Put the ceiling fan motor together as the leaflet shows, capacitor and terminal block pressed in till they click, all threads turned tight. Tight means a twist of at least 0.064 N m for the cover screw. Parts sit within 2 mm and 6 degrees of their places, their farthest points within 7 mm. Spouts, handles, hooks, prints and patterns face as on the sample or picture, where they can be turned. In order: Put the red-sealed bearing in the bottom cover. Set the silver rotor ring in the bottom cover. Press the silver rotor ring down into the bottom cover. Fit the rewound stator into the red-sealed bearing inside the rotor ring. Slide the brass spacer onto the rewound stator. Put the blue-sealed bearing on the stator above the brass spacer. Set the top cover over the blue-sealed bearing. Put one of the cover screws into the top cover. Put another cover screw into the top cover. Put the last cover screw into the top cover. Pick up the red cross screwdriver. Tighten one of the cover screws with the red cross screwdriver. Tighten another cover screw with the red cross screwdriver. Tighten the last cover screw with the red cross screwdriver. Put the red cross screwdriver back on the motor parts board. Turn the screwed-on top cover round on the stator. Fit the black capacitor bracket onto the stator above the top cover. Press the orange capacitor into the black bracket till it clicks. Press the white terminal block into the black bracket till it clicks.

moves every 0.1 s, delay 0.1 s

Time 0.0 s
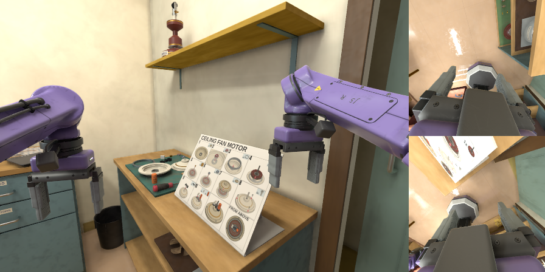C510 R552549355500600500598500521094e567526279 L428560342500600500598500521094e432532262 E488510

hold
B500500505
B500500516
B500500533
R498499500 L498500499 B500500549
R497499500 L497500499 B500500562
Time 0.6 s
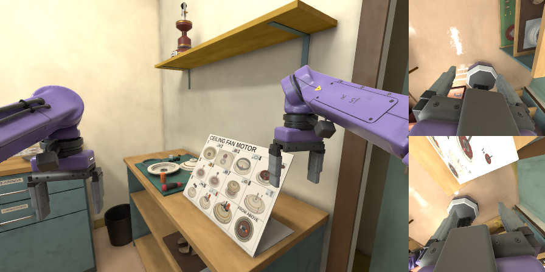C510 R552549355500600500598500521094e568526277 L428560341500600500598500521094e432532263 E488510

B500500570
R498500500 B500500574
L499500499 B500500573
B500500568
B500500559
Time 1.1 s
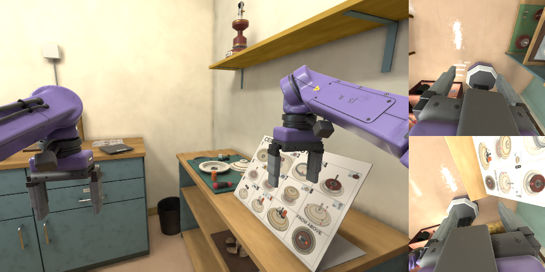C510 R552549355500600500598500521094e569526277 L428560341500600500598500521094e433532264 E488510

L501499500 B500500548
R502500500 B500500533
L502500501 B500500516
R503500499 L503500501
hold
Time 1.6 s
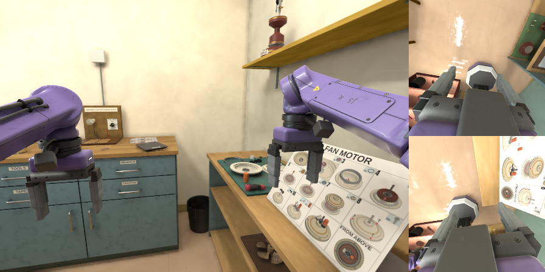C510 R552549355500600500598500521094e567526279 L428560341500600500598500521094e432532262 E488510

hold
hold
hold
hold
hold
E503513
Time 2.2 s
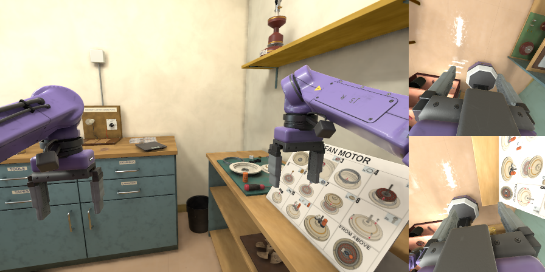C510 R552549355500600500598500521094e567526279 L428560342500600500598500521094e432532262 E488510

E510539
E518574
E526607
E532628
E533634
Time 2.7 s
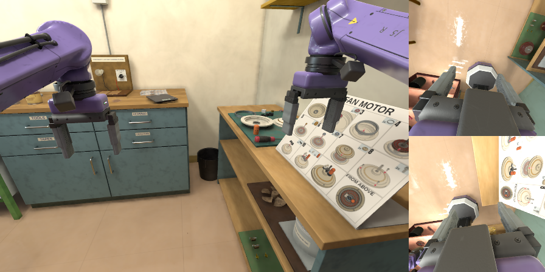C528 R562542351500600500599500514094e571519274 L437553347500600500599500514094e435525267 E492528

E531623
E524597
E515561
hold
hold
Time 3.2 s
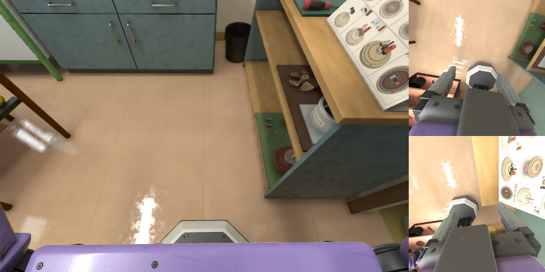C559 R578530346500600500600500500094e577508269 L454542360500600500600500500094e441514281 E500559

hold
hold
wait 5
Re503496498 Le500494498
hold
R500500500e505490496 L500500500e499488496
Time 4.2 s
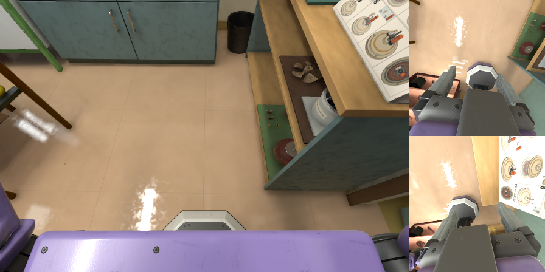C560 R578531346500600500600500500094e577508269 L454542360500600500600500500094e441514282 E500560

Re506489495 Le499486496
R500501500e507486494 Le499483495
Re508485494 L500501500e499482495
Re508484494 Le499481495
Re509483495 Le499479495
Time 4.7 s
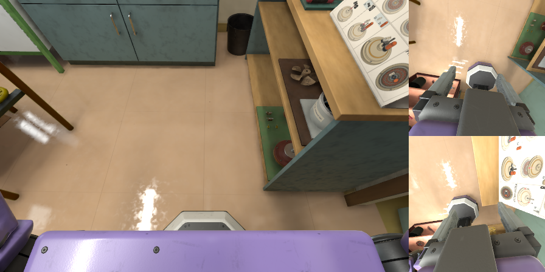C560 R578536346500600500600500500094e580507267 L455547360500600500600500500094e441512280 E500560

Re509482495 Le499478495
Re510481495 Le499476495
Re510479495 Le500475496
Re510478495 Le500474496
Re511477496 Le500473497
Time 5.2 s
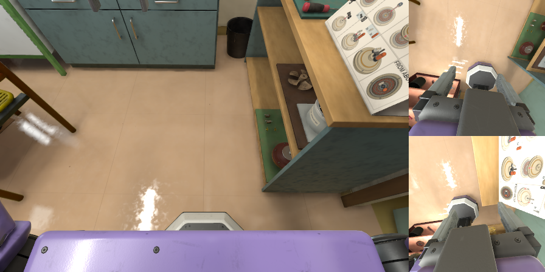C560 R578544346500600500600500500094e583509265 L455555360500600500600500500094e440512278 E500560

Re511477496 Le500472497
Re511476497 Le500472498
Re510476498 Le500472499
Re510476498 Le500472500
Re510476499 Le500472500
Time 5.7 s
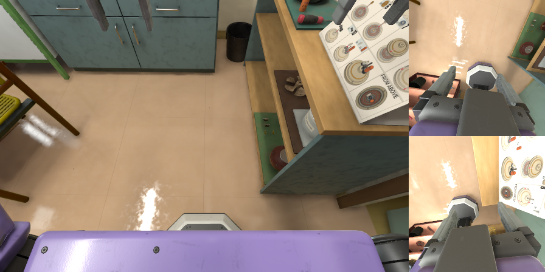C560 R578554346500600500600500500094e587510264 L455565360500600500600500500094e440512278 E500560

Re510476499 Le500472501
Re510476500 Le501473502
Re509477501 Le501473502
Re509477501 Le501474503
Re508477502 Le501474503
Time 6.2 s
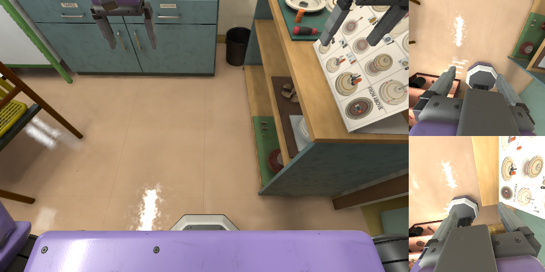C560 R578566346500600500600500500094e591512264 L455577360500600500600500500094e441512278 E500560

R500500500e508477502 Le501475504
Re507477503 Le501475505
Re507477503 Le501476505
Re507478504 Le501476506
Re507478504 Le501476506
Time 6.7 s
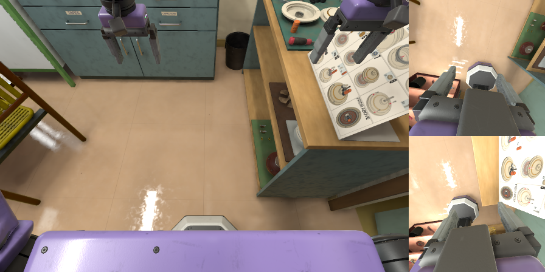C560 R578578346500600500600500500094e595513265 L455589360500600500600500500094e441512280 E500560

Re507478505 Le502477506
Re506478505 Le502477507
Re503477505 Le502478507
Re499475505 Le501479507
Re494472506 Le501480508
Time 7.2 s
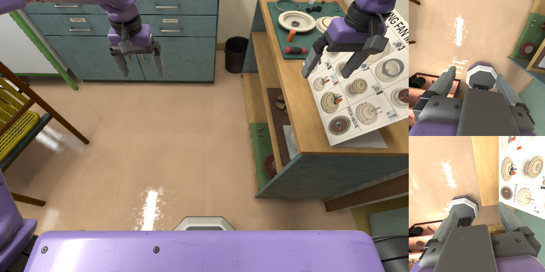C560 R578589346500600500600500500094e597516267 L454600360500600500600500500094e442515283 E500560

R499499500e490470506 Le501479508
Re488469507 Le502479508
Re489470508 Le502480509
Re489473508 Le502482508
Re491476507 L500499500e501484507
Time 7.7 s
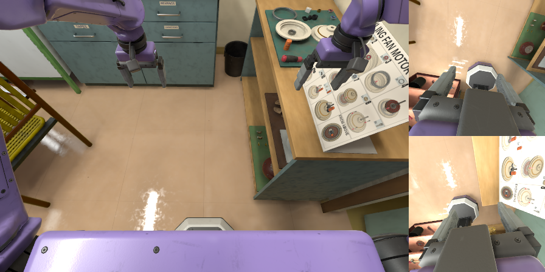C560 R578600346500600500600500500094e593516269 L454611360500600500600500500094e442518286 E500560

Re491480507 Le501487506
Re493483506 Le501489505
R500499500e494485505 Le501490505
Re495487504
hold
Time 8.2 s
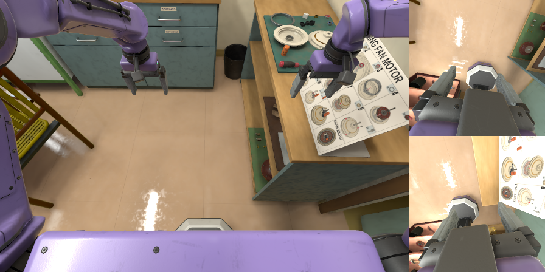C560 R578608346500600500600500500094e589514273 L454619360500600500600500500094e443520289 E500560

R500499500e496492503 Le501494503
Re497493502 L500499499
hold
hold
hold
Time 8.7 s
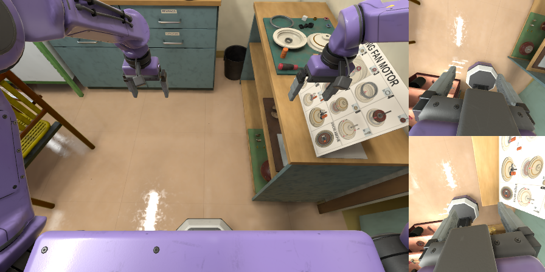C560 R578610346500600500600500500094e588514274 L454621360500600500600500500094e443521290 E500560

hold
R500499500500499500500
R501501502502496499500
R503504505504490498500
R504508510507483497500e511505500
R504510515510475496500e518508500
R502511521514467495500e524512499
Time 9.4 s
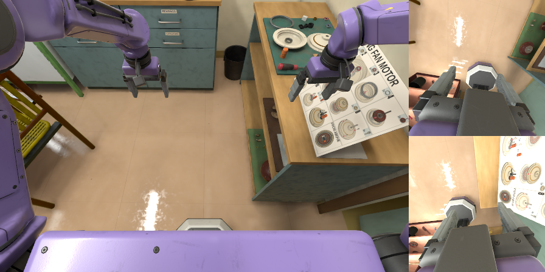C560 R579612348502600505599498512094e591516274 L455621360500600500600500500094e443521290 E500560

R498511527518459493500e527515498
R491508532523452492500e530519496
R482502537528446491500e533522495
R471493540533440489500e536525492
R460481542539434486500e535527492
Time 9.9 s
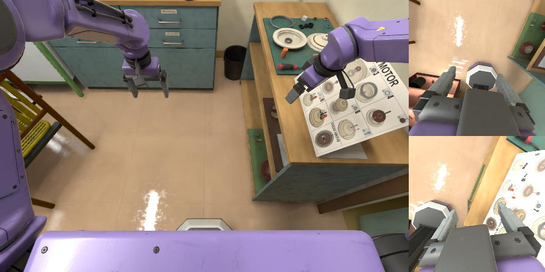C560 R577615359501595530579481559094e600521273 L454621360500600500600500500094e443521290 E500560

R449466541545428480500e531525491
R438449537552422471500e522518493
R426437527558416460500e510507496
R414433512564411449500
R405439492567407439500
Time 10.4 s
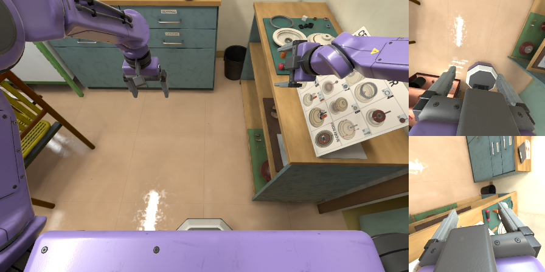C560 R557602375473566570488425565094e610530271 L454621360500600500600500500094e443521290 E500560

R402455469569404434500
R408477448569403432500
R423501431566402434500
R445521423562403437500e474483505
R471536423555404441500e474484505
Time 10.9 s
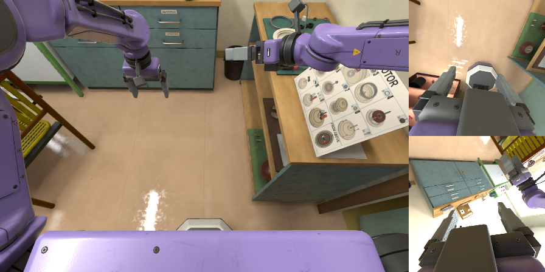C560 R521586363429548552434479428094e603523273 L455622360500600500600500500094e443521290 E500560

R497544430548407444500e475486505
R519545442540411447500e475486504
R535541456532418451500e475487503
R544533469525426455500e476489503
R548524481518435459500e479490502
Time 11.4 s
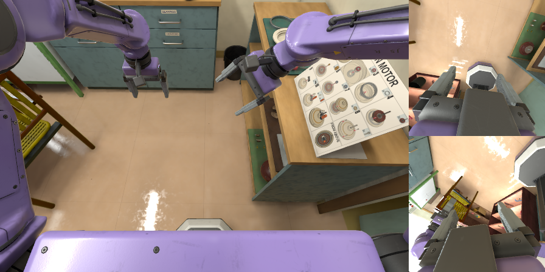C560 R517601337446584505561544434094e593517274 L454621360500600500600500500094e443521290 E500560

R547516491513444464500e481492502
R541509497509455469500e484494502
R533504501506466476500
R523501502504477483500
R513500502502487490500
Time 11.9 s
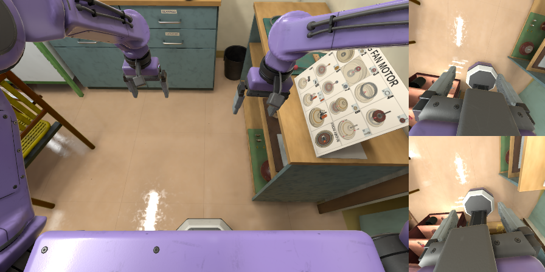C560 R535608332491600499599509506094e586514275 L454621360500600500600500500094e443521290 E500560

hold
hold
hold
hold
B503500500
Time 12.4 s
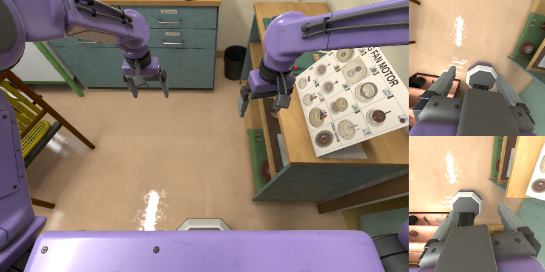C560 R538608332500600500598500517094e585513275 L454621360500600500600500500094e443521290 E500560

B507500500
B512500500
B517500500
B522500500
B527500500
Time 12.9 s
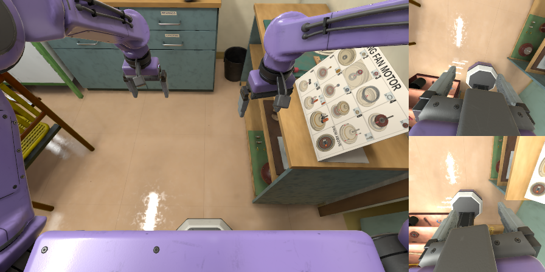C560 R538608332500600500599500517094e585513275 L454621360500600500600500500094e443521290 E500560

B532500500
B536500499
B541500499
B545500499
B549500500
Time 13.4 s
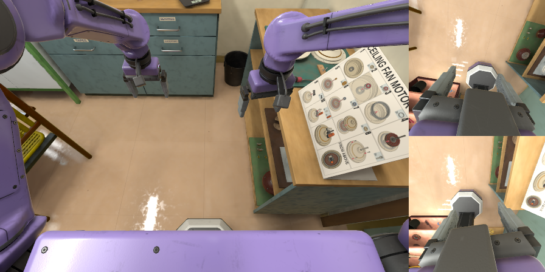C560 R538608333500600500599500517094e585513273 L454621360500600500600500500094e443521288 E500560

B552500500
R500500500 B556500500
B560500499
B563500499
B566500499
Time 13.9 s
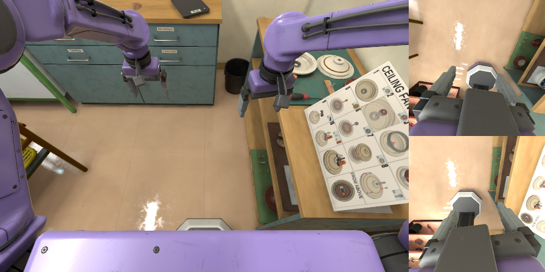C560 R538608332500600500599500517094e585513275 L455621360500600500600500500094e443521291 E500560

B569500500
B572500499
B573500499
B575500499
B576500500
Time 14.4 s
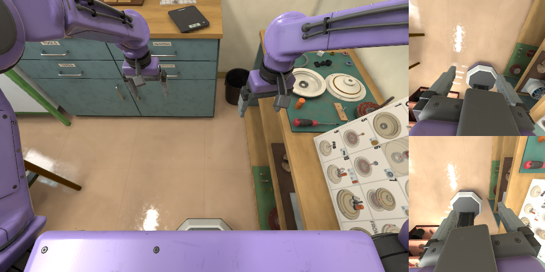C560 R538608332500600500599500517094e585513271 L455621360500600500600500500094e443521286 E500560

B578500499
B579500499
B580500499
B580500500
B579500499
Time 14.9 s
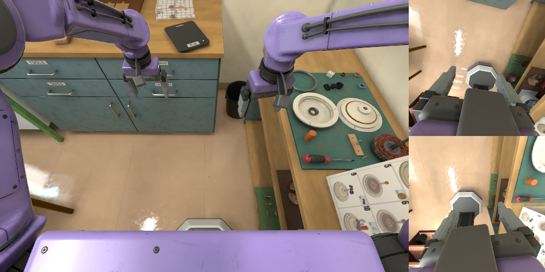C560 R538608332500600500599500517094e585513270 L454621360500600500600500500094e443521286 E500560

B579500499
B578500499
B578500500
B576500499
B575500499
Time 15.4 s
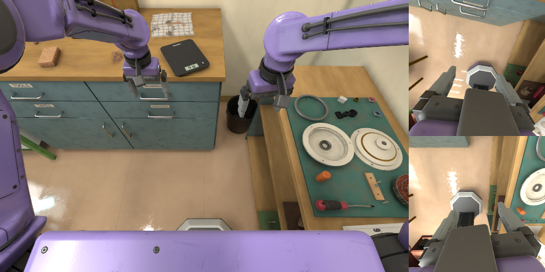C560 R538608332500600500599500517094e585513274 L454621360500600500600500500094e443521290 E500560

B573500499
B571500500
B568500500
B565500499
B563500499
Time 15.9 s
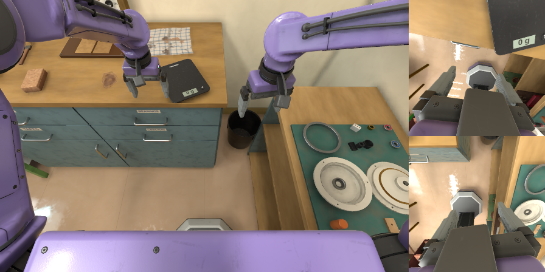C560 R538608332500600500599500517094e585513274 L455621360500600500600500500094e443521290 E500560

B560500499
B556500500
B552500500
B548500500
B544500499
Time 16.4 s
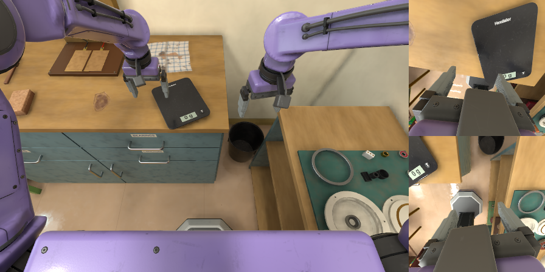C560 R538608332500600500599500517094e585513272 L454621360500600500600500500094e443521287 E500560

B539500499
B535500500
B531500500
B526500500
B521500500
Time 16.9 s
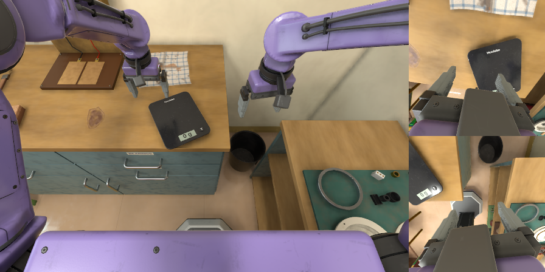C560 R538608332500600500599500517094e585513274 L455621360500600500600500500094e443521290 E500560

B516500500
B512500500
B506500500
B502500499
B500500495
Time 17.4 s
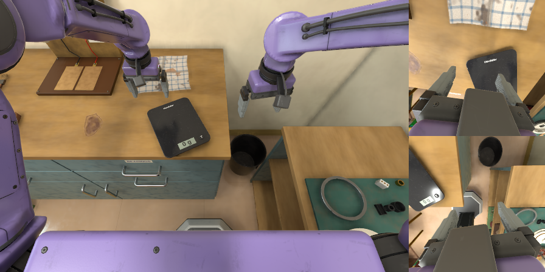C560 R538608332500600500599500517094e585513274 L454621360500600500600500500094e443521290 E500560

B501500488
B501500480
B502500472
L501500501 B502500466
R501500499 B503500460
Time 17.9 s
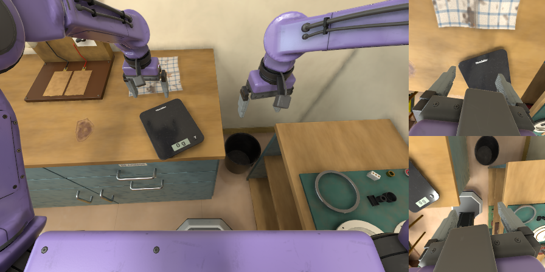C560 R538608332500600500599500517094e584513275 L455621360500600500600500500094e442521289 E500560

R501500499 L501500500 B503500454
L501500500 B504500447
R501500500 B504500441
B505500436
L501500500 B505500432
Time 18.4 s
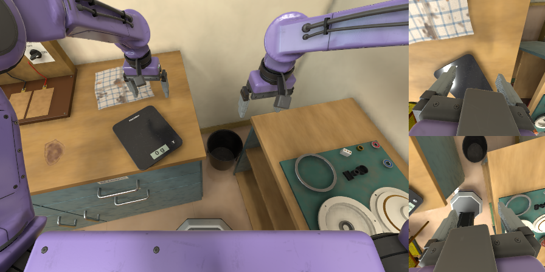C560 R538608332500600500599500517094e585513274 L455621360500600500600500500094e443521290 E500560

B505500427
R501500500 B505500423
L501499499 B506500419
B506500417
L501500500 B506499414
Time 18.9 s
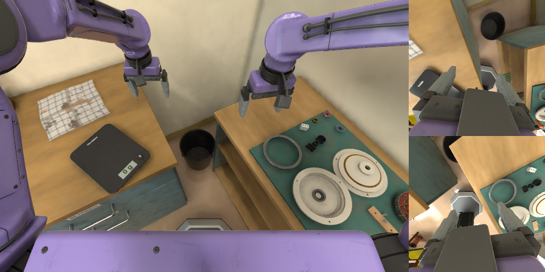C560 R539608332500600500599500517094e585513274 L455621360500600500600500500094e443521290 E500560

B506499412
R500499499 B506499410
B506499410
B506499410
B507499411
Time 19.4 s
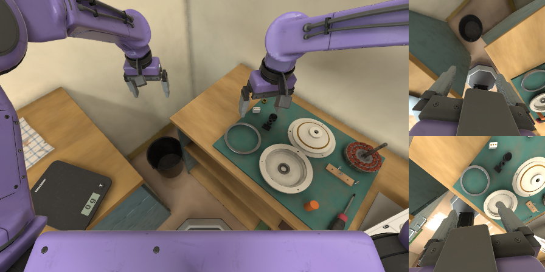C560 R539608332500600500599500517094e583513277 L455621360500600500600500500094e441521288 E500560

R500500499 B506499412
B506499414
B506499416
B506499419
B505500422
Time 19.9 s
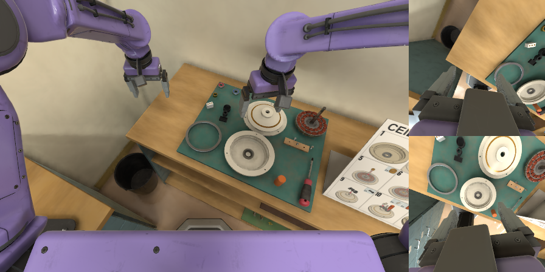C560 R539608332500600500599500517094e585513274 L455621360500600500600500500094e443521290 E500560

B505500426
B505500430
B505500434
B504500440
R499500500 B503500445
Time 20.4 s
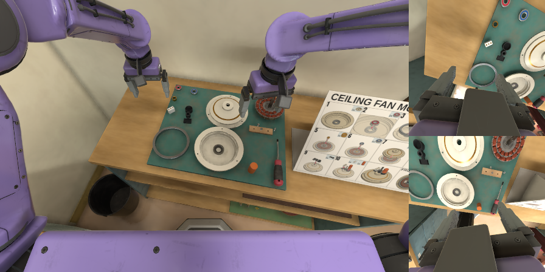C560 R539608332500600500599500517094e584513276 L455621360500600500600500500094e442521289 E500560

B503500452
L499499499 B503500458
R499499500 B503500465
L498500500 B502500471
B501500478
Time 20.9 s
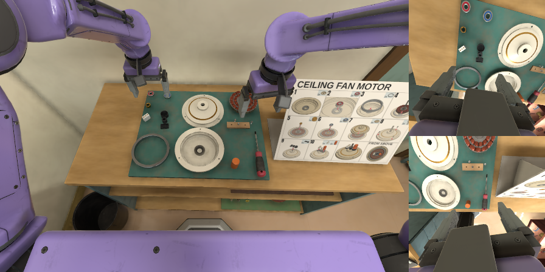C560 R538608332500600500599500517094e585513274 L455621360500600500600500500094e443521290 E500560

B501500485
R499500500 L498500499 B501500492
hold
L499500500
R499500500
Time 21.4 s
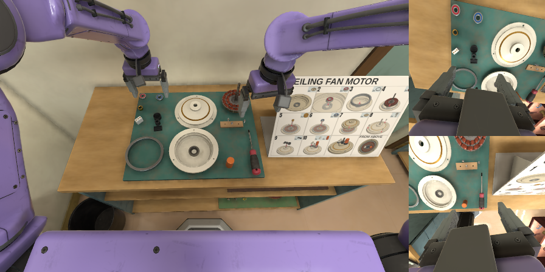C560 R538608332500600500599500517094e585513275 L454621360500600500600500500094e443521290 E500560

hold
hold
hold
R500501502500500500460 L499501501500500500460
R499503509501499500460 L496506506502500500460
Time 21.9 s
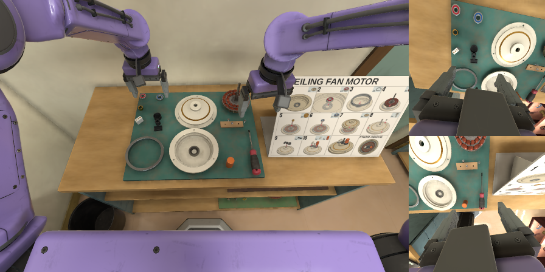C560 R538608332500600500599500517094e585513275 L454621360500600500600500500093e443521290 E500560

R498507520502497501460 L491513514504500500469
R496513536504495501471 L483524526508500500500
R494519551506493502500 L475534537511499500500
R493524563507491502500e490529539 L470541545514499500500
R493526569508490502500e490535541 L467545549515499500500
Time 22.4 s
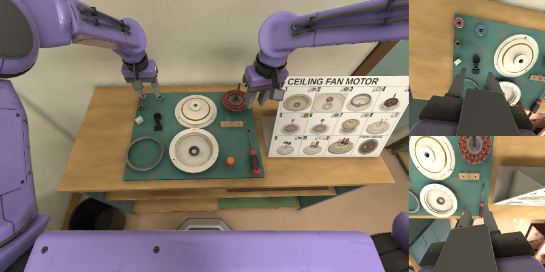C560 R537612344499600504597500523029e582517281 L449629369500600509600500500048e442525294 E500560

R493526571508490503500 L467546550516499500500
R493526571508490503500 L467545550516499501500
R493525569508490503500 L467544549516499501500
R493524565508490502500 L469541546515499501500
R495520554507492502500 L474534538513499500500
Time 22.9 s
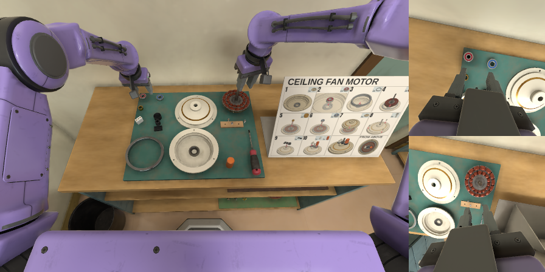C560 R534623372494599513593501536029e577533297 L436647389499596529600500502048e436542305 E500560

R496514540506494501500 L481525528510500500500
R498508523 L488514516
hold
hold
R500500501501500501500
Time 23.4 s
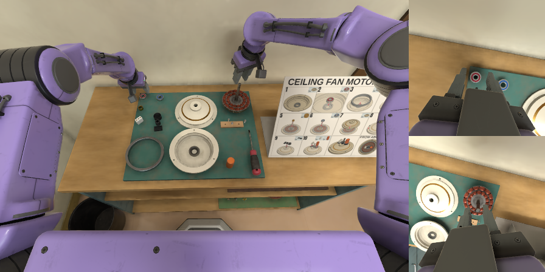C560 R533628385492598518590500543029e572544304 L430655398499592539600500502048e432555309 E500560

hold
hold
hold
L501505500
L501510499501499500500
L501515499
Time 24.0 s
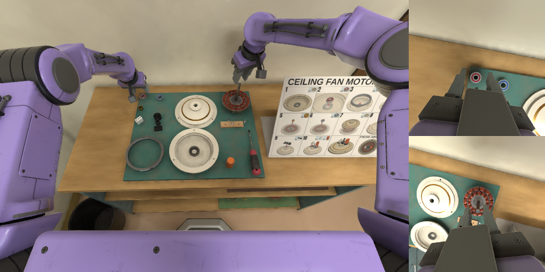C560 R533628385491598519590500543029e572544304 L430656398499592539600500502048e432555309 E500560

L501515499
L501511500
hold
hold
L500500500500500500460
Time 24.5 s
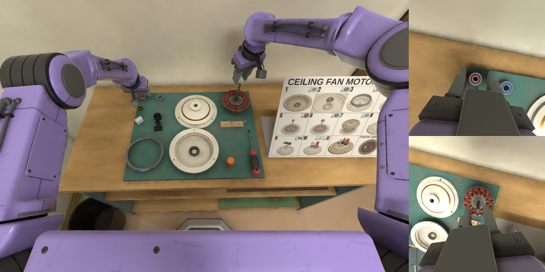C560 R533628385491598519590500543029e572544304 L430661397499592539600500503048e432559309 E500560

L500499500500500500460
L500499500500500500460
L500499500500500500490
L500500500500500500490
L500500500500500500490e492501499
Le485502499
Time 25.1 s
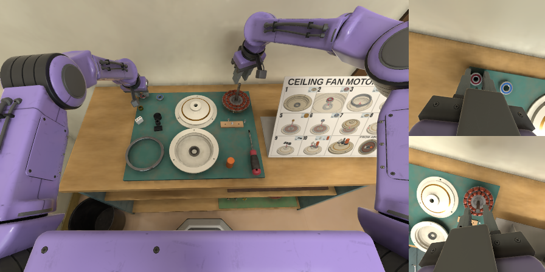C560 R533628385491598519590500543029e572544304 L430661398499592539600500503028e433559309 E500560

Le479503498
Le479504498
Le477506497
Le476507496
Le476510497
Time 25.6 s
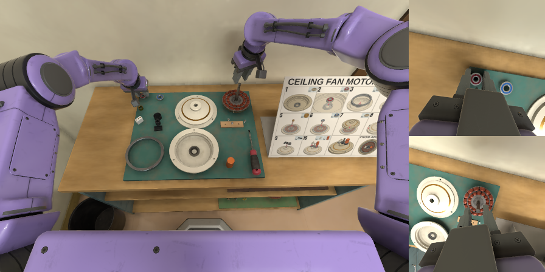C560 R533628385491598519590500543029e572544304 L430661398499592539600500503028e426560309 E500560

Le474512495
Le475514495
Le474518494
L499495500
L500487499
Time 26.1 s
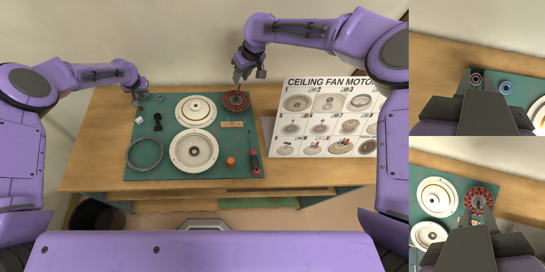C560 R533628385491598519590500543029e572544304 L430661398499592539600500503028e414566306 E500560

L505480494e491484495
L513476485e492473493
L524477473e495465492
L533480462
L541484453
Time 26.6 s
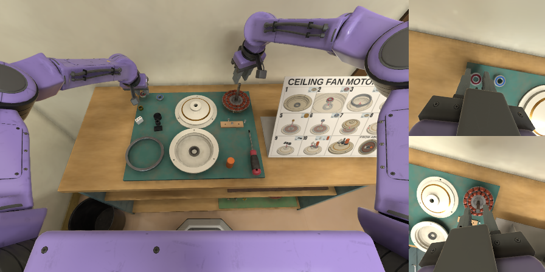C560 R533628385491598519590500543029e572544304 L435653392499592540600500503028e411555304 E500560

L545489448
L546493446e523458492
L546495446
L545496446
L545495446e537467491
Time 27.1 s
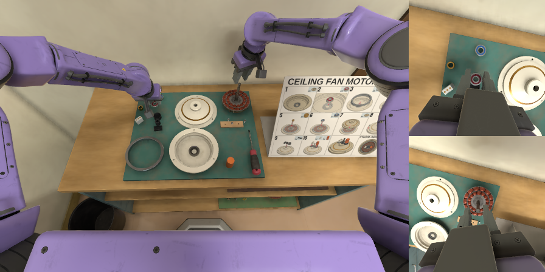C560 R533628385491598519590500543029e572544304 L453649372499592540600500503028e421538300 E500560

L545495445e539470489
L546495445e539474488
L545496446e536479489
L546496446e531484490
L545499447e532488491
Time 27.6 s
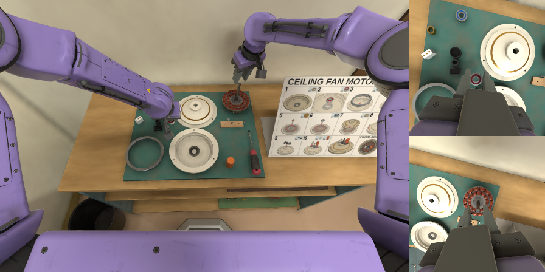C560 R533628385491598519590500543029e572544304 L469647352499592540600500503028e434529297 E500560

L545503447e536493492
L540510453e537499495
L534516460
L524520473
L514522484
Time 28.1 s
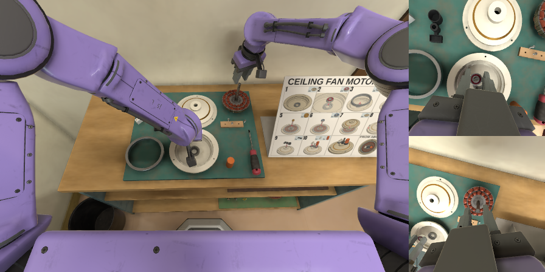C560 R533628385491598519590500543029e572544304 L486649333499592540600500503028e448526294 E500560

L506518494
L501511498
hold
hold
hold
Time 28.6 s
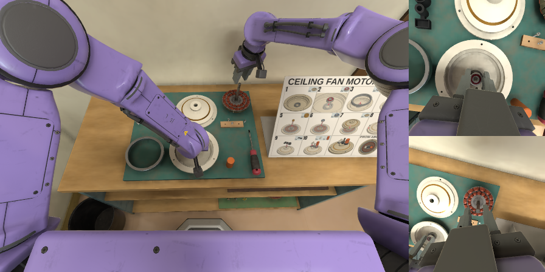C560 R533628385491598519590500543029e572544304 L490655328499592539600500503028e453530296 E500560

hold
L500503500
L500506499
L500509499
L500510499
L500512500
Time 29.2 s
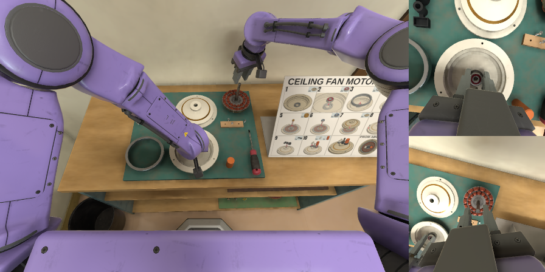C560 R533628385491598519590500543029e572544304 L490657328499592539600500503028e454531296 E500560

L499513499499500500500
L499514499
L500512500
hold
hold
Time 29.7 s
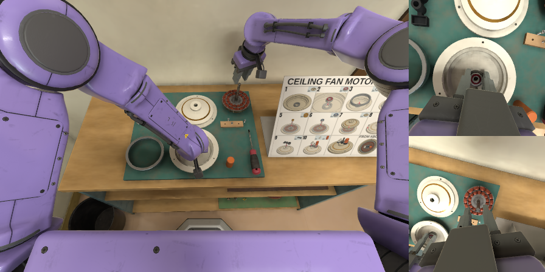C560 R533628386491598519590500543029e572544305 L490658329499592540600500503028e454533298 E500560

hold
L500506500
L500501500
L500499500
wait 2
L500499500500500500516
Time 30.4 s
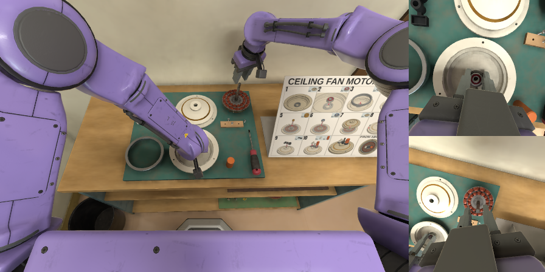C560 R533628385491598519590500543029e572544304 L490658328499592539600500503028e454532297 E500560

hold
hold
hold
hold
L500496501
L500493502500500500470
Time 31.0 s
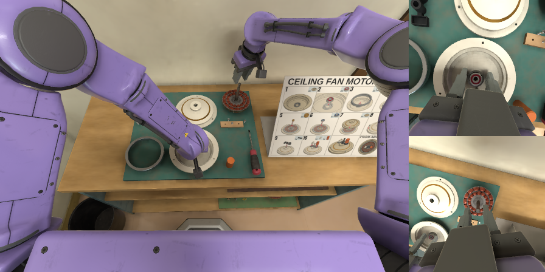C560 R533628385491598519590500543029e572544304 L490658328499592539600500503044e454532297 E500560

L500493502
hold
hold
R500499499
L500502499
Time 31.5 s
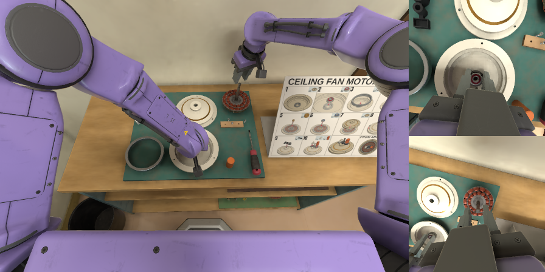C560 R533628385491598519590500543029e572544304 L490656329499592539600500503028e454531296 E500560

L500506499
L500511499
L500514499
hold
hold
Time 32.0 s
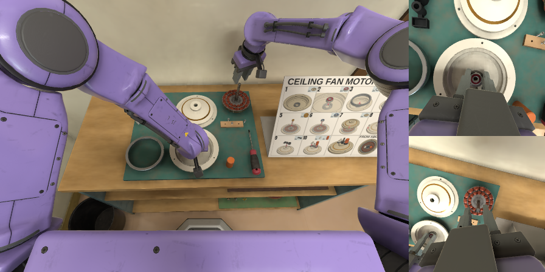C560 R533627385491598519590500543029e572544305 L490658330499592540600500503028e455532298 E500560

hold
hold
L500506499
L500502499
L500501499
L500501499499500500516
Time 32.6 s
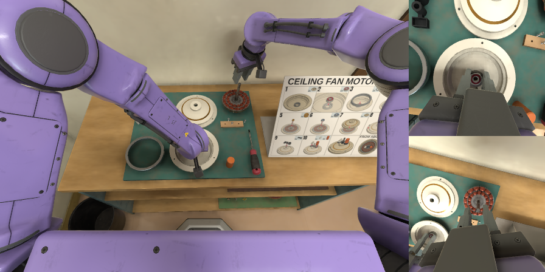C560 R533628385491598519590500543029e572544304 L490657329499592539600500503028e455532297 E500560

hold
hold
hold
L499498500
L499492500
L497483500500500500484
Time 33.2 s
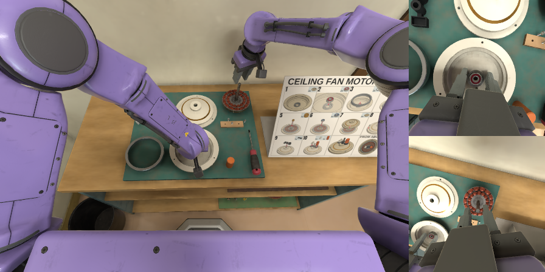C560 R533627385491598519590500543029e572544304 L490658329499592539600500503044e455532297 E500560

L489476499498500500500e480481491
L478474498495500500500
L462481497492501500500
L449490496490501500500
L440500495489500500500e443496498
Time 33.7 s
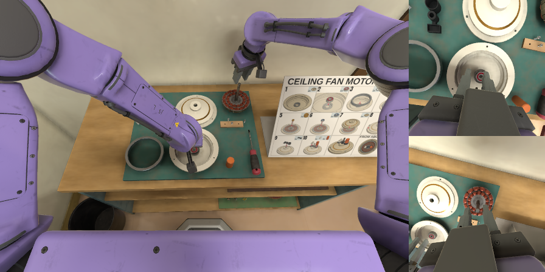C560 R533628385491598519590500543029e572544304 L482649328499594534600500502028e442524293 E500560

L435507494488500500500e438503499
L433510494488500500500e435509498
L431511494487500500500e433513494
L431511493487500500500e433516489
L432511493487500500500e434519485
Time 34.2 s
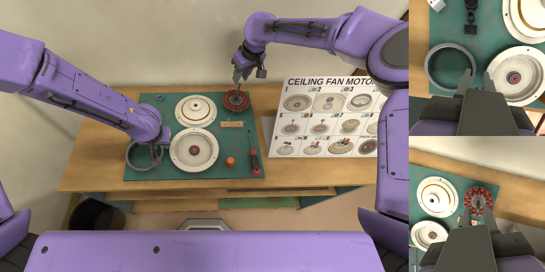C560 R533628385491598519590500543029e572544304 L455652326500598518600500502028e415527291 E500560

L435511493488500500500e439521481
L439510494489500500500e447521480
L450508494491501500500e461518483
L464505496493501500500e473513487
L479503498e486507493
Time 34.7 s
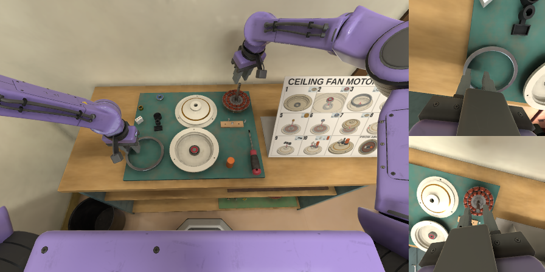C560 R533628385491598519590500543029e573544304 L431655324501600503600499502028e395535284 E500560

Le494504497
hold
hold
hold
L500506500
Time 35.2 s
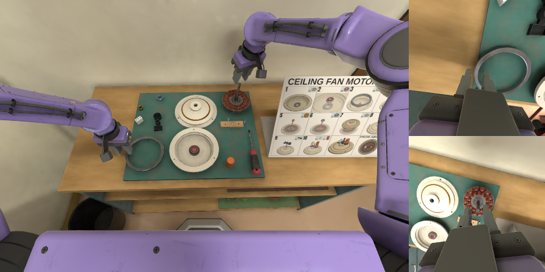C560 R533628385491598519590500543029e572544304 L427656324500600500600500502028e393536283 E500560

L500512500500499501500
L500517500
L500517500
L500513499
hold
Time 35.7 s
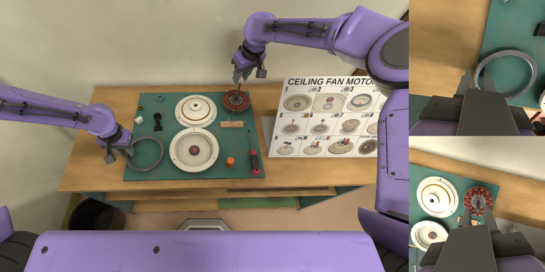C560 R533628385491598519590500543029e572544304 L427661324499600500600501502028e395538286 E500560

hold
L500500500500500500472
hold
hold
hold
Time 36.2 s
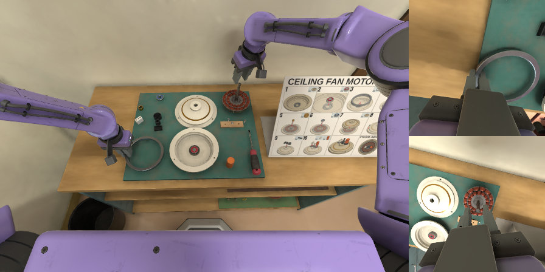C560 R533628385491598519590500543029e572544304 L427662324499600500600501502011e396538287 E500560

L500498500
L501491500
L503483500e495492490
L513474501
L526470501
L543472501
L556477502e531485513
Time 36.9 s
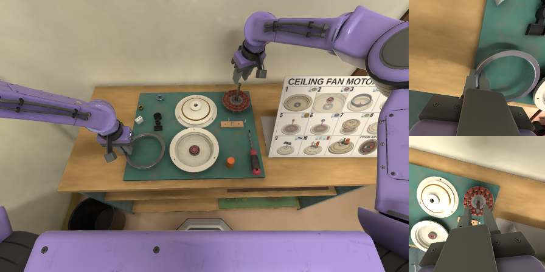C560 R533628385491598519590500543029e573544304 L430656324499600500600501502011e396535285 E500560

L565483502e537489518
L568486502e540493520
L567488502e542495518
L565490502e542497517
L557498502e539503517
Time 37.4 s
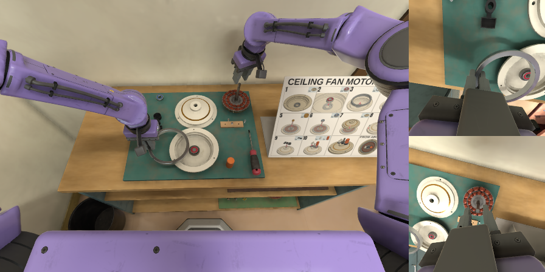C560 R533628385491598519590500543029e572544304 L454648325498600500600502503011e412530292 E500560

L548508501
L533516501
L520517501
L509513501
hold
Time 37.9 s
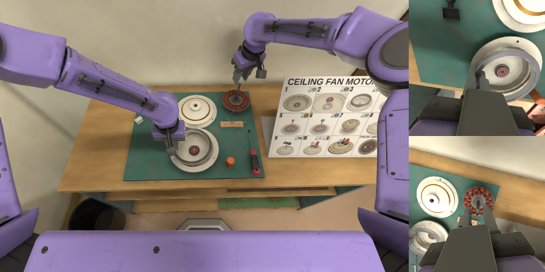C560 R533628385491598519590500543029e572544304 L472651325498600499600502502011e426532298 E500560

L500502500501500499500
hold
hold
hold
L500501500499500501500
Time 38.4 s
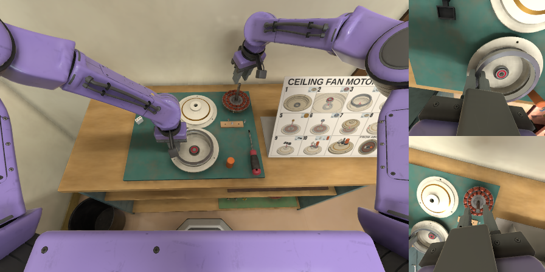C560 R533628385491598519590500543029e572544304 L473653325499600500600501502011e427533299 E500560

L500502501499500503500
L501503501499500502500
L502504501
L502504500500500498500
L501504500500500497500
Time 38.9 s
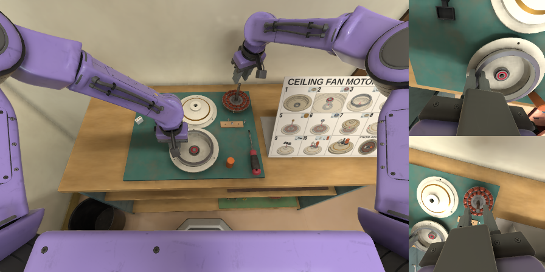C560 R533628385491598519590500543029e572544304 L474655326497600499600503502011e429534300 E500560

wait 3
L500500500500500500500
hold
hold
L500501500500500500514
hold
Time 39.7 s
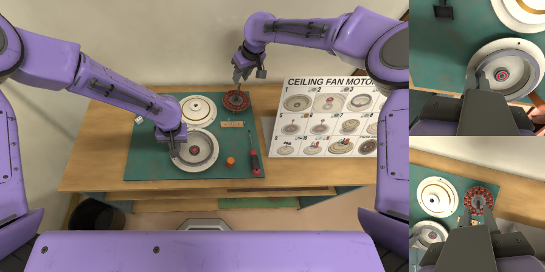C560 R533628385491598519590500543029e572544304 L474655326499600500600501502011e428535300 E500560

hold
hold
L500495500
L500488499
L505485500
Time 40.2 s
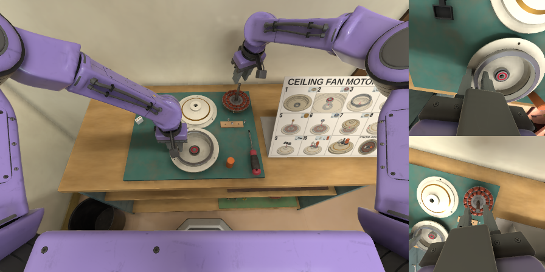C560 R533628385491598519590500543029e572544304 L474655326499600500600501502025e428535300 E500560

L512489500500500499500e501497498
L515498500e506503502
L512507501e507507505
L506514500e508509507
L502517500e507510507
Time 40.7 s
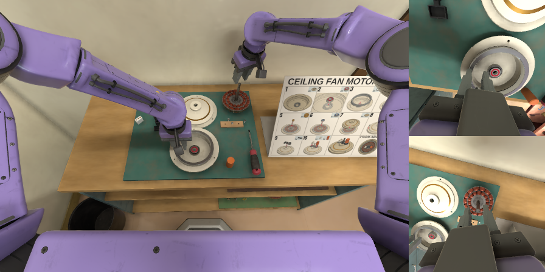C560 R533628385491598519590500543029e572544304 L478653326500600500600500502025e430534300 E500560

L501517499e506509506
L501516499500500499500e504509505
hold
hold
hold
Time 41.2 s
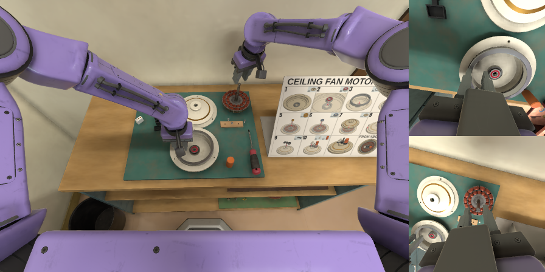C560 R533628386491598519590500543029e572544305 L478654327499600501600501502025e431535301 E500560

hold
L500505500
L500497500
L501489500
L503483500
L512482499
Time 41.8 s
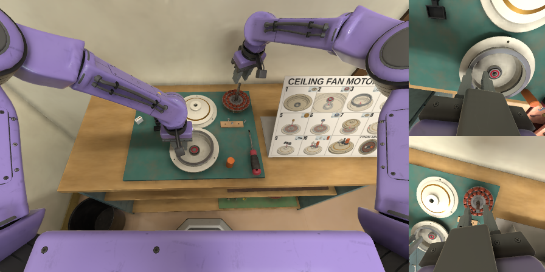C560 R533628385491598519590500543029e572544304 L478652326500600500600500502025e430534299 E500560

L524488498e511498501
L541494500e526505506
L553499501e536510508
L555501501e539512507
L548503500
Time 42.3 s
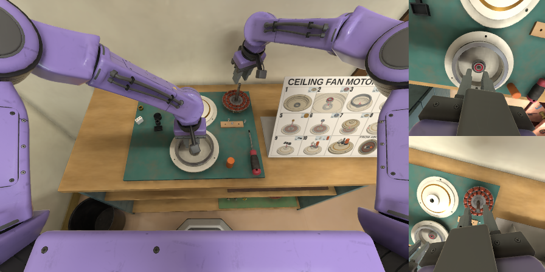C560 R533628385491598519590500543029e572544304 L491649326500600500600500502025e436534300 E500560

L533508500
L518513500
L507516500
L501516500
L498516500
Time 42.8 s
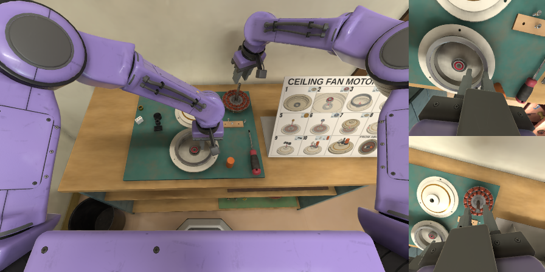C560 R533627385491598519590500543029e572544305 L502652327501600500600499502024e447538303 E500560

L498519500
L497520500
hold
hold
hold
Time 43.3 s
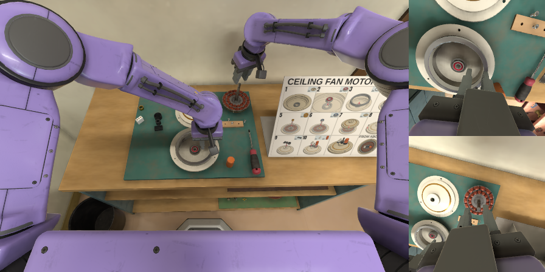C560 R533627386491598519590500543029e573544306 L502652328504600501600496502024e446539304 E500560

L498508500
L499497501e503499499
L499493505
L499491509
L499496511
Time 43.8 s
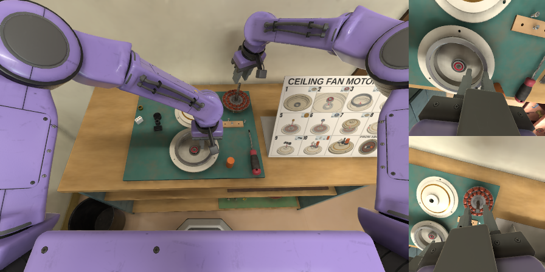C560 R533628385491598519590500543029e572544304 L502651327502600500600498502025e445538302 E500560

L498504510
L498513507
L498516504
L499516501
L497519501
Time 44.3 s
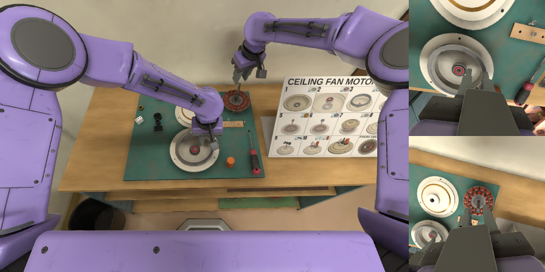C560 R533627385491598519590500543029e572544305 L502652331501600500600499502024e446540304 E500560

L497520501
hold
hold
hold
L498508501
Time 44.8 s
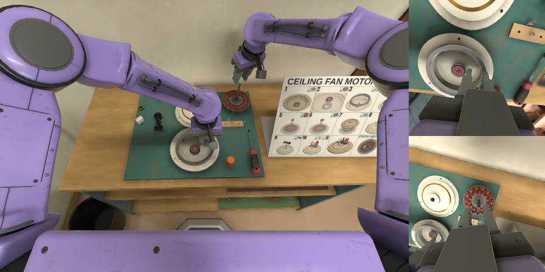C560 R533627386491598519590500543029e572544306 L502652332504600501600496502024e445541305 E500560

L499497501e504498498
L500493499e503495497
L501491497
L501496495
L500505494
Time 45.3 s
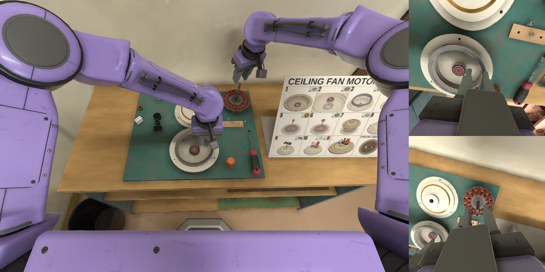C560 R533627385491598519590500543029e572544304 L502650329501600500600499502025e445539302 E500560

L500513497
L499516499
L499516500
L498519500
L497520500
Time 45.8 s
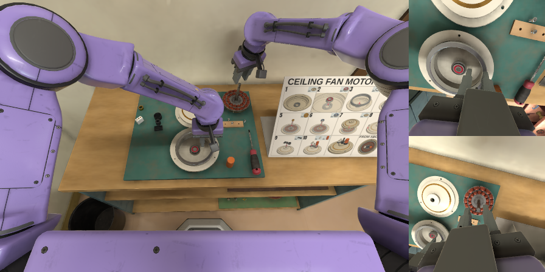C560 R533627386491598519590500543029e573544305 L502652330502600501600498502024e446540304 E500560

hold
hold
hold
hold
L499508500
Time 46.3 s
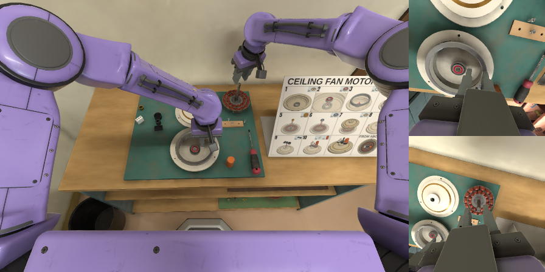C560 R533627386491598519590500543029e573544306 L502652330504600501600496502024e445540305 E500560

L500498500499499504500
L504496501499495504500e509497498
L508496502499490503500e512499498
L511498502500487502500e514501499
L510502501500486501500
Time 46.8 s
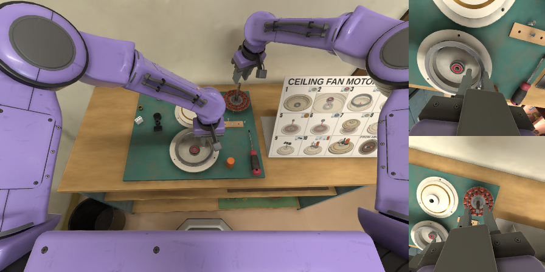C560 R533628385491598519590500543029e572544304 L503651329501600500600499509025e447539302 E500560

L507507501
L503512501
L500511500500498500500
L497507499
L496502499
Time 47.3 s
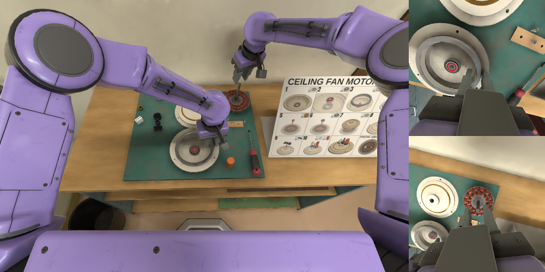C560 R533628385491598519590500543029e572544304 L506654329500600500598500519025e451541302 E500560

L496501499
L498501500
L498503500
hold
hold
hold
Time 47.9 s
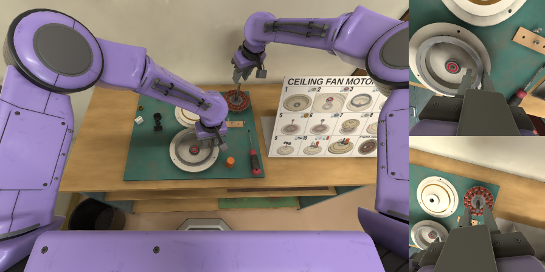C560 R533628385491598519590500543029e572544304 L505655329501600500598499519025e451541303 E500560

L501499500
L503494500
L504485500
L502478500500500500523
L493479498
L481486496e481486496
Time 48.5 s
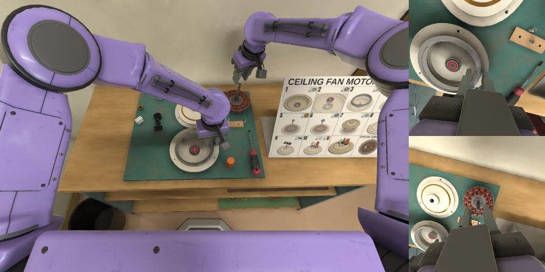C560 R533628385491598519590500543029e572544304 L506651329500600500598500519039e451539302 E500560

L463495493e472486496
L449501491e464486495
L438504488e460485493
L436505487e458486491
L441505487e462488490
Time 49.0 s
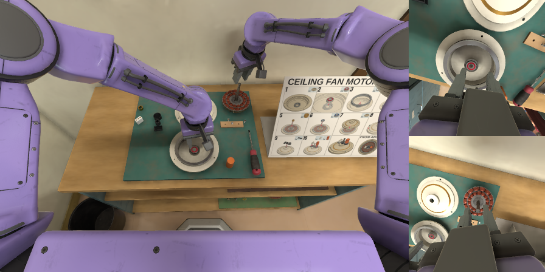C560 R533628385491598519590500543029e572544304 L491648327501600500598499519048e439533299 E500560

L450507489e469493492
L466511492e482499497
L480517495e494505503
L492519498e504509507
L497519499e507510508
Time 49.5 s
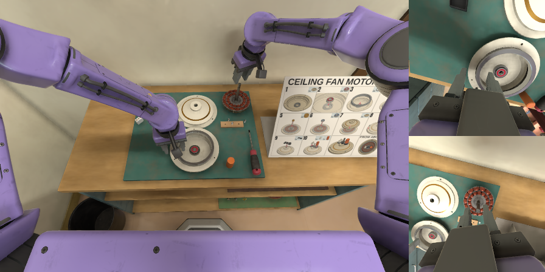C560 R533628385491598519590500543029e572544304 L473652323501600500598499519048e428530297 E500560

L500513500e506507505
hold
L500502500
hold
L500500500500500500460
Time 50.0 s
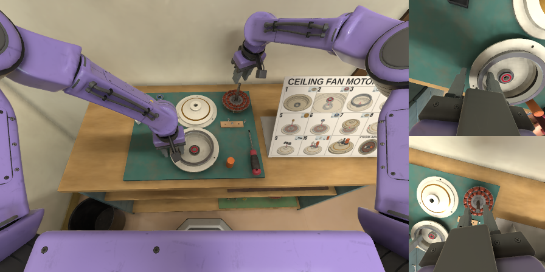C560 R533628385491598519590500543029e572544304 L472657323501600500598499519048e430533299 E500560

L500500500500500500460
L500500500500500500464
hold
hold
hold
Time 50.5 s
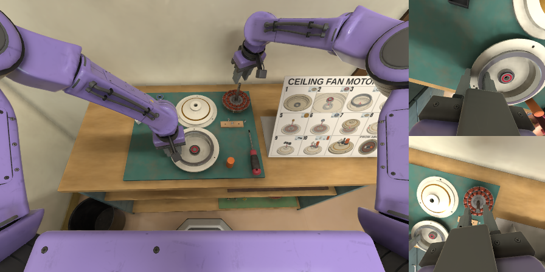C560 R533628385491598519590500543029e572544304 L472657323500600500598500519030e430533299 E500560

hold
hold
hold
hold
hold
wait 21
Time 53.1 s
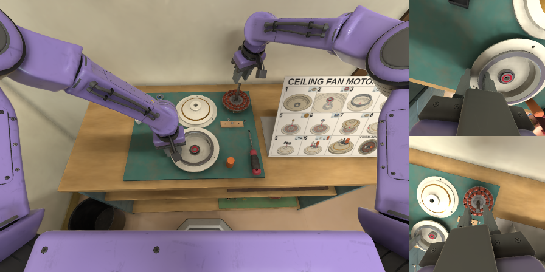C560 R533628385491598519590500543029e572544304 L472657323500600500598500519030e430533299 E500560

hold
hold
hold
hold
hold
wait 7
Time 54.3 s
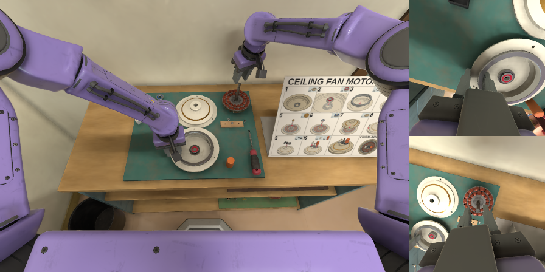C560 R533628385491598519590500543029e572544304 L472657323500600500598500519030e430533299 E500560

hold
hold
hold
hold
hold
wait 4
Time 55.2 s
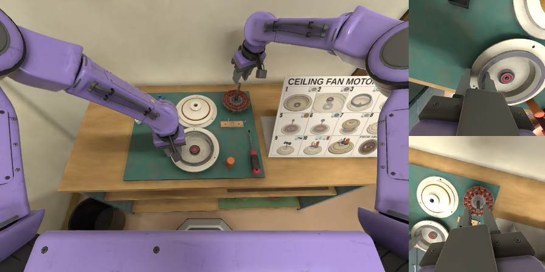C560 R533628385491598519590500543029e572544304 L472657323500600499598501519030e430533299 E500560

hold
hold
hold
hold
hold
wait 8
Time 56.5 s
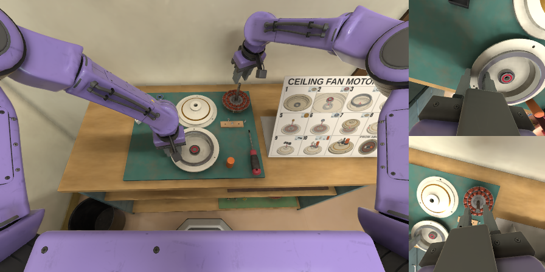C560 R533628385491598519590500543029e572544304 L472657323499600499598501519030e430533299 E500560

hold
hold
hold
hold
hold
hold
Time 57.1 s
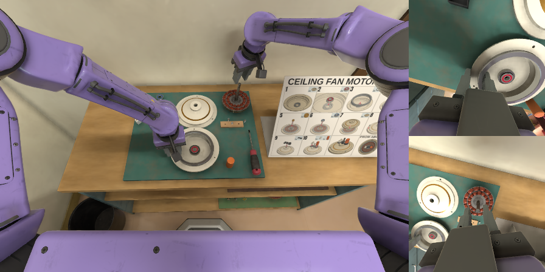C560 R533628385491598519590500543029e572544304 L472657323499600499598501519030e430533299 E500560

hold
hold
hold
hold
hold
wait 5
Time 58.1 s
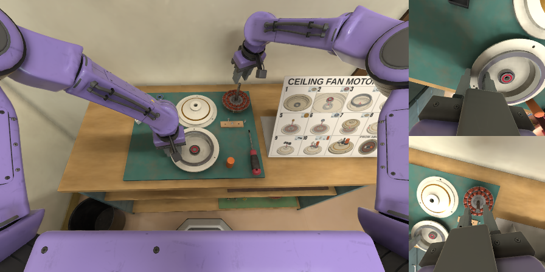C560 R533628385491598519590500543029e572544304 L472657323499600499598501519030e430533299 E500560

hold
L500500500501500499512
hold
hold
hold
hold
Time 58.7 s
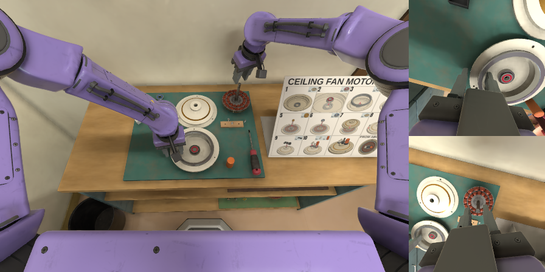C560 R533628385491598519590500543029e572544304 L472657323500600500598500519042e430533299 E500560

hold
L500497500
L500488500
L498480500
L492483498
L486492497
L487504497
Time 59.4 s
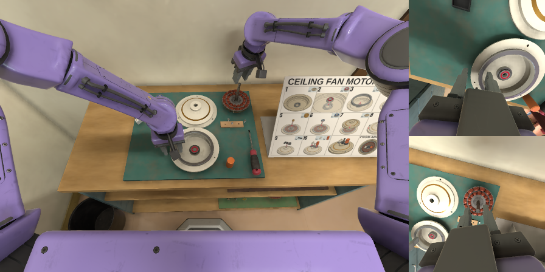C560 R533628385491598519590500543029e572544304 L471652323500600500598500519042e428530297 E500560

L492511498
L498515500e501510507
L500515500e503510508
Le503509507
hold
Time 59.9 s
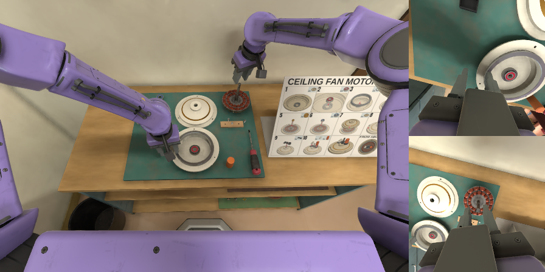C560 R533627386491598519590500543029e572544305 L468654323501600501598499519041e426531298 E500560

hold
hold
hold
R500502502 L499512500
R500508502 L499505500
R501517501 L499497500499500502497
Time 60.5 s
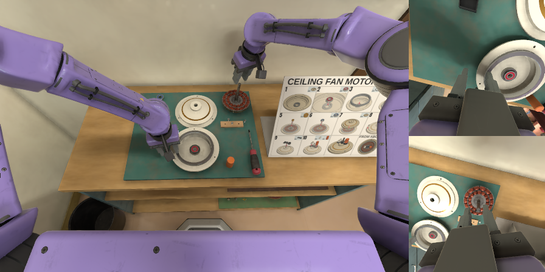C560 R533628386491598519590500543029e572544305 L468654323502600501598497519041e425531298 E500560

R501528500e501513505 L499489501
R501533500e500516506 L496483504501499503500
R500531499e499517506 L491477514504498503500
R500526499 L483477525508497504500
R500517499 L474484540512495504500
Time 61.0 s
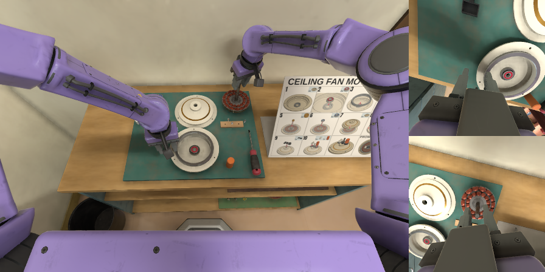C560 R533637385491598519590500543029e572549306 L467650323500600502598500520038e424528295 E500560

R500509500500500500471 L467492551515494505500
R500503500 L462499558517493505500e511498501
L460502560517493506500e514502505
L459503561518493506500e517505508
L459504561518493506500
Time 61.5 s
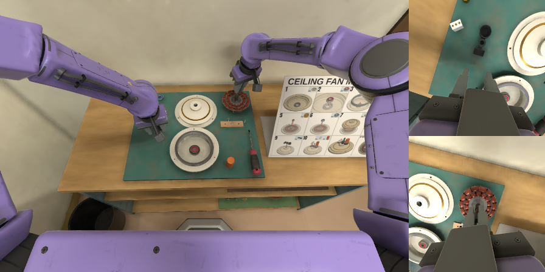C560 R533641385491598519590500543010e572551307 L453646345492597523596501529038e427526294 E500560

L459504561518493506500
R500499500 L460504560518493506500
R500492500 L461504558517493506500e532519515
R499483499 L465503554516494505500
R494471493 L471501544513495504500
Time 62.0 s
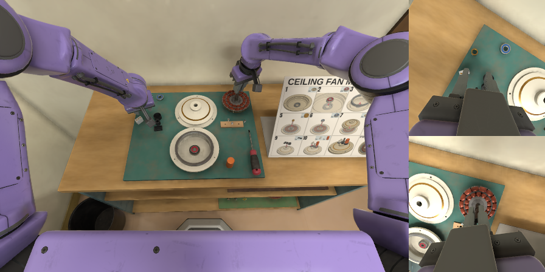C560 R533641384491598518590500543010e572550306 L436648369481588543592501539038e438532299 E500560

R487463484 L479500532510497503500
R477462469501499500500 L488499517
R468470457501498500500e498462483
R461480448e493464483 L498499502
R458488443500498500500
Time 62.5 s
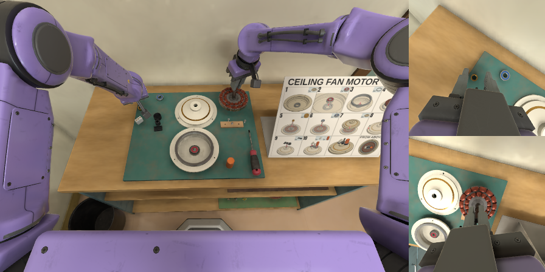C560 R527630377491598519590500543010e572540302 L429649380476582551591500542038e443536301 E500560

R456492442500498500500
R456493441500498500500
R456494441500498500500
R457494440500497500500e473476482
R457496441e471479482
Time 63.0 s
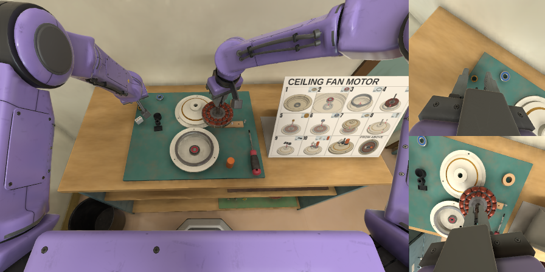C560 R510627354490598519589500546010e565527295 L429649380476582552591500542038e443536301 E500560

R458498442e469482482
R461505447500498500500
R467511455
R477515468
R487515481
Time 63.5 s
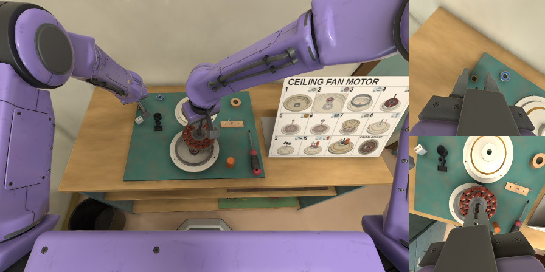C560 R493629333490598519588500548010e552520288 L429649380476582552591500542038e443536301 E500560

R494510490500499500500 L501500500
hold
hold
hold
hold
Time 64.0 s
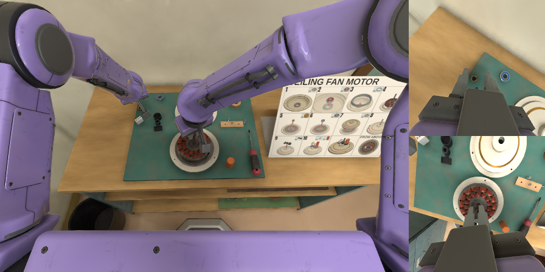C560 R489633328490598518587500549010e546520287 L429649380476582552591500542038e443536301 E500560

hold
R501503499
R501508498499500499500
R501513498
R501513498
R501513499500500500500
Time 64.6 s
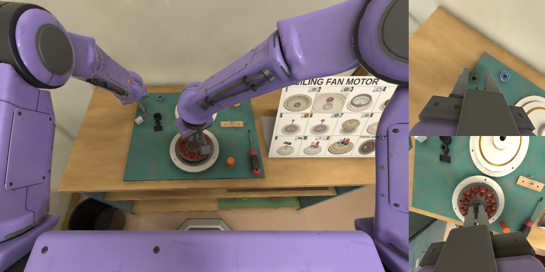C560 R490637327490598517587500549010e544522288 L429649380476582552591500542038e443536301 E500560

R501513499
R501513499
R501516499
R500516499
hold
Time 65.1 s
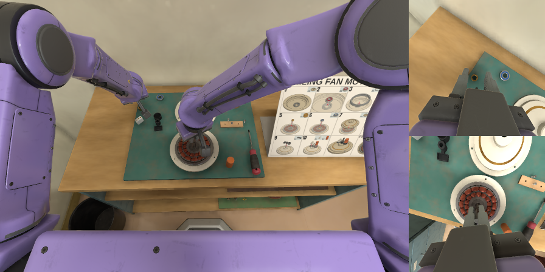C560 R489640328490598519587500549010e542523290 L429648381476582552591500542038e443537303 E500560

hold
R501512500
hold
hold
R501506500 L499507501
R501501500 L499515501
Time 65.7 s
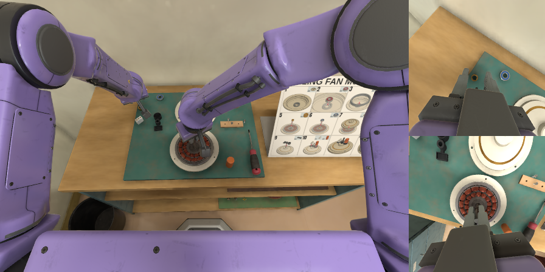C560 R489640328490598519587500549010e542523290 L429648381476582552591500542038e443536302 E500560

R501500500 L500524501
L500529501
L500527499
L500522499501500500500
R500500499 L500514500
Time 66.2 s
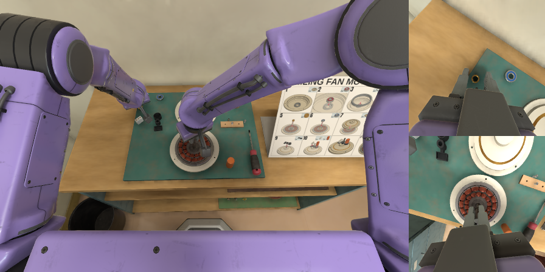C560 R490640327490598518587500549010e543523289 L429657380476582552591500542038e447543304 E500560

hold
hold
hold
hold
R500502499500500500514 L500499499500500500462
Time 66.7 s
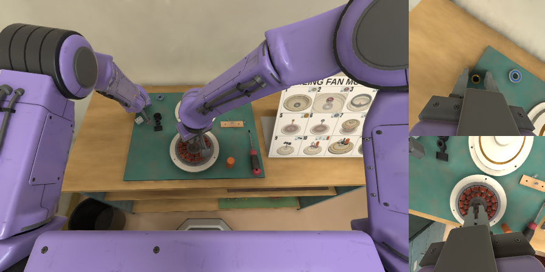C560 R490640327490598518587500549010e543523289 L429661380476582552591500542038e446545305 E500560

hold
hold
L500500500
R500499501 L500499500
R500492501 L501492500
R501483501e513494498 L503483498e501486494
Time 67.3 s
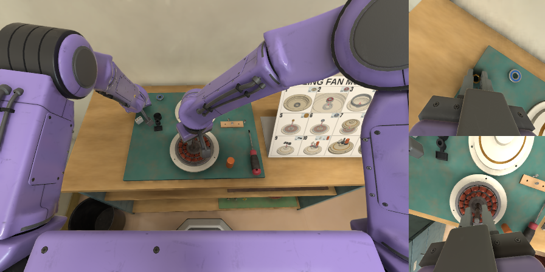C560 R490640327490598518587500549024e542523289 L429660380476582552591500542019e446545305 E500560

R502470501 L511476490e499477490
R506461502499501500500 L521473481e504471485
R515460507498503499500 L533471470e511466480
R527466513496506498500 L542469463e510463476
R540480520495508498500 L548467459e512462473
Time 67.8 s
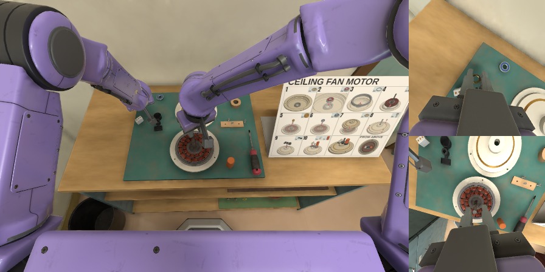C560 R494626329491598516588500547024e553518287 L438649372476582553591499542019e448533299 E500560

R549493526494510498500 L549466457e513463470
R555503529493510498500 L549466457e507466470
R558507531493511497500 L550466457e506469469
R560509531493511497500 L550466457e507471468
R560509531494511497500 L550466457e510473466
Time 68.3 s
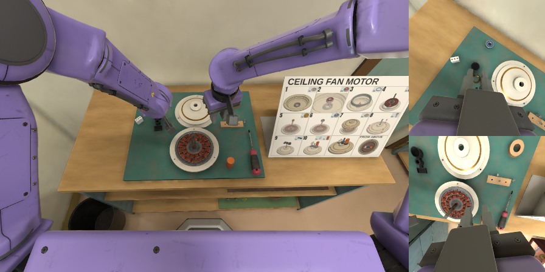C560 R512626339495599509594501535024e565520290 L456637357476582553591499542019e451521289 E500560

R558509530494511497500 L549466456e504476470
R554508528494510497500 L550467456e497480474
R543506522495508498500 L549470457e498484477
R531504516497506498500 L547475459e500489483
R517502509 L543489462e506497493
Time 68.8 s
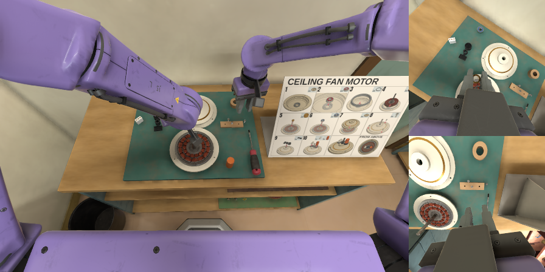C560 R534629350499600501598501522024e575527294 L476623339476581553591500542019e452512277 E500560

R508501504 L539502466e510505503
L529513475e511510510
R500500501500500500500 L518516485e509511512
L509512493e505508510
hold
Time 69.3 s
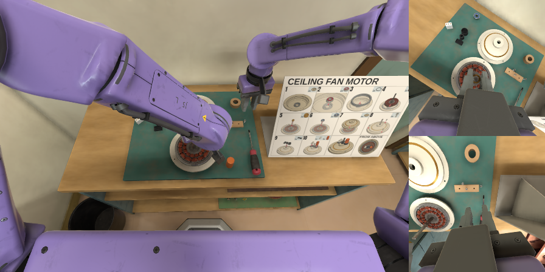C560 R537629352500600500598500520024e576528294 L489625328476582552591500542019e456513277 E500560

hold
hold
hold
hold
L500502502
L500505503
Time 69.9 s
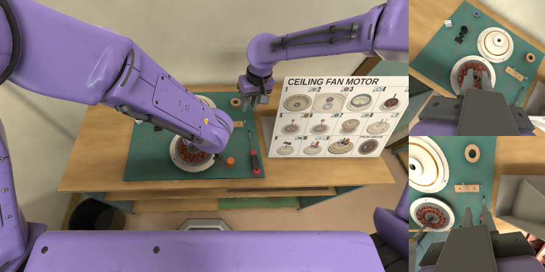C560 R537629352500600500598500520024e576528294 L489626328476582552591500542019e457514278 E500560

L500509502
L500513501
L500521500e509512511
L500530500e508520520
L500538500e507527527
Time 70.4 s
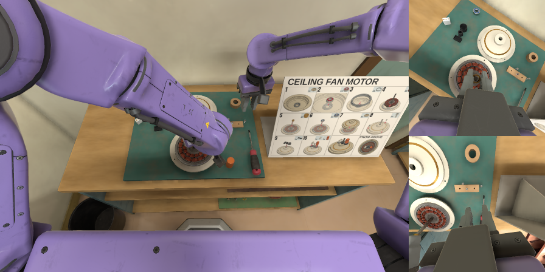C560 R537629352500600500598500520024e576528294 L489631329476582552591500542019e459516280 E500560

L500542500e505533532
L500540500e501534531
L500535499500500500500e498532529
L500528499e497528523
L500522499e497522517
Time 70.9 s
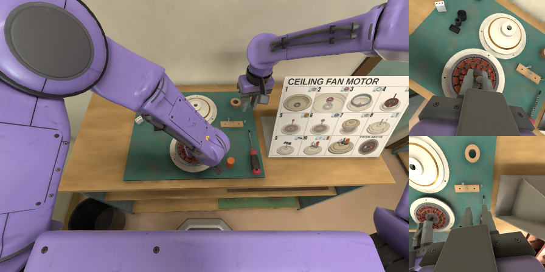C560 R537629352500600500598500520024e576528294 L489648329475582552590500543019e461530294 E500560

L500514500
hold
hold
hold
hold
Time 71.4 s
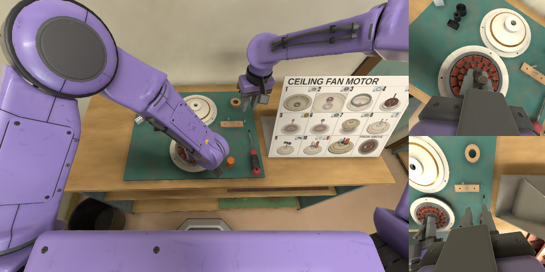C560 R537629352500600500598500520024e576528294 L489651329475581553590500543019e460534296 E500560

L500502499499500500511
hold
hold
L500500500
L500499499
L503494494e494499502
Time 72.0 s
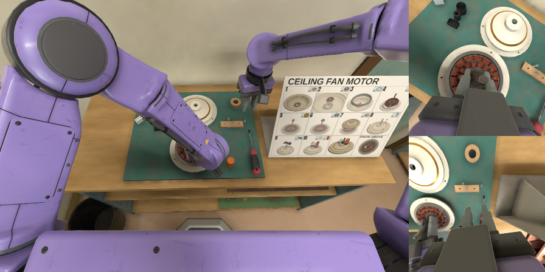C560 R537629352500600500598500520024e576528294 L489651329475582552590500543030e460534296 E500560

L506489487e490498503
L508482481e490493499
L508478481500500500521
L502476493
L493478509499500500500
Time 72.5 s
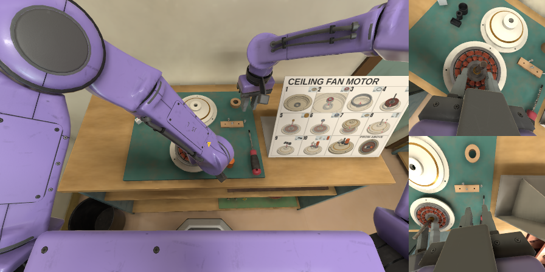C560 R537629352500600500598500520024e577528294 L492645323476582552591500542051e458532296 E500560

L481483530
L472488545498500499500e458498508
L466493555498500499500e455505512
L464497559498500499500e455510513
L463499560498500499500e459513511
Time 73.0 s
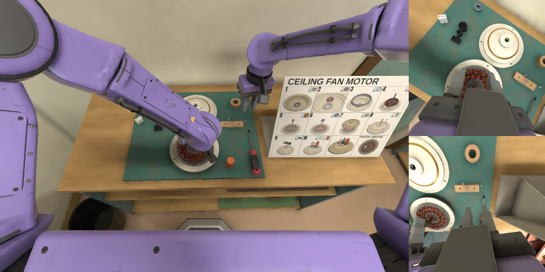C560 R537629352500600500598500520024e577528294 L483640337476583550591500542051e446529297 E500560

L463500561e463516510
L463500561499500499500e466518509
L462500561499500499500e469519508
L462500561499500499500e473521508
L462501561499500499500e477524509
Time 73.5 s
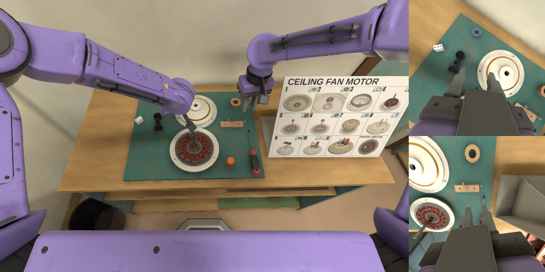C560 R537629352500600500598500520024e576528294 L468640362477585548591500542051e430536301 E500560

L463503561499500499500e482528510
L464507560499500499500e486532511
L467515556499500499500e492537512
L470521551499500499500e498540513
L476522539e500537511
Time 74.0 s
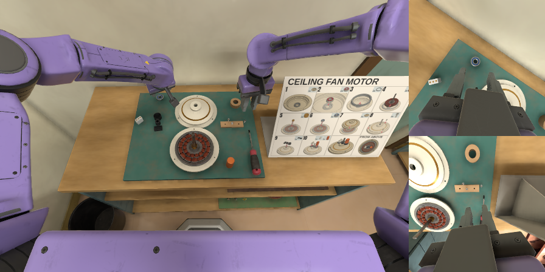C560 R537629352500600500598500520024e577528294 L452644388478586546590500543051e423551306 E500560

L484519528e503529508
L492512515500500500500
hold
hold
hold
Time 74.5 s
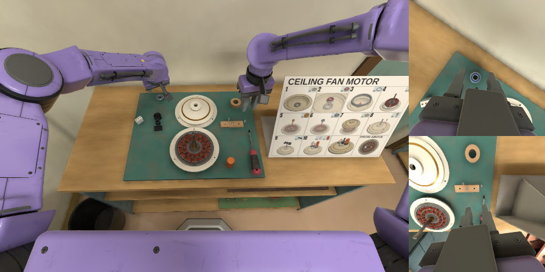C560 R537629352500600500598500520024e576528294 L448649395478587545590500543051e424558308 E500560

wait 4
L501499500
hold
hold
hold
L500506500
L500513500
L500524500
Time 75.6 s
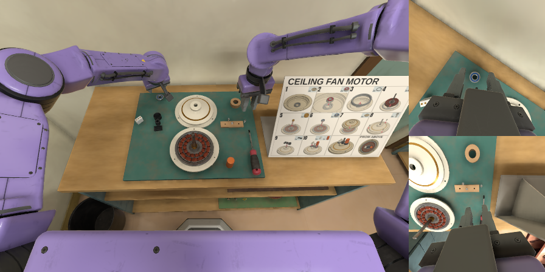C560 R537629352500600500598500520024e576528294 L448649395478587545590500543051e424558308 E500560

L501529500
L501528500
L500523500
L500514499
hold
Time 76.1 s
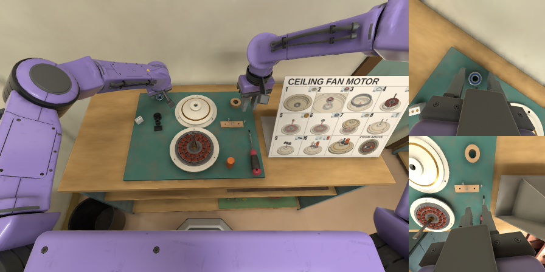C560 R537629352500600500598500520024e576528294 L448660395478587545590500543051e427565310 E500560

hold
L500501500500501499460
L500500500500501499460
L500500500500500500461
hold
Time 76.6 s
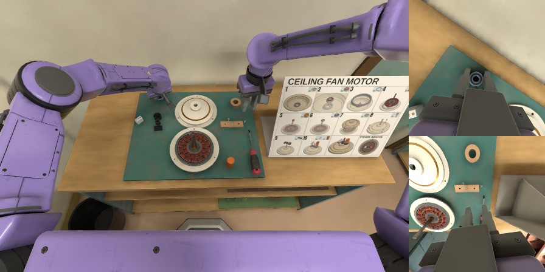C560 R537629352500600500598500520024e576528294 L448661395479587545591500542031e427565310 E500560

L500499500
L500491499500500500500
L502483497e494488498
L507476488e491477495
L514473477e492470494
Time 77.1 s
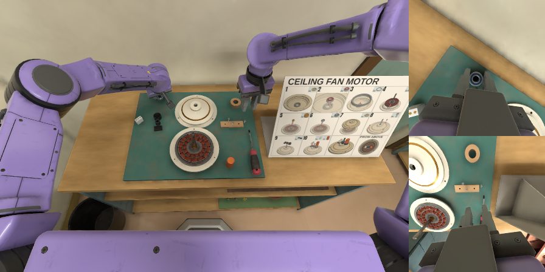C560 R537629352500600500598500520024e576528294 L449658395479587545590500543031e426562309 E500560

L523470463e494461491
L528468454
L532466448
L533465445
L534465444e506458483
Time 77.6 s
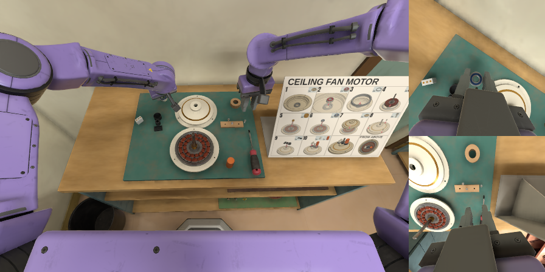C560 R537629352500600500598500520024e576528294 L459645379479586546591499542031e425545304 E500560

L534466444e508461482
L534466444e509463481
L534466444e513463479
L534465444e514464478
L533466444e516466477
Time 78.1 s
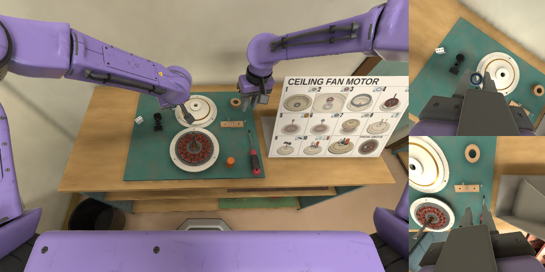C560 R537629352500600500598500520024e576528294 L472631357479586546591499542031e429529296 E500560

L533469445e517470477
L532475447e519474479
L530489451e523482484
L527502457e527490491
L519513468
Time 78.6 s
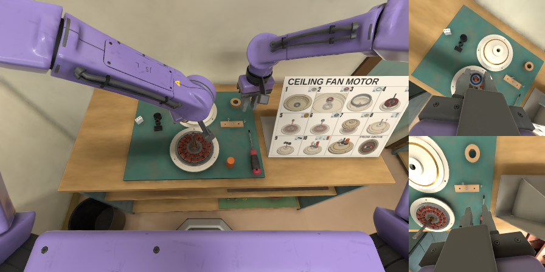C560 R537629352500600500598500520024e576528294 L484621337479586546591500542031e435520290 E500560

L512516480
L506512490
R500500500
hold
hold
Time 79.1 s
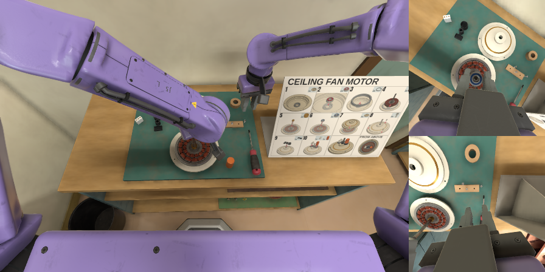C560 R537629352500600500598500520024e576528294 L489626329479587545590500543031e442520289 E500560

hold
L500503500
L500506500
L500510500
L500514500
L500523500e510512510
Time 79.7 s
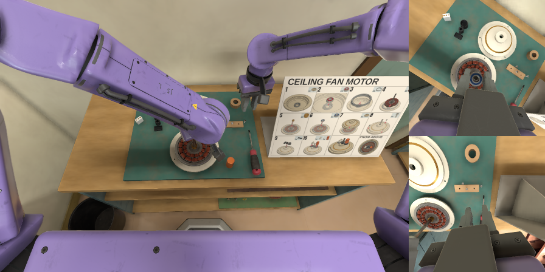C560 R537629352500600500598500520024e577528294 L489628329479587545590500543031e444521290 E500560

L500533500e514517513
L500540500e517522516
L500542500e519524515
L500538500e517522513
L500532499e514519511
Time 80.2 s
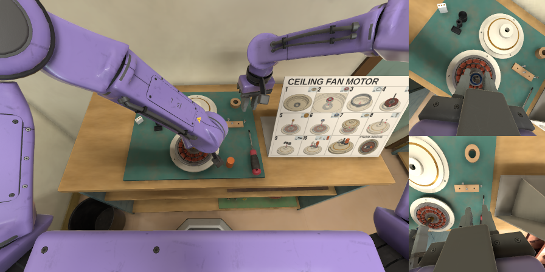C560 R537629352500600500598500520024e577528294 L489640329478587545590500543031e449527295 E500560

L500526499
L500523499
L500523500
hold
hold
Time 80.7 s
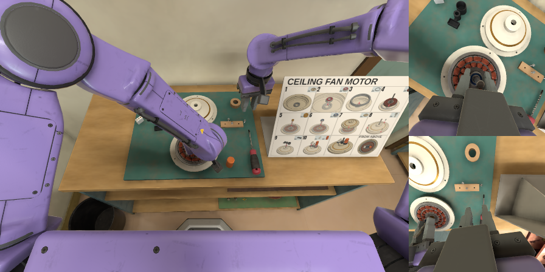C560 R537629353500600500598500520024e577528295 L489648330478586547590500543031e454533298 E500560

hold
L500507500
L500502500498500499516
L500501500
hold
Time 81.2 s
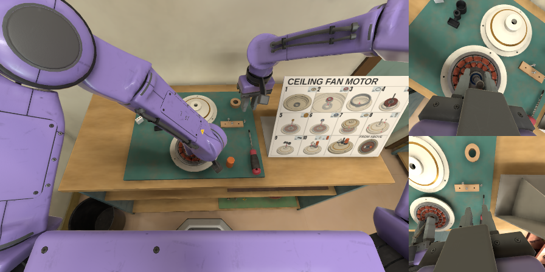C560 R537629352500600500598500520024e577528294 L489649329478586546590500543047e454532297 E500560

hold
L500496497
L503493493
L506488488500500500520
L510480481e499486490
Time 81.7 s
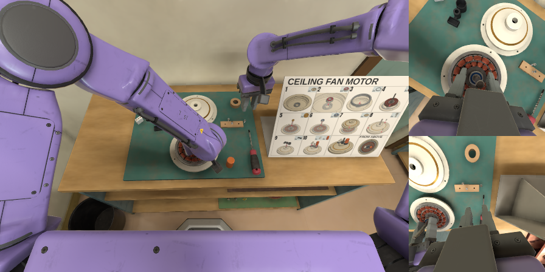C560 R537629352500600500598500520024e577528294 L490648328479587545590500543047e454532297 E500560

L511471480499501500500
L509464491497502499500
L505460509495503498500
L501466531494504498500e461495503
L498475547493505498500e460508512
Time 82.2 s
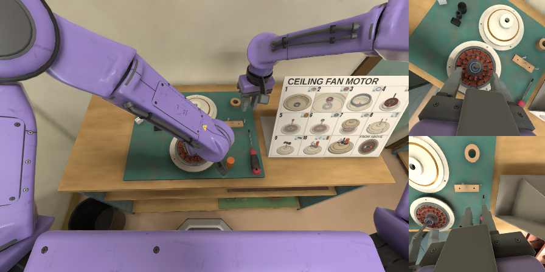C560 R537629352500600500598500520024e576528294 L493636324480588544591500541067e449525293 E500560

L496486560492505497500e464521519
L495494567492505497500e471529522
L495500570492506497500e478535523
L495504570492506497500e485540523
L495513569492506497500e493545523
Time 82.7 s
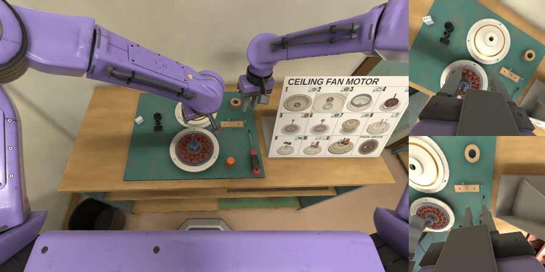C560 R537629352500600500598500520024e577528294 L492630349487593534594501533067e434535301 E500560

L494523565492506497500e500551523
L495536556492507497500e506555521
L497544546492506497500e512556517
L498542532494505497500e513548513
L499534520496504498500e510535507
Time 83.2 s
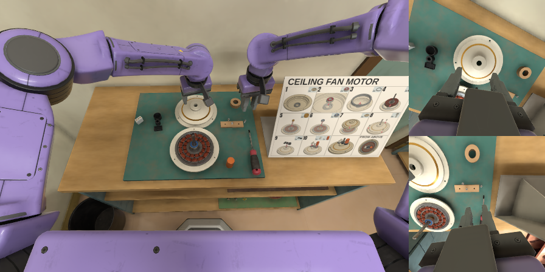C560 R537629352500600500598500520024e577528294 L490641373493597522597501525067e437557309 E500560

L501520510e507521504
hold
L501503501
hold
hold
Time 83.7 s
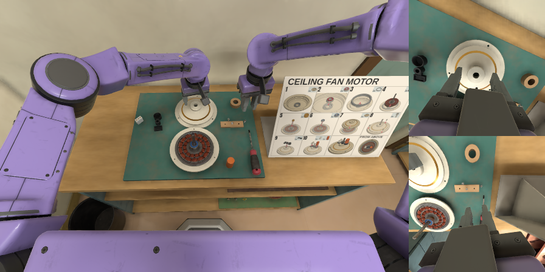C560 R537629352500600500598500520024e577528294 L490648376495598520597500522067e438562310 E500560

hold
L500506500
L501512500
L501517500
L501516500
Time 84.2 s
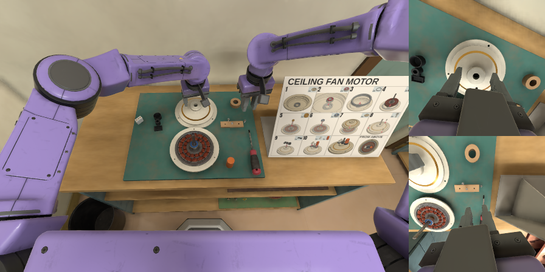C560 R537629352500600500598500520024e577528294 L490651376495598520597500523067e439563310 E500560

L500512500
hold
hold
L500500500500500500460
L500500500500500500460
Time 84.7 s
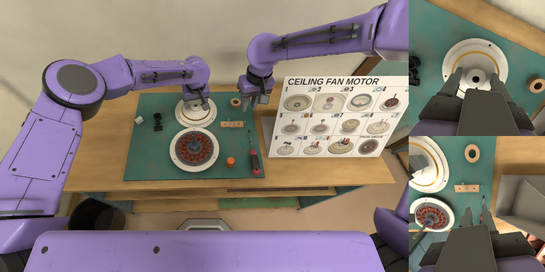C560 R537629352500600500598500520024e577528294 L490654376495598520597500523065e440565310 E500560

L500500500500500500460
L500500500500499500490
L500498500500500500490
L500491500500500500490
L500480499
L500462496500499500500e488477496
L500447490
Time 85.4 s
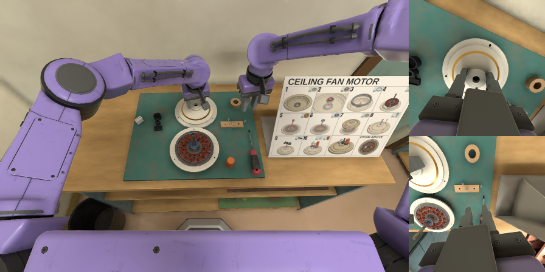C560 R537629352500600500598500520024e577528294 L490653376495598520597500523047e439564310 E500560

L500435484500498499500
L500431478500498500500
L500436468500497500500e479453484
L500443456500497500500e477455481
L500455445500497500500e475457478
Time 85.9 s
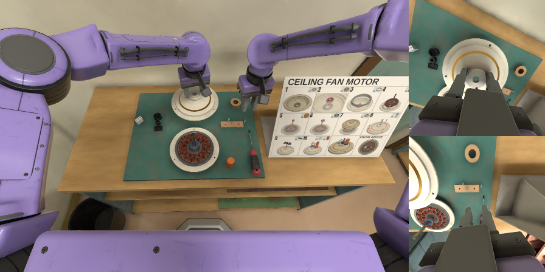C560 R537629352500600500598500520024e577528294 L490630370495598520597500525047e433548306 E500560

L500464437e477459476
L500472432500498500500e480461475
L500477431500498500500e483465474
L500485436e487471477
L499494444499498500500e492479482
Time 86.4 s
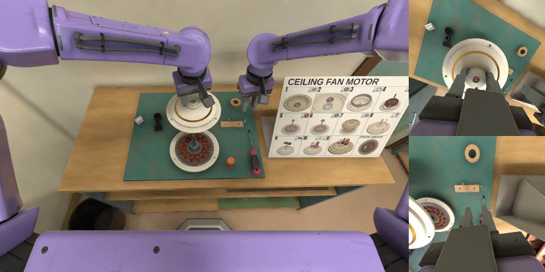C560 R537629352500600500598500520024e577528294 L490616346495598521596499528047e424532297 E500560

L500510457499498500500e498489491
L500524469e503498499
L500534482e507507507
L500537490e509512511
L500534496
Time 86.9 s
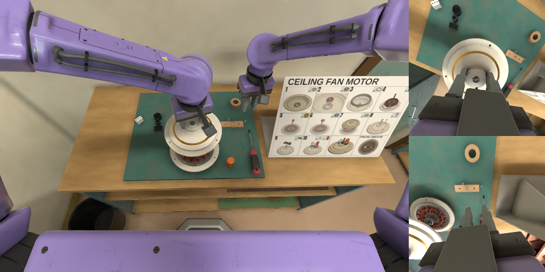C560 R537629352500600500598500520024e577528294 L490620329494598520595500531047e423527294 E500560

L500528498
L500518499
hold
hold
hold
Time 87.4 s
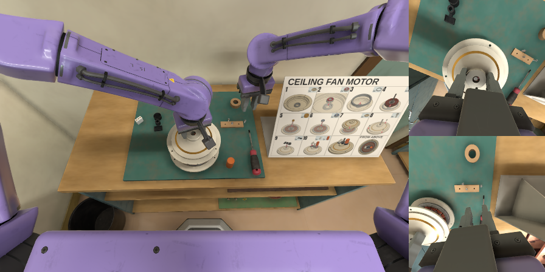C560 R537629352500600500598500520024e577528294 L490631328494598520595500531047e426531297 E500560

hold
L500506499
L500514499
L499523499e507513509
L500527499e508515510
L499527499e508515510
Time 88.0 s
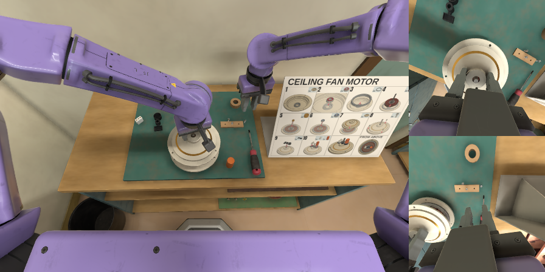C560 R537629352500600500598500520024e577528294 L490635328494598520595500530047e427533299 E500560

L500524499e508513508
L500521499e507512507
L500520499e507512507
L500518499e507511506
L500517499e506511506
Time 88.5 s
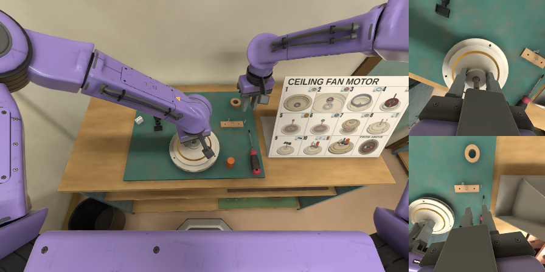C560 R537629352500600500598500520024e577528294 L490646328494598520595500531047e430538302 E500560

L500518499
hold
hold
hold
hold
R497506504500495500504 L500507500
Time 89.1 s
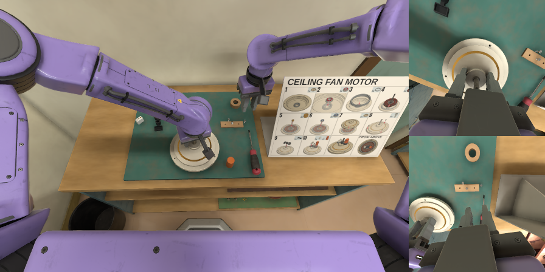C560 R537630353500600500598500520024e577528295 L490647329494598520595500530047e431540304 E500560

R494511507500490500500 L500501500
R490518509499483500500 L500500500
R488522510499479500500 L500501500499500500516
R486524509500476500500
R485525509500476500500
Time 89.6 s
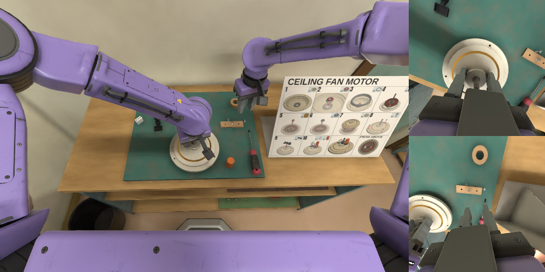C560 R534635354500600499593500537028e575534299 L490647329494598520595500531063e431539303 E500560

R485525509501476500500
R485525510500476500500
R485525510500475500500e495528513
R485526510500475500500 L500499499
R486526510500475501500 L500492500
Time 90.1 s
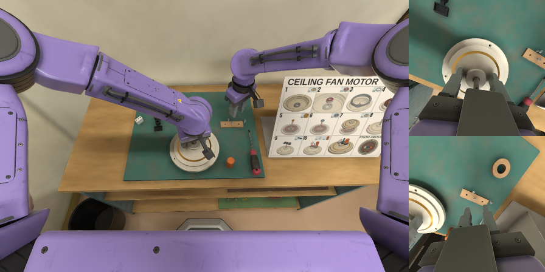C560 R529644358501600499577500564028e572542304 L490647329494598520595500530063e431539303 E500560

R486525510501476501500 L500481500
R488522508501479501500 L500465500e488483489
R489517506501483500500 L499453500e483478485
R493511504500489500500 L494450500500504500500e476480483
R496505502500494500500 L487454500499508500500e470484483
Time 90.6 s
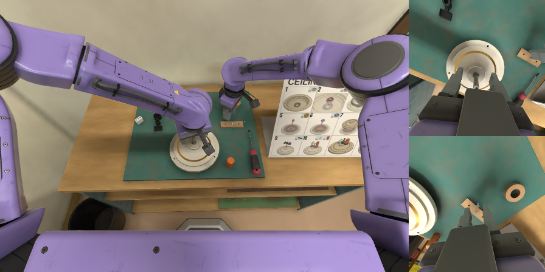C560 R523654362500600500553500585028e569553308 L490638328494598520595500530063e428534300 E500560

R499502501 L476466502497514501500e461494485
L467477503496519501500e455502486
L460489504495522502500e452511487
L456497504495523502500e451516487
L455502504495523502500e453520486
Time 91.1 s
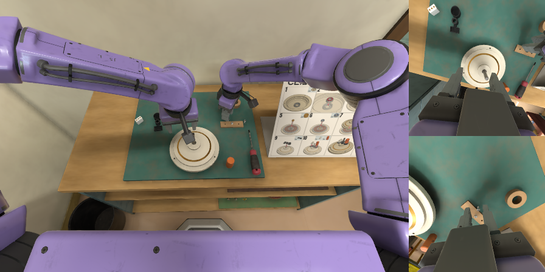C560 R522655362500600500548500588028e568555308 L478624330497599517600502508063e408533292 E500560

L454505504495523501500e455522484
L454506505495524501500e457523482
L454506505495524501500e460523481
L454505504496524502500e464522480
L454505504496523502500e468520479
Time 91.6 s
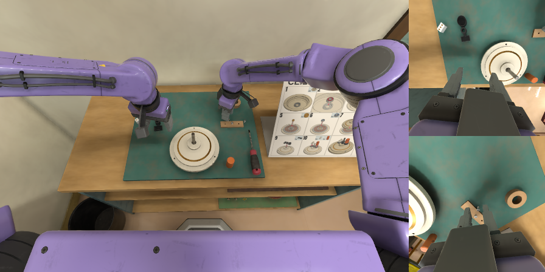C560 R522655362500600500548500588028e568555308 L462626331500599511598502478063e393541287 E500560

L454506504496523502500e471521479
L453506504495523502500e474520479
L453505504495524502500e477520480
L454505504495523502500
L461504503496520501500
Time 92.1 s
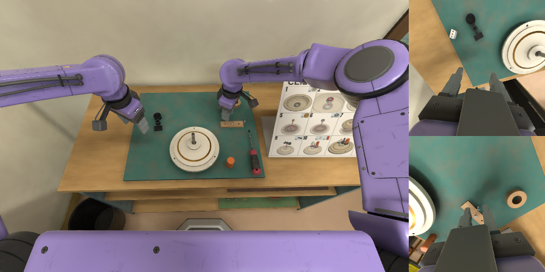C560 R522655362500600500548500588028e568555308 L443628333501600505585502448063e381549278 E500560

L469504503497516501500
L481502502
L490501501499505501500
hold
hold
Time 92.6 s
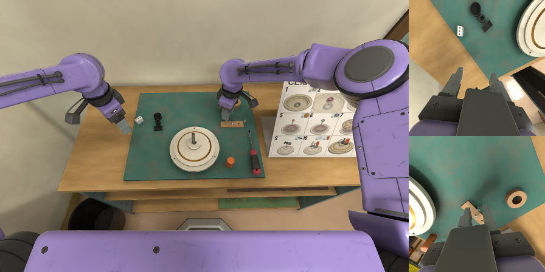C560 R522655362500600500548500588028e568555308 L431629334500600500572500431063e377553273 E500560

hold
R500500500500496500500
R500500499500491500500
R500500499500484500500
R499500498500480500500
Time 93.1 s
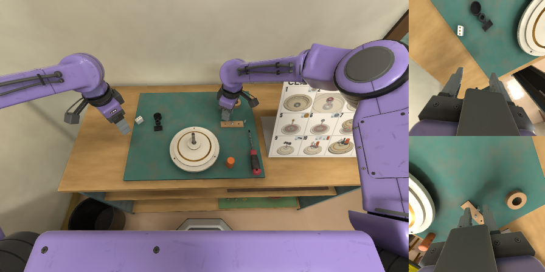C560 R522655362500600500543500590028e568555308 L431629334500600500572500431063e377553273 E500560

R499500498501478500500
R499499498501478500500
R499499499500480500500
R500500499500484500500
R500500499500489500500
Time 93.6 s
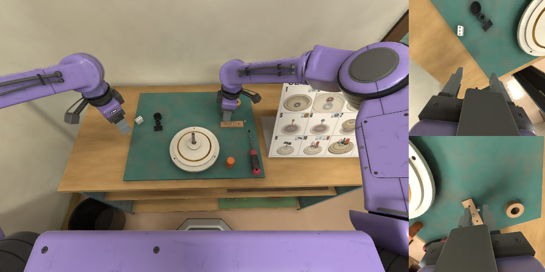C560 R522655362500600500515500599028e570556308 L431629334500600500572500431063e377553273 E500560

hold
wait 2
R500500500
hold
R500503501
R501509501
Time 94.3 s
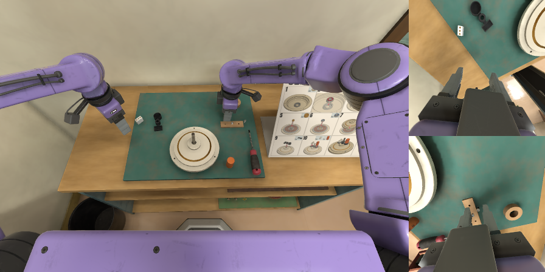C560 R522655361500600500508500600028e570556308 L431629334500600500572500431063e377553273 E500560

R502514501500501500500e502512502
R502516501e501513502
R501513501e500511502
Re499506501
R500503500
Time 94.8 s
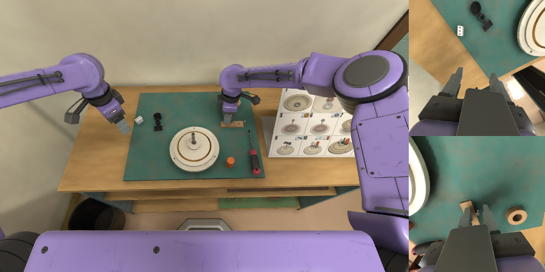C560 R522660362500600500509500600028e570560309 L431629334500600500572500431063e377553273 E500560

hold
R501500500500500500472
hold
hold
R500500500
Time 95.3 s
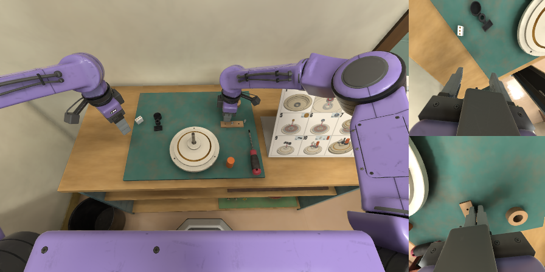C560 R523660362500600500509500600007e570560309 L431629334500600500572500431063e377553273 E500560

R500499500
R499491499
R498481498500499500500
R496464496500496500500
R492449493500493500500
R489438490500490500500
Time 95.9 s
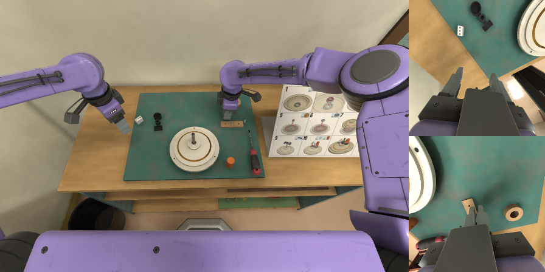C560 R522653361500600500507500600007e571557308 L431629334500600500572500431063e377553273 E500560

R486434487499489500500e507465488
R480436481499488500500e504466487
R473442475499487500500e500469487
R464454466500487500500e492472489
R456467459500487500500e485478492
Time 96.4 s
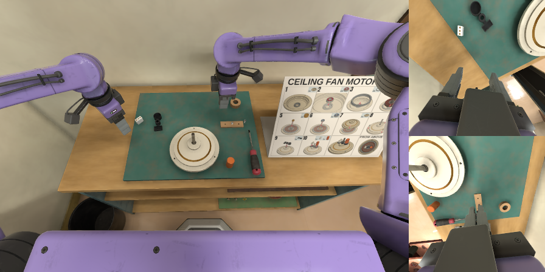C560 R513627353500600500489500599007e573540303 L431629334500600500572500431063e377553273 E500560

R450481454500487500500
R448491452499488500500
R447498452499488500500
R447501451499489500500
R448505452500488500500e465498499
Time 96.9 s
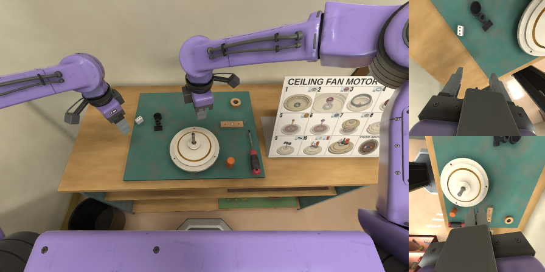C560 R494622336500600500474500596007e565535301 L431629334500600500572500431063e377553273 E500560

R449512453500488500500e464503500
R455527458500488500500
R463542465500488501500
R472553474500488501500
R479556481500489501500
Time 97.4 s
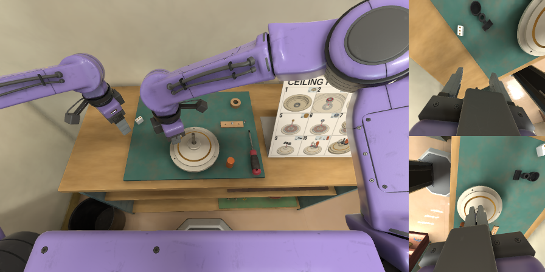C560 R476631319501600500458500591007e550537301 L431630334500600500572500431063e377553273 E500560

R486548487500491501500e479529507
R492537492500494501500e487524506
R496521496
R499510499
hold
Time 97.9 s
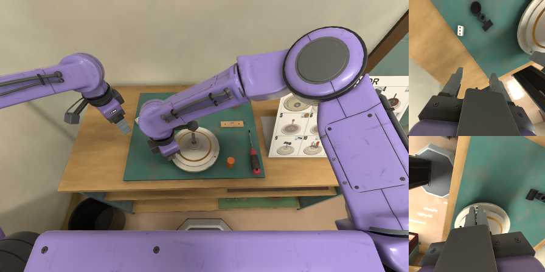C560 R471647314500600500449500586007e541547304 L431629334500600500572500431063e377553273 E500560

hold
hold
R501506500500500499500
R501511500
R501514499
R501513500
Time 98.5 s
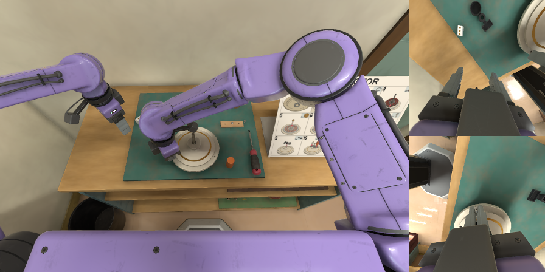C560 R471649314500600500449500586007e540548304 L431629334500600500572500431063e377553273 E500560

R501511500
R500510500
hold
hold
hold
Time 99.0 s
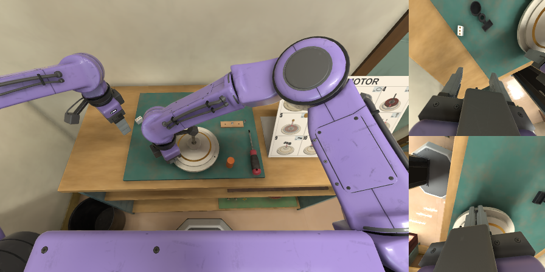C560 R471654314500600500449500586007e539551304 L431629334500600500572500431063e377553273 E500560

hold
R500499500500500500511
hold
hold
hold
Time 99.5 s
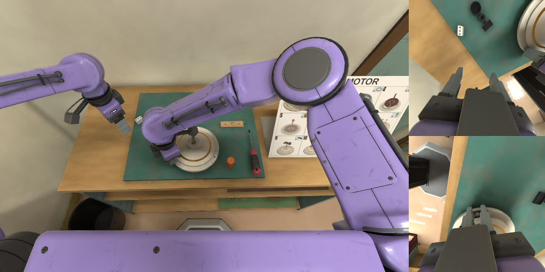C560 R471654314500600500449500586018e539551304 L431629334500600500572500431063e377553273 E500560

R501496500500500500510
R501488500
R504475502500504500500
R508460505500509500500e516476496
R514449510500514500500
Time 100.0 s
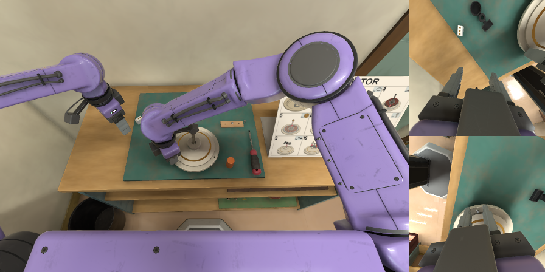C560 R472648315500600500452500588028e541547303 L431629334500600500572500431063e377553273 E500560

R520442514500517500500
R528445519500519500500
R536453525500520500500
R545466531500521500500e540480494
R552481536499520500500
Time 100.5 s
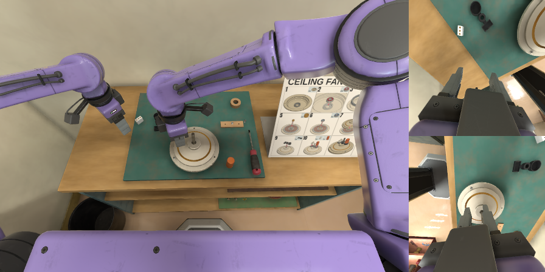C560 R482628322500600501473499596028e551535300 L431629334500600500572500431063e377553273 E500560

R556491539499520500500
R557498539500519499500
R557501539500519499500
R556505539500519499500e531505499
R555512538500520500500e529511502
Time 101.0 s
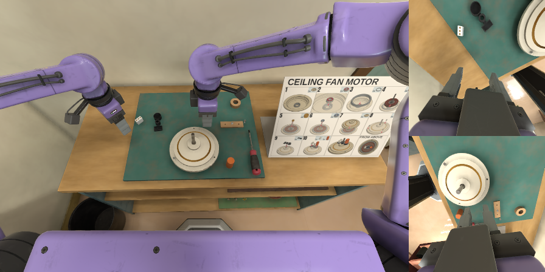C560 R504625337500600500501500600028e567532299 L431630334500600500572500431063e377553273 E500560

R552522537500521500500e524515504
R547534533500522500500e516518507
R540544528500522500500e509523510
R533552522501521499500e503526512 L500500500
R525556517501519499500
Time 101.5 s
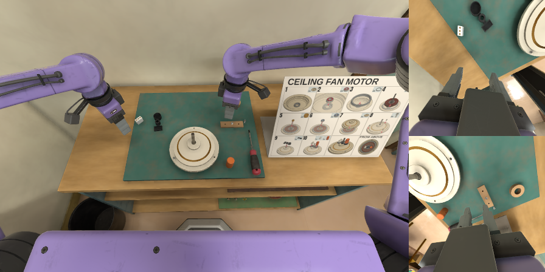C560 R523637351500600499530501595028e576538301 L431629334500600500572500431063e377553273 E500560

R518551512501516499500
R511541508500512500500
R507527504501507500500
hold
hold
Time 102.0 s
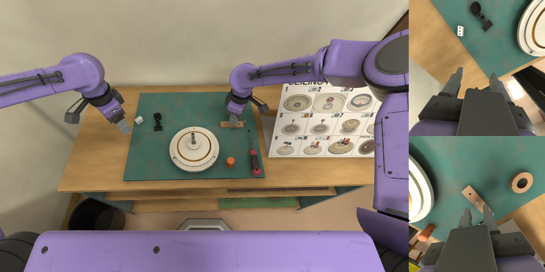C560 R529654355500600500547500588028e574548305 L431629334500600500572500431063e377553273 E500560

R500501500500501500500
hold
hold
R500506500
R501511500
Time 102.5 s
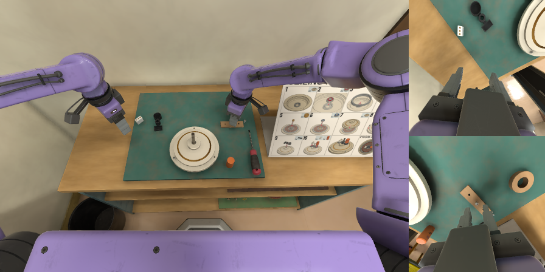C560 R530655355500600500549500587028e574549306 L431629334500600500572500431063e377553273 E500560

R501516500
R501515501
R501511500
hold
R500502500
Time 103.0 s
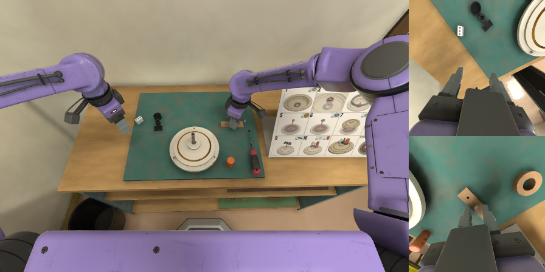C560 R530660356500600500548500587028e573552307 L431629334500600500572500431063e377553273 E500560

hold
R500500500500500500472
R500500500
hold
hold
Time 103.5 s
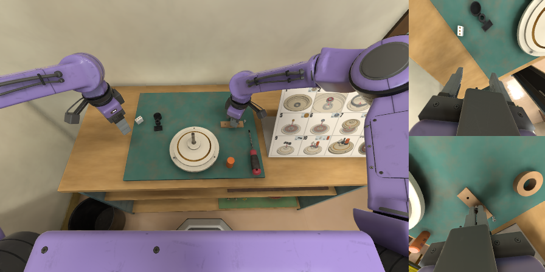C560 R530660356500600500548500587007e573552307 L431629334500600500572500431063e377553273 E500560

R500499500
R499492499
R498483495
R493474485e506479492
R487468472
R480465459
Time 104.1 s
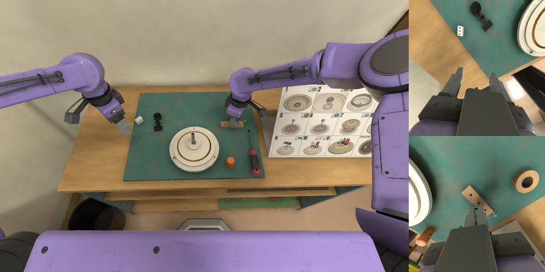C560 R529655353500600500549500587007e574549306 L431629334500600500572500431063e377553273 E500560

R476464450
R473464445
R473465444e494462479
R474467445
R476472448
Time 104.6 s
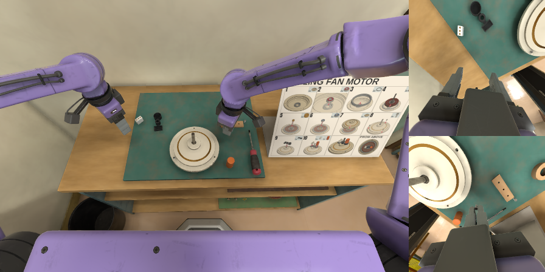C560 R518639331500600501549499587007e572530297 L431629334500600500572500431063e377553273 E500560

R479485455
R482499462
R487511473
R492516483
R496513492
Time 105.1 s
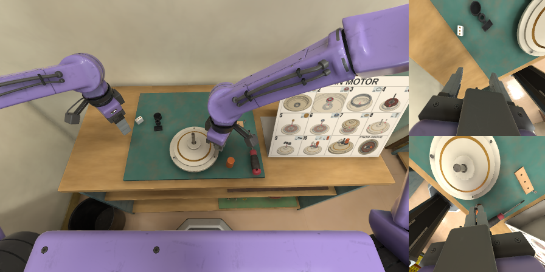C560 R511637318501600500548499587007e567524293 L431629334500600500572500431063e377553274 E500560

hold
hold
hold
hold
R500510499
R500520499
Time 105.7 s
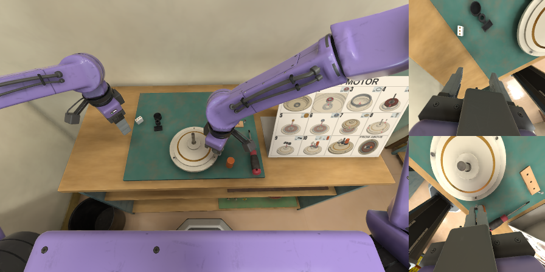C560 R511640316500600500548500587007e565525294 L431629334500600500572500431063e377553273 E500560

R500529498e490515512
R500532499500500501500e489517513
R500527499e490514510
R500520500e491510507
R500513499e493507504
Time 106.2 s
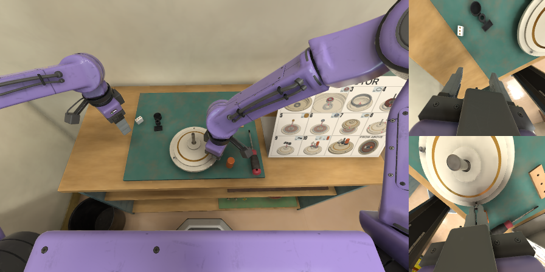C560 R511650316500600500549500587007e561530298 L431629334500600500572500431063e377553273 E500560

R500509500e495505503
R500506499e497503502
R500503500
hold
hold
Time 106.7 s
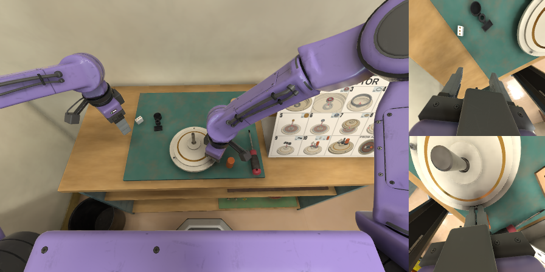C560 R511654315500600500549500587007e559532299 L431629334500600500572500431063e377553273 E500560

hold
R500499500501500500511
hold
hold
hold
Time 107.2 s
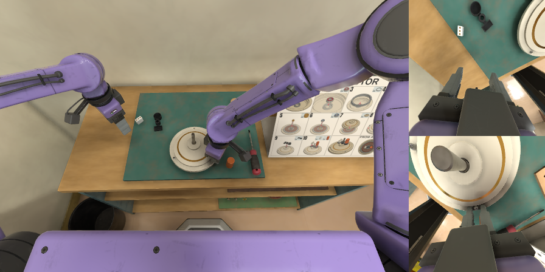C560 R510654316500600500549500587018e558532299 L431629334500600500572500431063e377553273 E500560

R501496500500501500510
R502489502499502500500
R505482507499511500500
R511478516500524500500
R518481525500537500500
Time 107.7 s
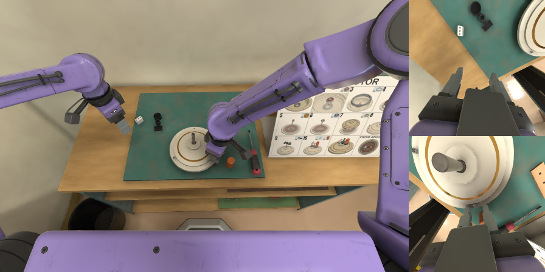C560 R511650317500600500554500584028e560530298 L431629334500600500572500431063e377553273 E500560

R523490531500544500500e508493495
R525498534500548500500e506500500
R526504536500548500500e503504503
R527507537500548500500
R527509537500548500500
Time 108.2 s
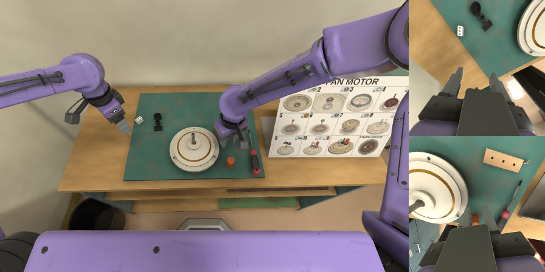C560 R520648329500600500593500537028e563528296 L431629334500600500572500431063e377553273 E500560

R527509537500548500500
R527509537500548500500
R527508537500548500500
R527509537500548500500
R526508538501548500500e498516510
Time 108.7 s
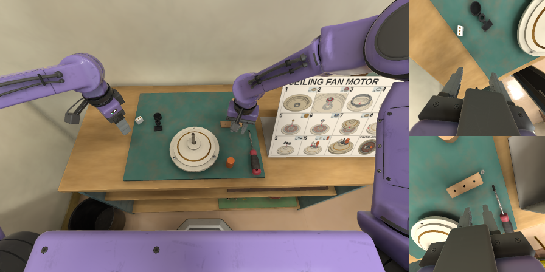C560 R531651344500600499596500470028e562532299 L431629334500600500572500431063e377553273 E500560

R526509537501548500500e499518510
R524508534501545500500
R522507529500539500500
R516505521500528500500
R509502512
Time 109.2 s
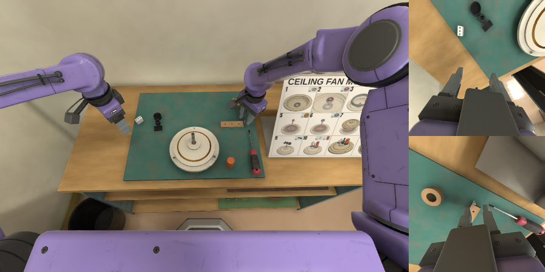C560 R542655359499600500557500418028e561540303 L431629334500600500572500431063e377553273 E500560

hold
R501500501
hold
hold
R500506501
R499511501500501499500
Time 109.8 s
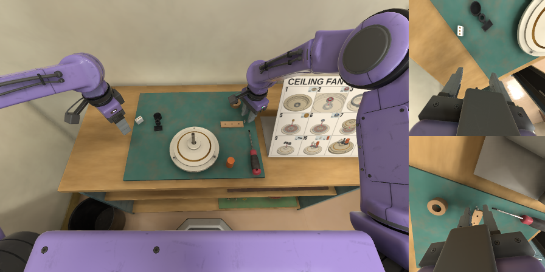C560 R543655360499600500552500415028e561541304 L431629334500600500572500431063e377553273 E500560

R500515501
R500515501
R500511500
hold
hold
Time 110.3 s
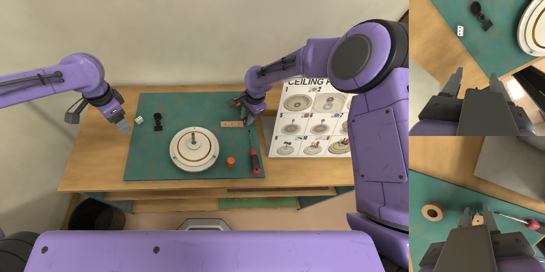C560 R543660361500600500551500414028e559544305 L431629334500600500572500431063e377553273 E500560

R500500500
R500500500500500500472
hold
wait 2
R500499500
R499492500500499500500
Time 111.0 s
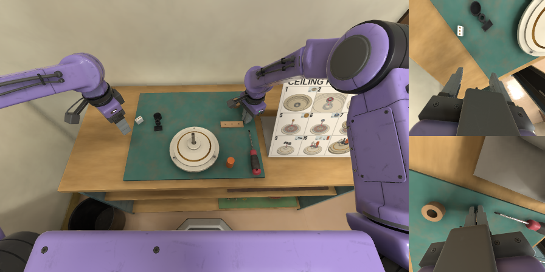C560 R543660361500600500551500414007e559544305 L431629334500600500572500431063e377553273 E500560

R495484499500497500500
R485477497500491500500
R474475494500484500500
R464478492500479500500
R457481490500476500500
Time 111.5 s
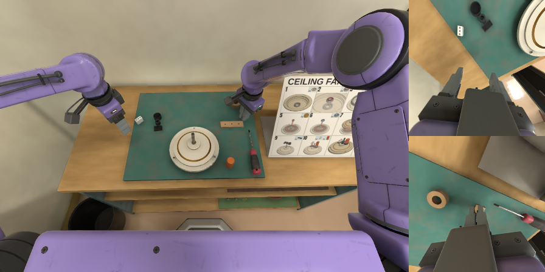C560 R538654360500600500561500420007e558540304 L431629334500600500572500431063e377553273 E500560

R454484490500475500500
R453486489500475500500e486495496
R452486489500475500500
R452487489500475500500
R452487490500475500500
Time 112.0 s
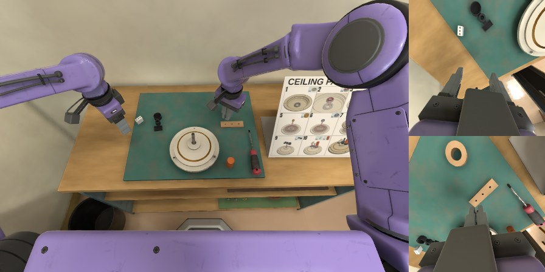C560 R517647355500600501586500449007e551537301 L431629334500600500572500431063e377553273 E500560

R452487489500475500500
R452488489499476500500
R453490489499476500500
R456499490499476500500
R460508491500477501500
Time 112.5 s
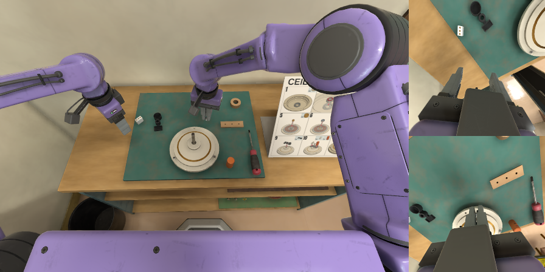C560 R500642351501600500598499478007e544537300 L431629334500600500572500431063e377553273 E500560

R470515494500480501500
R480518496500485501500
R491513498500491500500
hold
R499502499501498500500
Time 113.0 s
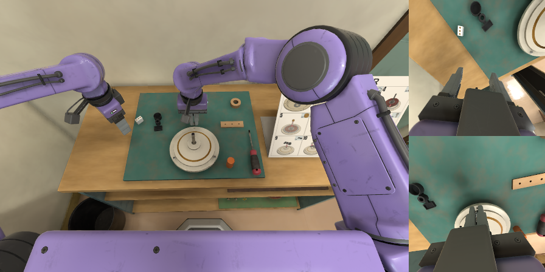C560 R490648349500600500600500501007e538544301 L431629334500600500572500431063e377553273 E500560

R500500500e504501502
Re504501502
hold
hold
hold
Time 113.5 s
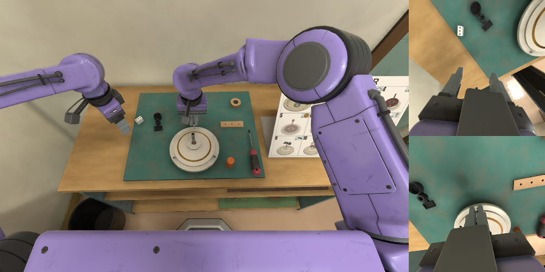C560 R489648349500600501600500502007e539544302 L431629334500600500572500431063e377553273 E500560

R500505499
R501511498499500500500
R501514498
R501513499
R500511500
R500509500e501507503
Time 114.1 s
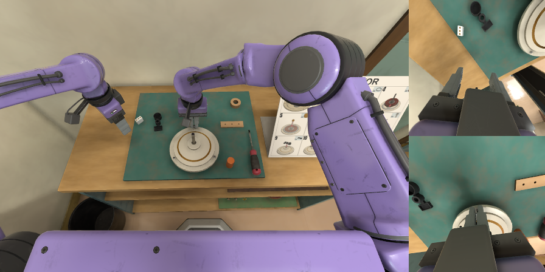C560 R490652349500600499600500502007e539547303 L431629334500600500572500431063e377553273 E500560

Re502506503
hold
hold
hold
R500500500500500500511
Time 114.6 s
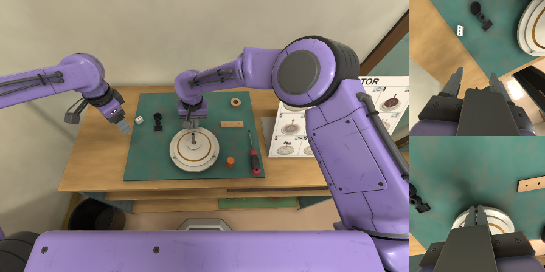C560 R490654349500600500600500502007e539549303 L431629334500600500572500431063e377553273 E500560

hold
hold
hold
R500499499500500500532
R501493499
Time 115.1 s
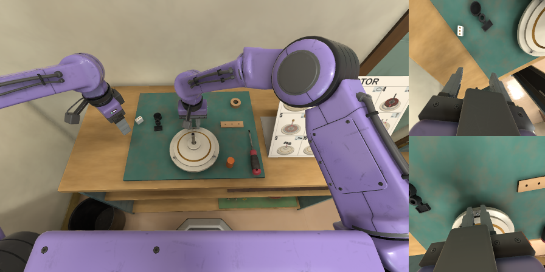C560 R490654349500600500600500502033e539549303 L431629334500600500572500431063e377553273 E500560

R503486498
R512480495
R523478489
R537483483
R547491478
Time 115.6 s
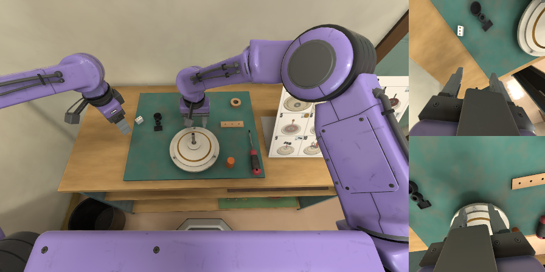C560 R494648347500600500600500502050e544540301 L431629334500600500572500431063e377553273 E500560

R554499474
R557503472e536475491
R559505471e537478490
R560506471e536480489
R560507471e534482488
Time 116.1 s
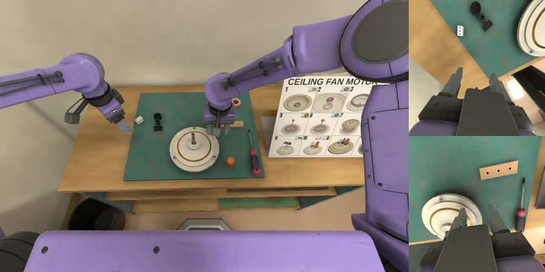C560 R513647338500600500600500502050e555531298 L431629334500600500572500431063e377553273 E500560

R559507471500501500500
R556507472
R552506475
R542505480
R531503485
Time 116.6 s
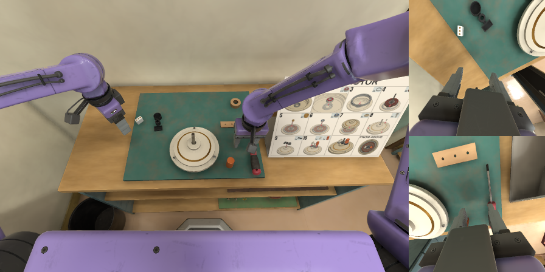C560 R539651325500600500600500501050e570524292 L431629334500600500572500431063e377553273 E500560

R518502491
hold
hold
hold
hold
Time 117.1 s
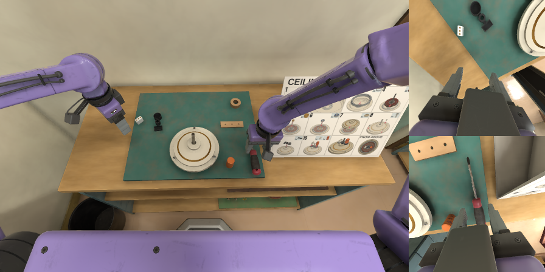C560 R545651322500600500600500501050e572523291 L431629334500600500572500431063e377553273 E500560

R500506500
R500513500
R500521500
R500526500
R500526500
R500522500e494516512
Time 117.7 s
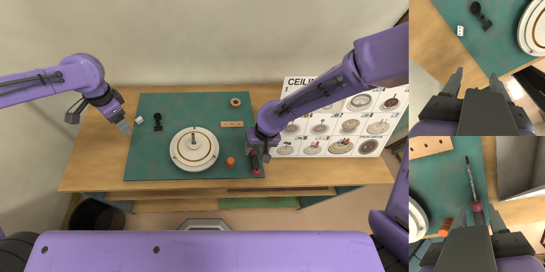C560 R545657322500600500600500501050e569526294 L431629334500600500572500431063e377553273 E500560

R500514500e498511508
R500506500500500500500e500506504
hold
R500500500500500500460
R500500499500500500460
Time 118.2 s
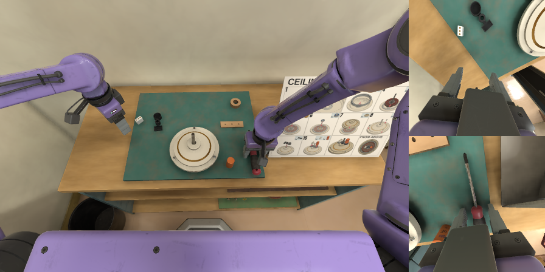C560 R545662322500600500600500501050e567530298 L431629334500600500572500431063e377553273 E500560

R500500500500500500462
hold
R501499500 L502499500500500500495
R501491500 L509497499502499499500
R500480500 L520493498504498497500
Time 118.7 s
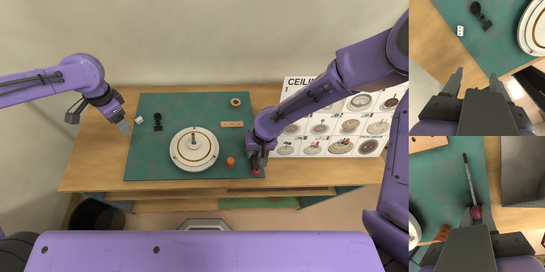C560 R545662322500600500600500501025e567530297 L431629334500600500572500431058e377553274 E500560

R498467501498501500500 L537488495508496494500
R496459502495502501500 L551482493511494492500e505493504
R491457506490506502500 L563479492514493491500e509490508
R486460510484509503500 L568477492515493490500e513486512
R482463513480511504500 L571476492515493490500e518481516
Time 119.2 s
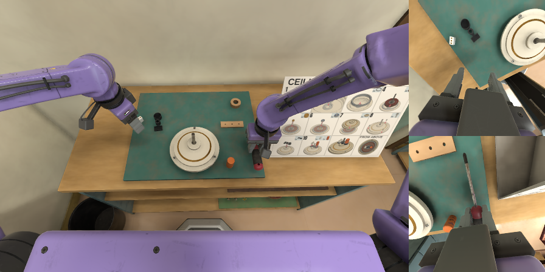C560 R544648324499600494600501498025e577525292 L448623332508599514577503436058e380549276 E500560

R479465515478512505500 L571476492515492489500e524478519
R477465516478512505500 L571476491515492489500e529475521
R477465515478512505500 L571475491515492489500e535473522
R477465515478512505500 L572474490515493489500e542470522
R477465516479512505500 L571474491515493489500e548469522
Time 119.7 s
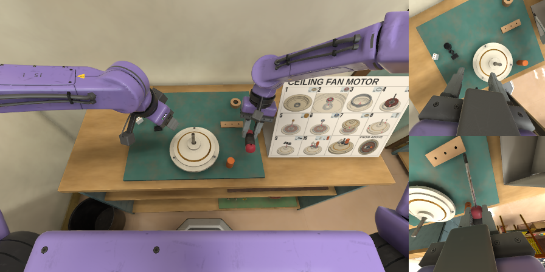C560 R536636329491594468598503482025e579530295 L474615329517593533583504445058e389541282 E500560

R477464517479512505500 L571474491516493489500e555469520
R477465517479512504500 L571474491516493489500e560469517
R480469514481511504500 L569475491515493489500e564472513
R483475511484509503500 L565476492514493489500e563475508
R490484507 L553480493512494491500e553481504
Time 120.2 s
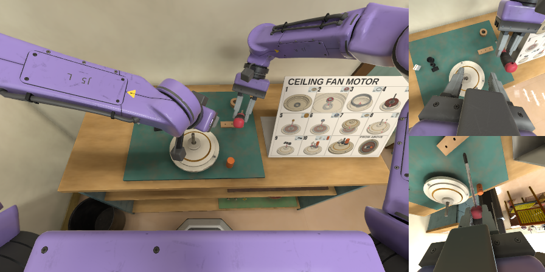C560 R527621336478580445593502464025e574537301 L502604326525580554589503455058e411529290 E500560

L540484495509496493500
R498497501498501500500 L523491497
hold
hold
L500499500501500500500
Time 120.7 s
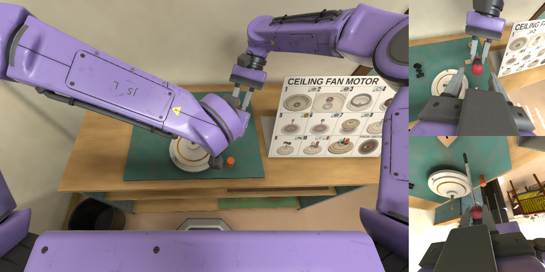C560 R524617338473575439592500460025e572540303 L518599324528571564592500460058e426523291 E500560

hold
hold
hold
L502506505
L504512511
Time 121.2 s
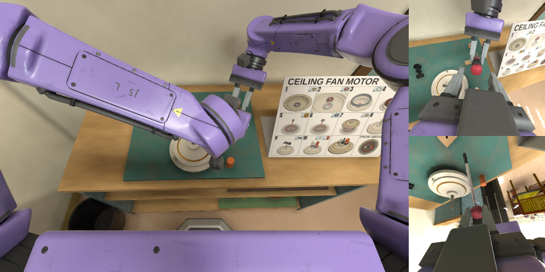C560 R524617338473575439592500460025e572541303 L518598324528571565592500460058e427523291 E500560

L507520518499500500500
L509524523
L509524522
L507520518
L504513511
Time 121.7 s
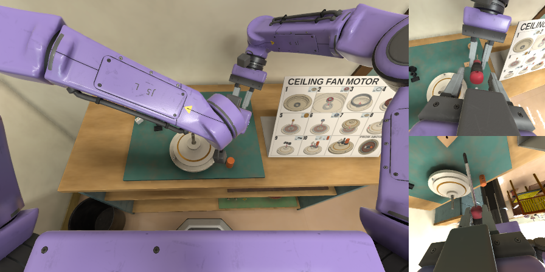C560 R524617338474575439592500460025e572540303 L521607331528571564592500460058e432528296 E500560

hold
hold
L500500500500500500460
L500500500500500500460
L500500500500500500460
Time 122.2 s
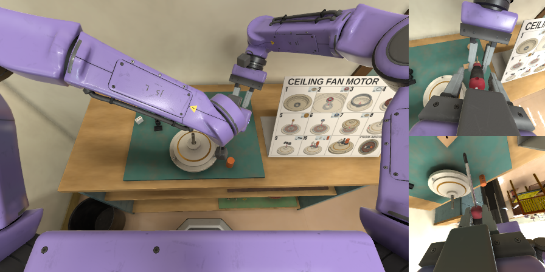C560 R524617338474575439592500460025e572540303 L522609333528571564592500460056e432529297 E500560

L500500500500500500470
Le498503502
hold
hold
hold
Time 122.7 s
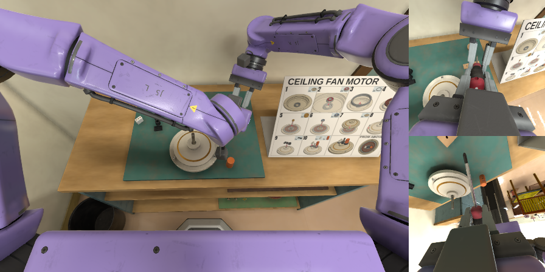C560 R524617338473575439591500460025e572540303 L522609333528571564592500460030e432530298 E500560

hold
hold
R500500500500499500527
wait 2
L500499500
R501497502
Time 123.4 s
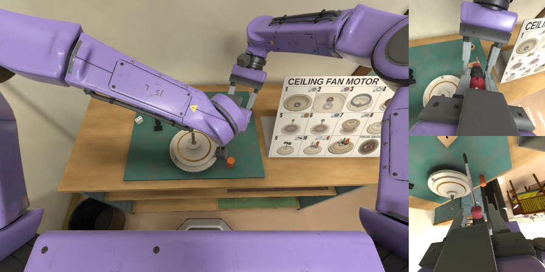C560 R524617338474575439592500460052e572541303 L522609333528571564592500460030e432530298 E500560

R503492506
R509484513
R516476519500501500500
R526473522 L496498501495492494500
R535475520 L490496503486478484500
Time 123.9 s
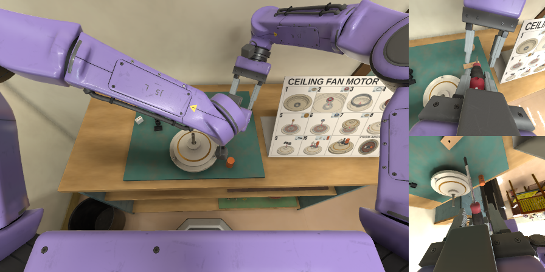C560 R527612342474575439592500460052e572541303 L522609333528571564592500460030e432530298 E500560

R538482515 L480492506476463477500e478501498
R533490509 L470489510467453475500e470502496
R523495504 L462488513463448477500e470502495
L458489515462445481500e475501494
L457491517463442485500e484499495
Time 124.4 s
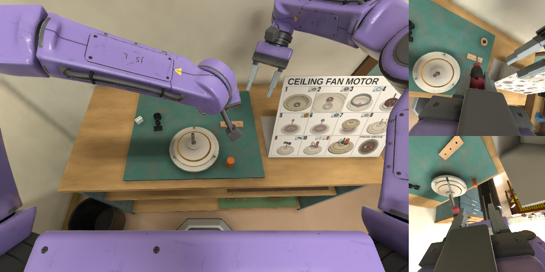C560 R540606347473575439591500459052e576542303 L510605337519588544590466529030e421531296 E500560

L458494518464440490500e494498497
L460498519466438494500e506497500
L464504520468438499500e522492501
L470511517474437501500e538482495
L477519512482437502500e551472486
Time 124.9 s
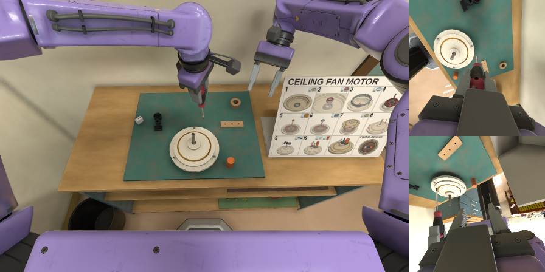C560 R540606347473575439591500460052e576542303 L495605344505599511537488592030e422530296 E500560

L485523506490436501500e559467477
L491524502496436501500e568469471
L494518502500446500500e564477472
L496510502501466500500e544487480
L498504502501484500500
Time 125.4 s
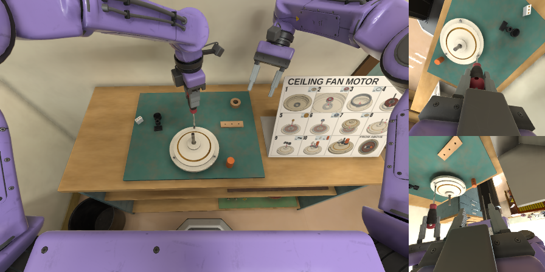C560 R540606347473575439591500460052e576542303 L490614347500600500451500587030e449518286 E500560

hold
hold
hold
hold
hold
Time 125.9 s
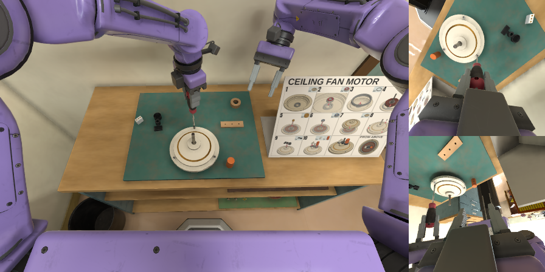C560 R540606347473575439591500460052e576542303 L490614347500600500448500585030e451518285 E500560

L500505501
L500509502500504500500e507503502
L500509502500523500500e502504505
L501505501500546500500e491505508
L501503499500564500500e479507512
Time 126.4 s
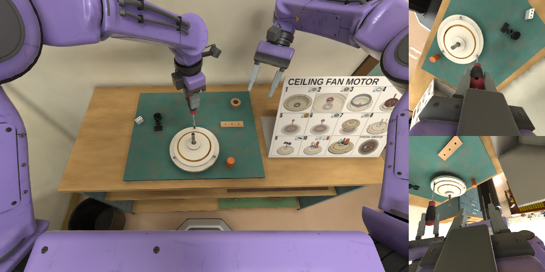C560 R540606347473575439591500460052e576542303 L490616347500600500458500591030e452519286 E500560

L500503500500572500500
L499502500499574499500e468512517
L500502500499575500500
L500502500499575500500e468517518
L500502500499575500500
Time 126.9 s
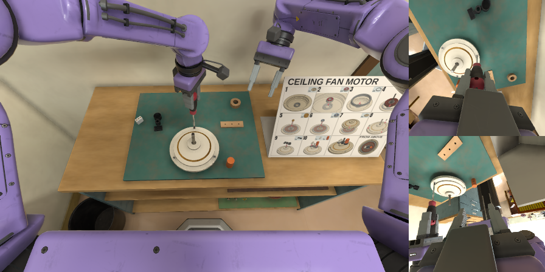C560 R540606347473575439591500460052e576542303 L490617347499600500553500585030e442522291 E500560

L499502500499575499500
L499502500499575499500e471523515
L499502500499575499500
L500502500499575500500e475526515
L500502501499575500500
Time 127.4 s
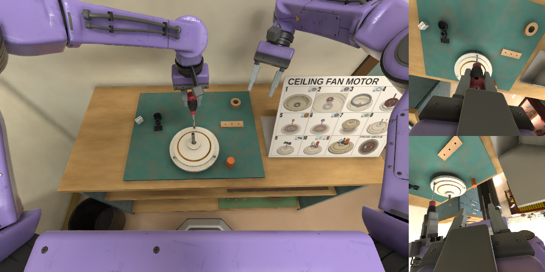C560 R540606347473575439591500460052e576542303 L490616347499600500599501486030e430531298 E500560

L500502501499575500500e479527513
L499502500499575499500
L499502500500575499500e481528510
L499502500500575499500
L500502500500575500500e485528509
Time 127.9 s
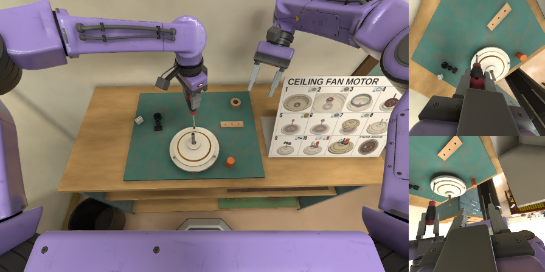C560 R540606347473575439591500460052e576542303 L490616347499600501537501407030e422541302 E500560

L500502500499575500500
L500502500499575500500e489528508
L500502501499575500500
L500502500499575499500e490529506
R500500500 L500502500500575499500
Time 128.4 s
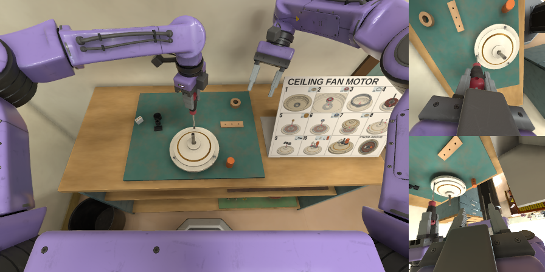C560 R540606347473575439591500460052e576542303 L490617347499600500447500415030e419549305 E500560

L499502500500575499500e492528505
L500502500500575499500
L500502500499575500500e496528504
L500502500499575500500
L500502500499575500500
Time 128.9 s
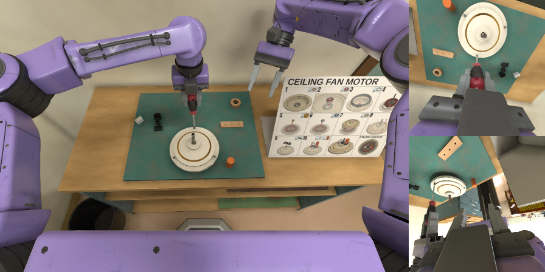C560 R540606347473575439591500460052e576542303 L490617347499600501400499503030e417559307 E500560

L499502500499575499500e498526502
L499502500499575499500
Re500501500 L499502500499575499500e500533502
L500502500499572500500
L500502500500552500500
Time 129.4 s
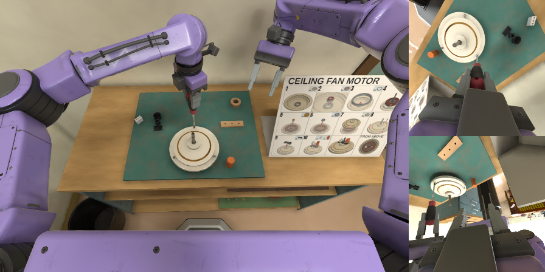C560 R540605347473575439591500460052e576542302 L490616347499600500462500592030e417571308 E500560

L500502500500529499500e501516500
L499502500500511499500
hold
hold
hold
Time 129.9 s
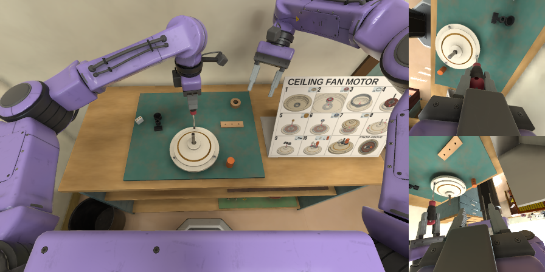C560 R540606347473575439591500460052e576542303 L490617347500600500486500599030e417575308 E500560

L500498500500494500500
L500494500500485500500
L500494500500466500500
L500495500500448500500e498479499
L500497500500434500500e499477499
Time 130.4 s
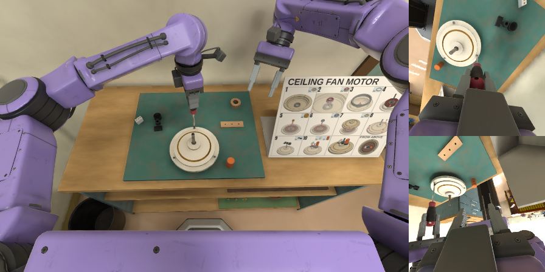C560 R540606347473575439591499460052e576542302 L490616347500600500466500594030e417572307 E500560

L500498500500428500500
L499499501500426500500e499477498
L499500500500426500500
L500500500500426500500e500479497
L500499500500426500500
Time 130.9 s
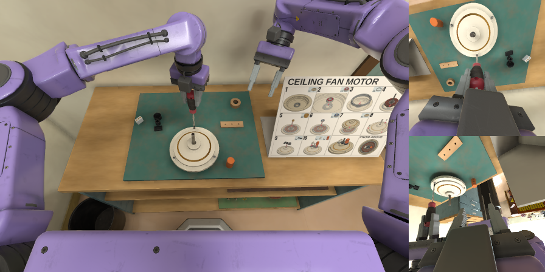C560 R540606347473575439591500460052e576542303 L490615347500600500402500522030e416563307 E500560

L500499500500425500500e503476496
L500499500500425500500
L500499500500425500500e504476495
L500499500500426500500
L500500499500426500500e506476494
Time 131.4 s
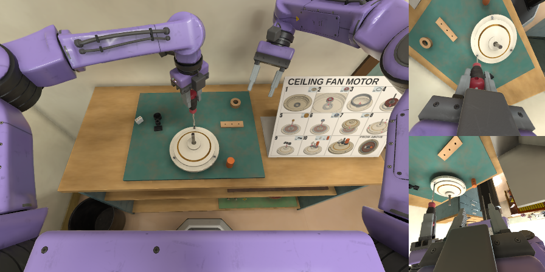C560 R540606347473575439591500460052e576542303 L490615347500600500433500426030e417553305 E500560

L500500500500426500500
L500500499500425500500e509476493
L500499500500425500500
L500499500500425500500e512476492
L500499500500426500500
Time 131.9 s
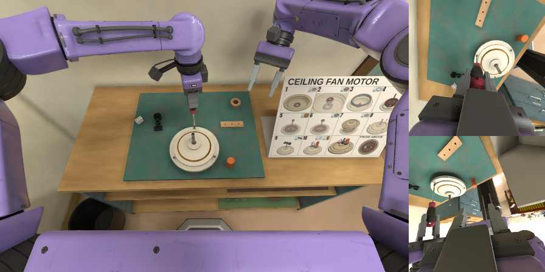C560 R540606347473575439591499460052e576542303 L490615347500600500540500408030e422541302 E500560

L500499500500426500500e515476491
L500499500500426500500
L500499500500425500500e518477489
L499500500500425500500
L499500500500425500500
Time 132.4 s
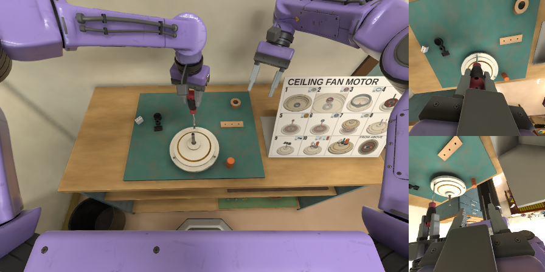C560 R540606347473575439591499460052e576542303 L490615347500600500598500478030e427533299 E500560

L499499500500426500500e523479487
L500499500500426500500
L500499500500426500500e525483486
L500499500500426500500
L500499500500426500500e528485485
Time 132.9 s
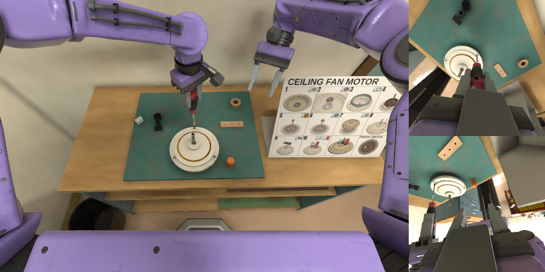C560 R540606347473575439591499460052e576542303 L490615347500600500560500580030e439523292 E500560

L500500500500426500500
L500502500501430500500
L500505500
L500506500500486501500e506501500
L500505500500523500500e489507508
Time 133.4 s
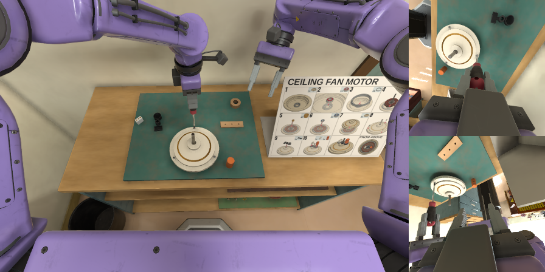C560 R540606347473575439591500460052e576542303 L490616347500600500485500599030e449519287 E500560

L499504500499550500500e477510513
L499502500499566499500e471512515
L499502500500572499500
L500502500500574500500e469517517
L500502500499575500500
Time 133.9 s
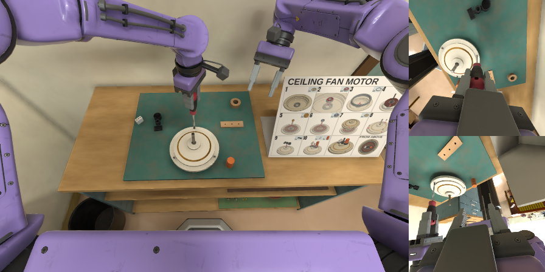C560 R540606347473575439591500460052e576542303 L490617347500600500553500585030e442522291 E500560

L500502501499576500500
L499502501499576500500e472523516
L499502500499576499500
L499502500500575499500
L499502500499575499500e477527513
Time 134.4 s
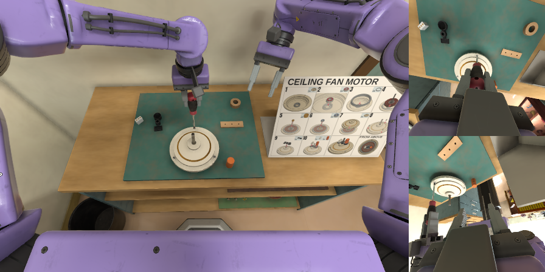C560 R540606347473575439591500460052e576542303 L490617347499600500600501496030e431530297 E500560

L500502500500575500500
L500502501500575500500e481529512
L500502501500576500500
L500502501499576500500e484529510
L500502501499576499500
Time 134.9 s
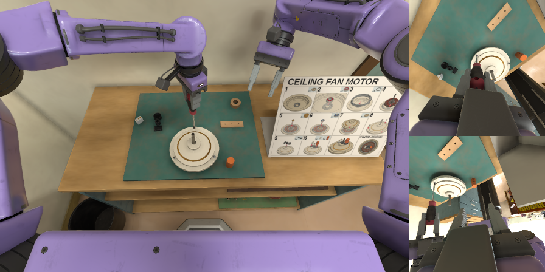C560 R540606347473575439591500460052e576542303 L490617347499600500537501407030e422541303 E500560

L500502500500575499500e487528508
L500502500500575499500
L500502500500575499500e489528506
L500502500500575499500
L500502500499575500500e493529506
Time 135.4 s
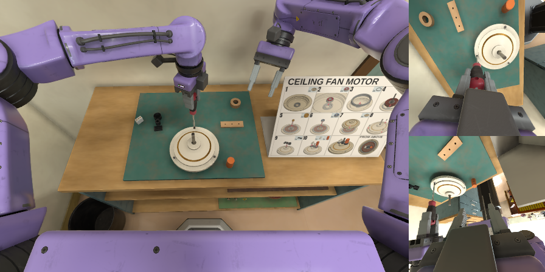C560 R540606347473575439591500460052e576542303 L490617347499600501447500415030e419549305 E500560

L500502500499575499500
L500502500500576499500
L499502500500576499500e494527503
L500502500500576499500
L500502500499575500500e499527503
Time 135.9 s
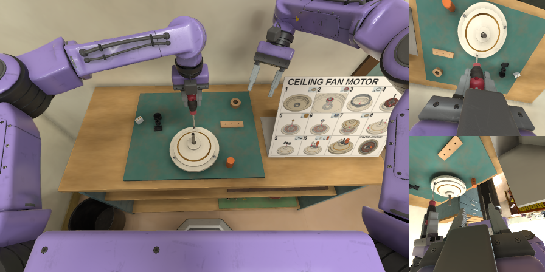C560 R540606347473575439591500460052e576542303 L490617347500600501401500514030e416561307 E500560

L500502501499575500500
L500502500499575500500e500528502
L499502500500575499500
L499502500500572499500
L499502500500552499500e502520501
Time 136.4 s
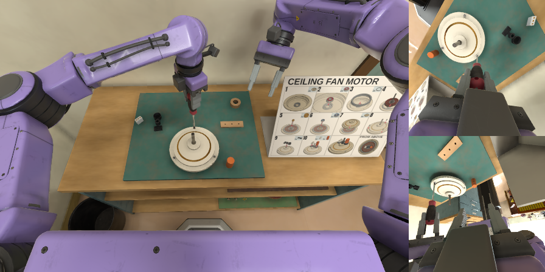C560 R540606347473575439591500460052e576542303 L490617347500600500462500592030e416571308 E500560

L500502500500530500500
hold
hold
hold
hold
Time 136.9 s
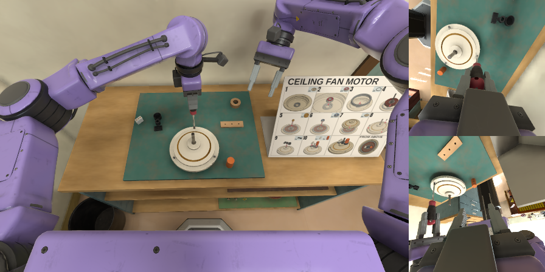C560 R540606347473575439591500460052e576542303 L490617347499600501487499599030e417574308 E500560

L499498501499494499500
L500494501499485500500
L500494501500466500500
L500495500500448500500e498480499
L500497499501434500500e497478498
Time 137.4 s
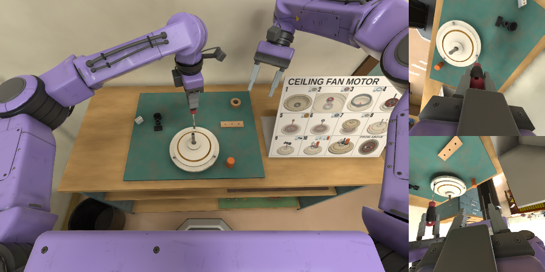C560 R540606347473575439591500460052e576542302 L490615347500600500458500591030e417569308 E500560

L499499499500428500500
L500499500500426500500e500477498
L500499500500426500500
L500499500500426500500e501477497
L500500500500425500500
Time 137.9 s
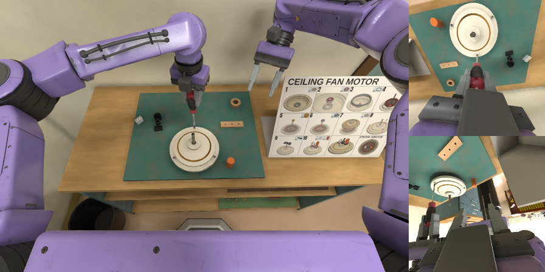C560 R540606347473575439591500460052e576542303 L490615347500600500402500522030e416562307 E500560

L500500500500425500500e503477496
L500500500501425500500
L500499500500426500500e504478495
L500499500500426500500
L500499500500426500500
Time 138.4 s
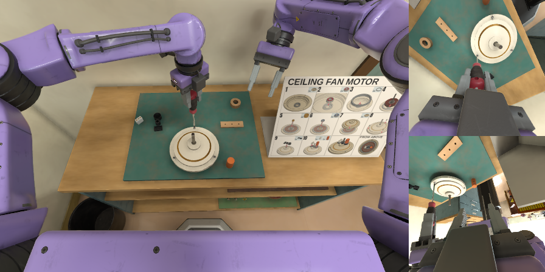C560 R540606347473575439591500460052e576542303 L490615347500600500432500426030e418552305 E500560

L499499500500425500500e509474493
L499499500500425500500
L500500499500425500500e510477492
L500500500500426500500
L500500500500426500500e514477491
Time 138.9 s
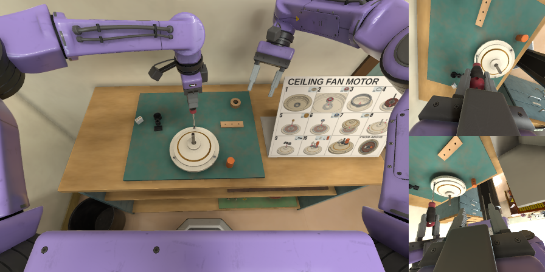C560 R540606347473575439591500460052e576542303 L490615347500600500530500405030e421542302 E500560

L500499500500426500500
L500499500500425500500e517476489
L500499500500425500500
L500499500500425500500e520478488
L500499500500426500500
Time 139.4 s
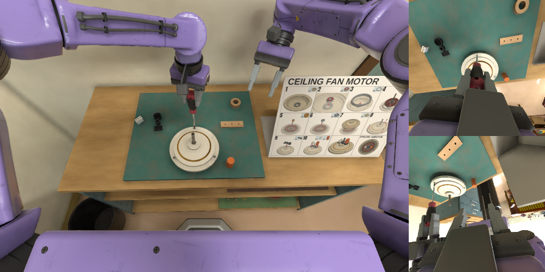C560 R540606347473575439591500460052e576542303 L490615347500600500599500489030e430530297 E500560

L500499500500426500500
L500500500500426500500e525480486
L500500500500426500500
L500500500501426500500e527484486
L499500500501426500500
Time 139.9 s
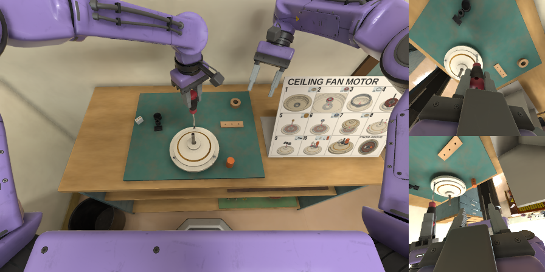C560 R540606347473575439591500460052e576542303 L490616347500600500568500573030e438524293 E500560

L499500500500425500500
L500501500500430500500e528491486
L500503500
L500506500500486500500
L499506500500523500500
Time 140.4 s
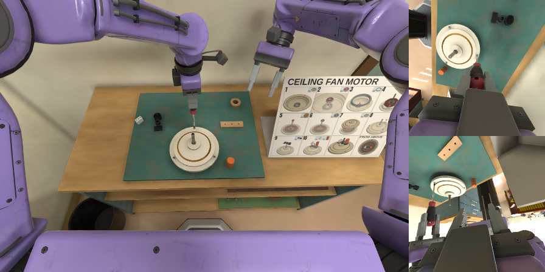C560 R540606347473575439591500460052e576542303 L490616347500600500485500599030e449519287 E500560

L499504500500550500500
L500502500500566500500e472511515
L500502500500573500500
L500502500500575500500
L499502501499575500500e469519517
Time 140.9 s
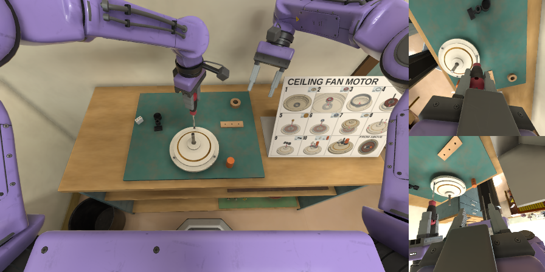C560 R540606347473575439591500460052e576542303 L490617347499600500553500585030e443522291 E500560

L499502501499575500500
L499502501499575500500
L499502501499576500500e473524515
L499502500500576500500
L499502500500576499500e475527514
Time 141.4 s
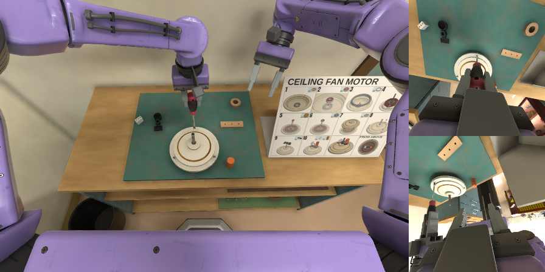C560 R540606347473575439591500460052e576542303 L490617347499600500600501497030e432529297 E500560

L499502500499576499500
L499502501499576500500e480528512
L500502501499575500500
L500502500500575500500e484528510
L500502500500575500500
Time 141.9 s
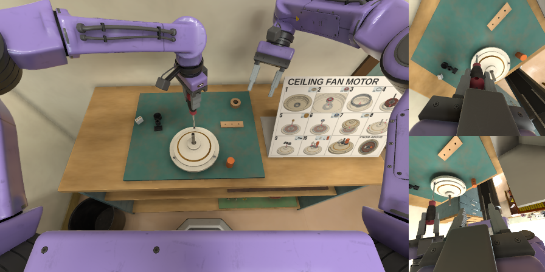C560 R540606347473575439591500460052e576542303 L490617347499600500538501407030e423540302 E500560

L499502500500576499500e485528508
L499502501499576499500
L499502501499576499500e488529507
L500502501499575500500
L500502500500575500500e492529506
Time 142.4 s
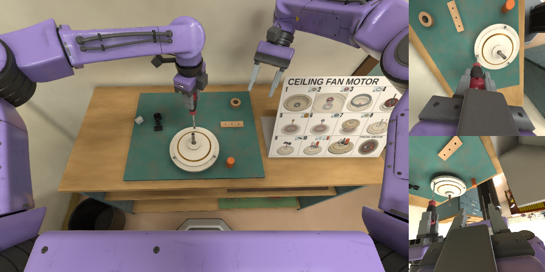C560 R540606347473575439591500460052e576542303 L490617347500600500438500421030e418551305 E500560

L500502500500575500500
L499502500500576499500e492528504
L499502500499576499500
L499502500499576499500e495528503
L500502500499575500500
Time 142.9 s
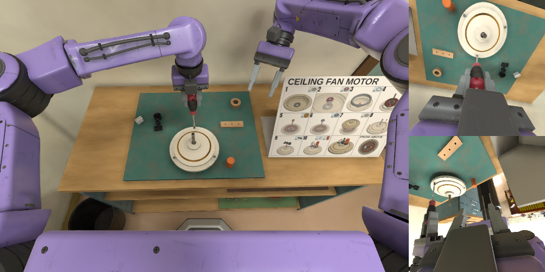C560 R540606347473575439591500460052e576542303 L490617347500600500400500503030e417558306 E500560

L500502500500575500500e499528503
L500502500499576500500
L499502500499576499500e500528502
L499502501499572499500
L499502500499552499500
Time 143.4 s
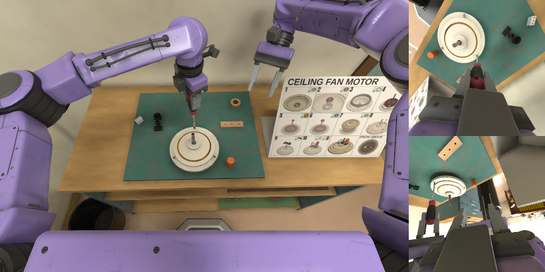C560 R540606347473575439591500460052e576542303 L490617347499600500453499588030e416568308 E500560

hold
L500502500500512500500
hold
hold
hold
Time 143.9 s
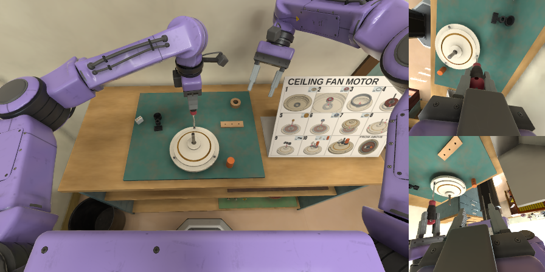C560 R540606347473575439591500460052e576542303 L490617347499600500487500599030e417572308 E500560

L499498500500494499500
L499494500500485499500
L499494500500466499500e497489499
L500495500500448500500e499482499
L500497500500434500500e500480499
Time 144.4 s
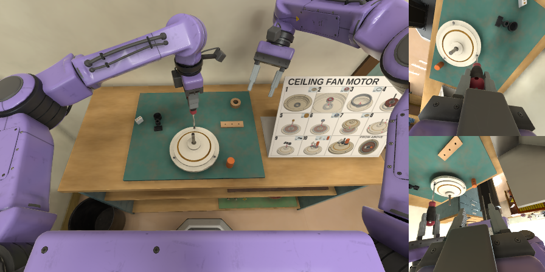C560 R540606347473575439591500460052e576542302 L490616347500600500466500594030e416570307 E500560

L500499501500428500500
L500499500500426500500e501476498
L499500500500426500500
L500499500500426500500e502477497
L500499500500426500500
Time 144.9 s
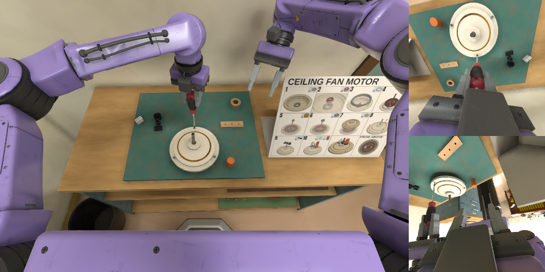C560 R540606347473575439591500460052e576542303 L490616347500600500402500522030e416561307 E500560

L500499500500425500500e504477496
L499499500500425500500
L500500500500425500500e506476495
L500499500500426500500
L500500500500426500500e508476494
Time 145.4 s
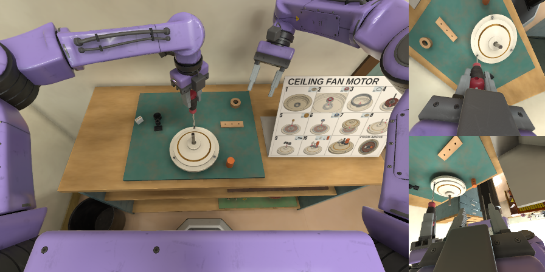C560 R540606347473575439591500460052e576542303 L490615347500600500432500426030e418551305 E500560

L500499500500426500500
L500500500500425500500e510476493
L500499499500425500500
L500499500500425500500e513476491
L500499500500426500500
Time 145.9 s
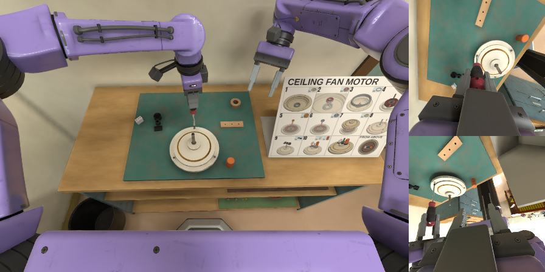C560 R540606347473575439591500460052e576542303 L490616347500600500530500405030e422541302 E500560

L500500500500426500500e516477490
L500499500500426500500
L499499500500425500500e520477488
L499499500500425500500
L499500500500425500500e523479487
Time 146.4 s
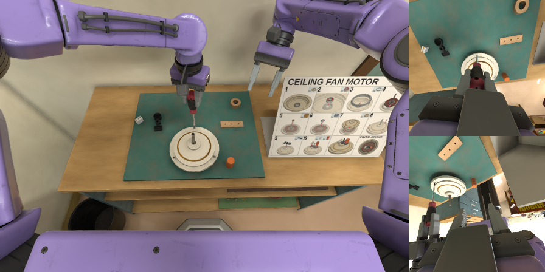C560 R540606347473575439591499460052e576542303 L490615347500600500598500478030e429531298 E500560

L500500500500426500500
L500499500500426500500e525482486
L500499500500426500500
L500499500500426500500
L500500500501426500500e529486485
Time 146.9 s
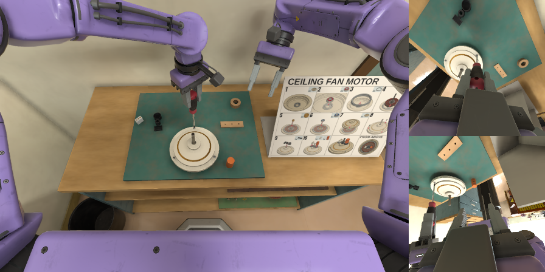C560 R540606347473575439591499460052e576542303 L490615347500600500568500573030e439523292 E500560

L500500500501426500500
L499501500500430500500
L499504500500455500500
L500506500500485500500
L500506500500522501500e491506507
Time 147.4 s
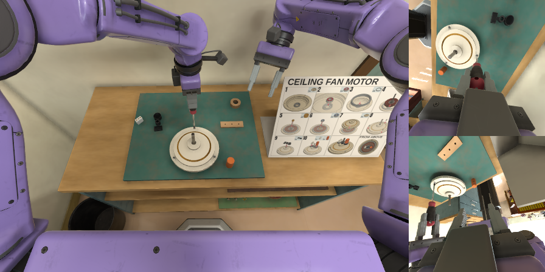C560 R540606347473575439591500460052e576542303 L490617347500600500485500599030e451519286 E500560

L500504500500548500500e479508512
L500502500500563500500e472510515
L499502500500570499500
L499502500499572500500
L499502501499573500500e470517516
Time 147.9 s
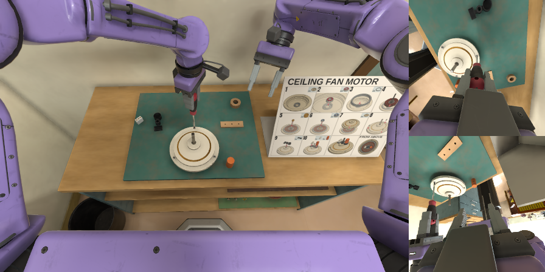C560 R540606347473575439591500460052e576542303 L490617347500600500559500581030e442522291 E500560

L500502501499573500500
L500502500499573500500
L499502500500573499500e473522515
L499502500500573499500
L499502500500573499500e474525514
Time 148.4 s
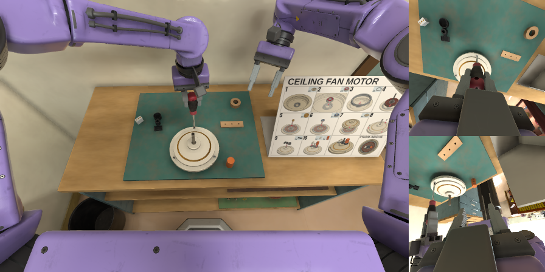C560 R540606347473575439591500460052e576542303 L490617347499600500600501503030e434527296 E500560

L500502501499573500500
L500502501499573500500e479527513
L500502501499573500500
L499502500500573499500
L499502500500573499500e483526509
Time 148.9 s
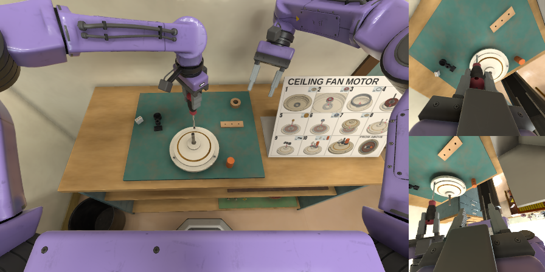C560 R540606347473575439591500460052e576542303 L490617347499600500547501412030e424539301 E500560

L499502500500573499500
L500502500500573500500e487529509
L500502501500573500500
L500502500500574500500
L500502501499574499500e491527506
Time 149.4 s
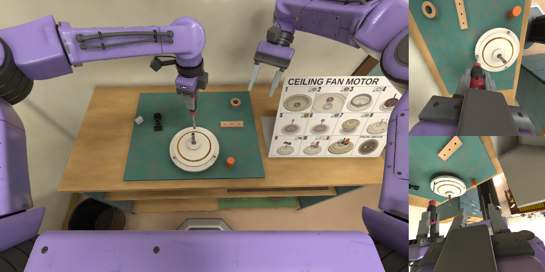C560 R540606347473575439591500460052e576542303 L490617347499600500461500408030e420546304 E500560

L500502500500575500500
L498502501500574501500e495528506
L497502501501570502500
L496502502502551502500
L497502503503530501500
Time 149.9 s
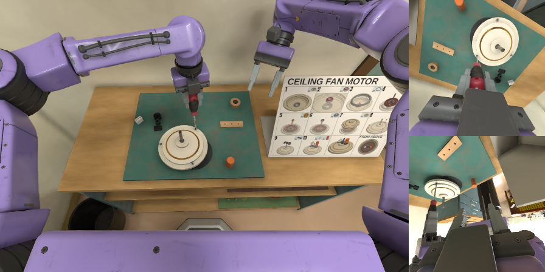C560 R540606347473575439591500460052e576542303 L490617347501600498401501489030e417558307 E500560

hold
hold
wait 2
L498497503
L498493503502498501500
L497489503502478501500e501488498
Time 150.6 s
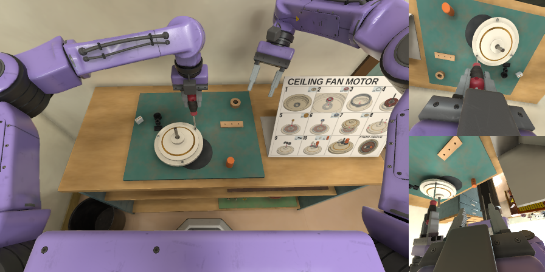C560 R540606347473575439591500460052e576542303 L490617347501600499400501498030e416559307 E500560

L497486503502454502500e502480496
L497487500501435501500e503473494
L496488500500426500500e503470492
L492490501500424500500e501470490
L487491502500423500500e499471489
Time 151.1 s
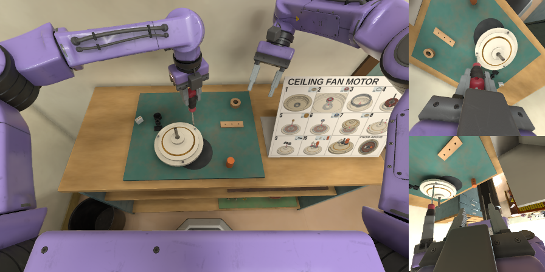C560 R540606347473575439591500460052e576542303 L489613347500600500418500443030e417551305 E500560

L483492502500423500500e497471487
L480492502500423500500e496471486
L477493501500423500500e495472484
L475494500500423500500e494472482
L472494499500423500500e493473481
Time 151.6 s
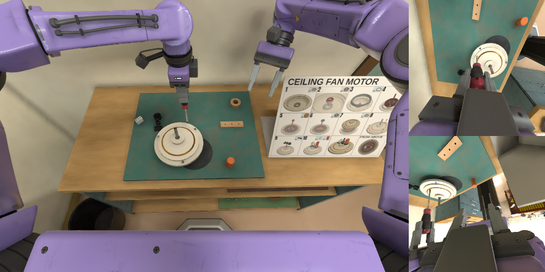C560 R540606347473575439591500460052e576542303 L483610348500600500512500401030e416539299 E500560

L471495498500424500500e494473479
L470496495500424500500e495473478
L471498492500424500500e497473477
L472499489500423500500e499472476
L473501487500423500500e502472475
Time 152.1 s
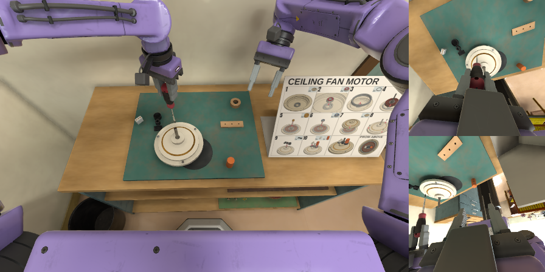C560 R540606347473575439591500460052e576542303 L471608347500600500593500463030e414528291 E500560

L475502486500423500500e507472475
L477503486500423500500e512473476
L480504487500423500500e517474478
L483506488500423500500e523476480
L486506490500424500500e528479482
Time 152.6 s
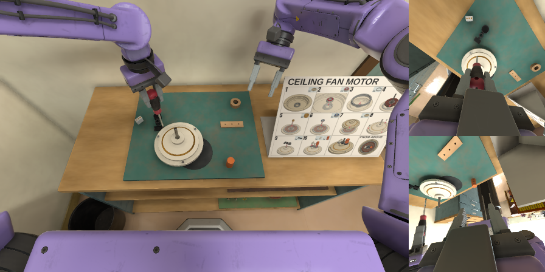C560 R540606347473575439591500460052e576542303 L461609342500600500576500565030e416517281 E500560

L488507492500424500500e532481484
L491507494500424500500e536485487
L494508496500423500500e540488490
L497509497500423501500e552490491
L498508498500427501500e566494490
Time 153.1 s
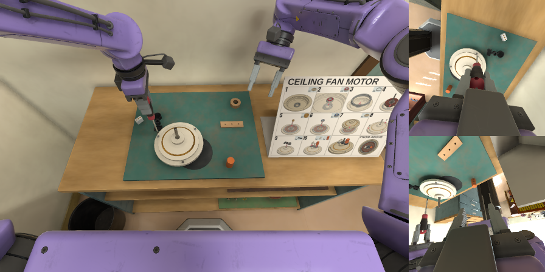C560 R540606347473575439591499460052e576542303 L456612338500600500469500595030e433509274 E500560

L499505500501448501500e556497492
L500502501501471500500e535500494
hold
hold
hold
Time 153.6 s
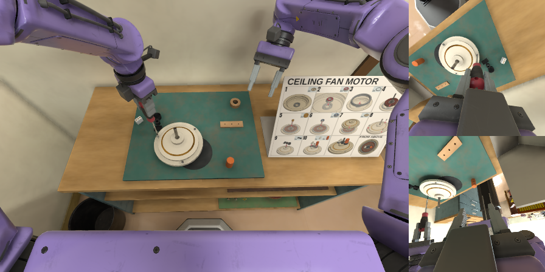C560 R540606347473575439591500460052e575542303 L456614338500600500422500563030e447508272 E500560

hold
L500505499
L500509500500504500500
L499509500500523500500
L499506500500546500500
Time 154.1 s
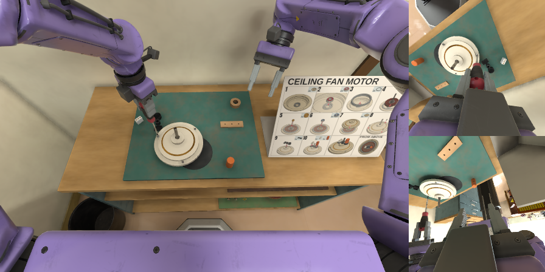C560 R540606347473575439591500460052e576542303 L456615338500600500422500563030e447508273 E500560

L500502500500564500500e466502508
L500501500500571499500
L500501500500573499500
L500501500499574499500e457508509
L500500500499574499500
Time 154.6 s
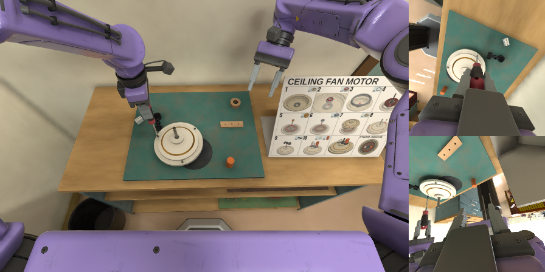C560 R540606347473575439591500460052e576542303 L456617338499600500491500600030e436509276 E500560

L500501500499574499500
L500501500500574499500e457517509
L500501500500574499500
L500500500500575499500
L500500501499574499500e460524510
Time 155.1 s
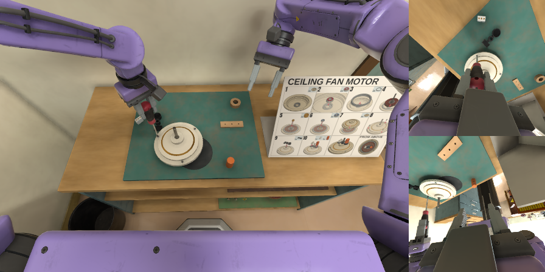C560 R540606347473575439591500460052e576542303 L456617338499600500581501558030e419514279 E500560

L500500501499574499500
L499501501500574499500
L499501500500574499500e468528508
L500501500500574499500
L500501500500574500500
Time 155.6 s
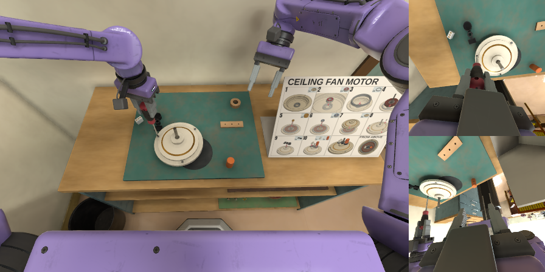C560 R540606347473575439591500460052e576542303 L456617338499600500586500449030e403526284 E500560

L500501501500575499500e477529506
L500501500500575499500
L500501500500575499500
L500501500500574499500e483527505
L500501500500574500500
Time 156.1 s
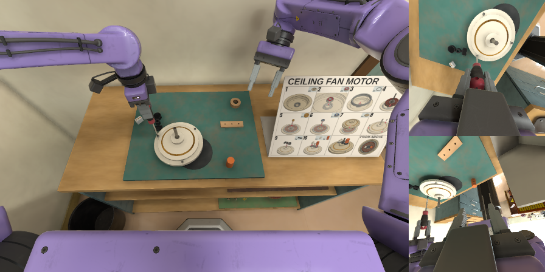C560 R540606347473575439591500460052e576542303 L456617338500600500509500400030e396535285 E500560

L500501500500574500500
L500501500500574499500e488524504
L500501500500575499500
L500501500500575499500
L500501500500575500500e492522503
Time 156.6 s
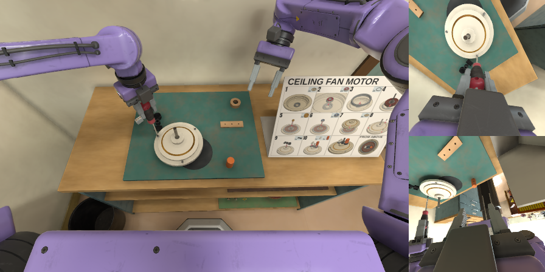C560 R540606347473575439591500460052e576542303 L456617338500600500419500441030e391544287 E500560

L501501500500574500500
L501501500500574500500
L500501500500574500500
L500501500500575500500e495521503
L500501500500571500500
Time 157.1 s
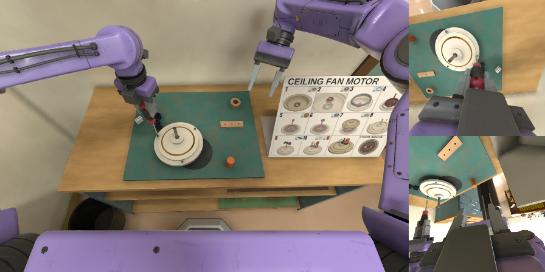C560 R540606347473575439591500460052e576542303 L456617338500600500409500541030e389552289 E500560

L500501500500552500500
hold
L500501500500511500500
hold
hold
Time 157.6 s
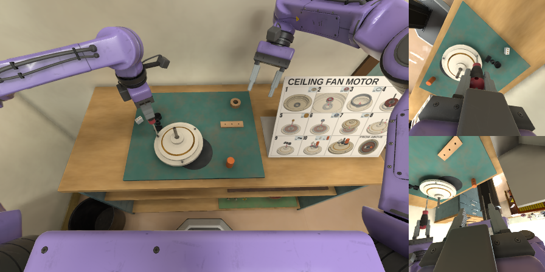C560 R540606347473575439591500460052e576542303 L456617338500600500453500588030e388557289 E500560

hold
L500496500500494500500
L500492499500485500500
L500492499500466500500
L500495499500448501500
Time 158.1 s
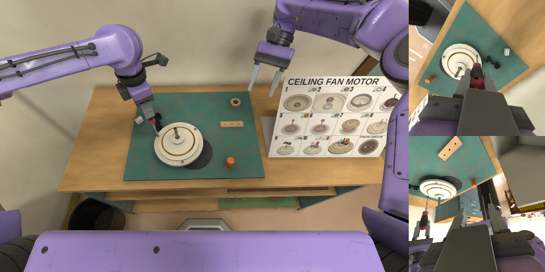C560 R540606347473575439591500460052e576542302 L456616338500600499446500584030e388557289 E500560

L500498500500434500500e503484497
L500499500500428500500
L500500500501426500500
L500500500500426501500e505482497
L500499500500426501500
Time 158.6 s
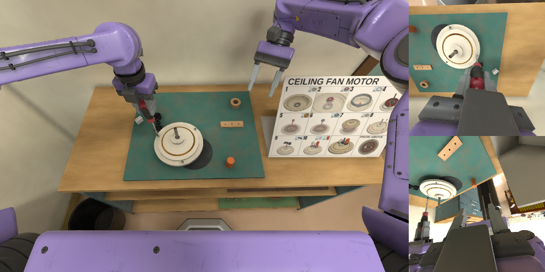C560 R540606347473575439591499460052e576542302 L456615338500600500400500508030e389549288 E500560

L500499500500426500500
L500499500500425500500e508479496
L500500500500425500500
L500500500500425500500
L500499500500426500500e512477495
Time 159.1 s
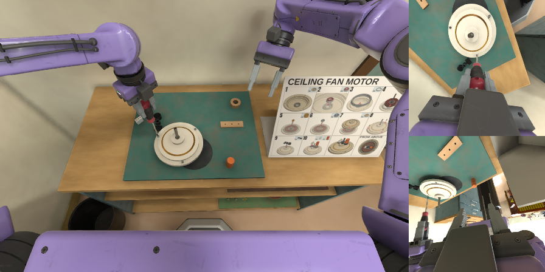C560 R540606347473575439591499460052e576542303 L456615338500600500452500412030e393539286 E500560

L500499500500426501500
L500499500500426501500e515477495
L500499500500425501500
L500500500500425500500
L500500500500426500500e521474493
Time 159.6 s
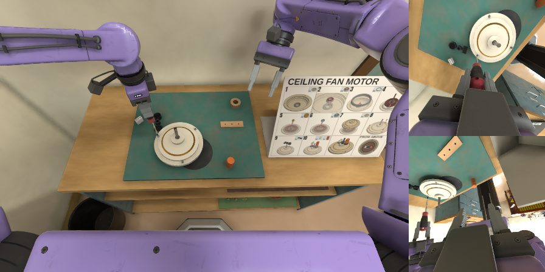C560 R540606347473575439591499460052e576542303 L456615338500600500543500410030e398532284 E500560

L500499500500426500500
L500499500500426500500e525475492
L500499500500425500500
L500500500500425500500e531476491
L499500500500425501500
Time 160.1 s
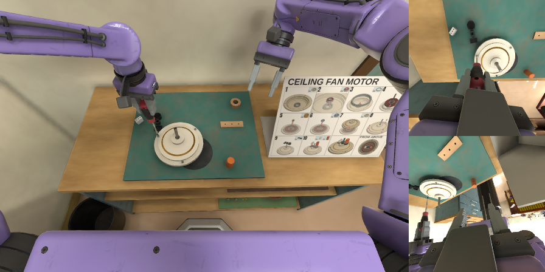C560 R540606347473575439591499460052e576542303 L456615338500600500600500502030e411519280 E500560

L500499500500426501500e536479491
L500499500501426501500
L500499500501426500500
L499500500501426500500e539485491
L499499500500426500500
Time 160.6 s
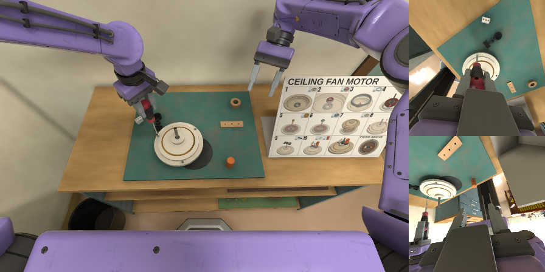C560 R540606347473575439591500460052e576542303 L456615338500600500548500588030e427511277 E500560

L500499500500426500500
L500500500500426500500e540494492
L500501500501430500500
L500505500
L500507500500486501500
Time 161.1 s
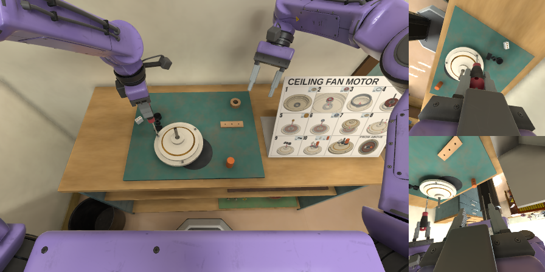C560 R540606347473575439591500460052e576542303 L456615338500600500460500592030e439508274 E500560

L500506500500523500500
L500504500500550500500e472504508
L499502500500566500500e461505508
L499501500500572500500
L499500500499574499500
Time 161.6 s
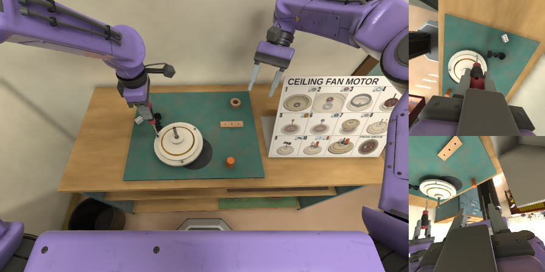C560 R540606347473575439591500460052e576542303 L456617338499600500502500600030e436509276 E500560

L499500500499574500500e457513509
L499500500499574500500
L499501500500574500500
L499501500500574500500e460521509
L499501500500574500500
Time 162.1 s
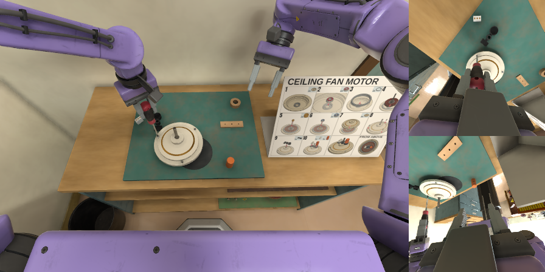C560 R540606347473575439591500460052e576542303 L456617338499600500587500549030e420514279 E500560

L500500500499574500500
L500500501499574500500e466527509
L500501500499574500500
L499501500500574499500
L499501500500574499500e473528507
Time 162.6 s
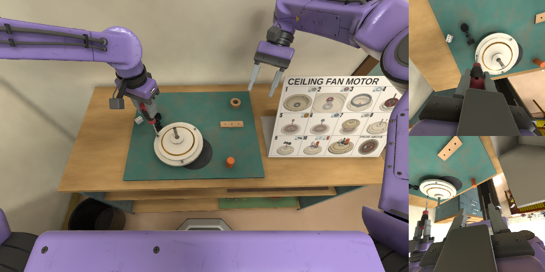C560 R540606347473575439591500460052e576542303 L456617338499600500586501449030e406524283 E500560

L500501500500574499500
L500501500500575500500
L500501500500575500500e482527506
L500501500500575500500
L500501500500574500500
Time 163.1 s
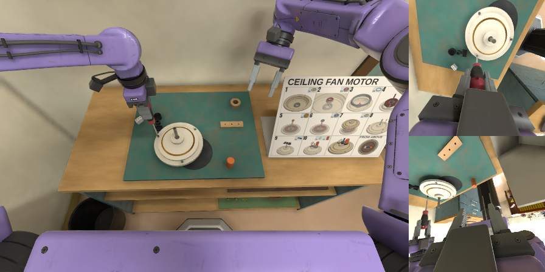C560 R540606347473575439591500460052e576542303 L456617338500600500499500400030e396534285 E500560

L500501500500574500500e488525505
L500501500500574500500
L500501500500574500500
L500501500499575500500e492522504
L500501500499575500500
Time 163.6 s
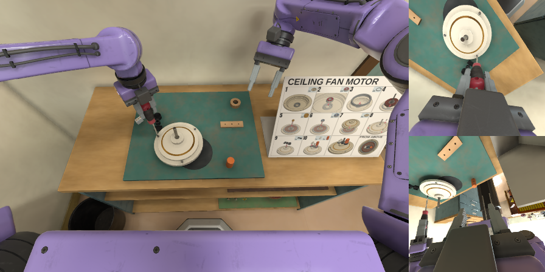C560 R540606347473575439591500460052e576542303 L456617338500600500408500460030e391546287 E500560

L500501500500575500500
L500501499500574500500e494521503
L500500499500574500500
L500500499500575500500
L500501500499571500500
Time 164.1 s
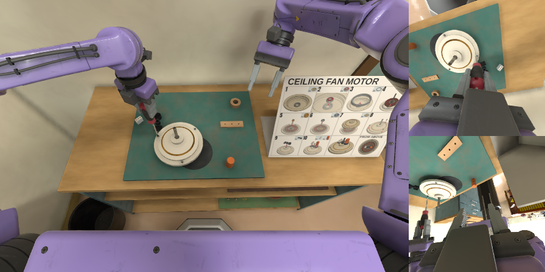C560 R540606347473575439591500460052e576542303 L456617338500600500414500550030e389552288 E500560

L500501500499552500500
Le499509502
hold
hold
hold
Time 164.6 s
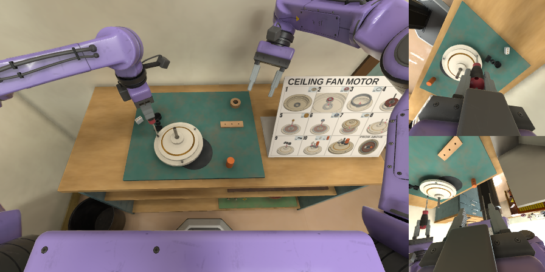C560 R540606347473575439591500460052e576542303 L456617338500600500453500588030e388557289 E500560

hold
L500496500500494500500
L500493500500486500500
L500493500500466500500
L500495499500448501500
L500497500500434500500e504484498
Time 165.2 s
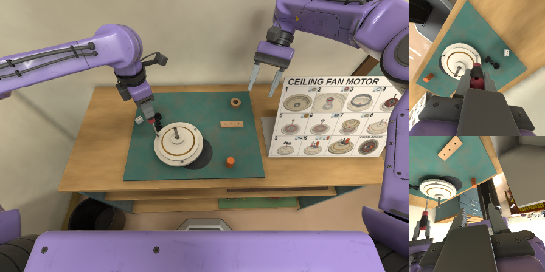C560 R540606347473575439591499460052e576542303 L456616338500600500436500577030e389554289 E500560

L500498500500428500500
L500499500500426500500
L500499500500426500500e506481497
L500500500500426501500
L500500500500426501500
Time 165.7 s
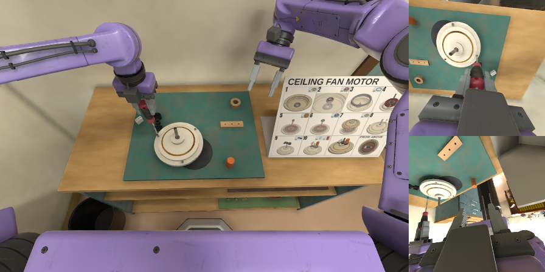C560 R540606347473575439591499460052e576542303 L456615338500600499400500498030e390548287 E500560

L500500500500425501500e508479496
L500499500501425500500
L500499500501425500500
L500499499500426500500e512477495
L500499499500426500500
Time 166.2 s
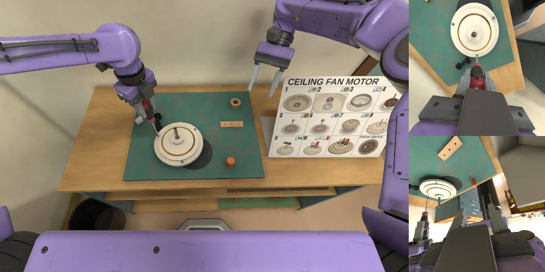C560 R540606347473575439591499460052e576542303 L456615338500600500462500408030e395537285 E500560

L500500500500426500500e515477495
L500500500500425500500
L500500500500425500500
L500499500500425500500e523474493
L500499500500426500500
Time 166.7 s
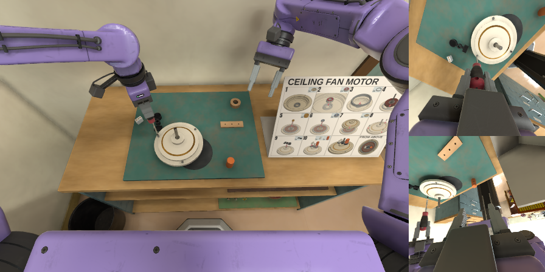C560 R540606347473575439591499460052e576542303 L456616338500600500561500420030e402527283 E500560

L500499500500426500500e527476492
L500499500500426500500
L499499500500425500500e532476492
L500499500500425500500
L500500500500425500500
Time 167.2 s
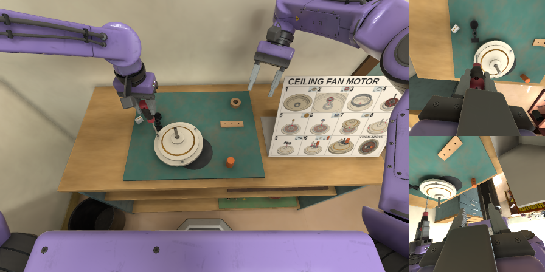C560 R540606347473575439591499460052e576542303 L456615338500600500600500502030e412518280 E500560

L500500500500426500500e539481491
L499500500500426501500
L500499500500426501500e539487491
L500499500500426501500
L500499500501426500500
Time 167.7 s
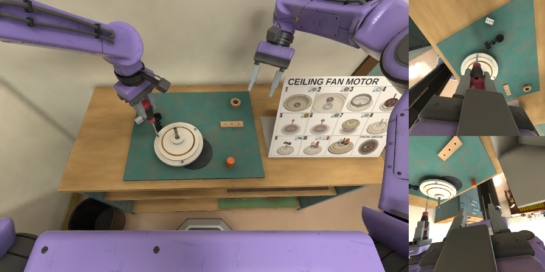C560 R540606347473575439591499460052e576542303 L456615338499600499548501588030e428511277 E500560

L500500500501426500500e540494492
L500501500501431500500
L500504500
L500507500500486500500
L500506500500523500500
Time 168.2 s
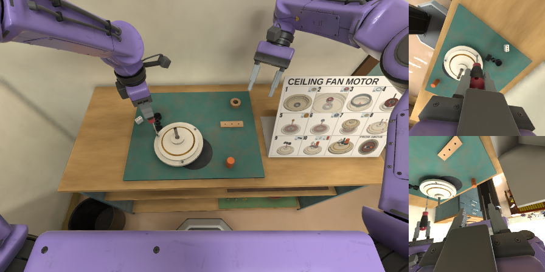C560 R540606347473575439591500460052e576542303 L456616338500600500452500588030e443509274 E500560

L500504500500549500500e473504508
L499502500500565500500e462505508
L499501500499572499500
L499501500499574499500
L499500500499574499500e457512509
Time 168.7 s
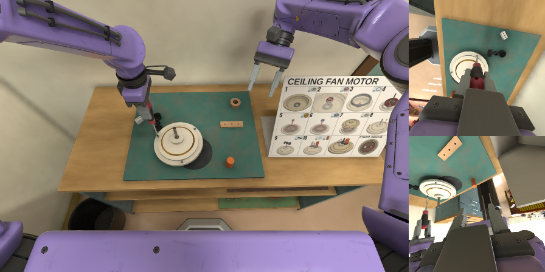C560 R540606347473575439591500460052e576542303 L456617338499600500522500598030e430510277 E500560

L500501500500574500500
L500500500500574500500e458518509
L500501500500574500500
L499500500499574499500
L499501500499574499500e462525509
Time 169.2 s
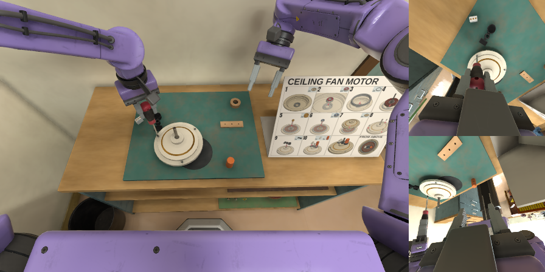C560 R540606347473575439591500460052e576542303 L456617338499600500595501530030e415517281 E500560

L499501500499575499500
L500501500500575500500e467528509
L500500500500574500500
L500500500500574500500
L500501500500574499500e476528507
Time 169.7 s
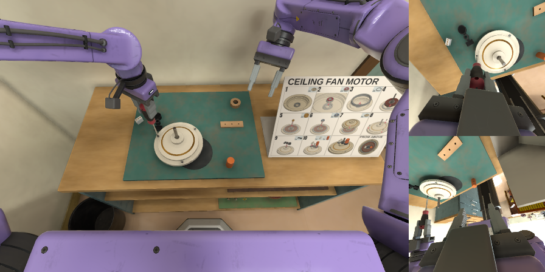C560 R540606347473575439591500460052e576542303 L456617338499600500580501440030e404526283 E500560

L500501500500574499500
L500501500500574499500e480529506
L500501500500574500500
L500501500500575500500
L500501500500575500500e487525505
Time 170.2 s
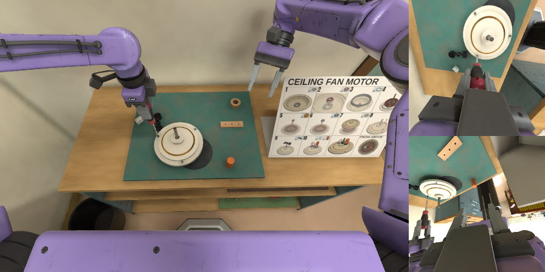C560 R540606347473575439591500460052e576542303 L456617338500600500479500402030e394538286 E500560

L500501500500575500500
L500501500500574500500
L500501500500574500500e492522504
L500501499500574500500
L500501499500575500500
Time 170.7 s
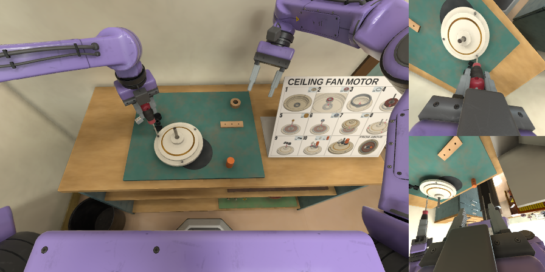C560 R540606347473575439591500460052e576542303 L456617338500600500405500469030e390547288 E500560

L500501500500575500500e494520503
L500501500499575500500
L500501500499575500500
L500501500500571500500e496520503
L500501499500551500500
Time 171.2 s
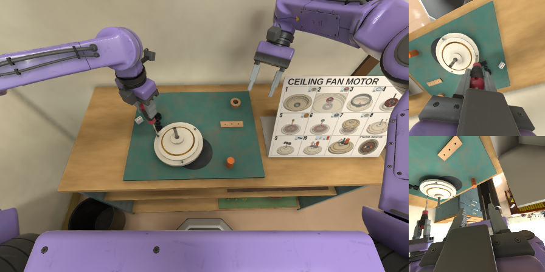C560 R540606347473575439591500460052e576542303 L456617338500600500426500567030e388554289 E500560

L500501499500529500500
hold
hold
hold
hold
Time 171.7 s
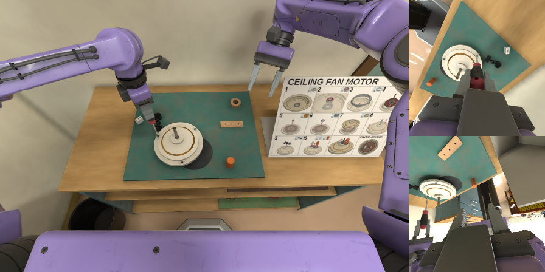C560 R540606347473575439591500460052e576542303 L456618338500600500454500589030e388557289 E500560

L500496500500494500500
L500492500500485500500
L500492500500466500500
L500495500500447501500
L500498500500434500500e504484498
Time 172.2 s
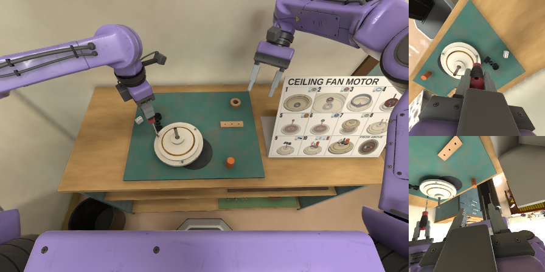C560 R540606347473575439591499460052e576542303 L456616338500600500430500571030e389554288 E500560

L500499500500428500500
L500499500500426500500
L500499500500426500500e507480497
L500499500500425500500
L500499500500425500500e507481496
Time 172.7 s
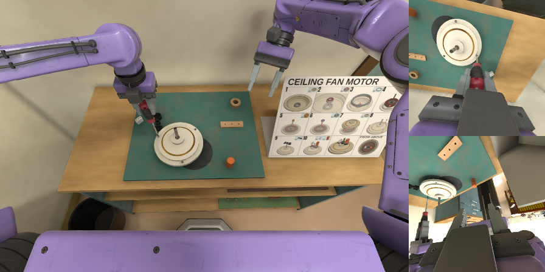C560 R540606347473575439591499460052e576542303 L456616338500600500401500487030e390547288 E500560

L500499500500425500500
L500500500500426501500
L500500500500426501500e511478496
L500500499500426500500
L500499500500425500500
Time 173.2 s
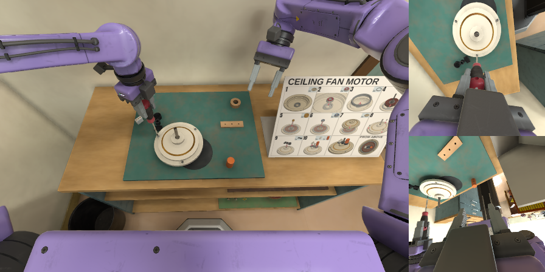C560 R540606347473575439591500460052e576542303 L456615338500600500461500408030e394539286 E500560

L500499499500425500500e516475494
L500499500500425500500
L500500500500426500500
L500500500500426500500e523474493
L500500500500426501500
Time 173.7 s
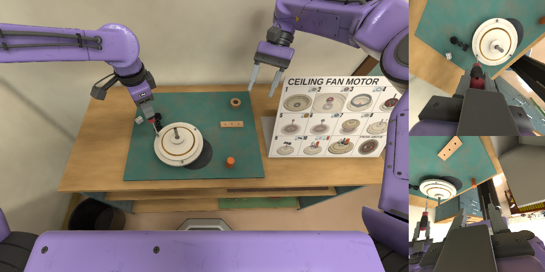C560 R540606347473575439591499460052e576542303 L456616338500600500561500420030e400528283 E500560

L500499500500426501500e528475492
L500499500500425500500
L500499500500425500500e532477491
L500499500500425500500
L499499500500426501500e537479491
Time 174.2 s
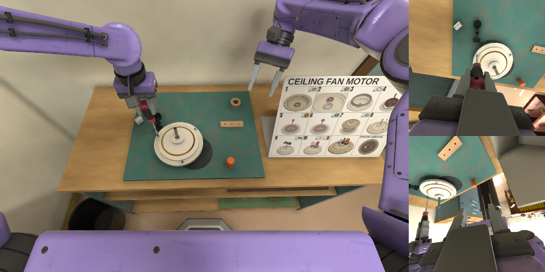C560 R540606347473575439591499460052e576542303 L456615338500600500597500523030e415516279 E500560

L500499500501426501500
L500499500501426500500
L500500500501426500500e540487491
L499500500500426500500
L499500500500426500500
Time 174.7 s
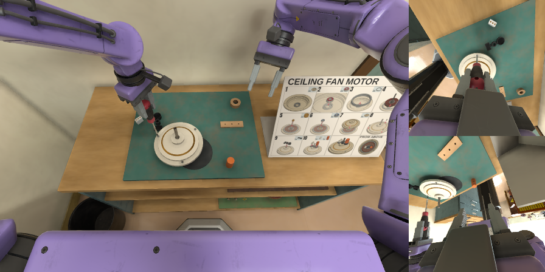C560 R540606347473575439591500460052e576542303 L456615338500600500539500592030e428510276 E500560

L500500500500426500500e540495493
L500501500501430500500
L500504500500455500500
L500506500500486501500
L500506500500522500500
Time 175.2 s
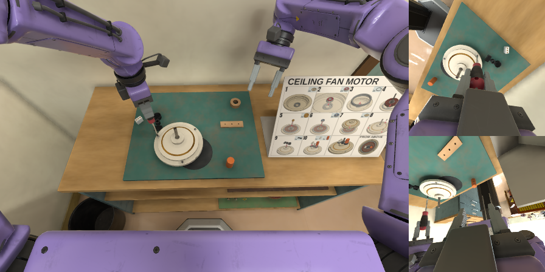C560 R540606347473575439591500460052e576542303 L456616338500600500452500588030e443508274 E500560

L500504500500548500500e473503507
L499502500500563500500e463504508
L499501500500569500500
L499501500499571500500
L499500500499572500500e459511509
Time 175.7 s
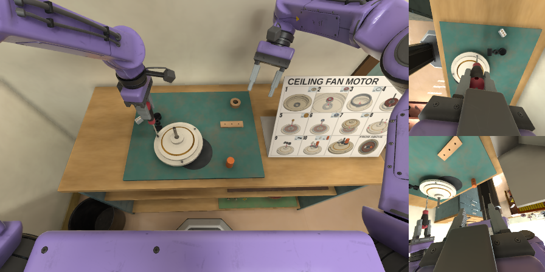C560 R540606347473575439591500460052e576542303 L456617338499600500519500598030e435510276 E500560

L500500500499572500500
L499500500499572499500
L499501500499571499500e460519509
L499501500500571499500
L500501500500571500500e463523509
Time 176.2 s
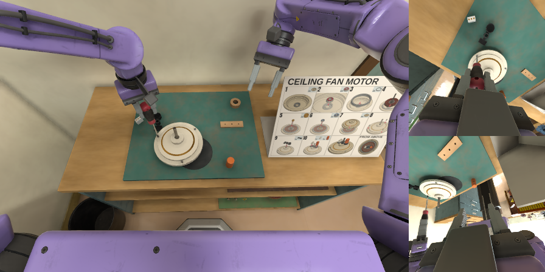C560 R540606347473575439591500460052e576542303 L456617338500600500593500536030e419515280 E500560

L500500500500571500500
L500500500500571500500
L500501500499571499500e469527508
L500501500499572500500
L500501500500572500500
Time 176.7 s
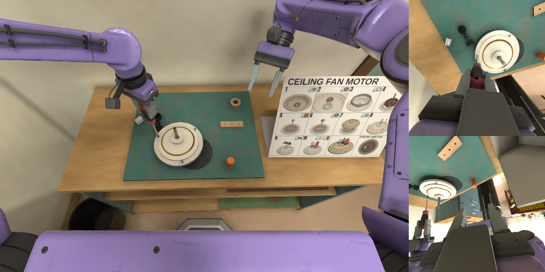C560 R540606347473575439591500460052e576542303 L456617338500600500580501440030e406524283 E500560

L500501500500572499500e477528506
L500501500500572499500
L500501500500572500500
L500501500499572500500e484526506
L500501500499572500500
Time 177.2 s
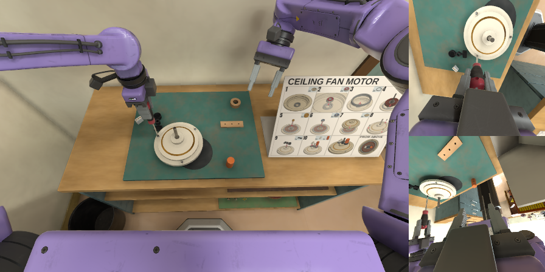C560 R540606347473575439591500460052e576542303 L456617338500600500492500400030e397534285 E500560

L500501499499572500500
L500501499499572500500
L500501498499569500500e491522504
L500501498499550500500
L499501498498529501500
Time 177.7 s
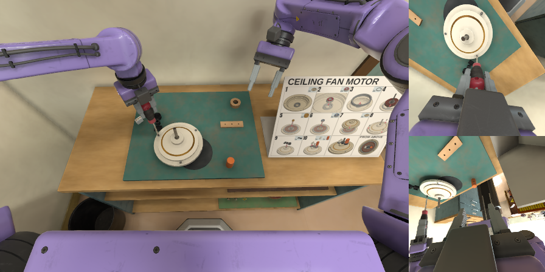C560 R540606347473575439591500460052e576542303 L456617339500600501413501451030e392543287 E500560

hold
hold
hold
hold
L499497496
L499492496497497501500
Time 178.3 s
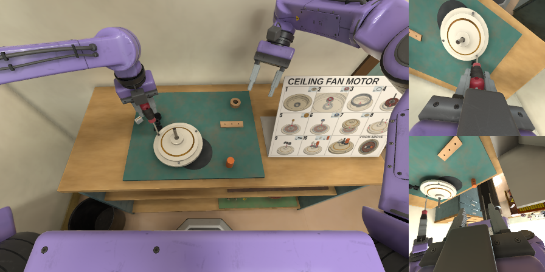C560 R540606347473575439591500460052e576542302 L456617339501600502406502465030e390546287 E500560

L500488495497477501500
L501484495498454501500
L503484494500435501500e509473492
L503487493500426500500e509473490
L504489489500424500500e509472488
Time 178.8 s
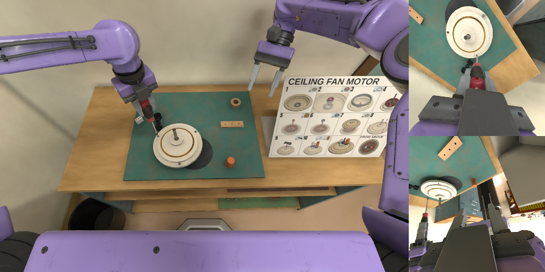C560 R540606347473575439591500460052e576542303 L456613337500600500434500425030e393538285 E500560

L505490484500423500500e511468485
L507491478500423500500e514466483
L509492474500423500500e517464480
L512493471500423500500e521462478
L514495470500423500500e527461477
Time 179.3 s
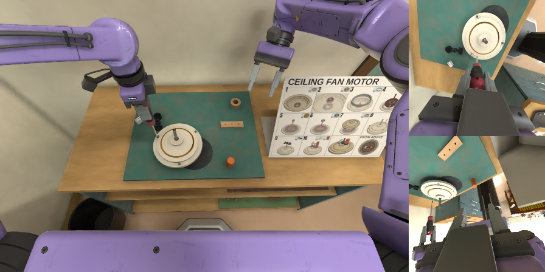C560 R540606347473575439591499460052e576542303 L458609331500600500524500403030e397528279 E500560

L517496470499424500500e534461477
L520498472499424500500e540462477
L523499474500423500500e548464477
L526501477500423500500e554467477
L525503481500423500500e557472477
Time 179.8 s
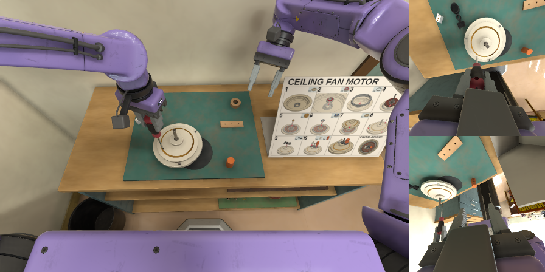C560 R540606347473575439591499460052e576542303 L466608318500600500599500486030e416509268 E500560

L523505484500423500500e557478478
L520507487500423500500e557483479
L517508490501424500500e552488481
L513509493501424500500e543493485
L509509495501424500500e539497487
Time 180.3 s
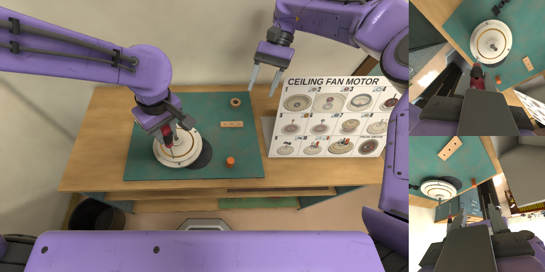C560 R540606347473575439591500460052e576542303 L474610312499600500567501574030e434503261 E500560

L505510497500424500500e533499490
L503509498500427500500e526501493
L501507499500447500500e516501497
hold
hold
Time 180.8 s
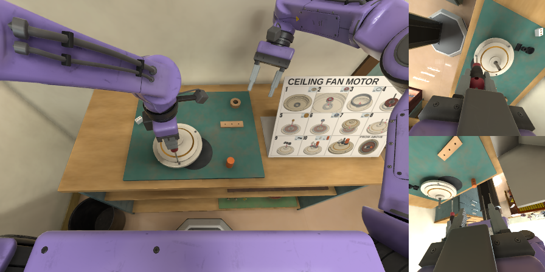C560 R540606347473575439591500460052e576542303 L477614311499600499473500596030e447502257 E500560

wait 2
L500500500500500500500
L501500499
L502500497
L502503496e497500501
L502507497
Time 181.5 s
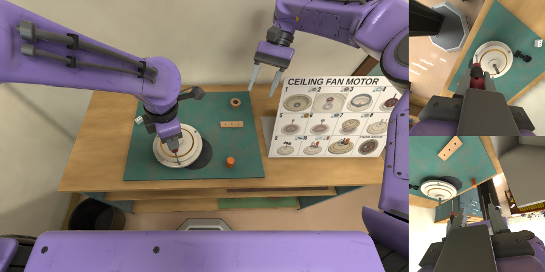C560 R540606347473575439591500460052e576542303 L477614311499600499464500593030e448502257 E500560

L501509499500512499500
L500507500500534499500
L500504500500556500500
L500503500500569500500e464506523
L499503500500573500500
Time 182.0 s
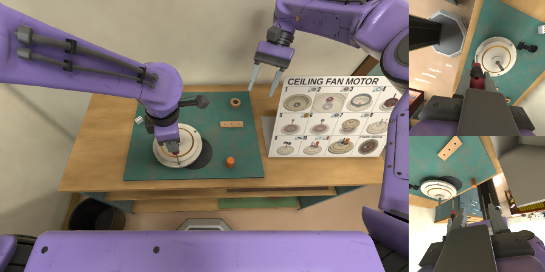C560 R540606347473575439591500460052e576542303 L478616310499600500491500600030e444503261 E500560

L499502501499574499500
L499502501499575499500e457515527
L500502501499575500500
L500502501499575500500e458522528
L500502501499575500500
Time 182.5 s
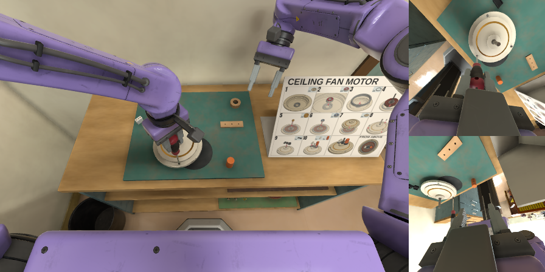C560 R540606347473575439591500460052e576542303 L478617310499600501581500558030e428507270 E500560

L499502501499575499500
L499502501500575499500e462530524
L499502500500575499500
L500502500500575499500
L500502501500575499500e472533520
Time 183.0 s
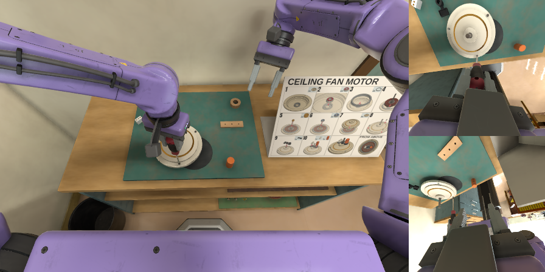C560 R540606347473575439591500460052e576542303 L478617310500600501586501450030e411519281 E500560

L500502501500575500500
L500502501500575499500e476535517
L500502501500575499500
L500502501500575499500e481534514
L500502501500575499500
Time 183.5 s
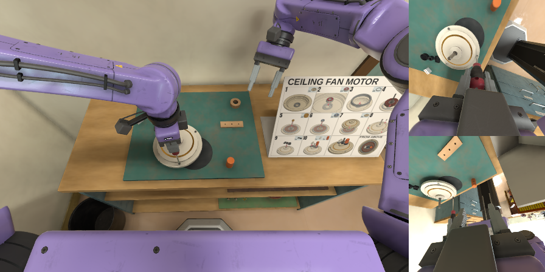C560 R540606347473575439591500460052e576542303 L478617310500600500500500400030e403531288 E500560

L500502500500575499500e485533512
L500502500500575499500
L500502500500575499500
L500502501499575499500e490530509
L500502501499575499500
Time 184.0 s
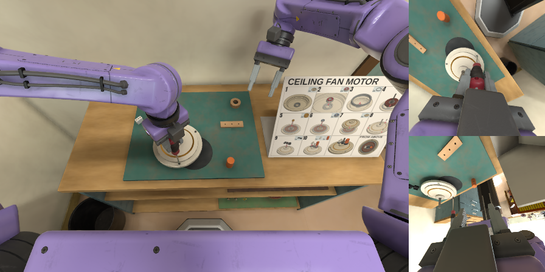C560 R540606347473575439591500460052e576542303 L478617310500600500413500450030e398543292 E500560

L500502500500575500500e492530508
L500502500500575499500
L500502500500575499500
L500502500500575499500e494528505
L500502500500575500500
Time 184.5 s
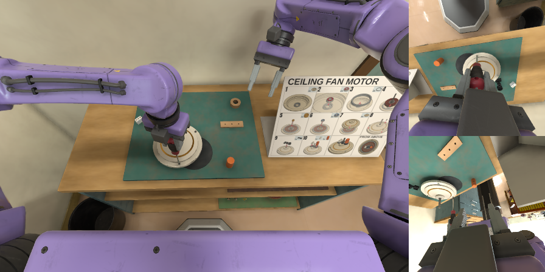C560 R540606347473575439591500460052e576542303 L478617310500600500409500540030e396551294 E500560

L500502500500575500500
L500502501499575500500e498528505
L500502501499563500500
L500502501500541499500
hold
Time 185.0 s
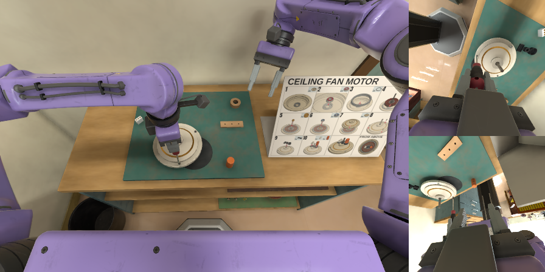C560 R540606347473575439591500460052e576542303 L478617310499600500494500600030e395562297 E500560

hold
L500502500
L500502500500500500500
hold
hold
hold
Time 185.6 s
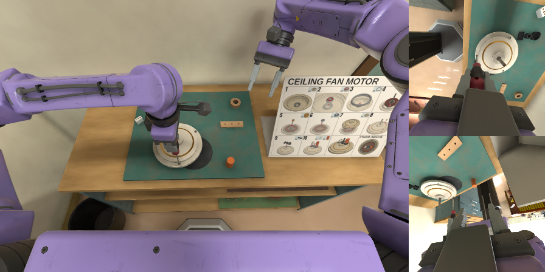C560 R540606347473575439591500460052e576542303 L478617310500600500504500600030e395563296 E500560

hold
hold
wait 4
L500498500500494500500
L500495500500486500500
L500494500500466500500
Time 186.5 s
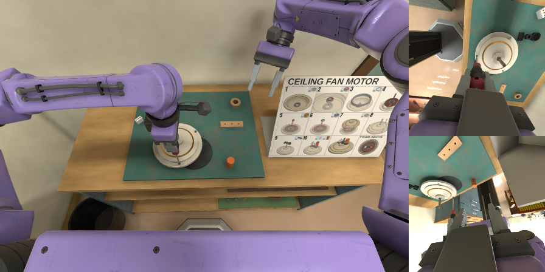C560 R540606347473575439591500460052e576542303 L478616310500600500501500600030e395562296 E500560

L500495500500448500500e501481497
L500497500500434500500e501478496
L500499500500428500500
L500500500500426500500
L500500500500426500500e503476494
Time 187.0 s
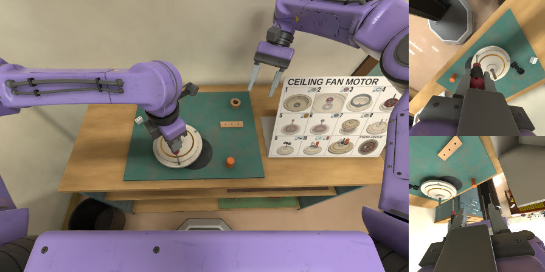C560 R540606347473575439591500460052e576542303 L478615310500600500431500572030e395555295 E500560

L500499500500426500500
L500499500500426500500
L500499500500425500500e505475492
L500500500500425500500
L500500500500425500500
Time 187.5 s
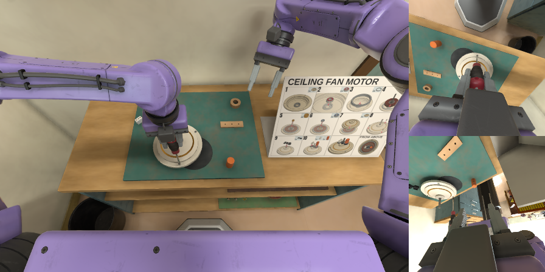C560 R540606347473575439591500460052e576542303 L478615310500600500406500466030e398543292 E500560

L500499500500426500500e509473490
L500499500500426500500
L500499499500426500500e512474489
L500500500500425500500
L500500500500425500500e516472487
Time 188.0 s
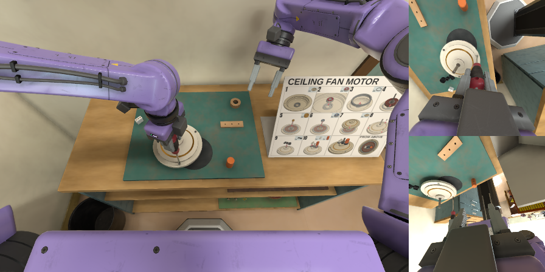C560 R540606347473575439591500460052e576542303 L478615310500600500471500404030e401533288 E500560

L500500500500425500500
L500499500500426500500e520470485
L500499500500426500500
L500499500500426500500e525471482
L500500500500426500500
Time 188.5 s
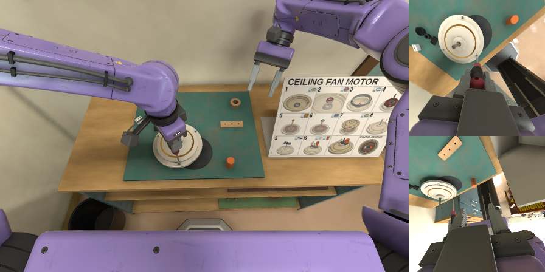C560 R540606347473575439591499460052e576542303 L478615310500600500576500435030e411519281 E500560

L500500500500426500500
L500499500500425500500e533474477
L500499500500425500500
L500499500500426500500
L499500500500426500500e537481476
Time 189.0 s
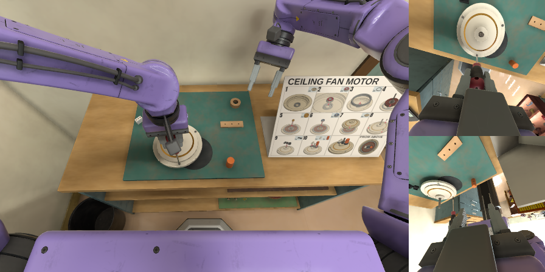C560 R540606347473575439591499460052e576542303 L478615310500600500594500533030e424508271 E500560

L500499501500426500500
L500500500500426500500
L500500500501426500500e539489477
L500502500501431500500
L500504500
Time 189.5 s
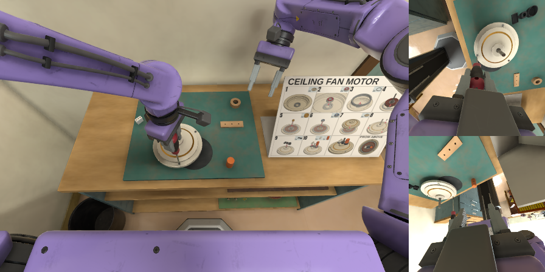C560 R540606347473575439591500460052e576542303 L478615310500600500519500598030e440503262 E500560

L500507500500486500500
L499506500500523500500
L499504500500549500500
L500502500499566499500e463509523
L500502501499573499500
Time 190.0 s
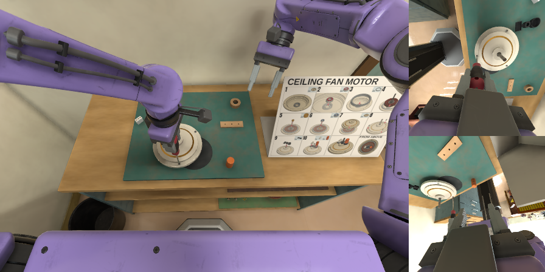C560 R540606347473575439591500460052e576542303 L478617310499600501532500595030e441503263 E500560

L500502501499575500500e456516528
L499502501499576499500
L499502500500576499500
L499502500500575499500e459525526
L500502501500575499500
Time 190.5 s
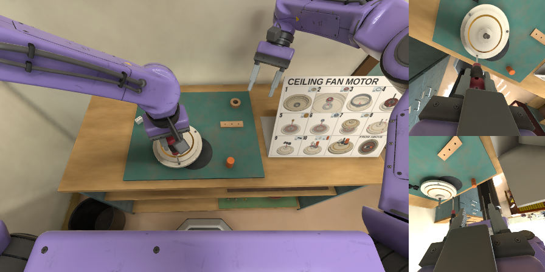C560 R540606347473575439591500460052e576542303 L478617310500600501598500520030e425509273 E500560

L500502501499575500500e464531526
L500502501499576500500
L500502501500575499500
L500502500500575499500e471534520
L500502500500575499500
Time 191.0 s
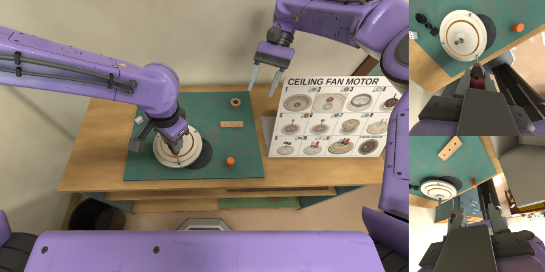C560 R540606347473575439591500460052e576542303 L478617310500600500559501419030e409522283 E500560

L500502501500576499500
L500502501499576499500e479534516
L500502501500576499500
L500502501500575499500e483534513
L500502500500575499500
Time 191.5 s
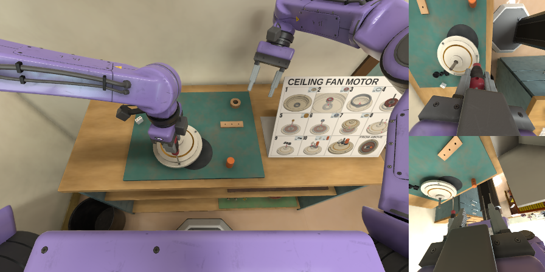C560 R540606347473575439591500460052e576542303 L478617310500600500469500405030e403532288 E500560

L500502500500575499500e486532510
L500502500500575499500
L500502501500575499500e490531509
L500502501500575499500
L500502501500575499500e493531508
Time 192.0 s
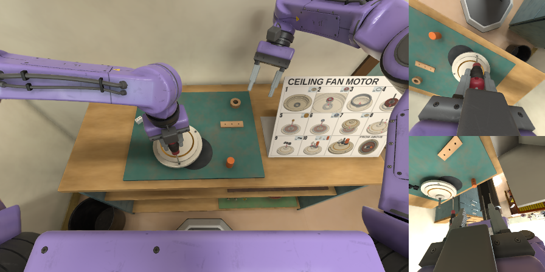C560 R540606347473575439591500460052e576542303 L478617310500600500402500479030e398543292 E500560

L500502500500575499500
L500502500500576499500
L500502500500576499500e496527505
L500502500500575500500
L500502501500575500500e497528505
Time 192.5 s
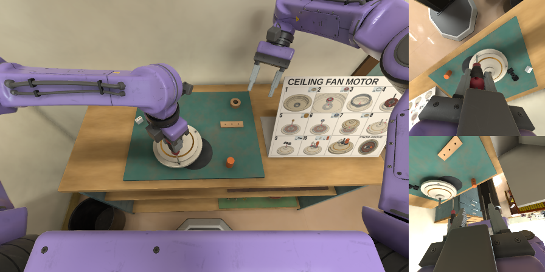C560 R540606347473575439591500460052e576542303 L478617310500600500433499574030e396553295 E500560

L500502501499571500500
L500502501499552499500
L500502500500530499500
L500502500
hold
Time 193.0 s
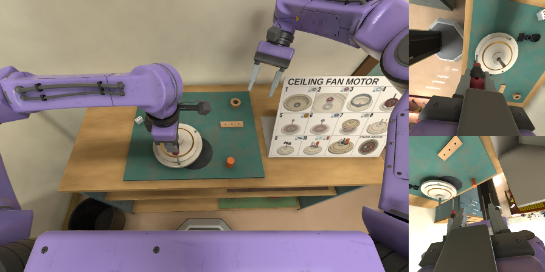C560 R540606347473575439591500460052e576542303 L478617310500600500503500600030e395561296 E500560

hold
hold
hold
hold
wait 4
L500498500500494500500
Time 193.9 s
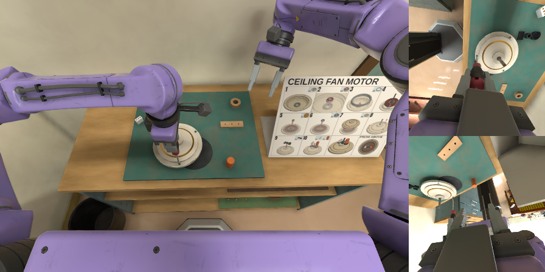C560 R540606347473575439591500460052e576542303 L478617310500600500504500600030e395561296 E500560

L500495500500485500500
L500494500500466500500e500488498
L500495500500447500500e501483497
L500497500500434500500e502479496
L500499500500428500500
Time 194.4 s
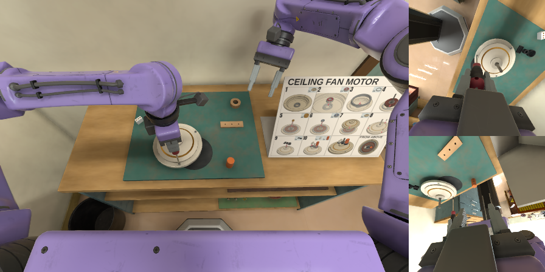C560 R540606347473575439591500460052e576542303 L478616310500600500465500594030e395558296 E500560

L500499500500426500500
L500500500500426500500e503475493
L500499500500426500500
L500500500500426500500e504477493
L500499500500425500500
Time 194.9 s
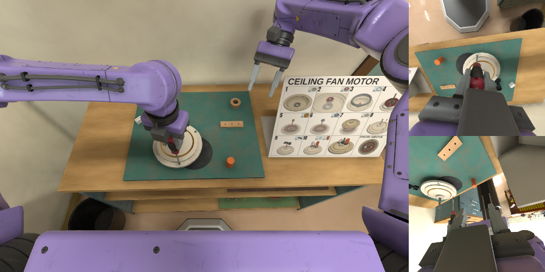C560 R540606347473575439591500460052e576542303 L478615310500600500400500508030e397546292 E500560

L500500500500425500500e507475492
L500500500500425500500
L500500500500426500500e509474490
L500499500500426500500
L500499500500426500500e513473489
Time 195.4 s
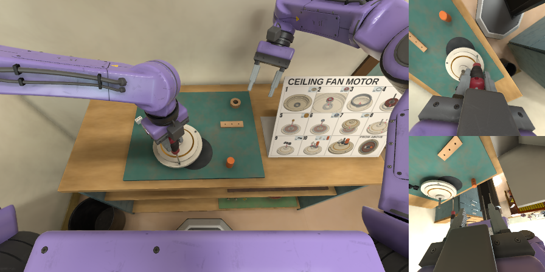C560 R540606347473575439591500460052e576542303 L478615310501600500435500424030e399537289 E500560

L500499500500425500500
L500499500500425500500e517471487
L500500500500425500500
L500500500500426500500e521471484
L500500500500426500500
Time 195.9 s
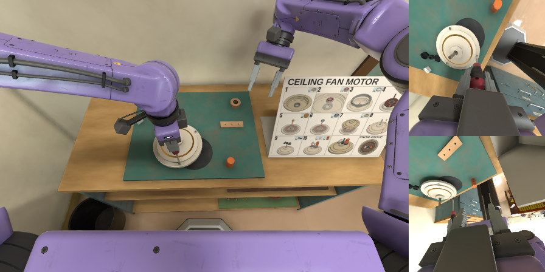C560 R540606347473575439591499460052e576542303 L478616310500600500533500406030e406526284 E500560

L500499500500426500500
L500499500500426500500e529471479
L500499500500425500500
L500500500500425500500
L499500500500425500500e535477477
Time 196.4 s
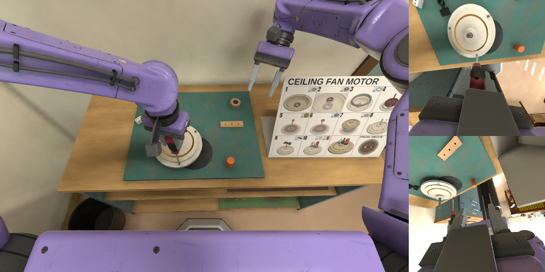C560 R540606347473575439591500460052e576542303 L478615310500600500598500482030e417513276 E500560

L500499500500426500500
L500499500500426500500
L500499500500426500500e539485476
L500500500500426500500
L500500500501426500500
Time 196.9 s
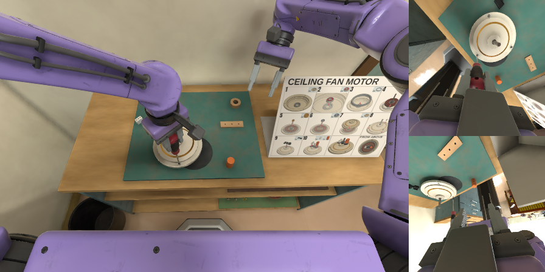C560 R540606347473575439591499460052e576542303 L478615310500600500565500576030e432505267 E500560

L500502500501431500500e537494480
L499504500
L499507500500486500500
L499506500500523500500
L500504500500549500500
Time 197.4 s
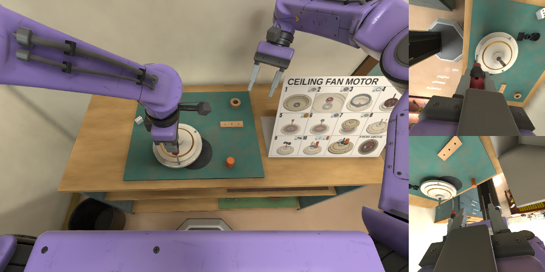C560 R540606347473575439591500460052e576542303 L477617310499600500504500600030e444503260 E500560

L500502500500566500500e465508522
L500502501499573500500
L499502501499575500500
L499502501499575499500e457518527
L499502501499575499500
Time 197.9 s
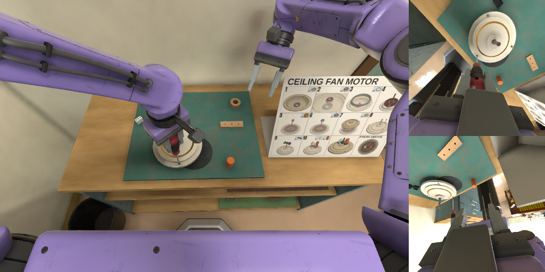C560 R540606347473575439591500460052e576542303 L478617310499600501581500559030e433505268 E500560

L500502500500576499500e459524527
L500502501500576500500
L500502501500576500500e462530525
L500502501499575499500
L500502501499575499500
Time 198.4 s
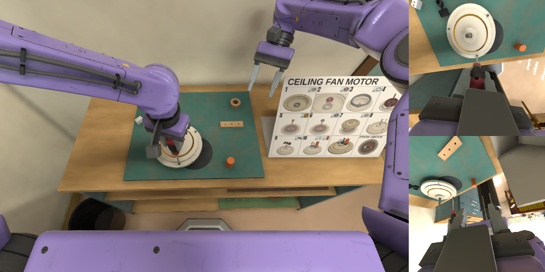C560 R540606347473575439591500460052e576542303 L478617310499600501586501449030e415516279 E500560

L500502501499575499500e470533521
L500502500500575499500
L500502500500575499500e475534518
L500502501500575499500
L500502501500575499500e480534515
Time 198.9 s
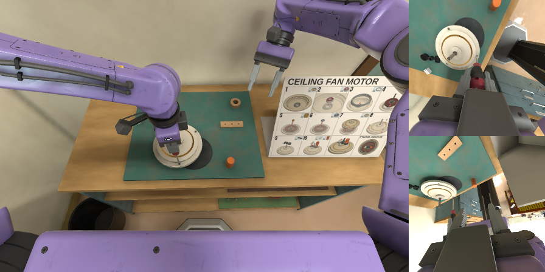C560 R540606347473575439591500460052e576542303 L478617310500600501510501401030e406526285 E500560

L500502501500575499500
L500502500500575499500e484533512
L500502500500575499500
L500502500500575499500
L500502501499575499500e489530509
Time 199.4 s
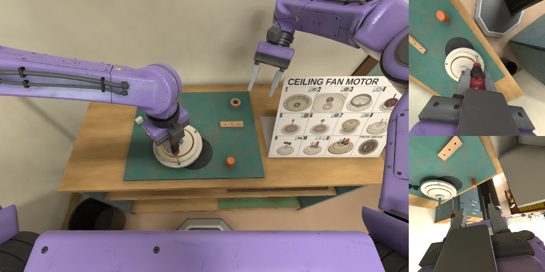C560 R540606347473575439591500460052e576542303 L478617310500600500413500450030e399540291 E500560

L500502501499575499500
L500502501500575499500e492531508
L500502500500575499500
L500502500500575499500e494528506
L500502500500575499500
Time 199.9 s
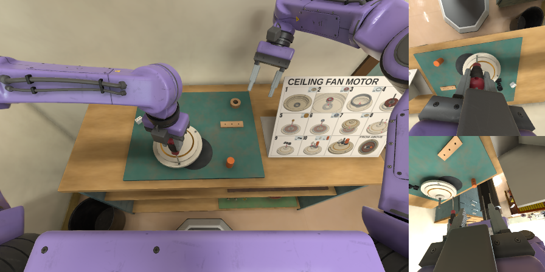C560 R540606347473575439591500460052e576542303 L478617310500600500409500541030e397548294 E500560

L500502500500575500500e497528506
L500502500500575500500
L500502500500572500500
L500502501499552499500
L500502501499530499500
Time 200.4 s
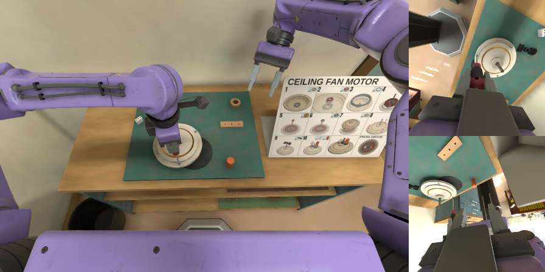C560 R540606347473575439591500460052e576542303 L478617310499600500494500600030e395559296 E500560

hold
hold
hold
hold
hold
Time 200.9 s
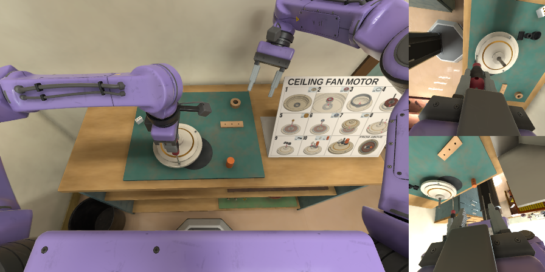C560 R540606347473575439591500460052e576542303 L478617310500600500504500600030e395560296 E500560

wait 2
L500498500500494500500
L500495500500485500500e500496499
L500494500500466500500e501489498
L500495500500447500500e500482496
L500497499500434500500e502477495
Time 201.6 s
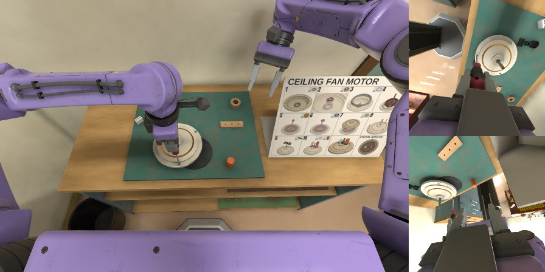C560 R540606347473575439591500460052e576542303 L478616310500600499474500597030e395557295 E500560

L500499499500428500500
L500499500500426500500e503476494
L500500500500426500500
L500499500500426500500
L500499500500426500500e506476493
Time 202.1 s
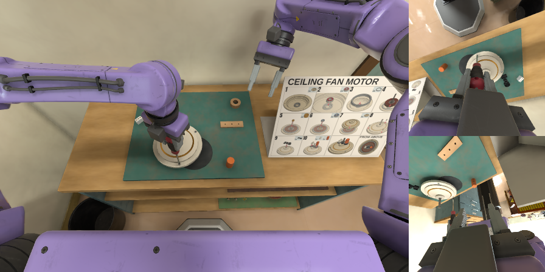C560 R540606347473575439591500460052e576542303 L478616310500600499408501538030e396549293 E500560

L500499500500425500500
L500500500500425500500
L500500500500425500500e510473491
L500500500500426500500
L500499500500426500500e513473489
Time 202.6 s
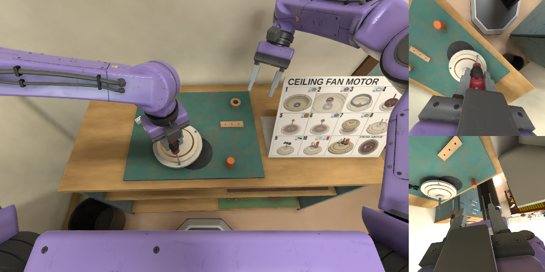C560 R540606347473575439591500460052e576542303 L478616310501600500421501439030e399539290 E500560

L500499500500426500500
L500499500499425500500e516471487
L500500500499425500500
L500500500500425500500e520471485
L500500500500426500500
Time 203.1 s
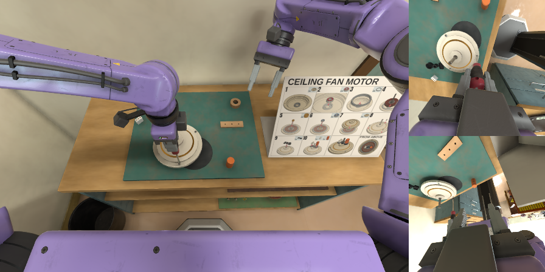C560 R540606347473575439591500460052e576542303 L478616310501600500523500403030e406524284 E500560

L500499500500426500500
L500499500500426500500e528470480
L500499500500425500500
L500499500500425500500e533474479
L500500500500426500500
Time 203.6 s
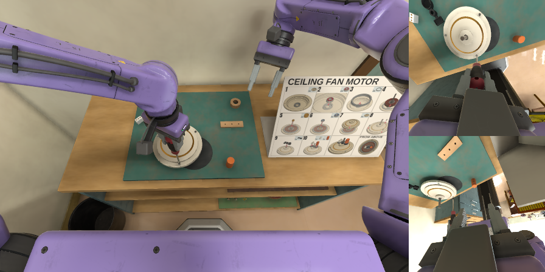C560 R540606347473575439591500460052e576542303 L478616310500600500592500462030e415515277 E500560

L500500500500426500500
L500500500500426500500e538481476
L500499500500426500500
L500499500500426500500
L499499500500426500500e539489476
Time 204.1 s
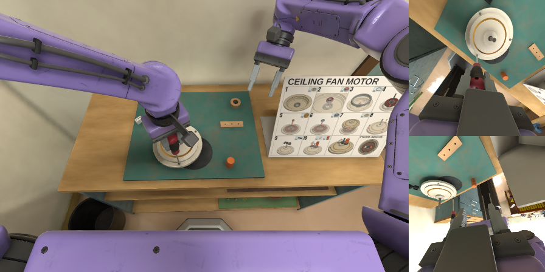C560 R540606347473575439591499460052e576542303 L478615310500600500573500568030e434504266 E500560

L499500500500426500500
L500501500500430500500
L500505500
L500507501501486500500e509501501
L500506500501522500500e489503512
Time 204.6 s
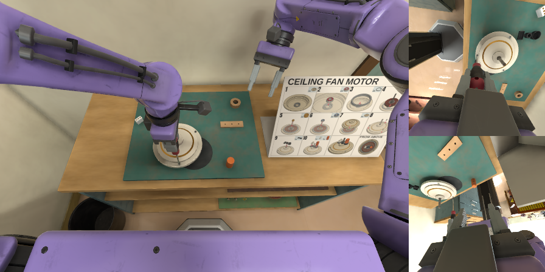C560 R540606347473575439591500460052e576542303 L477617310500600500502500600030e447502259 E500560

L500504500500548500500e474504518
L500502500500564499500e465506521
L499502501499570499500
L499502501499572499500e460512525
L500502501499573499500
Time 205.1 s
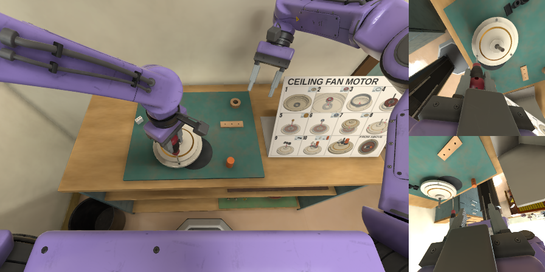C560 R540606347473575439591500460052e576542303 L478617310499600500572500569030e435505267 E500560

L500502500500573500500e459518526
L500502500500573499500
L500502500500573499500
L500502501499573499500e462527525
L500502501499572499500
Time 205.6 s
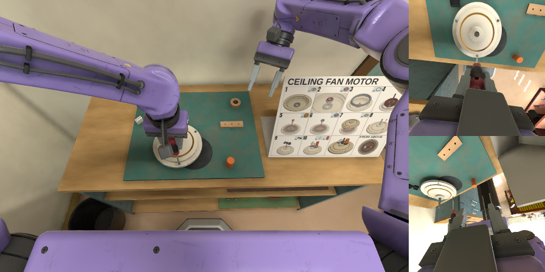C560 R540606347473575439591500460052e576542303 L478617310499600501599501485030e423510274 E500560

L500502501499572499500e466531523
L500502501500572499500
L500502500500573499500e471533520
L500502500500573499500
L500502501500573499500e476534517
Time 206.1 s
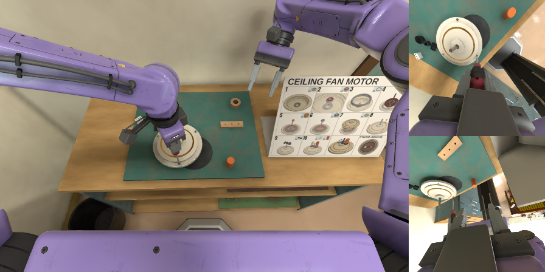C560 R540606347473575439591500460052e576542303 L478617310500600501531501405030e408523284 E500560

L500502501500573499500
L500502501500573499500e480533515
L500502500500573499500
L500502500500573499500e484532512
L500502501500573499500
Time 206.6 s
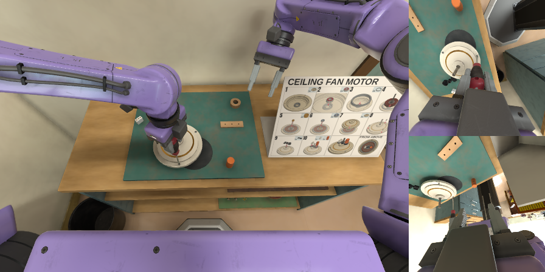C560 R540606347473575439591500460052e576542303 L477617310499600500437499422030e401535289 E500560

L501502501499574498500
L502502501499574497500e488533509
L503502500499570497500
L503502499499551497500
L502502498498530497500
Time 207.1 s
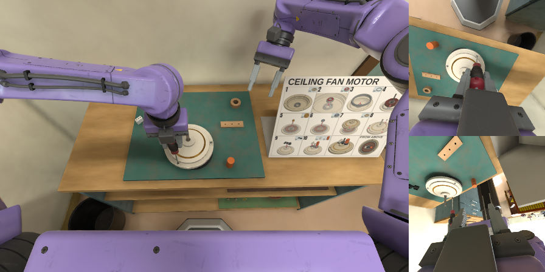C560 R540606347473575439591499460052e576542302 L477617310498600501400498507030e398544293 E500560

hold
hold
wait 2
L501498499
L501492499499498499500
L501485499499483499500
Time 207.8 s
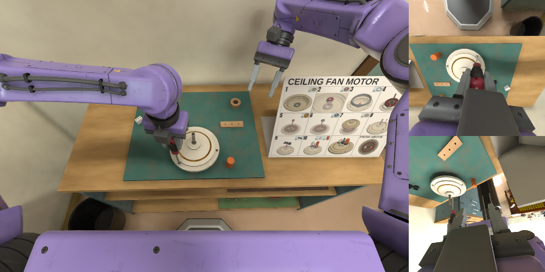C560 R540606347473575439591500460052e576542303 L478617310499600501401499517030e397546293 E500560

L503476500500465499500e502479491
L507470503501451498500
L513467506504445497500
L522472511508443493500
L529481513512443489500e519468489
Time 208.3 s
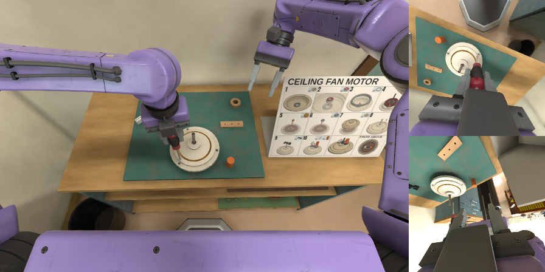C560 R540606347473575439591500460052e576542303 L480608311502600502404502472030e399538289 E500560

L535490516514443485500e522472492
L538496517515444482500e526473494
L540499519514445478500e532473494
L541502520512446475500e537472494
L542504520511447472500e542473493
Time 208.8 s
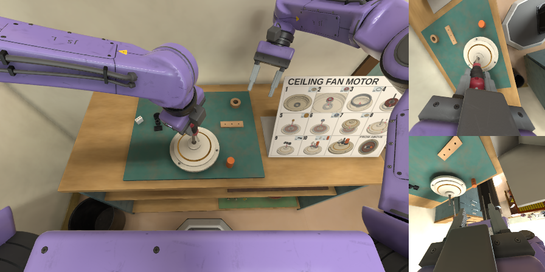C560 R540606347473575439591499460052e576542303 L495604318512595528463530412030e412523285 E500560

R499500500 L542505521509448470500e548474492
R493501499 L542507521508450467500e553477491
R486502498 L541508522507451464500e556482491
R476503496 L540509521505453462500e555489494
R468504494 L537509520503455460500e550497500
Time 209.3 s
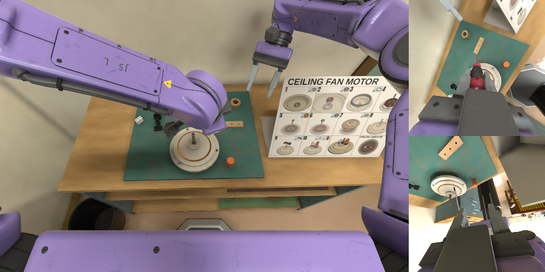C560 R539606347473575439591500459052e575542303 L510606326522584550537540416030e428515283 E500560

R468504495 L530508517499457460500e537504505
R474503496501500501500 L522506512496460462500e524508509
R484503498 L513504507496471472500
L507502503497484484500
hold
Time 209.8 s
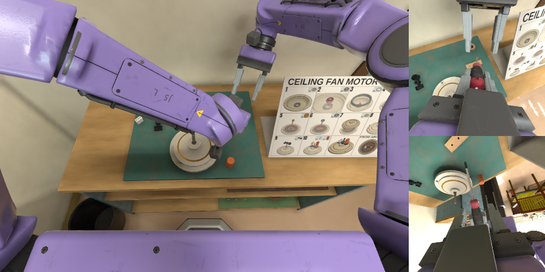C560 R528608345473575439591500460052e571541303 L521609333528571564589505455030e443515284 E500560

hold
hold
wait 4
L499500500
hold
hold
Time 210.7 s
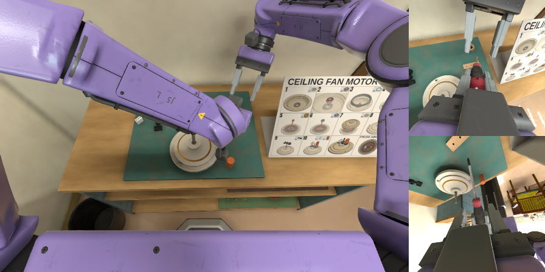C560 R527608345473575440591501460052e571541303 L522609333529571565592500460030e443516285 E500560

hold
R498504496
R496510491
R494517485500500499500
R492522481
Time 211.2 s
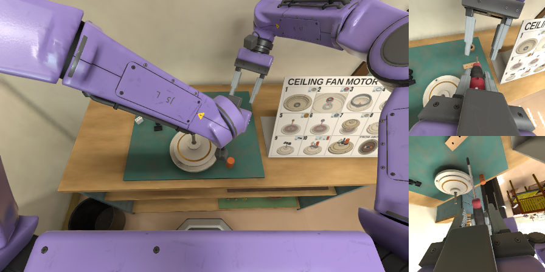C560 R526611343473575440591500460052e571541303 L522609333528571565592500460030e443516285 E500560

R492521482
R494518485
R496511491
hold
hold
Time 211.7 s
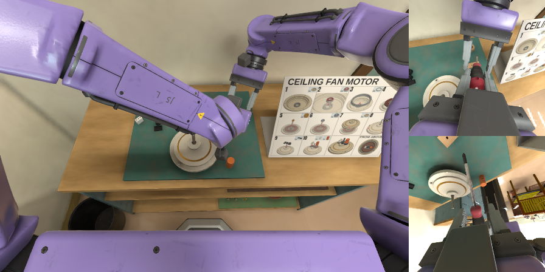C560 R524617338474575440591500460052e572540303 L522609333529571565592500460030e443516285 E500560

R500500500500500500460
R500500500500500500460
R500500500500500500466
hold
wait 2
L500500499500499500526
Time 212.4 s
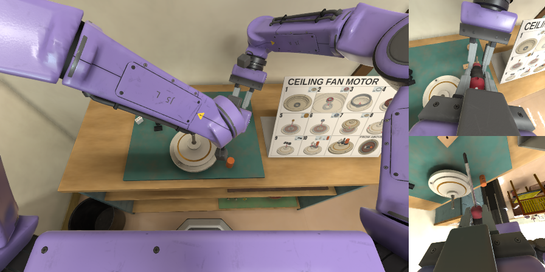C560 R524617338473575440591500459025e572540302 L522609333529571565592500460030e443516285 E500560

hold
hold
hold
L498496497
L496490492
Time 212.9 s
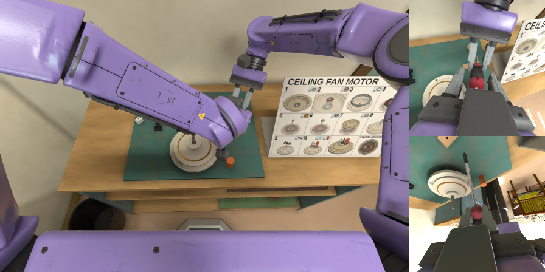C560 R524617338473575440591500460025e572540303 L522609333528571565592500460056e443516285 E500560

L492481484
L488472476
R502503497502498499500 L482468478499499500483
R507511494506496499500 L474469488495497501500
R512521490512493498500e511489492 L468479502492495501500e460497490
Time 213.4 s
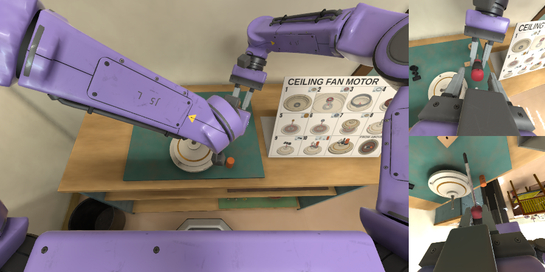C560 R524618337474576440592500460025e572539302 L517600326528571565592499461039e435510276 E500560

R518529488516491497500 L463494513489493502500e462506502
R521535485520489496500 L460513519487491502500
R523537485521487496500 L457530523485490502500
R523538484522487496500 L455542524484489502500
R523537484522487496500 L454548524484489502500e480525525
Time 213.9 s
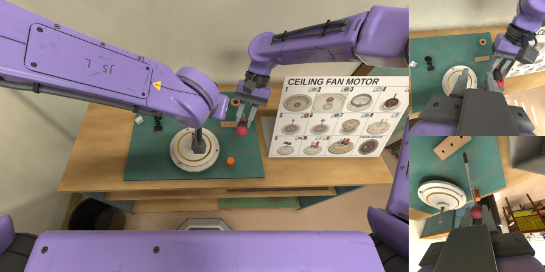C560 R532631332485589457596504474025e577532297 L502602332520581555596496471039e422514280 E500560

R523537484522487495500 L453549524484489502500e481528525
R523536484522488495500 L453549524484489502500e480530525
R522536485522488495500 L453549524484489502500e482532523
R521537486522488496500 L453549524484489503500e483533523
R517537488519489497500 L454549524484489503500e485535522
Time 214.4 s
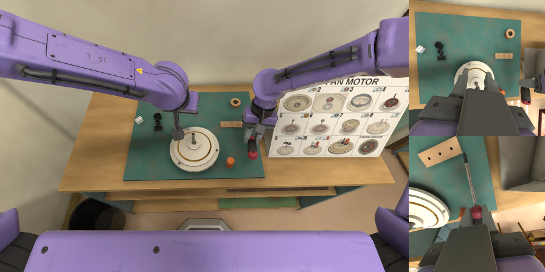C560 R540644326496598482600502490025e578527293 L485620341512591539599494486039e416524288 E500560

R512536491513492498500 L454549524484489503500e486537521
R506533495508495499500 L454549524484489502500
R503530497 L453549524484489502500
R501523499 L455547523485489502500
L457545522485490502500
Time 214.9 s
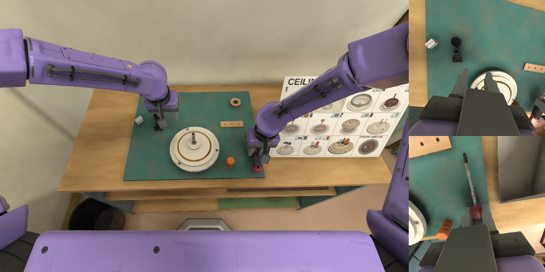C560 R545659322500600500600500502025e568528295 L466640351504598518600496503039e410539297 E500560

L463538519487491502500e498537514
L471530514490493501500
L481519509494495501500
L489510505
hold
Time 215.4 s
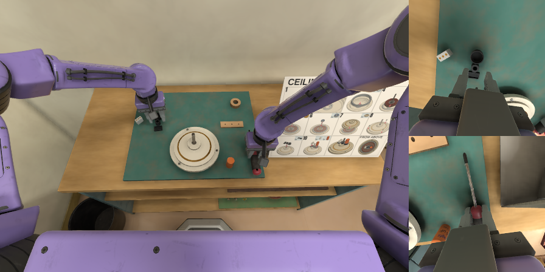C560 R545662322500600500600500502025e566530297 L452655358501600501599499515039e409553302 E500560

hold
hold
R500500500500500500525
hold
hold
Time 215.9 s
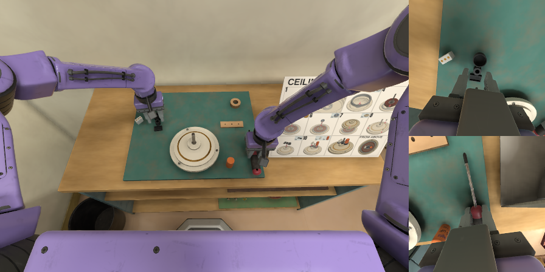C560 R545662322500600500600500502040e566530297 L451656358500600500599500516039e409554303 E500560

hold
R500498500
R500491500
R499480500500500500518e511487489
R498463500e518477479
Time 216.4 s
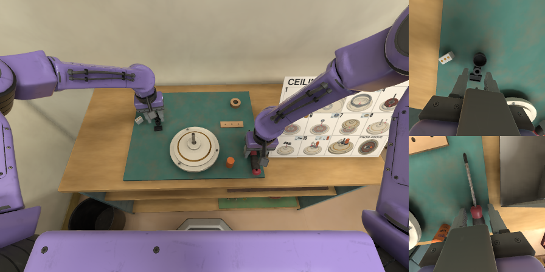C560 R545662322500600500600500502050e566529297 L451656358500600500599500516039e409554303 E500560

R496448500e523470470
R493436500500499500500e524467463
R488431500e523468460
R482430500e518472461
R476433501499499499500e510477466
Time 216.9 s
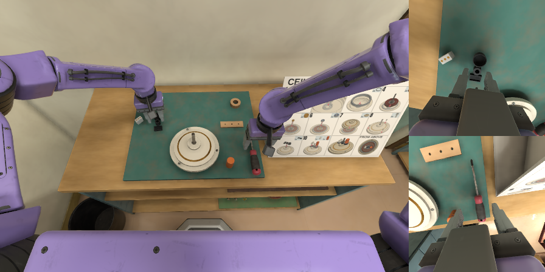C560 R543639323500600501600500502068e576516282 L451656359500600500599500516039e409554303 E500560

R464442502499498499500
R451453504
R439469504499498500500 L500500500
R431483505
R429499505500498501500e454508518
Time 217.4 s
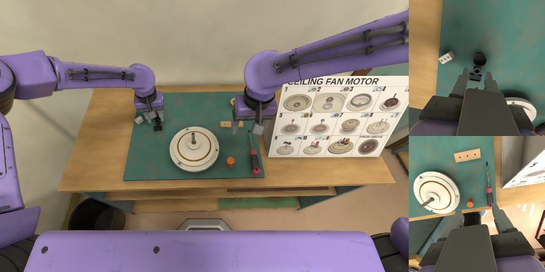C560 R528619324501600500600499504068e572511276 L451656359500600500599500516039e409554303 E500560

R429510505e451515522
R434525504500498501500e450522525
R441538504e450528526
R452549503e453532526
R464554502500499501500e460534524
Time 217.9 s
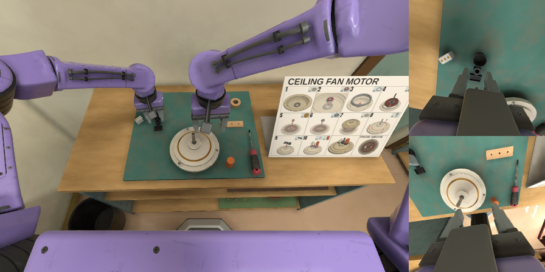C560 R499625326501600500600499507068e548519287 L451655358500600500599500516039e409553303 E500560

R477549501
R487538501501499501500
R494523501
hold
hold
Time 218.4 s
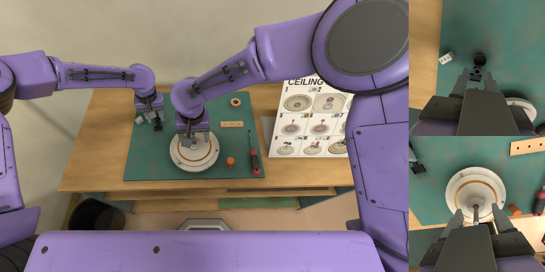C560 R491641326500600499600500508068e540527292 L451656358500600500599500516039e410553302 E500560

R500501500
hold
hold
R500506500
R500511499
R500516499
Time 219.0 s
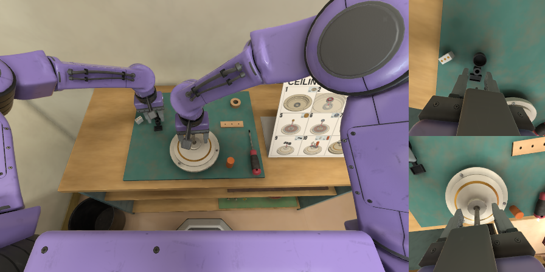C560 R491643327500600500600500508068e539529292 L451656358500600500599500516039e409554303 E500560

R500516499e499511508
hold
R500506500
hold
R500500500500500500460
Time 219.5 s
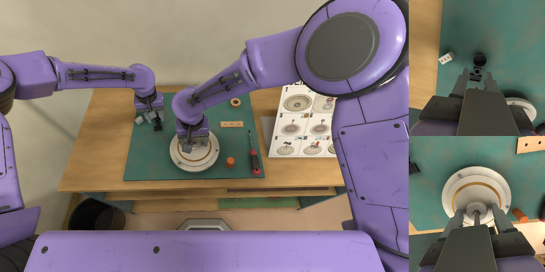C560 R491648326500600500600500508068e538531294 L451656358500600500599500516039e409554303 E500560

R500500500500500500460
R500500500500500500460
R500500500500500500490
R500500500500500500490
R500500500500500500490
R500500500500499500500
R500500500500493500500
R500500500500485500500
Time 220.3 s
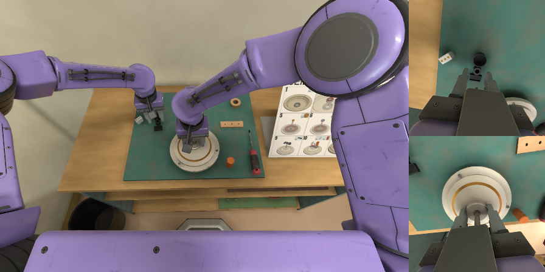C560 R490648326500600500600500508047e538531294 L451656358500600500599500516039e409554303 E500560

R500500499500473500500
R500500499500464500500
R500500499500456500500
R499500499500451500500
R499500499500447500500e521514514
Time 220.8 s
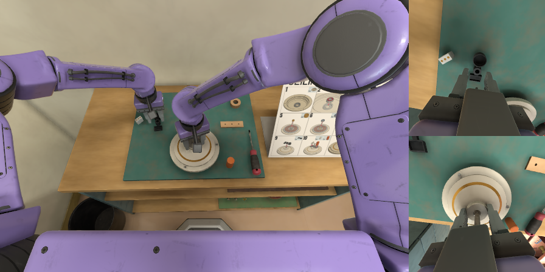C560 R490648326500600500590500543047e542533297 L451656358500600500599500516039e409554303 E500560

R499500499500445500500
R500500499500445500500
R501500499500445500500
R500500499500446499500e519518512
R500500499500449499500
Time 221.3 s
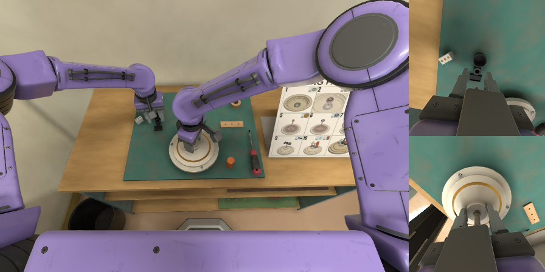C560 R490648326500600500535500594047e550539302 L451656358500600500599500516039e409553302 E500560

R500500499500455499500
R500500499500464500500
R500500499500476500500
hold
hold
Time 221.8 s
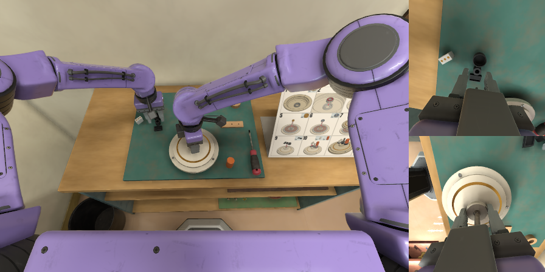C560 R490648326500600500473500596047e556545305 L451656358500600500599500516039e409554303 E500560

hold
hold
L501507500
L501513501
L501519500
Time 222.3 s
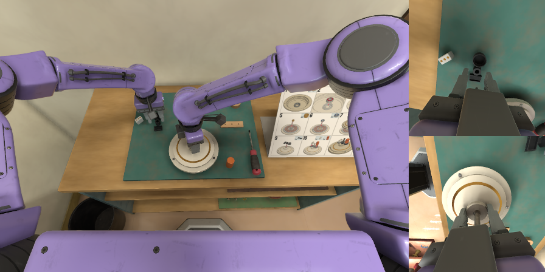C560 R490648326500600500472500596047e556545305 L451657359500600500599500516039e410554303 E500560

L500518500500501500500
L500513500
R500500500500499500519 L500507500500501500461
L500502500500500500500
hold
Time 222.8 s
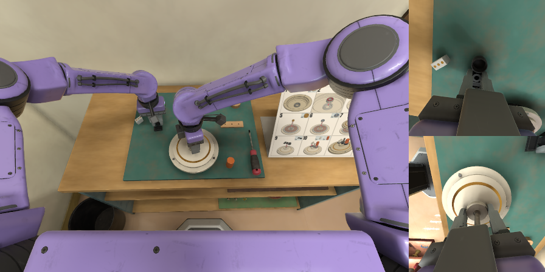C560 R490648326500600500472500596064e556545305 L451662359500600500599500515019e411557304 E500560

R500500500500500500500
R500498500 L500499500
R500490500 L501492500
R500479500 L502484498500502500500
R500462500e511482492 L509474492500510500500e494486494
R502449501500501500500e514476489 L517469485500521500500e493484492
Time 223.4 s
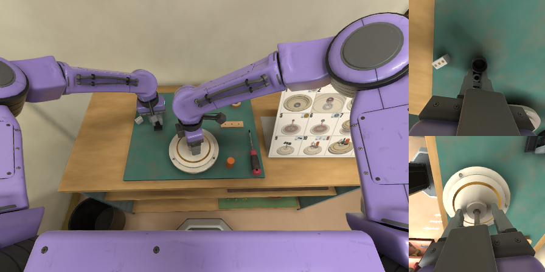C560 R490645325500600500472500596066e556543305 L452660358500600500599500515019e411556304 E500560

R508446506500510500500e517474487 L527464477500532500500e493482492
R518452514500520500500 L532462472500540500500e495481492
R530468524500532500500 L536460469500544500500e497481492
R539483532500541500500 L537460469500545500500e499482493
R545495537499546500500 L537460468499546500500e501484494
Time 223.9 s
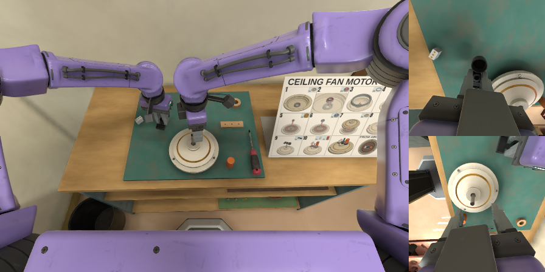C560 R494626329500600500489500599066e563533300 L461646350500600501596500473019e409548301 E500560

R548501540500548500500 L537460468499546500500e502486495
R549505541500549500500 L537460468500546500500e504487496
R550506541500549500500 L536461468500545500500e506488497
R549507541500549500500 L535463470500543500500e508489498
R550507541500548499500 L533470472499540500500e509492500
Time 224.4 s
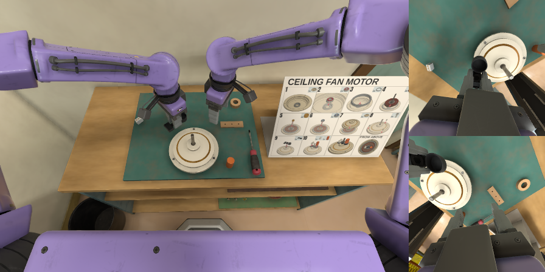C560 R513626345500600500553500585066e570531298 L476630337500600501561500420019e409542298 E500560

R549506541500548499500 L530485474499537500500e511499504
R547506539500546499500 L527500477500533500500e512506508
R539505533501539500500 L520512482500527500500
R530504525501529500500 L513515489500520500500
R518502515501517500500 L506512494500512500500
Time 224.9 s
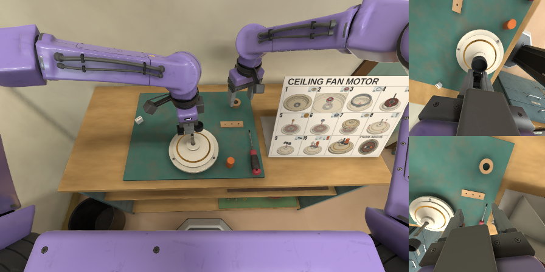C560 R532629361500600499594500534066e572534299 L488624327500600500513500401019e414542300 E500560

L502507497
hold
hold
hold
hold
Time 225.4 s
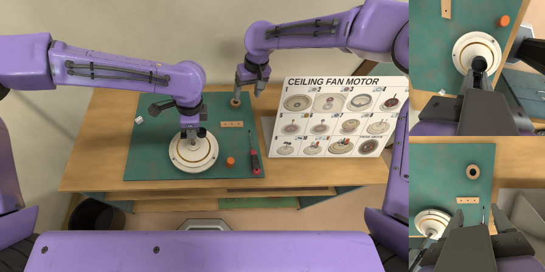C560 R537629365500600500598500520066e572535300 L490628325500600500503500400019e415544301 E500560

L499503501
L499505502
L499509501
L500511501
L500518500
L500525500e501514506
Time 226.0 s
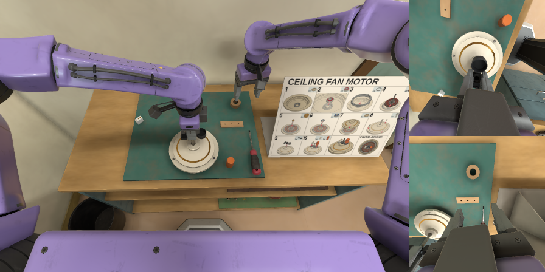C560 R537629365500600500598500520066e572535300 L490631326500600500503500400019e415545302 E500560

L500529500
L500530500
L500527500
L500525500
L500522500
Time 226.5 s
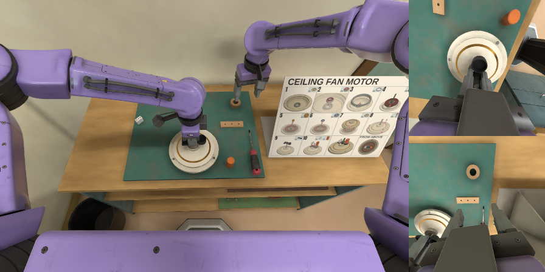C560 R537629365500600500598500520066e572535300 L490641326500600500503500400019e416550304 E500560

L500520500
hold
hold
hold
hold
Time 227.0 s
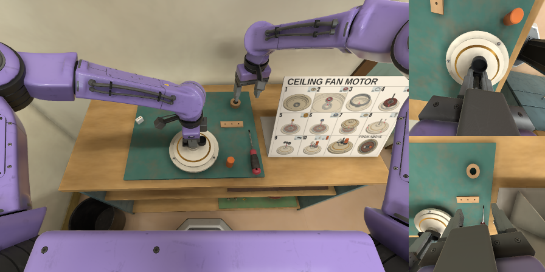C560 R537629365500600500598500520066e572535301 L490643327500600501503501400019e417551306 E500560

hold
L499509500e497507501
L499502500499500500515
L499501500
hold
hold
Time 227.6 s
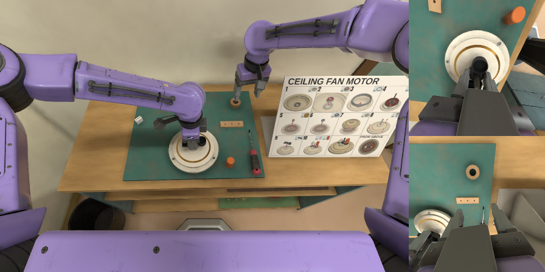C560 R537629364500600500598500520066e572534299 L489643325500600500503500400034e417552304 E500560

L501496499
L501491500
L501482501
L501469500
L502458499500499500510e494480491
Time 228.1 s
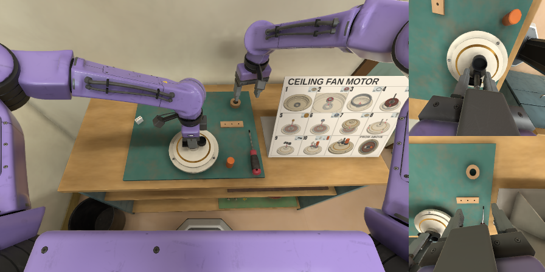C560 R537629365500600500598500520066e572535299 L490638326500600500503500400034e416549303 E500560

L507457496500489500500
L514464494500477500500
L523481491500467500500
L529497489500462500500e532481500
L534511486500459500500e539488503
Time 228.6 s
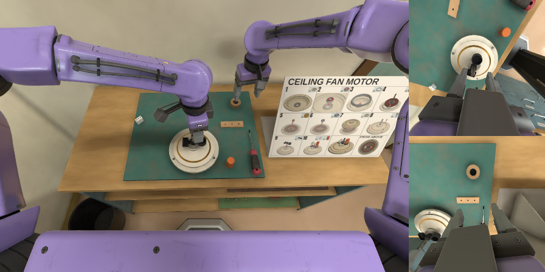C560 R537629365500600500598500520066e572535300 L495626324500600500527500404044e419541301 E500560

L536518485500457500500e544491503
L537522484500456500500e547493501
L537522485500456500500
L536524485500456499500
L535525486500455499500
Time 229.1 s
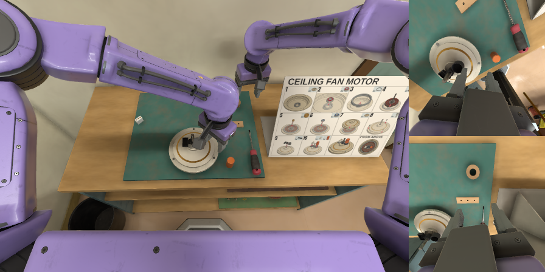C560 R537629365500600500598500520066e572535300 L511634317499600500581500441044e441536301 E500560

L531529487500455499500e547502495
L527531488500457500500e544506495
L521529491500463500500
L515524494500471500500
L509515497501482499500
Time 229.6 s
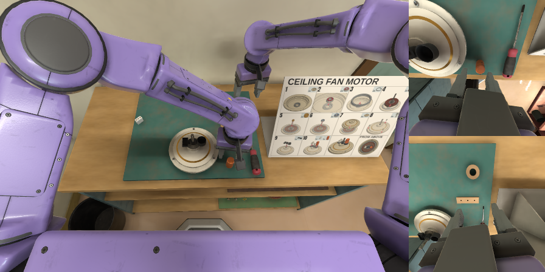C560 R537629365500600500598500520066e572535300 L521645313499600499600501490044e455537300 E500560

L504508498
hold
L500500500500499500500
hold
L500500500
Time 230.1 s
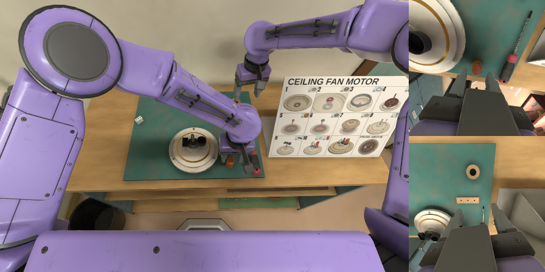C560 R537629365500600500598500520066e572535300 L522648313500600500600500502044e460538298 E500560

hold
L500505500
L500513500
L500520500
L500524500e504517507
L500520500500500499460e501517508
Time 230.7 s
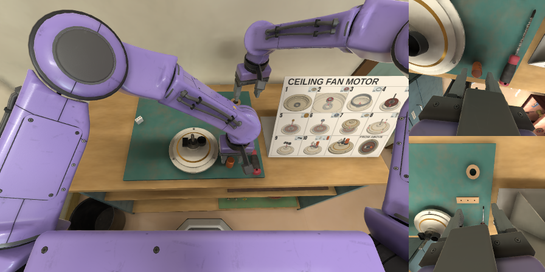C560 R537629365500600500598500520066e572535300 L522651313500600500600500502044e462540299 E500560

L499513500500500500460
L499506500500500500471
hold
L499501500
L498493500
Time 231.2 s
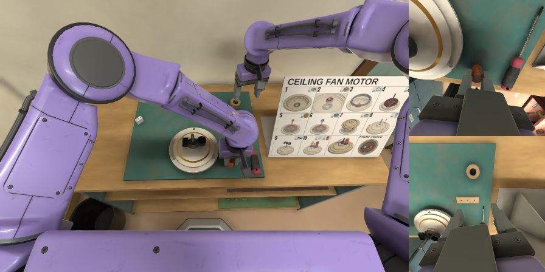C560 R537629365500600500598500520066e572535300 L523655313500600500600500502024e462544301 E500560

L496484501500506500500
L493476504500516500500
L489472505500527500500e472492505
L484471508500536500500e465496508
L481471510500541500500e461498508
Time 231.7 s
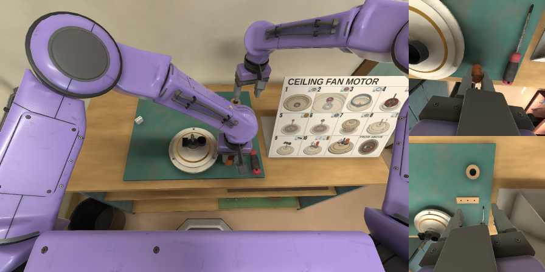C560 R537629365500600500598500520066e572535300 L521649313500600500599500488024e457540301 E500560

L479472511500544500500e461500507
L479473511500544500500e462501505
L479473511500545500500e463503504
L479473511500545500500e464504503
L478473512500545500500e465505502
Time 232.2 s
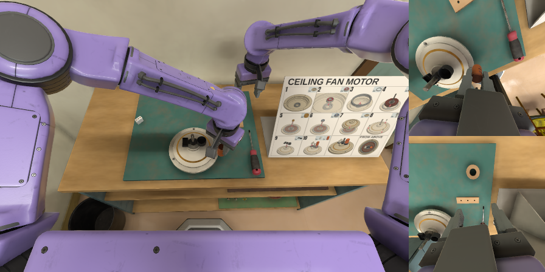C560 R537629365500600500598500520066e572535300 L513638317501600500575500434024e441540304 E500560

L478473511500544501500e466506501
L478473511500544501500
L479475511500544501500
L480478511500544500500
L481489510500543500500e475515501
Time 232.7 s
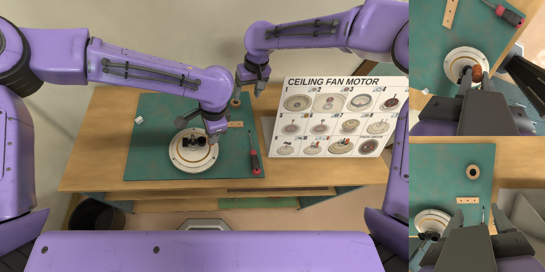C560 R537629365500600500598500520066e572535300 L503626323500600500516500401024e425543304 E500560

L482503509500542500500
L486514507500534500500
L491520505500522500500
L496517502
L499511500
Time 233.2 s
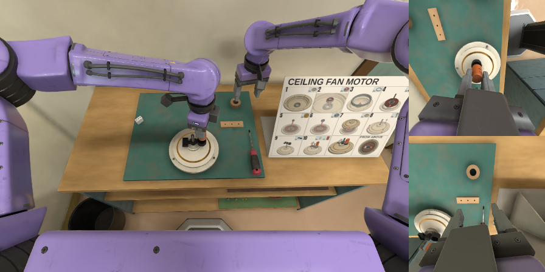C560 R537629365500600500598500520066e573535300 L497627326500600500470500405024e419549305 E500560

hold
hold
hold
L500502500500499498500
L500504501500499496500
L500506501500499496500
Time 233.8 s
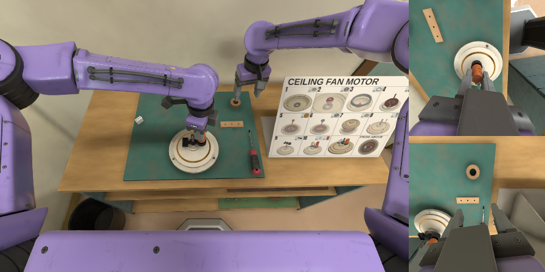C560 R537629365500600500598500520066e572535300 L497630326501600500468500405024e419551305 E500560

L499507500
L498506499
L498504499500500501500
L499502500500500503500
L500502500500500506500e512499503
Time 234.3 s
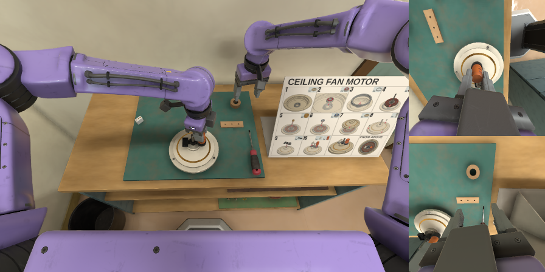C560 R537629365500600500598500520066e572535300 L497632326504600500469501405024e417552305 E500560

L501503500500500507500
L501504500500500506500
L501504500500500504500
hold
hold
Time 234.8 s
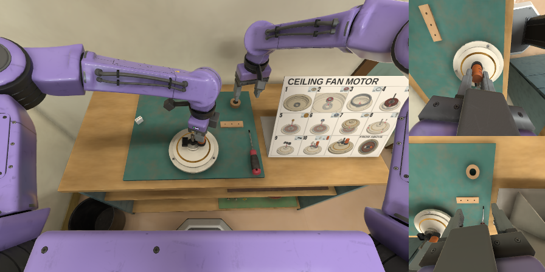C560 R537629365500600500598500520066e572535300 L497633326497600500469499405024e421552306 E500560

hold
L500507500500500501500
L500510500500500502500
L500514500
L499515500500500503500
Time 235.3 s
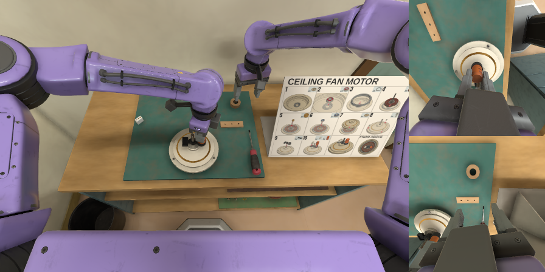C560 R537629365500600500598500520066e572535300 L497634326495600500468499405024e423552307 E500560

L499518500499500503500
L498521500499500503500
hold
hold
hold
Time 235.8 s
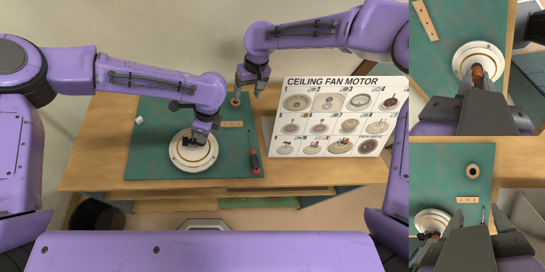C560 R537629365500600500598500520066e572535301 L497635327491600501468498405024e426552308 E500560

L497517500499500500500
hold
hold
L497508500499500497500
L498500500499500495500e487505499
L498499500
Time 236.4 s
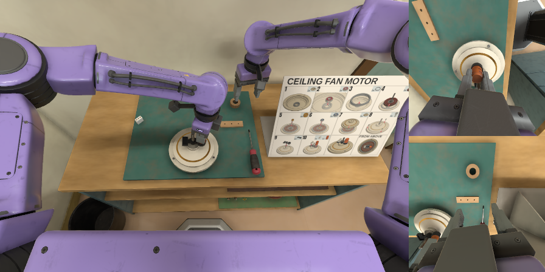C560 R537629365500600500598500520066e572535301 L497635327492600501468498405024e426551308 E500560

L498499500499499497516
L499499500
hold
hold
L500498500
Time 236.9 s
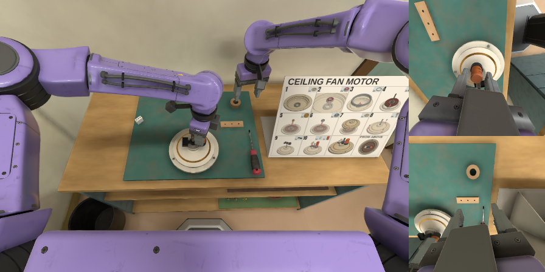C560 R537629365500600500598500520066e572535300 L497635326495600500469498405040e423552307 E500560

L500492500
L499484501500501500506
L493475504500502499500
L485471508499503498500
L473476514498505497500e469497490
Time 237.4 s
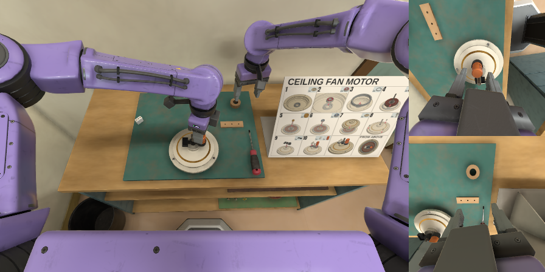C560 R537629365500600500598500520066e572535300 L496629327496600500468499405046e422550306 E500560

L463486519498507496500e463507490
L455502524498508496500e459518490
L450516527497509495500e459525489
L448525528497509495500e461529488
L447529528497510495500e464530487
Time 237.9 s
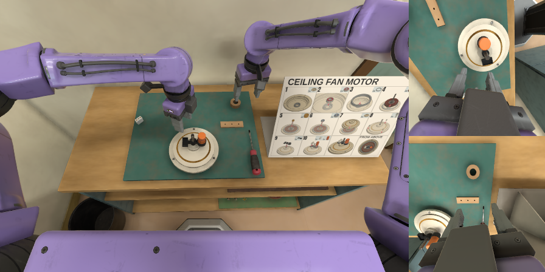C560 R537629365500600500598500520066e572535300 L480627335501600497458498409046e408553302 E500560

L446529528498510495500e468527486
L446530528498510495500e473528487
L445530528498510495500
L446530528498510495500
L446529528498510495500
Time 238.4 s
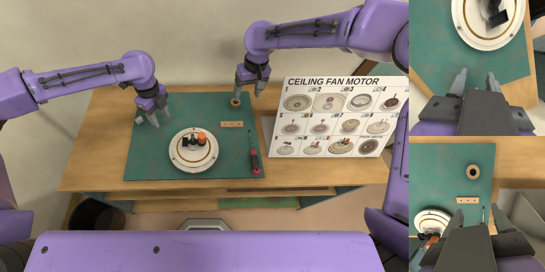C560 R537629365500600500598500520066e572535300 L459639347508599492446498416046e395564296 E500560

L447528528498510495500
L448527527498509495500
L452526525498509496500e500521500
L461521520498507497500
L472516514499505498500
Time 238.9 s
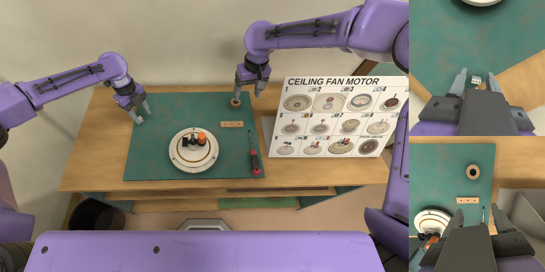C560 R537629365500600500598500520066e572534299 L436651358514598487434499425046e391574294 E500560

L484508508
L493504504
L498501501500501500500
hold
L500500500
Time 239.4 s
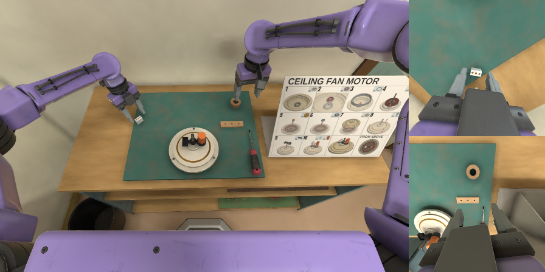C560 R537629365500600500598500520066e572534300 L432653361515598486432500426046e392576295 E500560

hold
L500503501
L500509501
L500515501
L500518501501501500500
L500516500
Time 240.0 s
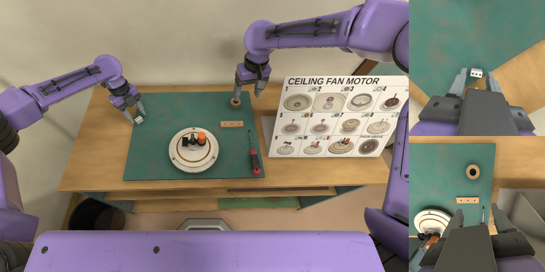C560 R537629365500600500598500520066e572534300 L432656361515598486432500427046e393576295 E500560

L500510500
hold
L500501500
L500501500500500500460
L500500500500500500460
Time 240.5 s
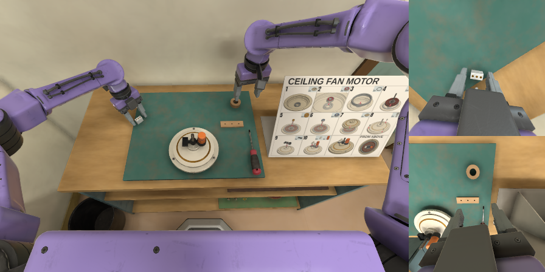C560 R537629365500600500598500520066e572534300 L432660361515598486432500427046e393578295 E500560

L500500500500500500460
L500500500500500500490
L500495499500500500490
L501488499500500500490
L506479496500497500500
L515474490500493500500e492489495
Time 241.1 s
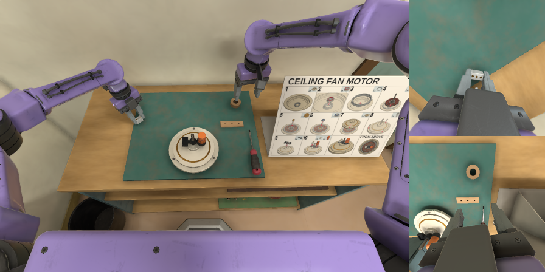C560 R537629365500600500598500520066e572534299 L432659361515598486431500427027e393577295 E500560

L527471481499488500500
L538469474499483499500
L546469468499480499500
L550469465500478499500
L552470464500478500500e495483495
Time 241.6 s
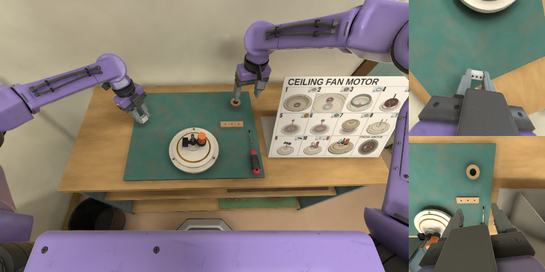C560 R537630365500600500598500520066e572535300 L443648354517598489445500417027e389572292 E500560

L552470463499478500500
L552470464499478500500
L552470464499478499500
L551473465500479499500
L548477466500479499500
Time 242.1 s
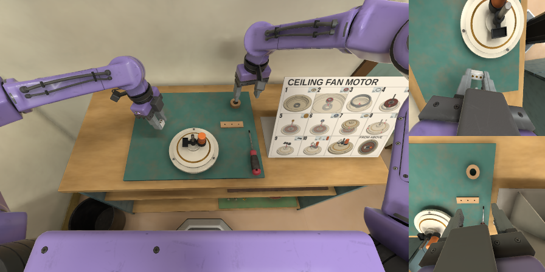C560 R537630365500600500598500520066e572535300 L464636339520598495473500404027e389564291 E500560

L544487469499481500500e514485509
L538501473499483500500
L530512479499487500500
L519518487500491499500
L509517493
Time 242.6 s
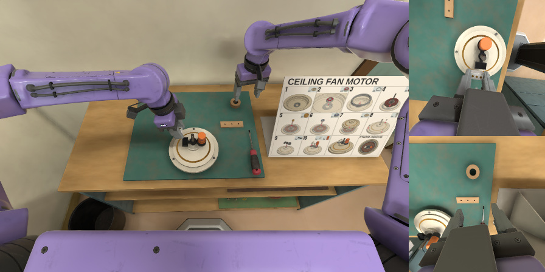C560 R537629365500600500598500520066e572535300 L482632327520598500500500400027e396558296 E500560

hold
hold
L500501500
hold
hold
hold
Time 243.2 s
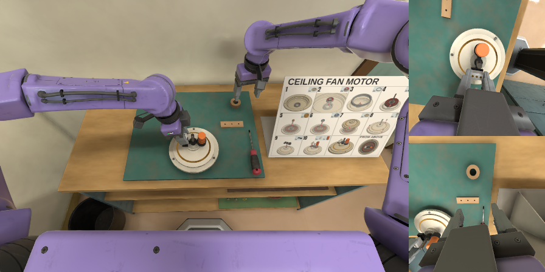C560 R537629365500600500598500520066e572535300 L483636326521598501503500400027e396559296 E500560

L500502501504500496500
L501503501508500492500
L500504500510500489500
L499504499509500489500
L499503498506500492500
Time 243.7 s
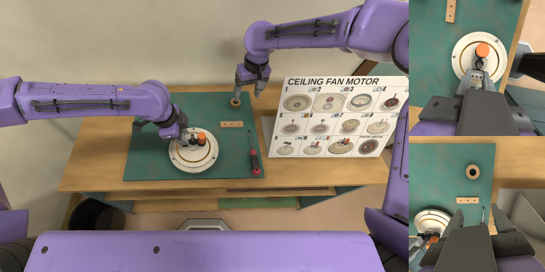C560 R537629365500600500598500520066e572535300 L483637326530595510503509400027e391561293 E500560

L499502497
L498501497500500499500
L497501498498500501500
L497503499496500503500
L498505500494500504500
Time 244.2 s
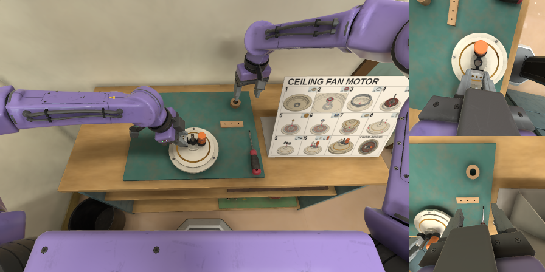C560 R537629365500600500598500520066e572535300 L482637325534594511504510401027e388563291 E500560

L500506501492500506500
L501506501491500507500
L501504501493500506500e513501511
L501502501e507500506
Le504502503
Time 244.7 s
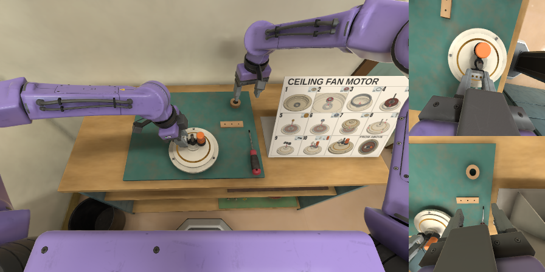C560 R537629365500600500598500520066e572535300 L482640325526597501503500400027e393562295 E500560

hold
hold
hold
L500504500
L501509500500500499500
L501512500500500498500
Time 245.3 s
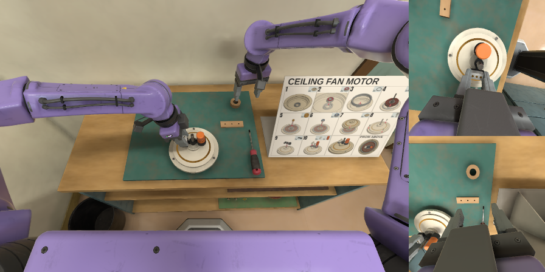C560 R537629365500600500598500520066e572535300 L483639326526597501503500400027e394562295 E500560

L501515500500500497500
L501515500
hold
hold
hold
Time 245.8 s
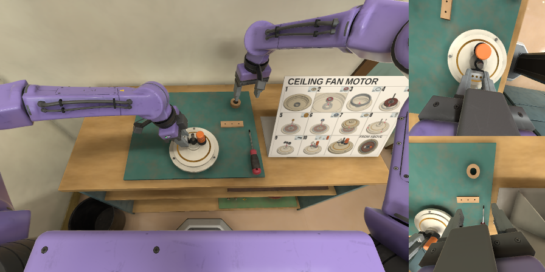C560 R537629365500600500598500520066e573535301 L483640327530595502503501400027e393563296 E500560

L500506500499500505500
L500499500499500509500
L500496501499501512500
L501494501499501512500
L500495500500500509500
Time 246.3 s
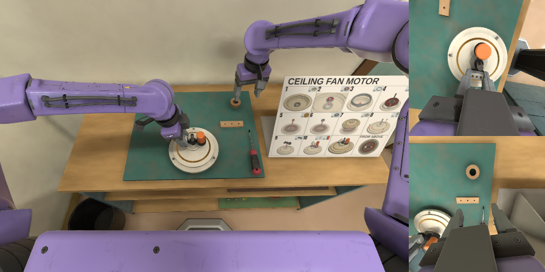C560 R537629365500600500598500520066e572535299 L483639325521598500503500400027e395560296 E500560

L500496500
hold
hold
hold
L500501500
L500502500e500505501
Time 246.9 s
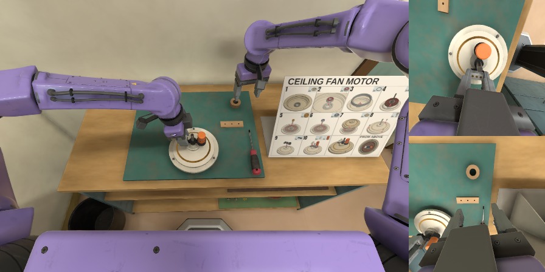C560 R537629365500600500598500520066e572535300 L483638326515599500503500400027e400557298 E500560

hold
L500501500500500500515
hold
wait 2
L500499500
L500493500
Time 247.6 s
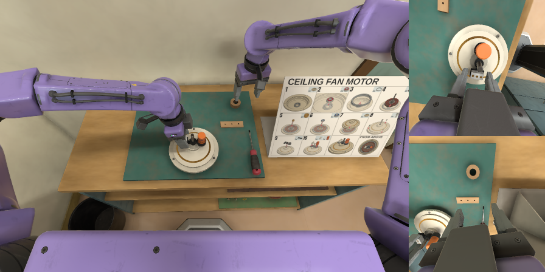C560 R537629365500600500598500520066e572535300 L483639326515599501503500400042e399559299 E500560

L498485500500499500518
L490476501499495501500
L480472503499490502500
L467477506499484503500
L457484507498480504500e475492478
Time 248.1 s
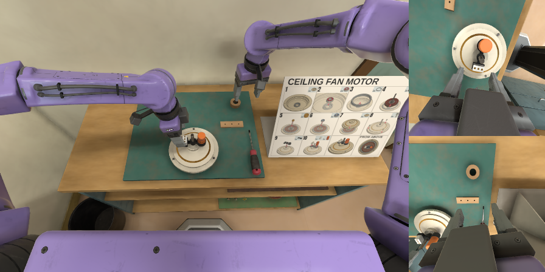C560 R537629365500600500598500520066e572535300 L479632326514599501509500400060e397555296 E500560

L450492508498478504500
L447497509498478504500
L446500509498478505500
L446501509498478505500e476503475
L446501509498477505500
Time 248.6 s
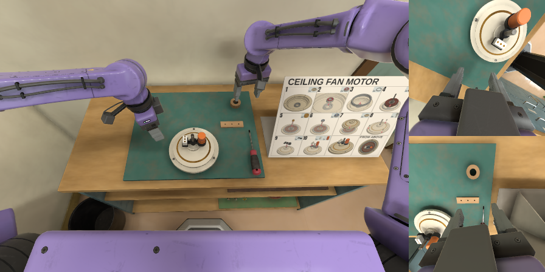C560 R537629365500600500598500520066e572535300 L459629330509600502539499408060e387553286 E500560

L446501509498477505500
L446501508498477505500
L448500508498479505500
L457500507498482504500
L467500505499487503500e491506488
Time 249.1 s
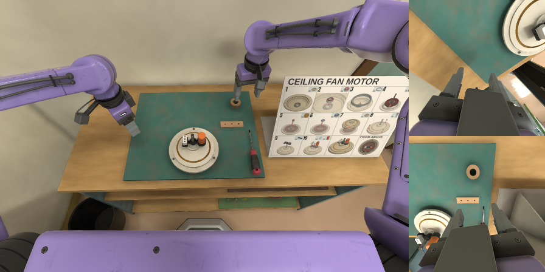C560 R537629365500600500598500520066e572535300 L438629333502600501565499424060e379554277 E500560

L480500503499492502500
hold
hold
hold
hold
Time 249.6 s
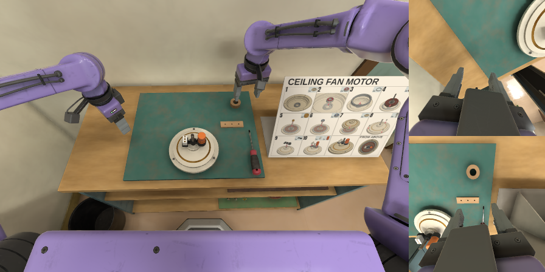C560 R537629365500600500598500520066e572535300 L431629334500600500572500431060e376556273 E500560

hold
hold
hold
hold
hold
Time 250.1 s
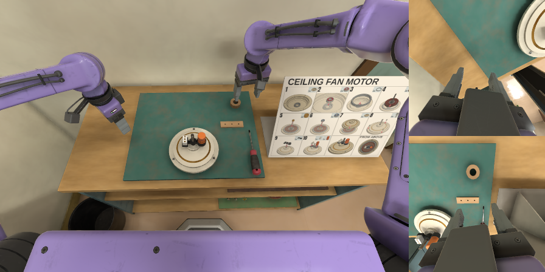C560 R537629365500600500598500520066e572535300 L431629334500600500572500431060e376556274 E500560

hold
hold
hold
hold
hold
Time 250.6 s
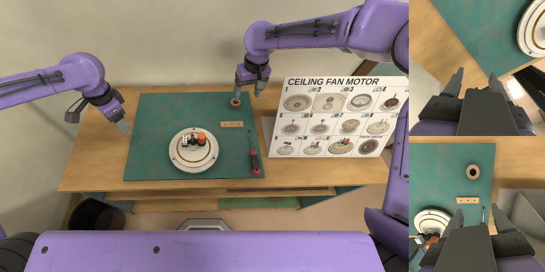C560 R537629365500600500598500520066e572535300 L431629334500600500572500431060e376556274 E500560

done
